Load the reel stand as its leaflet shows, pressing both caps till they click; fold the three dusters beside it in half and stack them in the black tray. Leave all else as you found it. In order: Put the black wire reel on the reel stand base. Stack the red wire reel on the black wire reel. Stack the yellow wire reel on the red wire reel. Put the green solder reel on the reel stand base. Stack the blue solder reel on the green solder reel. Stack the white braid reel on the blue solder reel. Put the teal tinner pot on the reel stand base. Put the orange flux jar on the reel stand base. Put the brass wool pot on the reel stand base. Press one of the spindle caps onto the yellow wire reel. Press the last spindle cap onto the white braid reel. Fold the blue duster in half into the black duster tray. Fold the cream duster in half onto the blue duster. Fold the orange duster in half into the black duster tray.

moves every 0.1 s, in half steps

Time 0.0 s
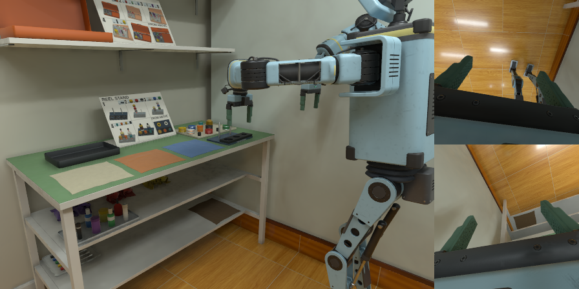C516 R620558627501600500423500437110e681457632 L525566571500600500577500563110e531509494

hold
B502500503
B508501510
B517503520
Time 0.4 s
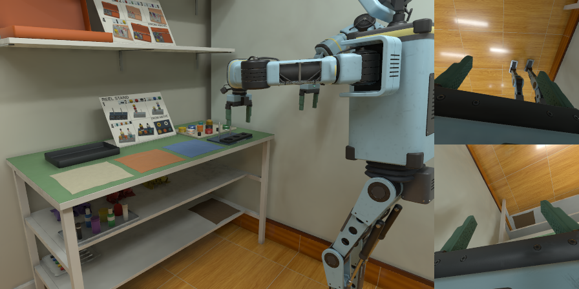C516 R617558627500600500424500435110e679457633 L523566570500600500576500565110e530509493

B526505531
B534507541
B542508550
B547510558
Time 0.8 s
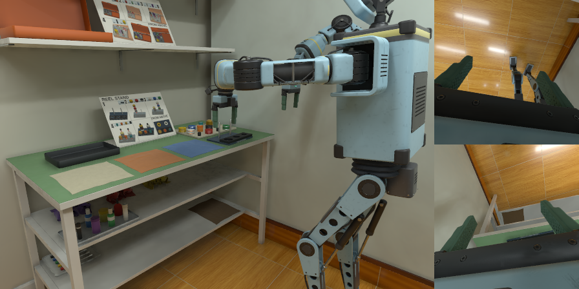C516 R591558630501600500433500426110e655457643 L506566561500600500567500574110e524509487

B552511564
B557513570
B560514574
B563514577
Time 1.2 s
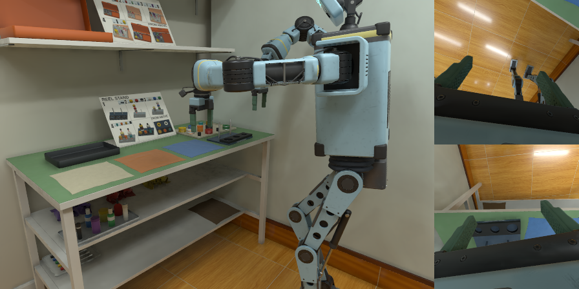C516 R550558628501600500451500413110e611457654 L481566541500600500549500587110e515509473

B564514579
B565515580
B563515578
B562514576
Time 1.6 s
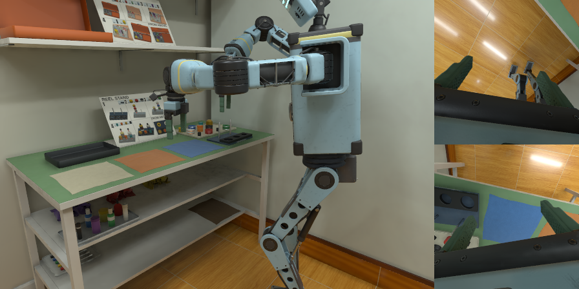C516 R506558614501600500473500404110e559457654 L459567514500600500527500596110e509509456

B558513572
B554512567
B549511560
B543509552
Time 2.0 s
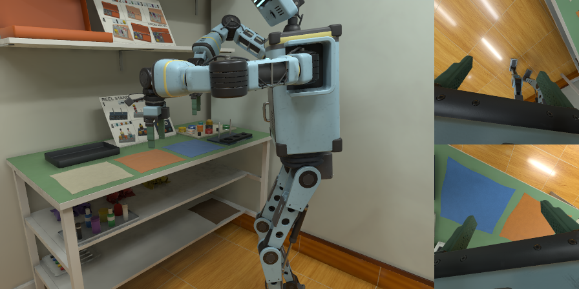C516 R472558595501600500492500400110e515458645 L447567488500600500508500600110e507509440

B535507544
B528505535
B521504525
B512502515
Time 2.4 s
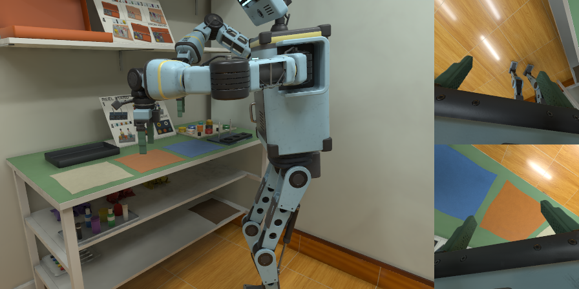C516 R458558584501600500502500400110e493457636 L443567475500600500498500600110e508509432

hold
hold
hold
hold
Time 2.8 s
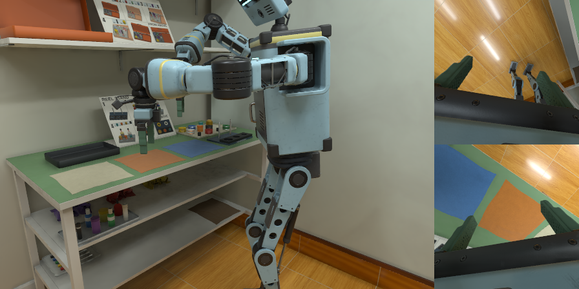C516 R459558583500600500502500400110e492457635 L444566474500600500498500600110e508509431

hold
hold
hold
hold
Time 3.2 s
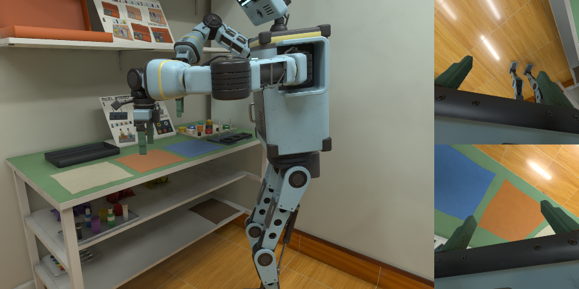C516 R458558583501600500502500400110e491457635 L443566474500600500498500600110e508509431

hold
hold
hold
R501502498498500499500
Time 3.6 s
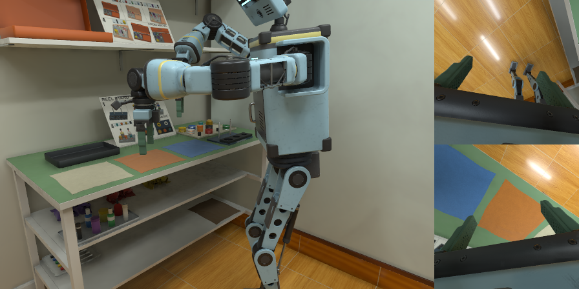C516 R458558583501600500503500400110e491457635 L443567474500600500498500600110e508509431

R506504492495502497500
R513510487490506494500
R520514479486508491500
R525516474481510488500
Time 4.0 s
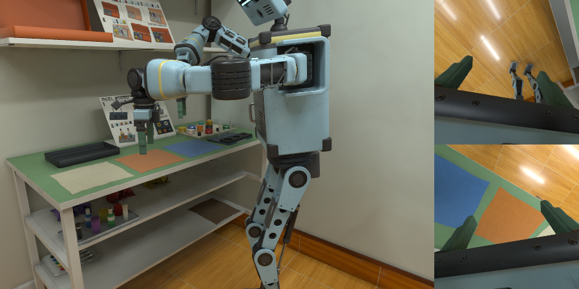C516 R461561579506599492498492400110e490460637 L443567474500600500498500600110e508509431

R529516466476514485500
R534516461471516482500
R536514459469520481500
R535510457466524477500e491558549
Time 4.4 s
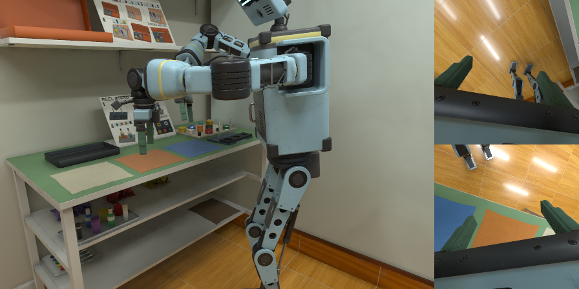C516 R469564571516594469482472406110e488468644 L443566474500600500498500600110e508509431

R533504457463528474500e494566555
R529500458463532472500e499570558
R525494459460536470500e503572559
R519488467460542468500e511574563
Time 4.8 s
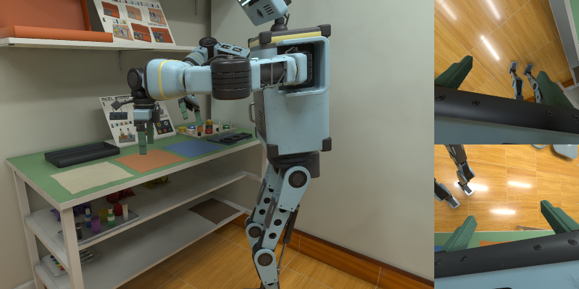C516 R475563562523576439452455425110e488482656 L443567474500600500498500600110e508509431

R509482475461546466500e520580567
R497478486461548464500
R485478499462552462500
R477484516464556459500
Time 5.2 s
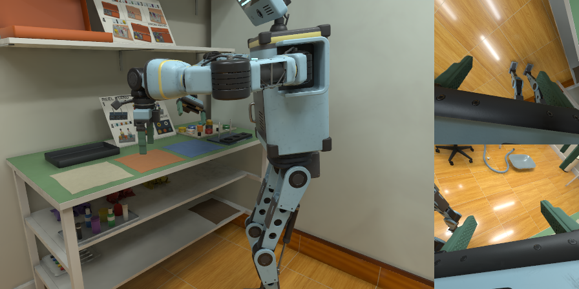C516 R473558560512550414417458464110e493499670 L443566474500600500498500600110e508509431

R467486532468560460500
R460494550472562459500
R456502566474564459500
R458514582476564458500
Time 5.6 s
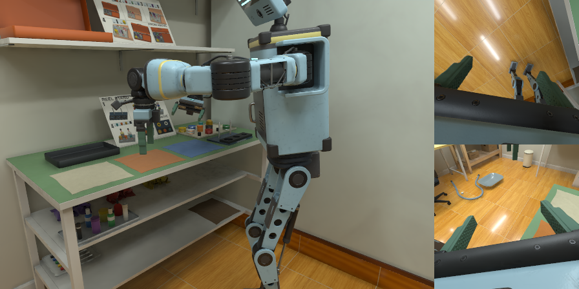C516 R464558572481532407402484514110e507512684 L443566474500600500498500600110e508509431

R462522599480564459500
R467532613485564460500
R475538623489564462500
R489542628493562461500
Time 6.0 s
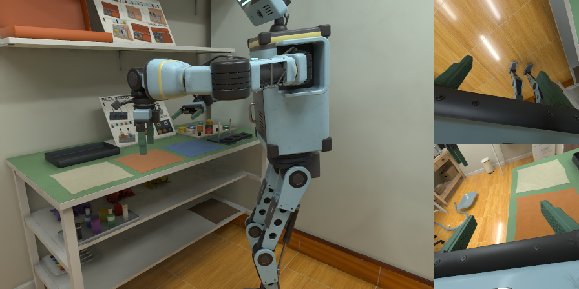C516 R458565597449534421420516558110e528518695 L443566474500600500498500600110e508509431

R499544636497562462500
R510544639500560465500
R522544639502558467500
R533540634507554468500
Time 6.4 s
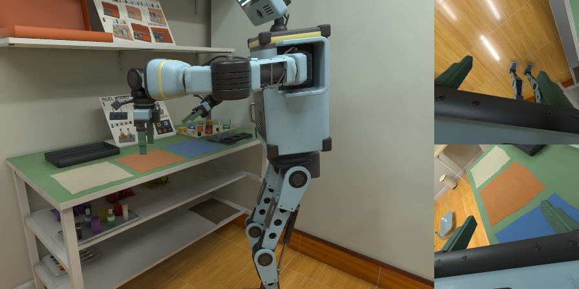C516 R461574627430551449460532586110e546511701 L443566474500600500498500600110e508509431

R542532626509550469500
R547526621512546471500e555446506
R551520611512542473500e539434501
R556516608514542474500e532430497
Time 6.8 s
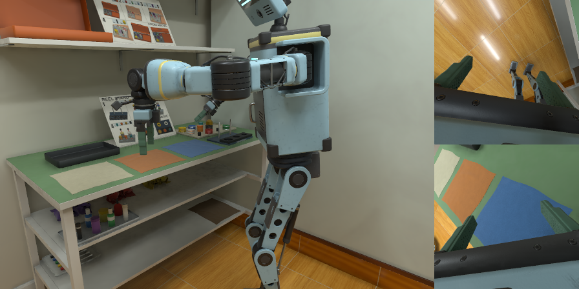C516 R471579652431568478497529596110e558500703 L443566474500600500498500600110e508509431

R557506602517540476500e527432494
R553504586515532478500e519440492
R548496573514528482500e512442489
R545498561515524484500e506450488
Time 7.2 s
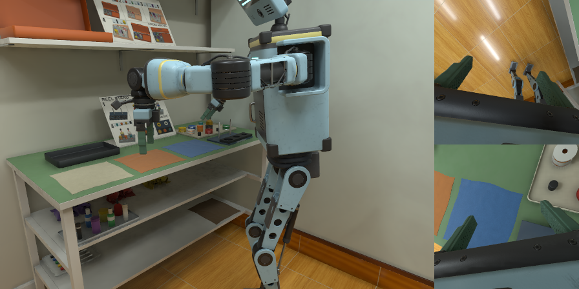C516 R483580670440580502525516596110e563485701 L443567474500600500498500600110e508508431

R541492554515522484500e501454487
R535490545513518487500e502458489
R531490538510516489500e500464490
R526494531508512492500e496472491
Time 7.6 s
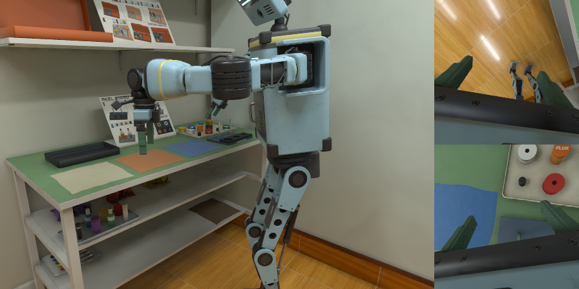C516 R490577679448584517538505592110e563476698 L443566474500600500498500600110e508509431

R518492523507508494500e496478491
R514494515507506494500
R508496508503504497500
hold
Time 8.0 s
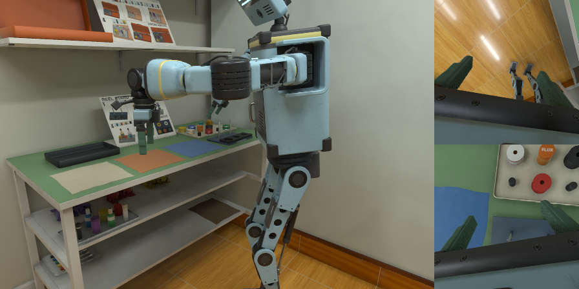C516 R492576682451585522542500591110e563472697 L443566474500600500498500600110e508509431

hold
hold
R498502509
R496504517500502500495
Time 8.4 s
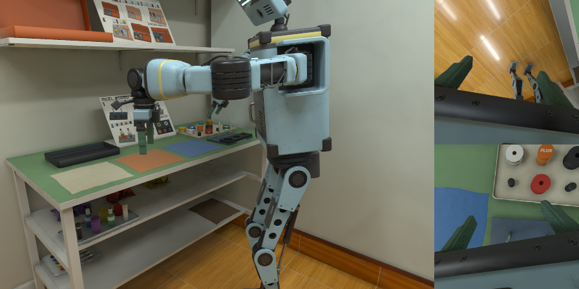C516 R492577684451585522542500591109e563472697 L443567474500600500498500600110e508509431

R495508532500506500500
R494512545500508500494
R490516562500510500500
R489518575500512500493
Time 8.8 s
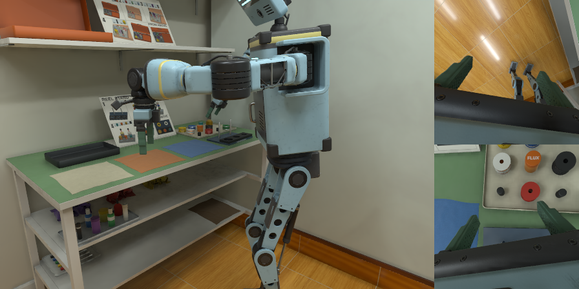C516 R490580695453585525548500588092e562473697 L443566474500600500498500600110e508509431

R487520583500514500500
R488520587500516500493
R488520589500516500500
R486520590500514500494
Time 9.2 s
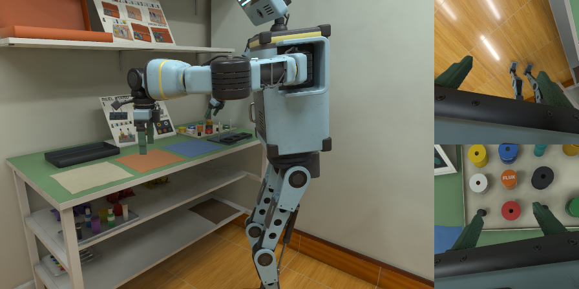C516 R487584714456585530557501582079e559476698 L443566474500600500498500600110e508509431

R487520585500514500500e483526508
R490518578502514500496
R491514566502512500500
R494512553500510500500
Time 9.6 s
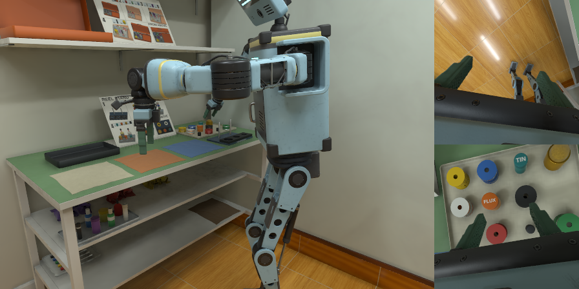C516 R485588730460585534565500576075e554481700 L443566474500600500498500600110e508509431

R494508536500506500500
R495506522
R498502511500502500500
hold
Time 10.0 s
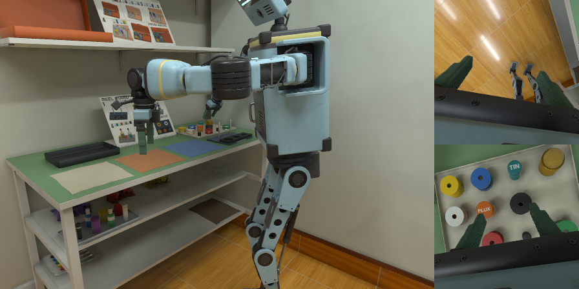C516 R484589734460585535567500575075e552483700 L443566474500600500498500600110e508509431

hold
hold
R501506504
R501512512500500500497
R501522520
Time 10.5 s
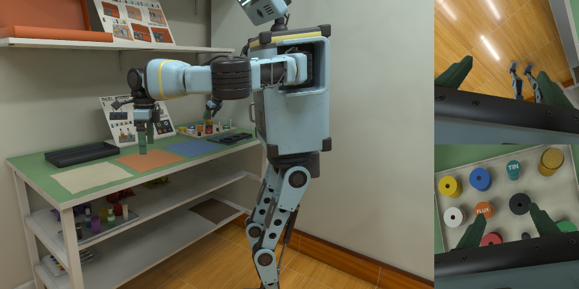C516 R484590735460585535567500575072e552484700 L443567474500600500498500600110e508509431

R502530528
R503534532
R503532532
R502524524
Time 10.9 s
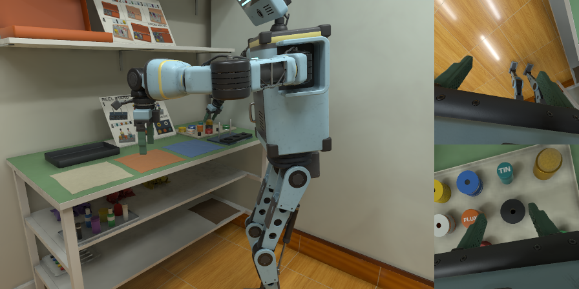C516 R485597742460585535567501574072e551491702 L443566474500600500498500600110e508509431

R499514515
R499506506
hold
R500500500
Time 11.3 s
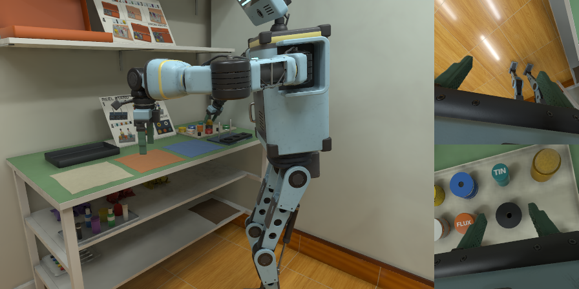C516 R485599744460585535567500575072e550493702 L443566474500600500498500600110e508509431

hold
hold
R500504500
R500508500500500500497
R500514500
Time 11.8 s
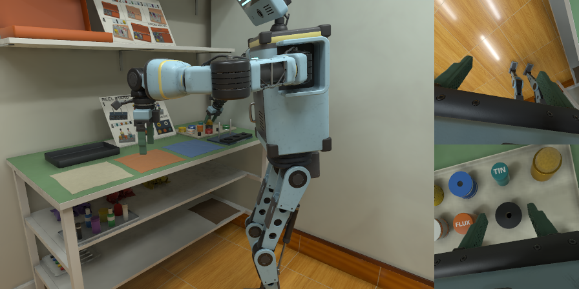C516 R485600744460585535567500575069e550494702 L443566474500600500498500600110e508509431

R500522500
R500528502
R499532502
R498530500
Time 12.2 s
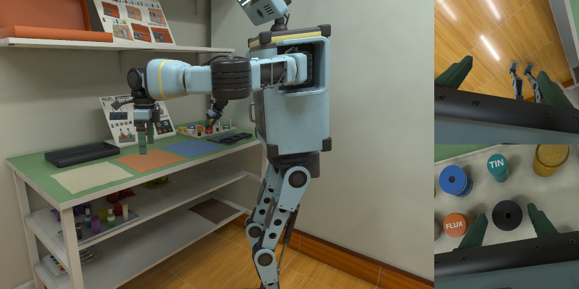C516 R485606744460585535567500575069e551500702 L443567474500600500498500600110e508509431

R500524500500500500497
R498516500
R499510502
hold
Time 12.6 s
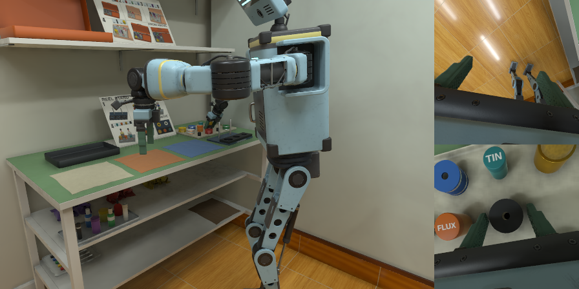C516 R485610744460585535567500575066e552505703 L443566474500600500498500600110e508509431

hold
R500500500502500500477
hold
hold
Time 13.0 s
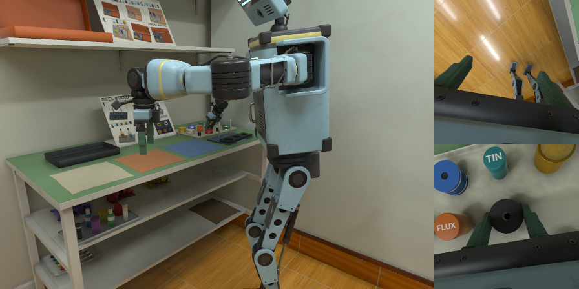C516 R485610744460585536567500575051e552505703 L443567474500600500498500600110e508509431

hold
hold
R500500500500500500490
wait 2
R500494498
R500484498
R500468498
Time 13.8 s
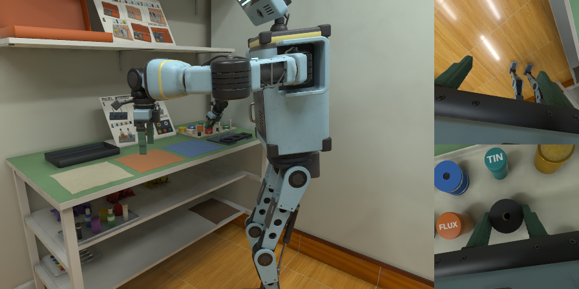C516 R484608744460585536567500575051e552503703 L443566474500600500498500600110e508509431

R501456496
R503446485
R504440474498496500500
R509440459500490500500
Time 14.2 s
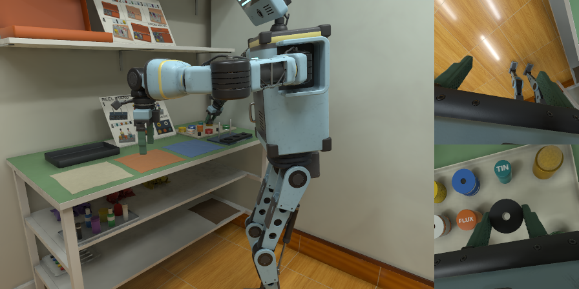C516 R485597741460585535566500575051e550490701 L443566474500600500498500600110e508509431

R514444445500486500500
R518448436500484500500
R519452430498484500500e534446486
R518458426500482498500e536454486
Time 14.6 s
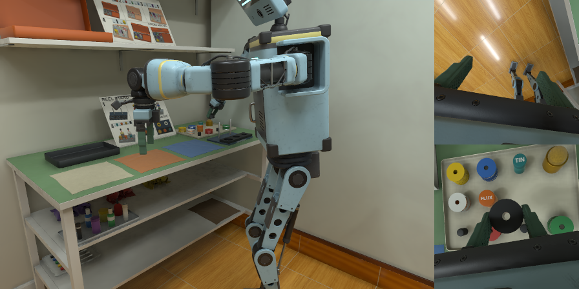C516 R489585728456584530557500582051e557477699 L443567474500600500498500600110e508509431

R518464426500482498500
R519474422500480500500
R518486420500478500500
R519496415498476500500
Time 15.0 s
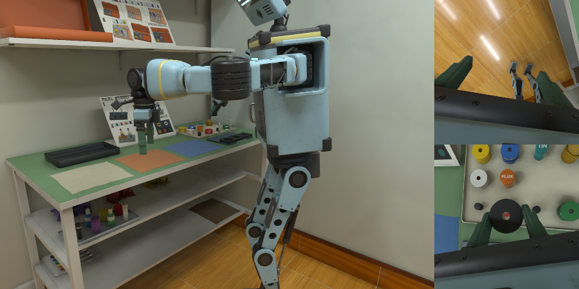C516 R493580711453585524544500590051e564471696 L443566474500600500498500600110e508509431

R521500413498476500500
R521502413500476500500
R519502415500478500500
R518502420500480500500e517510502
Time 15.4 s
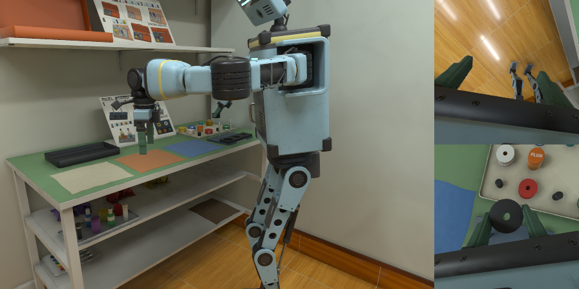C516 R498580692449585515528500596051e569471696 L443566474500600500498500600110e508509431

R518502426500480500500e513510503
R516504437500482498500e507508503
R513504450500486498500e500506502
R508502465498492500500
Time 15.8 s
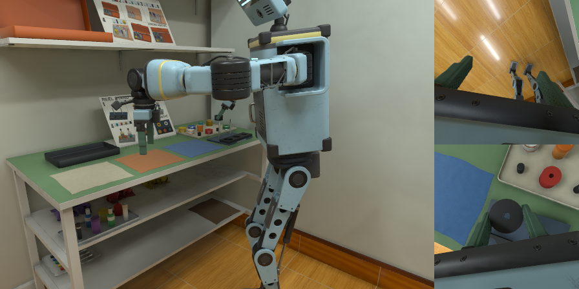C516 R501580678448585508515499599051e571473696 L443567474500600500498500600110e508509431

R504498481498494500500
R504500489
hold
hold
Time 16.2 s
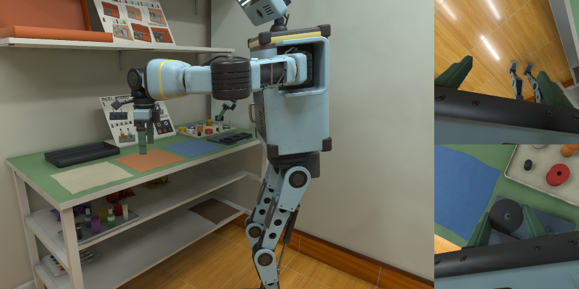C516 R502580675448585506513500599051e571473696 L443566474500600500498500600110e508509431

hold
R500504500
R500508500
R500514500
R500518500
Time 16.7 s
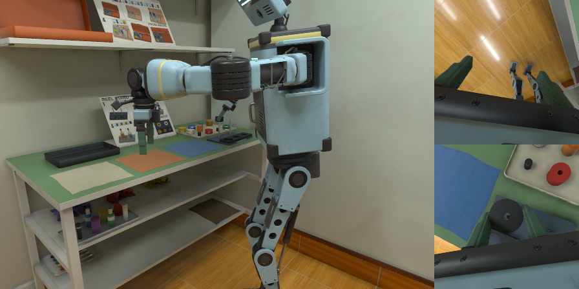C516 R502582675448585506513500599051e570475697 L443566474500600500498500600110e508509431

R500524500
R500530500
R500534500
R500536500
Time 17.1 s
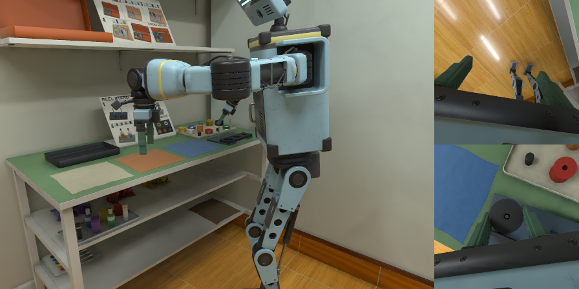C516 R502588675448585506513500599051e568481699 L443566474500600500498500600110e508509431

R500534500
R500534500
R500534500
R500534500
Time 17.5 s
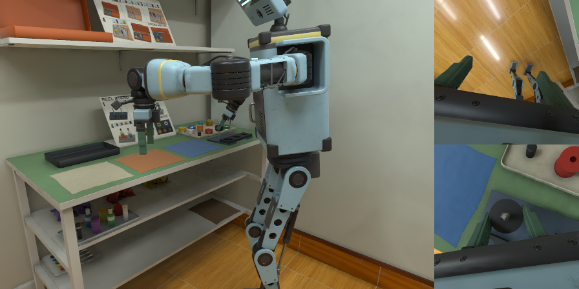C516 R502596675447585506513500599051e566488701 L443566474500600500498500600110e508509431

R502532500
R500530500
R500526500
R502524500
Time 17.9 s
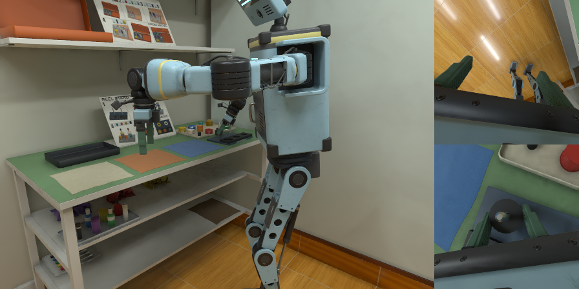C516 R502602675448585506513501599051e563493702 L443566474500600500498500600110e508509431

R502520500502500500500
R500518500
R500514500
R500510500
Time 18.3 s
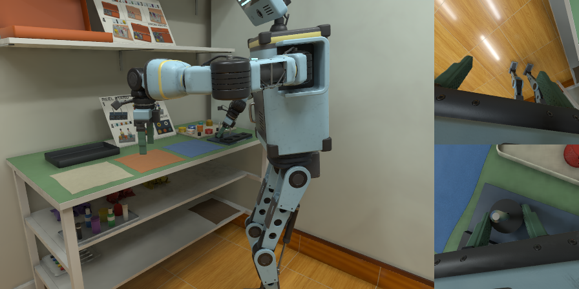C516 R502606675448585507513500599051e561497703 L443566474500600500498500600110e508509431

R500508500
hold
R500502500
hold
hold
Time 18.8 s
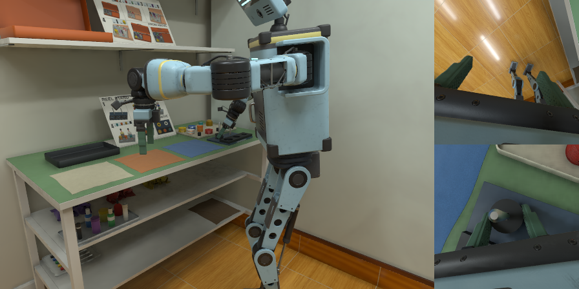C516 R502607675448585507513500599051e561498703 L443566474500600500498500600110e508509431

R500502500500500500517
hold
hold
hold
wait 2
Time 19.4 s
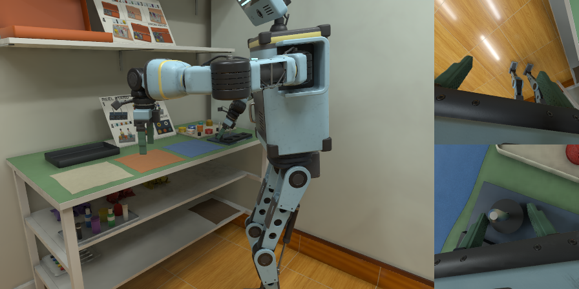C516 R502608675448585507513500599068e561498703 L443566474500600500498500600110e508509431

R500492500
R500480500
R500466502
R500454500
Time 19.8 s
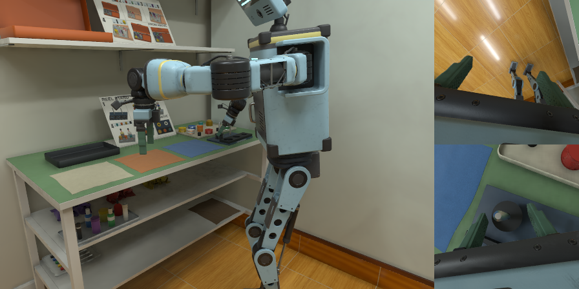C516 R502602675448585507513500599068e562494702 L443566474500600500498500600110e508509431

R500438500e531450491
R500426500
R499420502
R496424509500502500500
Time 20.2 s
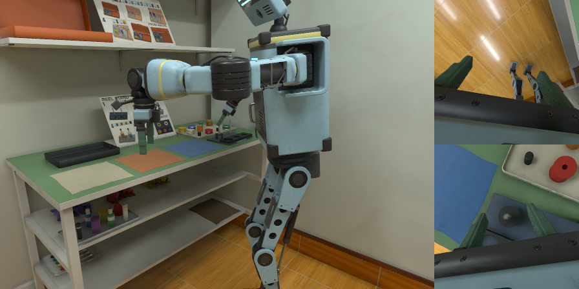C516 R502586675448585507513500599068e569481699 L443566474500600500498500600110e508509431

R487444532500510500500
R476468555498518500500
R467490571498524500500
R466504582500528500500
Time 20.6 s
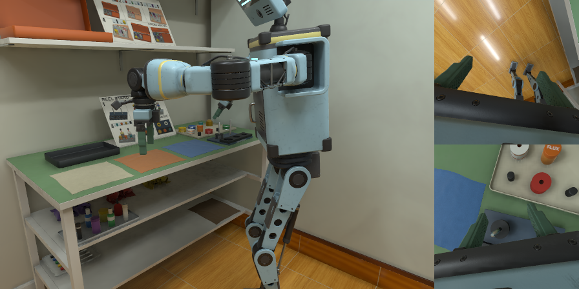C516 R496580688449585514527500596068e569473697 L443567474500600500498500600110e508509431

R467516580500526500500
R468528575500526502500e479536515
R471544568500524500500e480552519
R473552562502520500500
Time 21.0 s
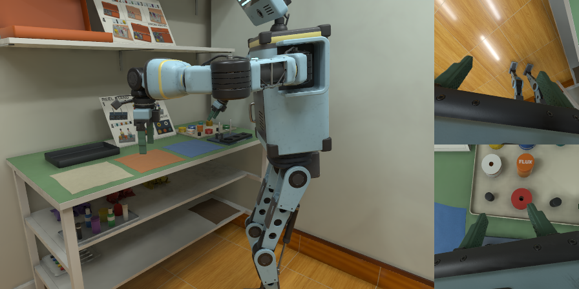C516 R489588704453585523544501590068e564480699 L443566474500600500498500600110e508508431

R478556554502518500500
R480552548500518500500
R487548534500512500500
R493546522502508500500
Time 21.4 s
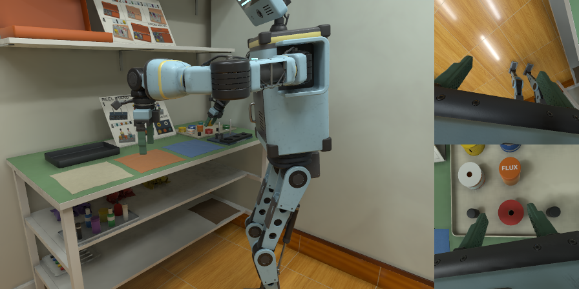C516 R486599713456585528554500584068e559491702 L443566474500600500498500600110e508509431

R494544512
R497540505
R500534502
R502528500
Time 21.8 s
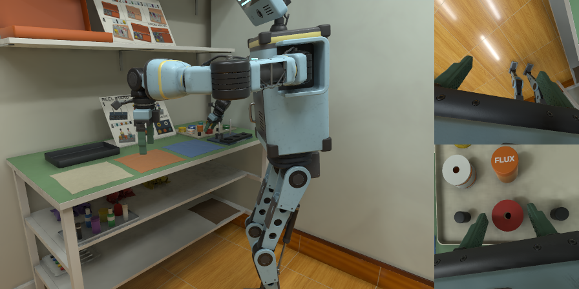C516 R485607714456585529555500584068e556499703 L443566474500600500498500600110e508509431

R500518500
R500512500
R500506500
hold
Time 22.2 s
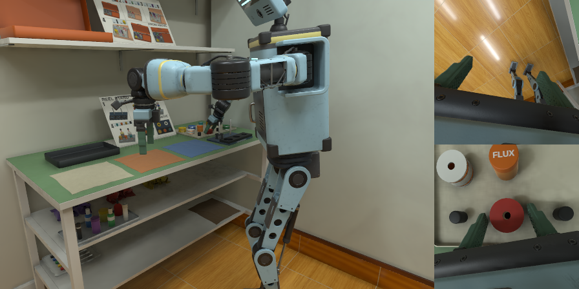C516 R485610714456585529555500584068e555501703 L443566474500600500498500600110e508509431

R500500500
R500500500500500500475
hold
hold
hold
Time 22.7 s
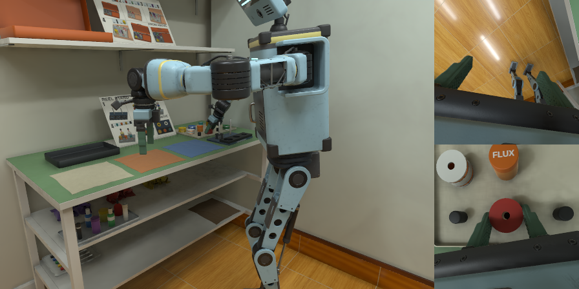C516 R485610714456585529555500584050e555502703 L443566474500600500498500600110e508509431

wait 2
R500492500
R500484500500500500490
R500472500
R501460498
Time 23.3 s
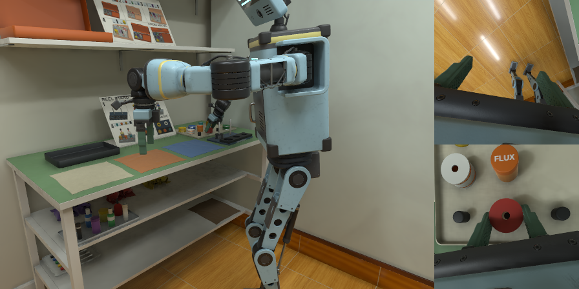C516 R485606714456585529555500584050e556499703 L443567474500600500498500600110e508509431

R503448493
R506438488
R510432479498494500500
R512430473498488500500
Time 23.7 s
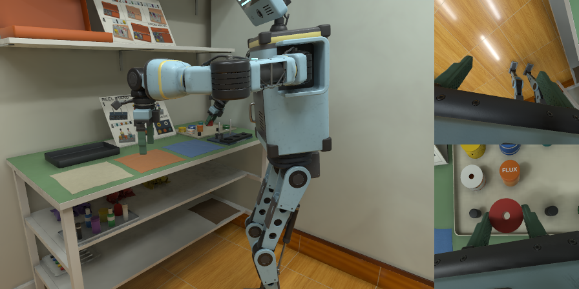C516 R487593711455585528553500585050e560487701 L443566474500600500498500600110e508509431

R514434464500486500500e527438485
R518440455500484500500
R522458446500482500500
R527476438500478500500
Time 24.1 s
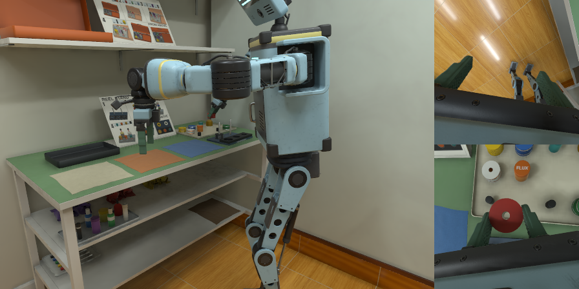C516 R491581701452585523543500590050e565475698 L443566474500600500498500600110e508508431

R529490430500474500500
R532498425498474500500
R532502427498476500500
R528502436500478500500e520504499
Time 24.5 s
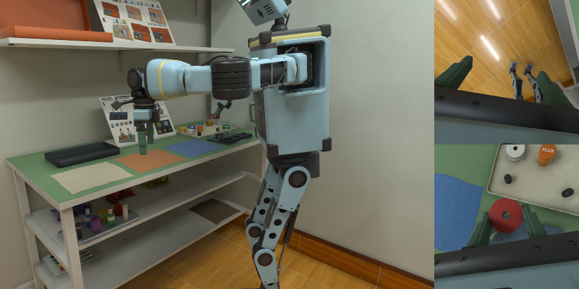C516 R498580686449585513525500597050e570473697 L443567474500600500498500600110e508509431

R523502447500482500500
R517502457500486500500
R512502471500490500500
R508502482500494500500
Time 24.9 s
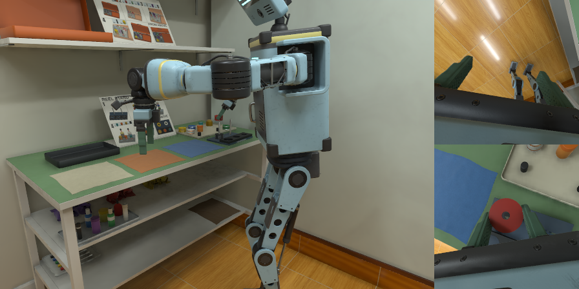C516 R502580676447585508514500599050e572474697 L443567474500600500498500600110e508508431

R504500491
R501500498
hold
hold
R500504500
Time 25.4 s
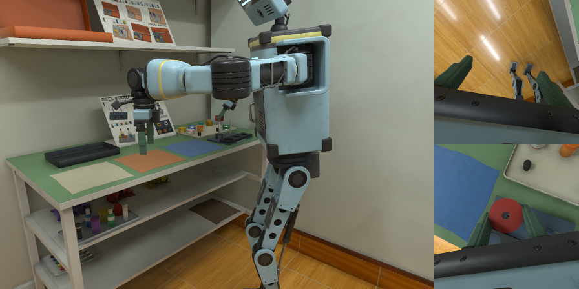C516 R502580675447585507513500599050e572474697 L443566474500600500498500600110e508508431

R500508500
R500514500500498500500
R502520500
R500526498
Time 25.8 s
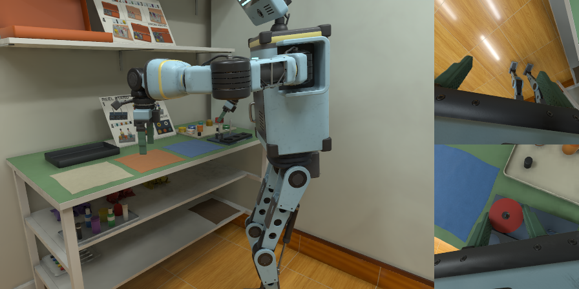C516 R502584675447585507513500599050e571476698 L443566474500600500498500600110e508508431

R500532500
R500536500
R502536500
R500534500
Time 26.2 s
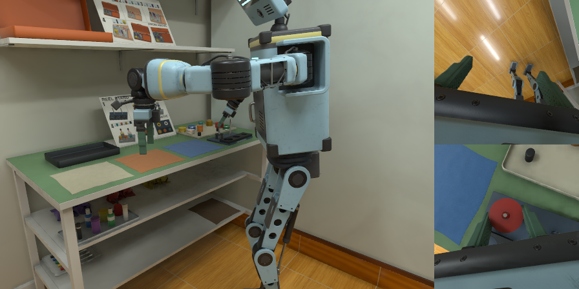C516 R502592675447585507513500599050e569483700 L443566474500600500498500600110e508508431

R500532500
R500530500
R500524500
R502520500
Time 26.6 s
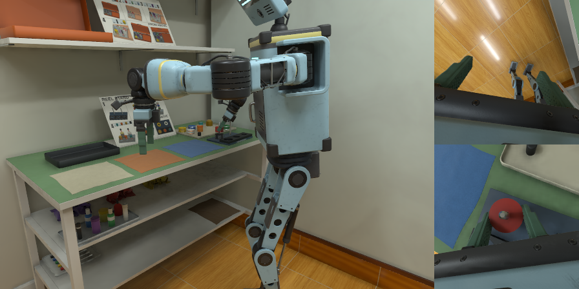C516 R502598675447585507513500599050e566489702 L443566474500600500498500600110e508508431

R500518500
R500516498
R500512500
R500508502
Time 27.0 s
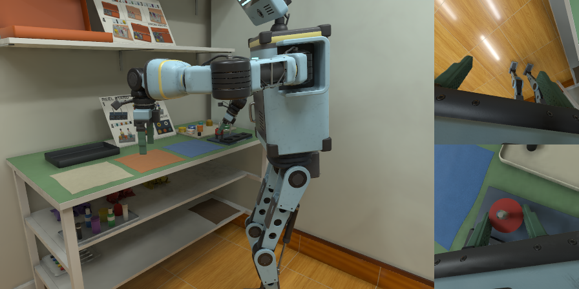C516 R502601675447585507513500599050e565492702 L443566474500600500498500600110e508508431

R500504500
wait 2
R500500500
hold
R500500500500500500518
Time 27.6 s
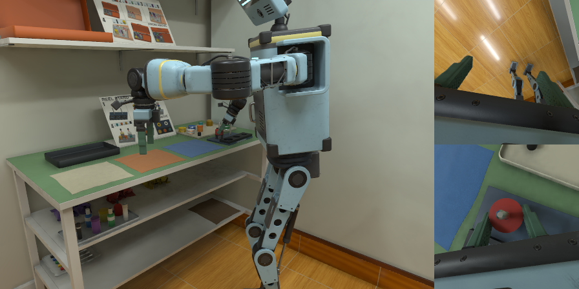C516 R502601675447585507513500599050e564492702 L443566474500600500498500600110e508508431

hold
hold
hold
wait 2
R500492500
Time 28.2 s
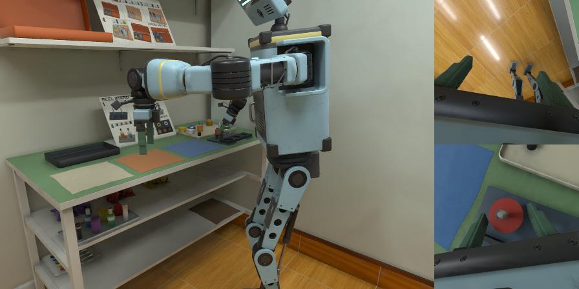C516 R502601675447585507513500599068e564492702 L443566474500600500498500600110e508508431

R500482500
R500468500
R502454500e527462492
R500436500
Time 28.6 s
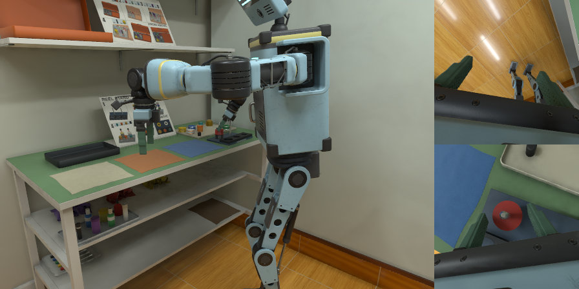C516 R502594675447585507513500599068e568487701 L443567474500600500498500600110e508509431

R497428503500502500500
R485436514500504500500
R471454525500508500500
R453476544500516500500
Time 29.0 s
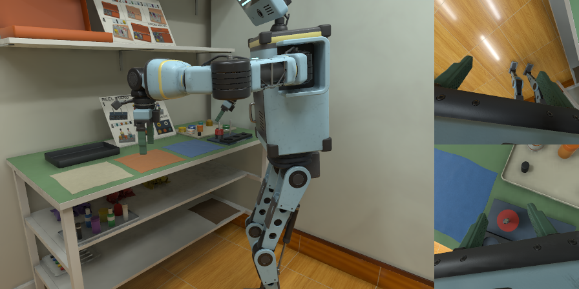C516 R499581678447585509516500599068e570475697 L443566474500600500498500600110e508509431

R439494555500520500500
R432502561500520500500
R434504561500520500500
R434506561500520500500
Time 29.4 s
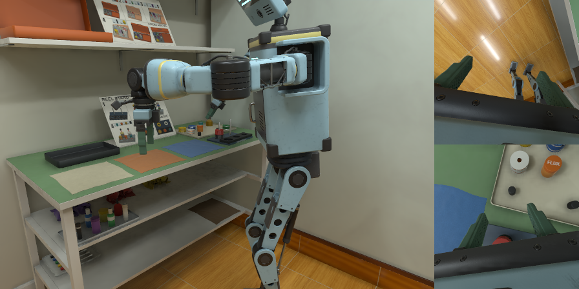C516 R485581690450585516531500595068e563478699 L443567474500600500498500600110e508509431

R433512557500518500500
R433518555500512500500e470558513
R435524554500508500500
R434524552500508502500
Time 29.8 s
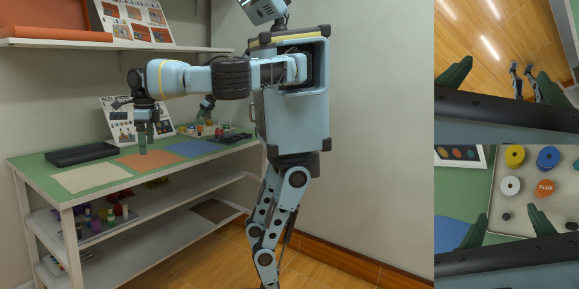C516 R470584703452585521540500592068e556489702 L443566474500600500498500600110e508509431

R434526550500508500500
R432526553500508500500
R432526553500508500500
R432526553502508501500
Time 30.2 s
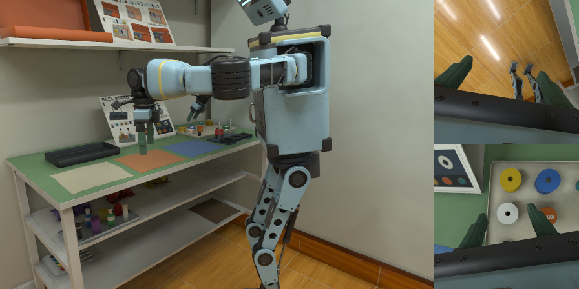C516 R456590714453585523546501589068e550509702 L443566474500600500498500600110e508509431

R436526550502506501500
R442526542502506500500
R451528536500506500500
R467534524
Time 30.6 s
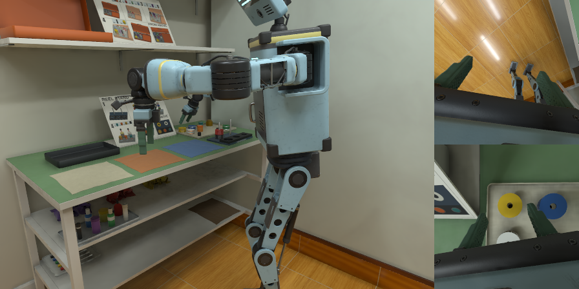C516 R443596724454585525550501587068e541527697 L443566474500600500498500600110e508509431

R479538515502502501500
R491540506
R497540503
R500534500
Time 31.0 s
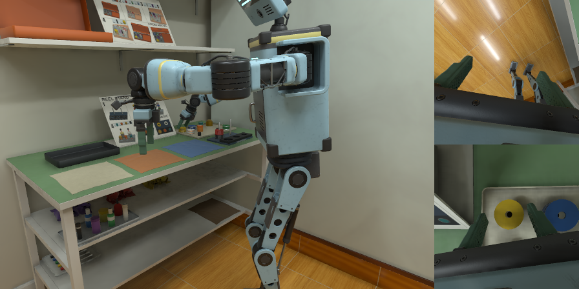C516 R440605726454585526550500586068e536534694 L443566474500600500498500600110e508509431

R500526500
R500520500
R500514500
hold
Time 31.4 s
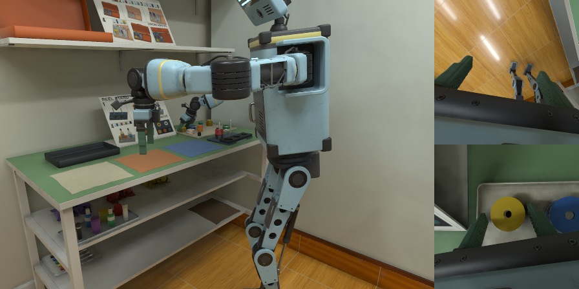C516 R440609726454585527550500586068e535536692 L443566474500600500498500600110e508509431

hold
R500500500500500500475
hold
hold
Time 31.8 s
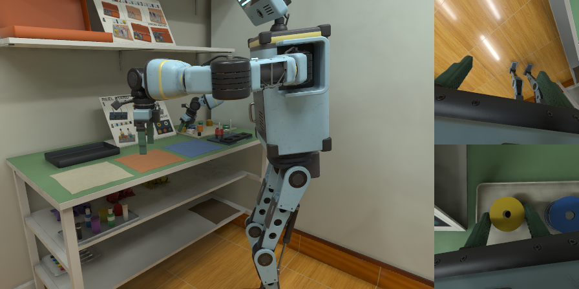C516 R440610726454585527550500586050e535536692 L443566474500600500498500600110e508509431

hold
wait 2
R500492500500500500490
R502482500
R504470499
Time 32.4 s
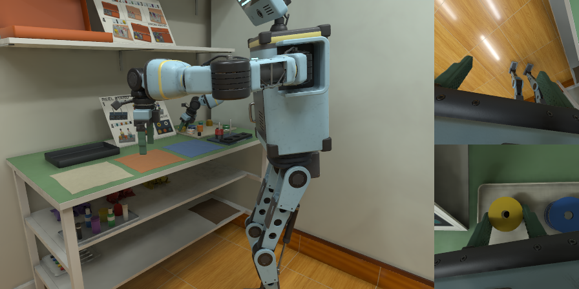C516 R440608726454585527551500586049e536535693 L443567474500600500498500600110e508509431

R505460497
R512450491
R521444483500498500500
R535448473500494500500
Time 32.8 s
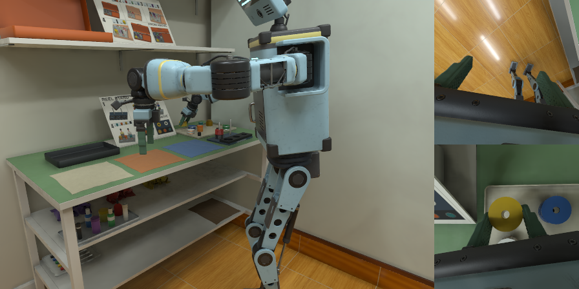C516 R443598724454585527550500587049e541527697 L443566474500600500498500600110e508509431

R545456463500490500500
R555462454500488500500
R560466451500488500500
R562468450498488499500
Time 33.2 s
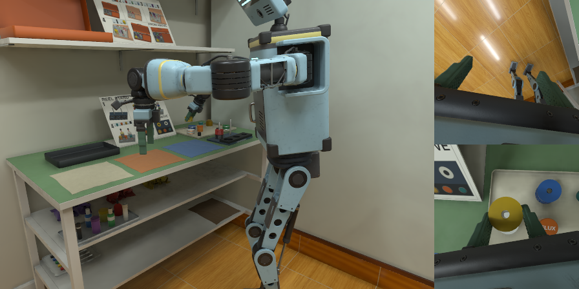C516 R455589714452584524543499590049e550509702 L443566474500600500498500600110e508509431

R562470449498488499500
R562470449500488500500
R562470449500488500500e522420491
R562476449498488499500e528434489
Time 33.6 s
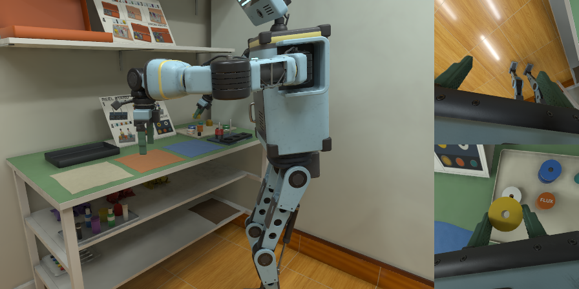C516 R468582703450585519535499594049e555488701 L443567474500600500498500600110e508509431

R564482448498488500500
R566492448500486500500
R565496446500486500500
R567500443500488500500
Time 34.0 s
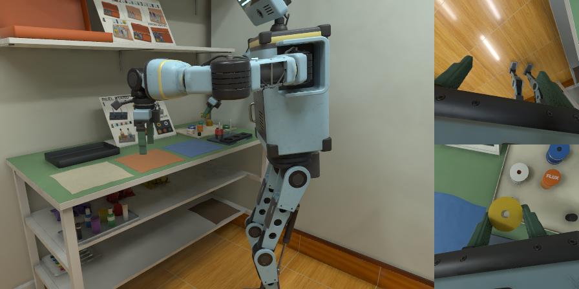C516 R482580692449585514526500597049e562478699 L443566474500600500498500600110e508509431

R565502446500488500500
R562502450500488498500
R557504454500488498500e536494494
R546504460500490500500
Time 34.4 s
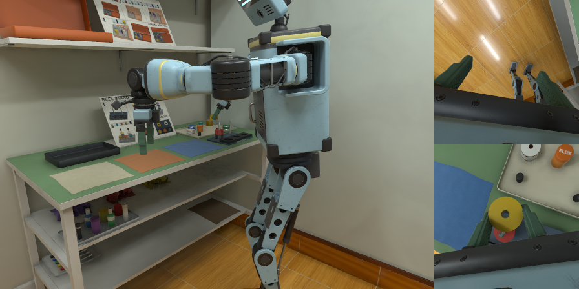C516 R496580680448585509517500599049e570475698 L443567474500600500498500600110e508509431

R536502469500494500500
R526500480500496500500
R517500486500496500500
R509500494
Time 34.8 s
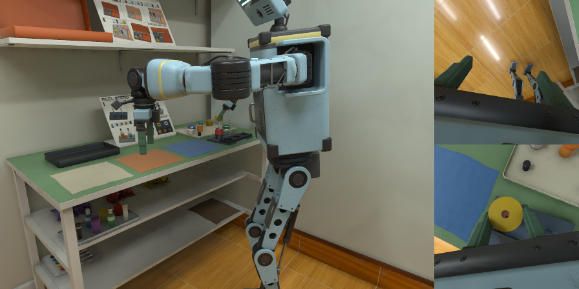C516 R502580675447585507513500599049e574475697 L443566474500600500498500600110e508509431

hold
R500500500
hold
hold
R500504500
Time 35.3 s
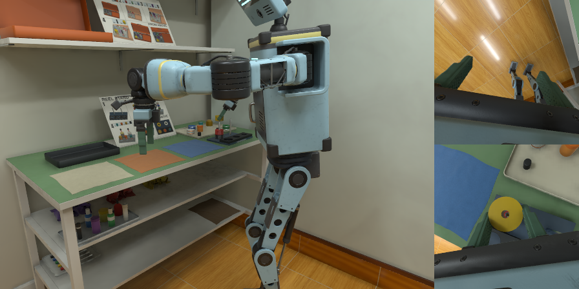C516 R503581675447585507513500599049e574475697 L443566474500600500498500600110e508509431

R500508500
R500512500
R500516500
R500522500
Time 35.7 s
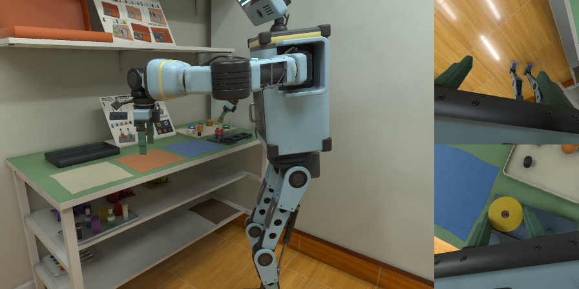C516 R503584675447585507513500599049e573477698 L443566474500600500498500600110e508509431

R500526500
R500530498
R500528498
R500524500
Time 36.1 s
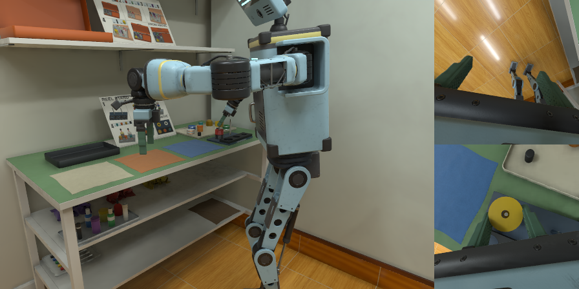C516 R502590675447585507513500599049e571483700 L443567474500600500498500600110e508509431

R500520502
R502520500
R500516500
R500512500
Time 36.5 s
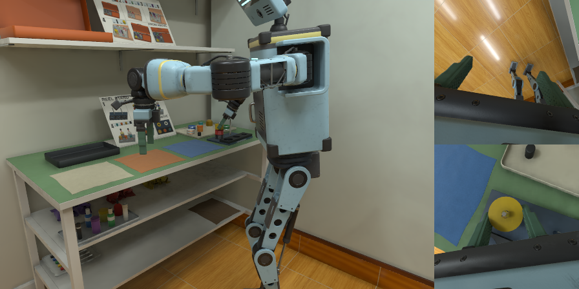C516 R503594675447585507513500599049e569487701 L443566474500600500498500600110e508509431

R500510500
R500506500
R500504500
hold
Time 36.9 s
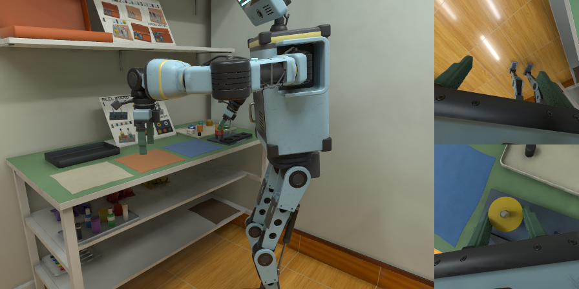C516 R502595675447585507513500599049e568488701 L443566474500600500498500600110e508509431

hold
R500502500500500500518
hold
R500500500
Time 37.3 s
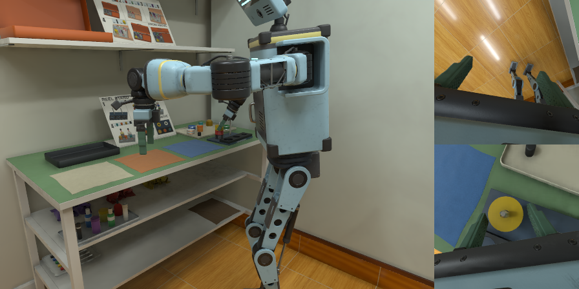C516 R503595675447585507513500599067e568488701 L443567474500600500498500600110e508509431

hold
hold
hold
R500492500
R500482500
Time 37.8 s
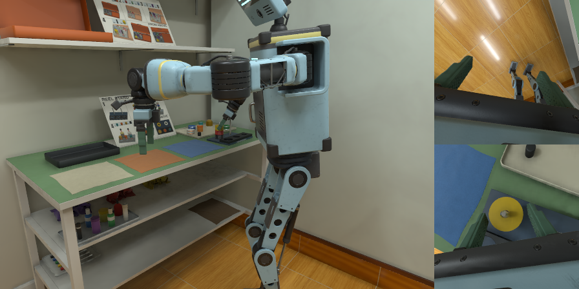C516 R503594675447585507513500599067e569487701 L443567474500600500498500600110e508509431

R500470500
R500458500
R501446504e525452484
R502442516500502500500e528444479
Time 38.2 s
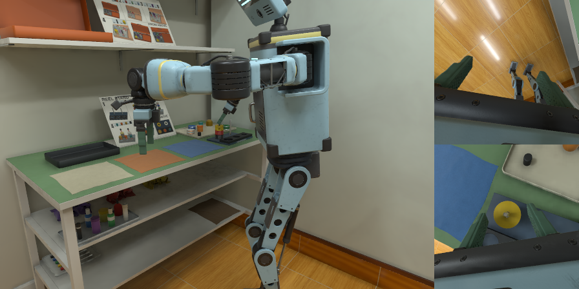C516 R503584676447585507513500599067e572480699 L443566474500600500498500600110e508509431

R506456542500512500500e526452480
R510478568500524500500
R511492584500528500500
R513498589500530500500
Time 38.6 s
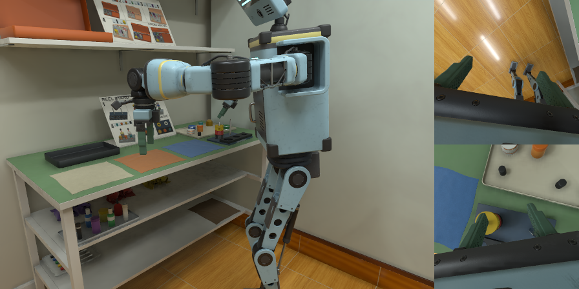C516 R505579691450585516530500595067e577472695 L443567474500600500498500600110e508509431

R515500589500530500500
R515498589500530500500
R515498591500530500500
R515502591500530500500e498502500
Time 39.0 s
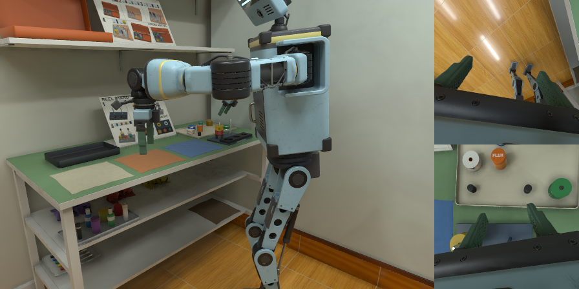C516 R508579710454585527551500586067e577469694 L443567474500600500498500600110e508509431

R514510587500528500500
R513520583500526500500
R514534577500524500500
R515542574502524500500
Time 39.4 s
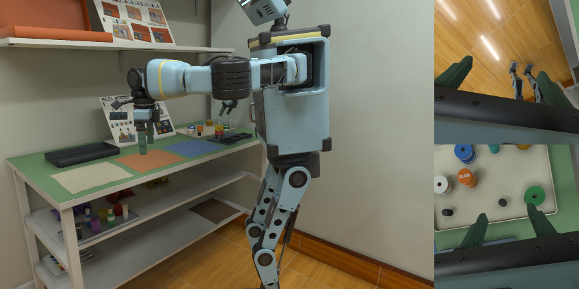C516 R511585728461585535567501575067e574473696 L443566474500600500498500600110e508509431

R515544573502524500500
R514544571502524500500
R512542561500522500500
R510542551500518500500
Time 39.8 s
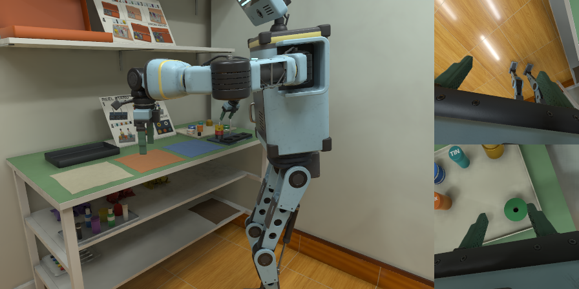C516 R514594743467585541578500562067e569482700 L443566474500600500498500600110e508509431

R508544533502510500500
R504544516
R499542506
R500540502
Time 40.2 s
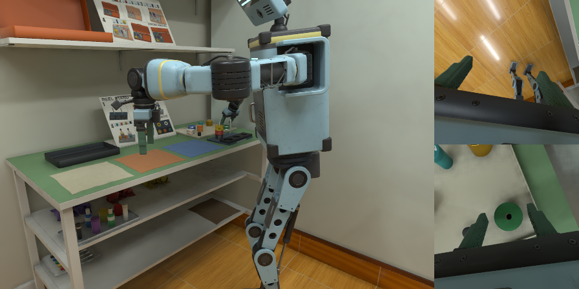C516 R514604746468585542580500560067e566491702 L443566474500600500498500600110e508509431

R500532500
R500524498
R500516500
R500512500
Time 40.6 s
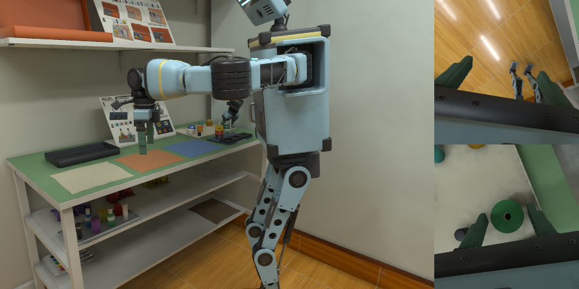C516 R514609746468585543580500560067e565496702 L443566474500600500498500600110e508509431

hold
R500502500
hold
R500500500500502500475
hold
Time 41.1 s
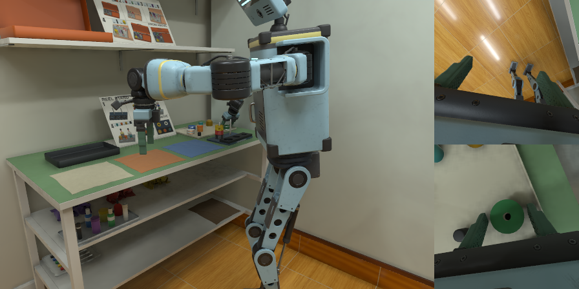C516 R514610746469585543580500560062e564496703 L443566474500600500498500600110e508509431

hold
hold
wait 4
R500492500
R501482498
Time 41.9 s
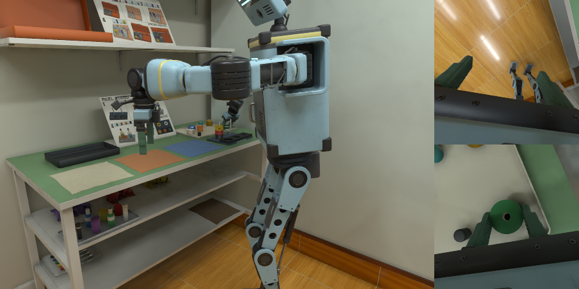C516 R514609746469585543580500560050e564496702 L443567474500600500498500600110e508509431

R501468498e518476496
R501456496e521468495
R502440489500498500500
R502428481500496500500
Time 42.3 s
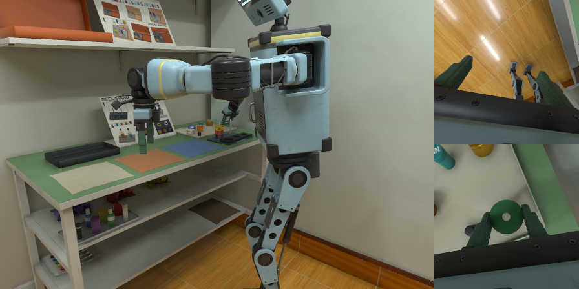C516 R514600745468585543580500560050e569488701 L443566474500600500498500600110e508508431

R503426470500492500500
R503426460498490500500
R504434448498488500500
R506446439500486500500
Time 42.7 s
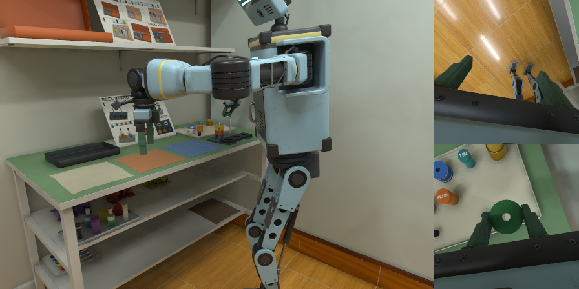C516 R515584736466585540576500565050e574474697 L443566474500600500498500600110e508508431

R506466429500482500500
R507482422500480500500
R507494414500478500500e544500488
R508500412500480500500e543508490
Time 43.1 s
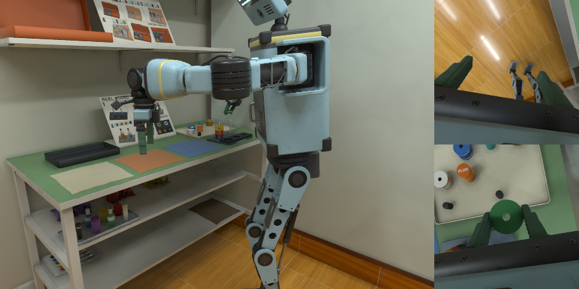C516 R517579720460585535565499576050e582469693 L443567474500600500498500600110e508508431

R509504414498480500500
R508502422498482500500
R505502433500484500500
R506502445500488500500
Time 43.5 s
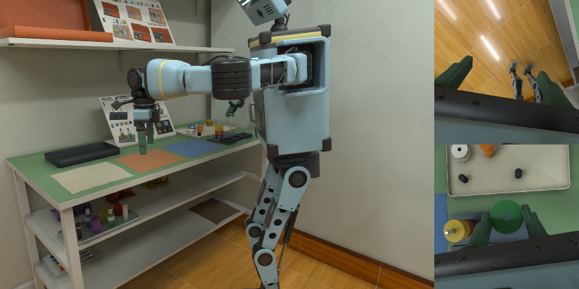C516 R519580702456585529555500584050e587470691 L443566474500600500498500600110e508509431

R503500462498492500500
R503500477500494500500
R502500489500496500500
hold
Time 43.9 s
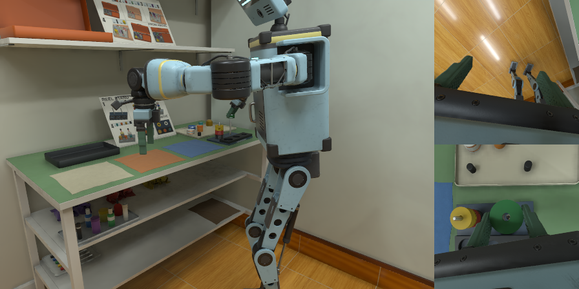C516 R519580697454585527550500586050e588471691 L443566474500600500498500600110e508509431

hold
hold
R500502500
R500506498
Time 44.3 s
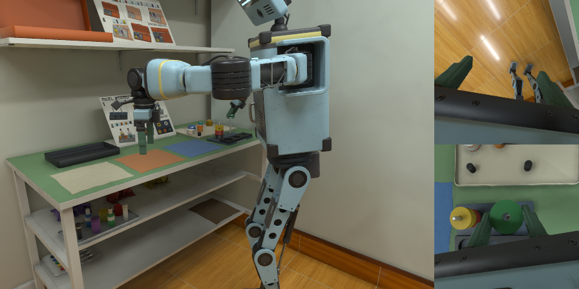C516 R519580697454585527550500586050e588471691 L443566474500600500498500600110e508509431

R500512498
R502516500
R500524500
R500530500
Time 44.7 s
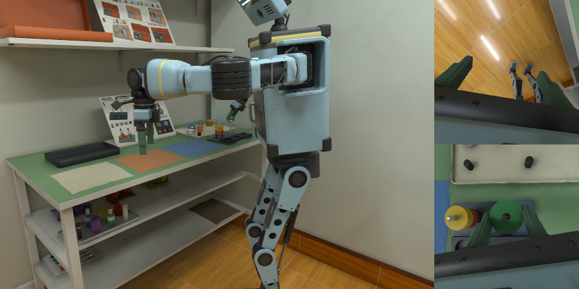C516 R519585697454585527550500586050e587475693 L443566474500600500498500600110e508509431

R500534500
R500534500e496538511
R500536498
R502536500
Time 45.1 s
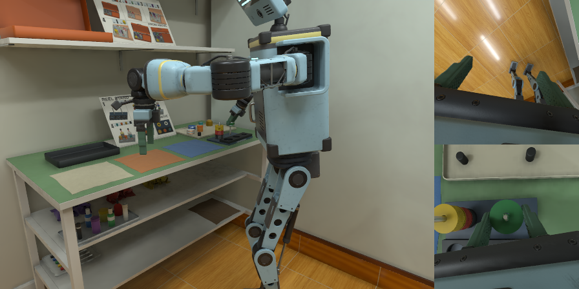C516 R519593696454585527550500586050e586482696 L443567474500600500498500600110e508509431

R501536498
R500534500
R500530500
R500526500
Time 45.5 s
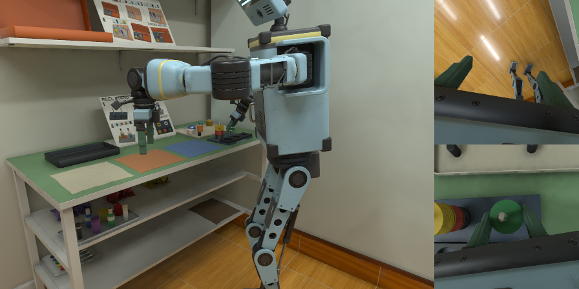C516 R519600697454585527551500586050e583489698 L443566474500600500498500600110e508509431

R500524498
R502522500
R502518500
R500514500
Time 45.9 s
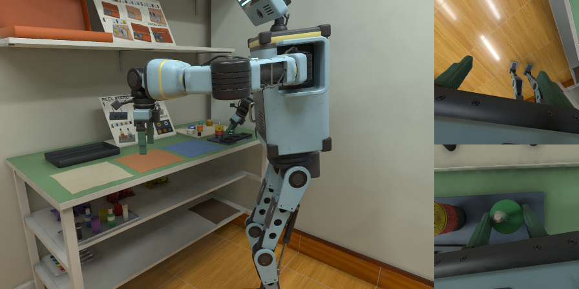C516 R519605697454585527551500586050e580492700 L443566474500600500498500600110e508509431

R500512500
R500510498
R500506500
R500504500
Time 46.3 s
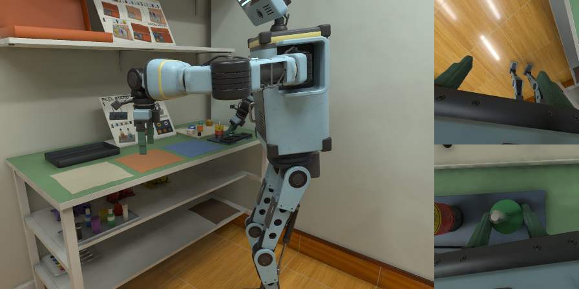C516 R519607697454585527551500586050e579494700 L443566474500600500498500600110e508509431

hold
hold
R500500500500500500517
hold
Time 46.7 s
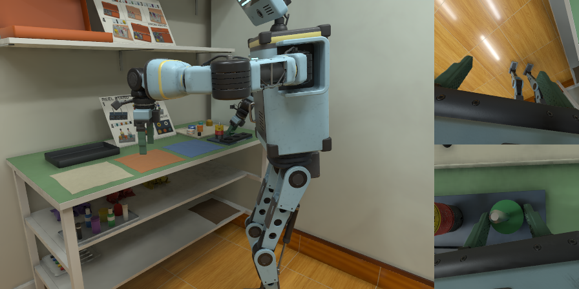C516 R519607696454585527551500586064e579494700 L443566474500600500498500600110e508509431

hold
hold
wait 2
R500492500e512498497
R500482500
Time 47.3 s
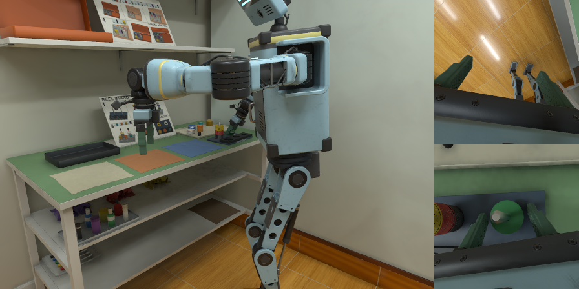C516 R519606697454585527551500586067e580494700 L443566474500600500498500600110e508509431

R502470500
R502458500
R500440500
R498430500
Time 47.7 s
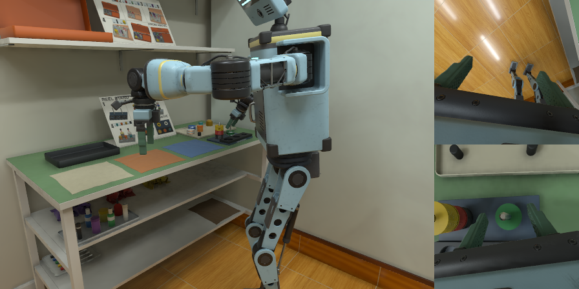C516 R519595696454585527551500586067e584487698 L443567474500600500498500600110e508509431

R497424503
R489426507
R472446519500502500500
R452472532500506500500e472484502
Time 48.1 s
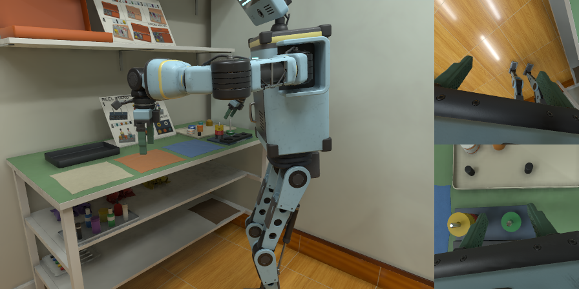C516 R515582699455585527552500586067e585474693 L443566474500600500498500600110e508508431

R438490543500508500500
R430498551500508500500
R428500552500508502500
R429502549500508502500
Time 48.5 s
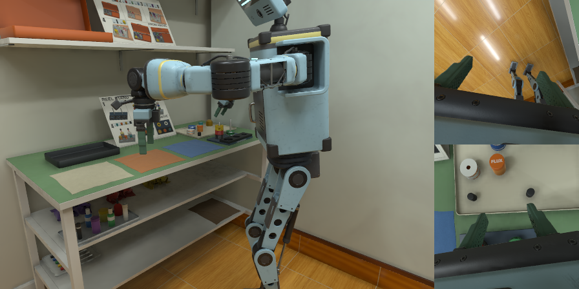C516 R500582710456585530557500582067e575475697 L443566474500600500498500600110e508509431

R429504549500506500500
R431508549500506500500
R431516549500506500500e459544516
R431520549500506500500
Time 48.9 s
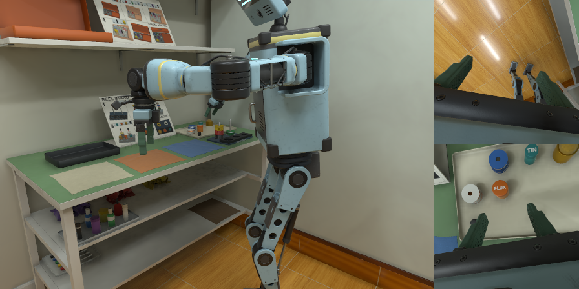C516 R485584721458585532560500580067e564482700 L443567474500600500498500600110e508509431

R431522549500506500500
R433522548500506500500
R431524549500506502500
R433522548502504501500
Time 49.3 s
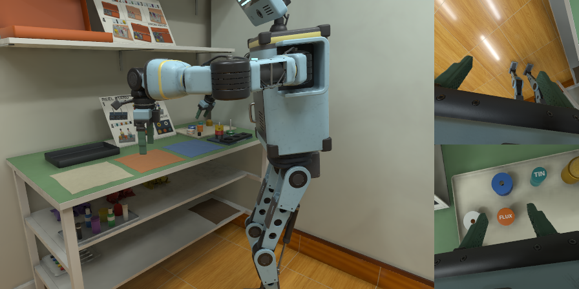C516 R470589731459585533564501577067e555496703 L443566474500600500498500600110e508509431

R433522547502504500500
R434522544502506500500
R447526537
R459530528500504500500
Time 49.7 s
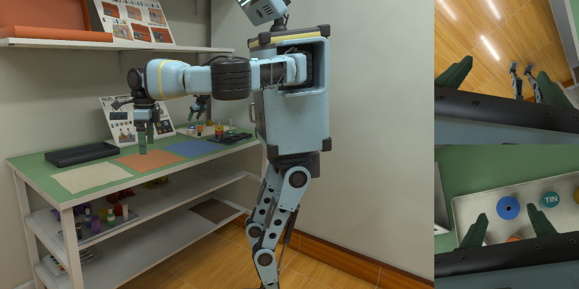C516 R457595740461585535566500575067e547514701 L443567474500600500498500600110e508509431

R475538518
R488542509502500501500
R495542503
R499538502
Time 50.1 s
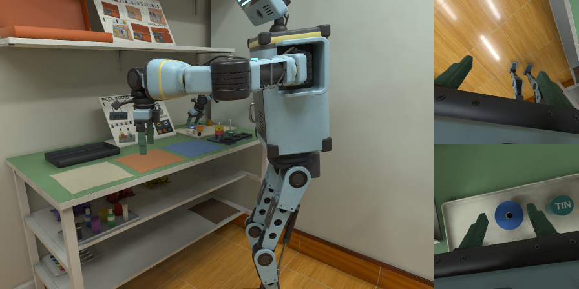C516 R455604742460585535567500575067e542523699 L443566474500600500498500600110e508509431

R500532500
R500526500
R500518500
R500512500
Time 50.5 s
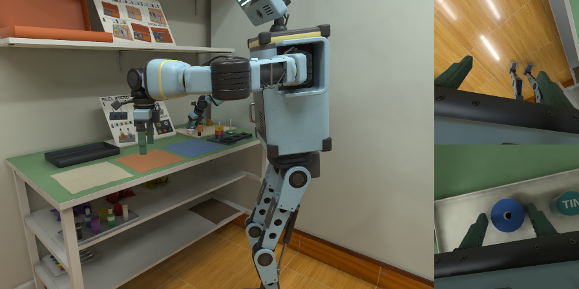C516 R455609742460585535567500575067e540527697 L443566474500600500498500600110e508509431

R500506500
hold
hold
R500500500500500500475
hold
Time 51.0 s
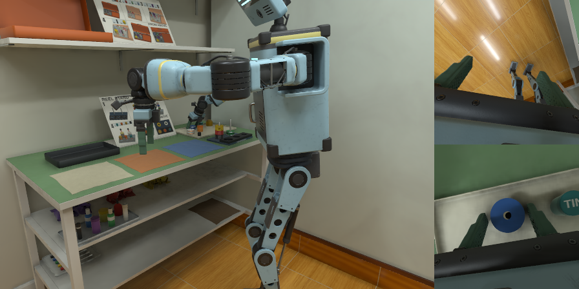C516 R455609742460585535567500575066e540528697 L443566474500600500498500600110e508509431

hold
hold
hold
hold
R500492500
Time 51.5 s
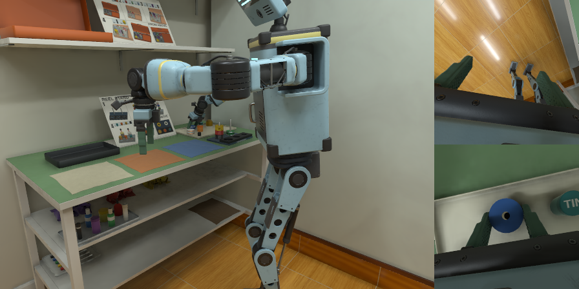C516 R455609742460585535567500575051e540528697 L443567474500600500498500600110e508509431

R501482498
R502468500
R505458497
R512448491
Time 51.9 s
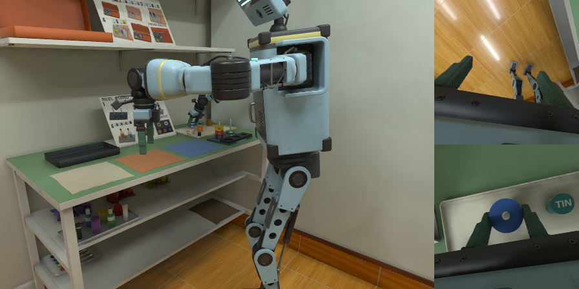C516 R456602741460585535567500575051e542523699 L443566474500600500498500600110e508509431

R523444484
R535448475500498500500
R548452466500494500500
R556460460500494500500
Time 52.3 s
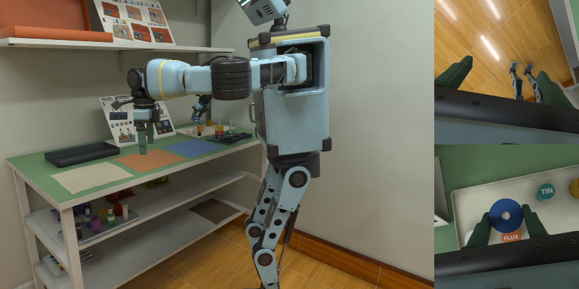C516 R464591735459584535565500576051e550508702 L443566474500600500498500600110e508509431

R564466456500494500500
R565468454500494498500e540418497
R565468454498494499500e541422492
R565468454498494500500
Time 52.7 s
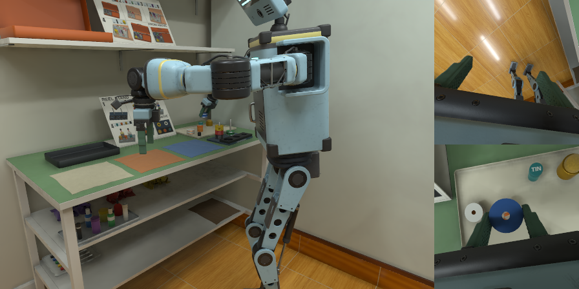C516 R478584726458585533561500579051e559490702 L443566474500600500498500600110e508508431

R567472453500494500500
R567474453500494500500
R567482453500494500500
R567492452500494500500
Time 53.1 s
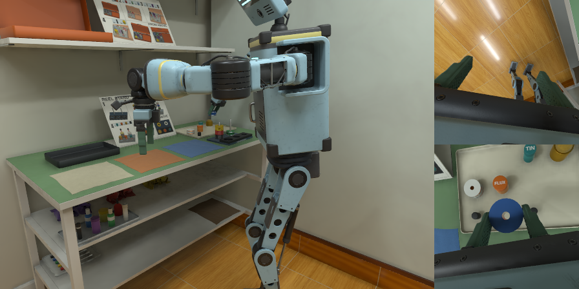C516 R493580715456585531558500582051e567477698 L443567474500600500498500600110e508509431

R569496451500494500500e548480485
R569500451500494500500e554486485
R569502451500492498500e554488483
R565502454500494498500
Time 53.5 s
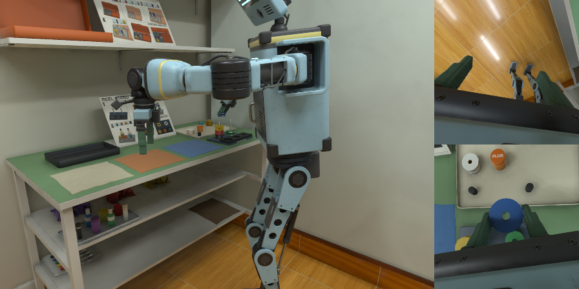C516 R508580705455585529554499584051e579473695 L443567474500600500498500600110e508509431

R562502457498494500500
R549500464
R541502472500496500500
R528502481
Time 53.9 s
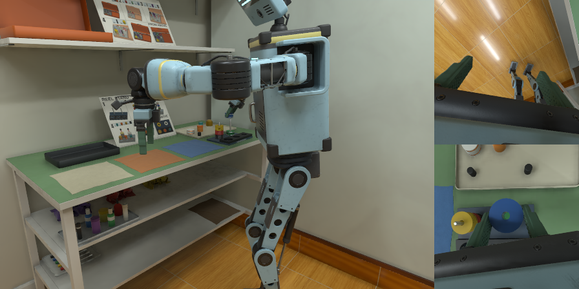C516 R518580697454585527551500586051e588472692 L443566474500600500498500600110e508509431

R518500488
hold
R501500498
hold
hold
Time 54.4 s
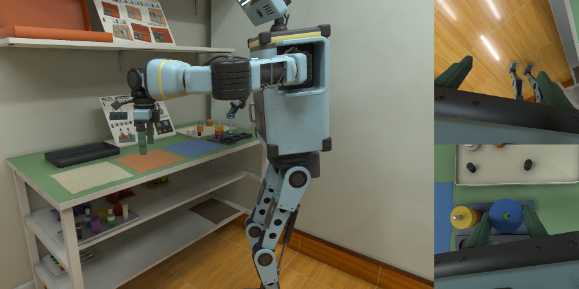C516 R519580696454585527551500586051e589472691 L443567474500600500498500600110e508509431

R500502502
R502506501
R502512501500498500500
R500518500
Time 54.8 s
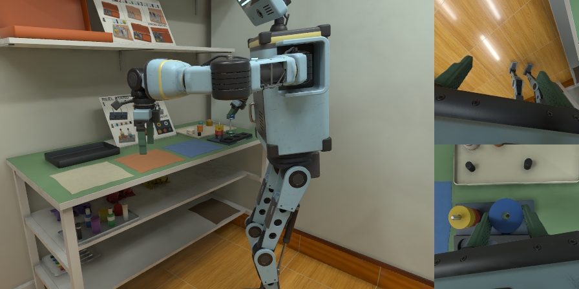C516 R520582696454585527550500586051e589473691 L443566474500600500498500600110e508509431

R500526500
R500532500
R500534500
R500536500
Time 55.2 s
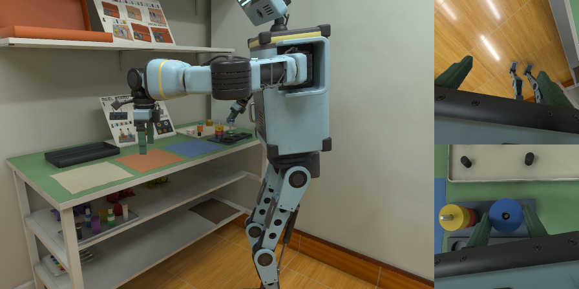C516 R520589696454585527550500586051e588479694 L443566474500600500498500600110e508509431

R500534500e494534512
R500530500e496532509
R501526498
R502524500
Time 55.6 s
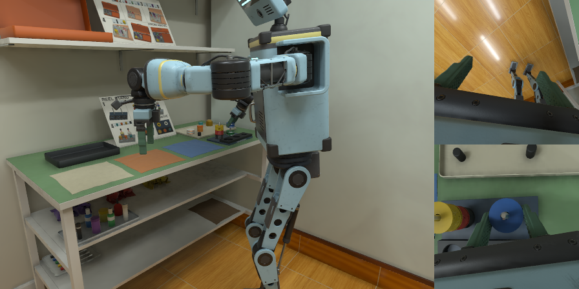C516 R520596696454585527550500586051e586486697 L443566474500600500498500600110e508509431

R500520498
R500516500
R500514500
R500510500
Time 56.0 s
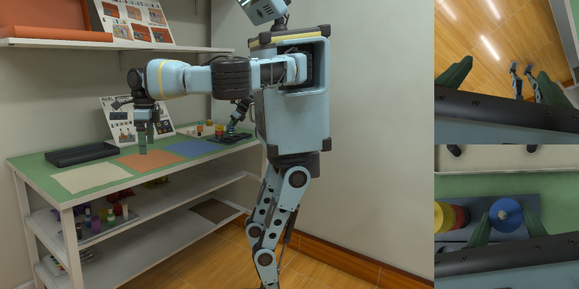C516 R520600696454585526550500586051e584489698 L443567474500600500498500600110e508509431

R500506500
R502504500
hold
R500500500
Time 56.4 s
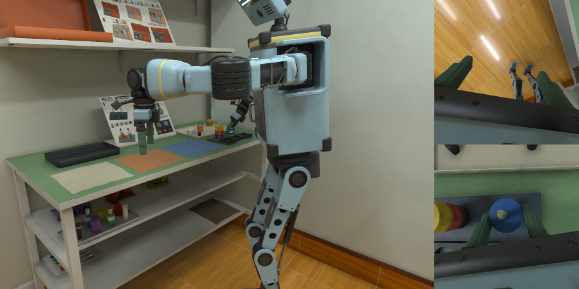C516 R520601696454585526550500586051e584490698 L443566474500600500498500600110e508509431

hold
hold
R500500500500500500516
hold
hold
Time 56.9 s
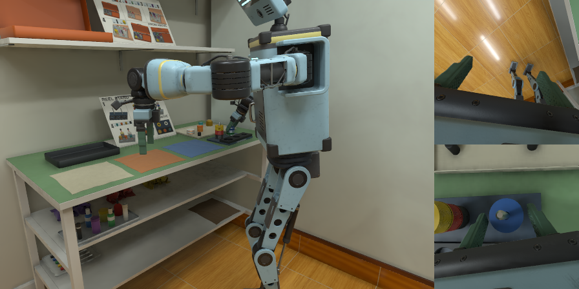C516 R520601696454585526550500586067e584490698 L443567474500600500498500600110e508509431

hold
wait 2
R500492500
R500482500
R500470500
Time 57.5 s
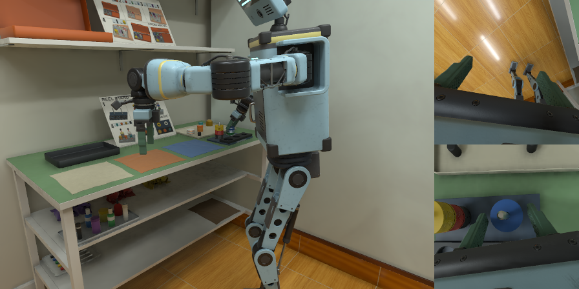C516 R520598696454585526550500586067e584489698 L443567474500600500498500600110e508509431

R500456500
R500442500
R496432499e519444477
R482438504e506452482
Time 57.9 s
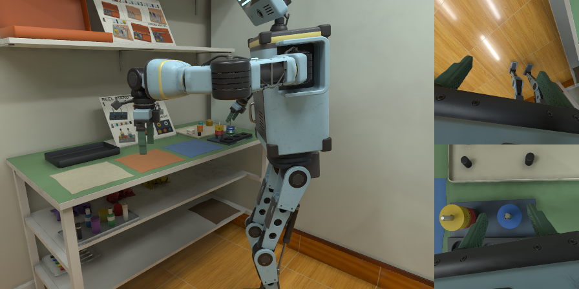C516 R519585697454585527550500586067e588478694 L443566474500600500498500600110e508509431

R463452509
R440476516
R423496520
R415502522
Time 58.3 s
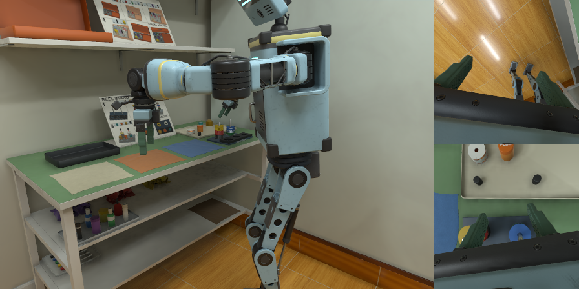C516 R505581700454585526550500587067e580475695 L443567474500600500498500600110e508509431

R414502520e445530521
R416504520
R416508520
R417518522500502500500
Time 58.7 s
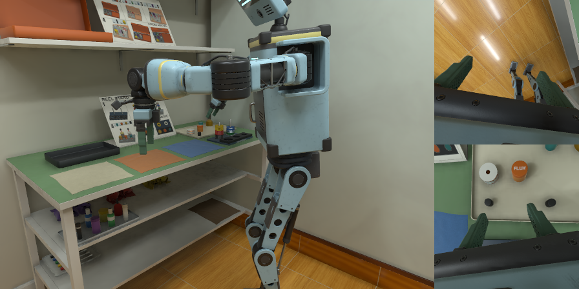C516 R487583704454585527550500587067e568482700 L443566474500600500498500600110e508509431

R421526521
R422530518
R422532518
R424532518
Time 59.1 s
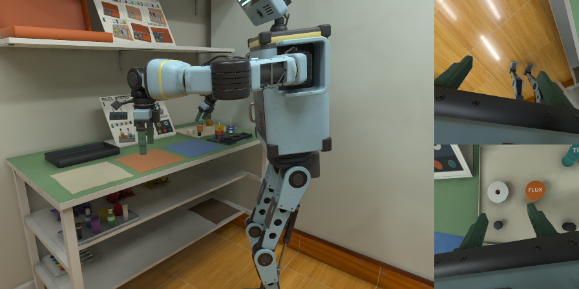C516 R469590709455585527551500586067e557496703 L443566474500600500498500600110e508509431

R428532517
R436532515
R449536512
R465538508
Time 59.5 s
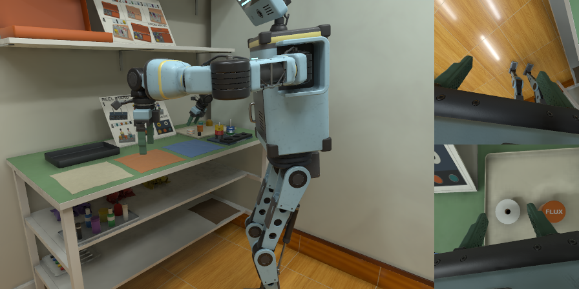C516 R457597712455585527551500586067e549511702 L443567474500600500498500600110e508509431

R481540505
R492540502
R498540500
R500532500
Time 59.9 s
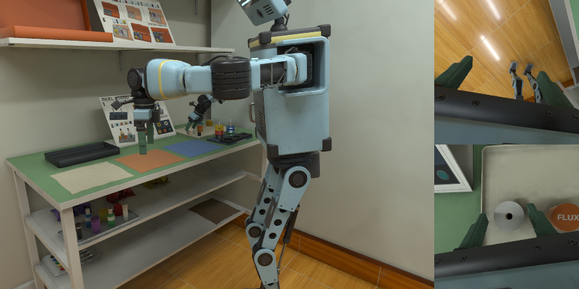C516 R455606712454585527551500586067e545518700 L443566474500600500498500600110e508509431

R502526501
R502518500
R500512500
R500506500
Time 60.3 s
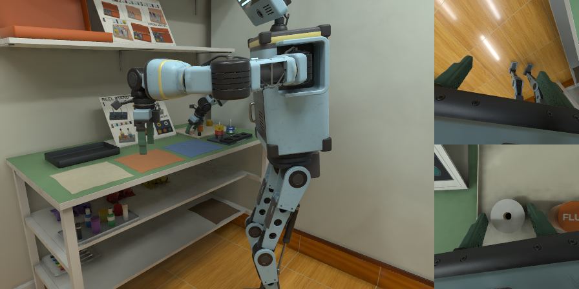C516 R455609712454585527551500586067e544520700 L443566474500600500498500600110e508509431

hold
R500500500
R500500500500500500476
hold
hold
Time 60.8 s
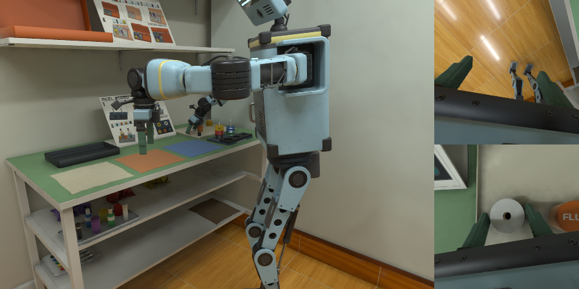C516 R455610712454585527551500586053e544520700 L443566474500600500498500600110e508509431

hold
hold
hold
R500490500
R502480500500500500490
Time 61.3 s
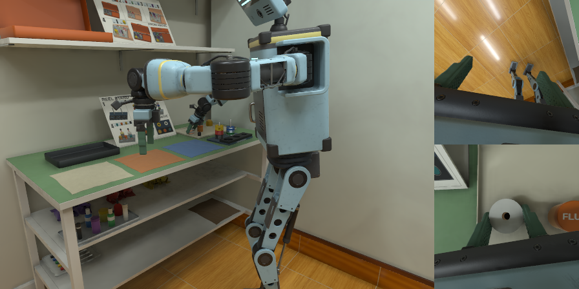C516 R455608712454585527551500586050e544520700 L443567474500600500498500600110e508509431

R502466500
R506454499
R518442496
R531438493
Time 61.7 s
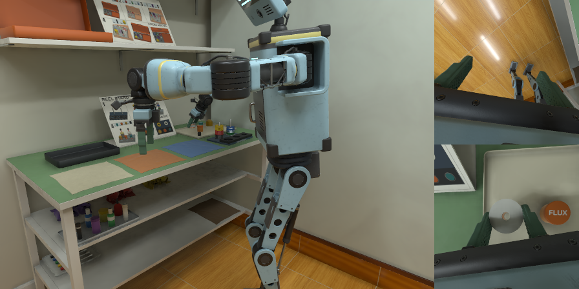C516 R458598711454585527551500586050e548513702 L443566474500600500498500600110e508509431

R549442489
R562446485
R570450484e551422500
R574454483e550424494
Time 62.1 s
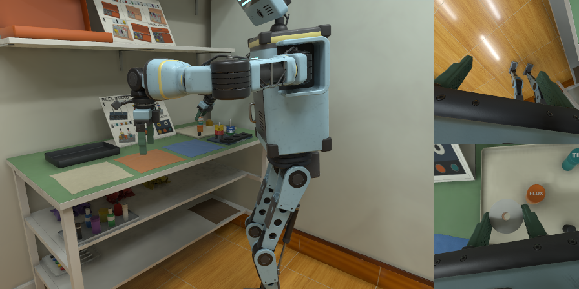C516 R472586708454585527551500586050e557496703 L443566474500600500498500600110e508509431

R576460482e547424489
R582468481e548430485
R581476479
R583488478
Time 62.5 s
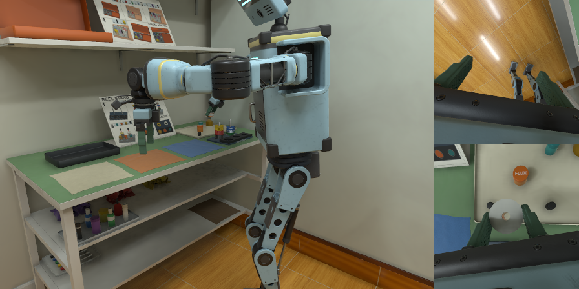C516 R489580704454585527551500586050e568481700 L443566474500600500498500600110e508508431

R588500480
R588502480
R583502478e561480480
R579502479
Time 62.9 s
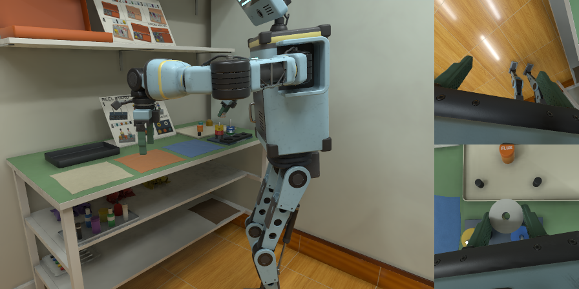C516 R508580699454585527551500586050e580475695 L443567474500600500498500600110e508509431

R568502484
R555502487
R537502491
R523500495
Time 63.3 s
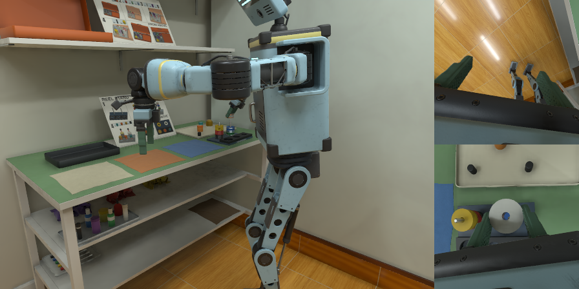C516 R518580696454585527551500586050e588472691 L443566474500600500498500600110e508509431

R510500498
hold
R500500500
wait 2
R500502500
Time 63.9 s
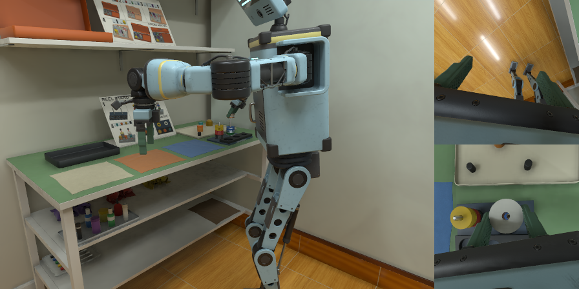C516 R519580696455585527551500586050e589472691 L443566474500600500498500600110e508509431

R500506502
R500512502
R500518500
R502522500
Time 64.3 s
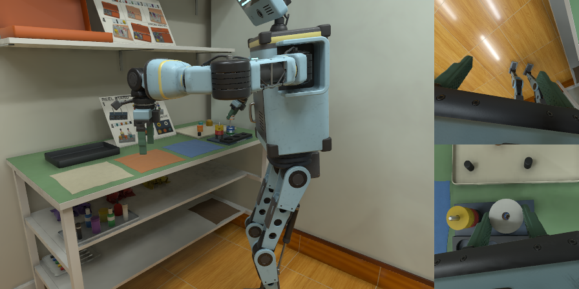C516 R519583696455585527551500586050e589474692 L443566474500600500498500600110e508509431

R500526500
R500528500
R500528500500498500500
R500524500e502526508
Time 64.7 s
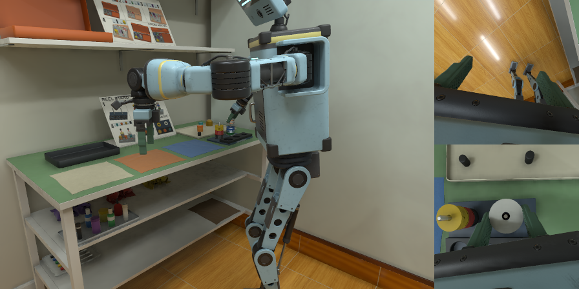C516 R519590697454585526550500586050e588480695 L443567474500600500498500600110e508509431

R500520498
R502518500
R502516500
R500512500
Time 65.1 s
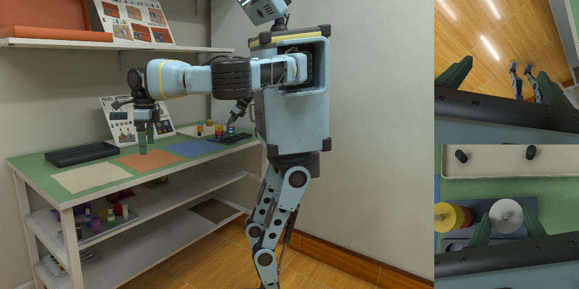C516 R520593696454585526550500586050e587484696 L443567474500600500498500600110e508509431

R500510500
R500506500
R500504500
hold
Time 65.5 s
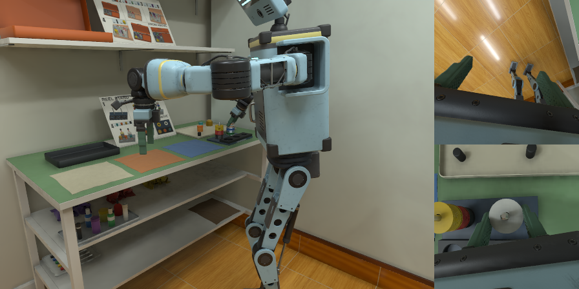C516 R520595697454585526550500586050e587485696 L443566474500600500498500600110e508509431

hold
R500500500500500500518
hold
hold
hold
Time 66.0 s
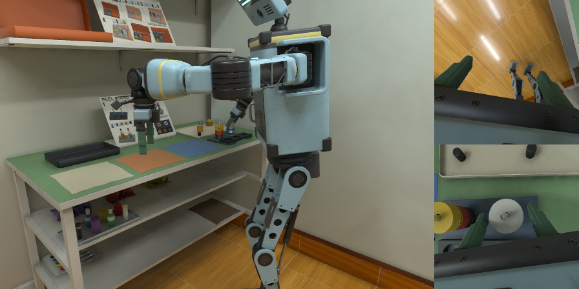C516 R520595697454585526550500586068e587485696 L443566474500600500498500600110e508509431

hold
hold
R500492500
R500482500
R500468500
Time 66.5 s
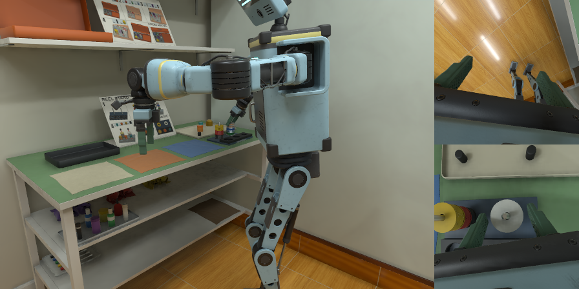C516 R520592697454585526550500586068e587484696 L443566474500600500498500600110e508509431

R499458502
R490454511500502500500
R479458525500504500495
R463474544500508500500
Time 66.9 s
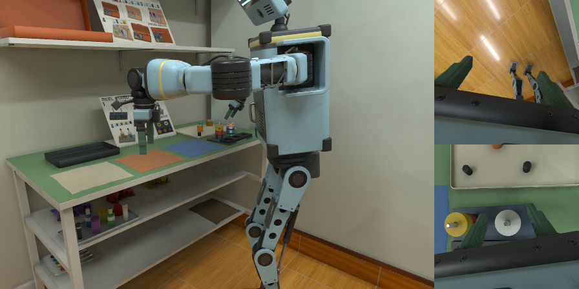C516 R517583700455585528552500585063e587475693 L443566474500600500498500600110e508509431

R451490561500510500492
R444498569500512500500e457510516
R442500569500512502496e457514516
R444502569500512502500e450514516
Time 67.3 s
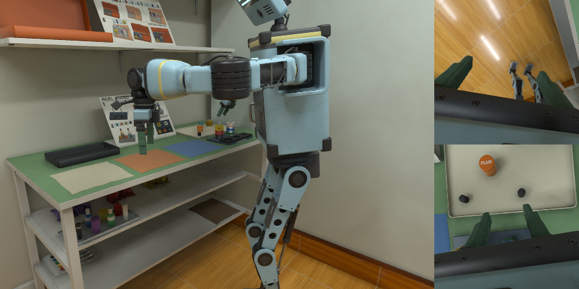C516 R504582715457585531559500580055e577476696 L443567474500600500498500600110e508509431

R446504568500512500500e448514514
R444508569500512500500e450524516
R446514566502512500500
R446518568502510500500
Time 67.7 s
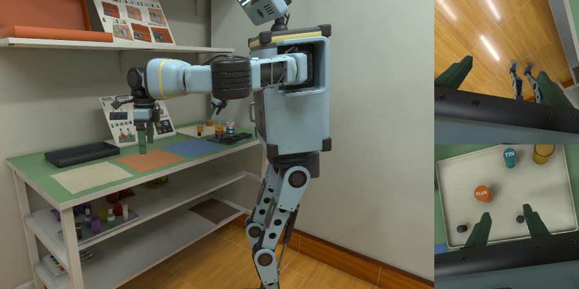C516 R492585730460585535566500575055e566480700 L443566474500600500498500600110e508508431

R448522568500510500497
R446522568500510500500
R446520566500510500500
R448520566502510500500
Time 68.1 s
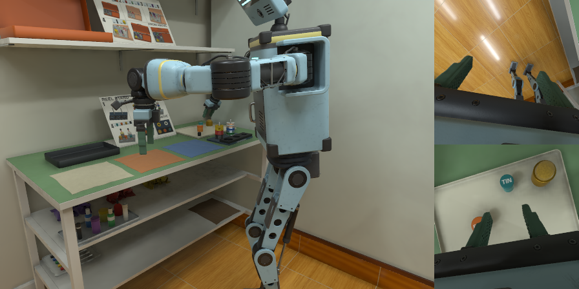C516 R480590745463585537572500570052e557492702 L443567474500600500498500600110e508508431

R449520563502510501500
R456522558500510502500
R460522550500510500497
R471528534502506500497
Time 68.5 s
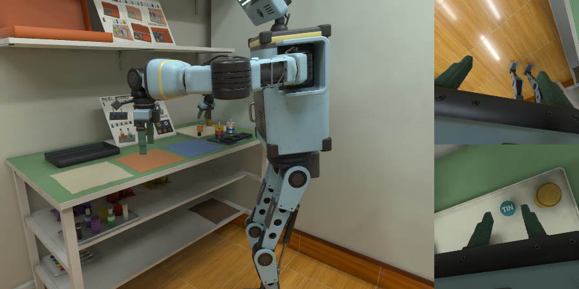C516 R471595756466585540577501564049e550509702 L443566474500600500498500600110e508508431

R482534521502502500500
R490536511
R495536505
R499532502
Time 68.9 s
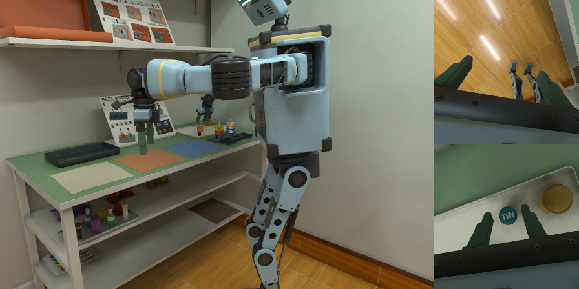C516 R469603758466585540577500564049e546519700 L443566474500600500498500600110e508508431

R500526500
R502520500
R500514500
R500506500
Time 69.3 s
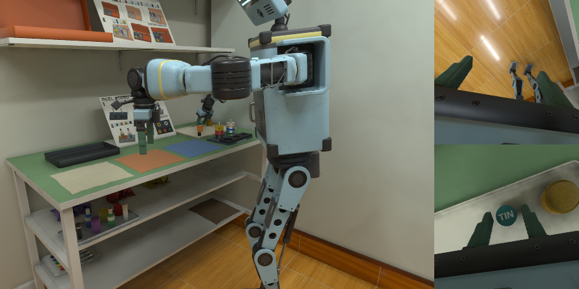C516 R469606758466585541577500564049e545523699 L443566474500600500498500600110e508508431

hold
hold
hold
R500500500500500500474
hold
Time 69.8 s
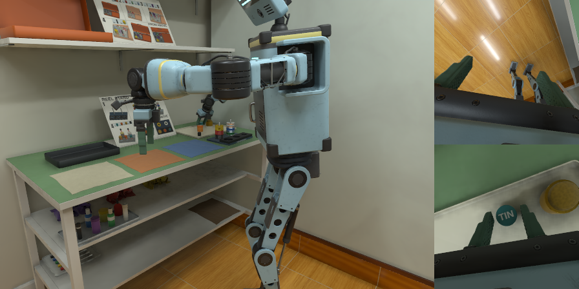C516 R470606758466585541577500564039e545523699 L443566474500600500498500600110e508508431

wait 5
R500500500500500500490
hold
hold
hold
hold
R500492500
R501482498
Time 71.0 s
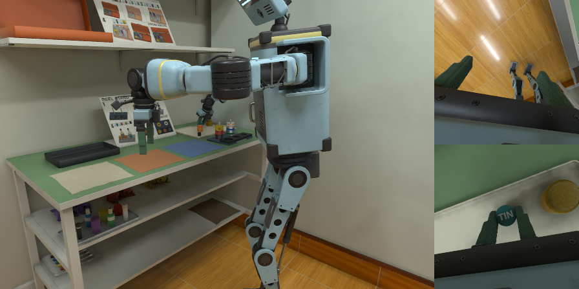C516 R470606758466585541577500564030e545522699 L443567474500600500498500600110e508508431

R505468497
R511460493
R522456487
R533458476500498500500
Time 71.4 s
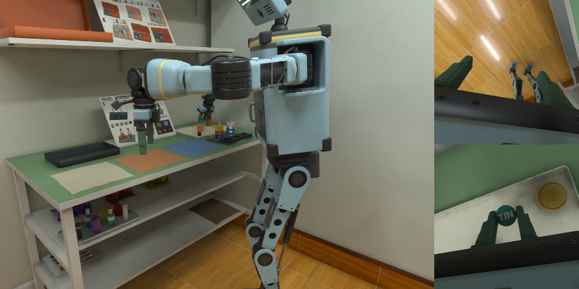C516 R472598757466585541577500564031e549513702 L443566474500600500498500600110e508508431

R549466464500494500500
R563476454500492500500
R568482449498494500500
R568484449498494500500e531426493
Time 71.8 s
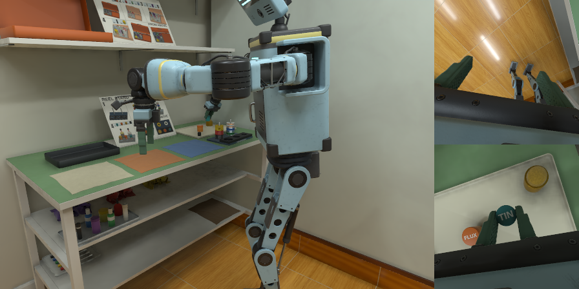C516 R484592747464584540574500567030e556493702 L443566474500600500498500600110e508508431

R568486449500492500500e539440491
R570486449500492500500e545450490
R569484451500492500500e553458488
R568486449498492499500e554464485
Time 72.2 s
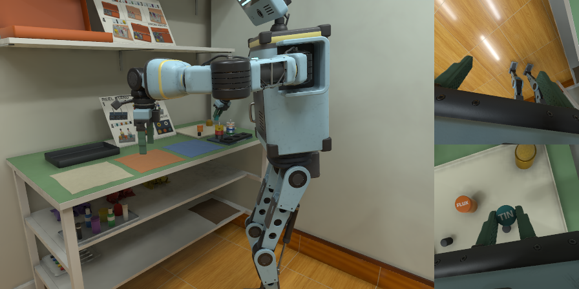C516 R500589736462584538570500571030e566482700 L443566474500600500498500600110e508509431

R568484447498492499500
R568486447500492500500
R566492448500490500500
R567496445500486500500
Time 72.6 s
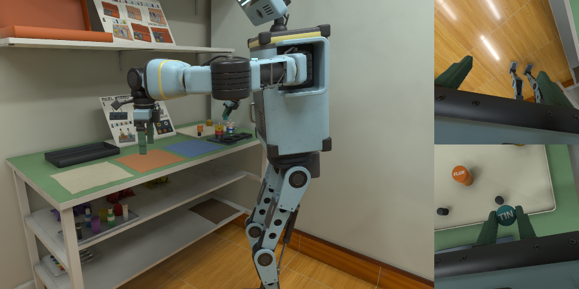C516 R515586725460585535565500576030e579476696 L443566474500600500498500600110e508509431

R565498444500484500500
R564500440500484500500
R562502440500482498500
R560504439500482498500
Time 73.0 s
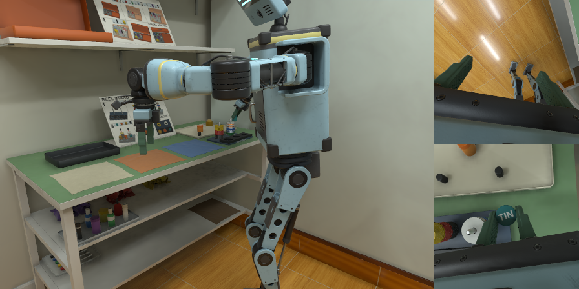C516 R529586712456585530555500583030e594474690 L443566474500600500498500600110e508509431

R549510435498482500500e563510471
R538518434498480500500e556520475
R528522434500480500500
R520526438500480498500
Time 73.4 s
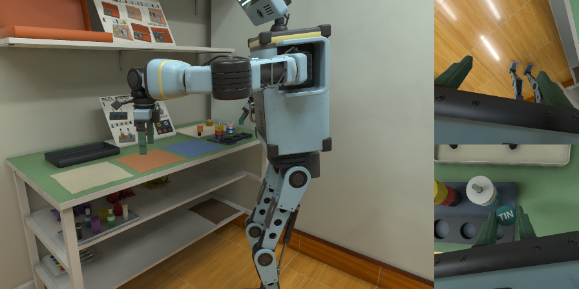C516 R537589697452585523543500590030e606478684 L443567474500600500498500600110e508509431

R514526447500482500500
R510528456500484500500
R509526469
R506526480500496498500
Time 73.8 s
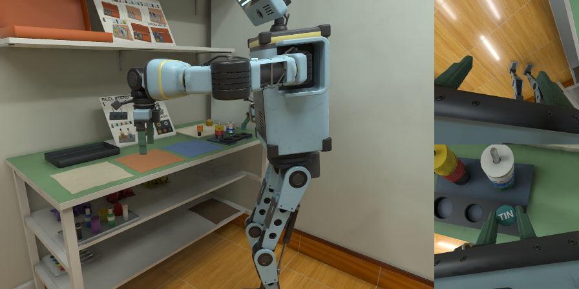C516 R540595688450584518533500594030e610484683 L443566474500600500498500600110e508509431

R502526491
R501524498
R502518500
R500512500
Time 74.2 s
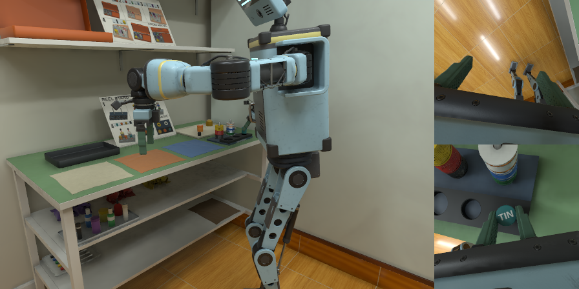C516 R540600687450585517532500595030e609489685 L443567474500600500498500600110e508509431

R500506500
hold
hold
R500500500
R500502498
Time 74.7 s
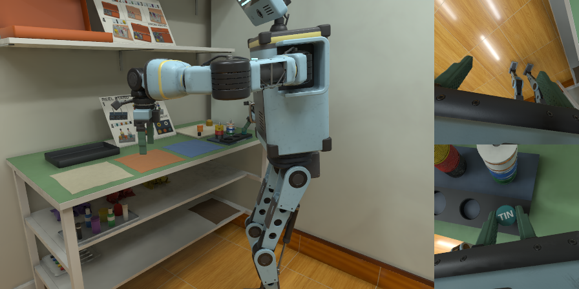C516 R540600687450585517532500595030e609489685 L443566474500600500498500600110e508509431

R500506498
R500508498
R500508500
R500510500
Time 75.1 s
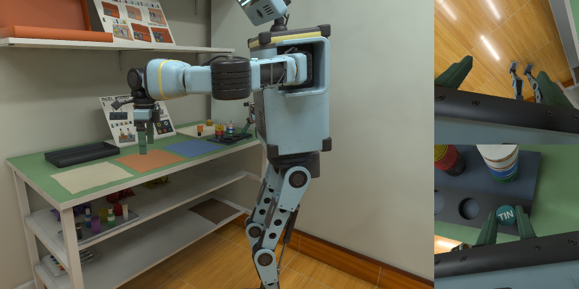C516 R540602686450585517532500595030e609491686 L443566474500600500498500600110e508509431

R500510500
R500510500
R500508500
R500506500
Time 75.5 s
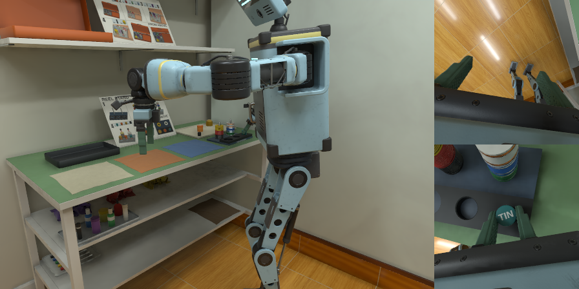C516 R540604686450585517532500595030e609493686 L443566474500600500498500600110e508509431

hold
R500502500
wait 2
R500502500498500500518
hold
R500502500500500500500
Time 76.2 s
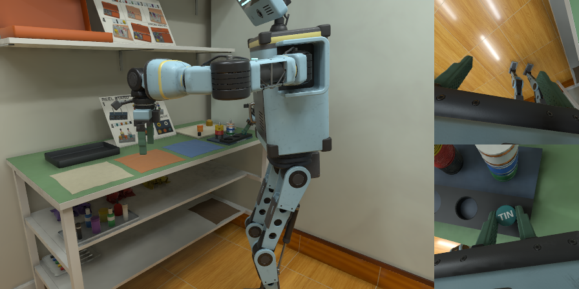C516 R540604686450585517532500595030e609493686 L443567474500600500498500600110e508509431

hold
hold
hold
hold
hold
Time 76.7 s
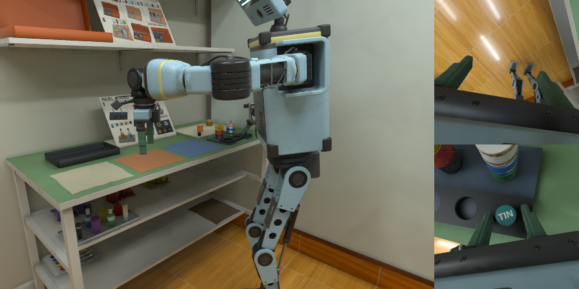C516 R540605686450585517532500595048e609494686 L443566474500600500498500600110e508509431

hold
hold
R498492500
R498484500
R496470501
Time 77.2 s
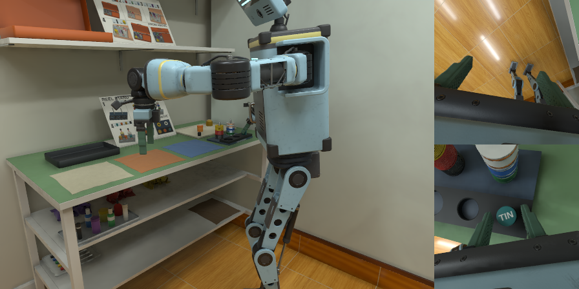C516 R540602686450585517532500595048e609492686 L443566474500600500498500600110e508509431

R493458504
R487446507e494450493
R478438511500502500505
R463436519500504500500
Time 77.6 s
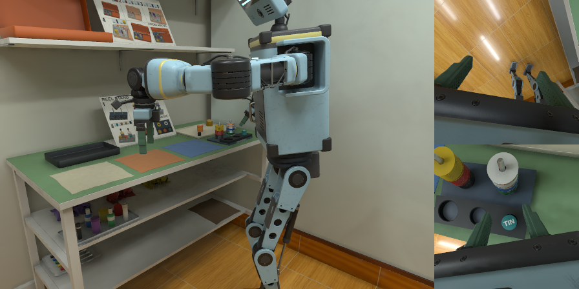C516 R536590689450585518533500594053e607481685 L443566474500600500498500600110e508508431

R451440526500506500503
R439452531500508502500
R434466536500510502500
R431482541500510502500
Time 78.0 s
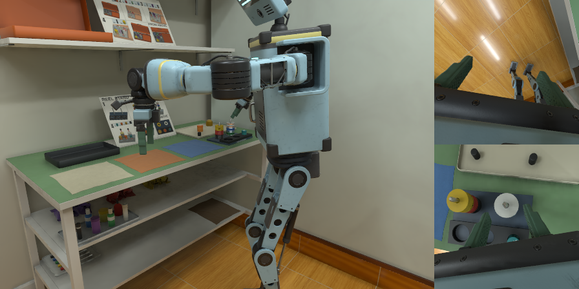C516 R523580696451585521539500592056e595471688 L443567474500600500498500600110e508509431

R428494544500510500500
R424500544500512500500
R424502544500512502500
R425502546500510502500e443520521
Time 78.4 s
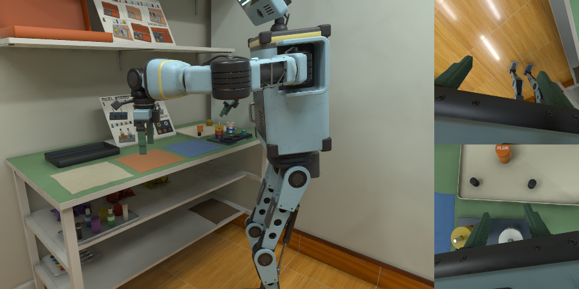C516 R507580705453585524546500589056e580471694 L443567474500600500498500600110e508508431

R428504545500510500500e445520519
R430512545500510500500
R430520543502508500500
R430528543502508500500
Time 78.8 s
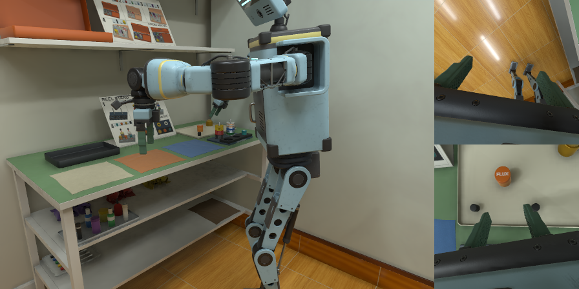C516 R491584715455585528552500585056e567477698 L443566474500600500498500600110e508509431

R434532542500508500500
R437534539500508502500
R439534539500506502500
R445530536500506500500
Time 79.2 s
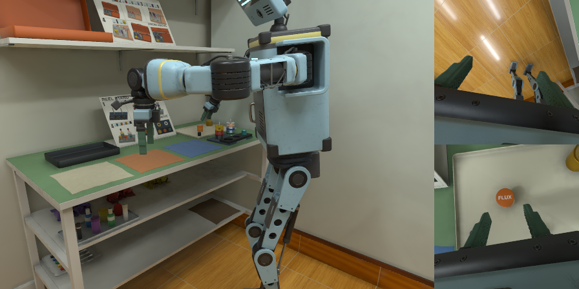C516 R478591724456585530557500582056e557489702 L443566474500600500498500600110e508509431

R450530530500506500500
R464532523
R477536516502502500500
R487536507
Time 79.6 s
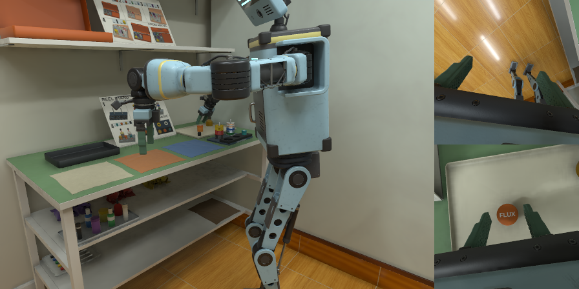C516 R470599728458585531559500581056e553502703 L443566474500600500498500600110e508509431

R494536501
R498530500
R500526500
R500518502
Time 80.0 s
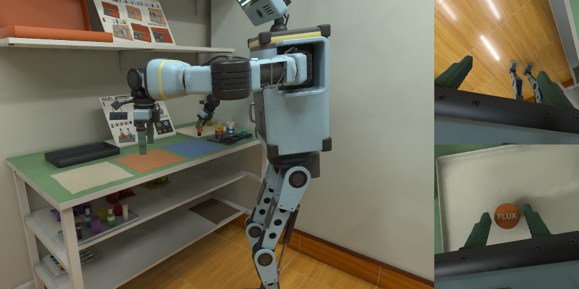C516 R470605728457585531559500581056e551508702 L443566474500600500498500600110e508509431

R502512500
R500506500
R500502500
hold
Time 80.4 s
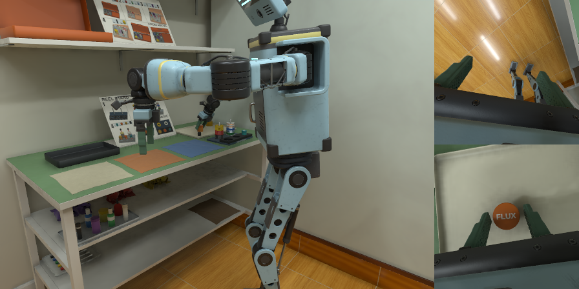C516 R470606728457585531559500581056e551510702 L443566474500600500498500600110e508509431

R500498500500500500476
hold
R500500500
hold
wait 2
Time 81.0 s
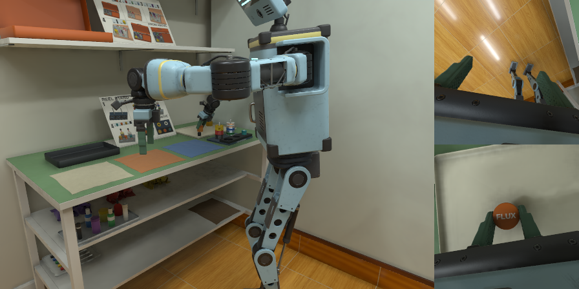C516 R470606728457585531559500581039e551510702 L443566474500600500498500600110e508509431

R502492500500500500490
R503484497
R505470497
R508460492
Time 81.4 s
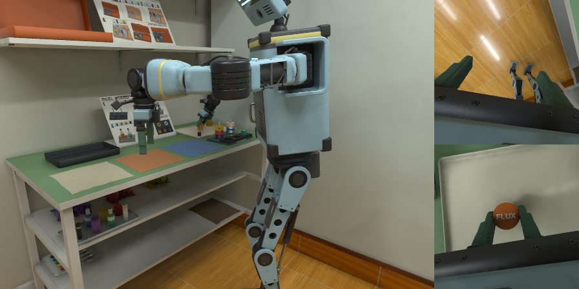C516 R471601728457585531559500581039e552506703 L443566474500600500498500600110e508509431

R516450482500496500500
R528450469500492500500
R539456458500490500500e528434496
R547462448498488500500
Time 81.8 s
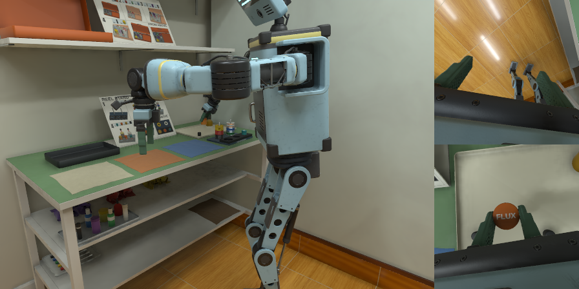C516 R478591720455585529554500584039e556493702 L443566474500600500498500600110e508509431

R552462441498486500500
R556466440500484500500
R554466440500484500500
R554470440500486500500
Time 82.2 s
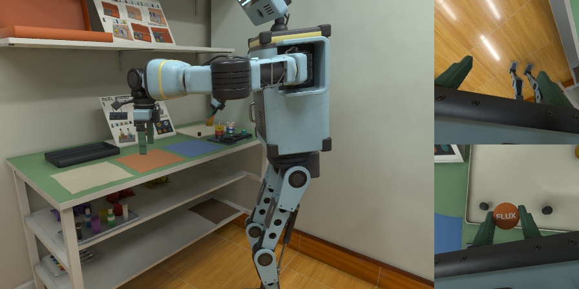C516 R490584707452585524544500590039e564479699 L443567474500600500498500600110e508509431

R558478439500484500500
R560488439500482500500
R562498440500480498500e550486486
R564502440500480498500e553494488
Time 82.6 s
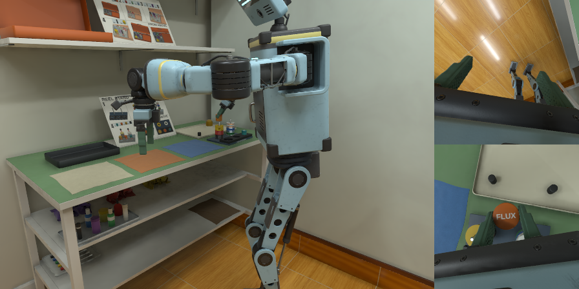C516 R503582694450585517532499595039e574474696 L443567474500600500498500600110e508509431

R564502438498482500500e552494486
R562502440498482500500
R561512443500482498500
R556516448500484500500
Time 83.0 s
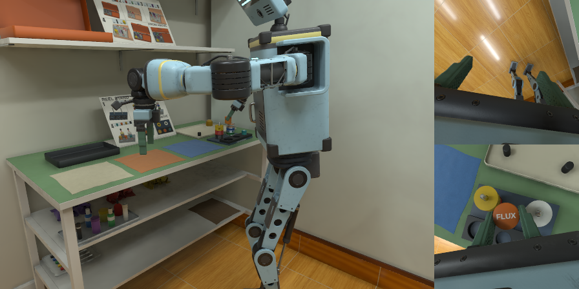C516 R516583681448585510519500598039e584473693 L443567474500600500498500600110e508509431

R551528455500486500500
R545538463500486500500
R536540469500488500500
R528536477500490498500
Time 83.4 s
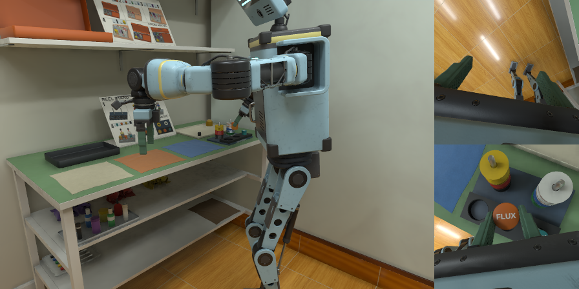C516 R525591673447585505510500600039e591480693 L443566474500600500498500600110e508509431

R519534483e508534506
R512534489e506536507
R507530496e498530509
R504524499
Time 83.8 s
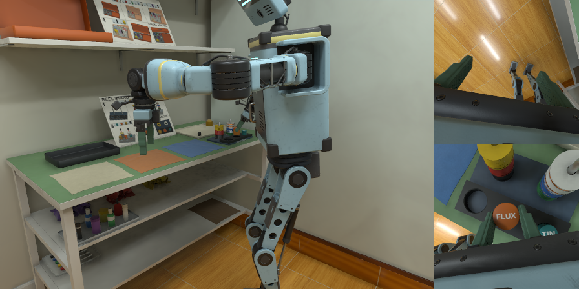C516 R528597671447585504508500600039e591487695 L443566474500600500498500600110e508509431

R500518500
R500514500
hold
hold
hold
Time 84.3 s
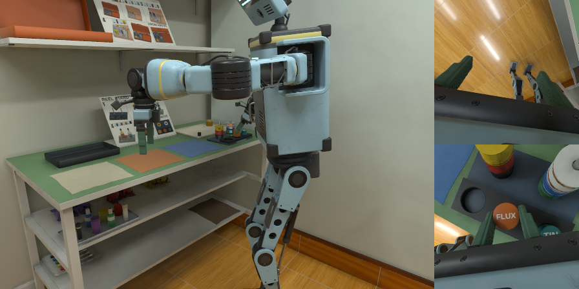C516 R528600671447585504508500600039e590489696 L443566474500600500498500600110e508508431

hold
R498502500
R498506500
R498508499
R500508500
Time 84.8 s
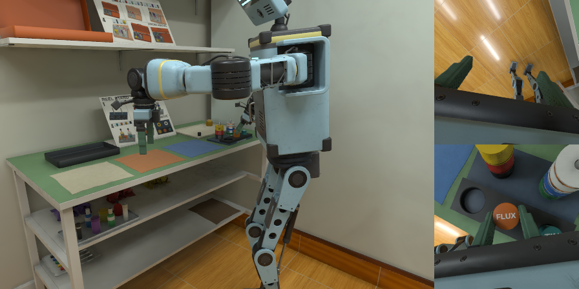C516 R527601671447585504508500600039e589490697 L443566474500600500498500600110e508508431

R500510500
R500510500
R500510500
R500508500
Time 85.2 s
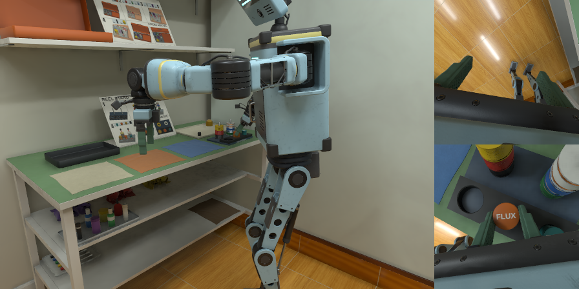C516 R527603671447585504508500600039e588492697 L443566474500600500498500600110e508508431

R500506500
hold
R502502500
hold
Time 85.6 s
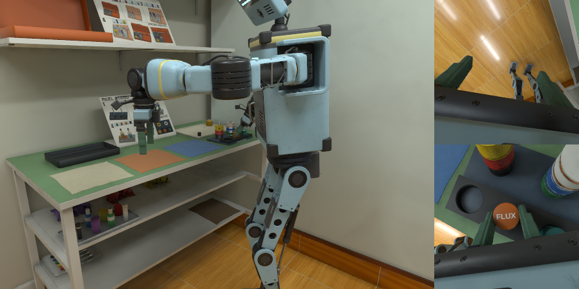C516 R527604671447585504508500600039e588493697 L443566474500600500498500600110e508508431

hold
hold
R498500500500498500517
hold
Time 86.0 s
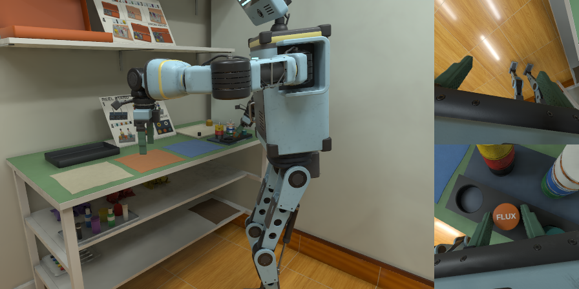C516 R527604671447585504508500600054e588493697 L443566474500600500498500600110e508508431

hold
hold
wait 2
R500492502
R497482503
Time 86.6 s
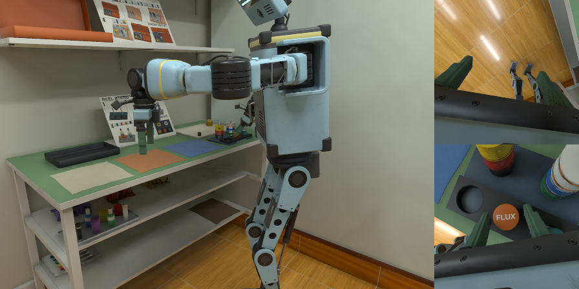C516 R527603671448585504508500600056e588492697 L443566474500600500498500600110e508508431

R495468503
R491454506500502500500
R486442518500506502500
R480436529500508502506
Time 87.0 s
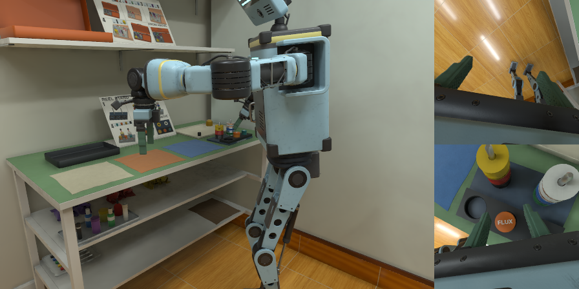C516 R525592674447585506510500599056e590483695 L443566474500600500498500600110e508508431

R476436545500514500500
R472442558500520500504
R469456569500524500500
R468472575500526502500
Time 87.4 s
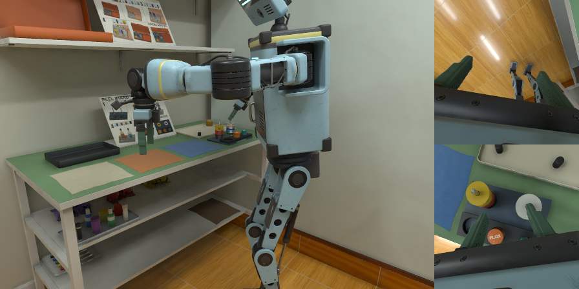C516 R519581687449585514525500597064e588470691 L443567474500600500498500600110e508508431

R468488583500528502500
R469498585500528500500e473502508
R467502588500528500500e468506512
R467502588500528502504
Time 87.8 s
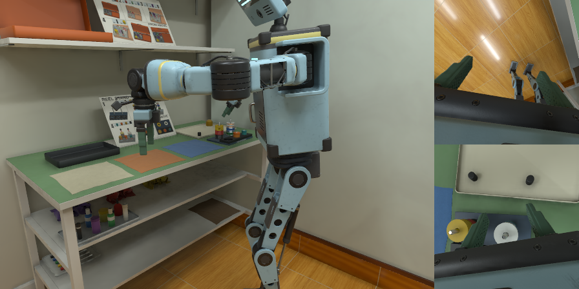C516 R512580706453585524545500589064e581470693 L443567474500600500498500600110e508509431

R467502588500530502500
R469506587500528500500
R468510583502524500500
R468514581502520500500
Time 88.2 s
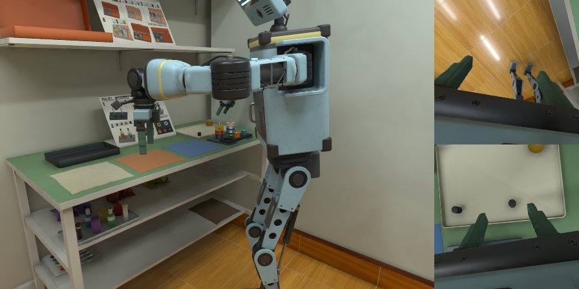C516 R505582725458585533562500579068e571471696 L443566474500600500498500600110e508509431

R466518582500518500500
R466520584500518500500
R468520581500518500500
R469520579502516500500e447534510
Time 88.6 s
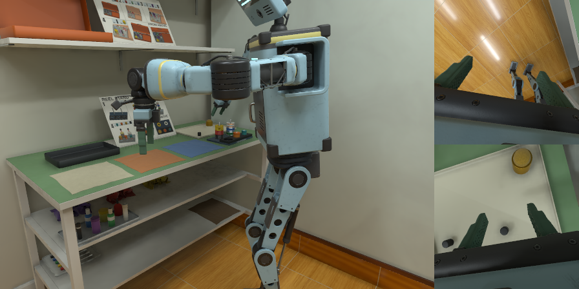C516 R497587743463585537572500570068e557476699 L443566474500600500498500600110e508509431

R470518573502514500500e457536508
R474516566500514500500e461538507
R477514561500514500500e471540507
R477512559500514500500e490552511
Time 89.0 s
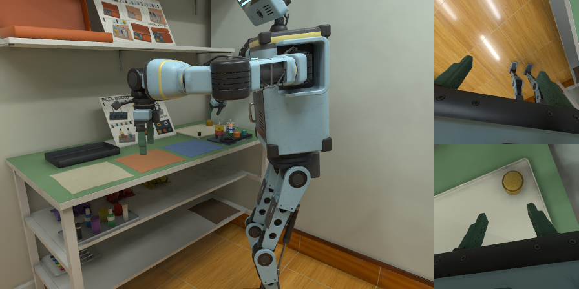C516 R491590757467585542579500562068e548485700 L443567474500600500498500600110e508509431

R476512557500512500500
R474516557500512500500
R473518560500512502500
R482524554500512500500
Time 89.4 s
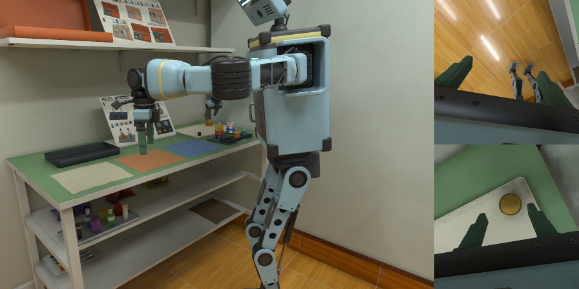C516 R486594770471585544584501554068e551504702 L443566474500600500498500600110e508509431

R489532540502510500500
R491538523502506500500
R494540510
R497536503
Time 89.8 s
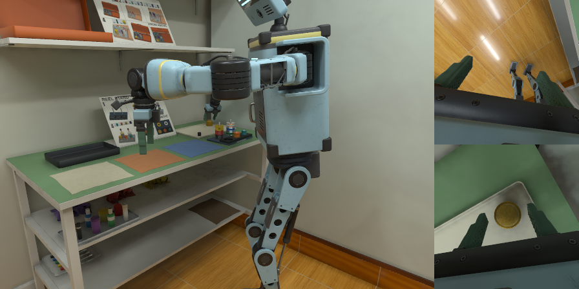C516 R484602774473585545586500551068e550523700 L443566474500600500498500600110e508509431

R498532500
R498524500
R498516500
R500508500
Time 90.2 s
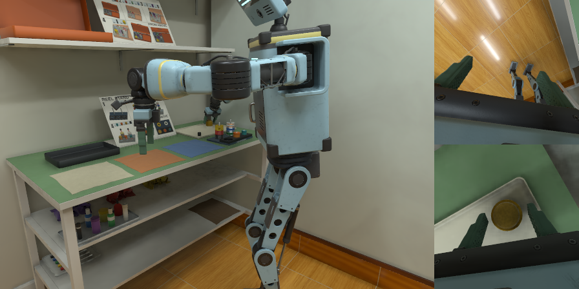C516 R484606774473585546586500551068e548528698 L443566474500600500498500600110e508509431

hold
hold
hold
R500502500500500500474
hold
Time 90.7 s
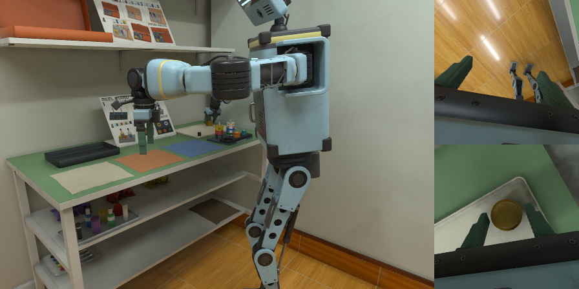C516 R484607774473585546586500551055e548529698 L443566474500600500498500600110e508509431

hold
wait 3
R498498500500500500490
hold
R500500500
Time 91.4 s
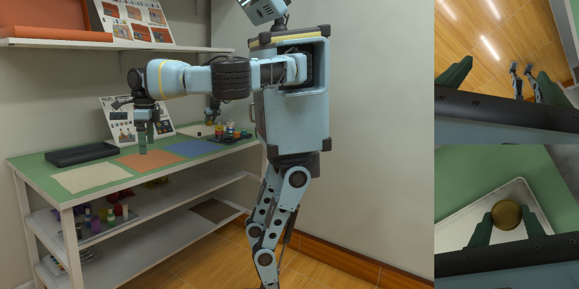C516 R484606774473585546586500551048e547529698 L443566474500600500498500600110e508509431

hold
hold
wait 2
R501490498
R501480496
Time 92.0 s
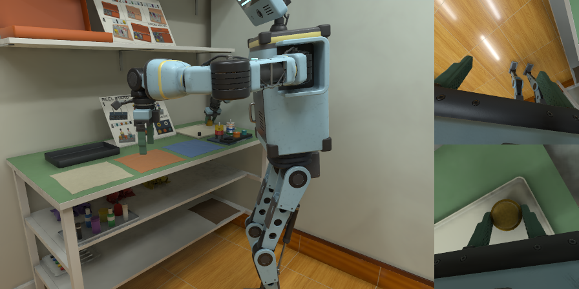C516 R484605774473585546586500551048e548528698 L443567474500600500498500600110e508509431

R503466493
R505456486
R505452470500494500500
R509460451500488500500
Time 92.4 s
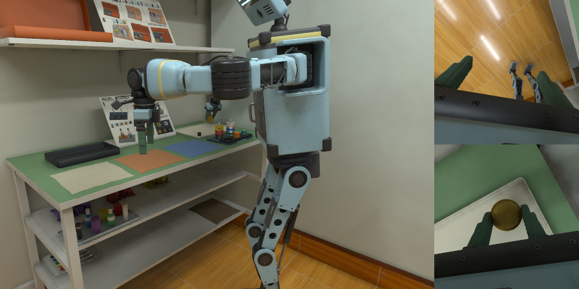C516 R485597769471584545584500554048e552514702 L443566474500600500498500600110e508509431

R515470433500486500500e484366504
R520476419500484500500e482384494
R521478415500482500500e495406487
R523482413498480499500e518432490
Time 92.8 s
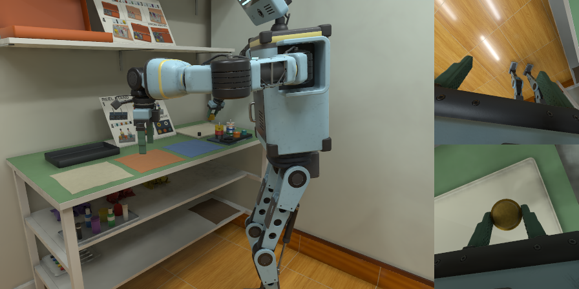C516 R489592752466584541577499564048e549488701 L443567474500600500498500600110e508508432

R523482413498480499500e533450492
R519476413500480500500e541456492
R519480413500482500500e541466492
R517480416498482500500e541472492
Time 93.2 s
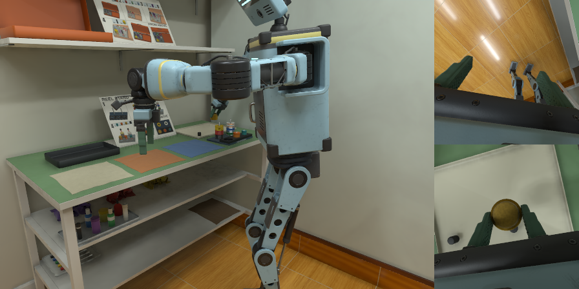C516 R494587733461585536567500574048e557479699 L443567474500600500498500600110e508509431

R517478416500480500500e539472491
R519478415500480500500e539476491
R519482413500480500500e535478490
R519480415500480500500
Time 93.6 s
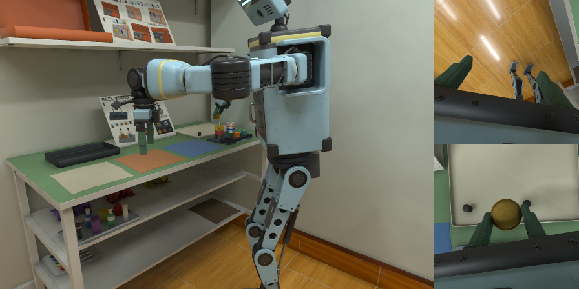C516 R499583714456585530555499583048e566474697 L443567474500600500498500600110e508509431

R523484421500478500500
R526488426498474500500
R533496429498470500500
R535500432500468500500
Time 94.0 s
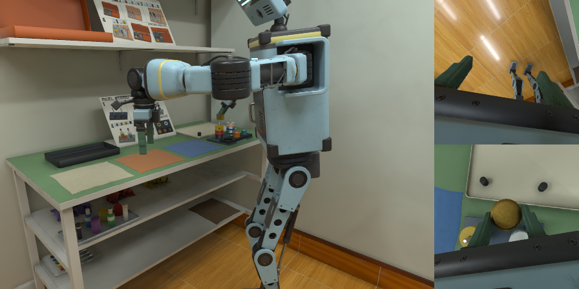C516 R505581698451585520538500593048e573470695 L443566474500600500498500600110e508509431

R536502436500468500500
R537500438500468500500
R535500440498470500500
R534500443500472500500
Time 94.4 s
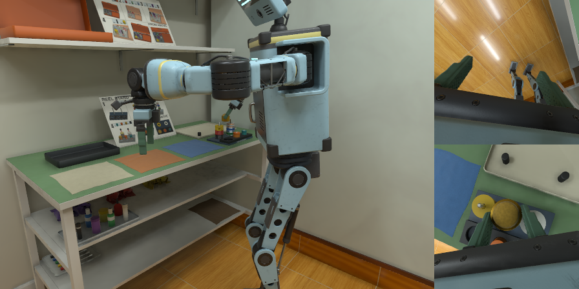C516 R513581684447585508515500599048e580469693 L443567474500600500498500600110e508509431

R530504446500474500500
R525508451500474498500
R519516457500474498500e511514504
R513522460500476500500
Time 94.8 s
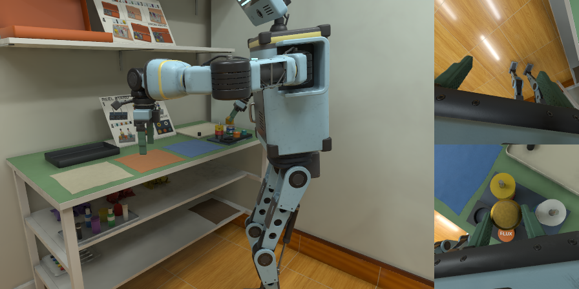C516 R518583674447585498496500600048e584470692 L443567474500600500498500600110e508509431

R512524462498478500500
R511522467498478499500
R509522469500480500500
R509522469500482500500
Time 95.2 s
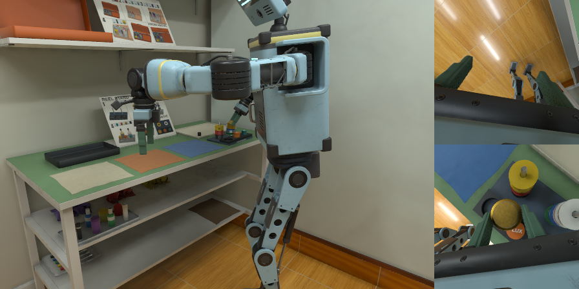C516 R520588667448585489480500598048e583476695 L443567474500600500498500600110e508509431

R503520470500486500500
R498518472500490500500
R490518474500494500500
R484518475
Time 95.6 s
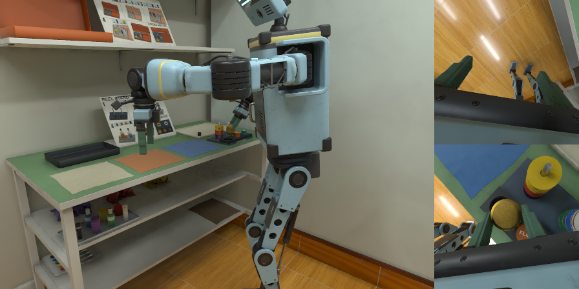C516 R519592661449585486473500596048e579481698 L443566474500600500498500600110e508509431

R482518477
R485516479
R488516482
R491514486
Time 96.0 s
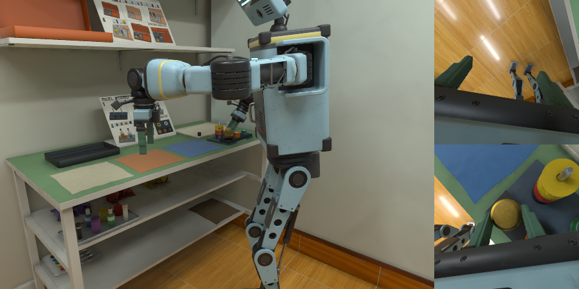C516 R516596656449585486473500596048e573487700 L443566474500600500498500600110e508509431

R494514491
R495514495
R498514499
R500512500
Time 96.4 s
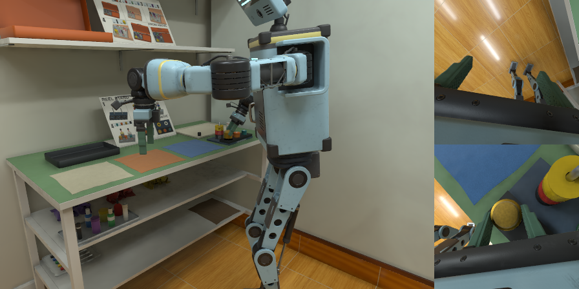C516 R515599655449585486473500596048e570491701 L443566474500600500498500600110e508509431

R500508500
R500506500
hold
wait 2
R500500500
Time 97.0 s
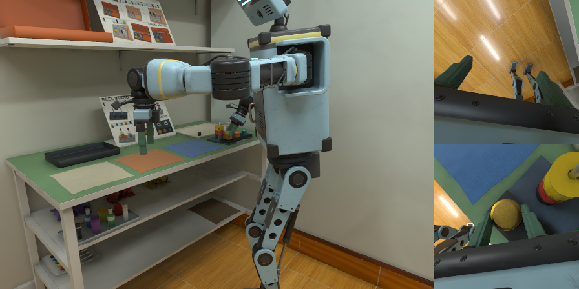C516 R515600655449585486473500596048e569492702 L443566474500600500498500600110e508509431

R502502501
R502504501
R500506500
R500510500
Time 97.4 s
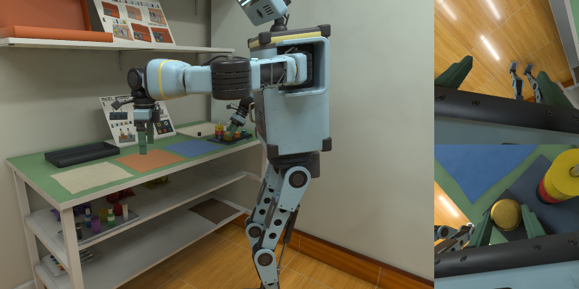C516 R515601656449585486473500596048e569493702 L443566474500600500498500600110e508509431

R500512500
R500510500
R500508500
R500508500
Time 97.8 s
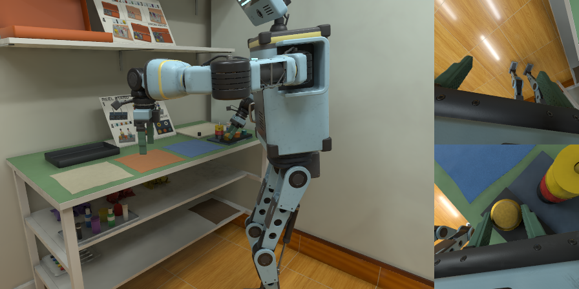C516 R515604656449585486473500596048e568495702 L443566474500600500498500600110e508509431

R500506500
R500504500
hold
hold
hold
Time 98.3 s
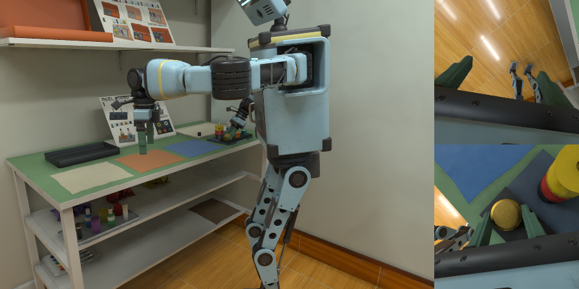C516 R515604656449585486474500596048e567496702 L443566474500600500498500600110e508509431

R502500500500500500516
hold
R500500500
hold
hold
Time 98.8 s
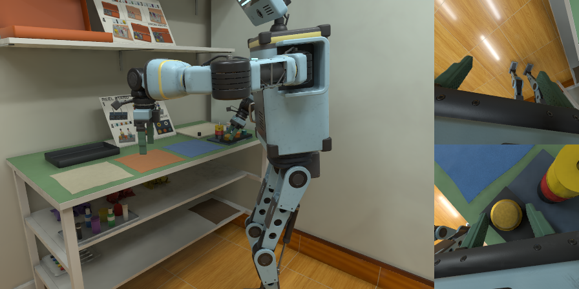C516 R515604656449585486474500596064e567496702 L443567474500600500498500600110e508509431

hold
R498494499
R495484497
R489474496
R480466494500500500496
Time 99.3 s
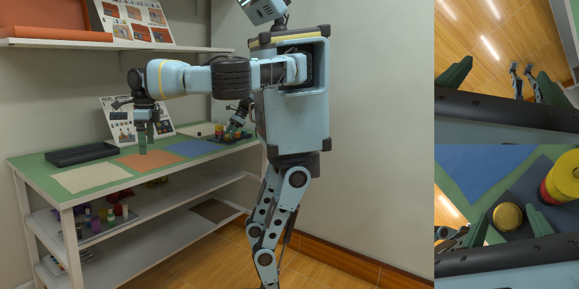C516 R514601655449585486474500596064e568494702 L443566474500600500498500600110e508509431

R463462490500502500500
R448464488500504500495
R433466485500506500500
R425468489500508500496
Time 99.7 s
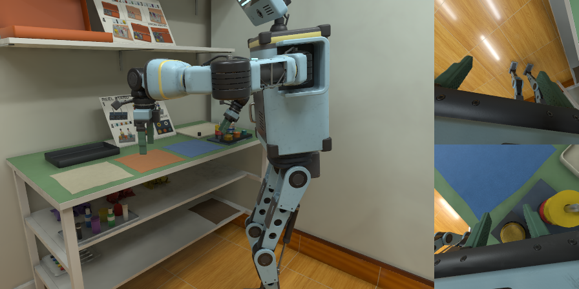C516 R503593653448585487476500597055e565492702 L443566474500600500498500600110e508509431

R431476512500514500500
R438484541500522500496
R442492561500526500500
R444496567500526500495e496514501
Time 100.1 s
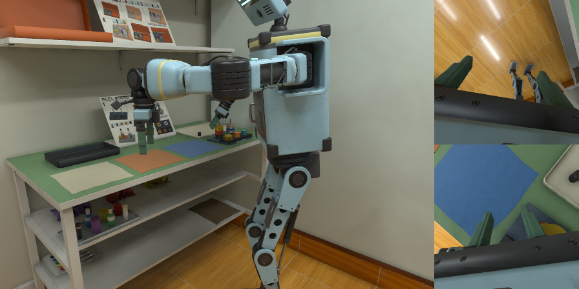C516 R490590660448585495490500600047e562494702 L443566474500600500498500600110e508509431

R442496569500526500500
R447498570500526500500
R458512574500526500500
R466522576500524502500
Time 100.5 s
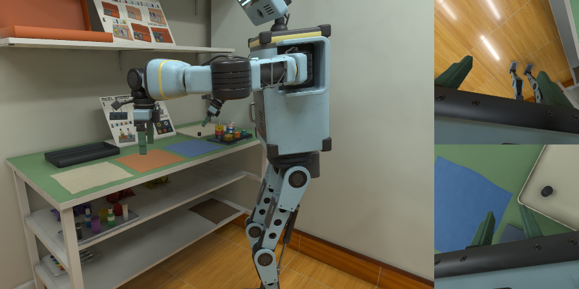C516 R478590675448585505510501600042e560497703 L443567474500600500498500600110e508509431

R474528574502522501500
R478530571500520500497
R479528567500518500497
R481528560502518500500
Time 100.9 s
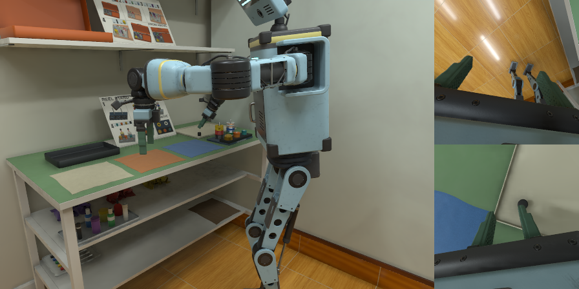C516 R473597691449585513525500597039e557501703 L443566474500600500498500600110e508508431

R486530546502514500500
R491532531500510500500
R495532515
R499534506
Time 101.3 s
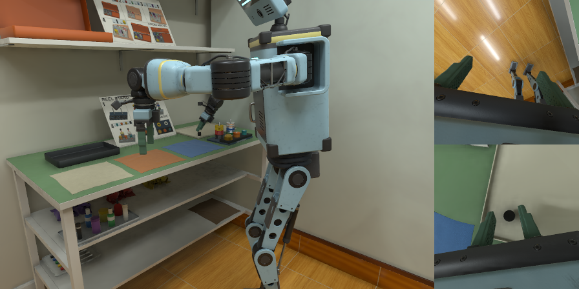C516 R470604698450585517532500595039e553506703 L443566474500600500498500600110e508508431

R500532502
R500526500
R500516498
R500510500
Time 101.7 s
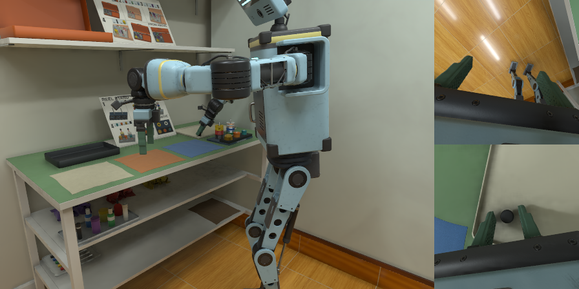C516 R470609698450585517532500595039e551509702 L443566474500600500498500600110e508508431

R500506500
hold
R500500500
R500498500500500502473
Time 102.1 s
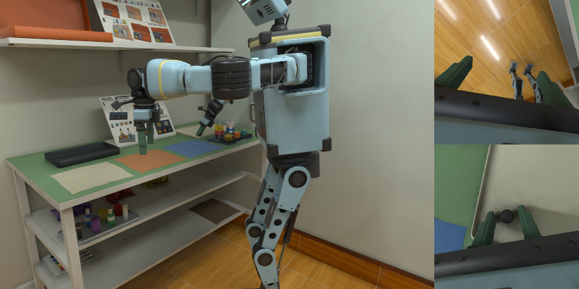C516 R470610698450585517532500595039e551510702 L443566474500600500498500600110e508508431

hold
R502500500500500500500
hold
hold
hold
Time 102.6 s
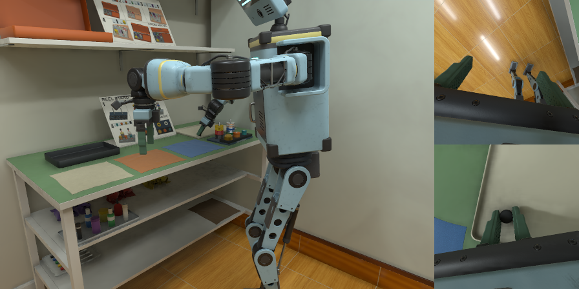C516 R470610698450585517532500595020e551510702 L443567474500600500498500600110e508508431

R500494500
R500484500
R501470498
R505458495
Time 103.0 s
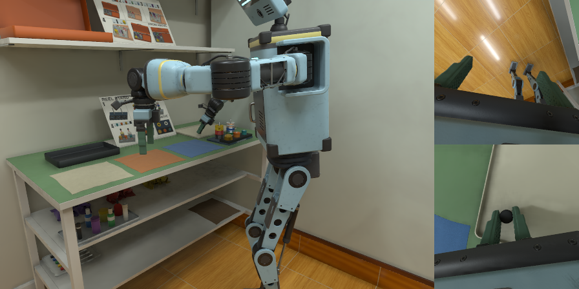C516 R471605698450585517532500595020e553507703 L443566474500600500498500600110e508509431

R510446491
R517438486500498500500
R529436477500494500500
R544440467500488500500e544444496
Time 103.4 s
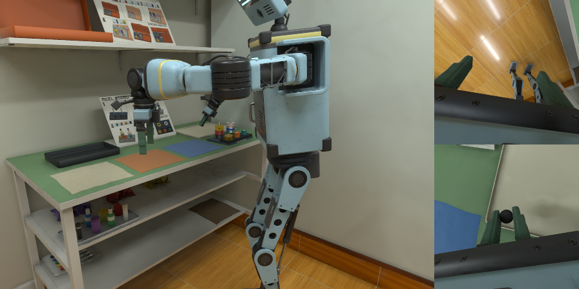C516 R476592694449585516529500596020e559497703 L443566474500600500498500600110e508508431

R551444461500486500500e550446493
R554450461498488499500
R554460461498488499500
R553470461500490500500
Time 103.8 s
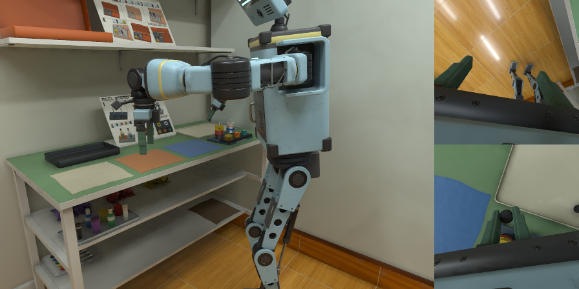C516 R488582685448585511520500598020e569485701 L443566474500600500498500600110e508509431

R551484461500492500500
R549494464500492500500
R542502470500492500500
R535504475500494500500
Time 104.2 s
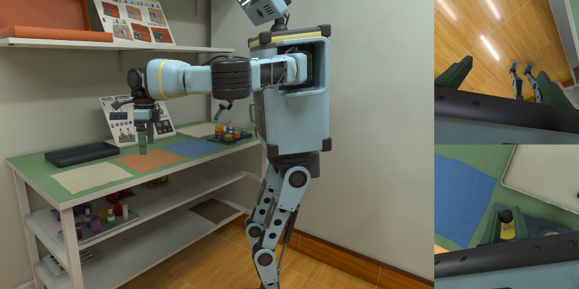C516 R498580678447585508515500599020e576481698 L443566474500600500498500600110e508509431

R528504479e519500495
R521504485500498498500e514504497
R512506491
R505508497500498500500
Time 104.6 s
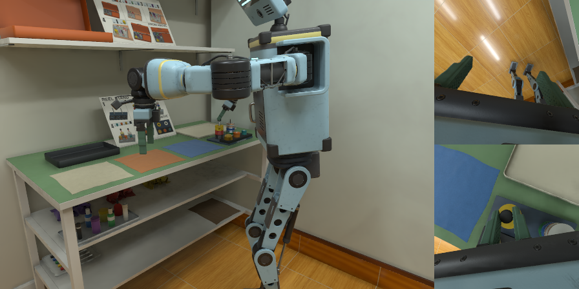C516 R502581675448585507513500599020e579481698 L443566474500600500498500600110e508509431

hold
hold
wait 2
R500502500
R498506500
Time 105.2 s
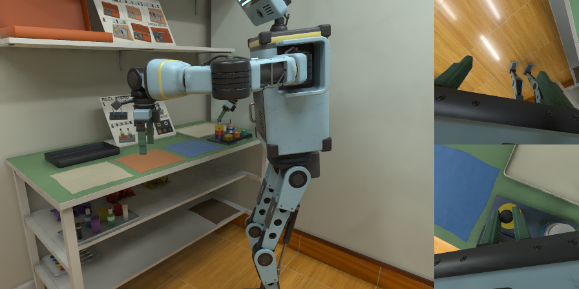C516 R502582675448585507513500599020e578482698 L443566474500600500498500600110e508509431

R498508500
R500508500
R500508500
R500508500
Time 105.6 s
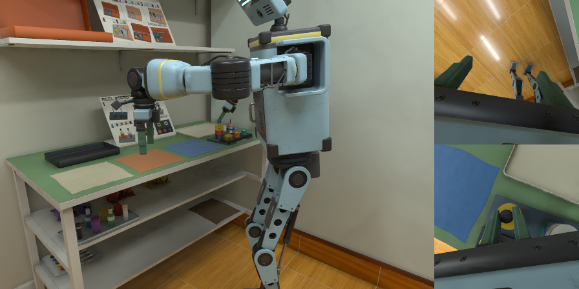C516 R502584675448585507513500599020e578483698 L443566474500600500498500600110e508509431

R500508500
R500508500
R500508500
R500508500
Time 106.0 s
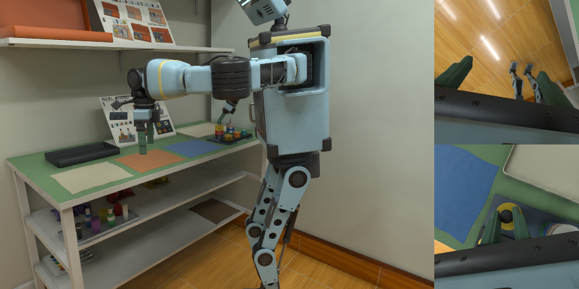C516 R502586675448585507513500599020e577484699 L443566474500600500498500600110e508509431

R500508500
R500506500
R500508500
hold
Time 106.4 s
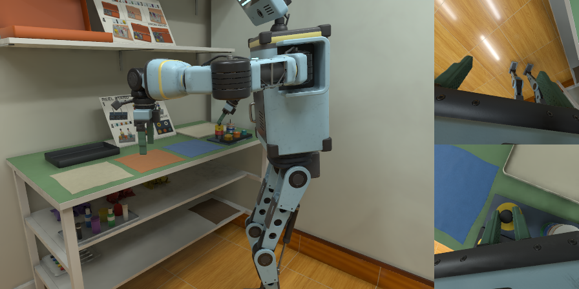C516 R502586675447585507513500599020e577485699 L443567474500600500498500600110e508509431

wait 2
R500508500
hold
R498510500
R498512500
R498514500
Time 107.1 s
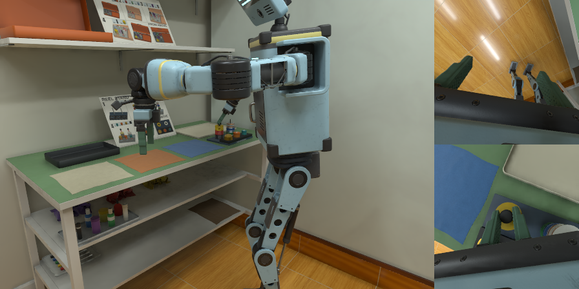C516 R502586675447585507513500599020e577485699 L443567474500600500498500600110e508509431

R496514501
hold
R496516501
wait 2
R498514500
R498512500
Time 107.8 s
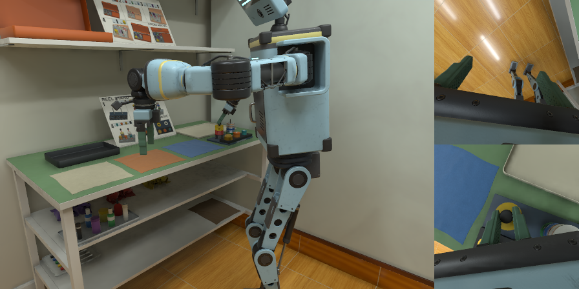C516 R502586675447584507513500599020e577485699 L443567474500600500498500600110e508509431

R498508500
R498504500
R500500500
R500498500
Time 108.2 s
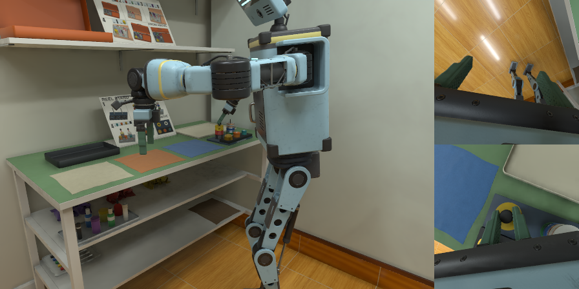C516 R502586675447585507513500599020e577485699 L443566474500600500498500600110e508509431

hold
R500496500
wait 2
R500496500500500500519
hold
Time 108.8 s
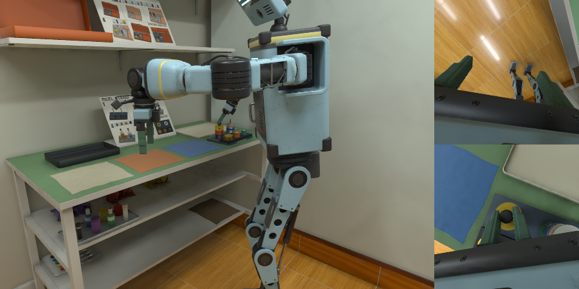C516 R501586675447585507513500599027e577485699 L443566474500600500498500600110e508508431

hold
hold
hold
hold
R500492500
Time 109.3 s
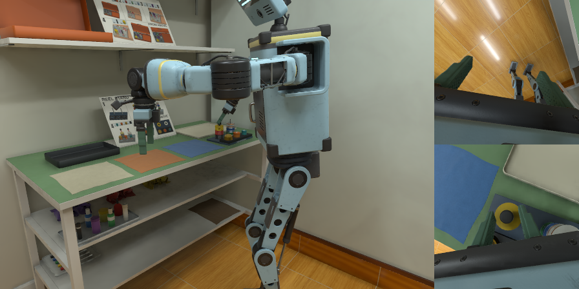C516 R502586675447585507513500599039e577484699 L443566474500600500498500600110e508509431

R498484500
R497474505
R495470514500502500500
R493478539500512500500e515480492
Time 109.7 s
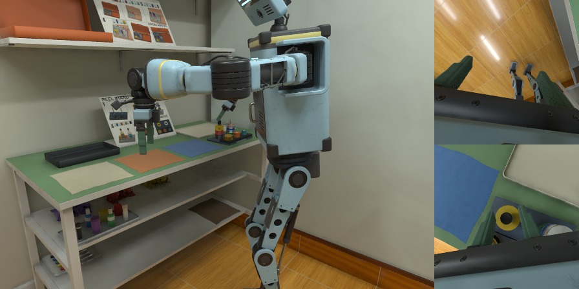C516 R501581676447585507513500599039e578480697 L443566474500600500498500600110e508509431

R495492565500520500500
R495502583500524500500
R495506592500526500500
R495508592500526500500
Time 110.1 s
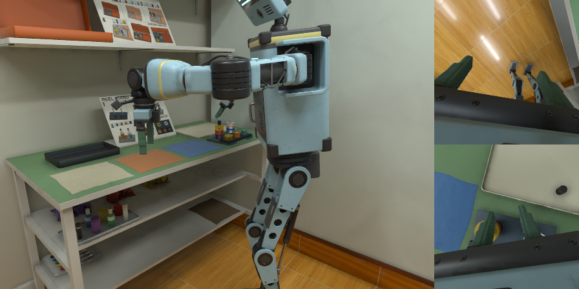C516 R500580693450585516530500595039e579478697 L443566474500600500498500600110e508509431

R496512589500526500500e493508504
R500524586500526500500e492522508
R501538582500524500500
R502546578502522500500
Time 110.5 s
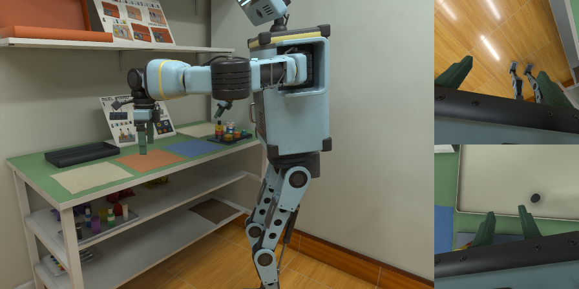C516 R499586712453585525547501588039e576481698 L443566474500600500498500600110e508509431

R503548573502522500500
R503546567500520500500
R503542559500518500500
R502544543502514500500
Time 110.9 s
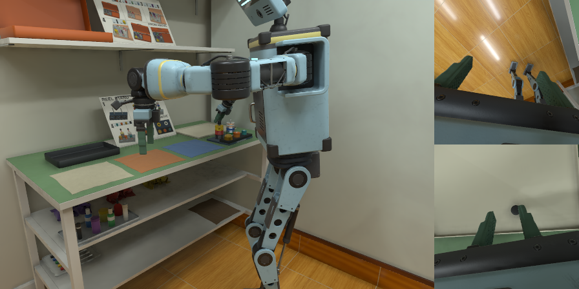C516 R500596727458585531560500580039e570489701 L443566474500600500498500600110e508509431

R500544525
R500544510
R500540502
R500534500
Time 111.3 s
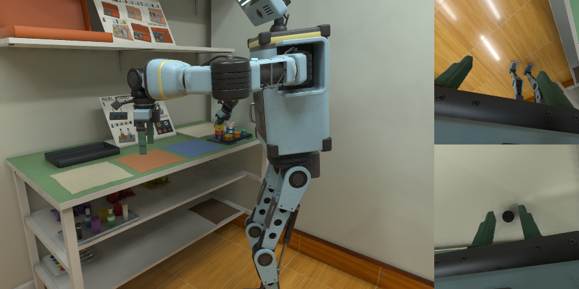C516 R500605730459585533562500578039e566496702 L443566474500600500498500600110e508509431

R500528500
R500520500
R500512500
R500506500500502500500
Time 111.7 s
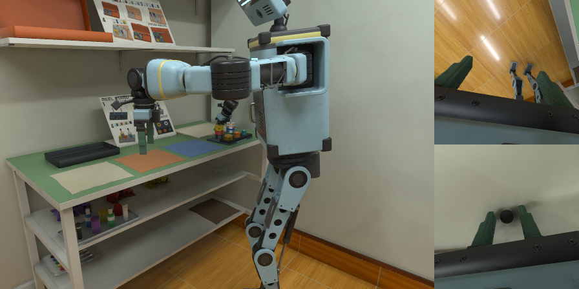C516 R500610730459585533562500578039e564499703 L443566474500600500498500600110e508509431

hold
hold
R500498500500500500472
hold
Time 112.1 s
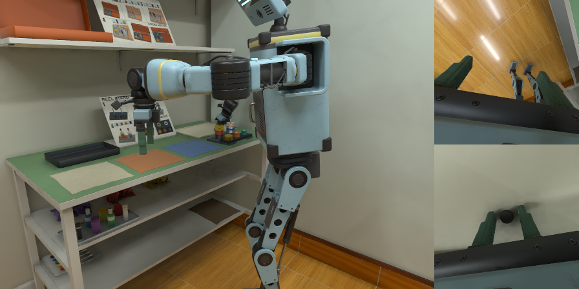C516 R500610730459585533563500578031e564499703 L443566474500600500498500600110e508509431

hold
hold
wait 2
R501494498
R501484498
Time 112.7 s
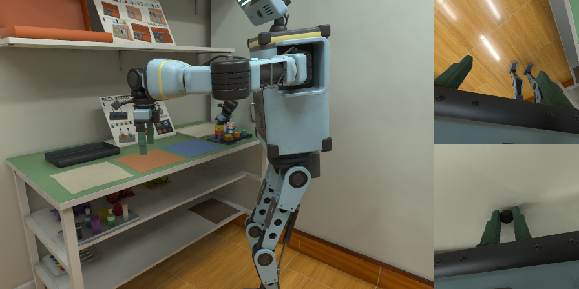C516 R500610730459585533563500578021e564499703 L443567474500600500498500600110e508509431

R501470498
R503458495e526476496
R506446490
R510438481498498500500
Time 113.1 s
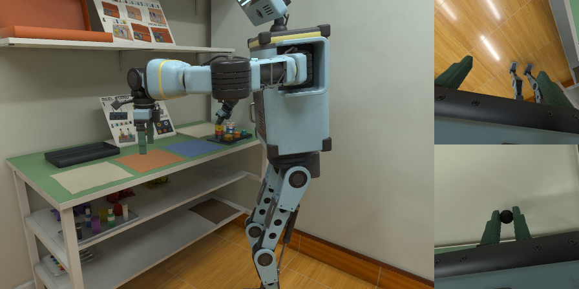C516 R500601729459585534563500578021e569493702 L443566474500600500498500600110e508509431

R521438466498494500500
R528442452500490500500
R532446445500488500500
R532448443500488500500
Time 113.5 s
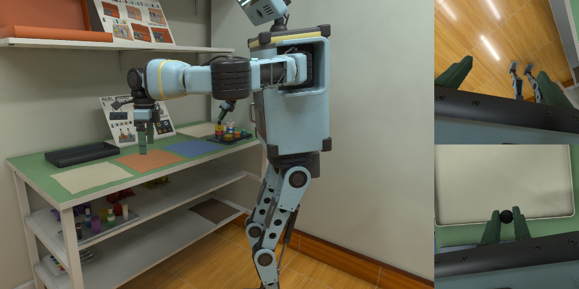C516 R506587719457585531558500582021e578481698 L443567474500600500498500600110e508509431

R533458441500490500500e548464476
R534470443500492500500
R532484445498494500500
R531496450498494500500
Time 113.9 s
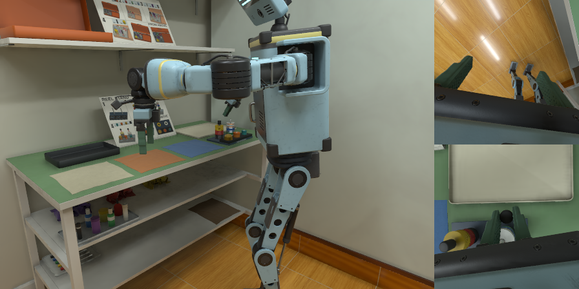C516 R513580707455585528553500585021e588475693 L443566474500600500498500600110e508508431

R526500455
R522502462500498500500
R517504469
R513504478500498500500
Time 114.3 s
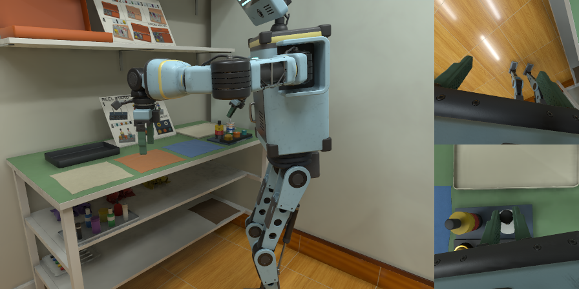C516 R518581698454585527551500586021e593476691 L443567474500600500498500600110e508508431

R507506488e510510498
R503508495e504512501
Re500506502
R500502500
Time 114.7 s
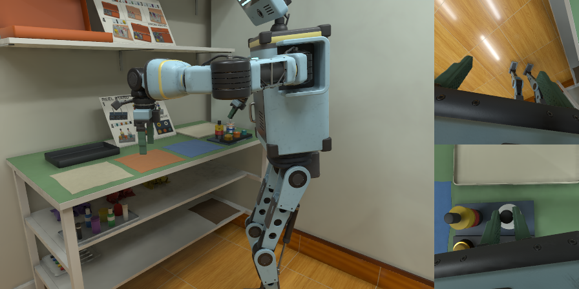C516 R519582697454585527550500586021e594477691 L443566474500600500498500600110e508508431

hold
hold
R498502500
hold
R500504500
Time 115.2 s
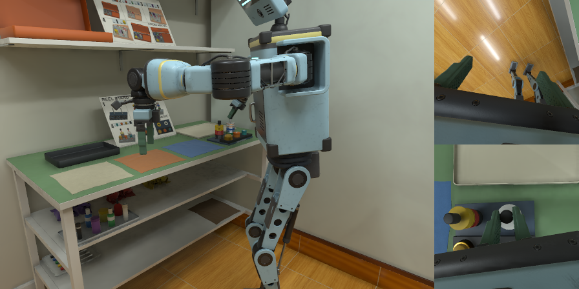C516 R519582697454585527550500586021e594478691 L443567474500600500498500600110e508508431

R500506500
R500508500
R500510500
R500510500
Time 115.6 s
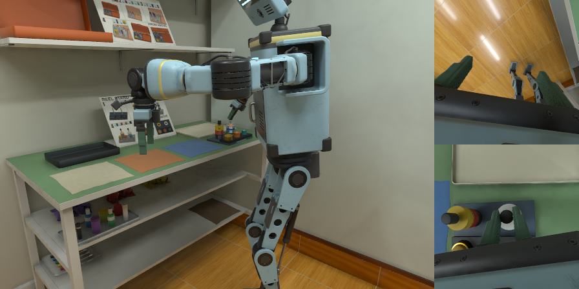C516 R519584697454585527551500586021e594479692 L443566474500600500498500600110e508508431

R500508500
R500508500
R500508500
R500508500
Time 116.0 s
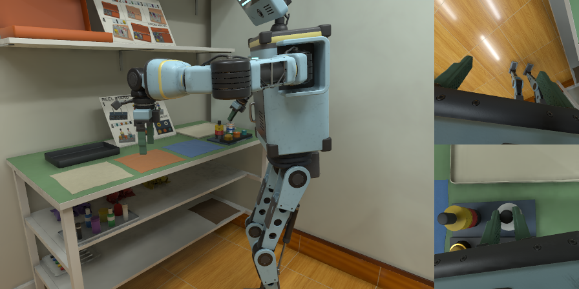C516 R519586697454585527550500586021e593481693 L443566474500600500498500600110e508508431

R498508500
R498508500
R498512500500500498500
R499514502
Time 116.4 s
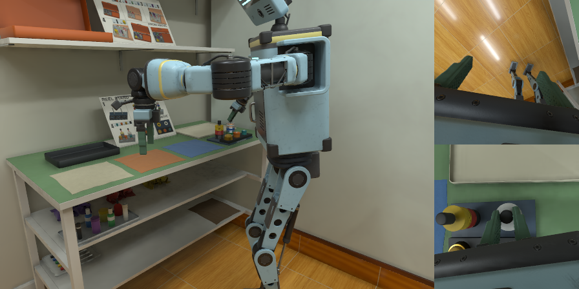C516 R519586697454585527551500586021e593481693 L443567474500600500498500600110e508508431

R496514501
hold
R496516501
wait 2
R496514501
R496512501
R498508500
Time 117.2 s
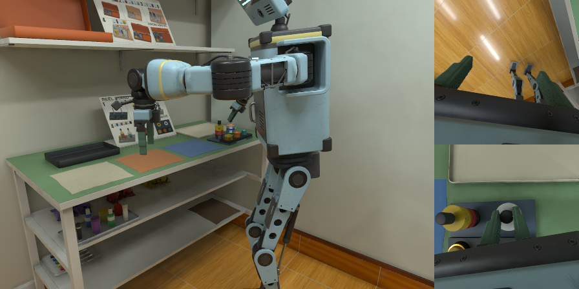C516 R519586697454585527550500586021e593481693 L443567474500600500498500600110e508509431

R498504500
R498500500
R500498500
hold
R500496500
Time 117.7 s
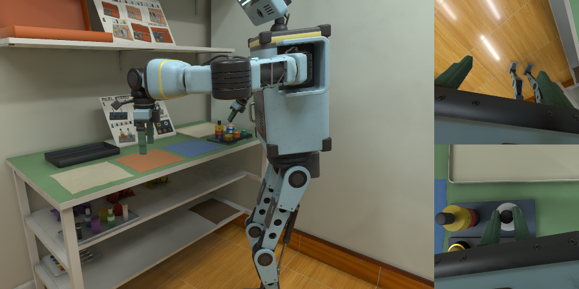C516 R519586697455585527551500586021e593481693 L443566474500600500498500600110e508508431

hold
hold
R500496500500500502529
hold
hold
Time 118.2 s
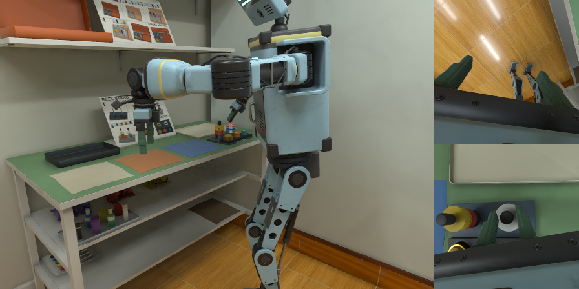C516 R519586697454584527550500586038e593481693 L443566474500600500498500600110e508508431

hold
hold
hold
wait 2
R500494500497502497500
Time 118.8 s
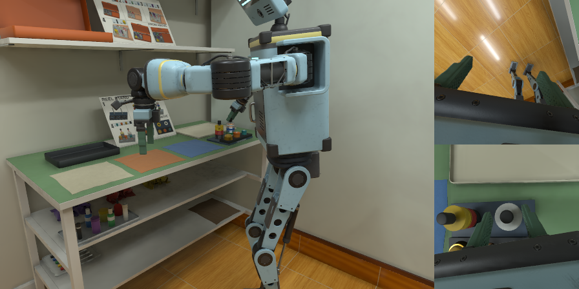C516 R519586697454585527550500586050e593481693 L443566474500600500498500600110e508508431

R500488500496502493500
R500480500493502489500e482466494
R500472500491504488500e473452492
R500466500488508484500e455434490
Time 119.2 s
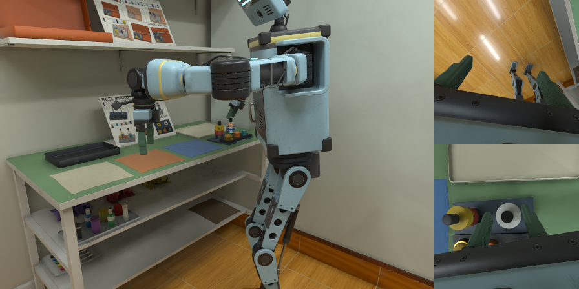C516 R519582697461589524553500585050e589473692 L443567474500600500498500600110e508509431

R495464497488512482500e442430489
R485474489486518485500e443452493
R477486481487524489500e457482502
R477492479488528491500
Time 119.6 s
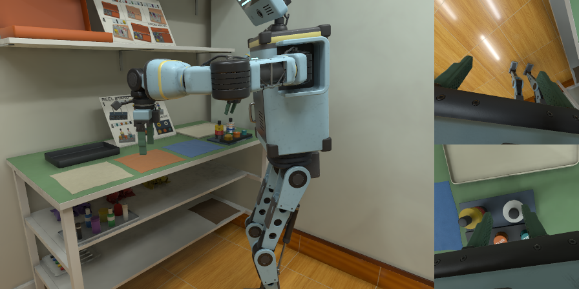C516 R517576695474595519563502577050e578463690 L443567474500600500498500600110e508509431

R478494478488530491500
R477494479488530491500
R476494477486530491500
R476492477486528493500
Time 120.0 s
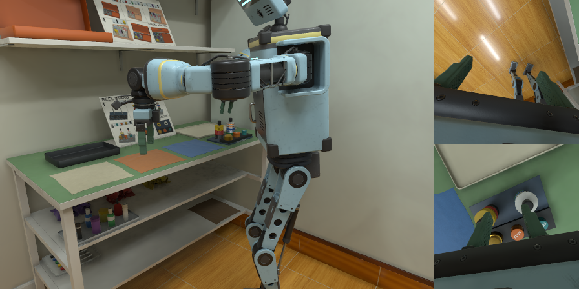C516 R512574690485598515579503561050e572465693 L443566474500600500498500600110e508509431

R476492477488528493500
R476492475488528491500
R476494475488528491500
R476492477488528491500
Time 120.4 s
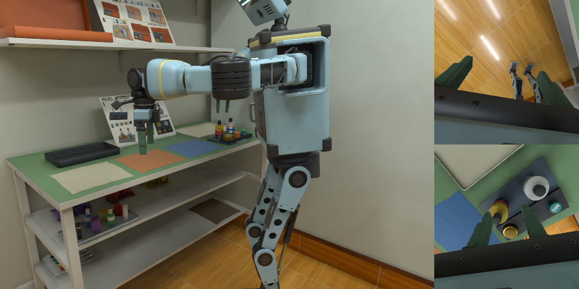C516 R506573685493599508591503542050e568469695 L443566474500600500498500600110e508509431

R474492477488530491500
R476494475490530494500
R477496472493530496500
R479498470495530497500
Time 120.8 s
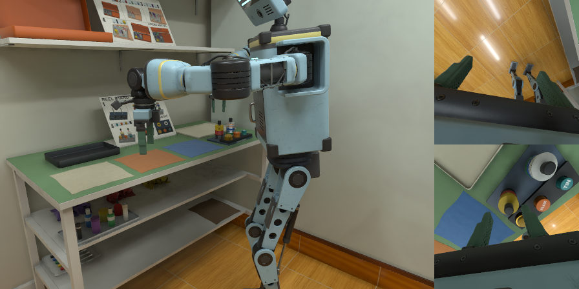C516 R501571679500600501598500521050e563475698 L443566474500600500498500600110e508509431

R478498468498532499500
R480498468500532500500
R480500466500532502500
R480500466500532500500
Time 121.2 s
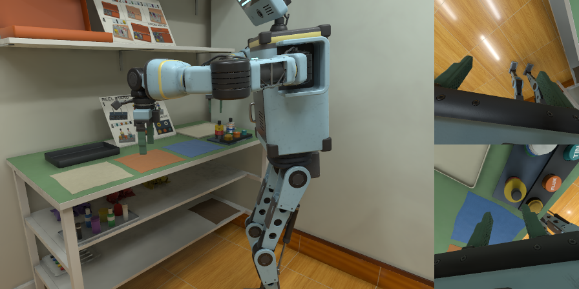C516 R497571672500600500600500496050e559481700 L443566474500600500498500600110e508509431

R480500468500532500500
R478500468500534500500
R478500466500534500500
R480500466500532500500
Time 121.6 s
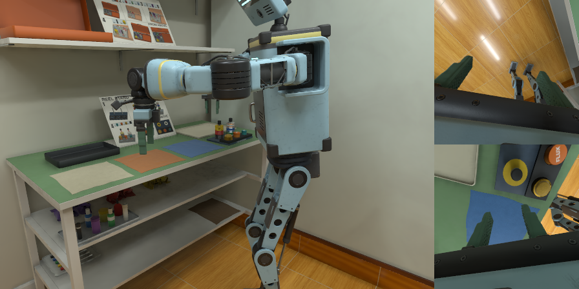C516 R492571665500600500596500471050e555491702 L443566474500600500498500600110e508509431

R480500466500532500500
R480500468500532500500
R480500468500532500500
R480500468500530500500
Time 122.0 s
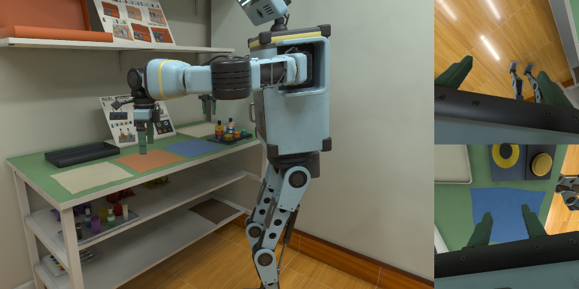C516 R488571658500600500586500449050e550505702 L443566474500600500498500600110e508509431

R481500470500528500500
R484500475500524500500
R489500480500520500500
R492500485500514500500
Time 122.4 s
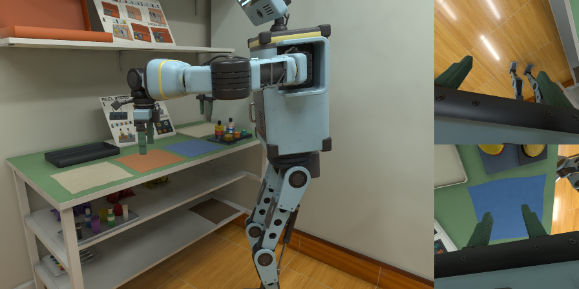C516 R484571652500600500575500434050e545517700 L443567474500600500498500600110e508509431

R496500491500508500500
R497500497
hold
hold
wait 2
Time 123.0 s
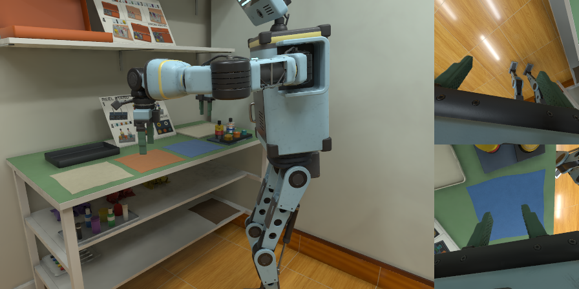C516 R484571651500600500573500431050e543519700 L443566474500600500498500600110e508509431

R498500499 B500501498
B501501497
R498500499500498500500 B501502496
R496500499 B501502495
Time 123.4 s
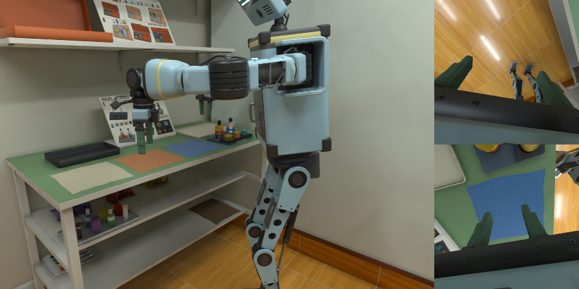C516 R484571651500600500573500431050e544519699 L442567475500600500499500600110e507509431

R493500497500498500500 B502503493
R493500497500496500500 B502503492
R493502497 B502503491
R491500498500496500500 B503504491
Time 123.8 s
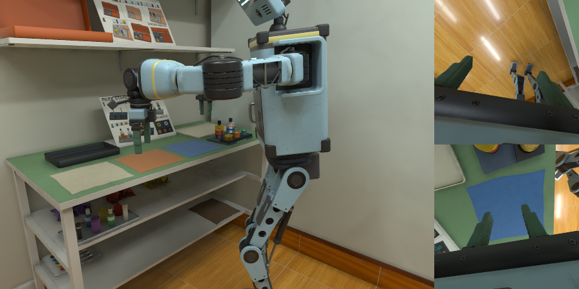C516 R484571651500600500572500431050e545521698 L439567476500600500501500600110e503509431

R491500498500496500500 B503505489
R488500494500496500500 B503505488
R490500494500494500500 B503505487
R489500496500494500500 B504505486
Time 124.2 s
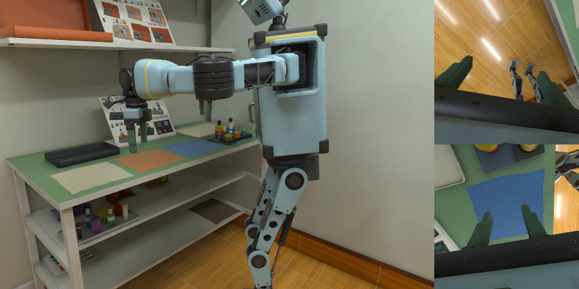C516 R484571651500600500572500431050e546524695 L435567479500600500505500600110e497509431

R487500497500494500500 B504506485
R487500497500494500500 B504507484
R486500495500494500500 B505507483
R486500493500492500500 B505507482
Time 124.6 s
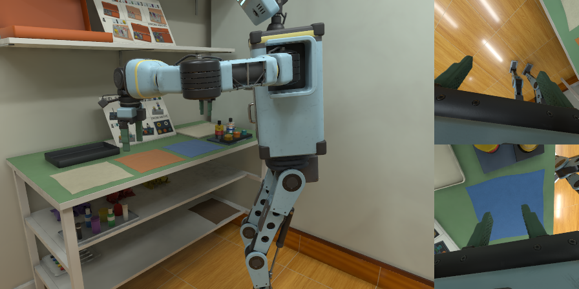C516 R484570651500600500572500431050e548527691 L429566482500600500510500600110e489509432

R485500495502492500500 B505507482
R485500495502492500500 B505508481
R484500493500492500500 B505508480
R484500492500492500500 B506508479
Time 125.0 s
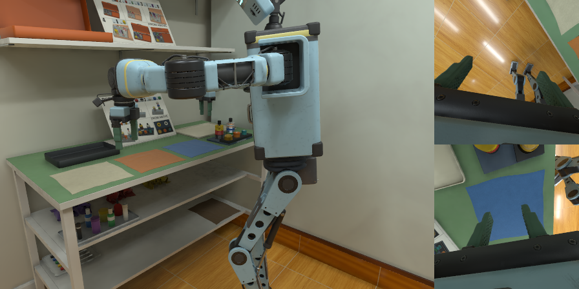C516 R484571651500600500572500431050e550530687 L423567487500600500516500599110e480509433

R482500494500492500500 B506509479
R481502496500492500500 B506509478
R482500494500490500500 B506509477
R484500492500490500500 B506509477
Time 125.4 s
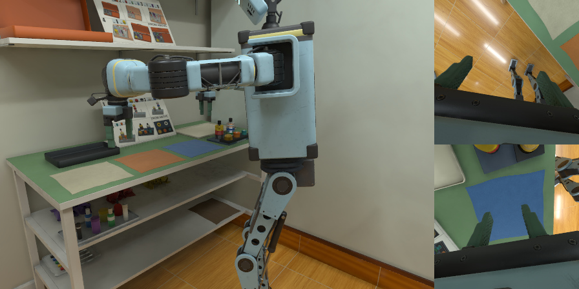C516 R484571651500600500573500431050e552532682 L416566492500600500522500597110e469509435

R482500494500490500500 B506509477
R480500494500490500500 B506509476
R480500494500492500500 B507510475
R480500492500492500500 B507510476
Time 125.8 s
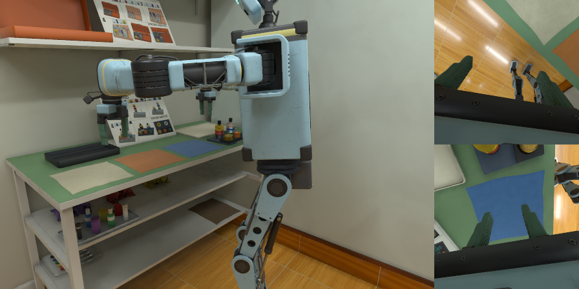C516 R484571651500600500572500431050e554535677 L409566499500600500529500596110e458509438

R480500492500490500500 B507510476
R480500492500490500500 B507510475
R480500492500490500500 B507510475
R480500492500490500500 B506510475
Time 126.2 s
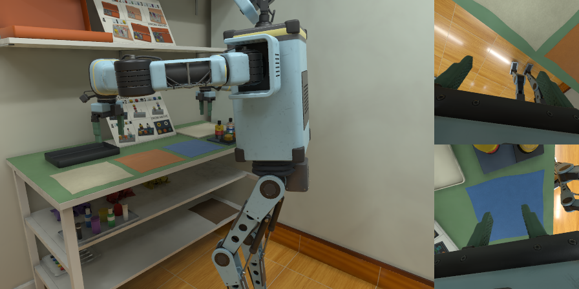C516 R484571651501600500572500431050e555536672 L402566506500600500536500593110e446509441

R480500492500490502500 B506510475
R482500494500490502500 B507510475
R480500492500490500500 B507510475
R478500495500490500500 B507510475
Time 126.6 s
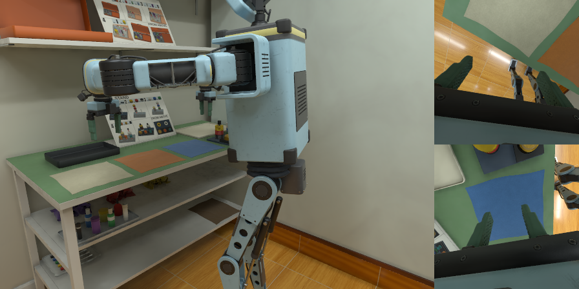C516 R484571651500600500572500431050e556537667 L396566514500600500544500590110e435509446

R480500492500490500500 B507510476
R482500494500490500500 B506510476
R482500494500490500500 B506509476
R482500494500492500500 B506509476
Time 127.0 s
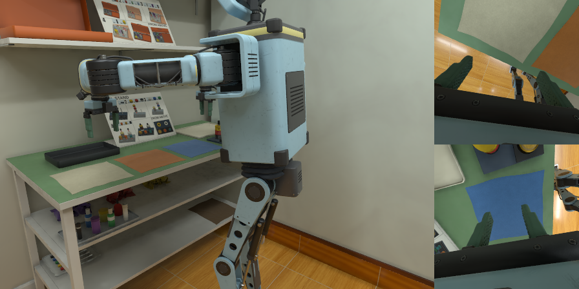C516 R484570651500600500572500431050e557538662 L391566522500600500550500587110e425509452

R482500494500492500500 B506509478
R482500494500490500500 B506509478
R482500494500492500500 B506509478
R482500494500492500500 B506509479
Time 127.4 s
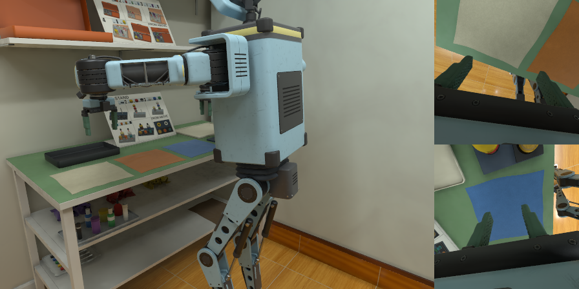C516 R484571651500600500572500431050e557538657 L386566530500600500556500583110e415509457

R482500494500492500500 B506508480
R485500495500492500500 B505508480
R486502495500492500500 B505508480
R486500495500494500500 B505507482
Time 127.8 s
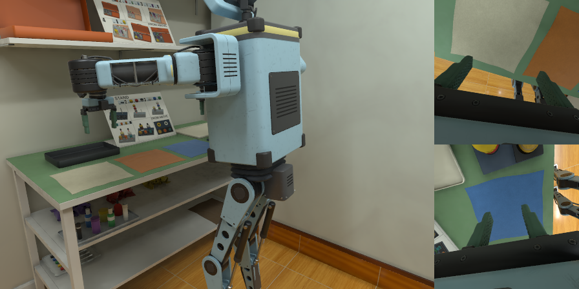C516 R484571651500600500572500431050e557539653 L383566537500600500561500580110e407509463

R485500495500494500500 B505507483
R485500497500492500500 B504507484
R486500495500494500500 B504506484
R490500494500494502500 B504506485
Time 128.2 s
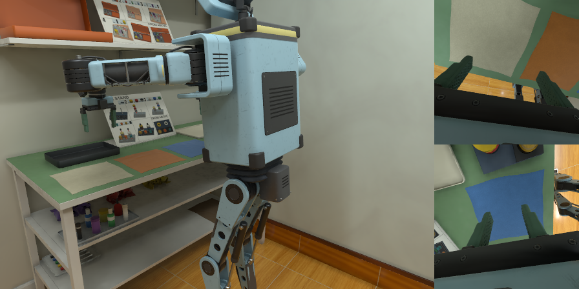C516 R484571651500600500572500431050e557539650 L380567543500600500564500576110e401509468

R491500496500494502500 B504506486
R489500498500496500500 B503505488
R489500496500496500500 B503504489
R493500496500496500500 B503504489
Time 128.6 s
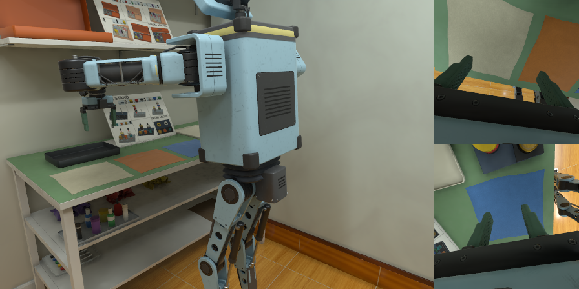C516 R484571651500600500572500431050e557539648 L378567548500600500567500574110e396509472

R493500497500496500500 B503504490
R494500499500496500500 B502503492
R494500499 B502503493
R496500499500498500500 B501503494
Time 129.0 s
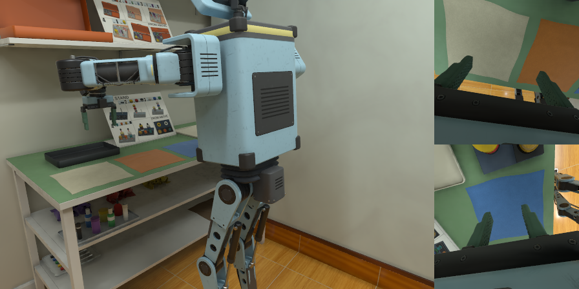C516 R484571651500600500572500430050e557539647 L377566551500600500569500572110e393509475

B501502495
R498500499 B501501496
hold
R498500500500498500500
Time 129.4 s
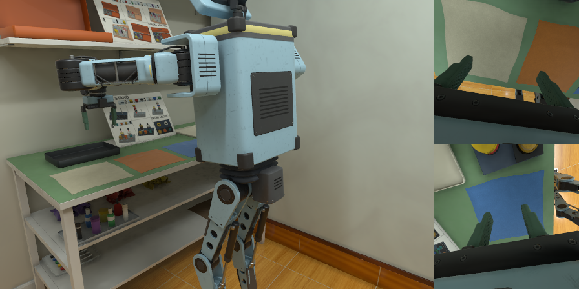C516 R484571651500600500572500430050e558539646 L377567552500600500570500572110e391509476

hold
hold
hold
hold
R500508500 L500508500
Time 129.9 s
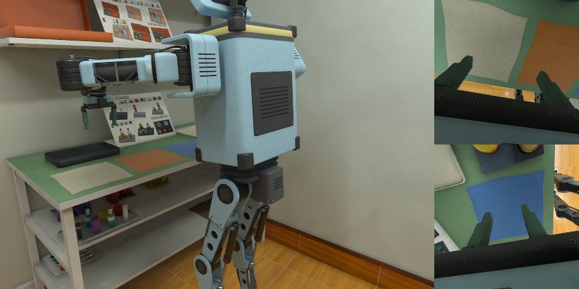C516 R484571651500600500572500431050e557539646 L377567552500600500570500572110e391509476

R502526500498500499500e499522504 L502526500498500499500e492532502
R503544497497500497500e497546513 L501546498497500497500e484562502
R501558498497500497500e496562517 L501562498497500497500e479578499
R499550502e498558517 L498550500500500500500e481572496
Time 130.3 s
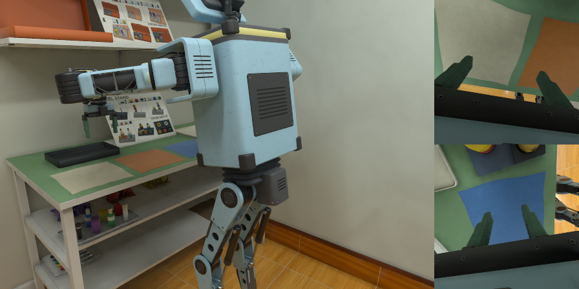C516 R485580651502600498572497431050e557548648 L377577552502600498570500572110e389520476

R500544502e499554515 L500544500e485566497
R502538500e497552513 L500538500e487562497
R498532500e495548514 L499532502e489556498
R498534500e495548514 L498534500500500502500e489554498
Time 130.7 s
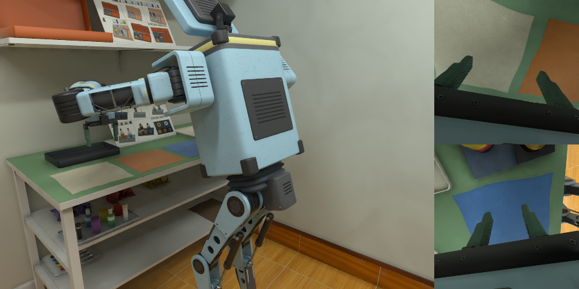C516 R485590651502600498572498431050e557559651 L377586552502600498570500572110e386534476

R499534502502500501500e497548513 L500534500e491558498
R500534502e498548511 L500534500e494560499
R500532500e496544509 L499532502502500501500e494558499
R498522500500500502500e494538512 L499522502e494550501
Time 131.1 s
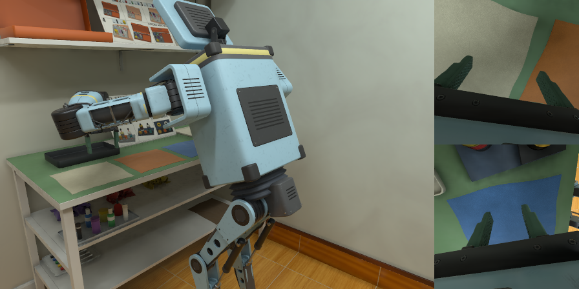C516 R485597651501600500572499431050e556569653 L377593552501600499570500572110e384546476

R497508503e494526510 Le496538501
Re497508507 L500498500500500502500
hold
R501502498500500500500
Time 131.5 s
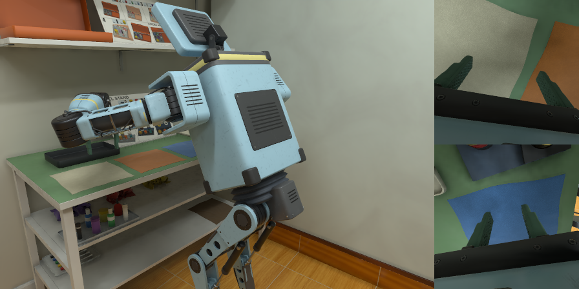C516 R484598651500600500572500431050e555572655 L377593552499600500570500572110e384551476

R501504498
hold
L503502503500498500500
Re503494503 L508502506500496500496
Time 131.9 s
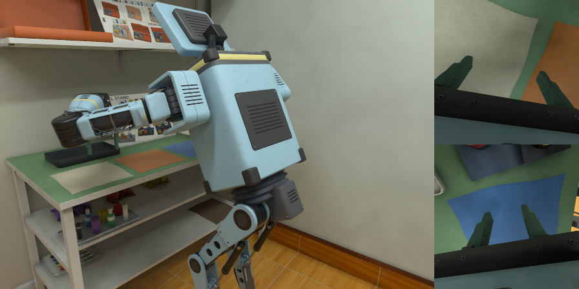C516 R484598651500600500572500431050e555572655 L377594552500600500569500572110e384551476

R500504500 L515502513500490500500
R499504502e506486507 L523502519500486500496
Re506484507 L532504530500480500500
R500504500e506486507 L539504536500474500495
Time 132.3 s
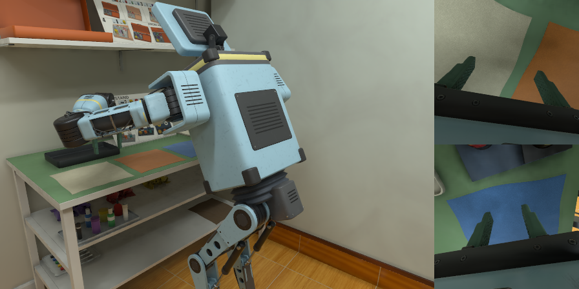C516 R484598651500600500572500431050e556570656 L382594556499600500561500579102e383553480

R500508498e505488505 L544504541500470498500
R498508500e505488505 L549504544500468498496
R499506502e503488505 L550504546500468500500e501506549
R498508500e503492503 L552506545500468500495e501500549
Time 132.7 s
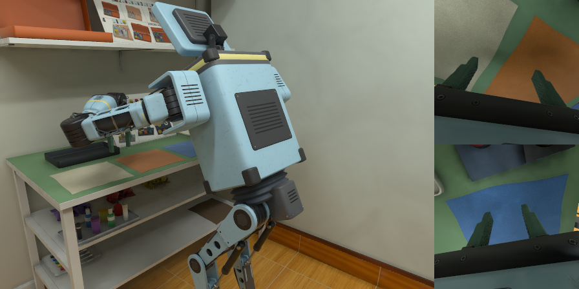C516 R484600651500600500572500431050e557567657 L392595566500600499541500591093e383555491

R498510500e503492503 L552504545502468500500e502498551
R498510500e503490503 L550504546502468500495e501490549
R498512500502500500500e503490503 L552504545500468500500e502490553
R498512500e503490503 L550502546500468500496e509498555
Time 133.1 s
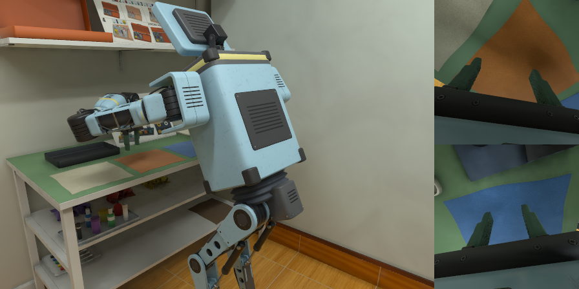C516 R483602651500600500572500431050e558565658 L403595576500600500518500598083e384553502

R500512500e504496501 L552506545500466500500e513508556
R500510502 L550504546502466500495e511494555
R500512500 L549504544502468500500e510488553
R498512500 L549502544500468500495e517496556
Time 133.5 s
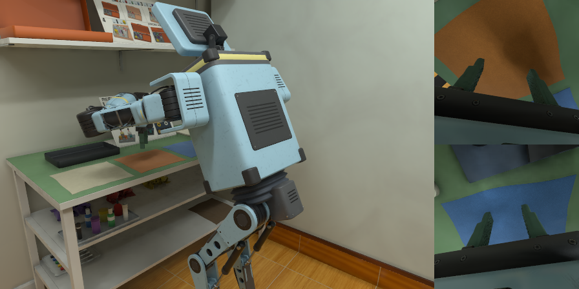C516 R483605651500600501572500431050e558565658 L414597586500600500492500600074e386553514

R498510500 L552502545500468498500
R500510500 L552504545500468498495
R500510498 L552506545500468500500
R500510500 L550504546502468501496
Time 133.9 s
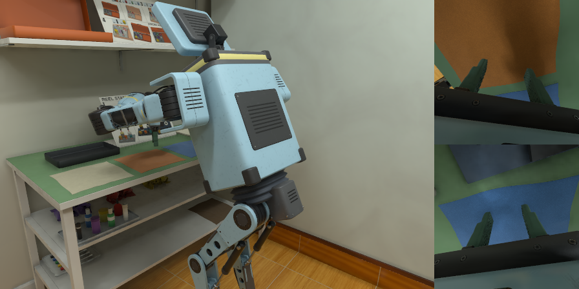C516 R483607651500600501572500431050e558566657 L426597596500600500468500595064e392554527

R500508500 L549504544502468500500
R500508500 L549504544500466500495
R500508500 L550504546500466500500e533492552
R500506500 L550502546502468500496
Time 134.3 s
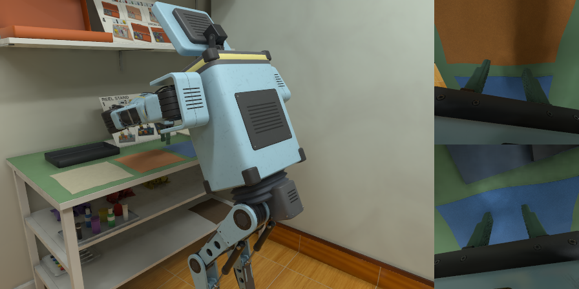C516 R483609651500600501572500431050e558566657 L437598606500600500445500584055e399554539

R500504500 L549504544502470500500
R500506500 L547506542500470500500
R500506500 L542514538500478500500
R500504500 L536522533502488500500
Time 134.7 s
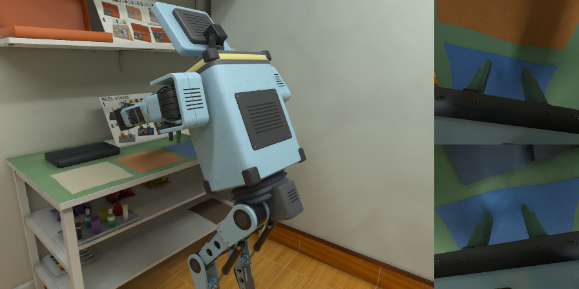C516 R483610651500600501572500431050e559567657 L447600615500600500429500571051e408555548

L528530524
R500504500 L520534516
L511534510500500500500
R500502500 L503530505
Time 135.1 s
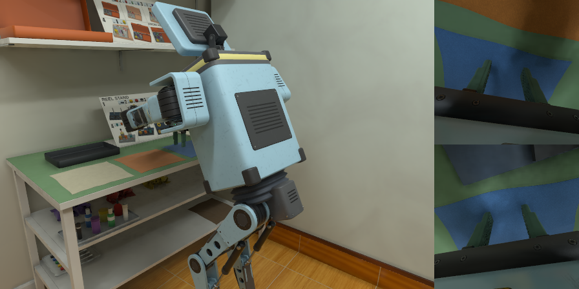C516 R483610651500600501572500431050e559567657 L451607619500600500428500569051e413558551

R500502500 L500524502
L500518500
L500510500
hold
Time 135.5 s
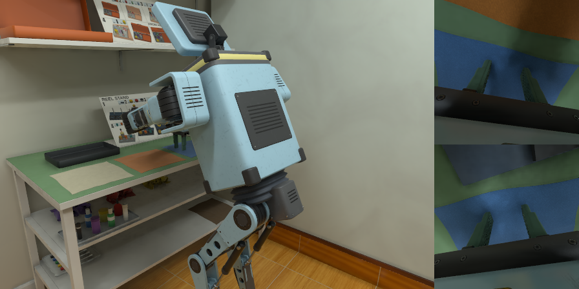C516 R483611651500600501572500431050e559567657 L451611619500600500428500569051e413559551

hold
R500502500 L500502500
R500504500 L500504500
R500508502 L500506500
R500510502 L500508500
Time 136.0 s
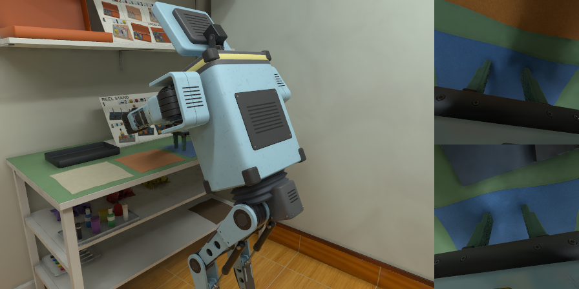C516 R483611652500600501572500431050e559567657 L451611619500600500428500569051e413560551

R500510502 L500510500
R500508502 L500508498
L500504498
R500506500 L500504500
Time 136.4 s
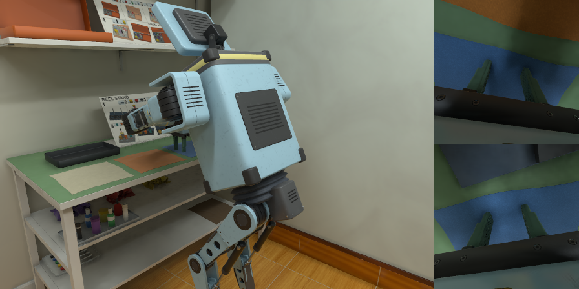C516 R483613652500600501572500431050e559568656 L451613619500600501428500569051e413561551

L500502500500500500497
L500502500
hold
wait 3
R500506500500500500490 L499502502500500500493
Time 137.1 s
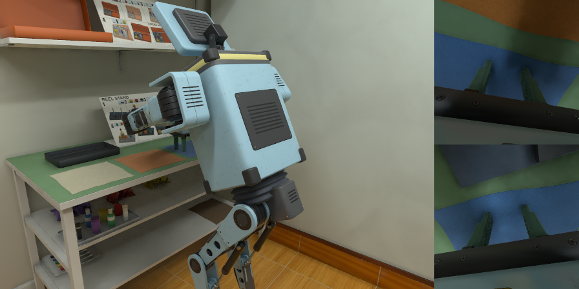C516 R483613652500600501572501431050e559568656 L451613619500600501428500569048e413561551

R500506500500500500490
hold
L500502500
R500506502500500498495 L500502500500500500494
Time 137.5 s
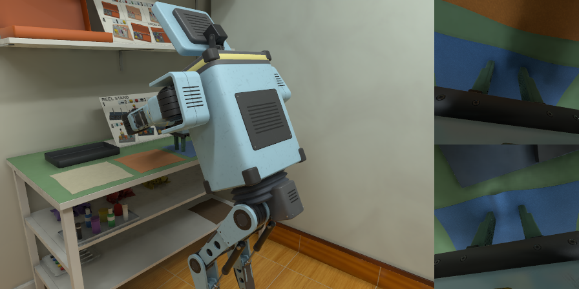C516 R483613652500600501572501431040e559568656 L451613619500600501428500569041e413561551

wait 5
R500500500500500500500
hold
L500500500
hold
hold
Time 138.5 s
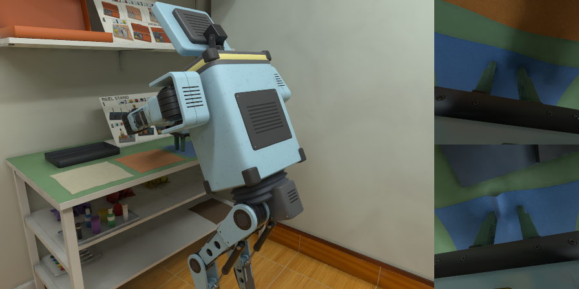C516 R483613652500600501573501431035e559568657 L451613619500600501428500569035e413561551

L500500502500500500515
hold
L500500500
hold
hold
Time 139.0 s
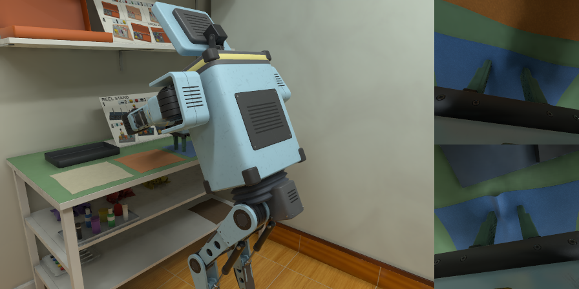C516 R483613652500600501573501431035e559568657 L451613619500600501428500569050e413560551

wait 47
R500502500
L500502500
L498504500
L498506500
L498508500
R500504502 L498510500
hold
hold
L498508500
R500506500500500500497 L498506500500500500497
R500506500500500500508
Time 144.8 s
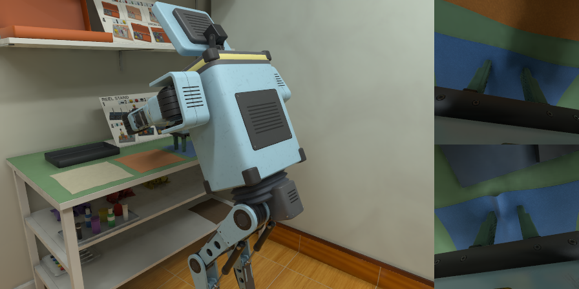C516 R483613652500600501573501431033e559568656 L451613619500600501428500569048e414561551

R500506502500500500497 L498506500500500500497
hold
R500506502500500498497 L498506500500500500497
hold
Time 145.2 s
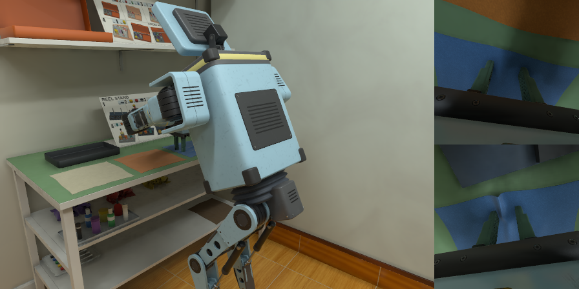C516 R483613652500600501573500431029e559568656 L451613619500600501428500569043e413561551

R500506500500500500497 L498506500500500500497
R500506500
R500506500500500500497 L500506500500500500497
hold
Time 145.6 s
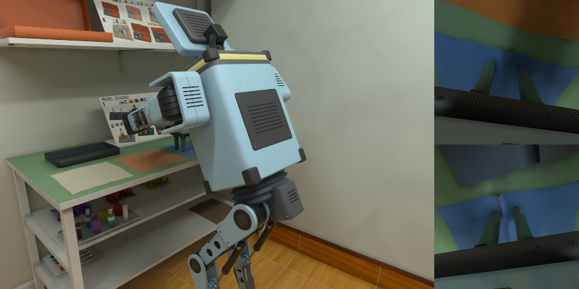C516 R483613652500600501573501431024e559568656 L451613619501600501428500569039e413561551

R500506500500500500497 L500506500500500500497
hold
R500506500500500498497 L498506500500500500497
hold
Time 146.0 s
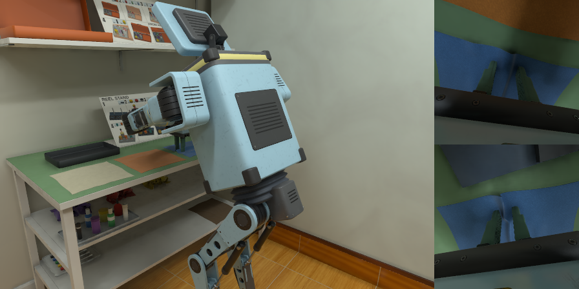C516 R483613652500600501573501431019e559568656 L451613619501600501428500569034e413561551

R500506500500500500497 L498506500500500500497
hold
R500506500500500500497 L498506500500500500497
hold
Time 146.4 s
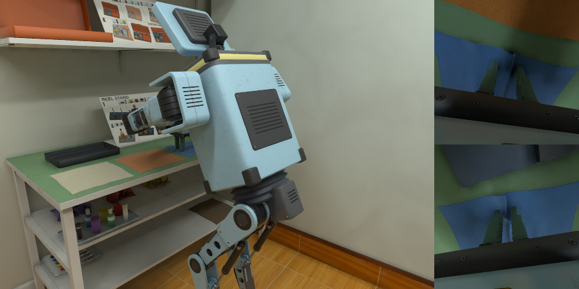C516 R483613652500600501573501431015e559568656 L451613619501600501428500569029e413561551

R500506502500500500497 L498506500500500500497
hold
R500506500500500500497 L498506500500498500497
hold
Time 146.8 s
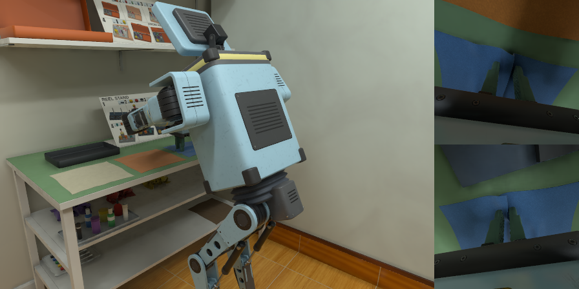C516 R483613652500600501573501431011e559568656 L451613619501600501428500569024e413561551

R500506502500500498497 L498506500498500500497
hold
R500506500500500500497 L500506500500500500497
hold
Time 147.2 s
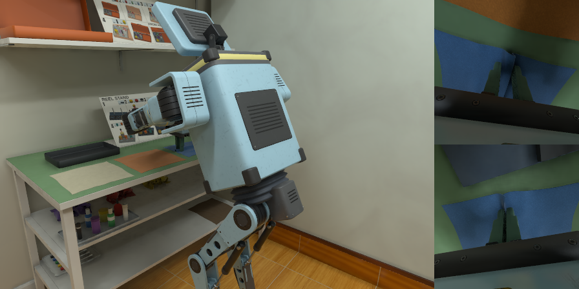C516 R483613652500600501573501431002e559568656 L451613619500600501428500569019e414560551

R502506500 L500506500500500500497
hold
L500506500500500500497
hold
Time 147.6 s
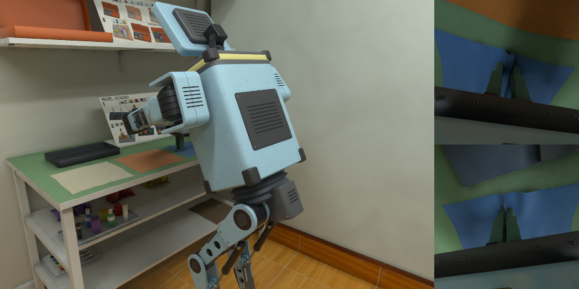C516 R483613652500600501573501431002e559568656 L451613619500600501428500569015e414560551

L500506498500500500497
hold
L500506500498500500497
hold
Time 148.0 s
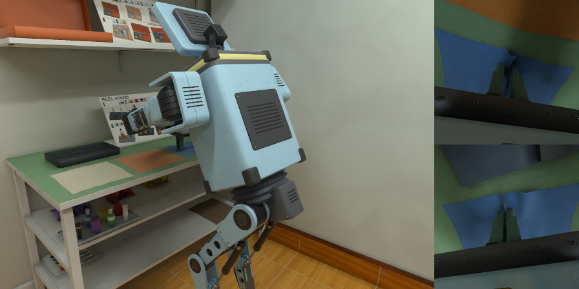C516 R483613652499600501573501431002e559568656 L451613619500600501428500569010e414560551

hold
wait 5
L498506500500500500495
L498506500500500500495
hold
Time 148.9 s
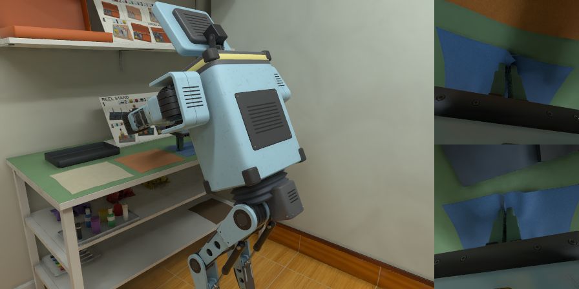C516 R483613652499600501573501431002e559568656 L451612619500600501428499569004e414560551

hold
L500508498
hold
R502504500 L500504498
R502500500 L500502498
R502496500 L500496498
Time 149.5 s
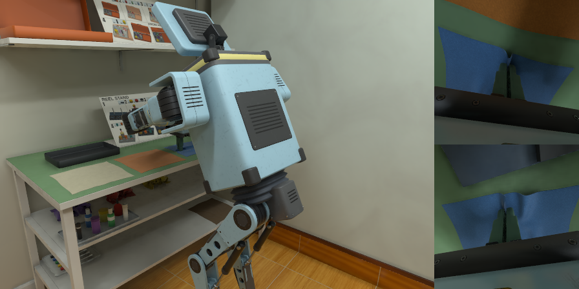C516 R483612652500600501573501431002e559568656 L451613619500600501428500569003e414560551

R502488501 L500490498
R500482502 L498482499
R500478502 L498478500
R500474500 L498474500
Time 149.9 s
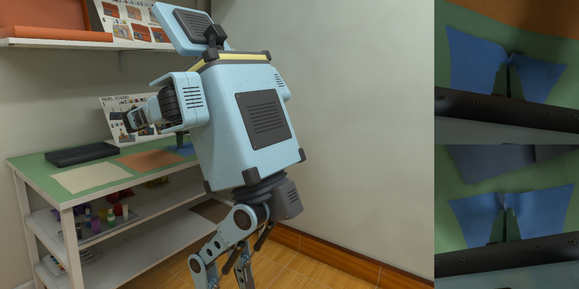C516 R483608652500600501573501431002e559567657 L451609619500600501428500569003e413559551

R500470500 L500470500
R500468500e496478509 L500470498
R500468502e497468513 L500470498
R500470502e498474511 L500470500
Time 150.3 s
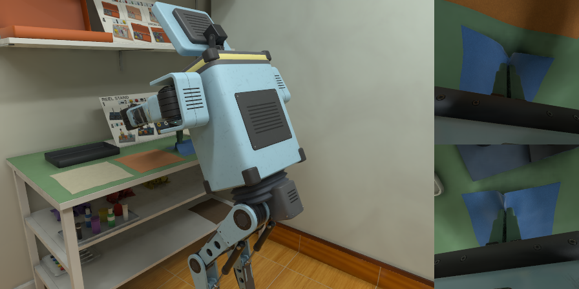C516 R483601652500600501573501431002e558562659 L451602619500600501428500569003e412556552

R500474500e497484507 L500472500
R500480502e497486505 L500480500
R502488501e499486504 L500488500
Re500490502 L500494500
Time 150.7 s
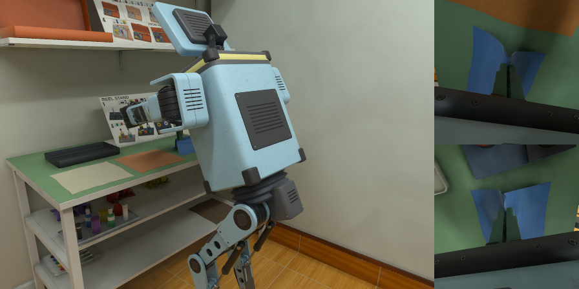C516 R483597652500600501573501431002e558559660 L451598619500600501428500569003e412553553

R500500500
hold
hold
hold
R502496500 L500496498
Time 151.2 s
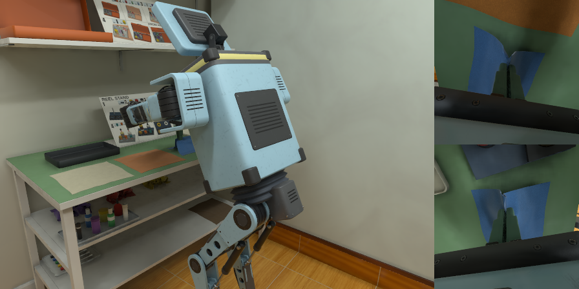C516 R483598652500600501573501431002e558558660 L451598619500600500428500569003e412553553

R500490500 L500492498
R500484502 L500484500
R500478500e497480507 L500478500
R500470500e498466511 L500468500e495474503
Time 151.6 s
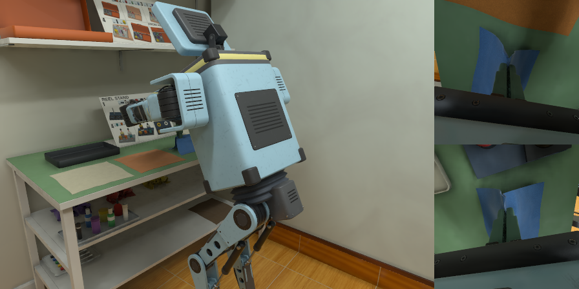C516 R483594652500600501573501431002e557556661 L451595619500600500428500569003e412551553

R500462500e498460511 L500462500e490460502
R500456500e498460509 L498458500e492458502
R500456500e496468507 L498456499e492458502
R498456500502500501500e497468507 L496454499502500501500e489452498
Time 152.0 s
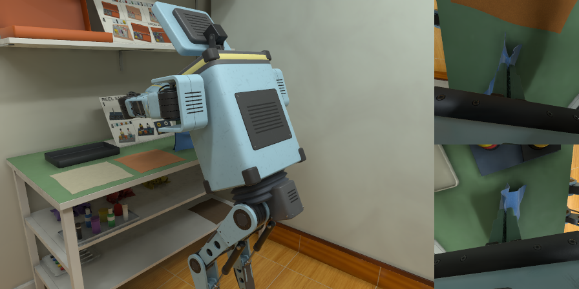C516 R483585652500600501573501431002e557548663 L451586619500600501428500569003e410543554

R494456501505500505500e499464506 L492454500505500505500
R490454500508500508500e501468504 L490456500508500508500
R490462500511500510500 L489462498511500510500
R490468500511500510500 L489468498509500510500
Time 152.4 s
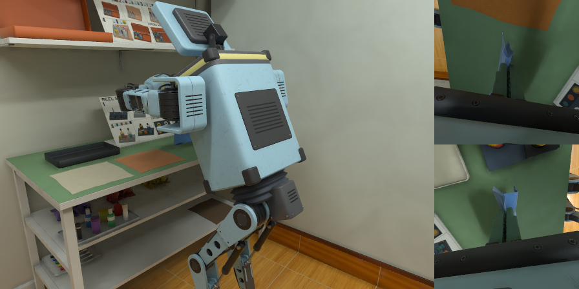C516 R481576652494600507572509432002e557542664 L449576619495600507428492569003e408535553

R492476500508500508500 L492474500506500509500
R494482501 L494482499506500507500
R496490501503500503500 L496490499
R498496500 L496496501
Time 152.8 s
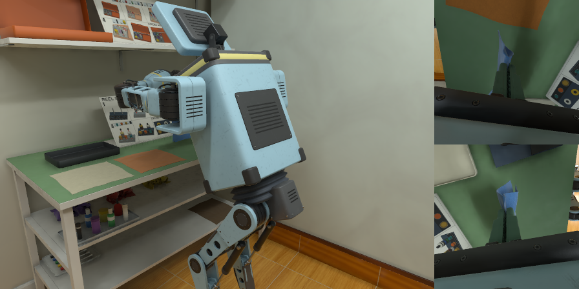C516 R479572652489599511572515432002e556541664 L448572619490599511429485568003e408532552

L498498500
hold
hold
hold
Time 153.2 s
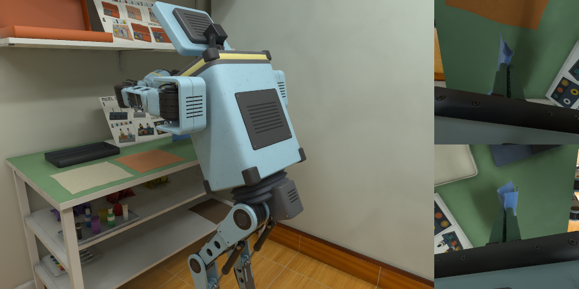C516 R479572652489599511572515432002e556541664 L448572619490599511429485569003e408532552

hold
hold
hold
hold
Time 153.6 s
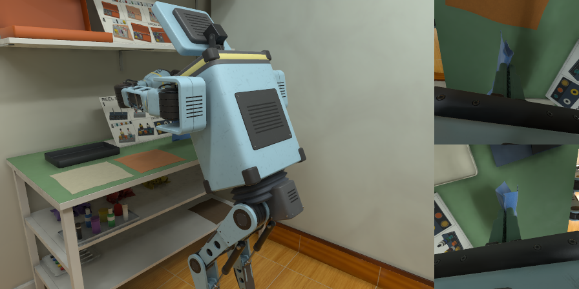C516 R479572652489599511572515432002e556541664 L448572619490599511429485569003e408532552

hold
hold
hold
hold
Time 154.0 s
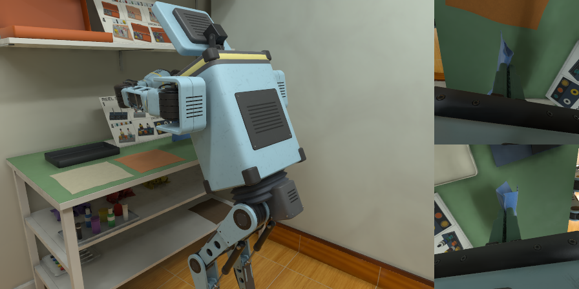C516 R479572652489599511572515432002e556541664 L448572619490599511429485569003e408532552

hold
hold
hold
hold
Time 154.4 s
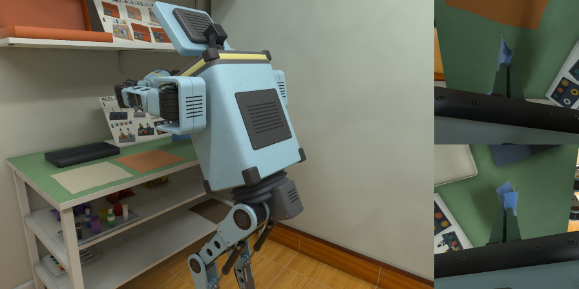C516 R479572652489599511572515432002e556541664 L448572619490599511429485569003e408532552

hold
hold
hold
hold
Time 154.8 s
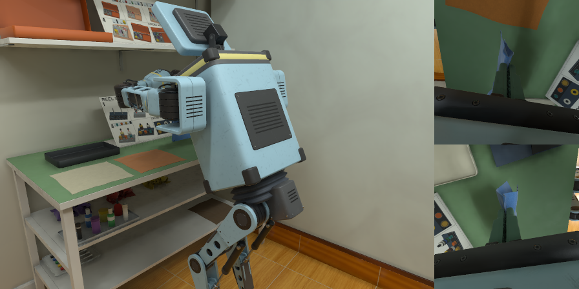C516 R479572652489599511572515432002e556541664 L448572619490599511429485569003e408532552

hold
hold
B500501500
B500504500
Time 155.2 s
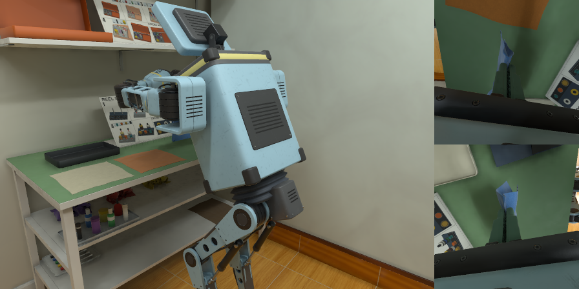C516 R479572652489599511572515432002e556541664 L448572619490599511429485569003e407532552

B500508500
B500512500
B500517500
B500520500
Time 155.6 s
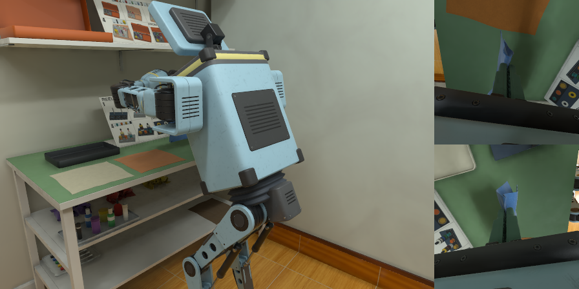C516 R476572648489599511572515432002e553541660 L444572615490599511429485569003e404532548

B500524500
B500526500
B500529500
B499532500
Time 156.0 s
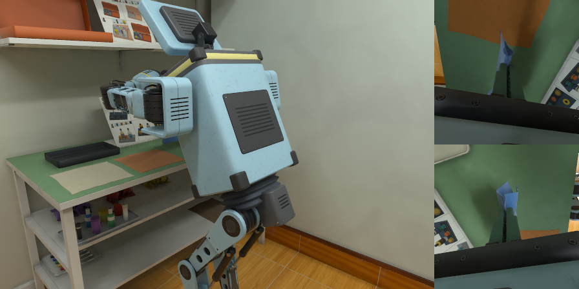C516 R468572640489599511572515432002e545541652 L437572607490599511429485569003e396532540

B499534500
B500535500
B500537500
B500538500
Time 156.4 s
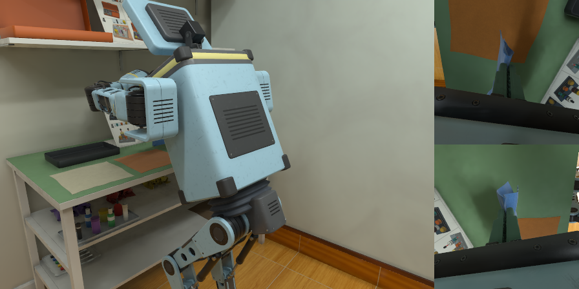C516 R458572629489599511572515432002e535541641 L426572596490599511429485569003e386532529

B500539500
R500498500 B500539500
B499538500
B499537500
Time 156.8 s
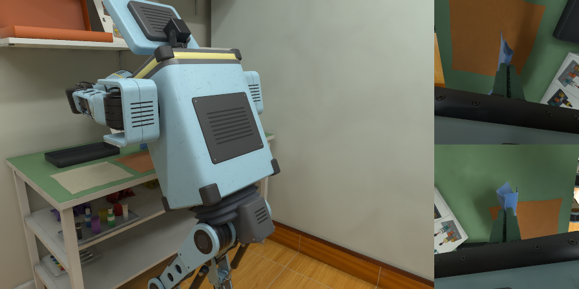C516 R446572617489599511572515432002e523541629 L414572584490599511429485569003e374532517

B500535500
B500533500
B500531500
B500529500
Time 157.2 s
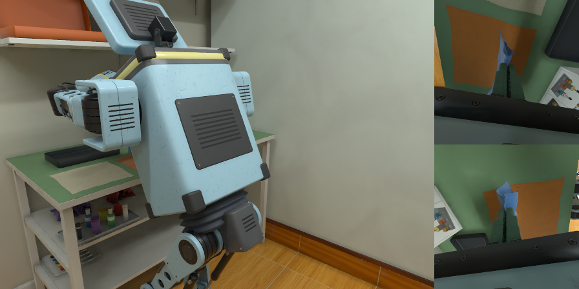C516 R436572606489599511572515432002e513541618 L404572573490599511429485568003e364532506

B500526500
B500522500
B500519500
B500515500
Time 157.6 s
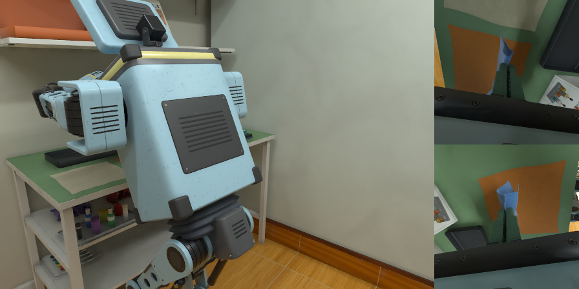C516 R429572599489599511572515432002e506541611 L397572566490599511429485569003e357532499

B500511500
B500507500
B500504500
hold
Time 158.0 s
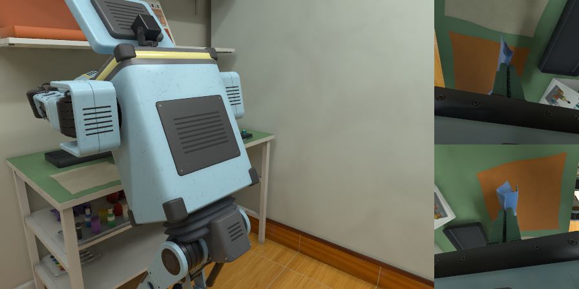C516 R426572596489599511572515432002e503541608 L395572563490599511429485569003e355532496

hold
R500500500
L500500500
hold
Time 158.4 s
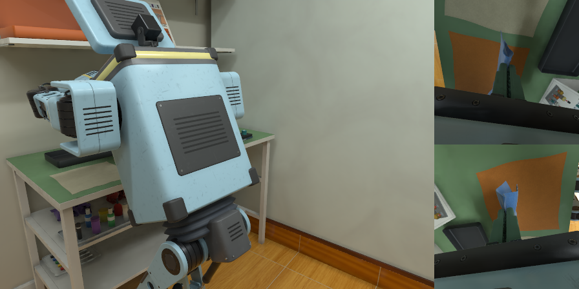C516 R426572596489599511572515432002e503541608 L395572563490599511429485569003e355532496

hold
hold
hold
R496500499 L496498499
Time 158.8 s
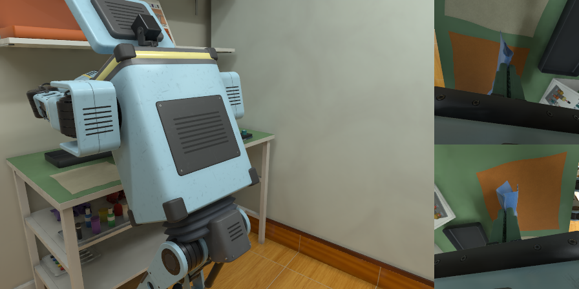C516 R426572596489599511572515432002e503541608 L395572563490599511429485569003e355532496

R489498498500500502500 L489498496502500501500
R481496496503500503500 L480496494
R474494494 L471496492503500503500
R465494490505500503500 L461494491503500505500
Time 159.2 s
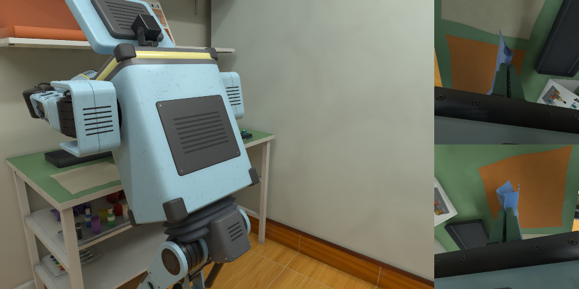C516 R422571595488599512572517432002e499541608 L391571562489599512429483568003e352531494

R456494490505500505500 L454492488506500507500
R448492488506500507500e457480500 L445490484506500507500
R441490485508500506500e452472499 L439490484506500509500
R433488485508502508500 L430488483506498509500
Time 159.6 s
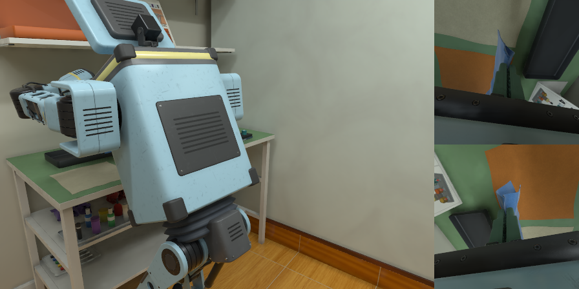C516 R411569592483597516571523433002e490538608 L379570559483597517430476567003e346530487

R431488485508502508500 L429488486506498509500
R428490492509500510500 L426492491509500510500
R428494500511500510500 L426494499509500512500
R428496507511500510500 L425496505509500512500
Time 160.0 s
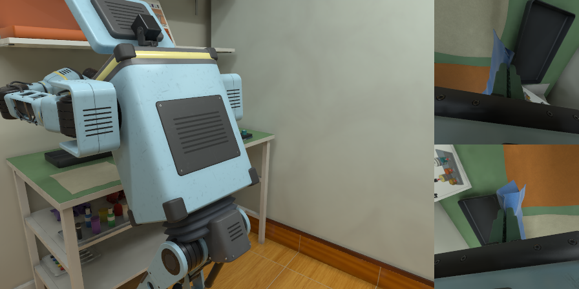C516 R396567590477595522568532435002e477537606 L364568557476594523432467565003e340529478

R427498511511500512500 L426496509511500510500
R427498513511500512500 L425496511511500510500
R427498515511500512500 L425498513511500512500
R426496515511500512500 L425498513511500512500
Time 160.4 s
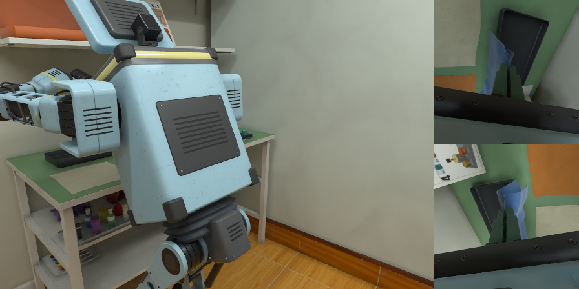C516 R380567593469591529566542437002e466537602 L347567560469590530435457563003e336530472

R426496515511500512500 L425498513511498512500
R431498520513500511500 L426498519511498512500
R435500528513500511500 L431500529511500512500
R437502537513500513500 L437502539511500512500
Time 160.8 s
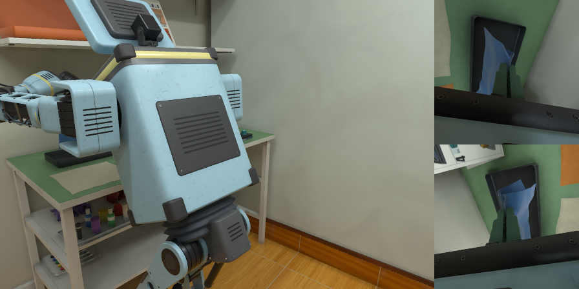C516 R364566597462585536562552441002e457536598 L332566564461585537439447558003e335531469

R441504547514500515500 L441502547511500514500
R446504552514500515500 L444502552513500513500
R449504553513500513500 L448502551513500513500
R452504550513500513500 L452504548511500514500
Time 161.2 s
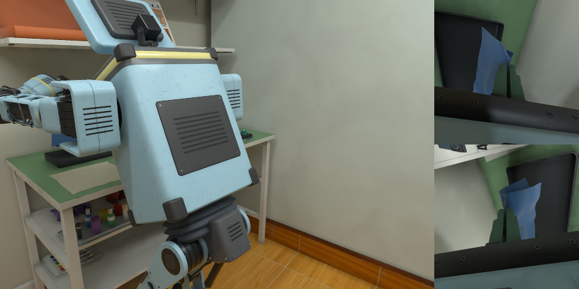C516 R352567607454577544556563447002e452538595 L320567575454577544444436553003e337532474

R455504545511500512500 L453504546511500512500
R459506543511500512500 L457506543511500510500
R462508540511500510500 L462508540511500510500
R467512534508502508500 L467512534508500508500
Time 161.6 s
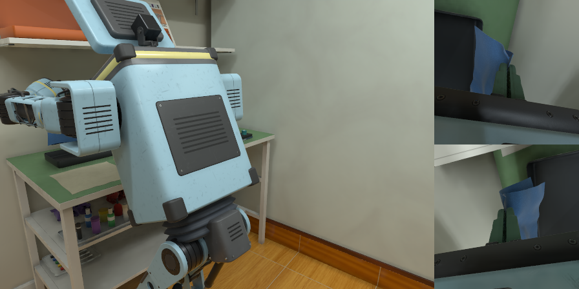C516 R343568615448570549551571452002e448539591 L310568584448570549449429549003e340534479

R472514531508500508500 L468512530508500506500
R475514526506500507500 L473514527506500507500
R479514525505500505500 L477514524506500507500
R483512523505500505500 L482512521505500505500
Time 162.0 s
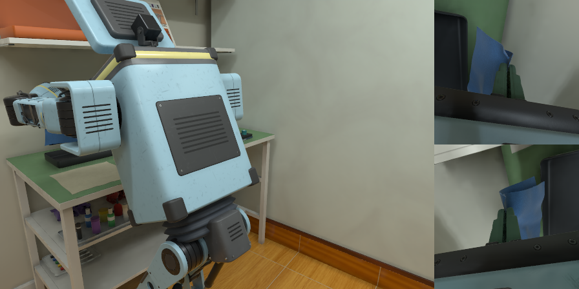C516 R337571621445565552547576455002e444541588 L304571589445565552453424545003e344537484

R484510518 L484510518505500503500
R487508515503502503500 L487508515
R491506512 L490508511502500501500
R494506510502500501500 L494506508
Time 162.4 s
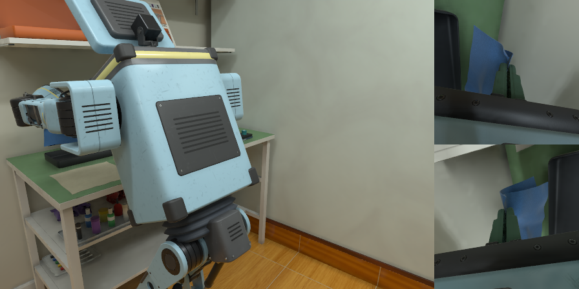C516 R334573624444563554545578456002e441542585 L301573593444563554454422544003e346538487

R496502507 L495504505500498502500
L497500503500498502500
hold
hold
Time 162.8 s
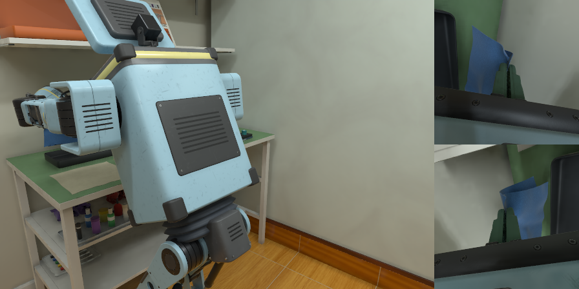C516 R333573625443562554545578457002e440542585 L300573593443562554455422543003e347538488

hold
hold
hold
hold
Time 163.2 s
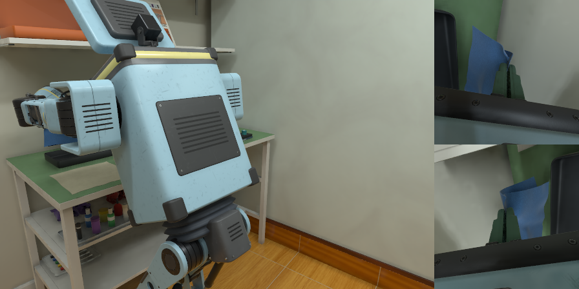C516 R333573625443562554545578457002e440542585 L300573593443562554455422543003e347538488

hold
R502504500 L501504498
R503506497 L503506495500500498500
R507510494498500499500 L506510492497500497500
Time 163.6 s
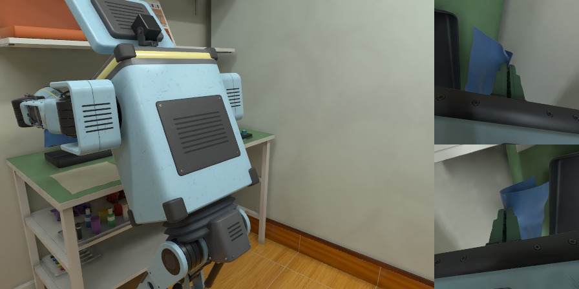C516 R334574625443563554545578457002e441542585 L301574593444563554454422543003e347539487

R510514489495500495500 L508512490495500497500
R513520487494500493500 L511520487495500495500
R517524486494500493500 L515524484494500493500
R519526483494500493500 L516526482494500493500
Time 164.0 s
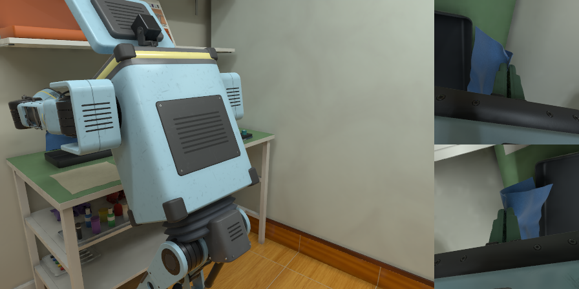C516 R337578622446568551549574454002e443544586 L304579590447567551451426546003e345540485

R521526483494502493500e512504509 L519526483492500494500
R520528481492500494500 L520528481492500494500
R520528481492500492500 L520530481492500492500
R520528481492500492500 L520530481492500492500
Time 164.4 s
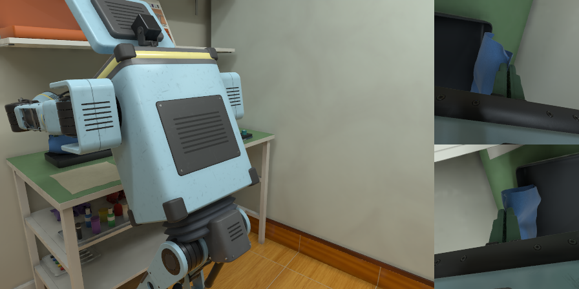C516 R341584617450573547553568450002e445546588 L308585586451573547447432550003e344542483

R520528481494500491500 L518526481492500494500
R520528481494500491500 L518528479492500494500
R522528480492500492500 L520528481492500492500
R520528481492500494500 L520528481492500492500
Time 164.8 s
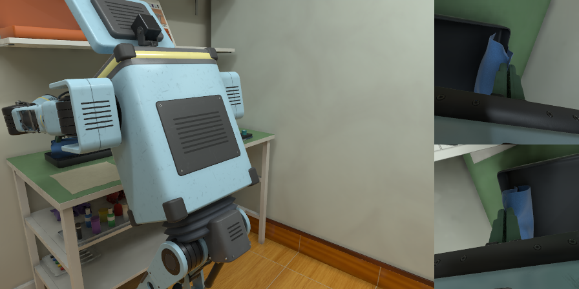C516 R346590613455578543557562446002e447548589 L312591582455578543444437554003e342544481

R521528483492500492500 L520528481492500492500
R520528481491500490500 L518530481491500490500
R520528481489500490500 L518530481489500488500
R520530481489500488500 L518530481489498488500
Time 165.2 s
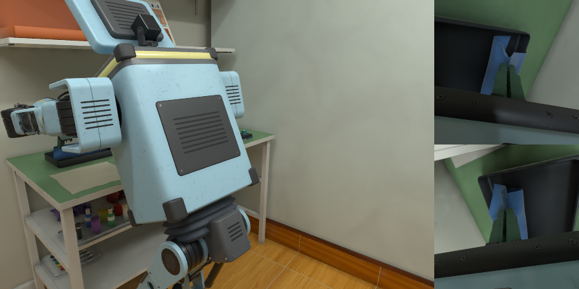C516 R350597609460584537561554442002e449551590 L317597578461584537439446558003e342546480

R521530483489502488500 L518528481489498490500
R520530481489502488500 L518528481489500490500
R518528481491500490500 L518528481489500490500
R519526483491500490500 L517526484491500490500
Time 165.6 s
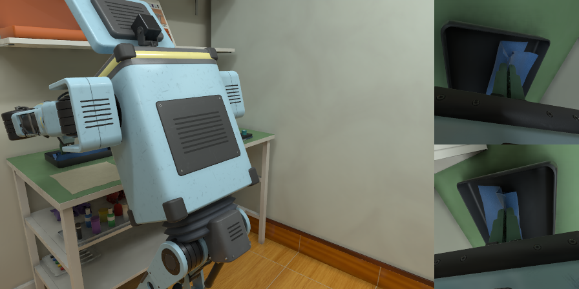C516 R354603605467589531565545438002e449553589 L321603574467589531435455562003e342548480

R517522486492500492500 L515522486492500492500
R515518486492500492500 L513520485492500492500
R515516486492500492500 L515516486492500492500
R514514489492500492500 L511512487492500492500
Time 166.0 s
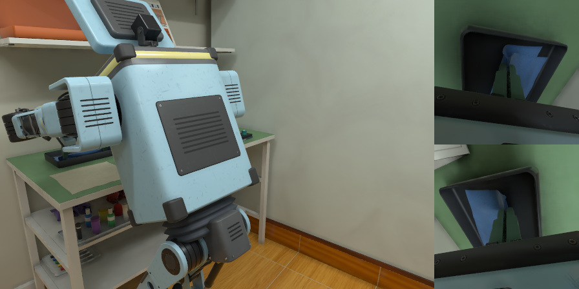C516 R358607602473593525567537436002e449555589 L324607571473593526433463564003e343549480

R512512489492500492500e498496499 L512510489492500492500
R510510489494500493500 L510510491494500493500
R508506492494500493500 L506508492495500495500
R507504494 L504506493495500497500
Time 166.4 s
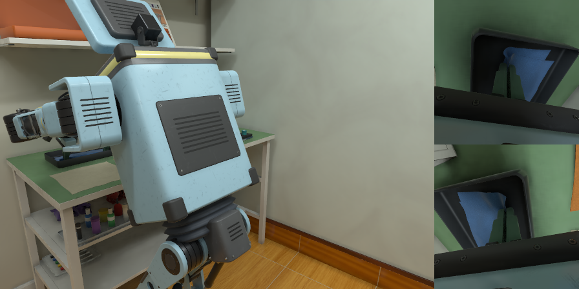C516 R360609600478595521569530434002e449554589 L326609569478595521431469566003e343550480

R503502497 L503502497497500497500
R502502500500500498500
hold
hold
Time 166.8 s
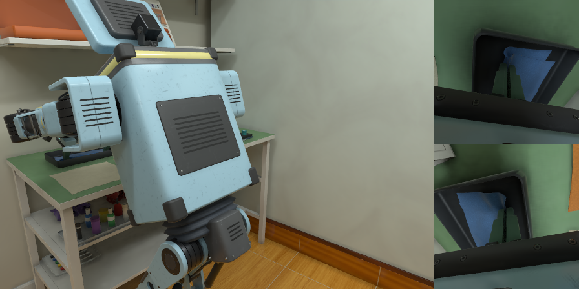C516 R360609600479596520569530434002e449554589 L326609569479596521431471566003e343550480

L500500498
hold
hold
hold
L501502498
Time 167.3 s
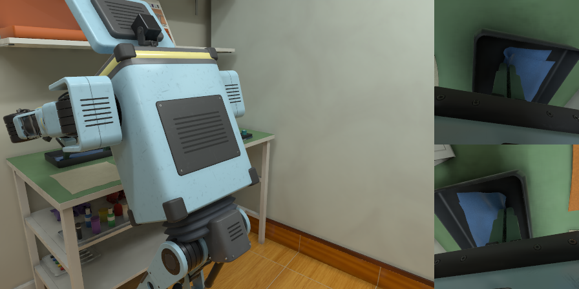C516 R360609600478596520569530434002e448554589 L326609568479596521431471566003e343550480

R500502500 L505502495
L506500492
L506500490
R498500500 L504502491
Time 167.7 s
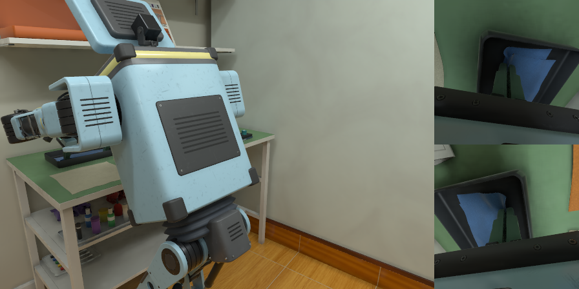C516 R360609599478596520569530434002e448555588 L328609567479596521431470566003e342550479

R498502499 L504502493
L505502495
hold
L501500498
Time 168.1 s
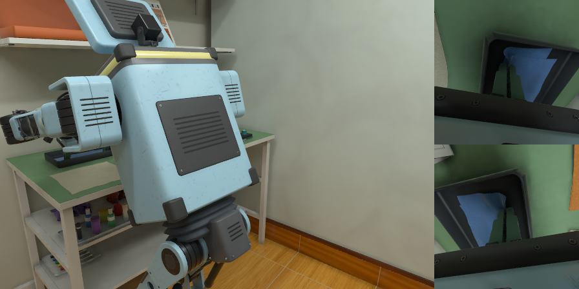C516 R359609599479596520569530434002e448555588 L328610566479596521431470566003e342550477

hold
hold
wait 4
L500500500500500500515
hold
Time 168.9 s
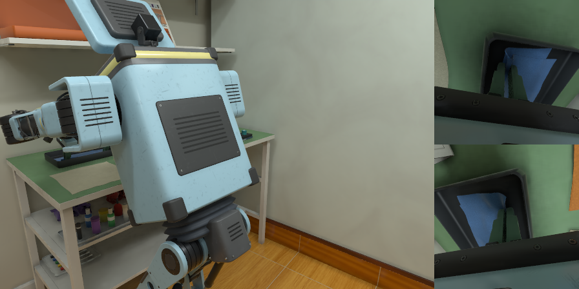C516 R359609599479596520569530434002e448555588 L328610566479596521431470566015e342550477

hold
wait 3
L500494500498500499500
L500486500495500497500
L499474502492500492500
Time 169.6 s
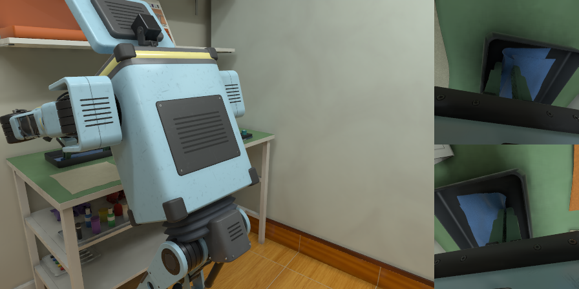C516 R359609599479596520569530434002e448555588 L328608566480596519431472566018e342549478

L496468507489500488500
L489474515487500487500
L483486523486500485500
L481494525487500487500
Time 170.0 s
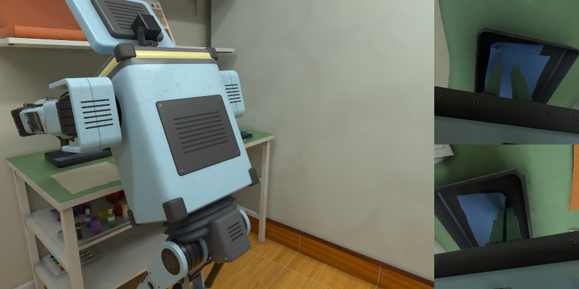C516 R359609599479596520569530434002e448555588 L326603569490599510428486568018e348545488

L484498520489500490500
L489500513492500494500
hold
L498502500
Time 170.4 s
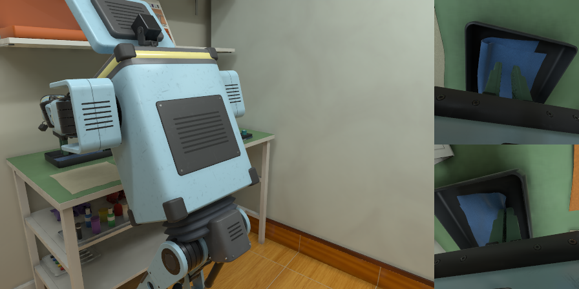C516 R360609599479596520569530434002e448555588 L324603572496600504428494569018e361541501

hold
hold
hold
L495506505505500503500
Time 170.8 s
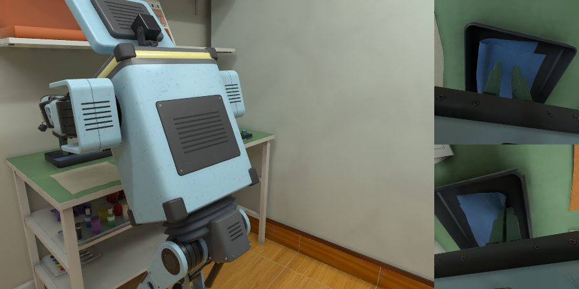C516 R359609599479596520569530434002e448555588 L324603572495600504428494569018e361542501

L491514506508500508500
L491520504511500514500
L491520506514500515500
L492518508513498511500
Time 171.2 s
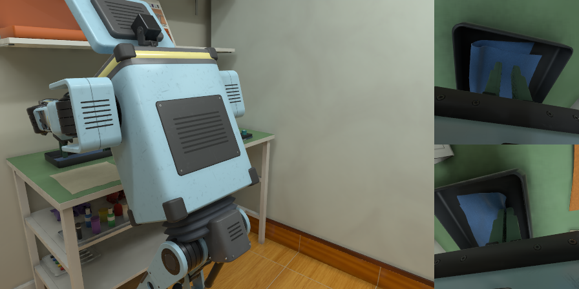C516 R359609599479596520569530434002e448555588 L322607573487598512429482568018e353546493

L494518508511498510500
L497514505
L498510500
L500508500502502500500
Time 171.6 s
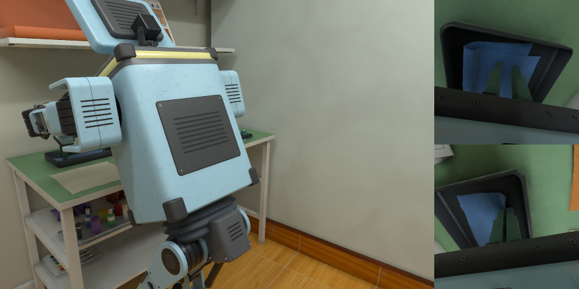C516 R359609599479596520569530434002e448555588 L321610574482597516429476566018e351548491

hold
L500502500500500500500
hold
hold
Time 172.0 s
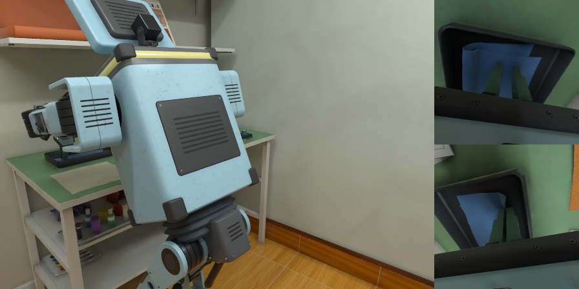C516 R359609599479596520569530434002e448555588 L321611574482597517430475567018e351548491

hold
L500502500
L500504500
L501504498
L503502495
L502502491
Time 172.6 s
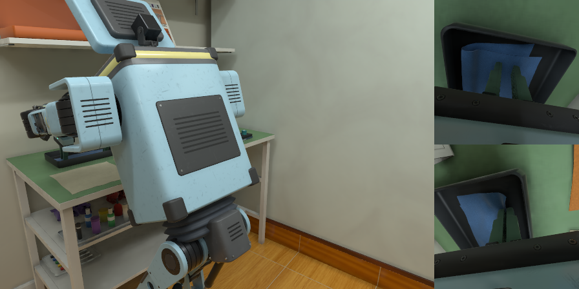C516 R359609599479596520569530434002e448555588 L321611573482597517430475567017e350548490

L502504491
L504504491
L504502491
hold
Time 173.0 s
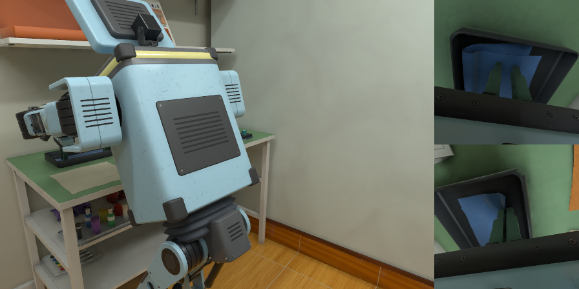C516 R359609599479596520569530434002e448555588 L322611572482597517430475567017e348549487

hold
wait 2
L499502502
L495502505
L494502508
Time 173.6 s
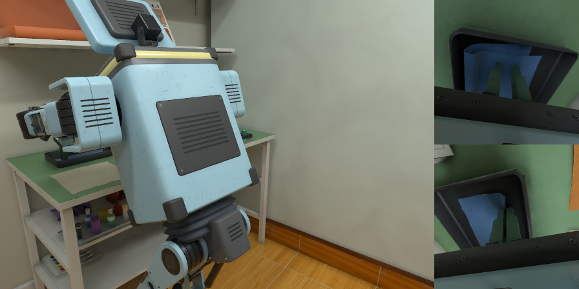C516 R359609599479596520569530434002e448555588 L322611572482597517430476567018e349549488

L492502510
L492502510
L494502510
L494502510
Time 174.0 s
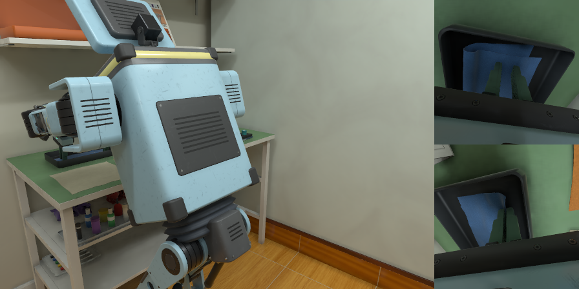C516 R360609599479596520569530434002e448555588 L320611574482597517430476567018e351548491

L493502512
L494502512
L496502507
L497500505
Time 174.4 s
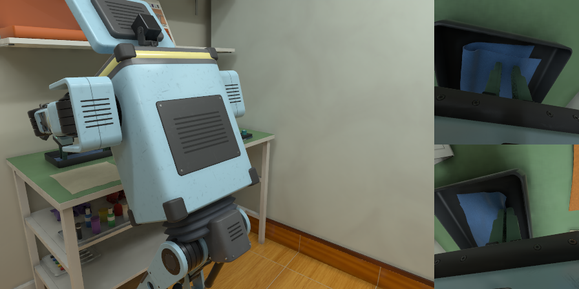C516 R360609599479596520569530434002e448555588 L319611575482597517430476567018e354548494

L497494503
L499486502502500501500
L499476502504496501500
L499472502506492501500
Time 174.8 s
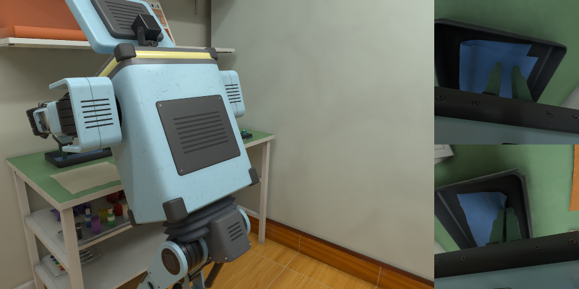C516 R359609599479596520569530434002e448555588 L319608576482597518429474566018e353547493

L499478504510484498500
L497490507513474495503
L497494507515470494500
L498494509515470494500
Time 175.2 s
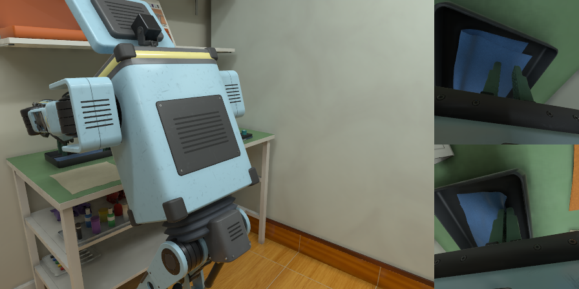C516 R359609599479596520569530434002e448555588 L319605577481595523419471550021e350546490

L496494507515468494500
L497496507515468494500
L497494507515468494500
L496494507515470494500
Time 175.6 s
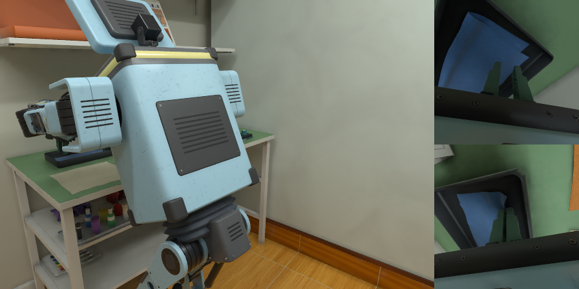C516 R359609599479596520569530434002e448555588 L318603579478593529408470526021e348547488

L496494507515468492500
L497496507515468492503
L498496509515468494500
L497496507515470494500
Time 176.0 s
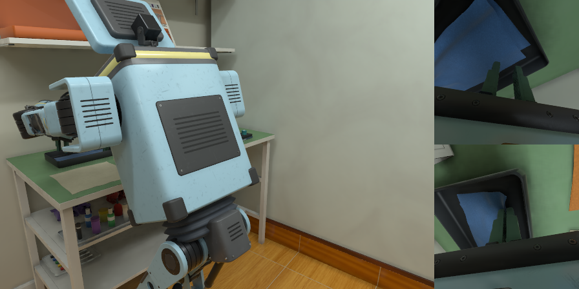C516 R359609599479596520569530434002e448555588 L317602580475591534403474499024e347548486

L496494507515470494500
L493494506515468494500
L496494507515468494500
L497494507515470494503
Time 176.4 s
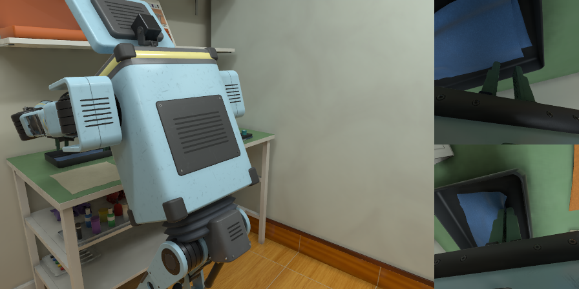C516 R359609599479596520569530434002e448555588 L316601582471588538406479474024e347549485

L497494507515468494500
L495494505515468494500
L495494505515470494500
L495494505515470494500
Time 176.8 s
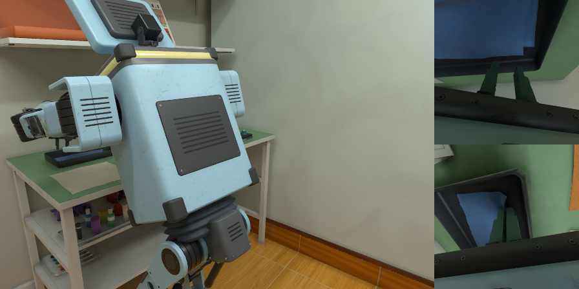C516 R359609599479596520569530434002e448555588 L315600583465585540414488450027e346550485

L497494507515468494500
L497496507515470494500
L492504508513474495500
L486512509509478496500
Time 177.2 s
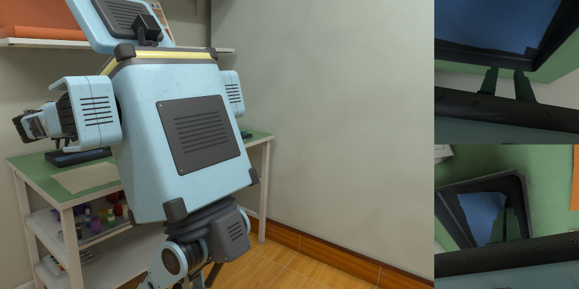C516 R359609599479596520569530434002e448555588 L314599585460582541427498432027e348551486

L482524512505486497500
L483532514
L484530510
L489520507
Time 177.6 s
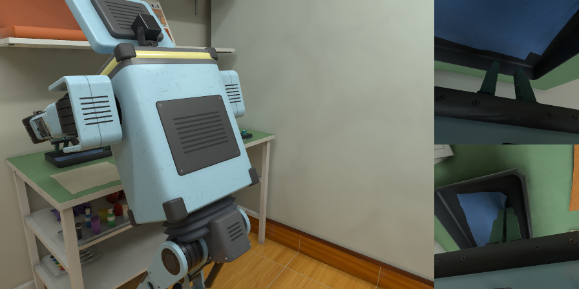C516 R359609599479596520569530434002e448555588 L310605587458582540431501427027e352553490

hold
hold
L500500500
hold
L498502500
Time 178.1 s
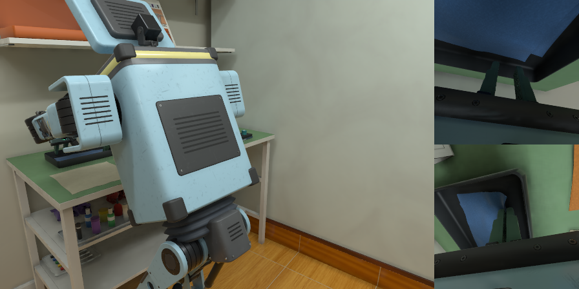C516 R359609599479596520569530434002e448555588 L310606588458581540431501428027e353553491

L496506499
L496510499
L496512499
L494512499
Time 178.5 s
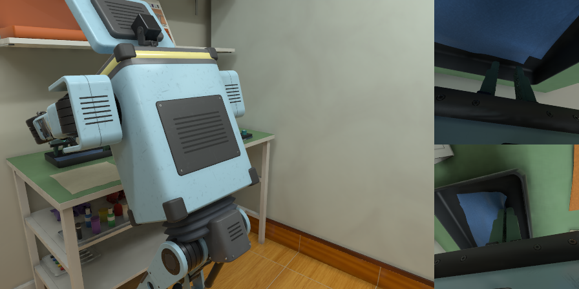C516 R359609599479596520569530434002e448555588 L309608587458582540431501428027e354553492

L494512499
L498512500
L498510500
L500508500
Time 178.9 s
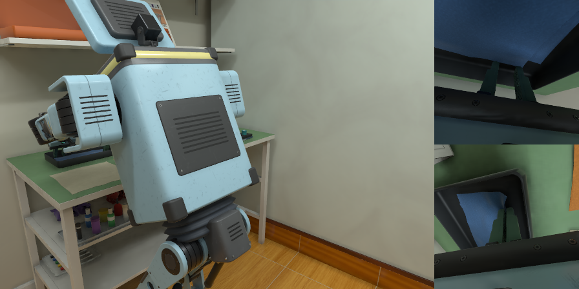C516 R359609599479596520569530434002e448555588 L308610587458582540431501428027e355554493

L500506500
hold
hold
L500506498500500500497
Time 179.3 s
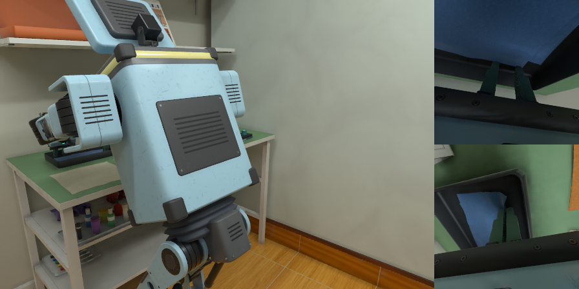C516 R360609599479595520569530434002e448555588 L308611587458581541431501428027e355554493

L500506498500500500508
hold
L500506500500500500497
hold
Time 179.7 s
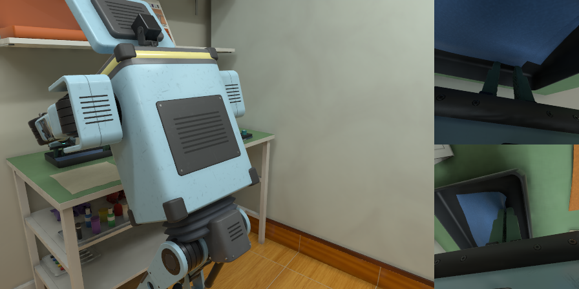C516 R360609599479596520569530434002e448555588 L308611588458581541431501428022e355555492

L500506498498500499497
hold
L500506498500500500497
hold
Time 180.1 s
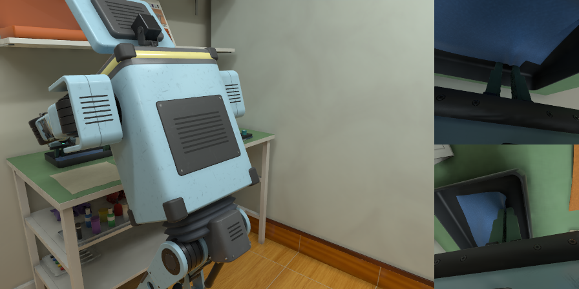C516 R360609599479596520569530434002e448555588 L308611588458581541431500428016e355555492

L500506498500500498497
hold
L500506500498500500497
hold
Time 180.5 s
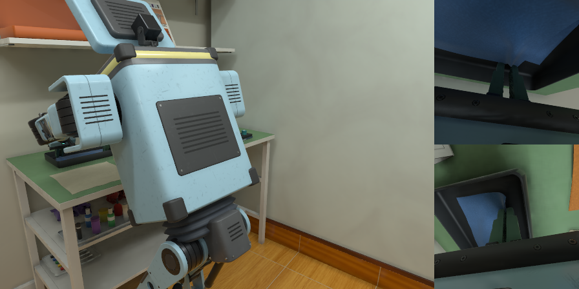C516 R359609599479596520569530434002e448555588 L308611587458581541431500428010e355555493

L500506498500500498497
hold
L500506498500500500497
hold
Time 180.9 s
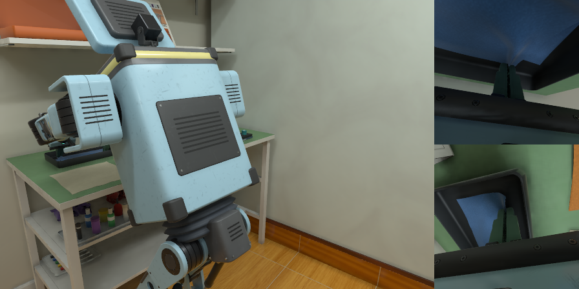C516 R359609599479596520569530434002e448555588 L308611588458581541431501428001e355555492

hold
hold
hold
L500506498498498499508
hold
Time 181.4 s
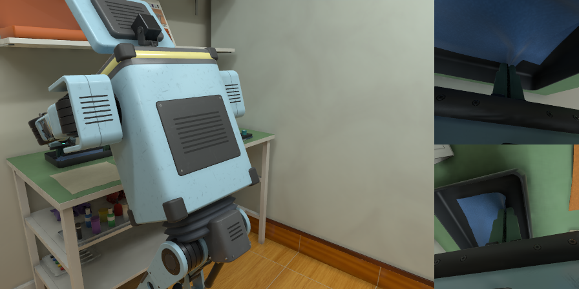C516 R359609599479595520569530434002e448555588 L308611587458581540431501427002e355555493

hold
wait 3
L500502498500500500490
L500500498
L499494496
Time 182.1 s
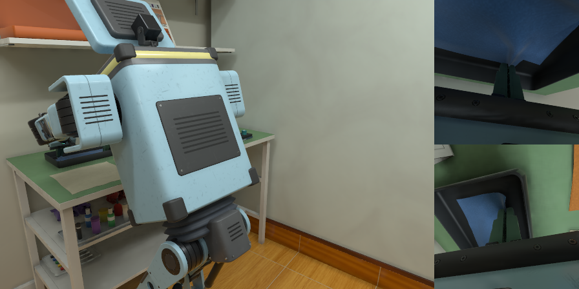C516 R359609599479596520569530434002e448555588 L308611587458581541431501427001e355555492

L499488496
L501484496
L503484493
L502486489
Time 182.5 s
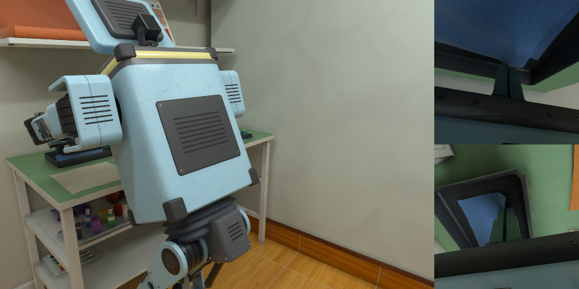C516 R359609599479596520569530434002e448555588 L308608586458581540431500427001e352554490

L503490487
L503494485
L505498485
L504498483
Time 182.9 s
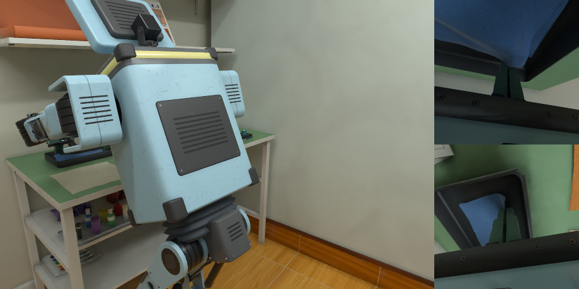C516 R359609599479596520569530434002e448555588 L309606583458581540431500427001e348554485

L505498485
L502500489
L503500493
hold
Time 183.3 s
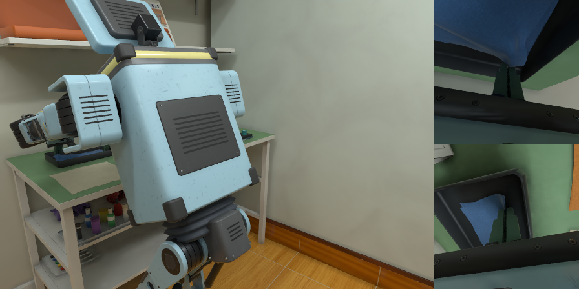C516 R359609599479596520569530434002e448555588 L310606581458581540431501427001e346555482

hold
hold
L500502500
L500506500
L499510502
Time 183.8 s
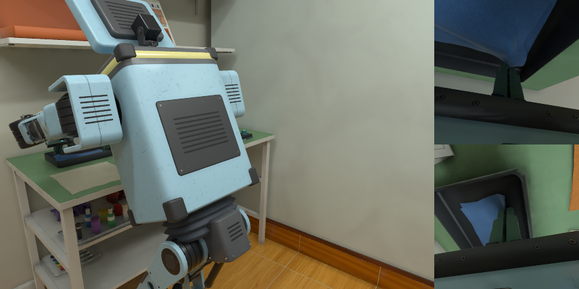C516 R359609599479596520569530434002e448555588 L310606580458581540431501427001e346555482

L499512502
L498514500
L498514500
L500510500
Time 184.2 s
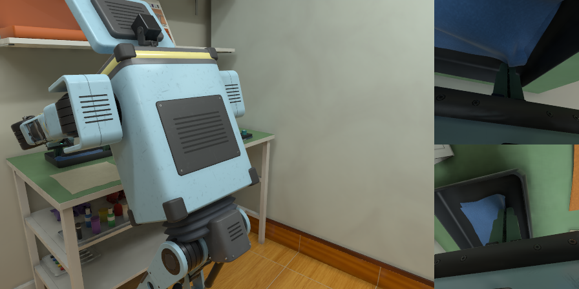C516 R359609599479596520569530434002e448555588 L309609581458581540431500427001e347556483

L500506500500500500531
hold
hold
hold
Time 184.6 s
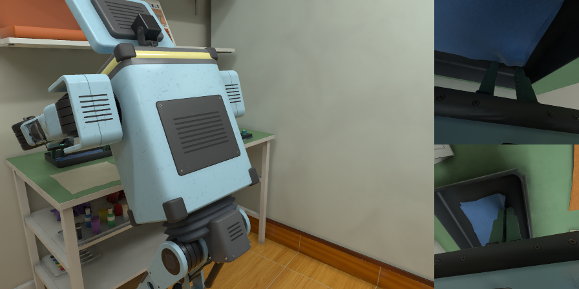C516 R359609599479596520569530434002e448555588 L309610581458581540431500427032e347556483

hold
hold
L500492502
L500482502
L500470500500502500500
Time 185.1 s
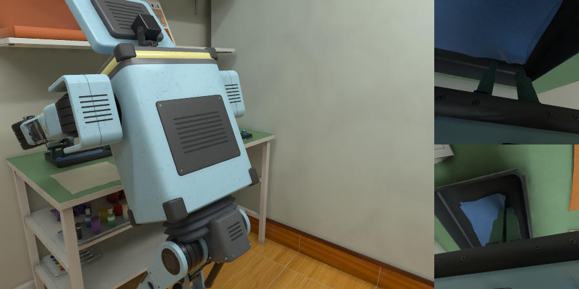C516 R359609599479596520569530434002e448555588 L309608581458581540431500427032e347555483

L500464498498504500500
L501472498493514506500
L504486499486526509500
L504494499484532510500
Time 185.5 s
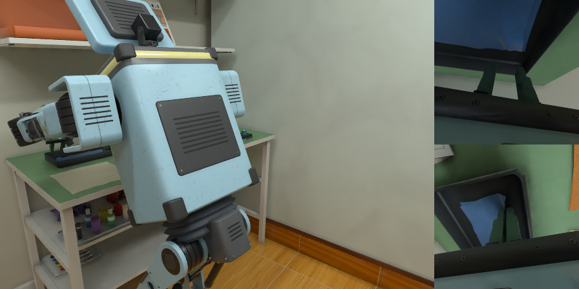C516 R359609599479596520569530434002e448555588 L310602580459582540424494435032e345552482

L504496499484532510500
L504498499484532510500
L504496499484532510500
L504496499484532512500
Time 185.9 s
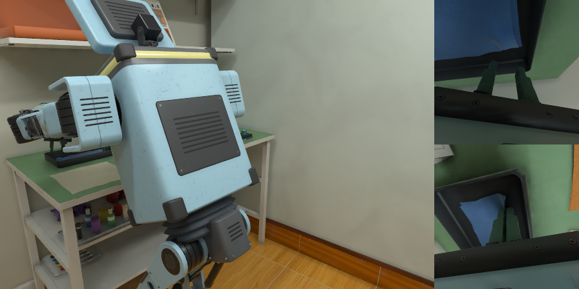C516 R359609599479596520569530434002e448555588 L311602580463584540412481457032e345550482

L503496497484532512500
L503496497484532510500
L502496500484532510497
L504496499484532510500
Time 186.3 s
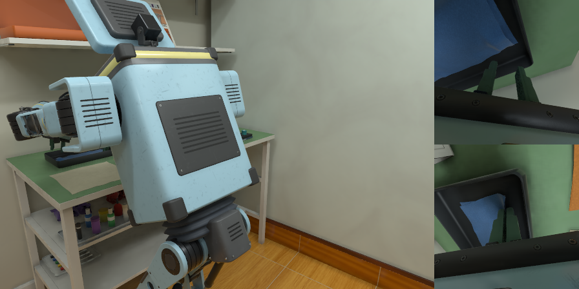C516 R359609599479596520569530434002e448555588 L311601580465585538406469483030e345548483

L503496497484532510500
L503498497484532510500
L504498499484532512500
L504496499484532512500
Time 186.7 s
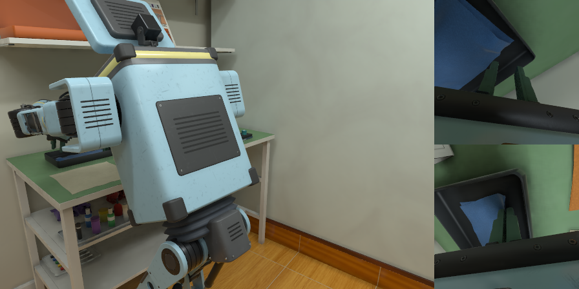C516 R359609599479596520569530434002e448555588 L312600580467587536408461510029e345546484

L501494498484532510500
L503496497484532510500
L503498497484530510500
L503498497484532510500
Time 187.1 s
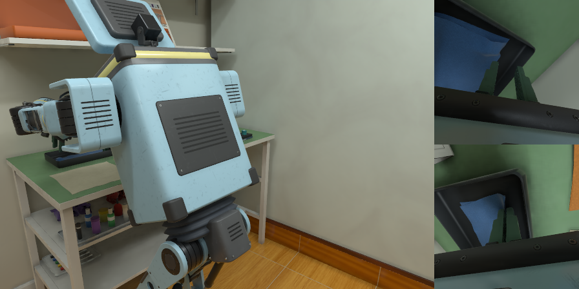C516 R359609599479596520569530434002e448555588 L313599579469589533417457537029e346544485

L501496498486532511500
L501496498486528509500
L501496498487524507500
L502498500491518506500
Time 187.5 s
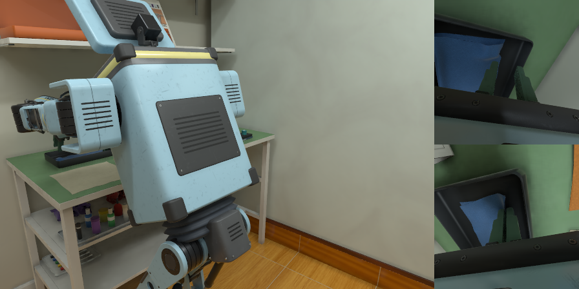C516 R359609599479596520569530434002e448555588 L313598579469590531431457558029e346543486

L502500500495510505500
hold
L500498500
hold
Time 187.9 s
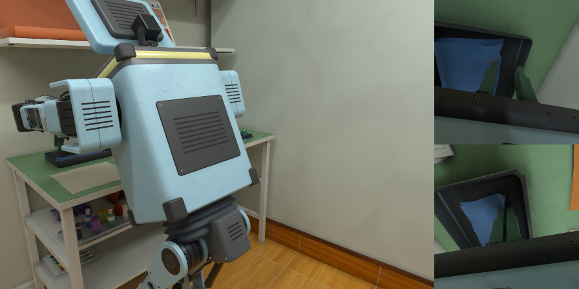C516 R359609599479596520569530434002e448555588 L313598578468590530435456562029e346543486

hold
R500500500500500500516
hold
hold
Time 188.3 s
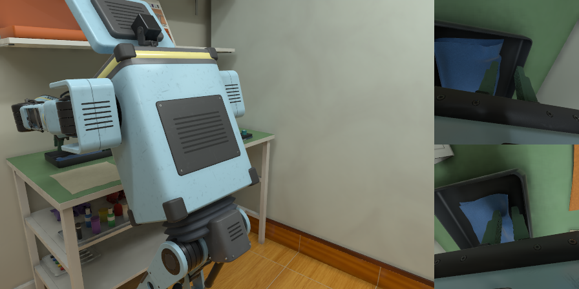C516 R359609599479596520569530434018e448555588 L313598578468590530434456562029e346543486

hold
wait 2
R500494500 L504498493498500499500
R498484500 L509494486497500497500
R498472500 L517488477497502495500
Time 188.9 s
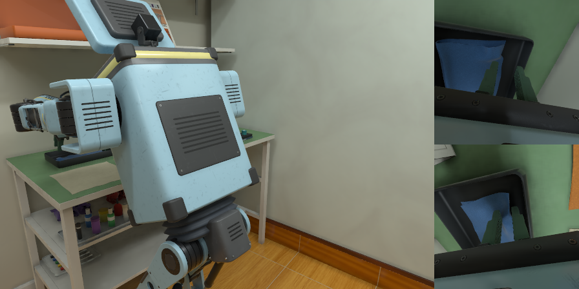C516 R359608599479596520569530434018e448554588 L314598577469591529434458562029e345542485

R500462500500500500503 L525484465494502493500
R503454495 L530482454492500492500
R507452484498500499504 L538482442489500488500
R516464461495500495500 L540488433489500488500
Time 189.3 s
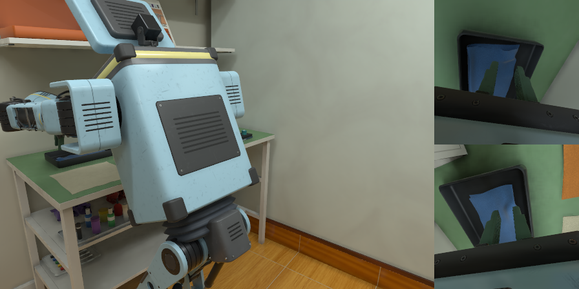C516 R360599598479596520569529434022e448550590 L321594567475594524432465565029e339540477

R525476441492500492500 L542494426489500488500
R531486429491500490500e503496503 L541498423487500489500
R532490427491500490503e500498502 L541498423487500489500
R532492427491500490500e500502500 L542498424489500488500
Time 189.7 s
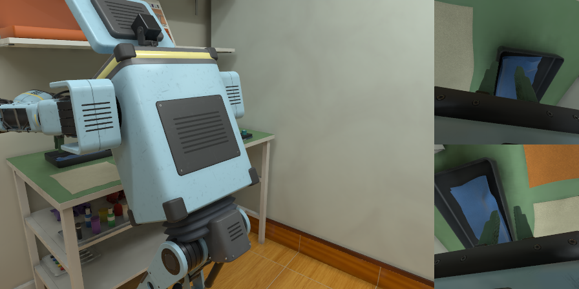C516 R366594584485598514571521433025e449549591 L330592551483597517430476567029e333539465

R532492425489500490500 L542500424489500486500
R532490425489500490500 L543500422487500487500e484494450
R532492425489500490503 L543500422487500489500
R535502428491500490500 L544506426489500488500
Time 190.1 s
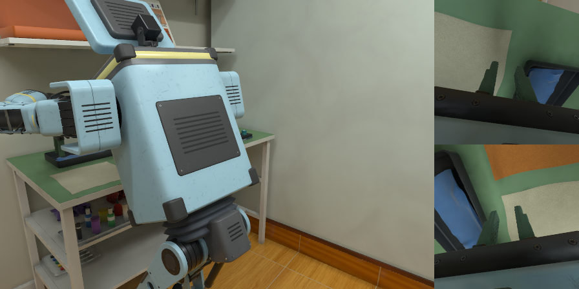C516 R373593567492599507572511431028e449551590 L339592535491599509428487569029e330539454

R538512436494500491500 L546514432491500488500
R540522441492500492500 L547524440491500490500
R537526448492500494500e508520498 L547528448492500494500
R533526457495500495500e507506503 L541528457493500496500
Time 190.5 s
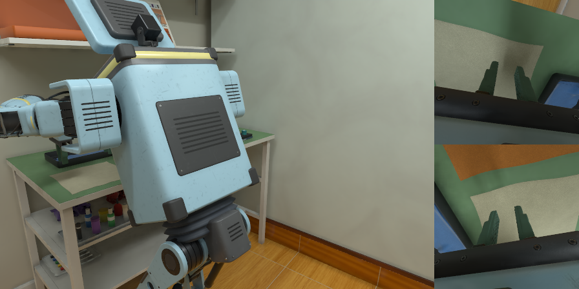C516 R381597554497600502572504431028e449555589 L349596521497600503428496569029e329541445

R527520467497500495500e503492505 L531522466495498495500
R517512477497500497500e501494504 L521516477
R511508485 L513510485497500497500
R504504493498500499500 L506506492
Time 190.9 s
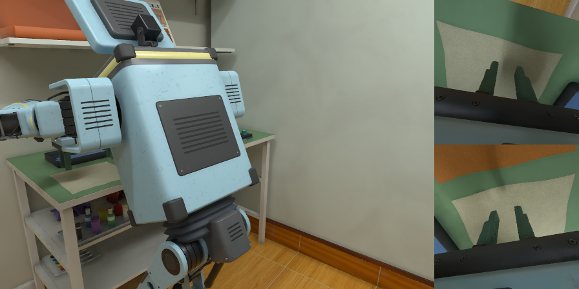C516 R386600549499600500572501431028e450555590 L354600516500600500427500569029e328543442

hold
R500500500
hold
hold
R500506500 L502506500
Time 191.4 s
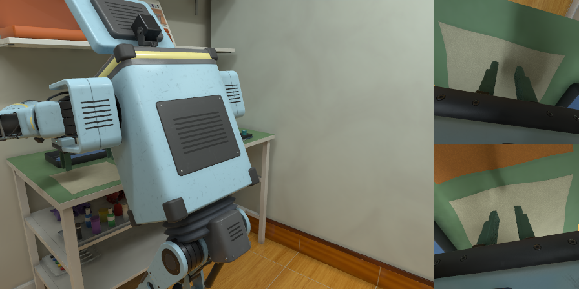C516 R386600549500600500572500431028e450555590 L354600515500600500427501569029e328543442

R500514500 L502514500
R502522500 L502522500
R502528500 L500526502
R502530500 L500528500
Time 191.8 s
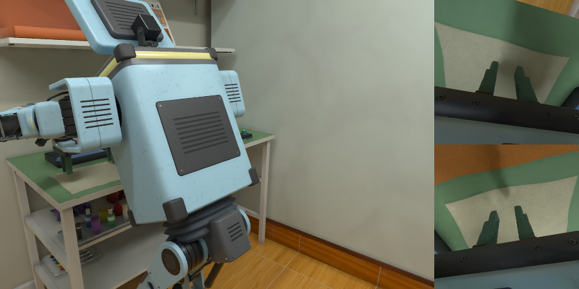C516 R386604548500600500572500431028e451557589 L354605515500600500427501569029e329545442

R502528500 L500528500
R501524498 L502524500
R501522498 L502522500
R502518500 L500518500
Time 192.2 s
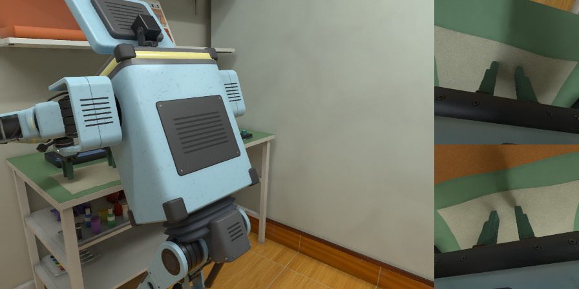C516 R387610548500600500572500431028e452560589 L355610515500600500427501569029e329548443

R502516500 L500516500
R500512500 L500512500
R500510500 L500510500
R500506500 L500508500
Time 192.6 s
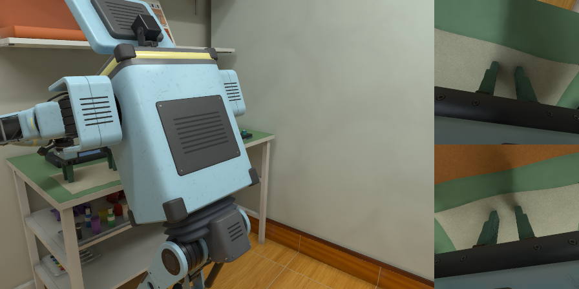C516 R387613548500600500572500431028e452562589 L355613515500600500427501569029e329550443

R500504500
L500504500500500500497
hold
hold
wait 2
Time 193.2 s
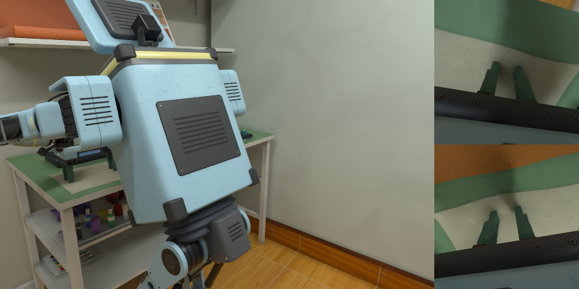C516 R387613548500600500572500431028e452562588 L355613515500600500427500569027e330550443

R500504500500500500497 L500504498500500500497
R500504500500500500496 L500504498500500500496
hold
R500504500500500500497 L500504500500500498497
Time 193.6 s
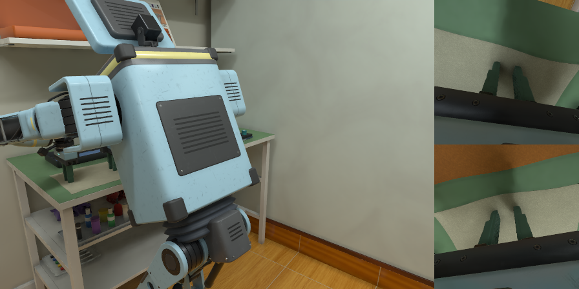C516 R387613548500600500572500431025e452562589 L355613515500600500427500569023e329550442

hold
R500504500500500498497 L500504498500500500497
hold
R500504500500500500497 L501504498498500500497
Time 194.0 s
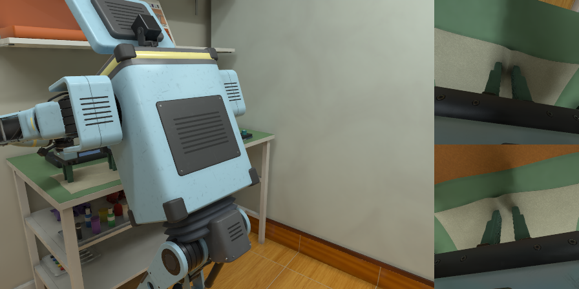C516 R387613548500600500572500431019e452562588 L355613515500600501427500569018e330550442

hold
R502504500500500500497 L500504500500500498497
hold
R502504500500500498497 L500504498500500500497
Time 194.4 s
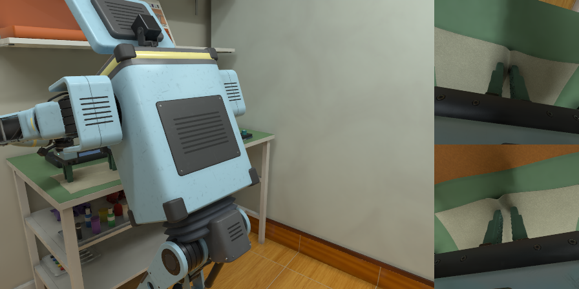C516 R387613548499600500572501431015e452562589 L355613515500600500427500569013e329550442

hold
R502504500500500500497 L501504498498500500497
hold
R502504500500500498497 L500504500500500498497
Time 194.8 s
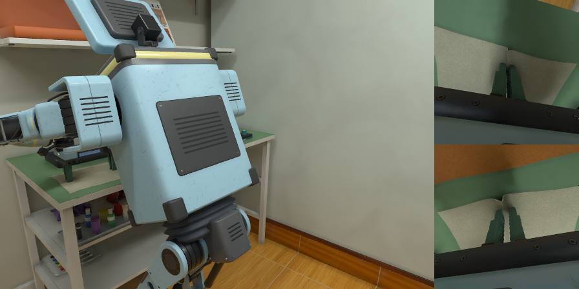C516 R387613548499600500572501431010e452562589 L355613515500600500427500569004e330550443

R502506500500500498500
hold
hold
hold
R500504500500500500496 L500504500500500500508
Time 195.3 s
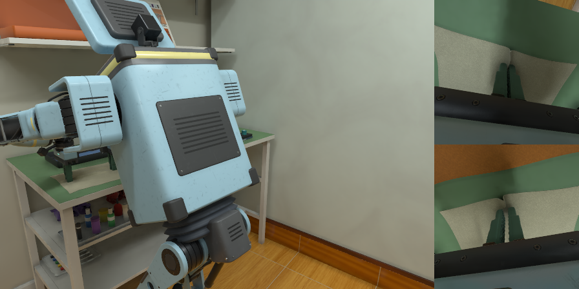C516 R387613548500600500572500431008e452562588 L355613515500600500427500569002e330550442

hold
R502506500
hold
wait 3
L500504500500500500490
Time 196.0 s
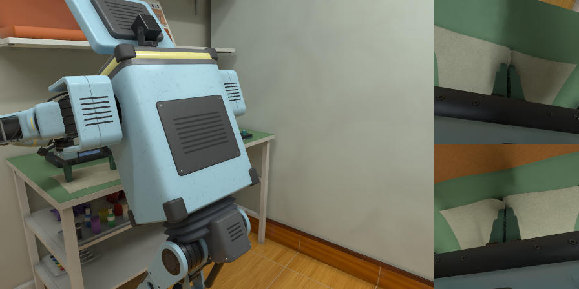C516 R386613548499600500572501431001e452562588 L355613515500600500427500569002e330550442

hold
R502502500 L500500500
R502496500 L500496500
R502488501 L500486498
R500478502 L500476498e498484500
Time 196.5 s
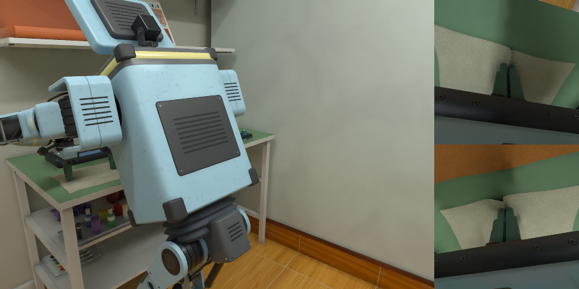C516 R387612548500600500572500431001e452561589 L355612515500600500427500569002e329549442

R500468500 L500468500e496478501
R500462500 L500462500
R500456500 L500458498
R500450500 L500452500
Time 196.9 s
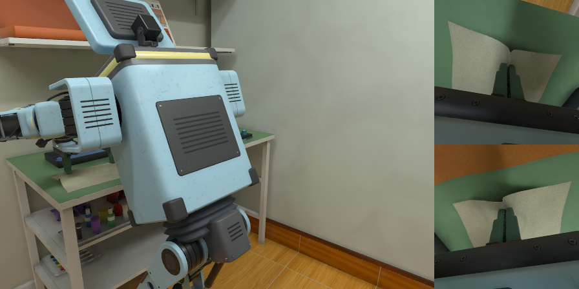C516 R387603548499600500572501431001e451557589 L355604515500600500427500569002e329545442

R502450500e493468506 L500450500
R500450500e492454508 L500448500
R501450504e494448510 L498450500
R499452504e496456507 L499452504
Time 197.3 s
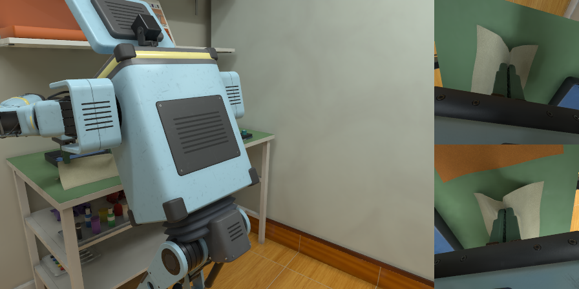C516 R387592548499600500572501431001e450549591 L355593515500600500427500569002e328540442

R496454509502500501500e497464505 L496454509500500502500
R495456515505500503500e500458508 L495456514503500505500
R494458520505500505500e505452511 L492458518506500507500
R494464520506500507500e506460509 L492464518508500506500
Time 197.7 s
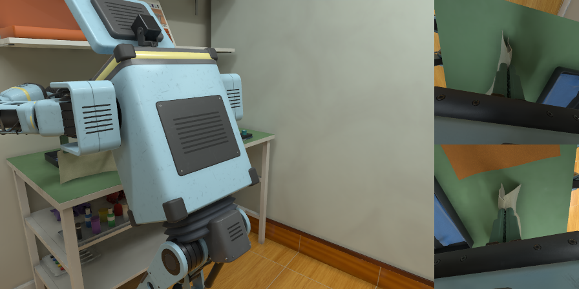C516 R386583551497600503572504431001e450539593 L354583518497600503427496569002e328535445

R494470518506500507500 L492470516506500507500
R495478514505500505500 L495478514503500505500
R496484511 L496486511503500503500
R497490507502500501500 L497490507
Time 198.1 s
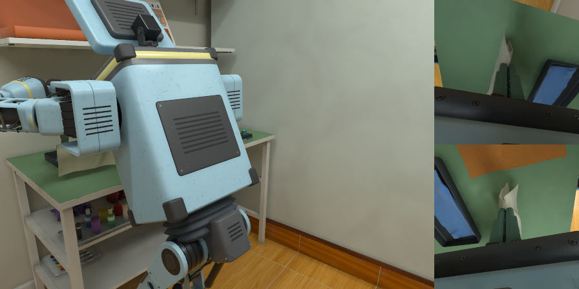C516 R385577554493600506572509431001e451535594 L353578521494600506428491569002e328532446

R499496504
L498498500500500502500
hold
hold
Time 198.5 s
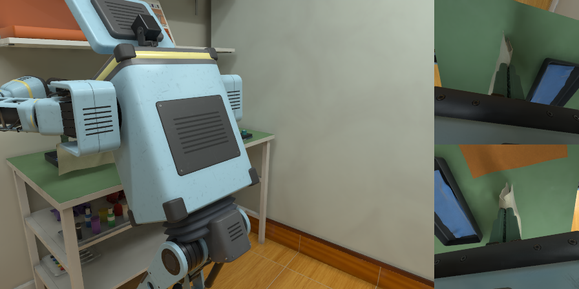C516 R384577555493600507572510431001e451535594 L352577522493600507428490568002e328532447

hold
hold
hold
hold
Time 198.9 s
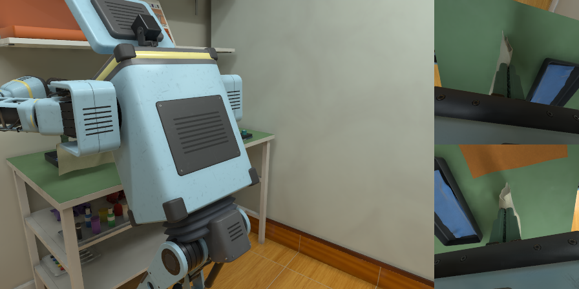C516 R384577555493600507572510431001e451535594 L352577522493600507428490569002e328532447

R500500500
hold
hold
hold
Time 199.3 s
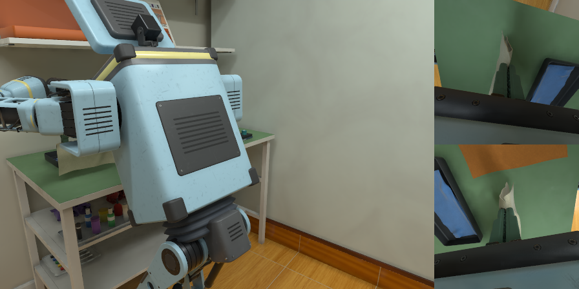C516 R384577555493600507572510431001e451535594 L352577522493600507428490568002e328532447

hold
hold
hold
hold
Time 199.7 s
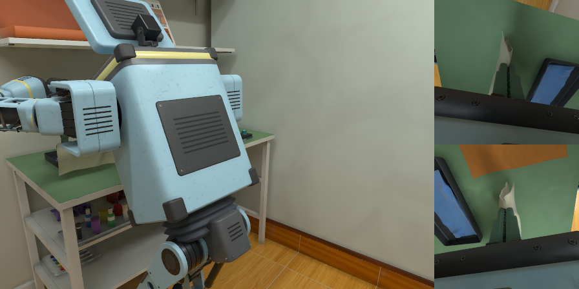C516 R384577555493600507572510431001e451535594 L352577522493600507428490568002e328532447

hold
hold
hold
hold
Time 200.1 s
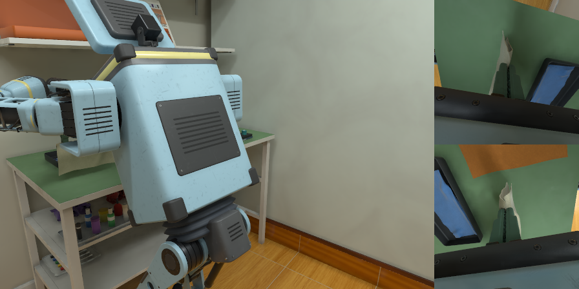C516 R384577555493600507572510431001e451535594 L352577522493600507428490568002e328532447

hold
hold
R497498505502500501500 L497500505
R494496512 L494496512502500501500
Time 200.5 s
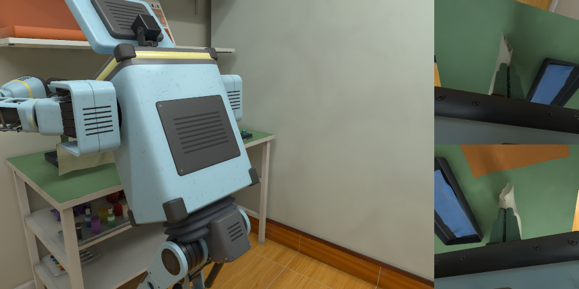C516 R384576555492599508572511431001e451535594 L352577523493600507428490568002e328532447

R491494523505500505500 L489492521505500505500
R487490532506500507500 L484488530508500508500
R481486541508500508500 L481486541509500510500
R475482553511500510500 L475482551511500512500
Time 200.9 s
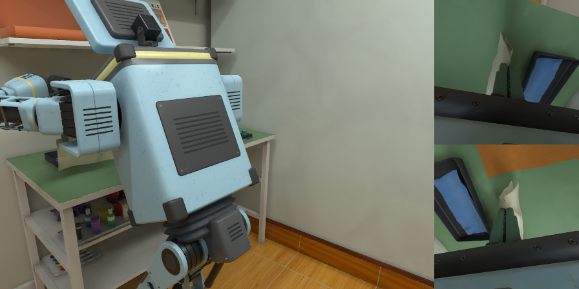C516 R380574563487598512571518432001e452533595 L348574530487598513429482568002e329531450

R471480562513500513500 L470480558511500514500
R468480567514500515500 L466480565514500515500
R465484570514500515500 L465484570514500515500
R463490572516500515500e510488506 L463490570516500515500e510490535
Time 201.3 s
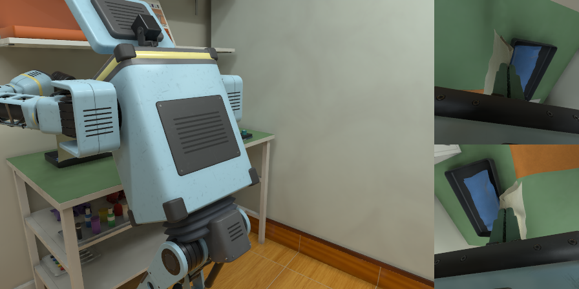C516 R373570577476595522568532435001e455531596 L341570545477595522431468565002e331529458

R461494571516500515500 L459494569516500515500
R459496571514500515500 L457496570514500515500
R459498571514500515500 L457496570514500515500
R459500569514500515500 L456498568514500515500
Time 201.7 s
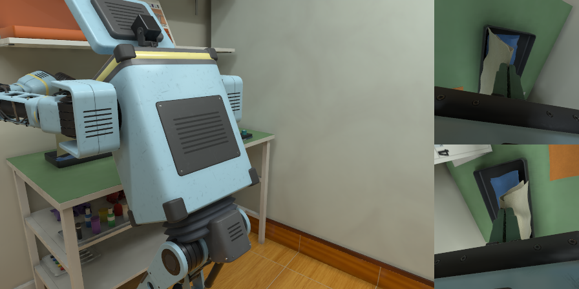C516 R364569592466589531564546439001e456531597 L332569560467589531435455561002e334529466

R454500566516502515500 L451500565516500517500
R449502561516502515500 L446502560516500517500
R443502556516500515500e483502488 L441502557514500515500
R443504554514500515500 L443504554514500515500
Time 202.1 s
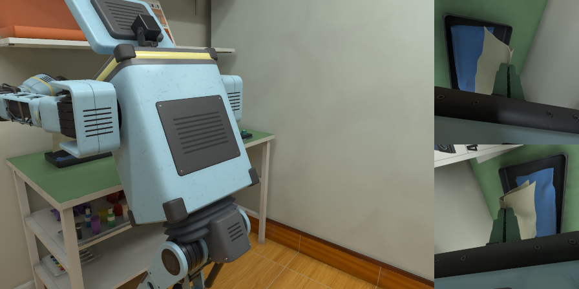C516 R353570605457581541558559444001e453532595 L321570573458581540441442556002e337530473

R446504552513500513500 L446506550514500515500
R453508546513500511500 L450508542513500513500
R458508539511500512500 L456508539511500512500
R465512535509500510500 L461510534509500510500
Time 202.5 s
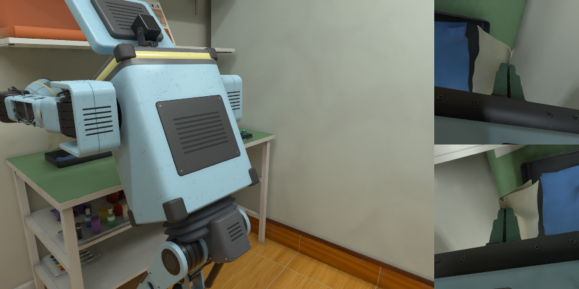C516 R343571615451574547553568449001e447534591 L311571582451574547447432551002e340533478

R470512530508500508500 L468512528508500508500
R475512524508500506500 L472514523506500507500
R480512519505500505500 L477512518505498505500
R483512516503500503500 L483510514
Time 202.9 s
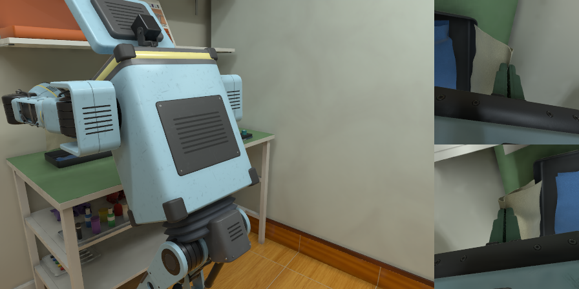C516 R338573620448569549550572452001e444536588 L306574587448570550449428548002e343535482

R488508511 L488508509503500503500
R494504508502502501500 L491504504
R497502503 L494502501
R500502500500500502500
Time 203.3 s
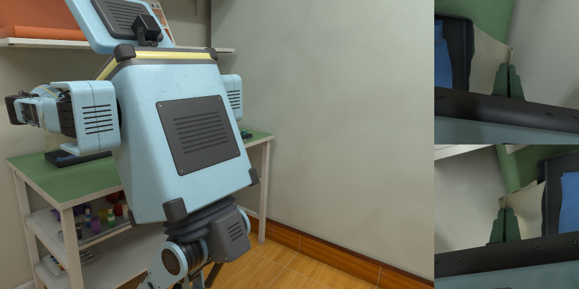C516 R336574621447568550550573453001e442537587 L304574588448568551450427547002e344536484

hold
hold
hold
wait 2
R502504500 L501504498
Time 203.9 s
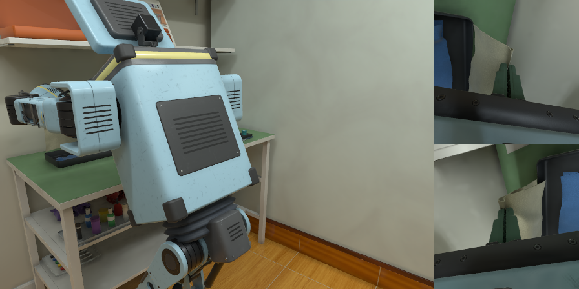C516 R336574621447568550549573453001e442537587 L304574588448569551450427547002e344536484

R503506497500500498500 L503508495
R507512494 L504512493498500499500
R508516492498500499500 L506516490
R510524491497502497500 L510522489498498499500
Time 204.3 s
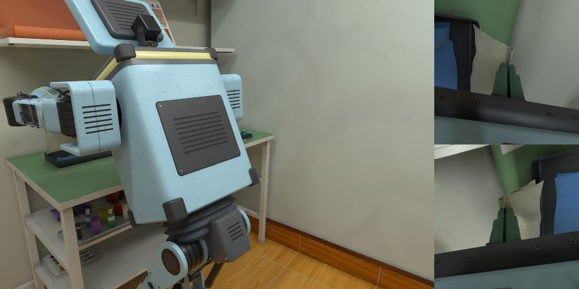C516 R338577619447569549550572452001e443539588 L306578587448570550450428548002e343537483

R512526491497502497500 L510526489497498497500
R514528491497500497500e510504508 L510528489497500497500
R514526491497500497500 L513528487497500497500
R515522486494500493500 L517524484495500495500
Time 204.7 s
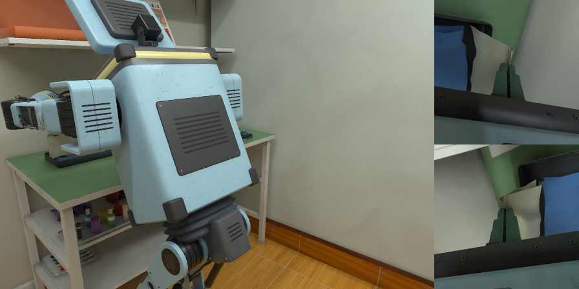C516 R341583617450572548552569450001e445540589 L309583584450572548447431549002e342539481

R520522481492500492500 L518520481492500492500
R522518480492500492500 L518518479492500492500
R522520480492500492500 L522518478492500492500
R522520480491500490500 L522520478490500492500
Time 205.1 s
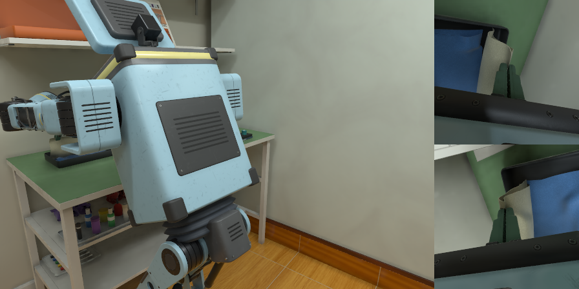C516 R345587613454578543556563446001e447541591 L313587580455578544443437554002e341540479

R522518480493500489500 L522520478490500492500
R522516480492502492500 L520518479492500492500
R522516480492502492500 L522516478492500492500
R521514483494500491500 L518514481492500492500
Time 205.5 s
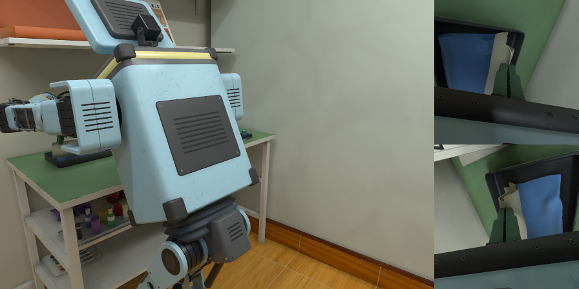C516 R350591608460583538560556442001e448543592 L318591576460583539440444557002e340541477

R517512484494500493500 L515512484492500494500
R512508489 L511508487
R507506494497500497500 L506504492497498497500
L501502498
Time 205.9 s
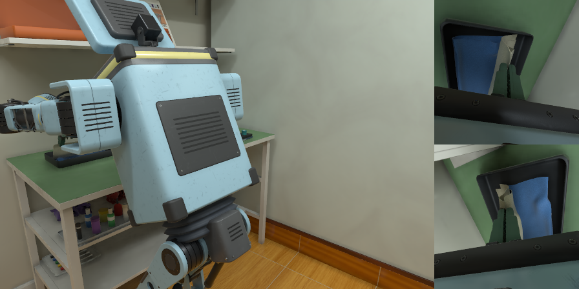C516 R352592606462585536562552441001e449543592 L320593573463585536438448559002e339542476

hold
hold
L500500498
hold
hold
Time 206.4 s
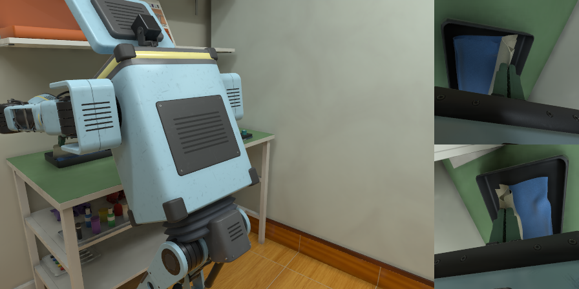C516 R352593606462585536562552441001e449543592 L320593573463586536438448559002e339542476

R502502500 L500502498
R505504497500500498500 L503504497498500499500
R508510492497500497500 L506510492495500497500
R512514489495500495500 L508514490495500495500
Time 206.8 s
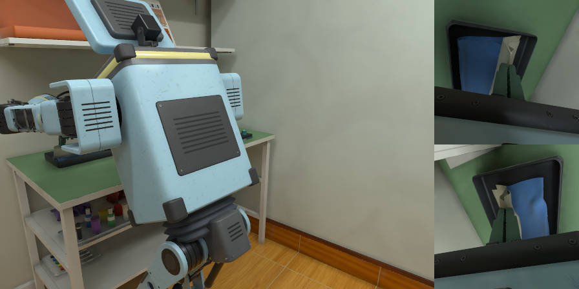C516 R353594605463587534563550440001e450544592 L321594572464587534437450560002e339542476

R516516488494500493500 L511518487494500493500
R515516486494500493500 L513518487492500494500
R515520486494500493500 L513520487492500494500
R515520486494500491500 L513522487492500492500
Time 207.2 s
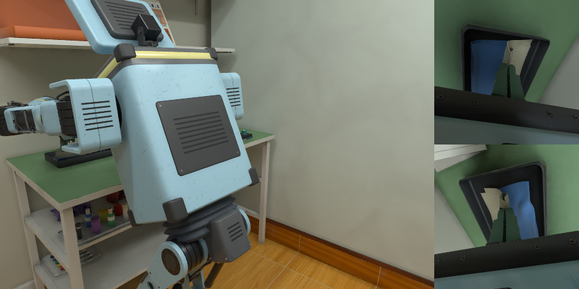C516 R357598602468590530565544438001e451545593 L324599570469590530435457562002e339543476

R514522489492500492500 L511524487492500492500
R512524489492500492500e497502497 L510524489492500492500
R512526489491502490500 L512524489492500492500
R510524491491502490500 L510522489492500492500
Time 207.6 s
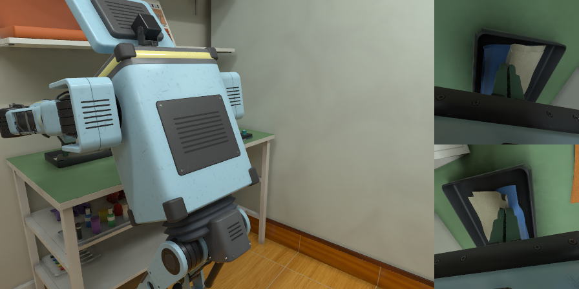C516 R359603599474593525567536435001e450546592 L326604567475594525432465564002e340545476

R509524494492500492500 L508524492492500492500
R505520497494500493500 L505520495492500494500
R503516497497500495500 L503514497
R501510498 L501508498498500499500
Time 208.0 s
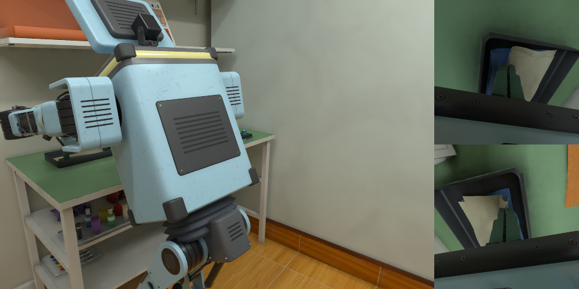C516 R360607598478595521569530434001e449548590 L328608566478595521431470566002e341547478

hold
hold
hold
R500500500500500498516 L500500498500498500516
hold
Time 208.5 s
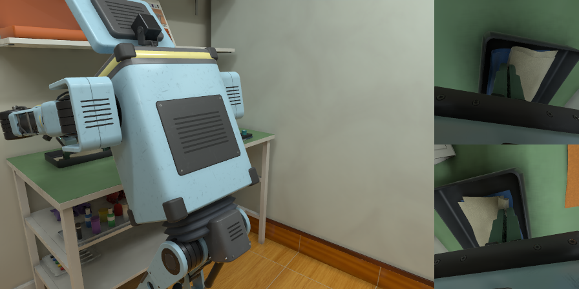C516 R360608598479596521569530434010e448549590 L328608566479596520431470566008e341547478

R500500500 L500500500
hold
hold
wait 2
R500496500 L500496500
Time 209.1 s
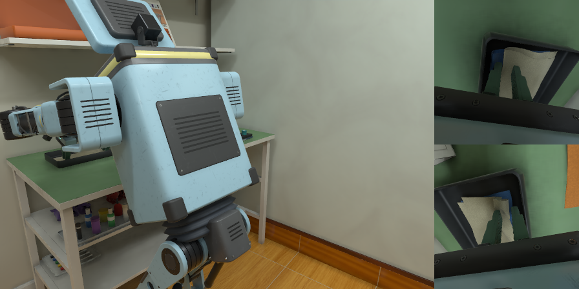C516 R360608598479596521569529434017e448548590 L328608566479596520430471565018e341547478

R500490500 L500490500
R500482500 L500482500
R500474500 L500474502
R503466503498500500500 L503466503
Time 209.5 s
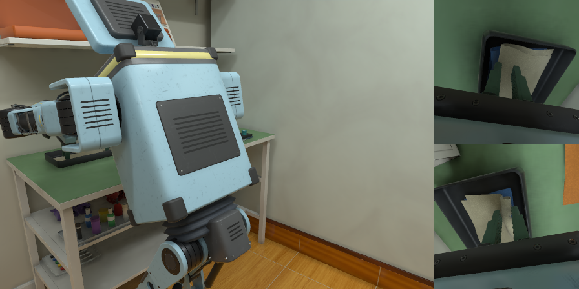C516 R360604598479596521569529434017e448547591 L328604566479596520430470565018e341545478

R508464506498500500503 L509464504498500499503
R519464510497500497500 L523464509497502497500
R527466512495500495500 L532464513495500495500
R533466517495500495500 L534468515495500495500
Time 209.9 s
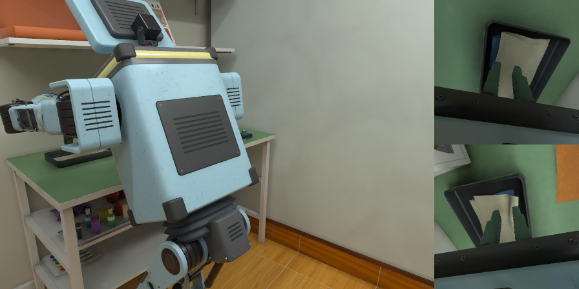C516 R364596600481596518570527433020e451543593 L332596568481596518430473566021e342541480

R530468516495500495503 L532470515495500495500
R526476513 L525476511497500495500
R518480508497500497500e515482511 L520480508497500497503
R512488507 L514486505498500499500
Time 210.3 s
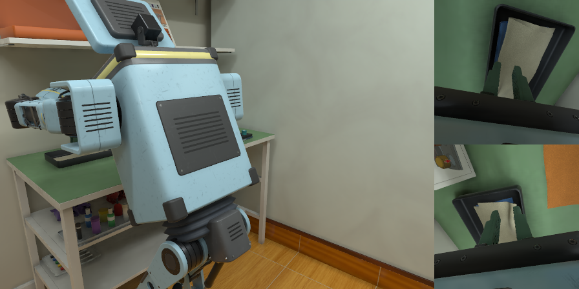C516 R370590603483597516570523433023e456540597 L338591570484597516429478567022e344539484

R507492504 L509492504
R505496503500500498500 L502496501
hold
L500500500
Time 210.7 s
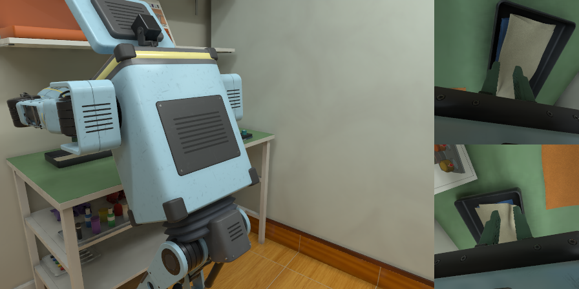C516 R371589604484598515571522433023e456539597 L339589571484598515429478567024e345538485

hold
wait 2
R506502499 L508502500
R516502498498500499500 L516502498498500499500
R531502499 L528500498497500497500
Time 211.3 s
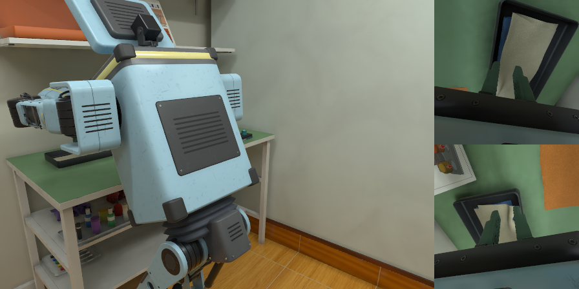C516 R372589604485598515571521432023e457539598 L341590571485598514429479567024e345538485

R541500499497500497500 L541500499497500497500
R555502497497500497500 L557502497497500497500
R567502495495500495503 L569504496495500495503
R579504494494500493500 L579504496495500495500
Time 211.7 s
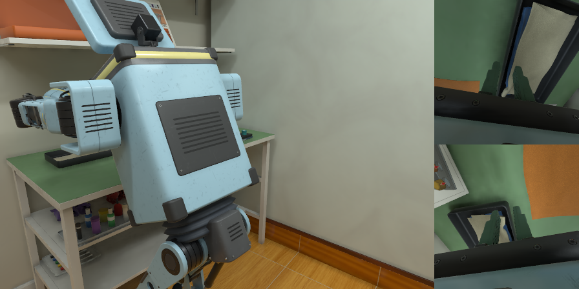C516 R384590603487598512571518432026e467540602 L352590570488599512429483568025e346539487

R585504495492500494500 L585502495495500495500
R587504496492500494500 L587502494494500493500
R587502496494500493500 L587502494494500493500
R589502494494500493500e573494514 L587504494492500494500
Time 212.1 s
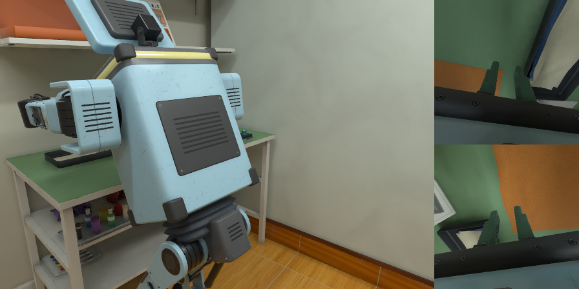C516 R403590602492599508572512431026e483541607 L371591569492599508428488568027e350540491

R587504494494500493500 L587504494492500494500
R585510495492500494500 L587510496494500493500
R583516495492500494500 L581516495494500493500
R573524495494500493500 L573524495494500493500
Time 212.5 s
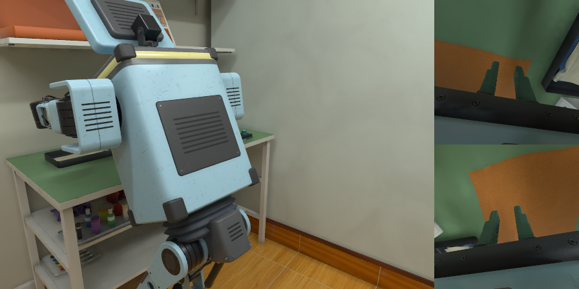C516 R421592601496600503572505431026e500541608 L390593568497600503427495569027e356542497

R563530496495500495500 L563530496495500495500
R551530496497500495500 L551532496
R540526497497500497500 L538526497497500497500
R526518498498500499500 L526516498
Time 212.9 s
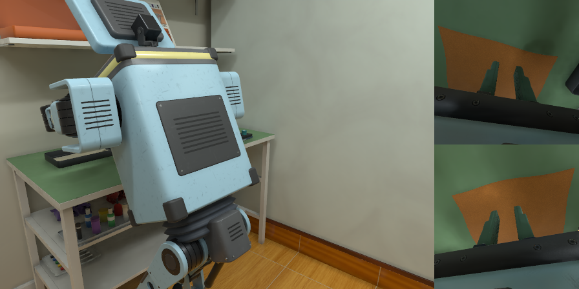C516 R433599600499600501572501431026e510543607 L401599567499600500427499569027e361546500

R516512498 L518510498
R508504500500500498500
L502502500
R500500500
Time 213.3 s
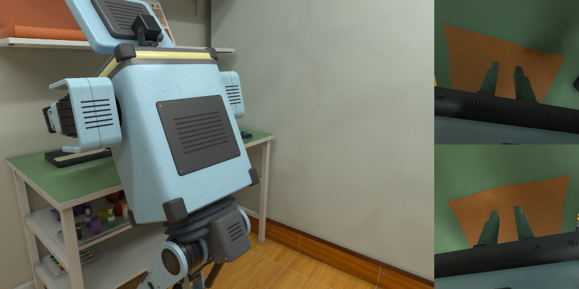C516 R435600600500600500572500431026e512543607 L404600566500600500427500569027e362547501

hold
L500502500
R500506500 L500506500
R500514500 L499514502
R500522502 L499522502
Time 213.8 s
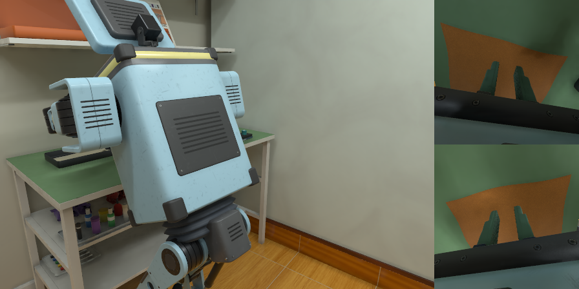C516 R435601600500600500572500431026e512544607 L404602567500600500427500569027e362548501

R500528502 L500528502
R500530500500500502500 L500530502
R500528500 L500528502
R500524502e500502500 L500524500
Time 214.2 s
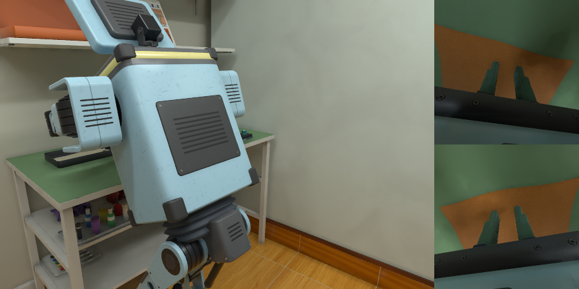C516 R435608600499600500572501431026e512546607 L403608567500600500427500569027e363551501

R499522502 L500522500
R500518500 L498518500
R502516500 L500514502
R500512500 L500512500
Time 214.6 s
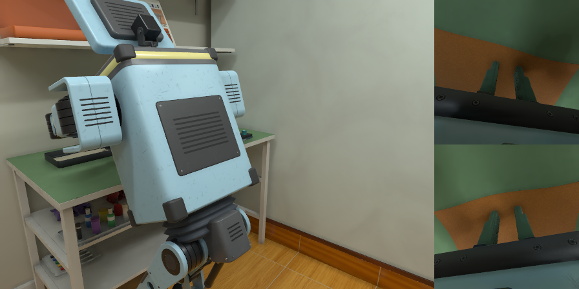C516 R435612600499600500572501431026e512547606 L403612567500600500427500569027e364553501

R500510500 L500510500
R500506500 L500508500
R500506500 L500506500
hold
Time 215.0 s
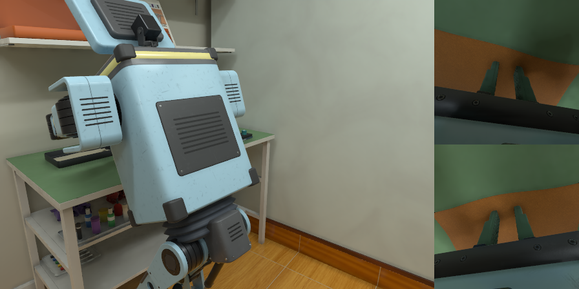C516 R435613600499600500572501431026e512547606 L403613567500600500427500569027e364553501

hold
R500506500500500500497 L500506500500500500497
hold
R500506500500500500497 L500506500500500500497
hold
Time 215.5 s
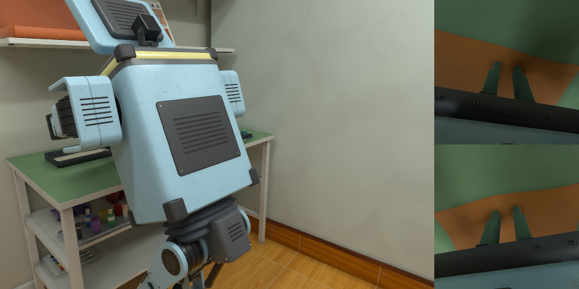C516 R436613600499600501572501431022e512548606 L404613567500600500427500569022e364553500

R499506502500500500497 L498506500500500498497
hold
R499506502500500502497 L498506500498500500497
hold
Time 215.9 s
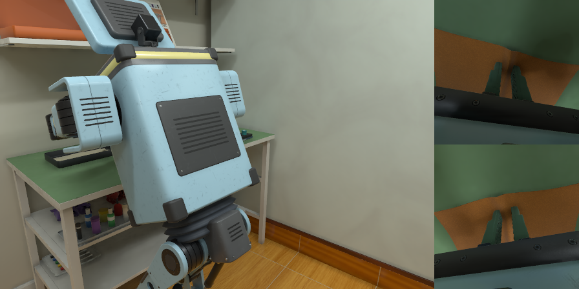C516 R435613600499600501572501431018e512548606 L403613567500600500428500569017e364553501

R500506500500500500497 L500506500500500500497
hold
R500506502500500500497 L500506498500500500497
hold
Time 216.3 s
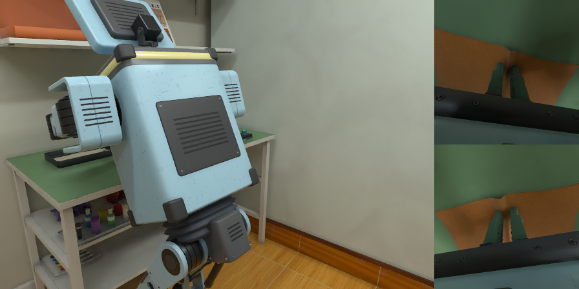C516 R435613600499600501572501431013e512548606 L403613567500600501428500569012e364553500

R500506500500500500497 L500506500498500500497
hold
R500506500500500500497 L500506500500500500497
hold
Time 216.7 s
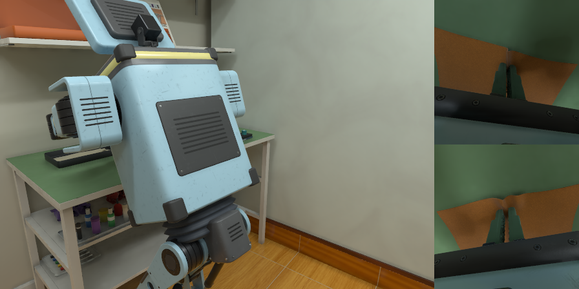C516 R435613600499600501572501431008e512548606 L403613567500600500428500569004e364553501

R500506500500500500497 L500506498500500498497
hold
hold
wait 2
L500506500498500500508
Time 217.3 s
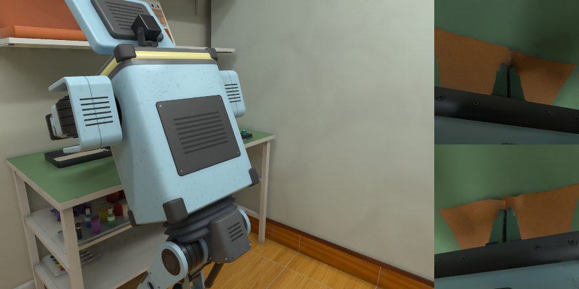C516 R435613600499600501572501431002e512548606 L403613567501600501428500569002e364553500

hold
hold
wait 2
L500506498500500500490
hold
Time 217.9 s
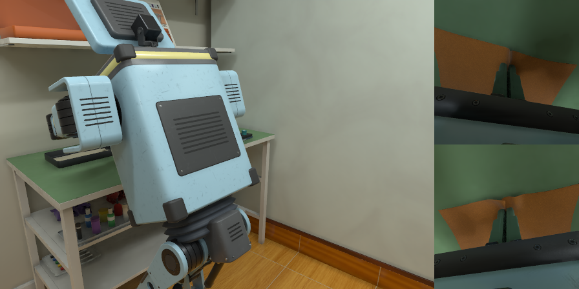C516 R435613600499600501572501431002e512548606 L403613567500600500428500569002e364553501

R500500502 L500500500
R500494502 L500494500
R500484500 L500484500
R500474500 L500472498
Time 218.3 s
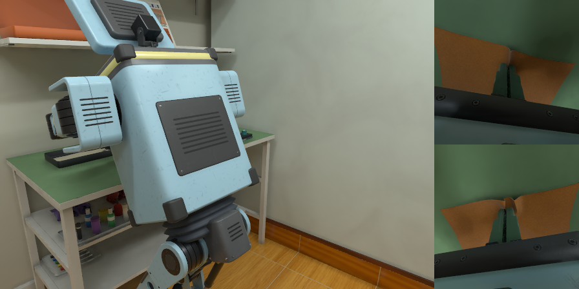C516 R435611600499600501572501431002e512547606 L403611567500600500428500569002e364553501

R500462500 L500462498
R500454500 L500456500
R500448500 L500448500
R500442500498500499500 L500442500
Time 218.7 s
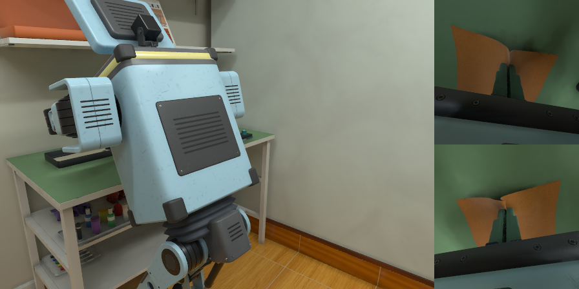C516 R435602600499600501572501431002e512544607 L404602567500600500428500569002e363548501

R500436500 L500436500
R498434500e495470503 L498434500
R494438499 L493438497
R487442497 L486442495
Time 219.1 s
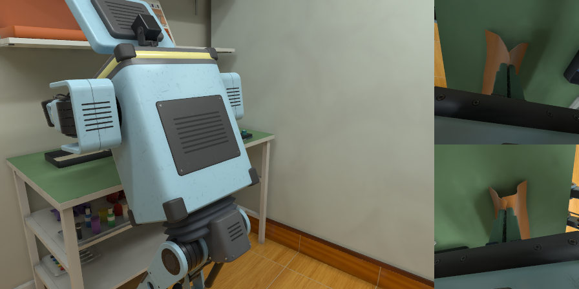C516 R435588600499600500572501431002e511538608 L403588567500600500428500569002e362540502

R474446494505500503500 L474448494503500505500
R461452493508500506500 L461452493506500509500
R455458490508500508500 L453456491508500508500
R448462490509500510500 L448462490508500508500
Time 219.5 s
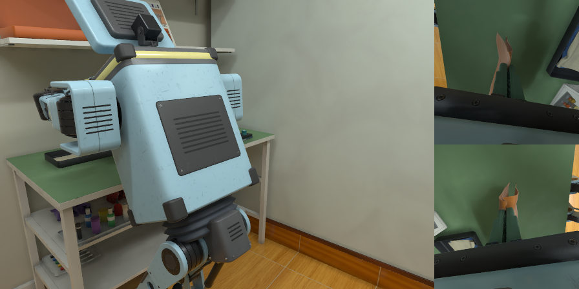C516 R427577598495600504572507431002e505535609 L395577565495600504428494569002e357534498

R444470488508500508500 L444470488508500508500
R440478487508500508500 L440476487509500510500
R436484488508500508500 L437486486508498508500
R436490488508500508500e446488496 L435492486508498508500
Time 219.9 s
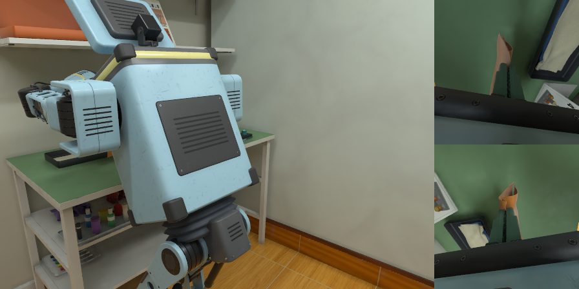C516 R414571596489599510571515432002e493533609 L382572563489599511428485568002e349531491

R435494486508500508500 L436494488508500508500
R433494487508500508500 L434494489508500508500
R433496487508500508500 L433494487506500509500
R433496487508500508500 L433494487506500509500
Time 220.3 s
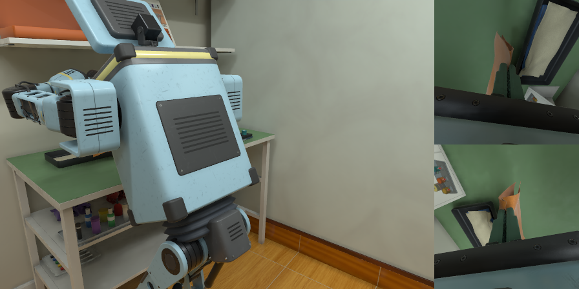C516 R400570593483597516570524433002e481532607 L368570560483597516429476567002e343530483

R434496489508500508500 L434496489508500508500
R435496493509500510500 L434496491508500508500
R434496497511500510500 L434496497509500510500
R433496505511500510500 L433496505511500512500
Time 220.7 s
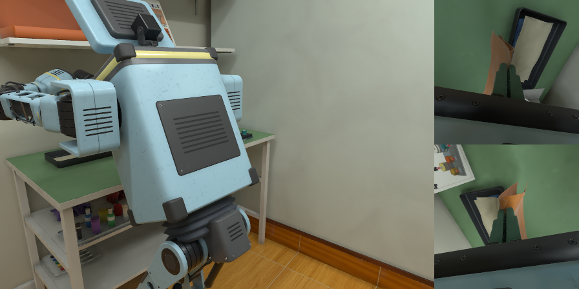C516 R385569591477595523568532435002e469531604 L353569558477595522431468565002e338529475

R435498513511500512500 L433498514511500512500
R435500519511500512500e466494485 L435500519511500512500
R436500523511500512500 L435500521511500512500
R434498526511500514500 L434498524511500512500
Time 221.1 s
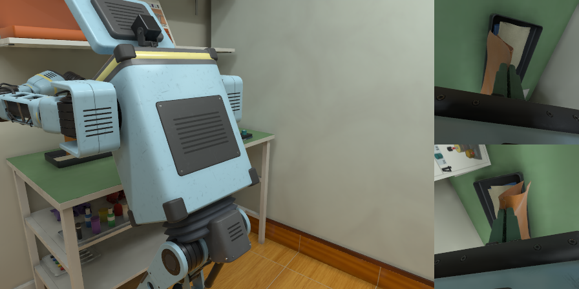C516 R371569595469590530565543438002e461531600 L339569562469590530435457562002e336530472

R438498527511500514500 L437498527513500511500
R442502532513500513500 L439502531513500513500
R443502538513500513500 L443502538513500513500
R446502543513500513500 L446502543511500514500
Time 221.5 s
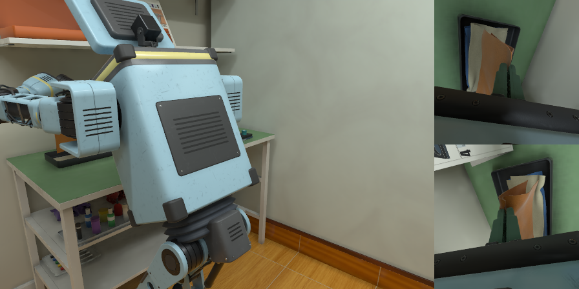C516 R358569602461584538561554442002e454532596 L326569569461584538439446558002e336532472

R449502545513500513500 L449502545511500514500
R451502546511500514500 L453502544513500513500
R458504541511500512500 L458504539513500511500
R462506538511500510500e482504486 L461506536511500512500
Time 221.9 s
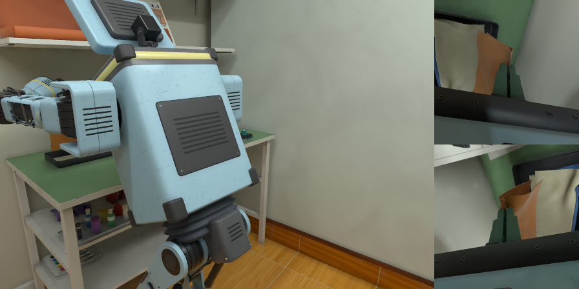C516 R347569611454577545555564447002e449534593 L315570578454577544444436553002e339533476

R467510534508500508500e487502487 L467508532509500510500
R472508529508500508500 L472508529508500506500
R477510524506500507500 L475510524505500505500
R478510522505500505500 L478510520505500505500
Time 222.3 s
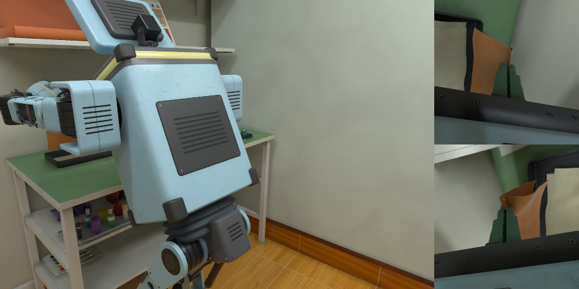C516 R340571617449571548552570451002e445535590 L308572584450572548448430549002e341535481

R484508518505500505500 L483508516505500505500
R489508513 L486506511503500505500
R492506510503500503500 L490504509
R494502508 L493502506
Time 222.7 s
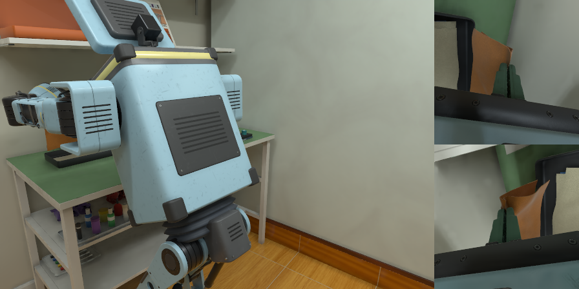C516 R337573620447569550550573453002e443536588 L305573587447569550450427548002e343536483

L497502503
hold
R500500500 L500500500
hold
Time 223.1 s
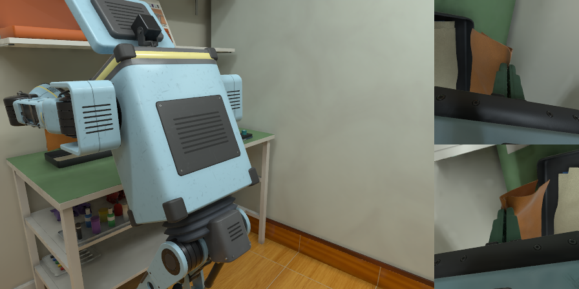C516 R337573621447568550549573453002e443536587 L305573588447569550450427548002e343537483

hold
hold
hold
hold
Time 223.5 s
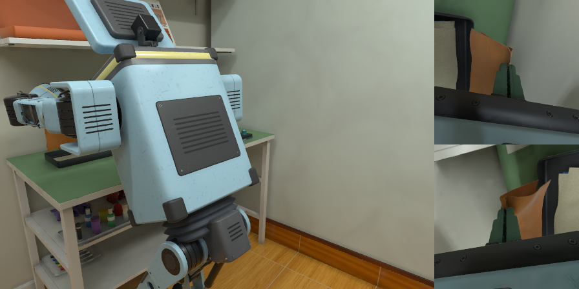C516 R337573621447568550549573453002e442537587 L305573588447569550450427548002e343537483

hold
hold
hold
hold
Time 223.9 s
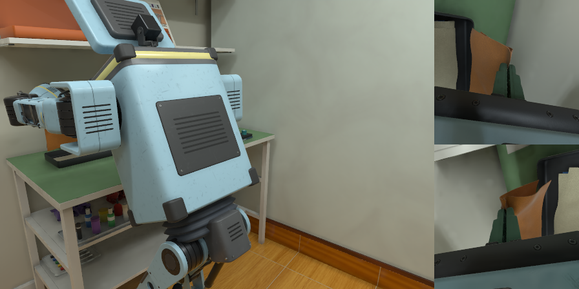C516 R337573621447568550549573453002e442537587 L305573588447569550450427548002e343537483

hold
R502504500 L500502500
R502508500 L501506498
R502514500498500499500 L503512495
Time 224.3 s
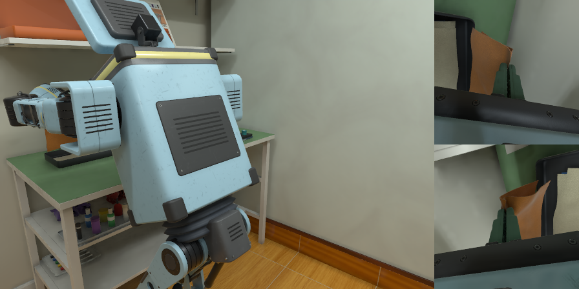C516 R337574620447568550550573453002e443537587 L305574588447569550450427548002e343537483

R503518497 L505518495500500498500
R505522497498500499500 L506522492
R505528497497500497500 L506526492497500497500
R507528494 L508528492
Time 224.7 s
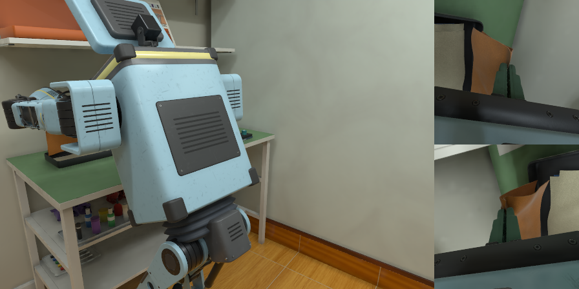C516 R338579619448571549551571451002e443539588 L307579586449570549449429549002e342539482

R508526492497500497500 L508526492497498497500
R514520489495500495500 L513522487495500495500
R519518483494500493500 L517520484492500494500
R522516480494500491500 L520518481492500494500
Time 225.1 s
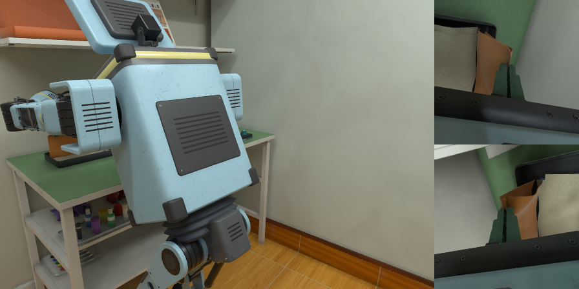C516 R341584616451574546554567449002e445541589 L310584583452574546446433551002e342541481

R522514478494500491500 L520516479492500494500
R522512478492500494500 L520514479492500492500
R522514480492502492500 L520514481494500491500
R522516480492500492500 L520514481492500492500
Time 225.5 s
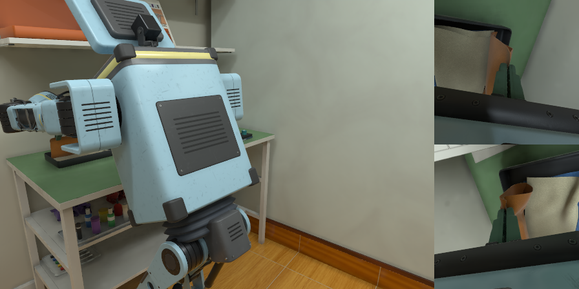C516 R346587612456579542557561445002e447542590 L314587579456579542443439555002e340541478

R520516479494500493500e508498506 L520516479492498492500
R520516481494500493500 L520516481492498494500
R520514481494500493500 L518516481494500493500
R519514483494500493500 L517514484494500493500
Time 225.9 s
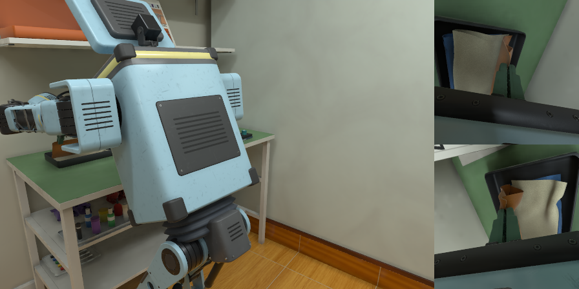C516 R350590608460583538560556443002e449542592 L318590575460584538439445557002e339542477

R515512486494500493500 L513510487495500495500
R510508491 L508508492
R507504494498500499500 L505506495498500499500
L503504497
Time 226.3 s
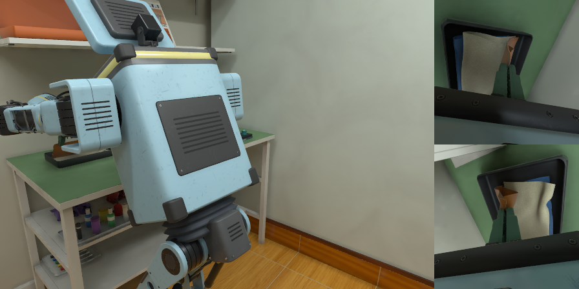C516 R352592606462585536562553441002e450543593 L320592573462585536438447559002e339543476

R500502500 L501500498500500498500
L500500500
hold
hold
hold
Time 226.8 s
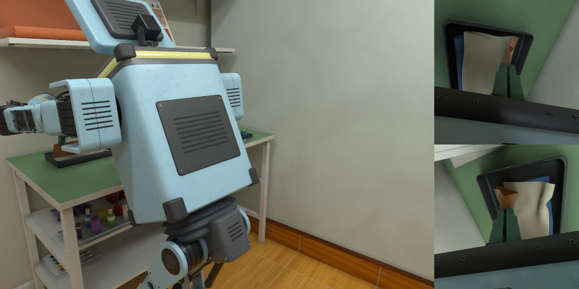C516 R352592606462585536562553441002e450543592 L320592573462585536438448559002e339543476

R499496502 L498496500
R495492505502500501500 L495492503500500502500
R492484508505500503500 L490486509503500505500
R489480513505500505500 L487480513506500507500
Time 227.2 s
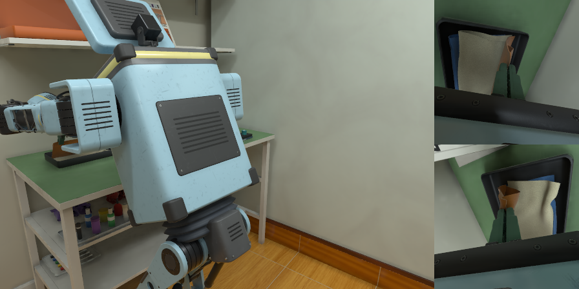C516 R351590607460584538561555442002e449542592 L319590574460584538439445558002e339542476

R482472519506500507500 L481472517508500506500
R478468522508500508500 L478468520508500508500
R474464522511500510500 L476464522509500510500
R475464524511500512500 L475464524511500512500
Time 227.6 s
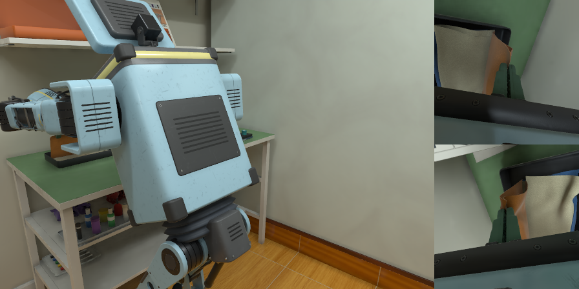C516 R346582612455578543557562446002e448540591 L314583579455579543443438554002e340540478

R473462527511500512500 L473462527511500512500
R473464527511502512500 L471464527511500512500
R471468527511500512500 L470466528511500512500
R470474528511500512500 L470474528511500512500
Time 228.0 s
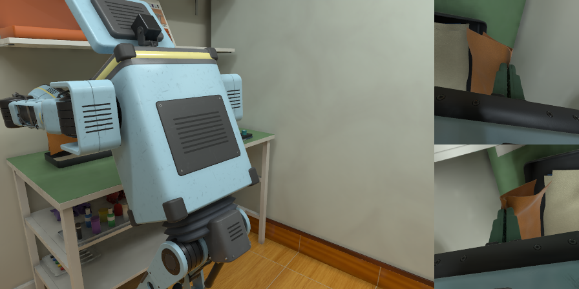C516 R340575618448570549551571451002e445538590 L308575585449571549449429549002e341538480

R468482532511500512500 L468482530511500512500
R467492532513500511500 L466492531511500512500
R470500530511500510500 L468500530511500510500
R473506527508500508500 L473506525511500510500
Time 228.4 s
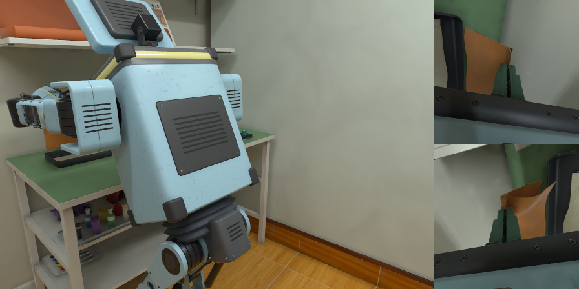C516 R333573624443562554545578457002e441539586 L301574591444563554454422543002e345538485

R479510523508500506500 L478510520508500508500
R483514516505500505500 L483512514
R488514511503500505500 L488512511503498503500
R494512508503500503500 L492514508503498503500
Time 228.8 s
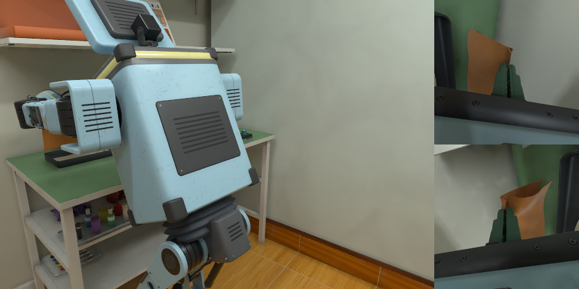C516 R329576627441558556542581460002e438541582 L298576595441559556457419540002e348540488

R496510507 L495512505
R497506503 L496506501500500502500
R498504500
L500502500
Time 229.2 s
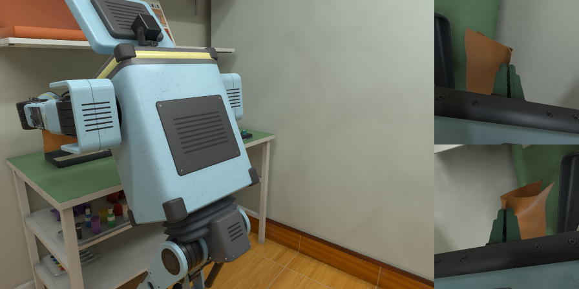C516 R329578628441558556542582460002e436542581 L297578595441558556458418540002e348541489

hold
hold
hold
hold
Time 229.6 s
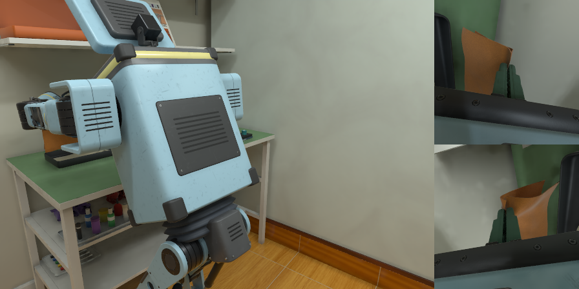C516 R329578628441558556542582460002e436542581 L297578595441558556458418540002e348541489

hold
hold
R500502500 L498502500
R500508502 L498506500
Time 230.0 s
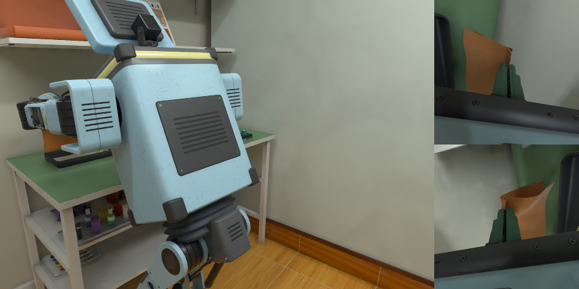C516 R329578628441558556542582460002e436542581 L297578595441558556458418540002e349541489

R500514502 L498514500
R500518500 L500520500
R503520497 L503520495500500498500
R510520491497502497500e508502508 L510520489497500497500
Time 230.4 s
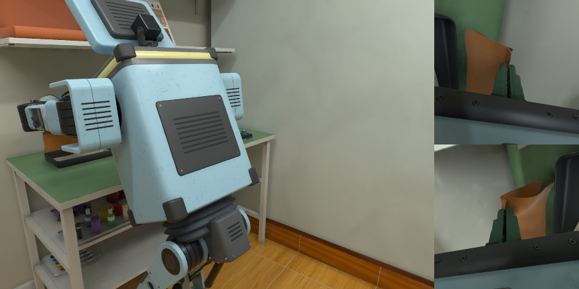C516 R329582628441558556542581460002e437544580 L298582595442559556457419540002e349543489

R519516483494502493500e514496515 L516514482495500495500
R524508478492500492500 L523510476492500494500
R527506475492500492500 L527506473492500492500
R529508475492500492500 L527508473491500490500
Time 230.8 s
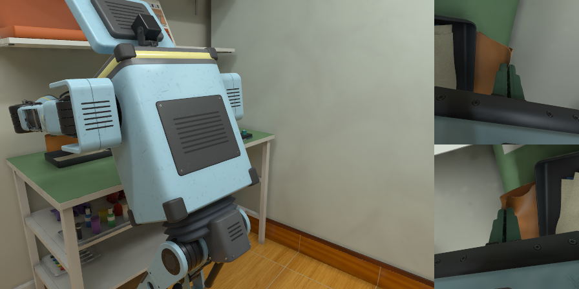C516 R335584623445565553547576455002e440543585 L303584590445565553453424544002e345543485

R527508475492500492500 L527508475491500490500
R527508475491500490500 L525508476489500490500
R527510473489500490500 L525510474489500490500
R527512475489500490500 L527510473489500490500
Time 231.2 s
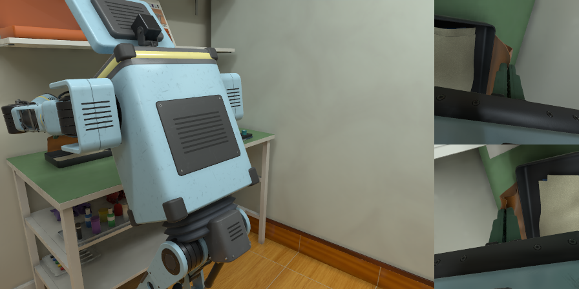C516 R340586617449572548552570450002e445543588 L309586584450572548448431550002e342543481

R527514475491500490500 L527512473490498492500
R527512475491500490500 L527512473491498490500
R527512475489500490500 L527514475491500490500e491494488
R525512476489500490500e508494508 L525514476489500490500
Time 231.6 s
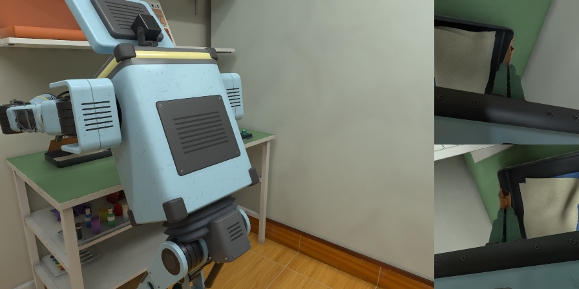C516 R346589612455578543556562446002e448543591 L315589579455578543443438554002e340542478

R525514476489500490500 L525514476489500490500
R525512476491500490500 L525512476491500490500
R522512478491500490500 L520512479492500492500
R515508484494500493500 L515508484492500494500
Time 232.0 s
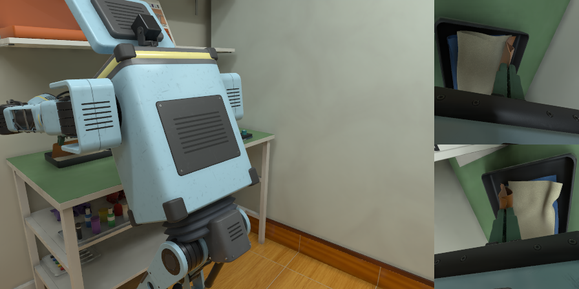C516 R351591607460584538561555442002e449543592 L319592574460584538439445558002e339542476

R512508489495500495500 L512506489495500495500
R509506494 L509504494497500497500
L503502497
R500500500500500498500
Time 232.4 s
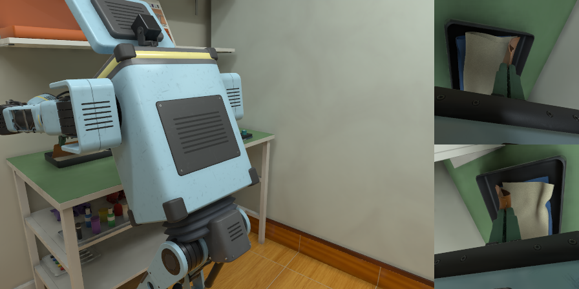C516 R353592606462585536562553441002e450544593 L321592573462585536438448559002e339542475

hold
hold
hold
R502502500 L501502498498500499500
R503504497498500499500 L503506497
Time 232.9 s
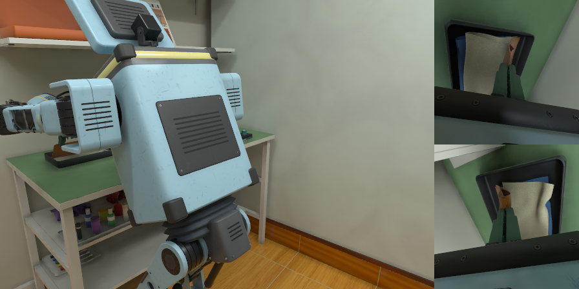C516 R353592605462585536562552441002e450543592 L321592572463586536438448559002e339542475

R507508494497500497500 L507508494497500497500
R508512492497500495500 L510512491495500495500
R512516489494500493500 L511516487494500493500
R514516489492500494500 L513520487492500492500
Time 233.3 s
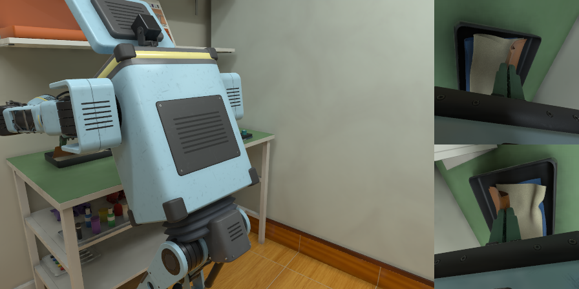C516 R354595604465588533564548440002e450544592 L323595571466588533436452561002e339543475

R514518489492500494500 L513520487492500492500
R512520489492500492500 L514520489492500492500
R510522489492500492500 L512522489492500492500
R510522489492500492500 L510524489492500492500
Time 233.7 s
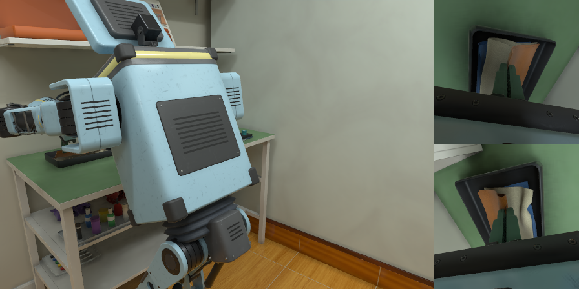C516 R357599601470591528566541437002e450546592 L326599568471592528434460563002e339545475

R510522491491500490500 L510524489492500492500
R508522492491500490500 L510524489492500492500
R505520495494500493500 L506522492492500492500
R503516495495500495500 L505518495494500493500
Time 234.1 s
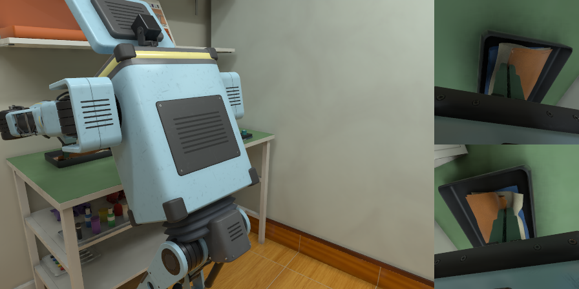C516 R359604600476595522569533435002e448548590 L328605566477595522431468565002e340547476

R504512499495502495500 L503512497495500497500
R502508500 L502508500498500499500
R500504500500500498500
hold
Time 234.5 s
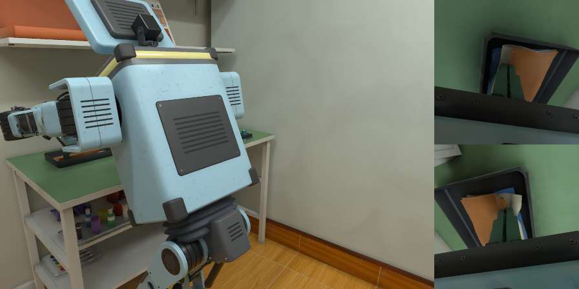C516 R359605600479596520569529434002e447549590 L328607566479596521431470566002e341548477

L500500498
hold
R500500500500500500516 L500500500500500500516
hold
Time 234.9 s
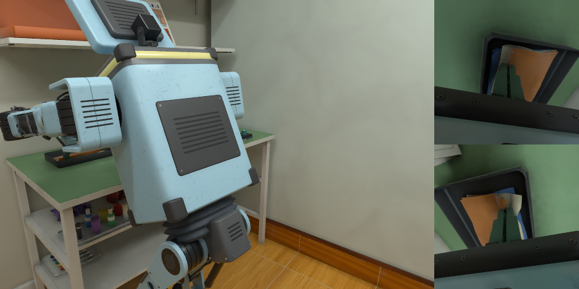C516 R359605599479596520569529434003e447549589 L328607566479596521431470566007e341548477

hold
L500500500
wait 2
R500494500 L500494500
R500486500 L500488500
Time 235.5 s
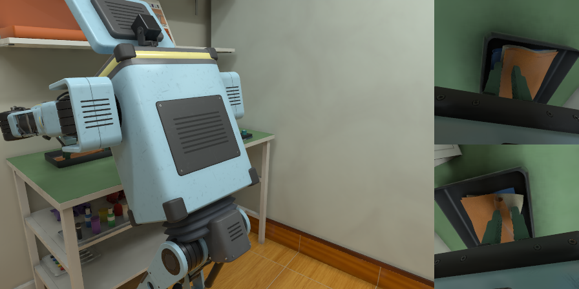C516 R359605600479596520569529434018e447548590 L328606566479596521431470566018e341547477

R500474500 L500476500
R500466498e501478506 L500466500
R503456495e504472507 L503454497
R508450490500500498506e508472508 L506448490498500499506
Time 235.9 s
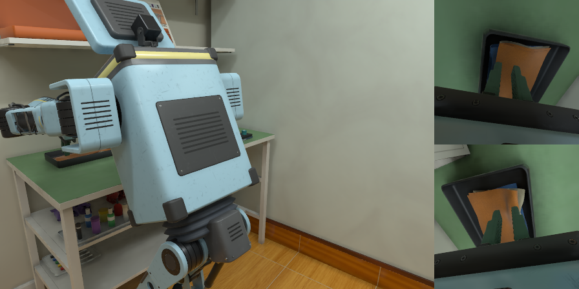C516 R359598599479596520569529434018e448544591 L328599565479596521431471566018e340544476

R515446478498500499500 L512444481497500497500
R523450468495500497506 L520448471497500497509
R524448464495500495500 L523444466497500497500
R526450463497500495508 L524448464495500495508
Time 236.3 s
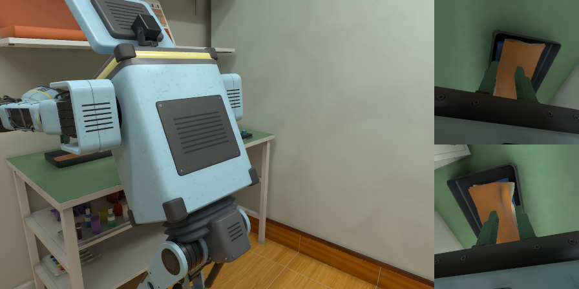C516 R364587593481596518570526433029e450539593 L332587560481596519430473566030e337538472

R531460458497500495500 L529458458495500495500
R534470453495500495508 L534468453495498495508
R537478448494500493500 L540476450494500493500
R539478448494500493508e512488507 L541480447492500494508
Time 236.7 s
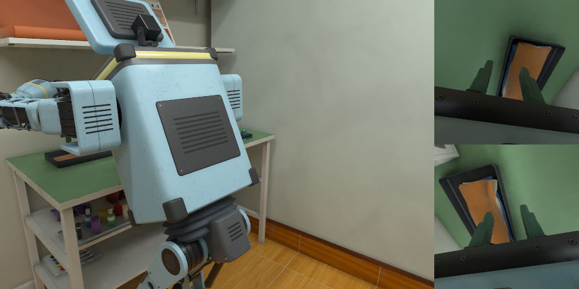C516 R371579583484598515570522432045e453537595 L339579550485598515429478567046e333535466

R540482450495500495500 L538482450492500494500
R537484456495500495505 L535482455495500495505
R530488462495500495500 L530488462497500495500
R521488468497500495500 L524490470497500497500
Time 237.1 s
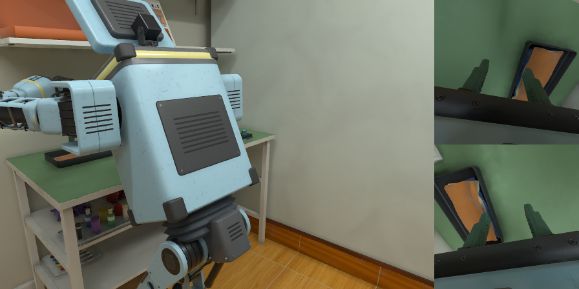C516 R379576573488599512571517432058e455535597 L347576540488599512428483568059e331534460

R513490478497500497500 L517494477497500497500
R509494488 L511496487
R505498495 L505498495498500499500
hold
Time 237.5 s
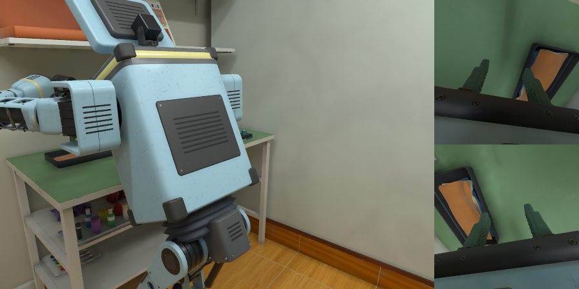C516 R381574570489599510571515432058e455535597 L349575536490599510428485568059e331534458

hold
hold
hold
hold
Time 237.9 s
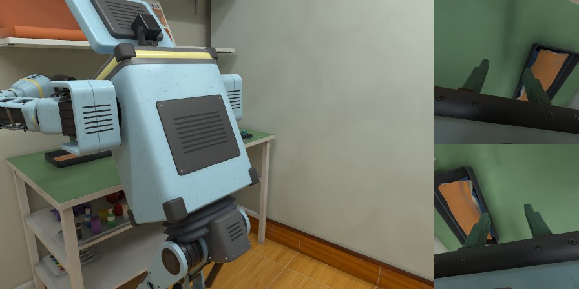C516 R381574570489599510571515432058e455535597 L349575537490599510428486568059e331534459

hold
hold
hold
hold
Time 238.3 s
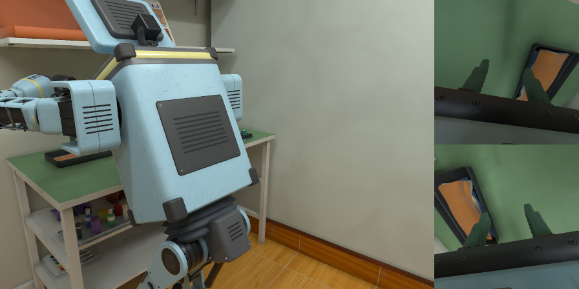C516 R381574570489599510571515432058e455535597 L349575537490599510428486568059e331534459

done
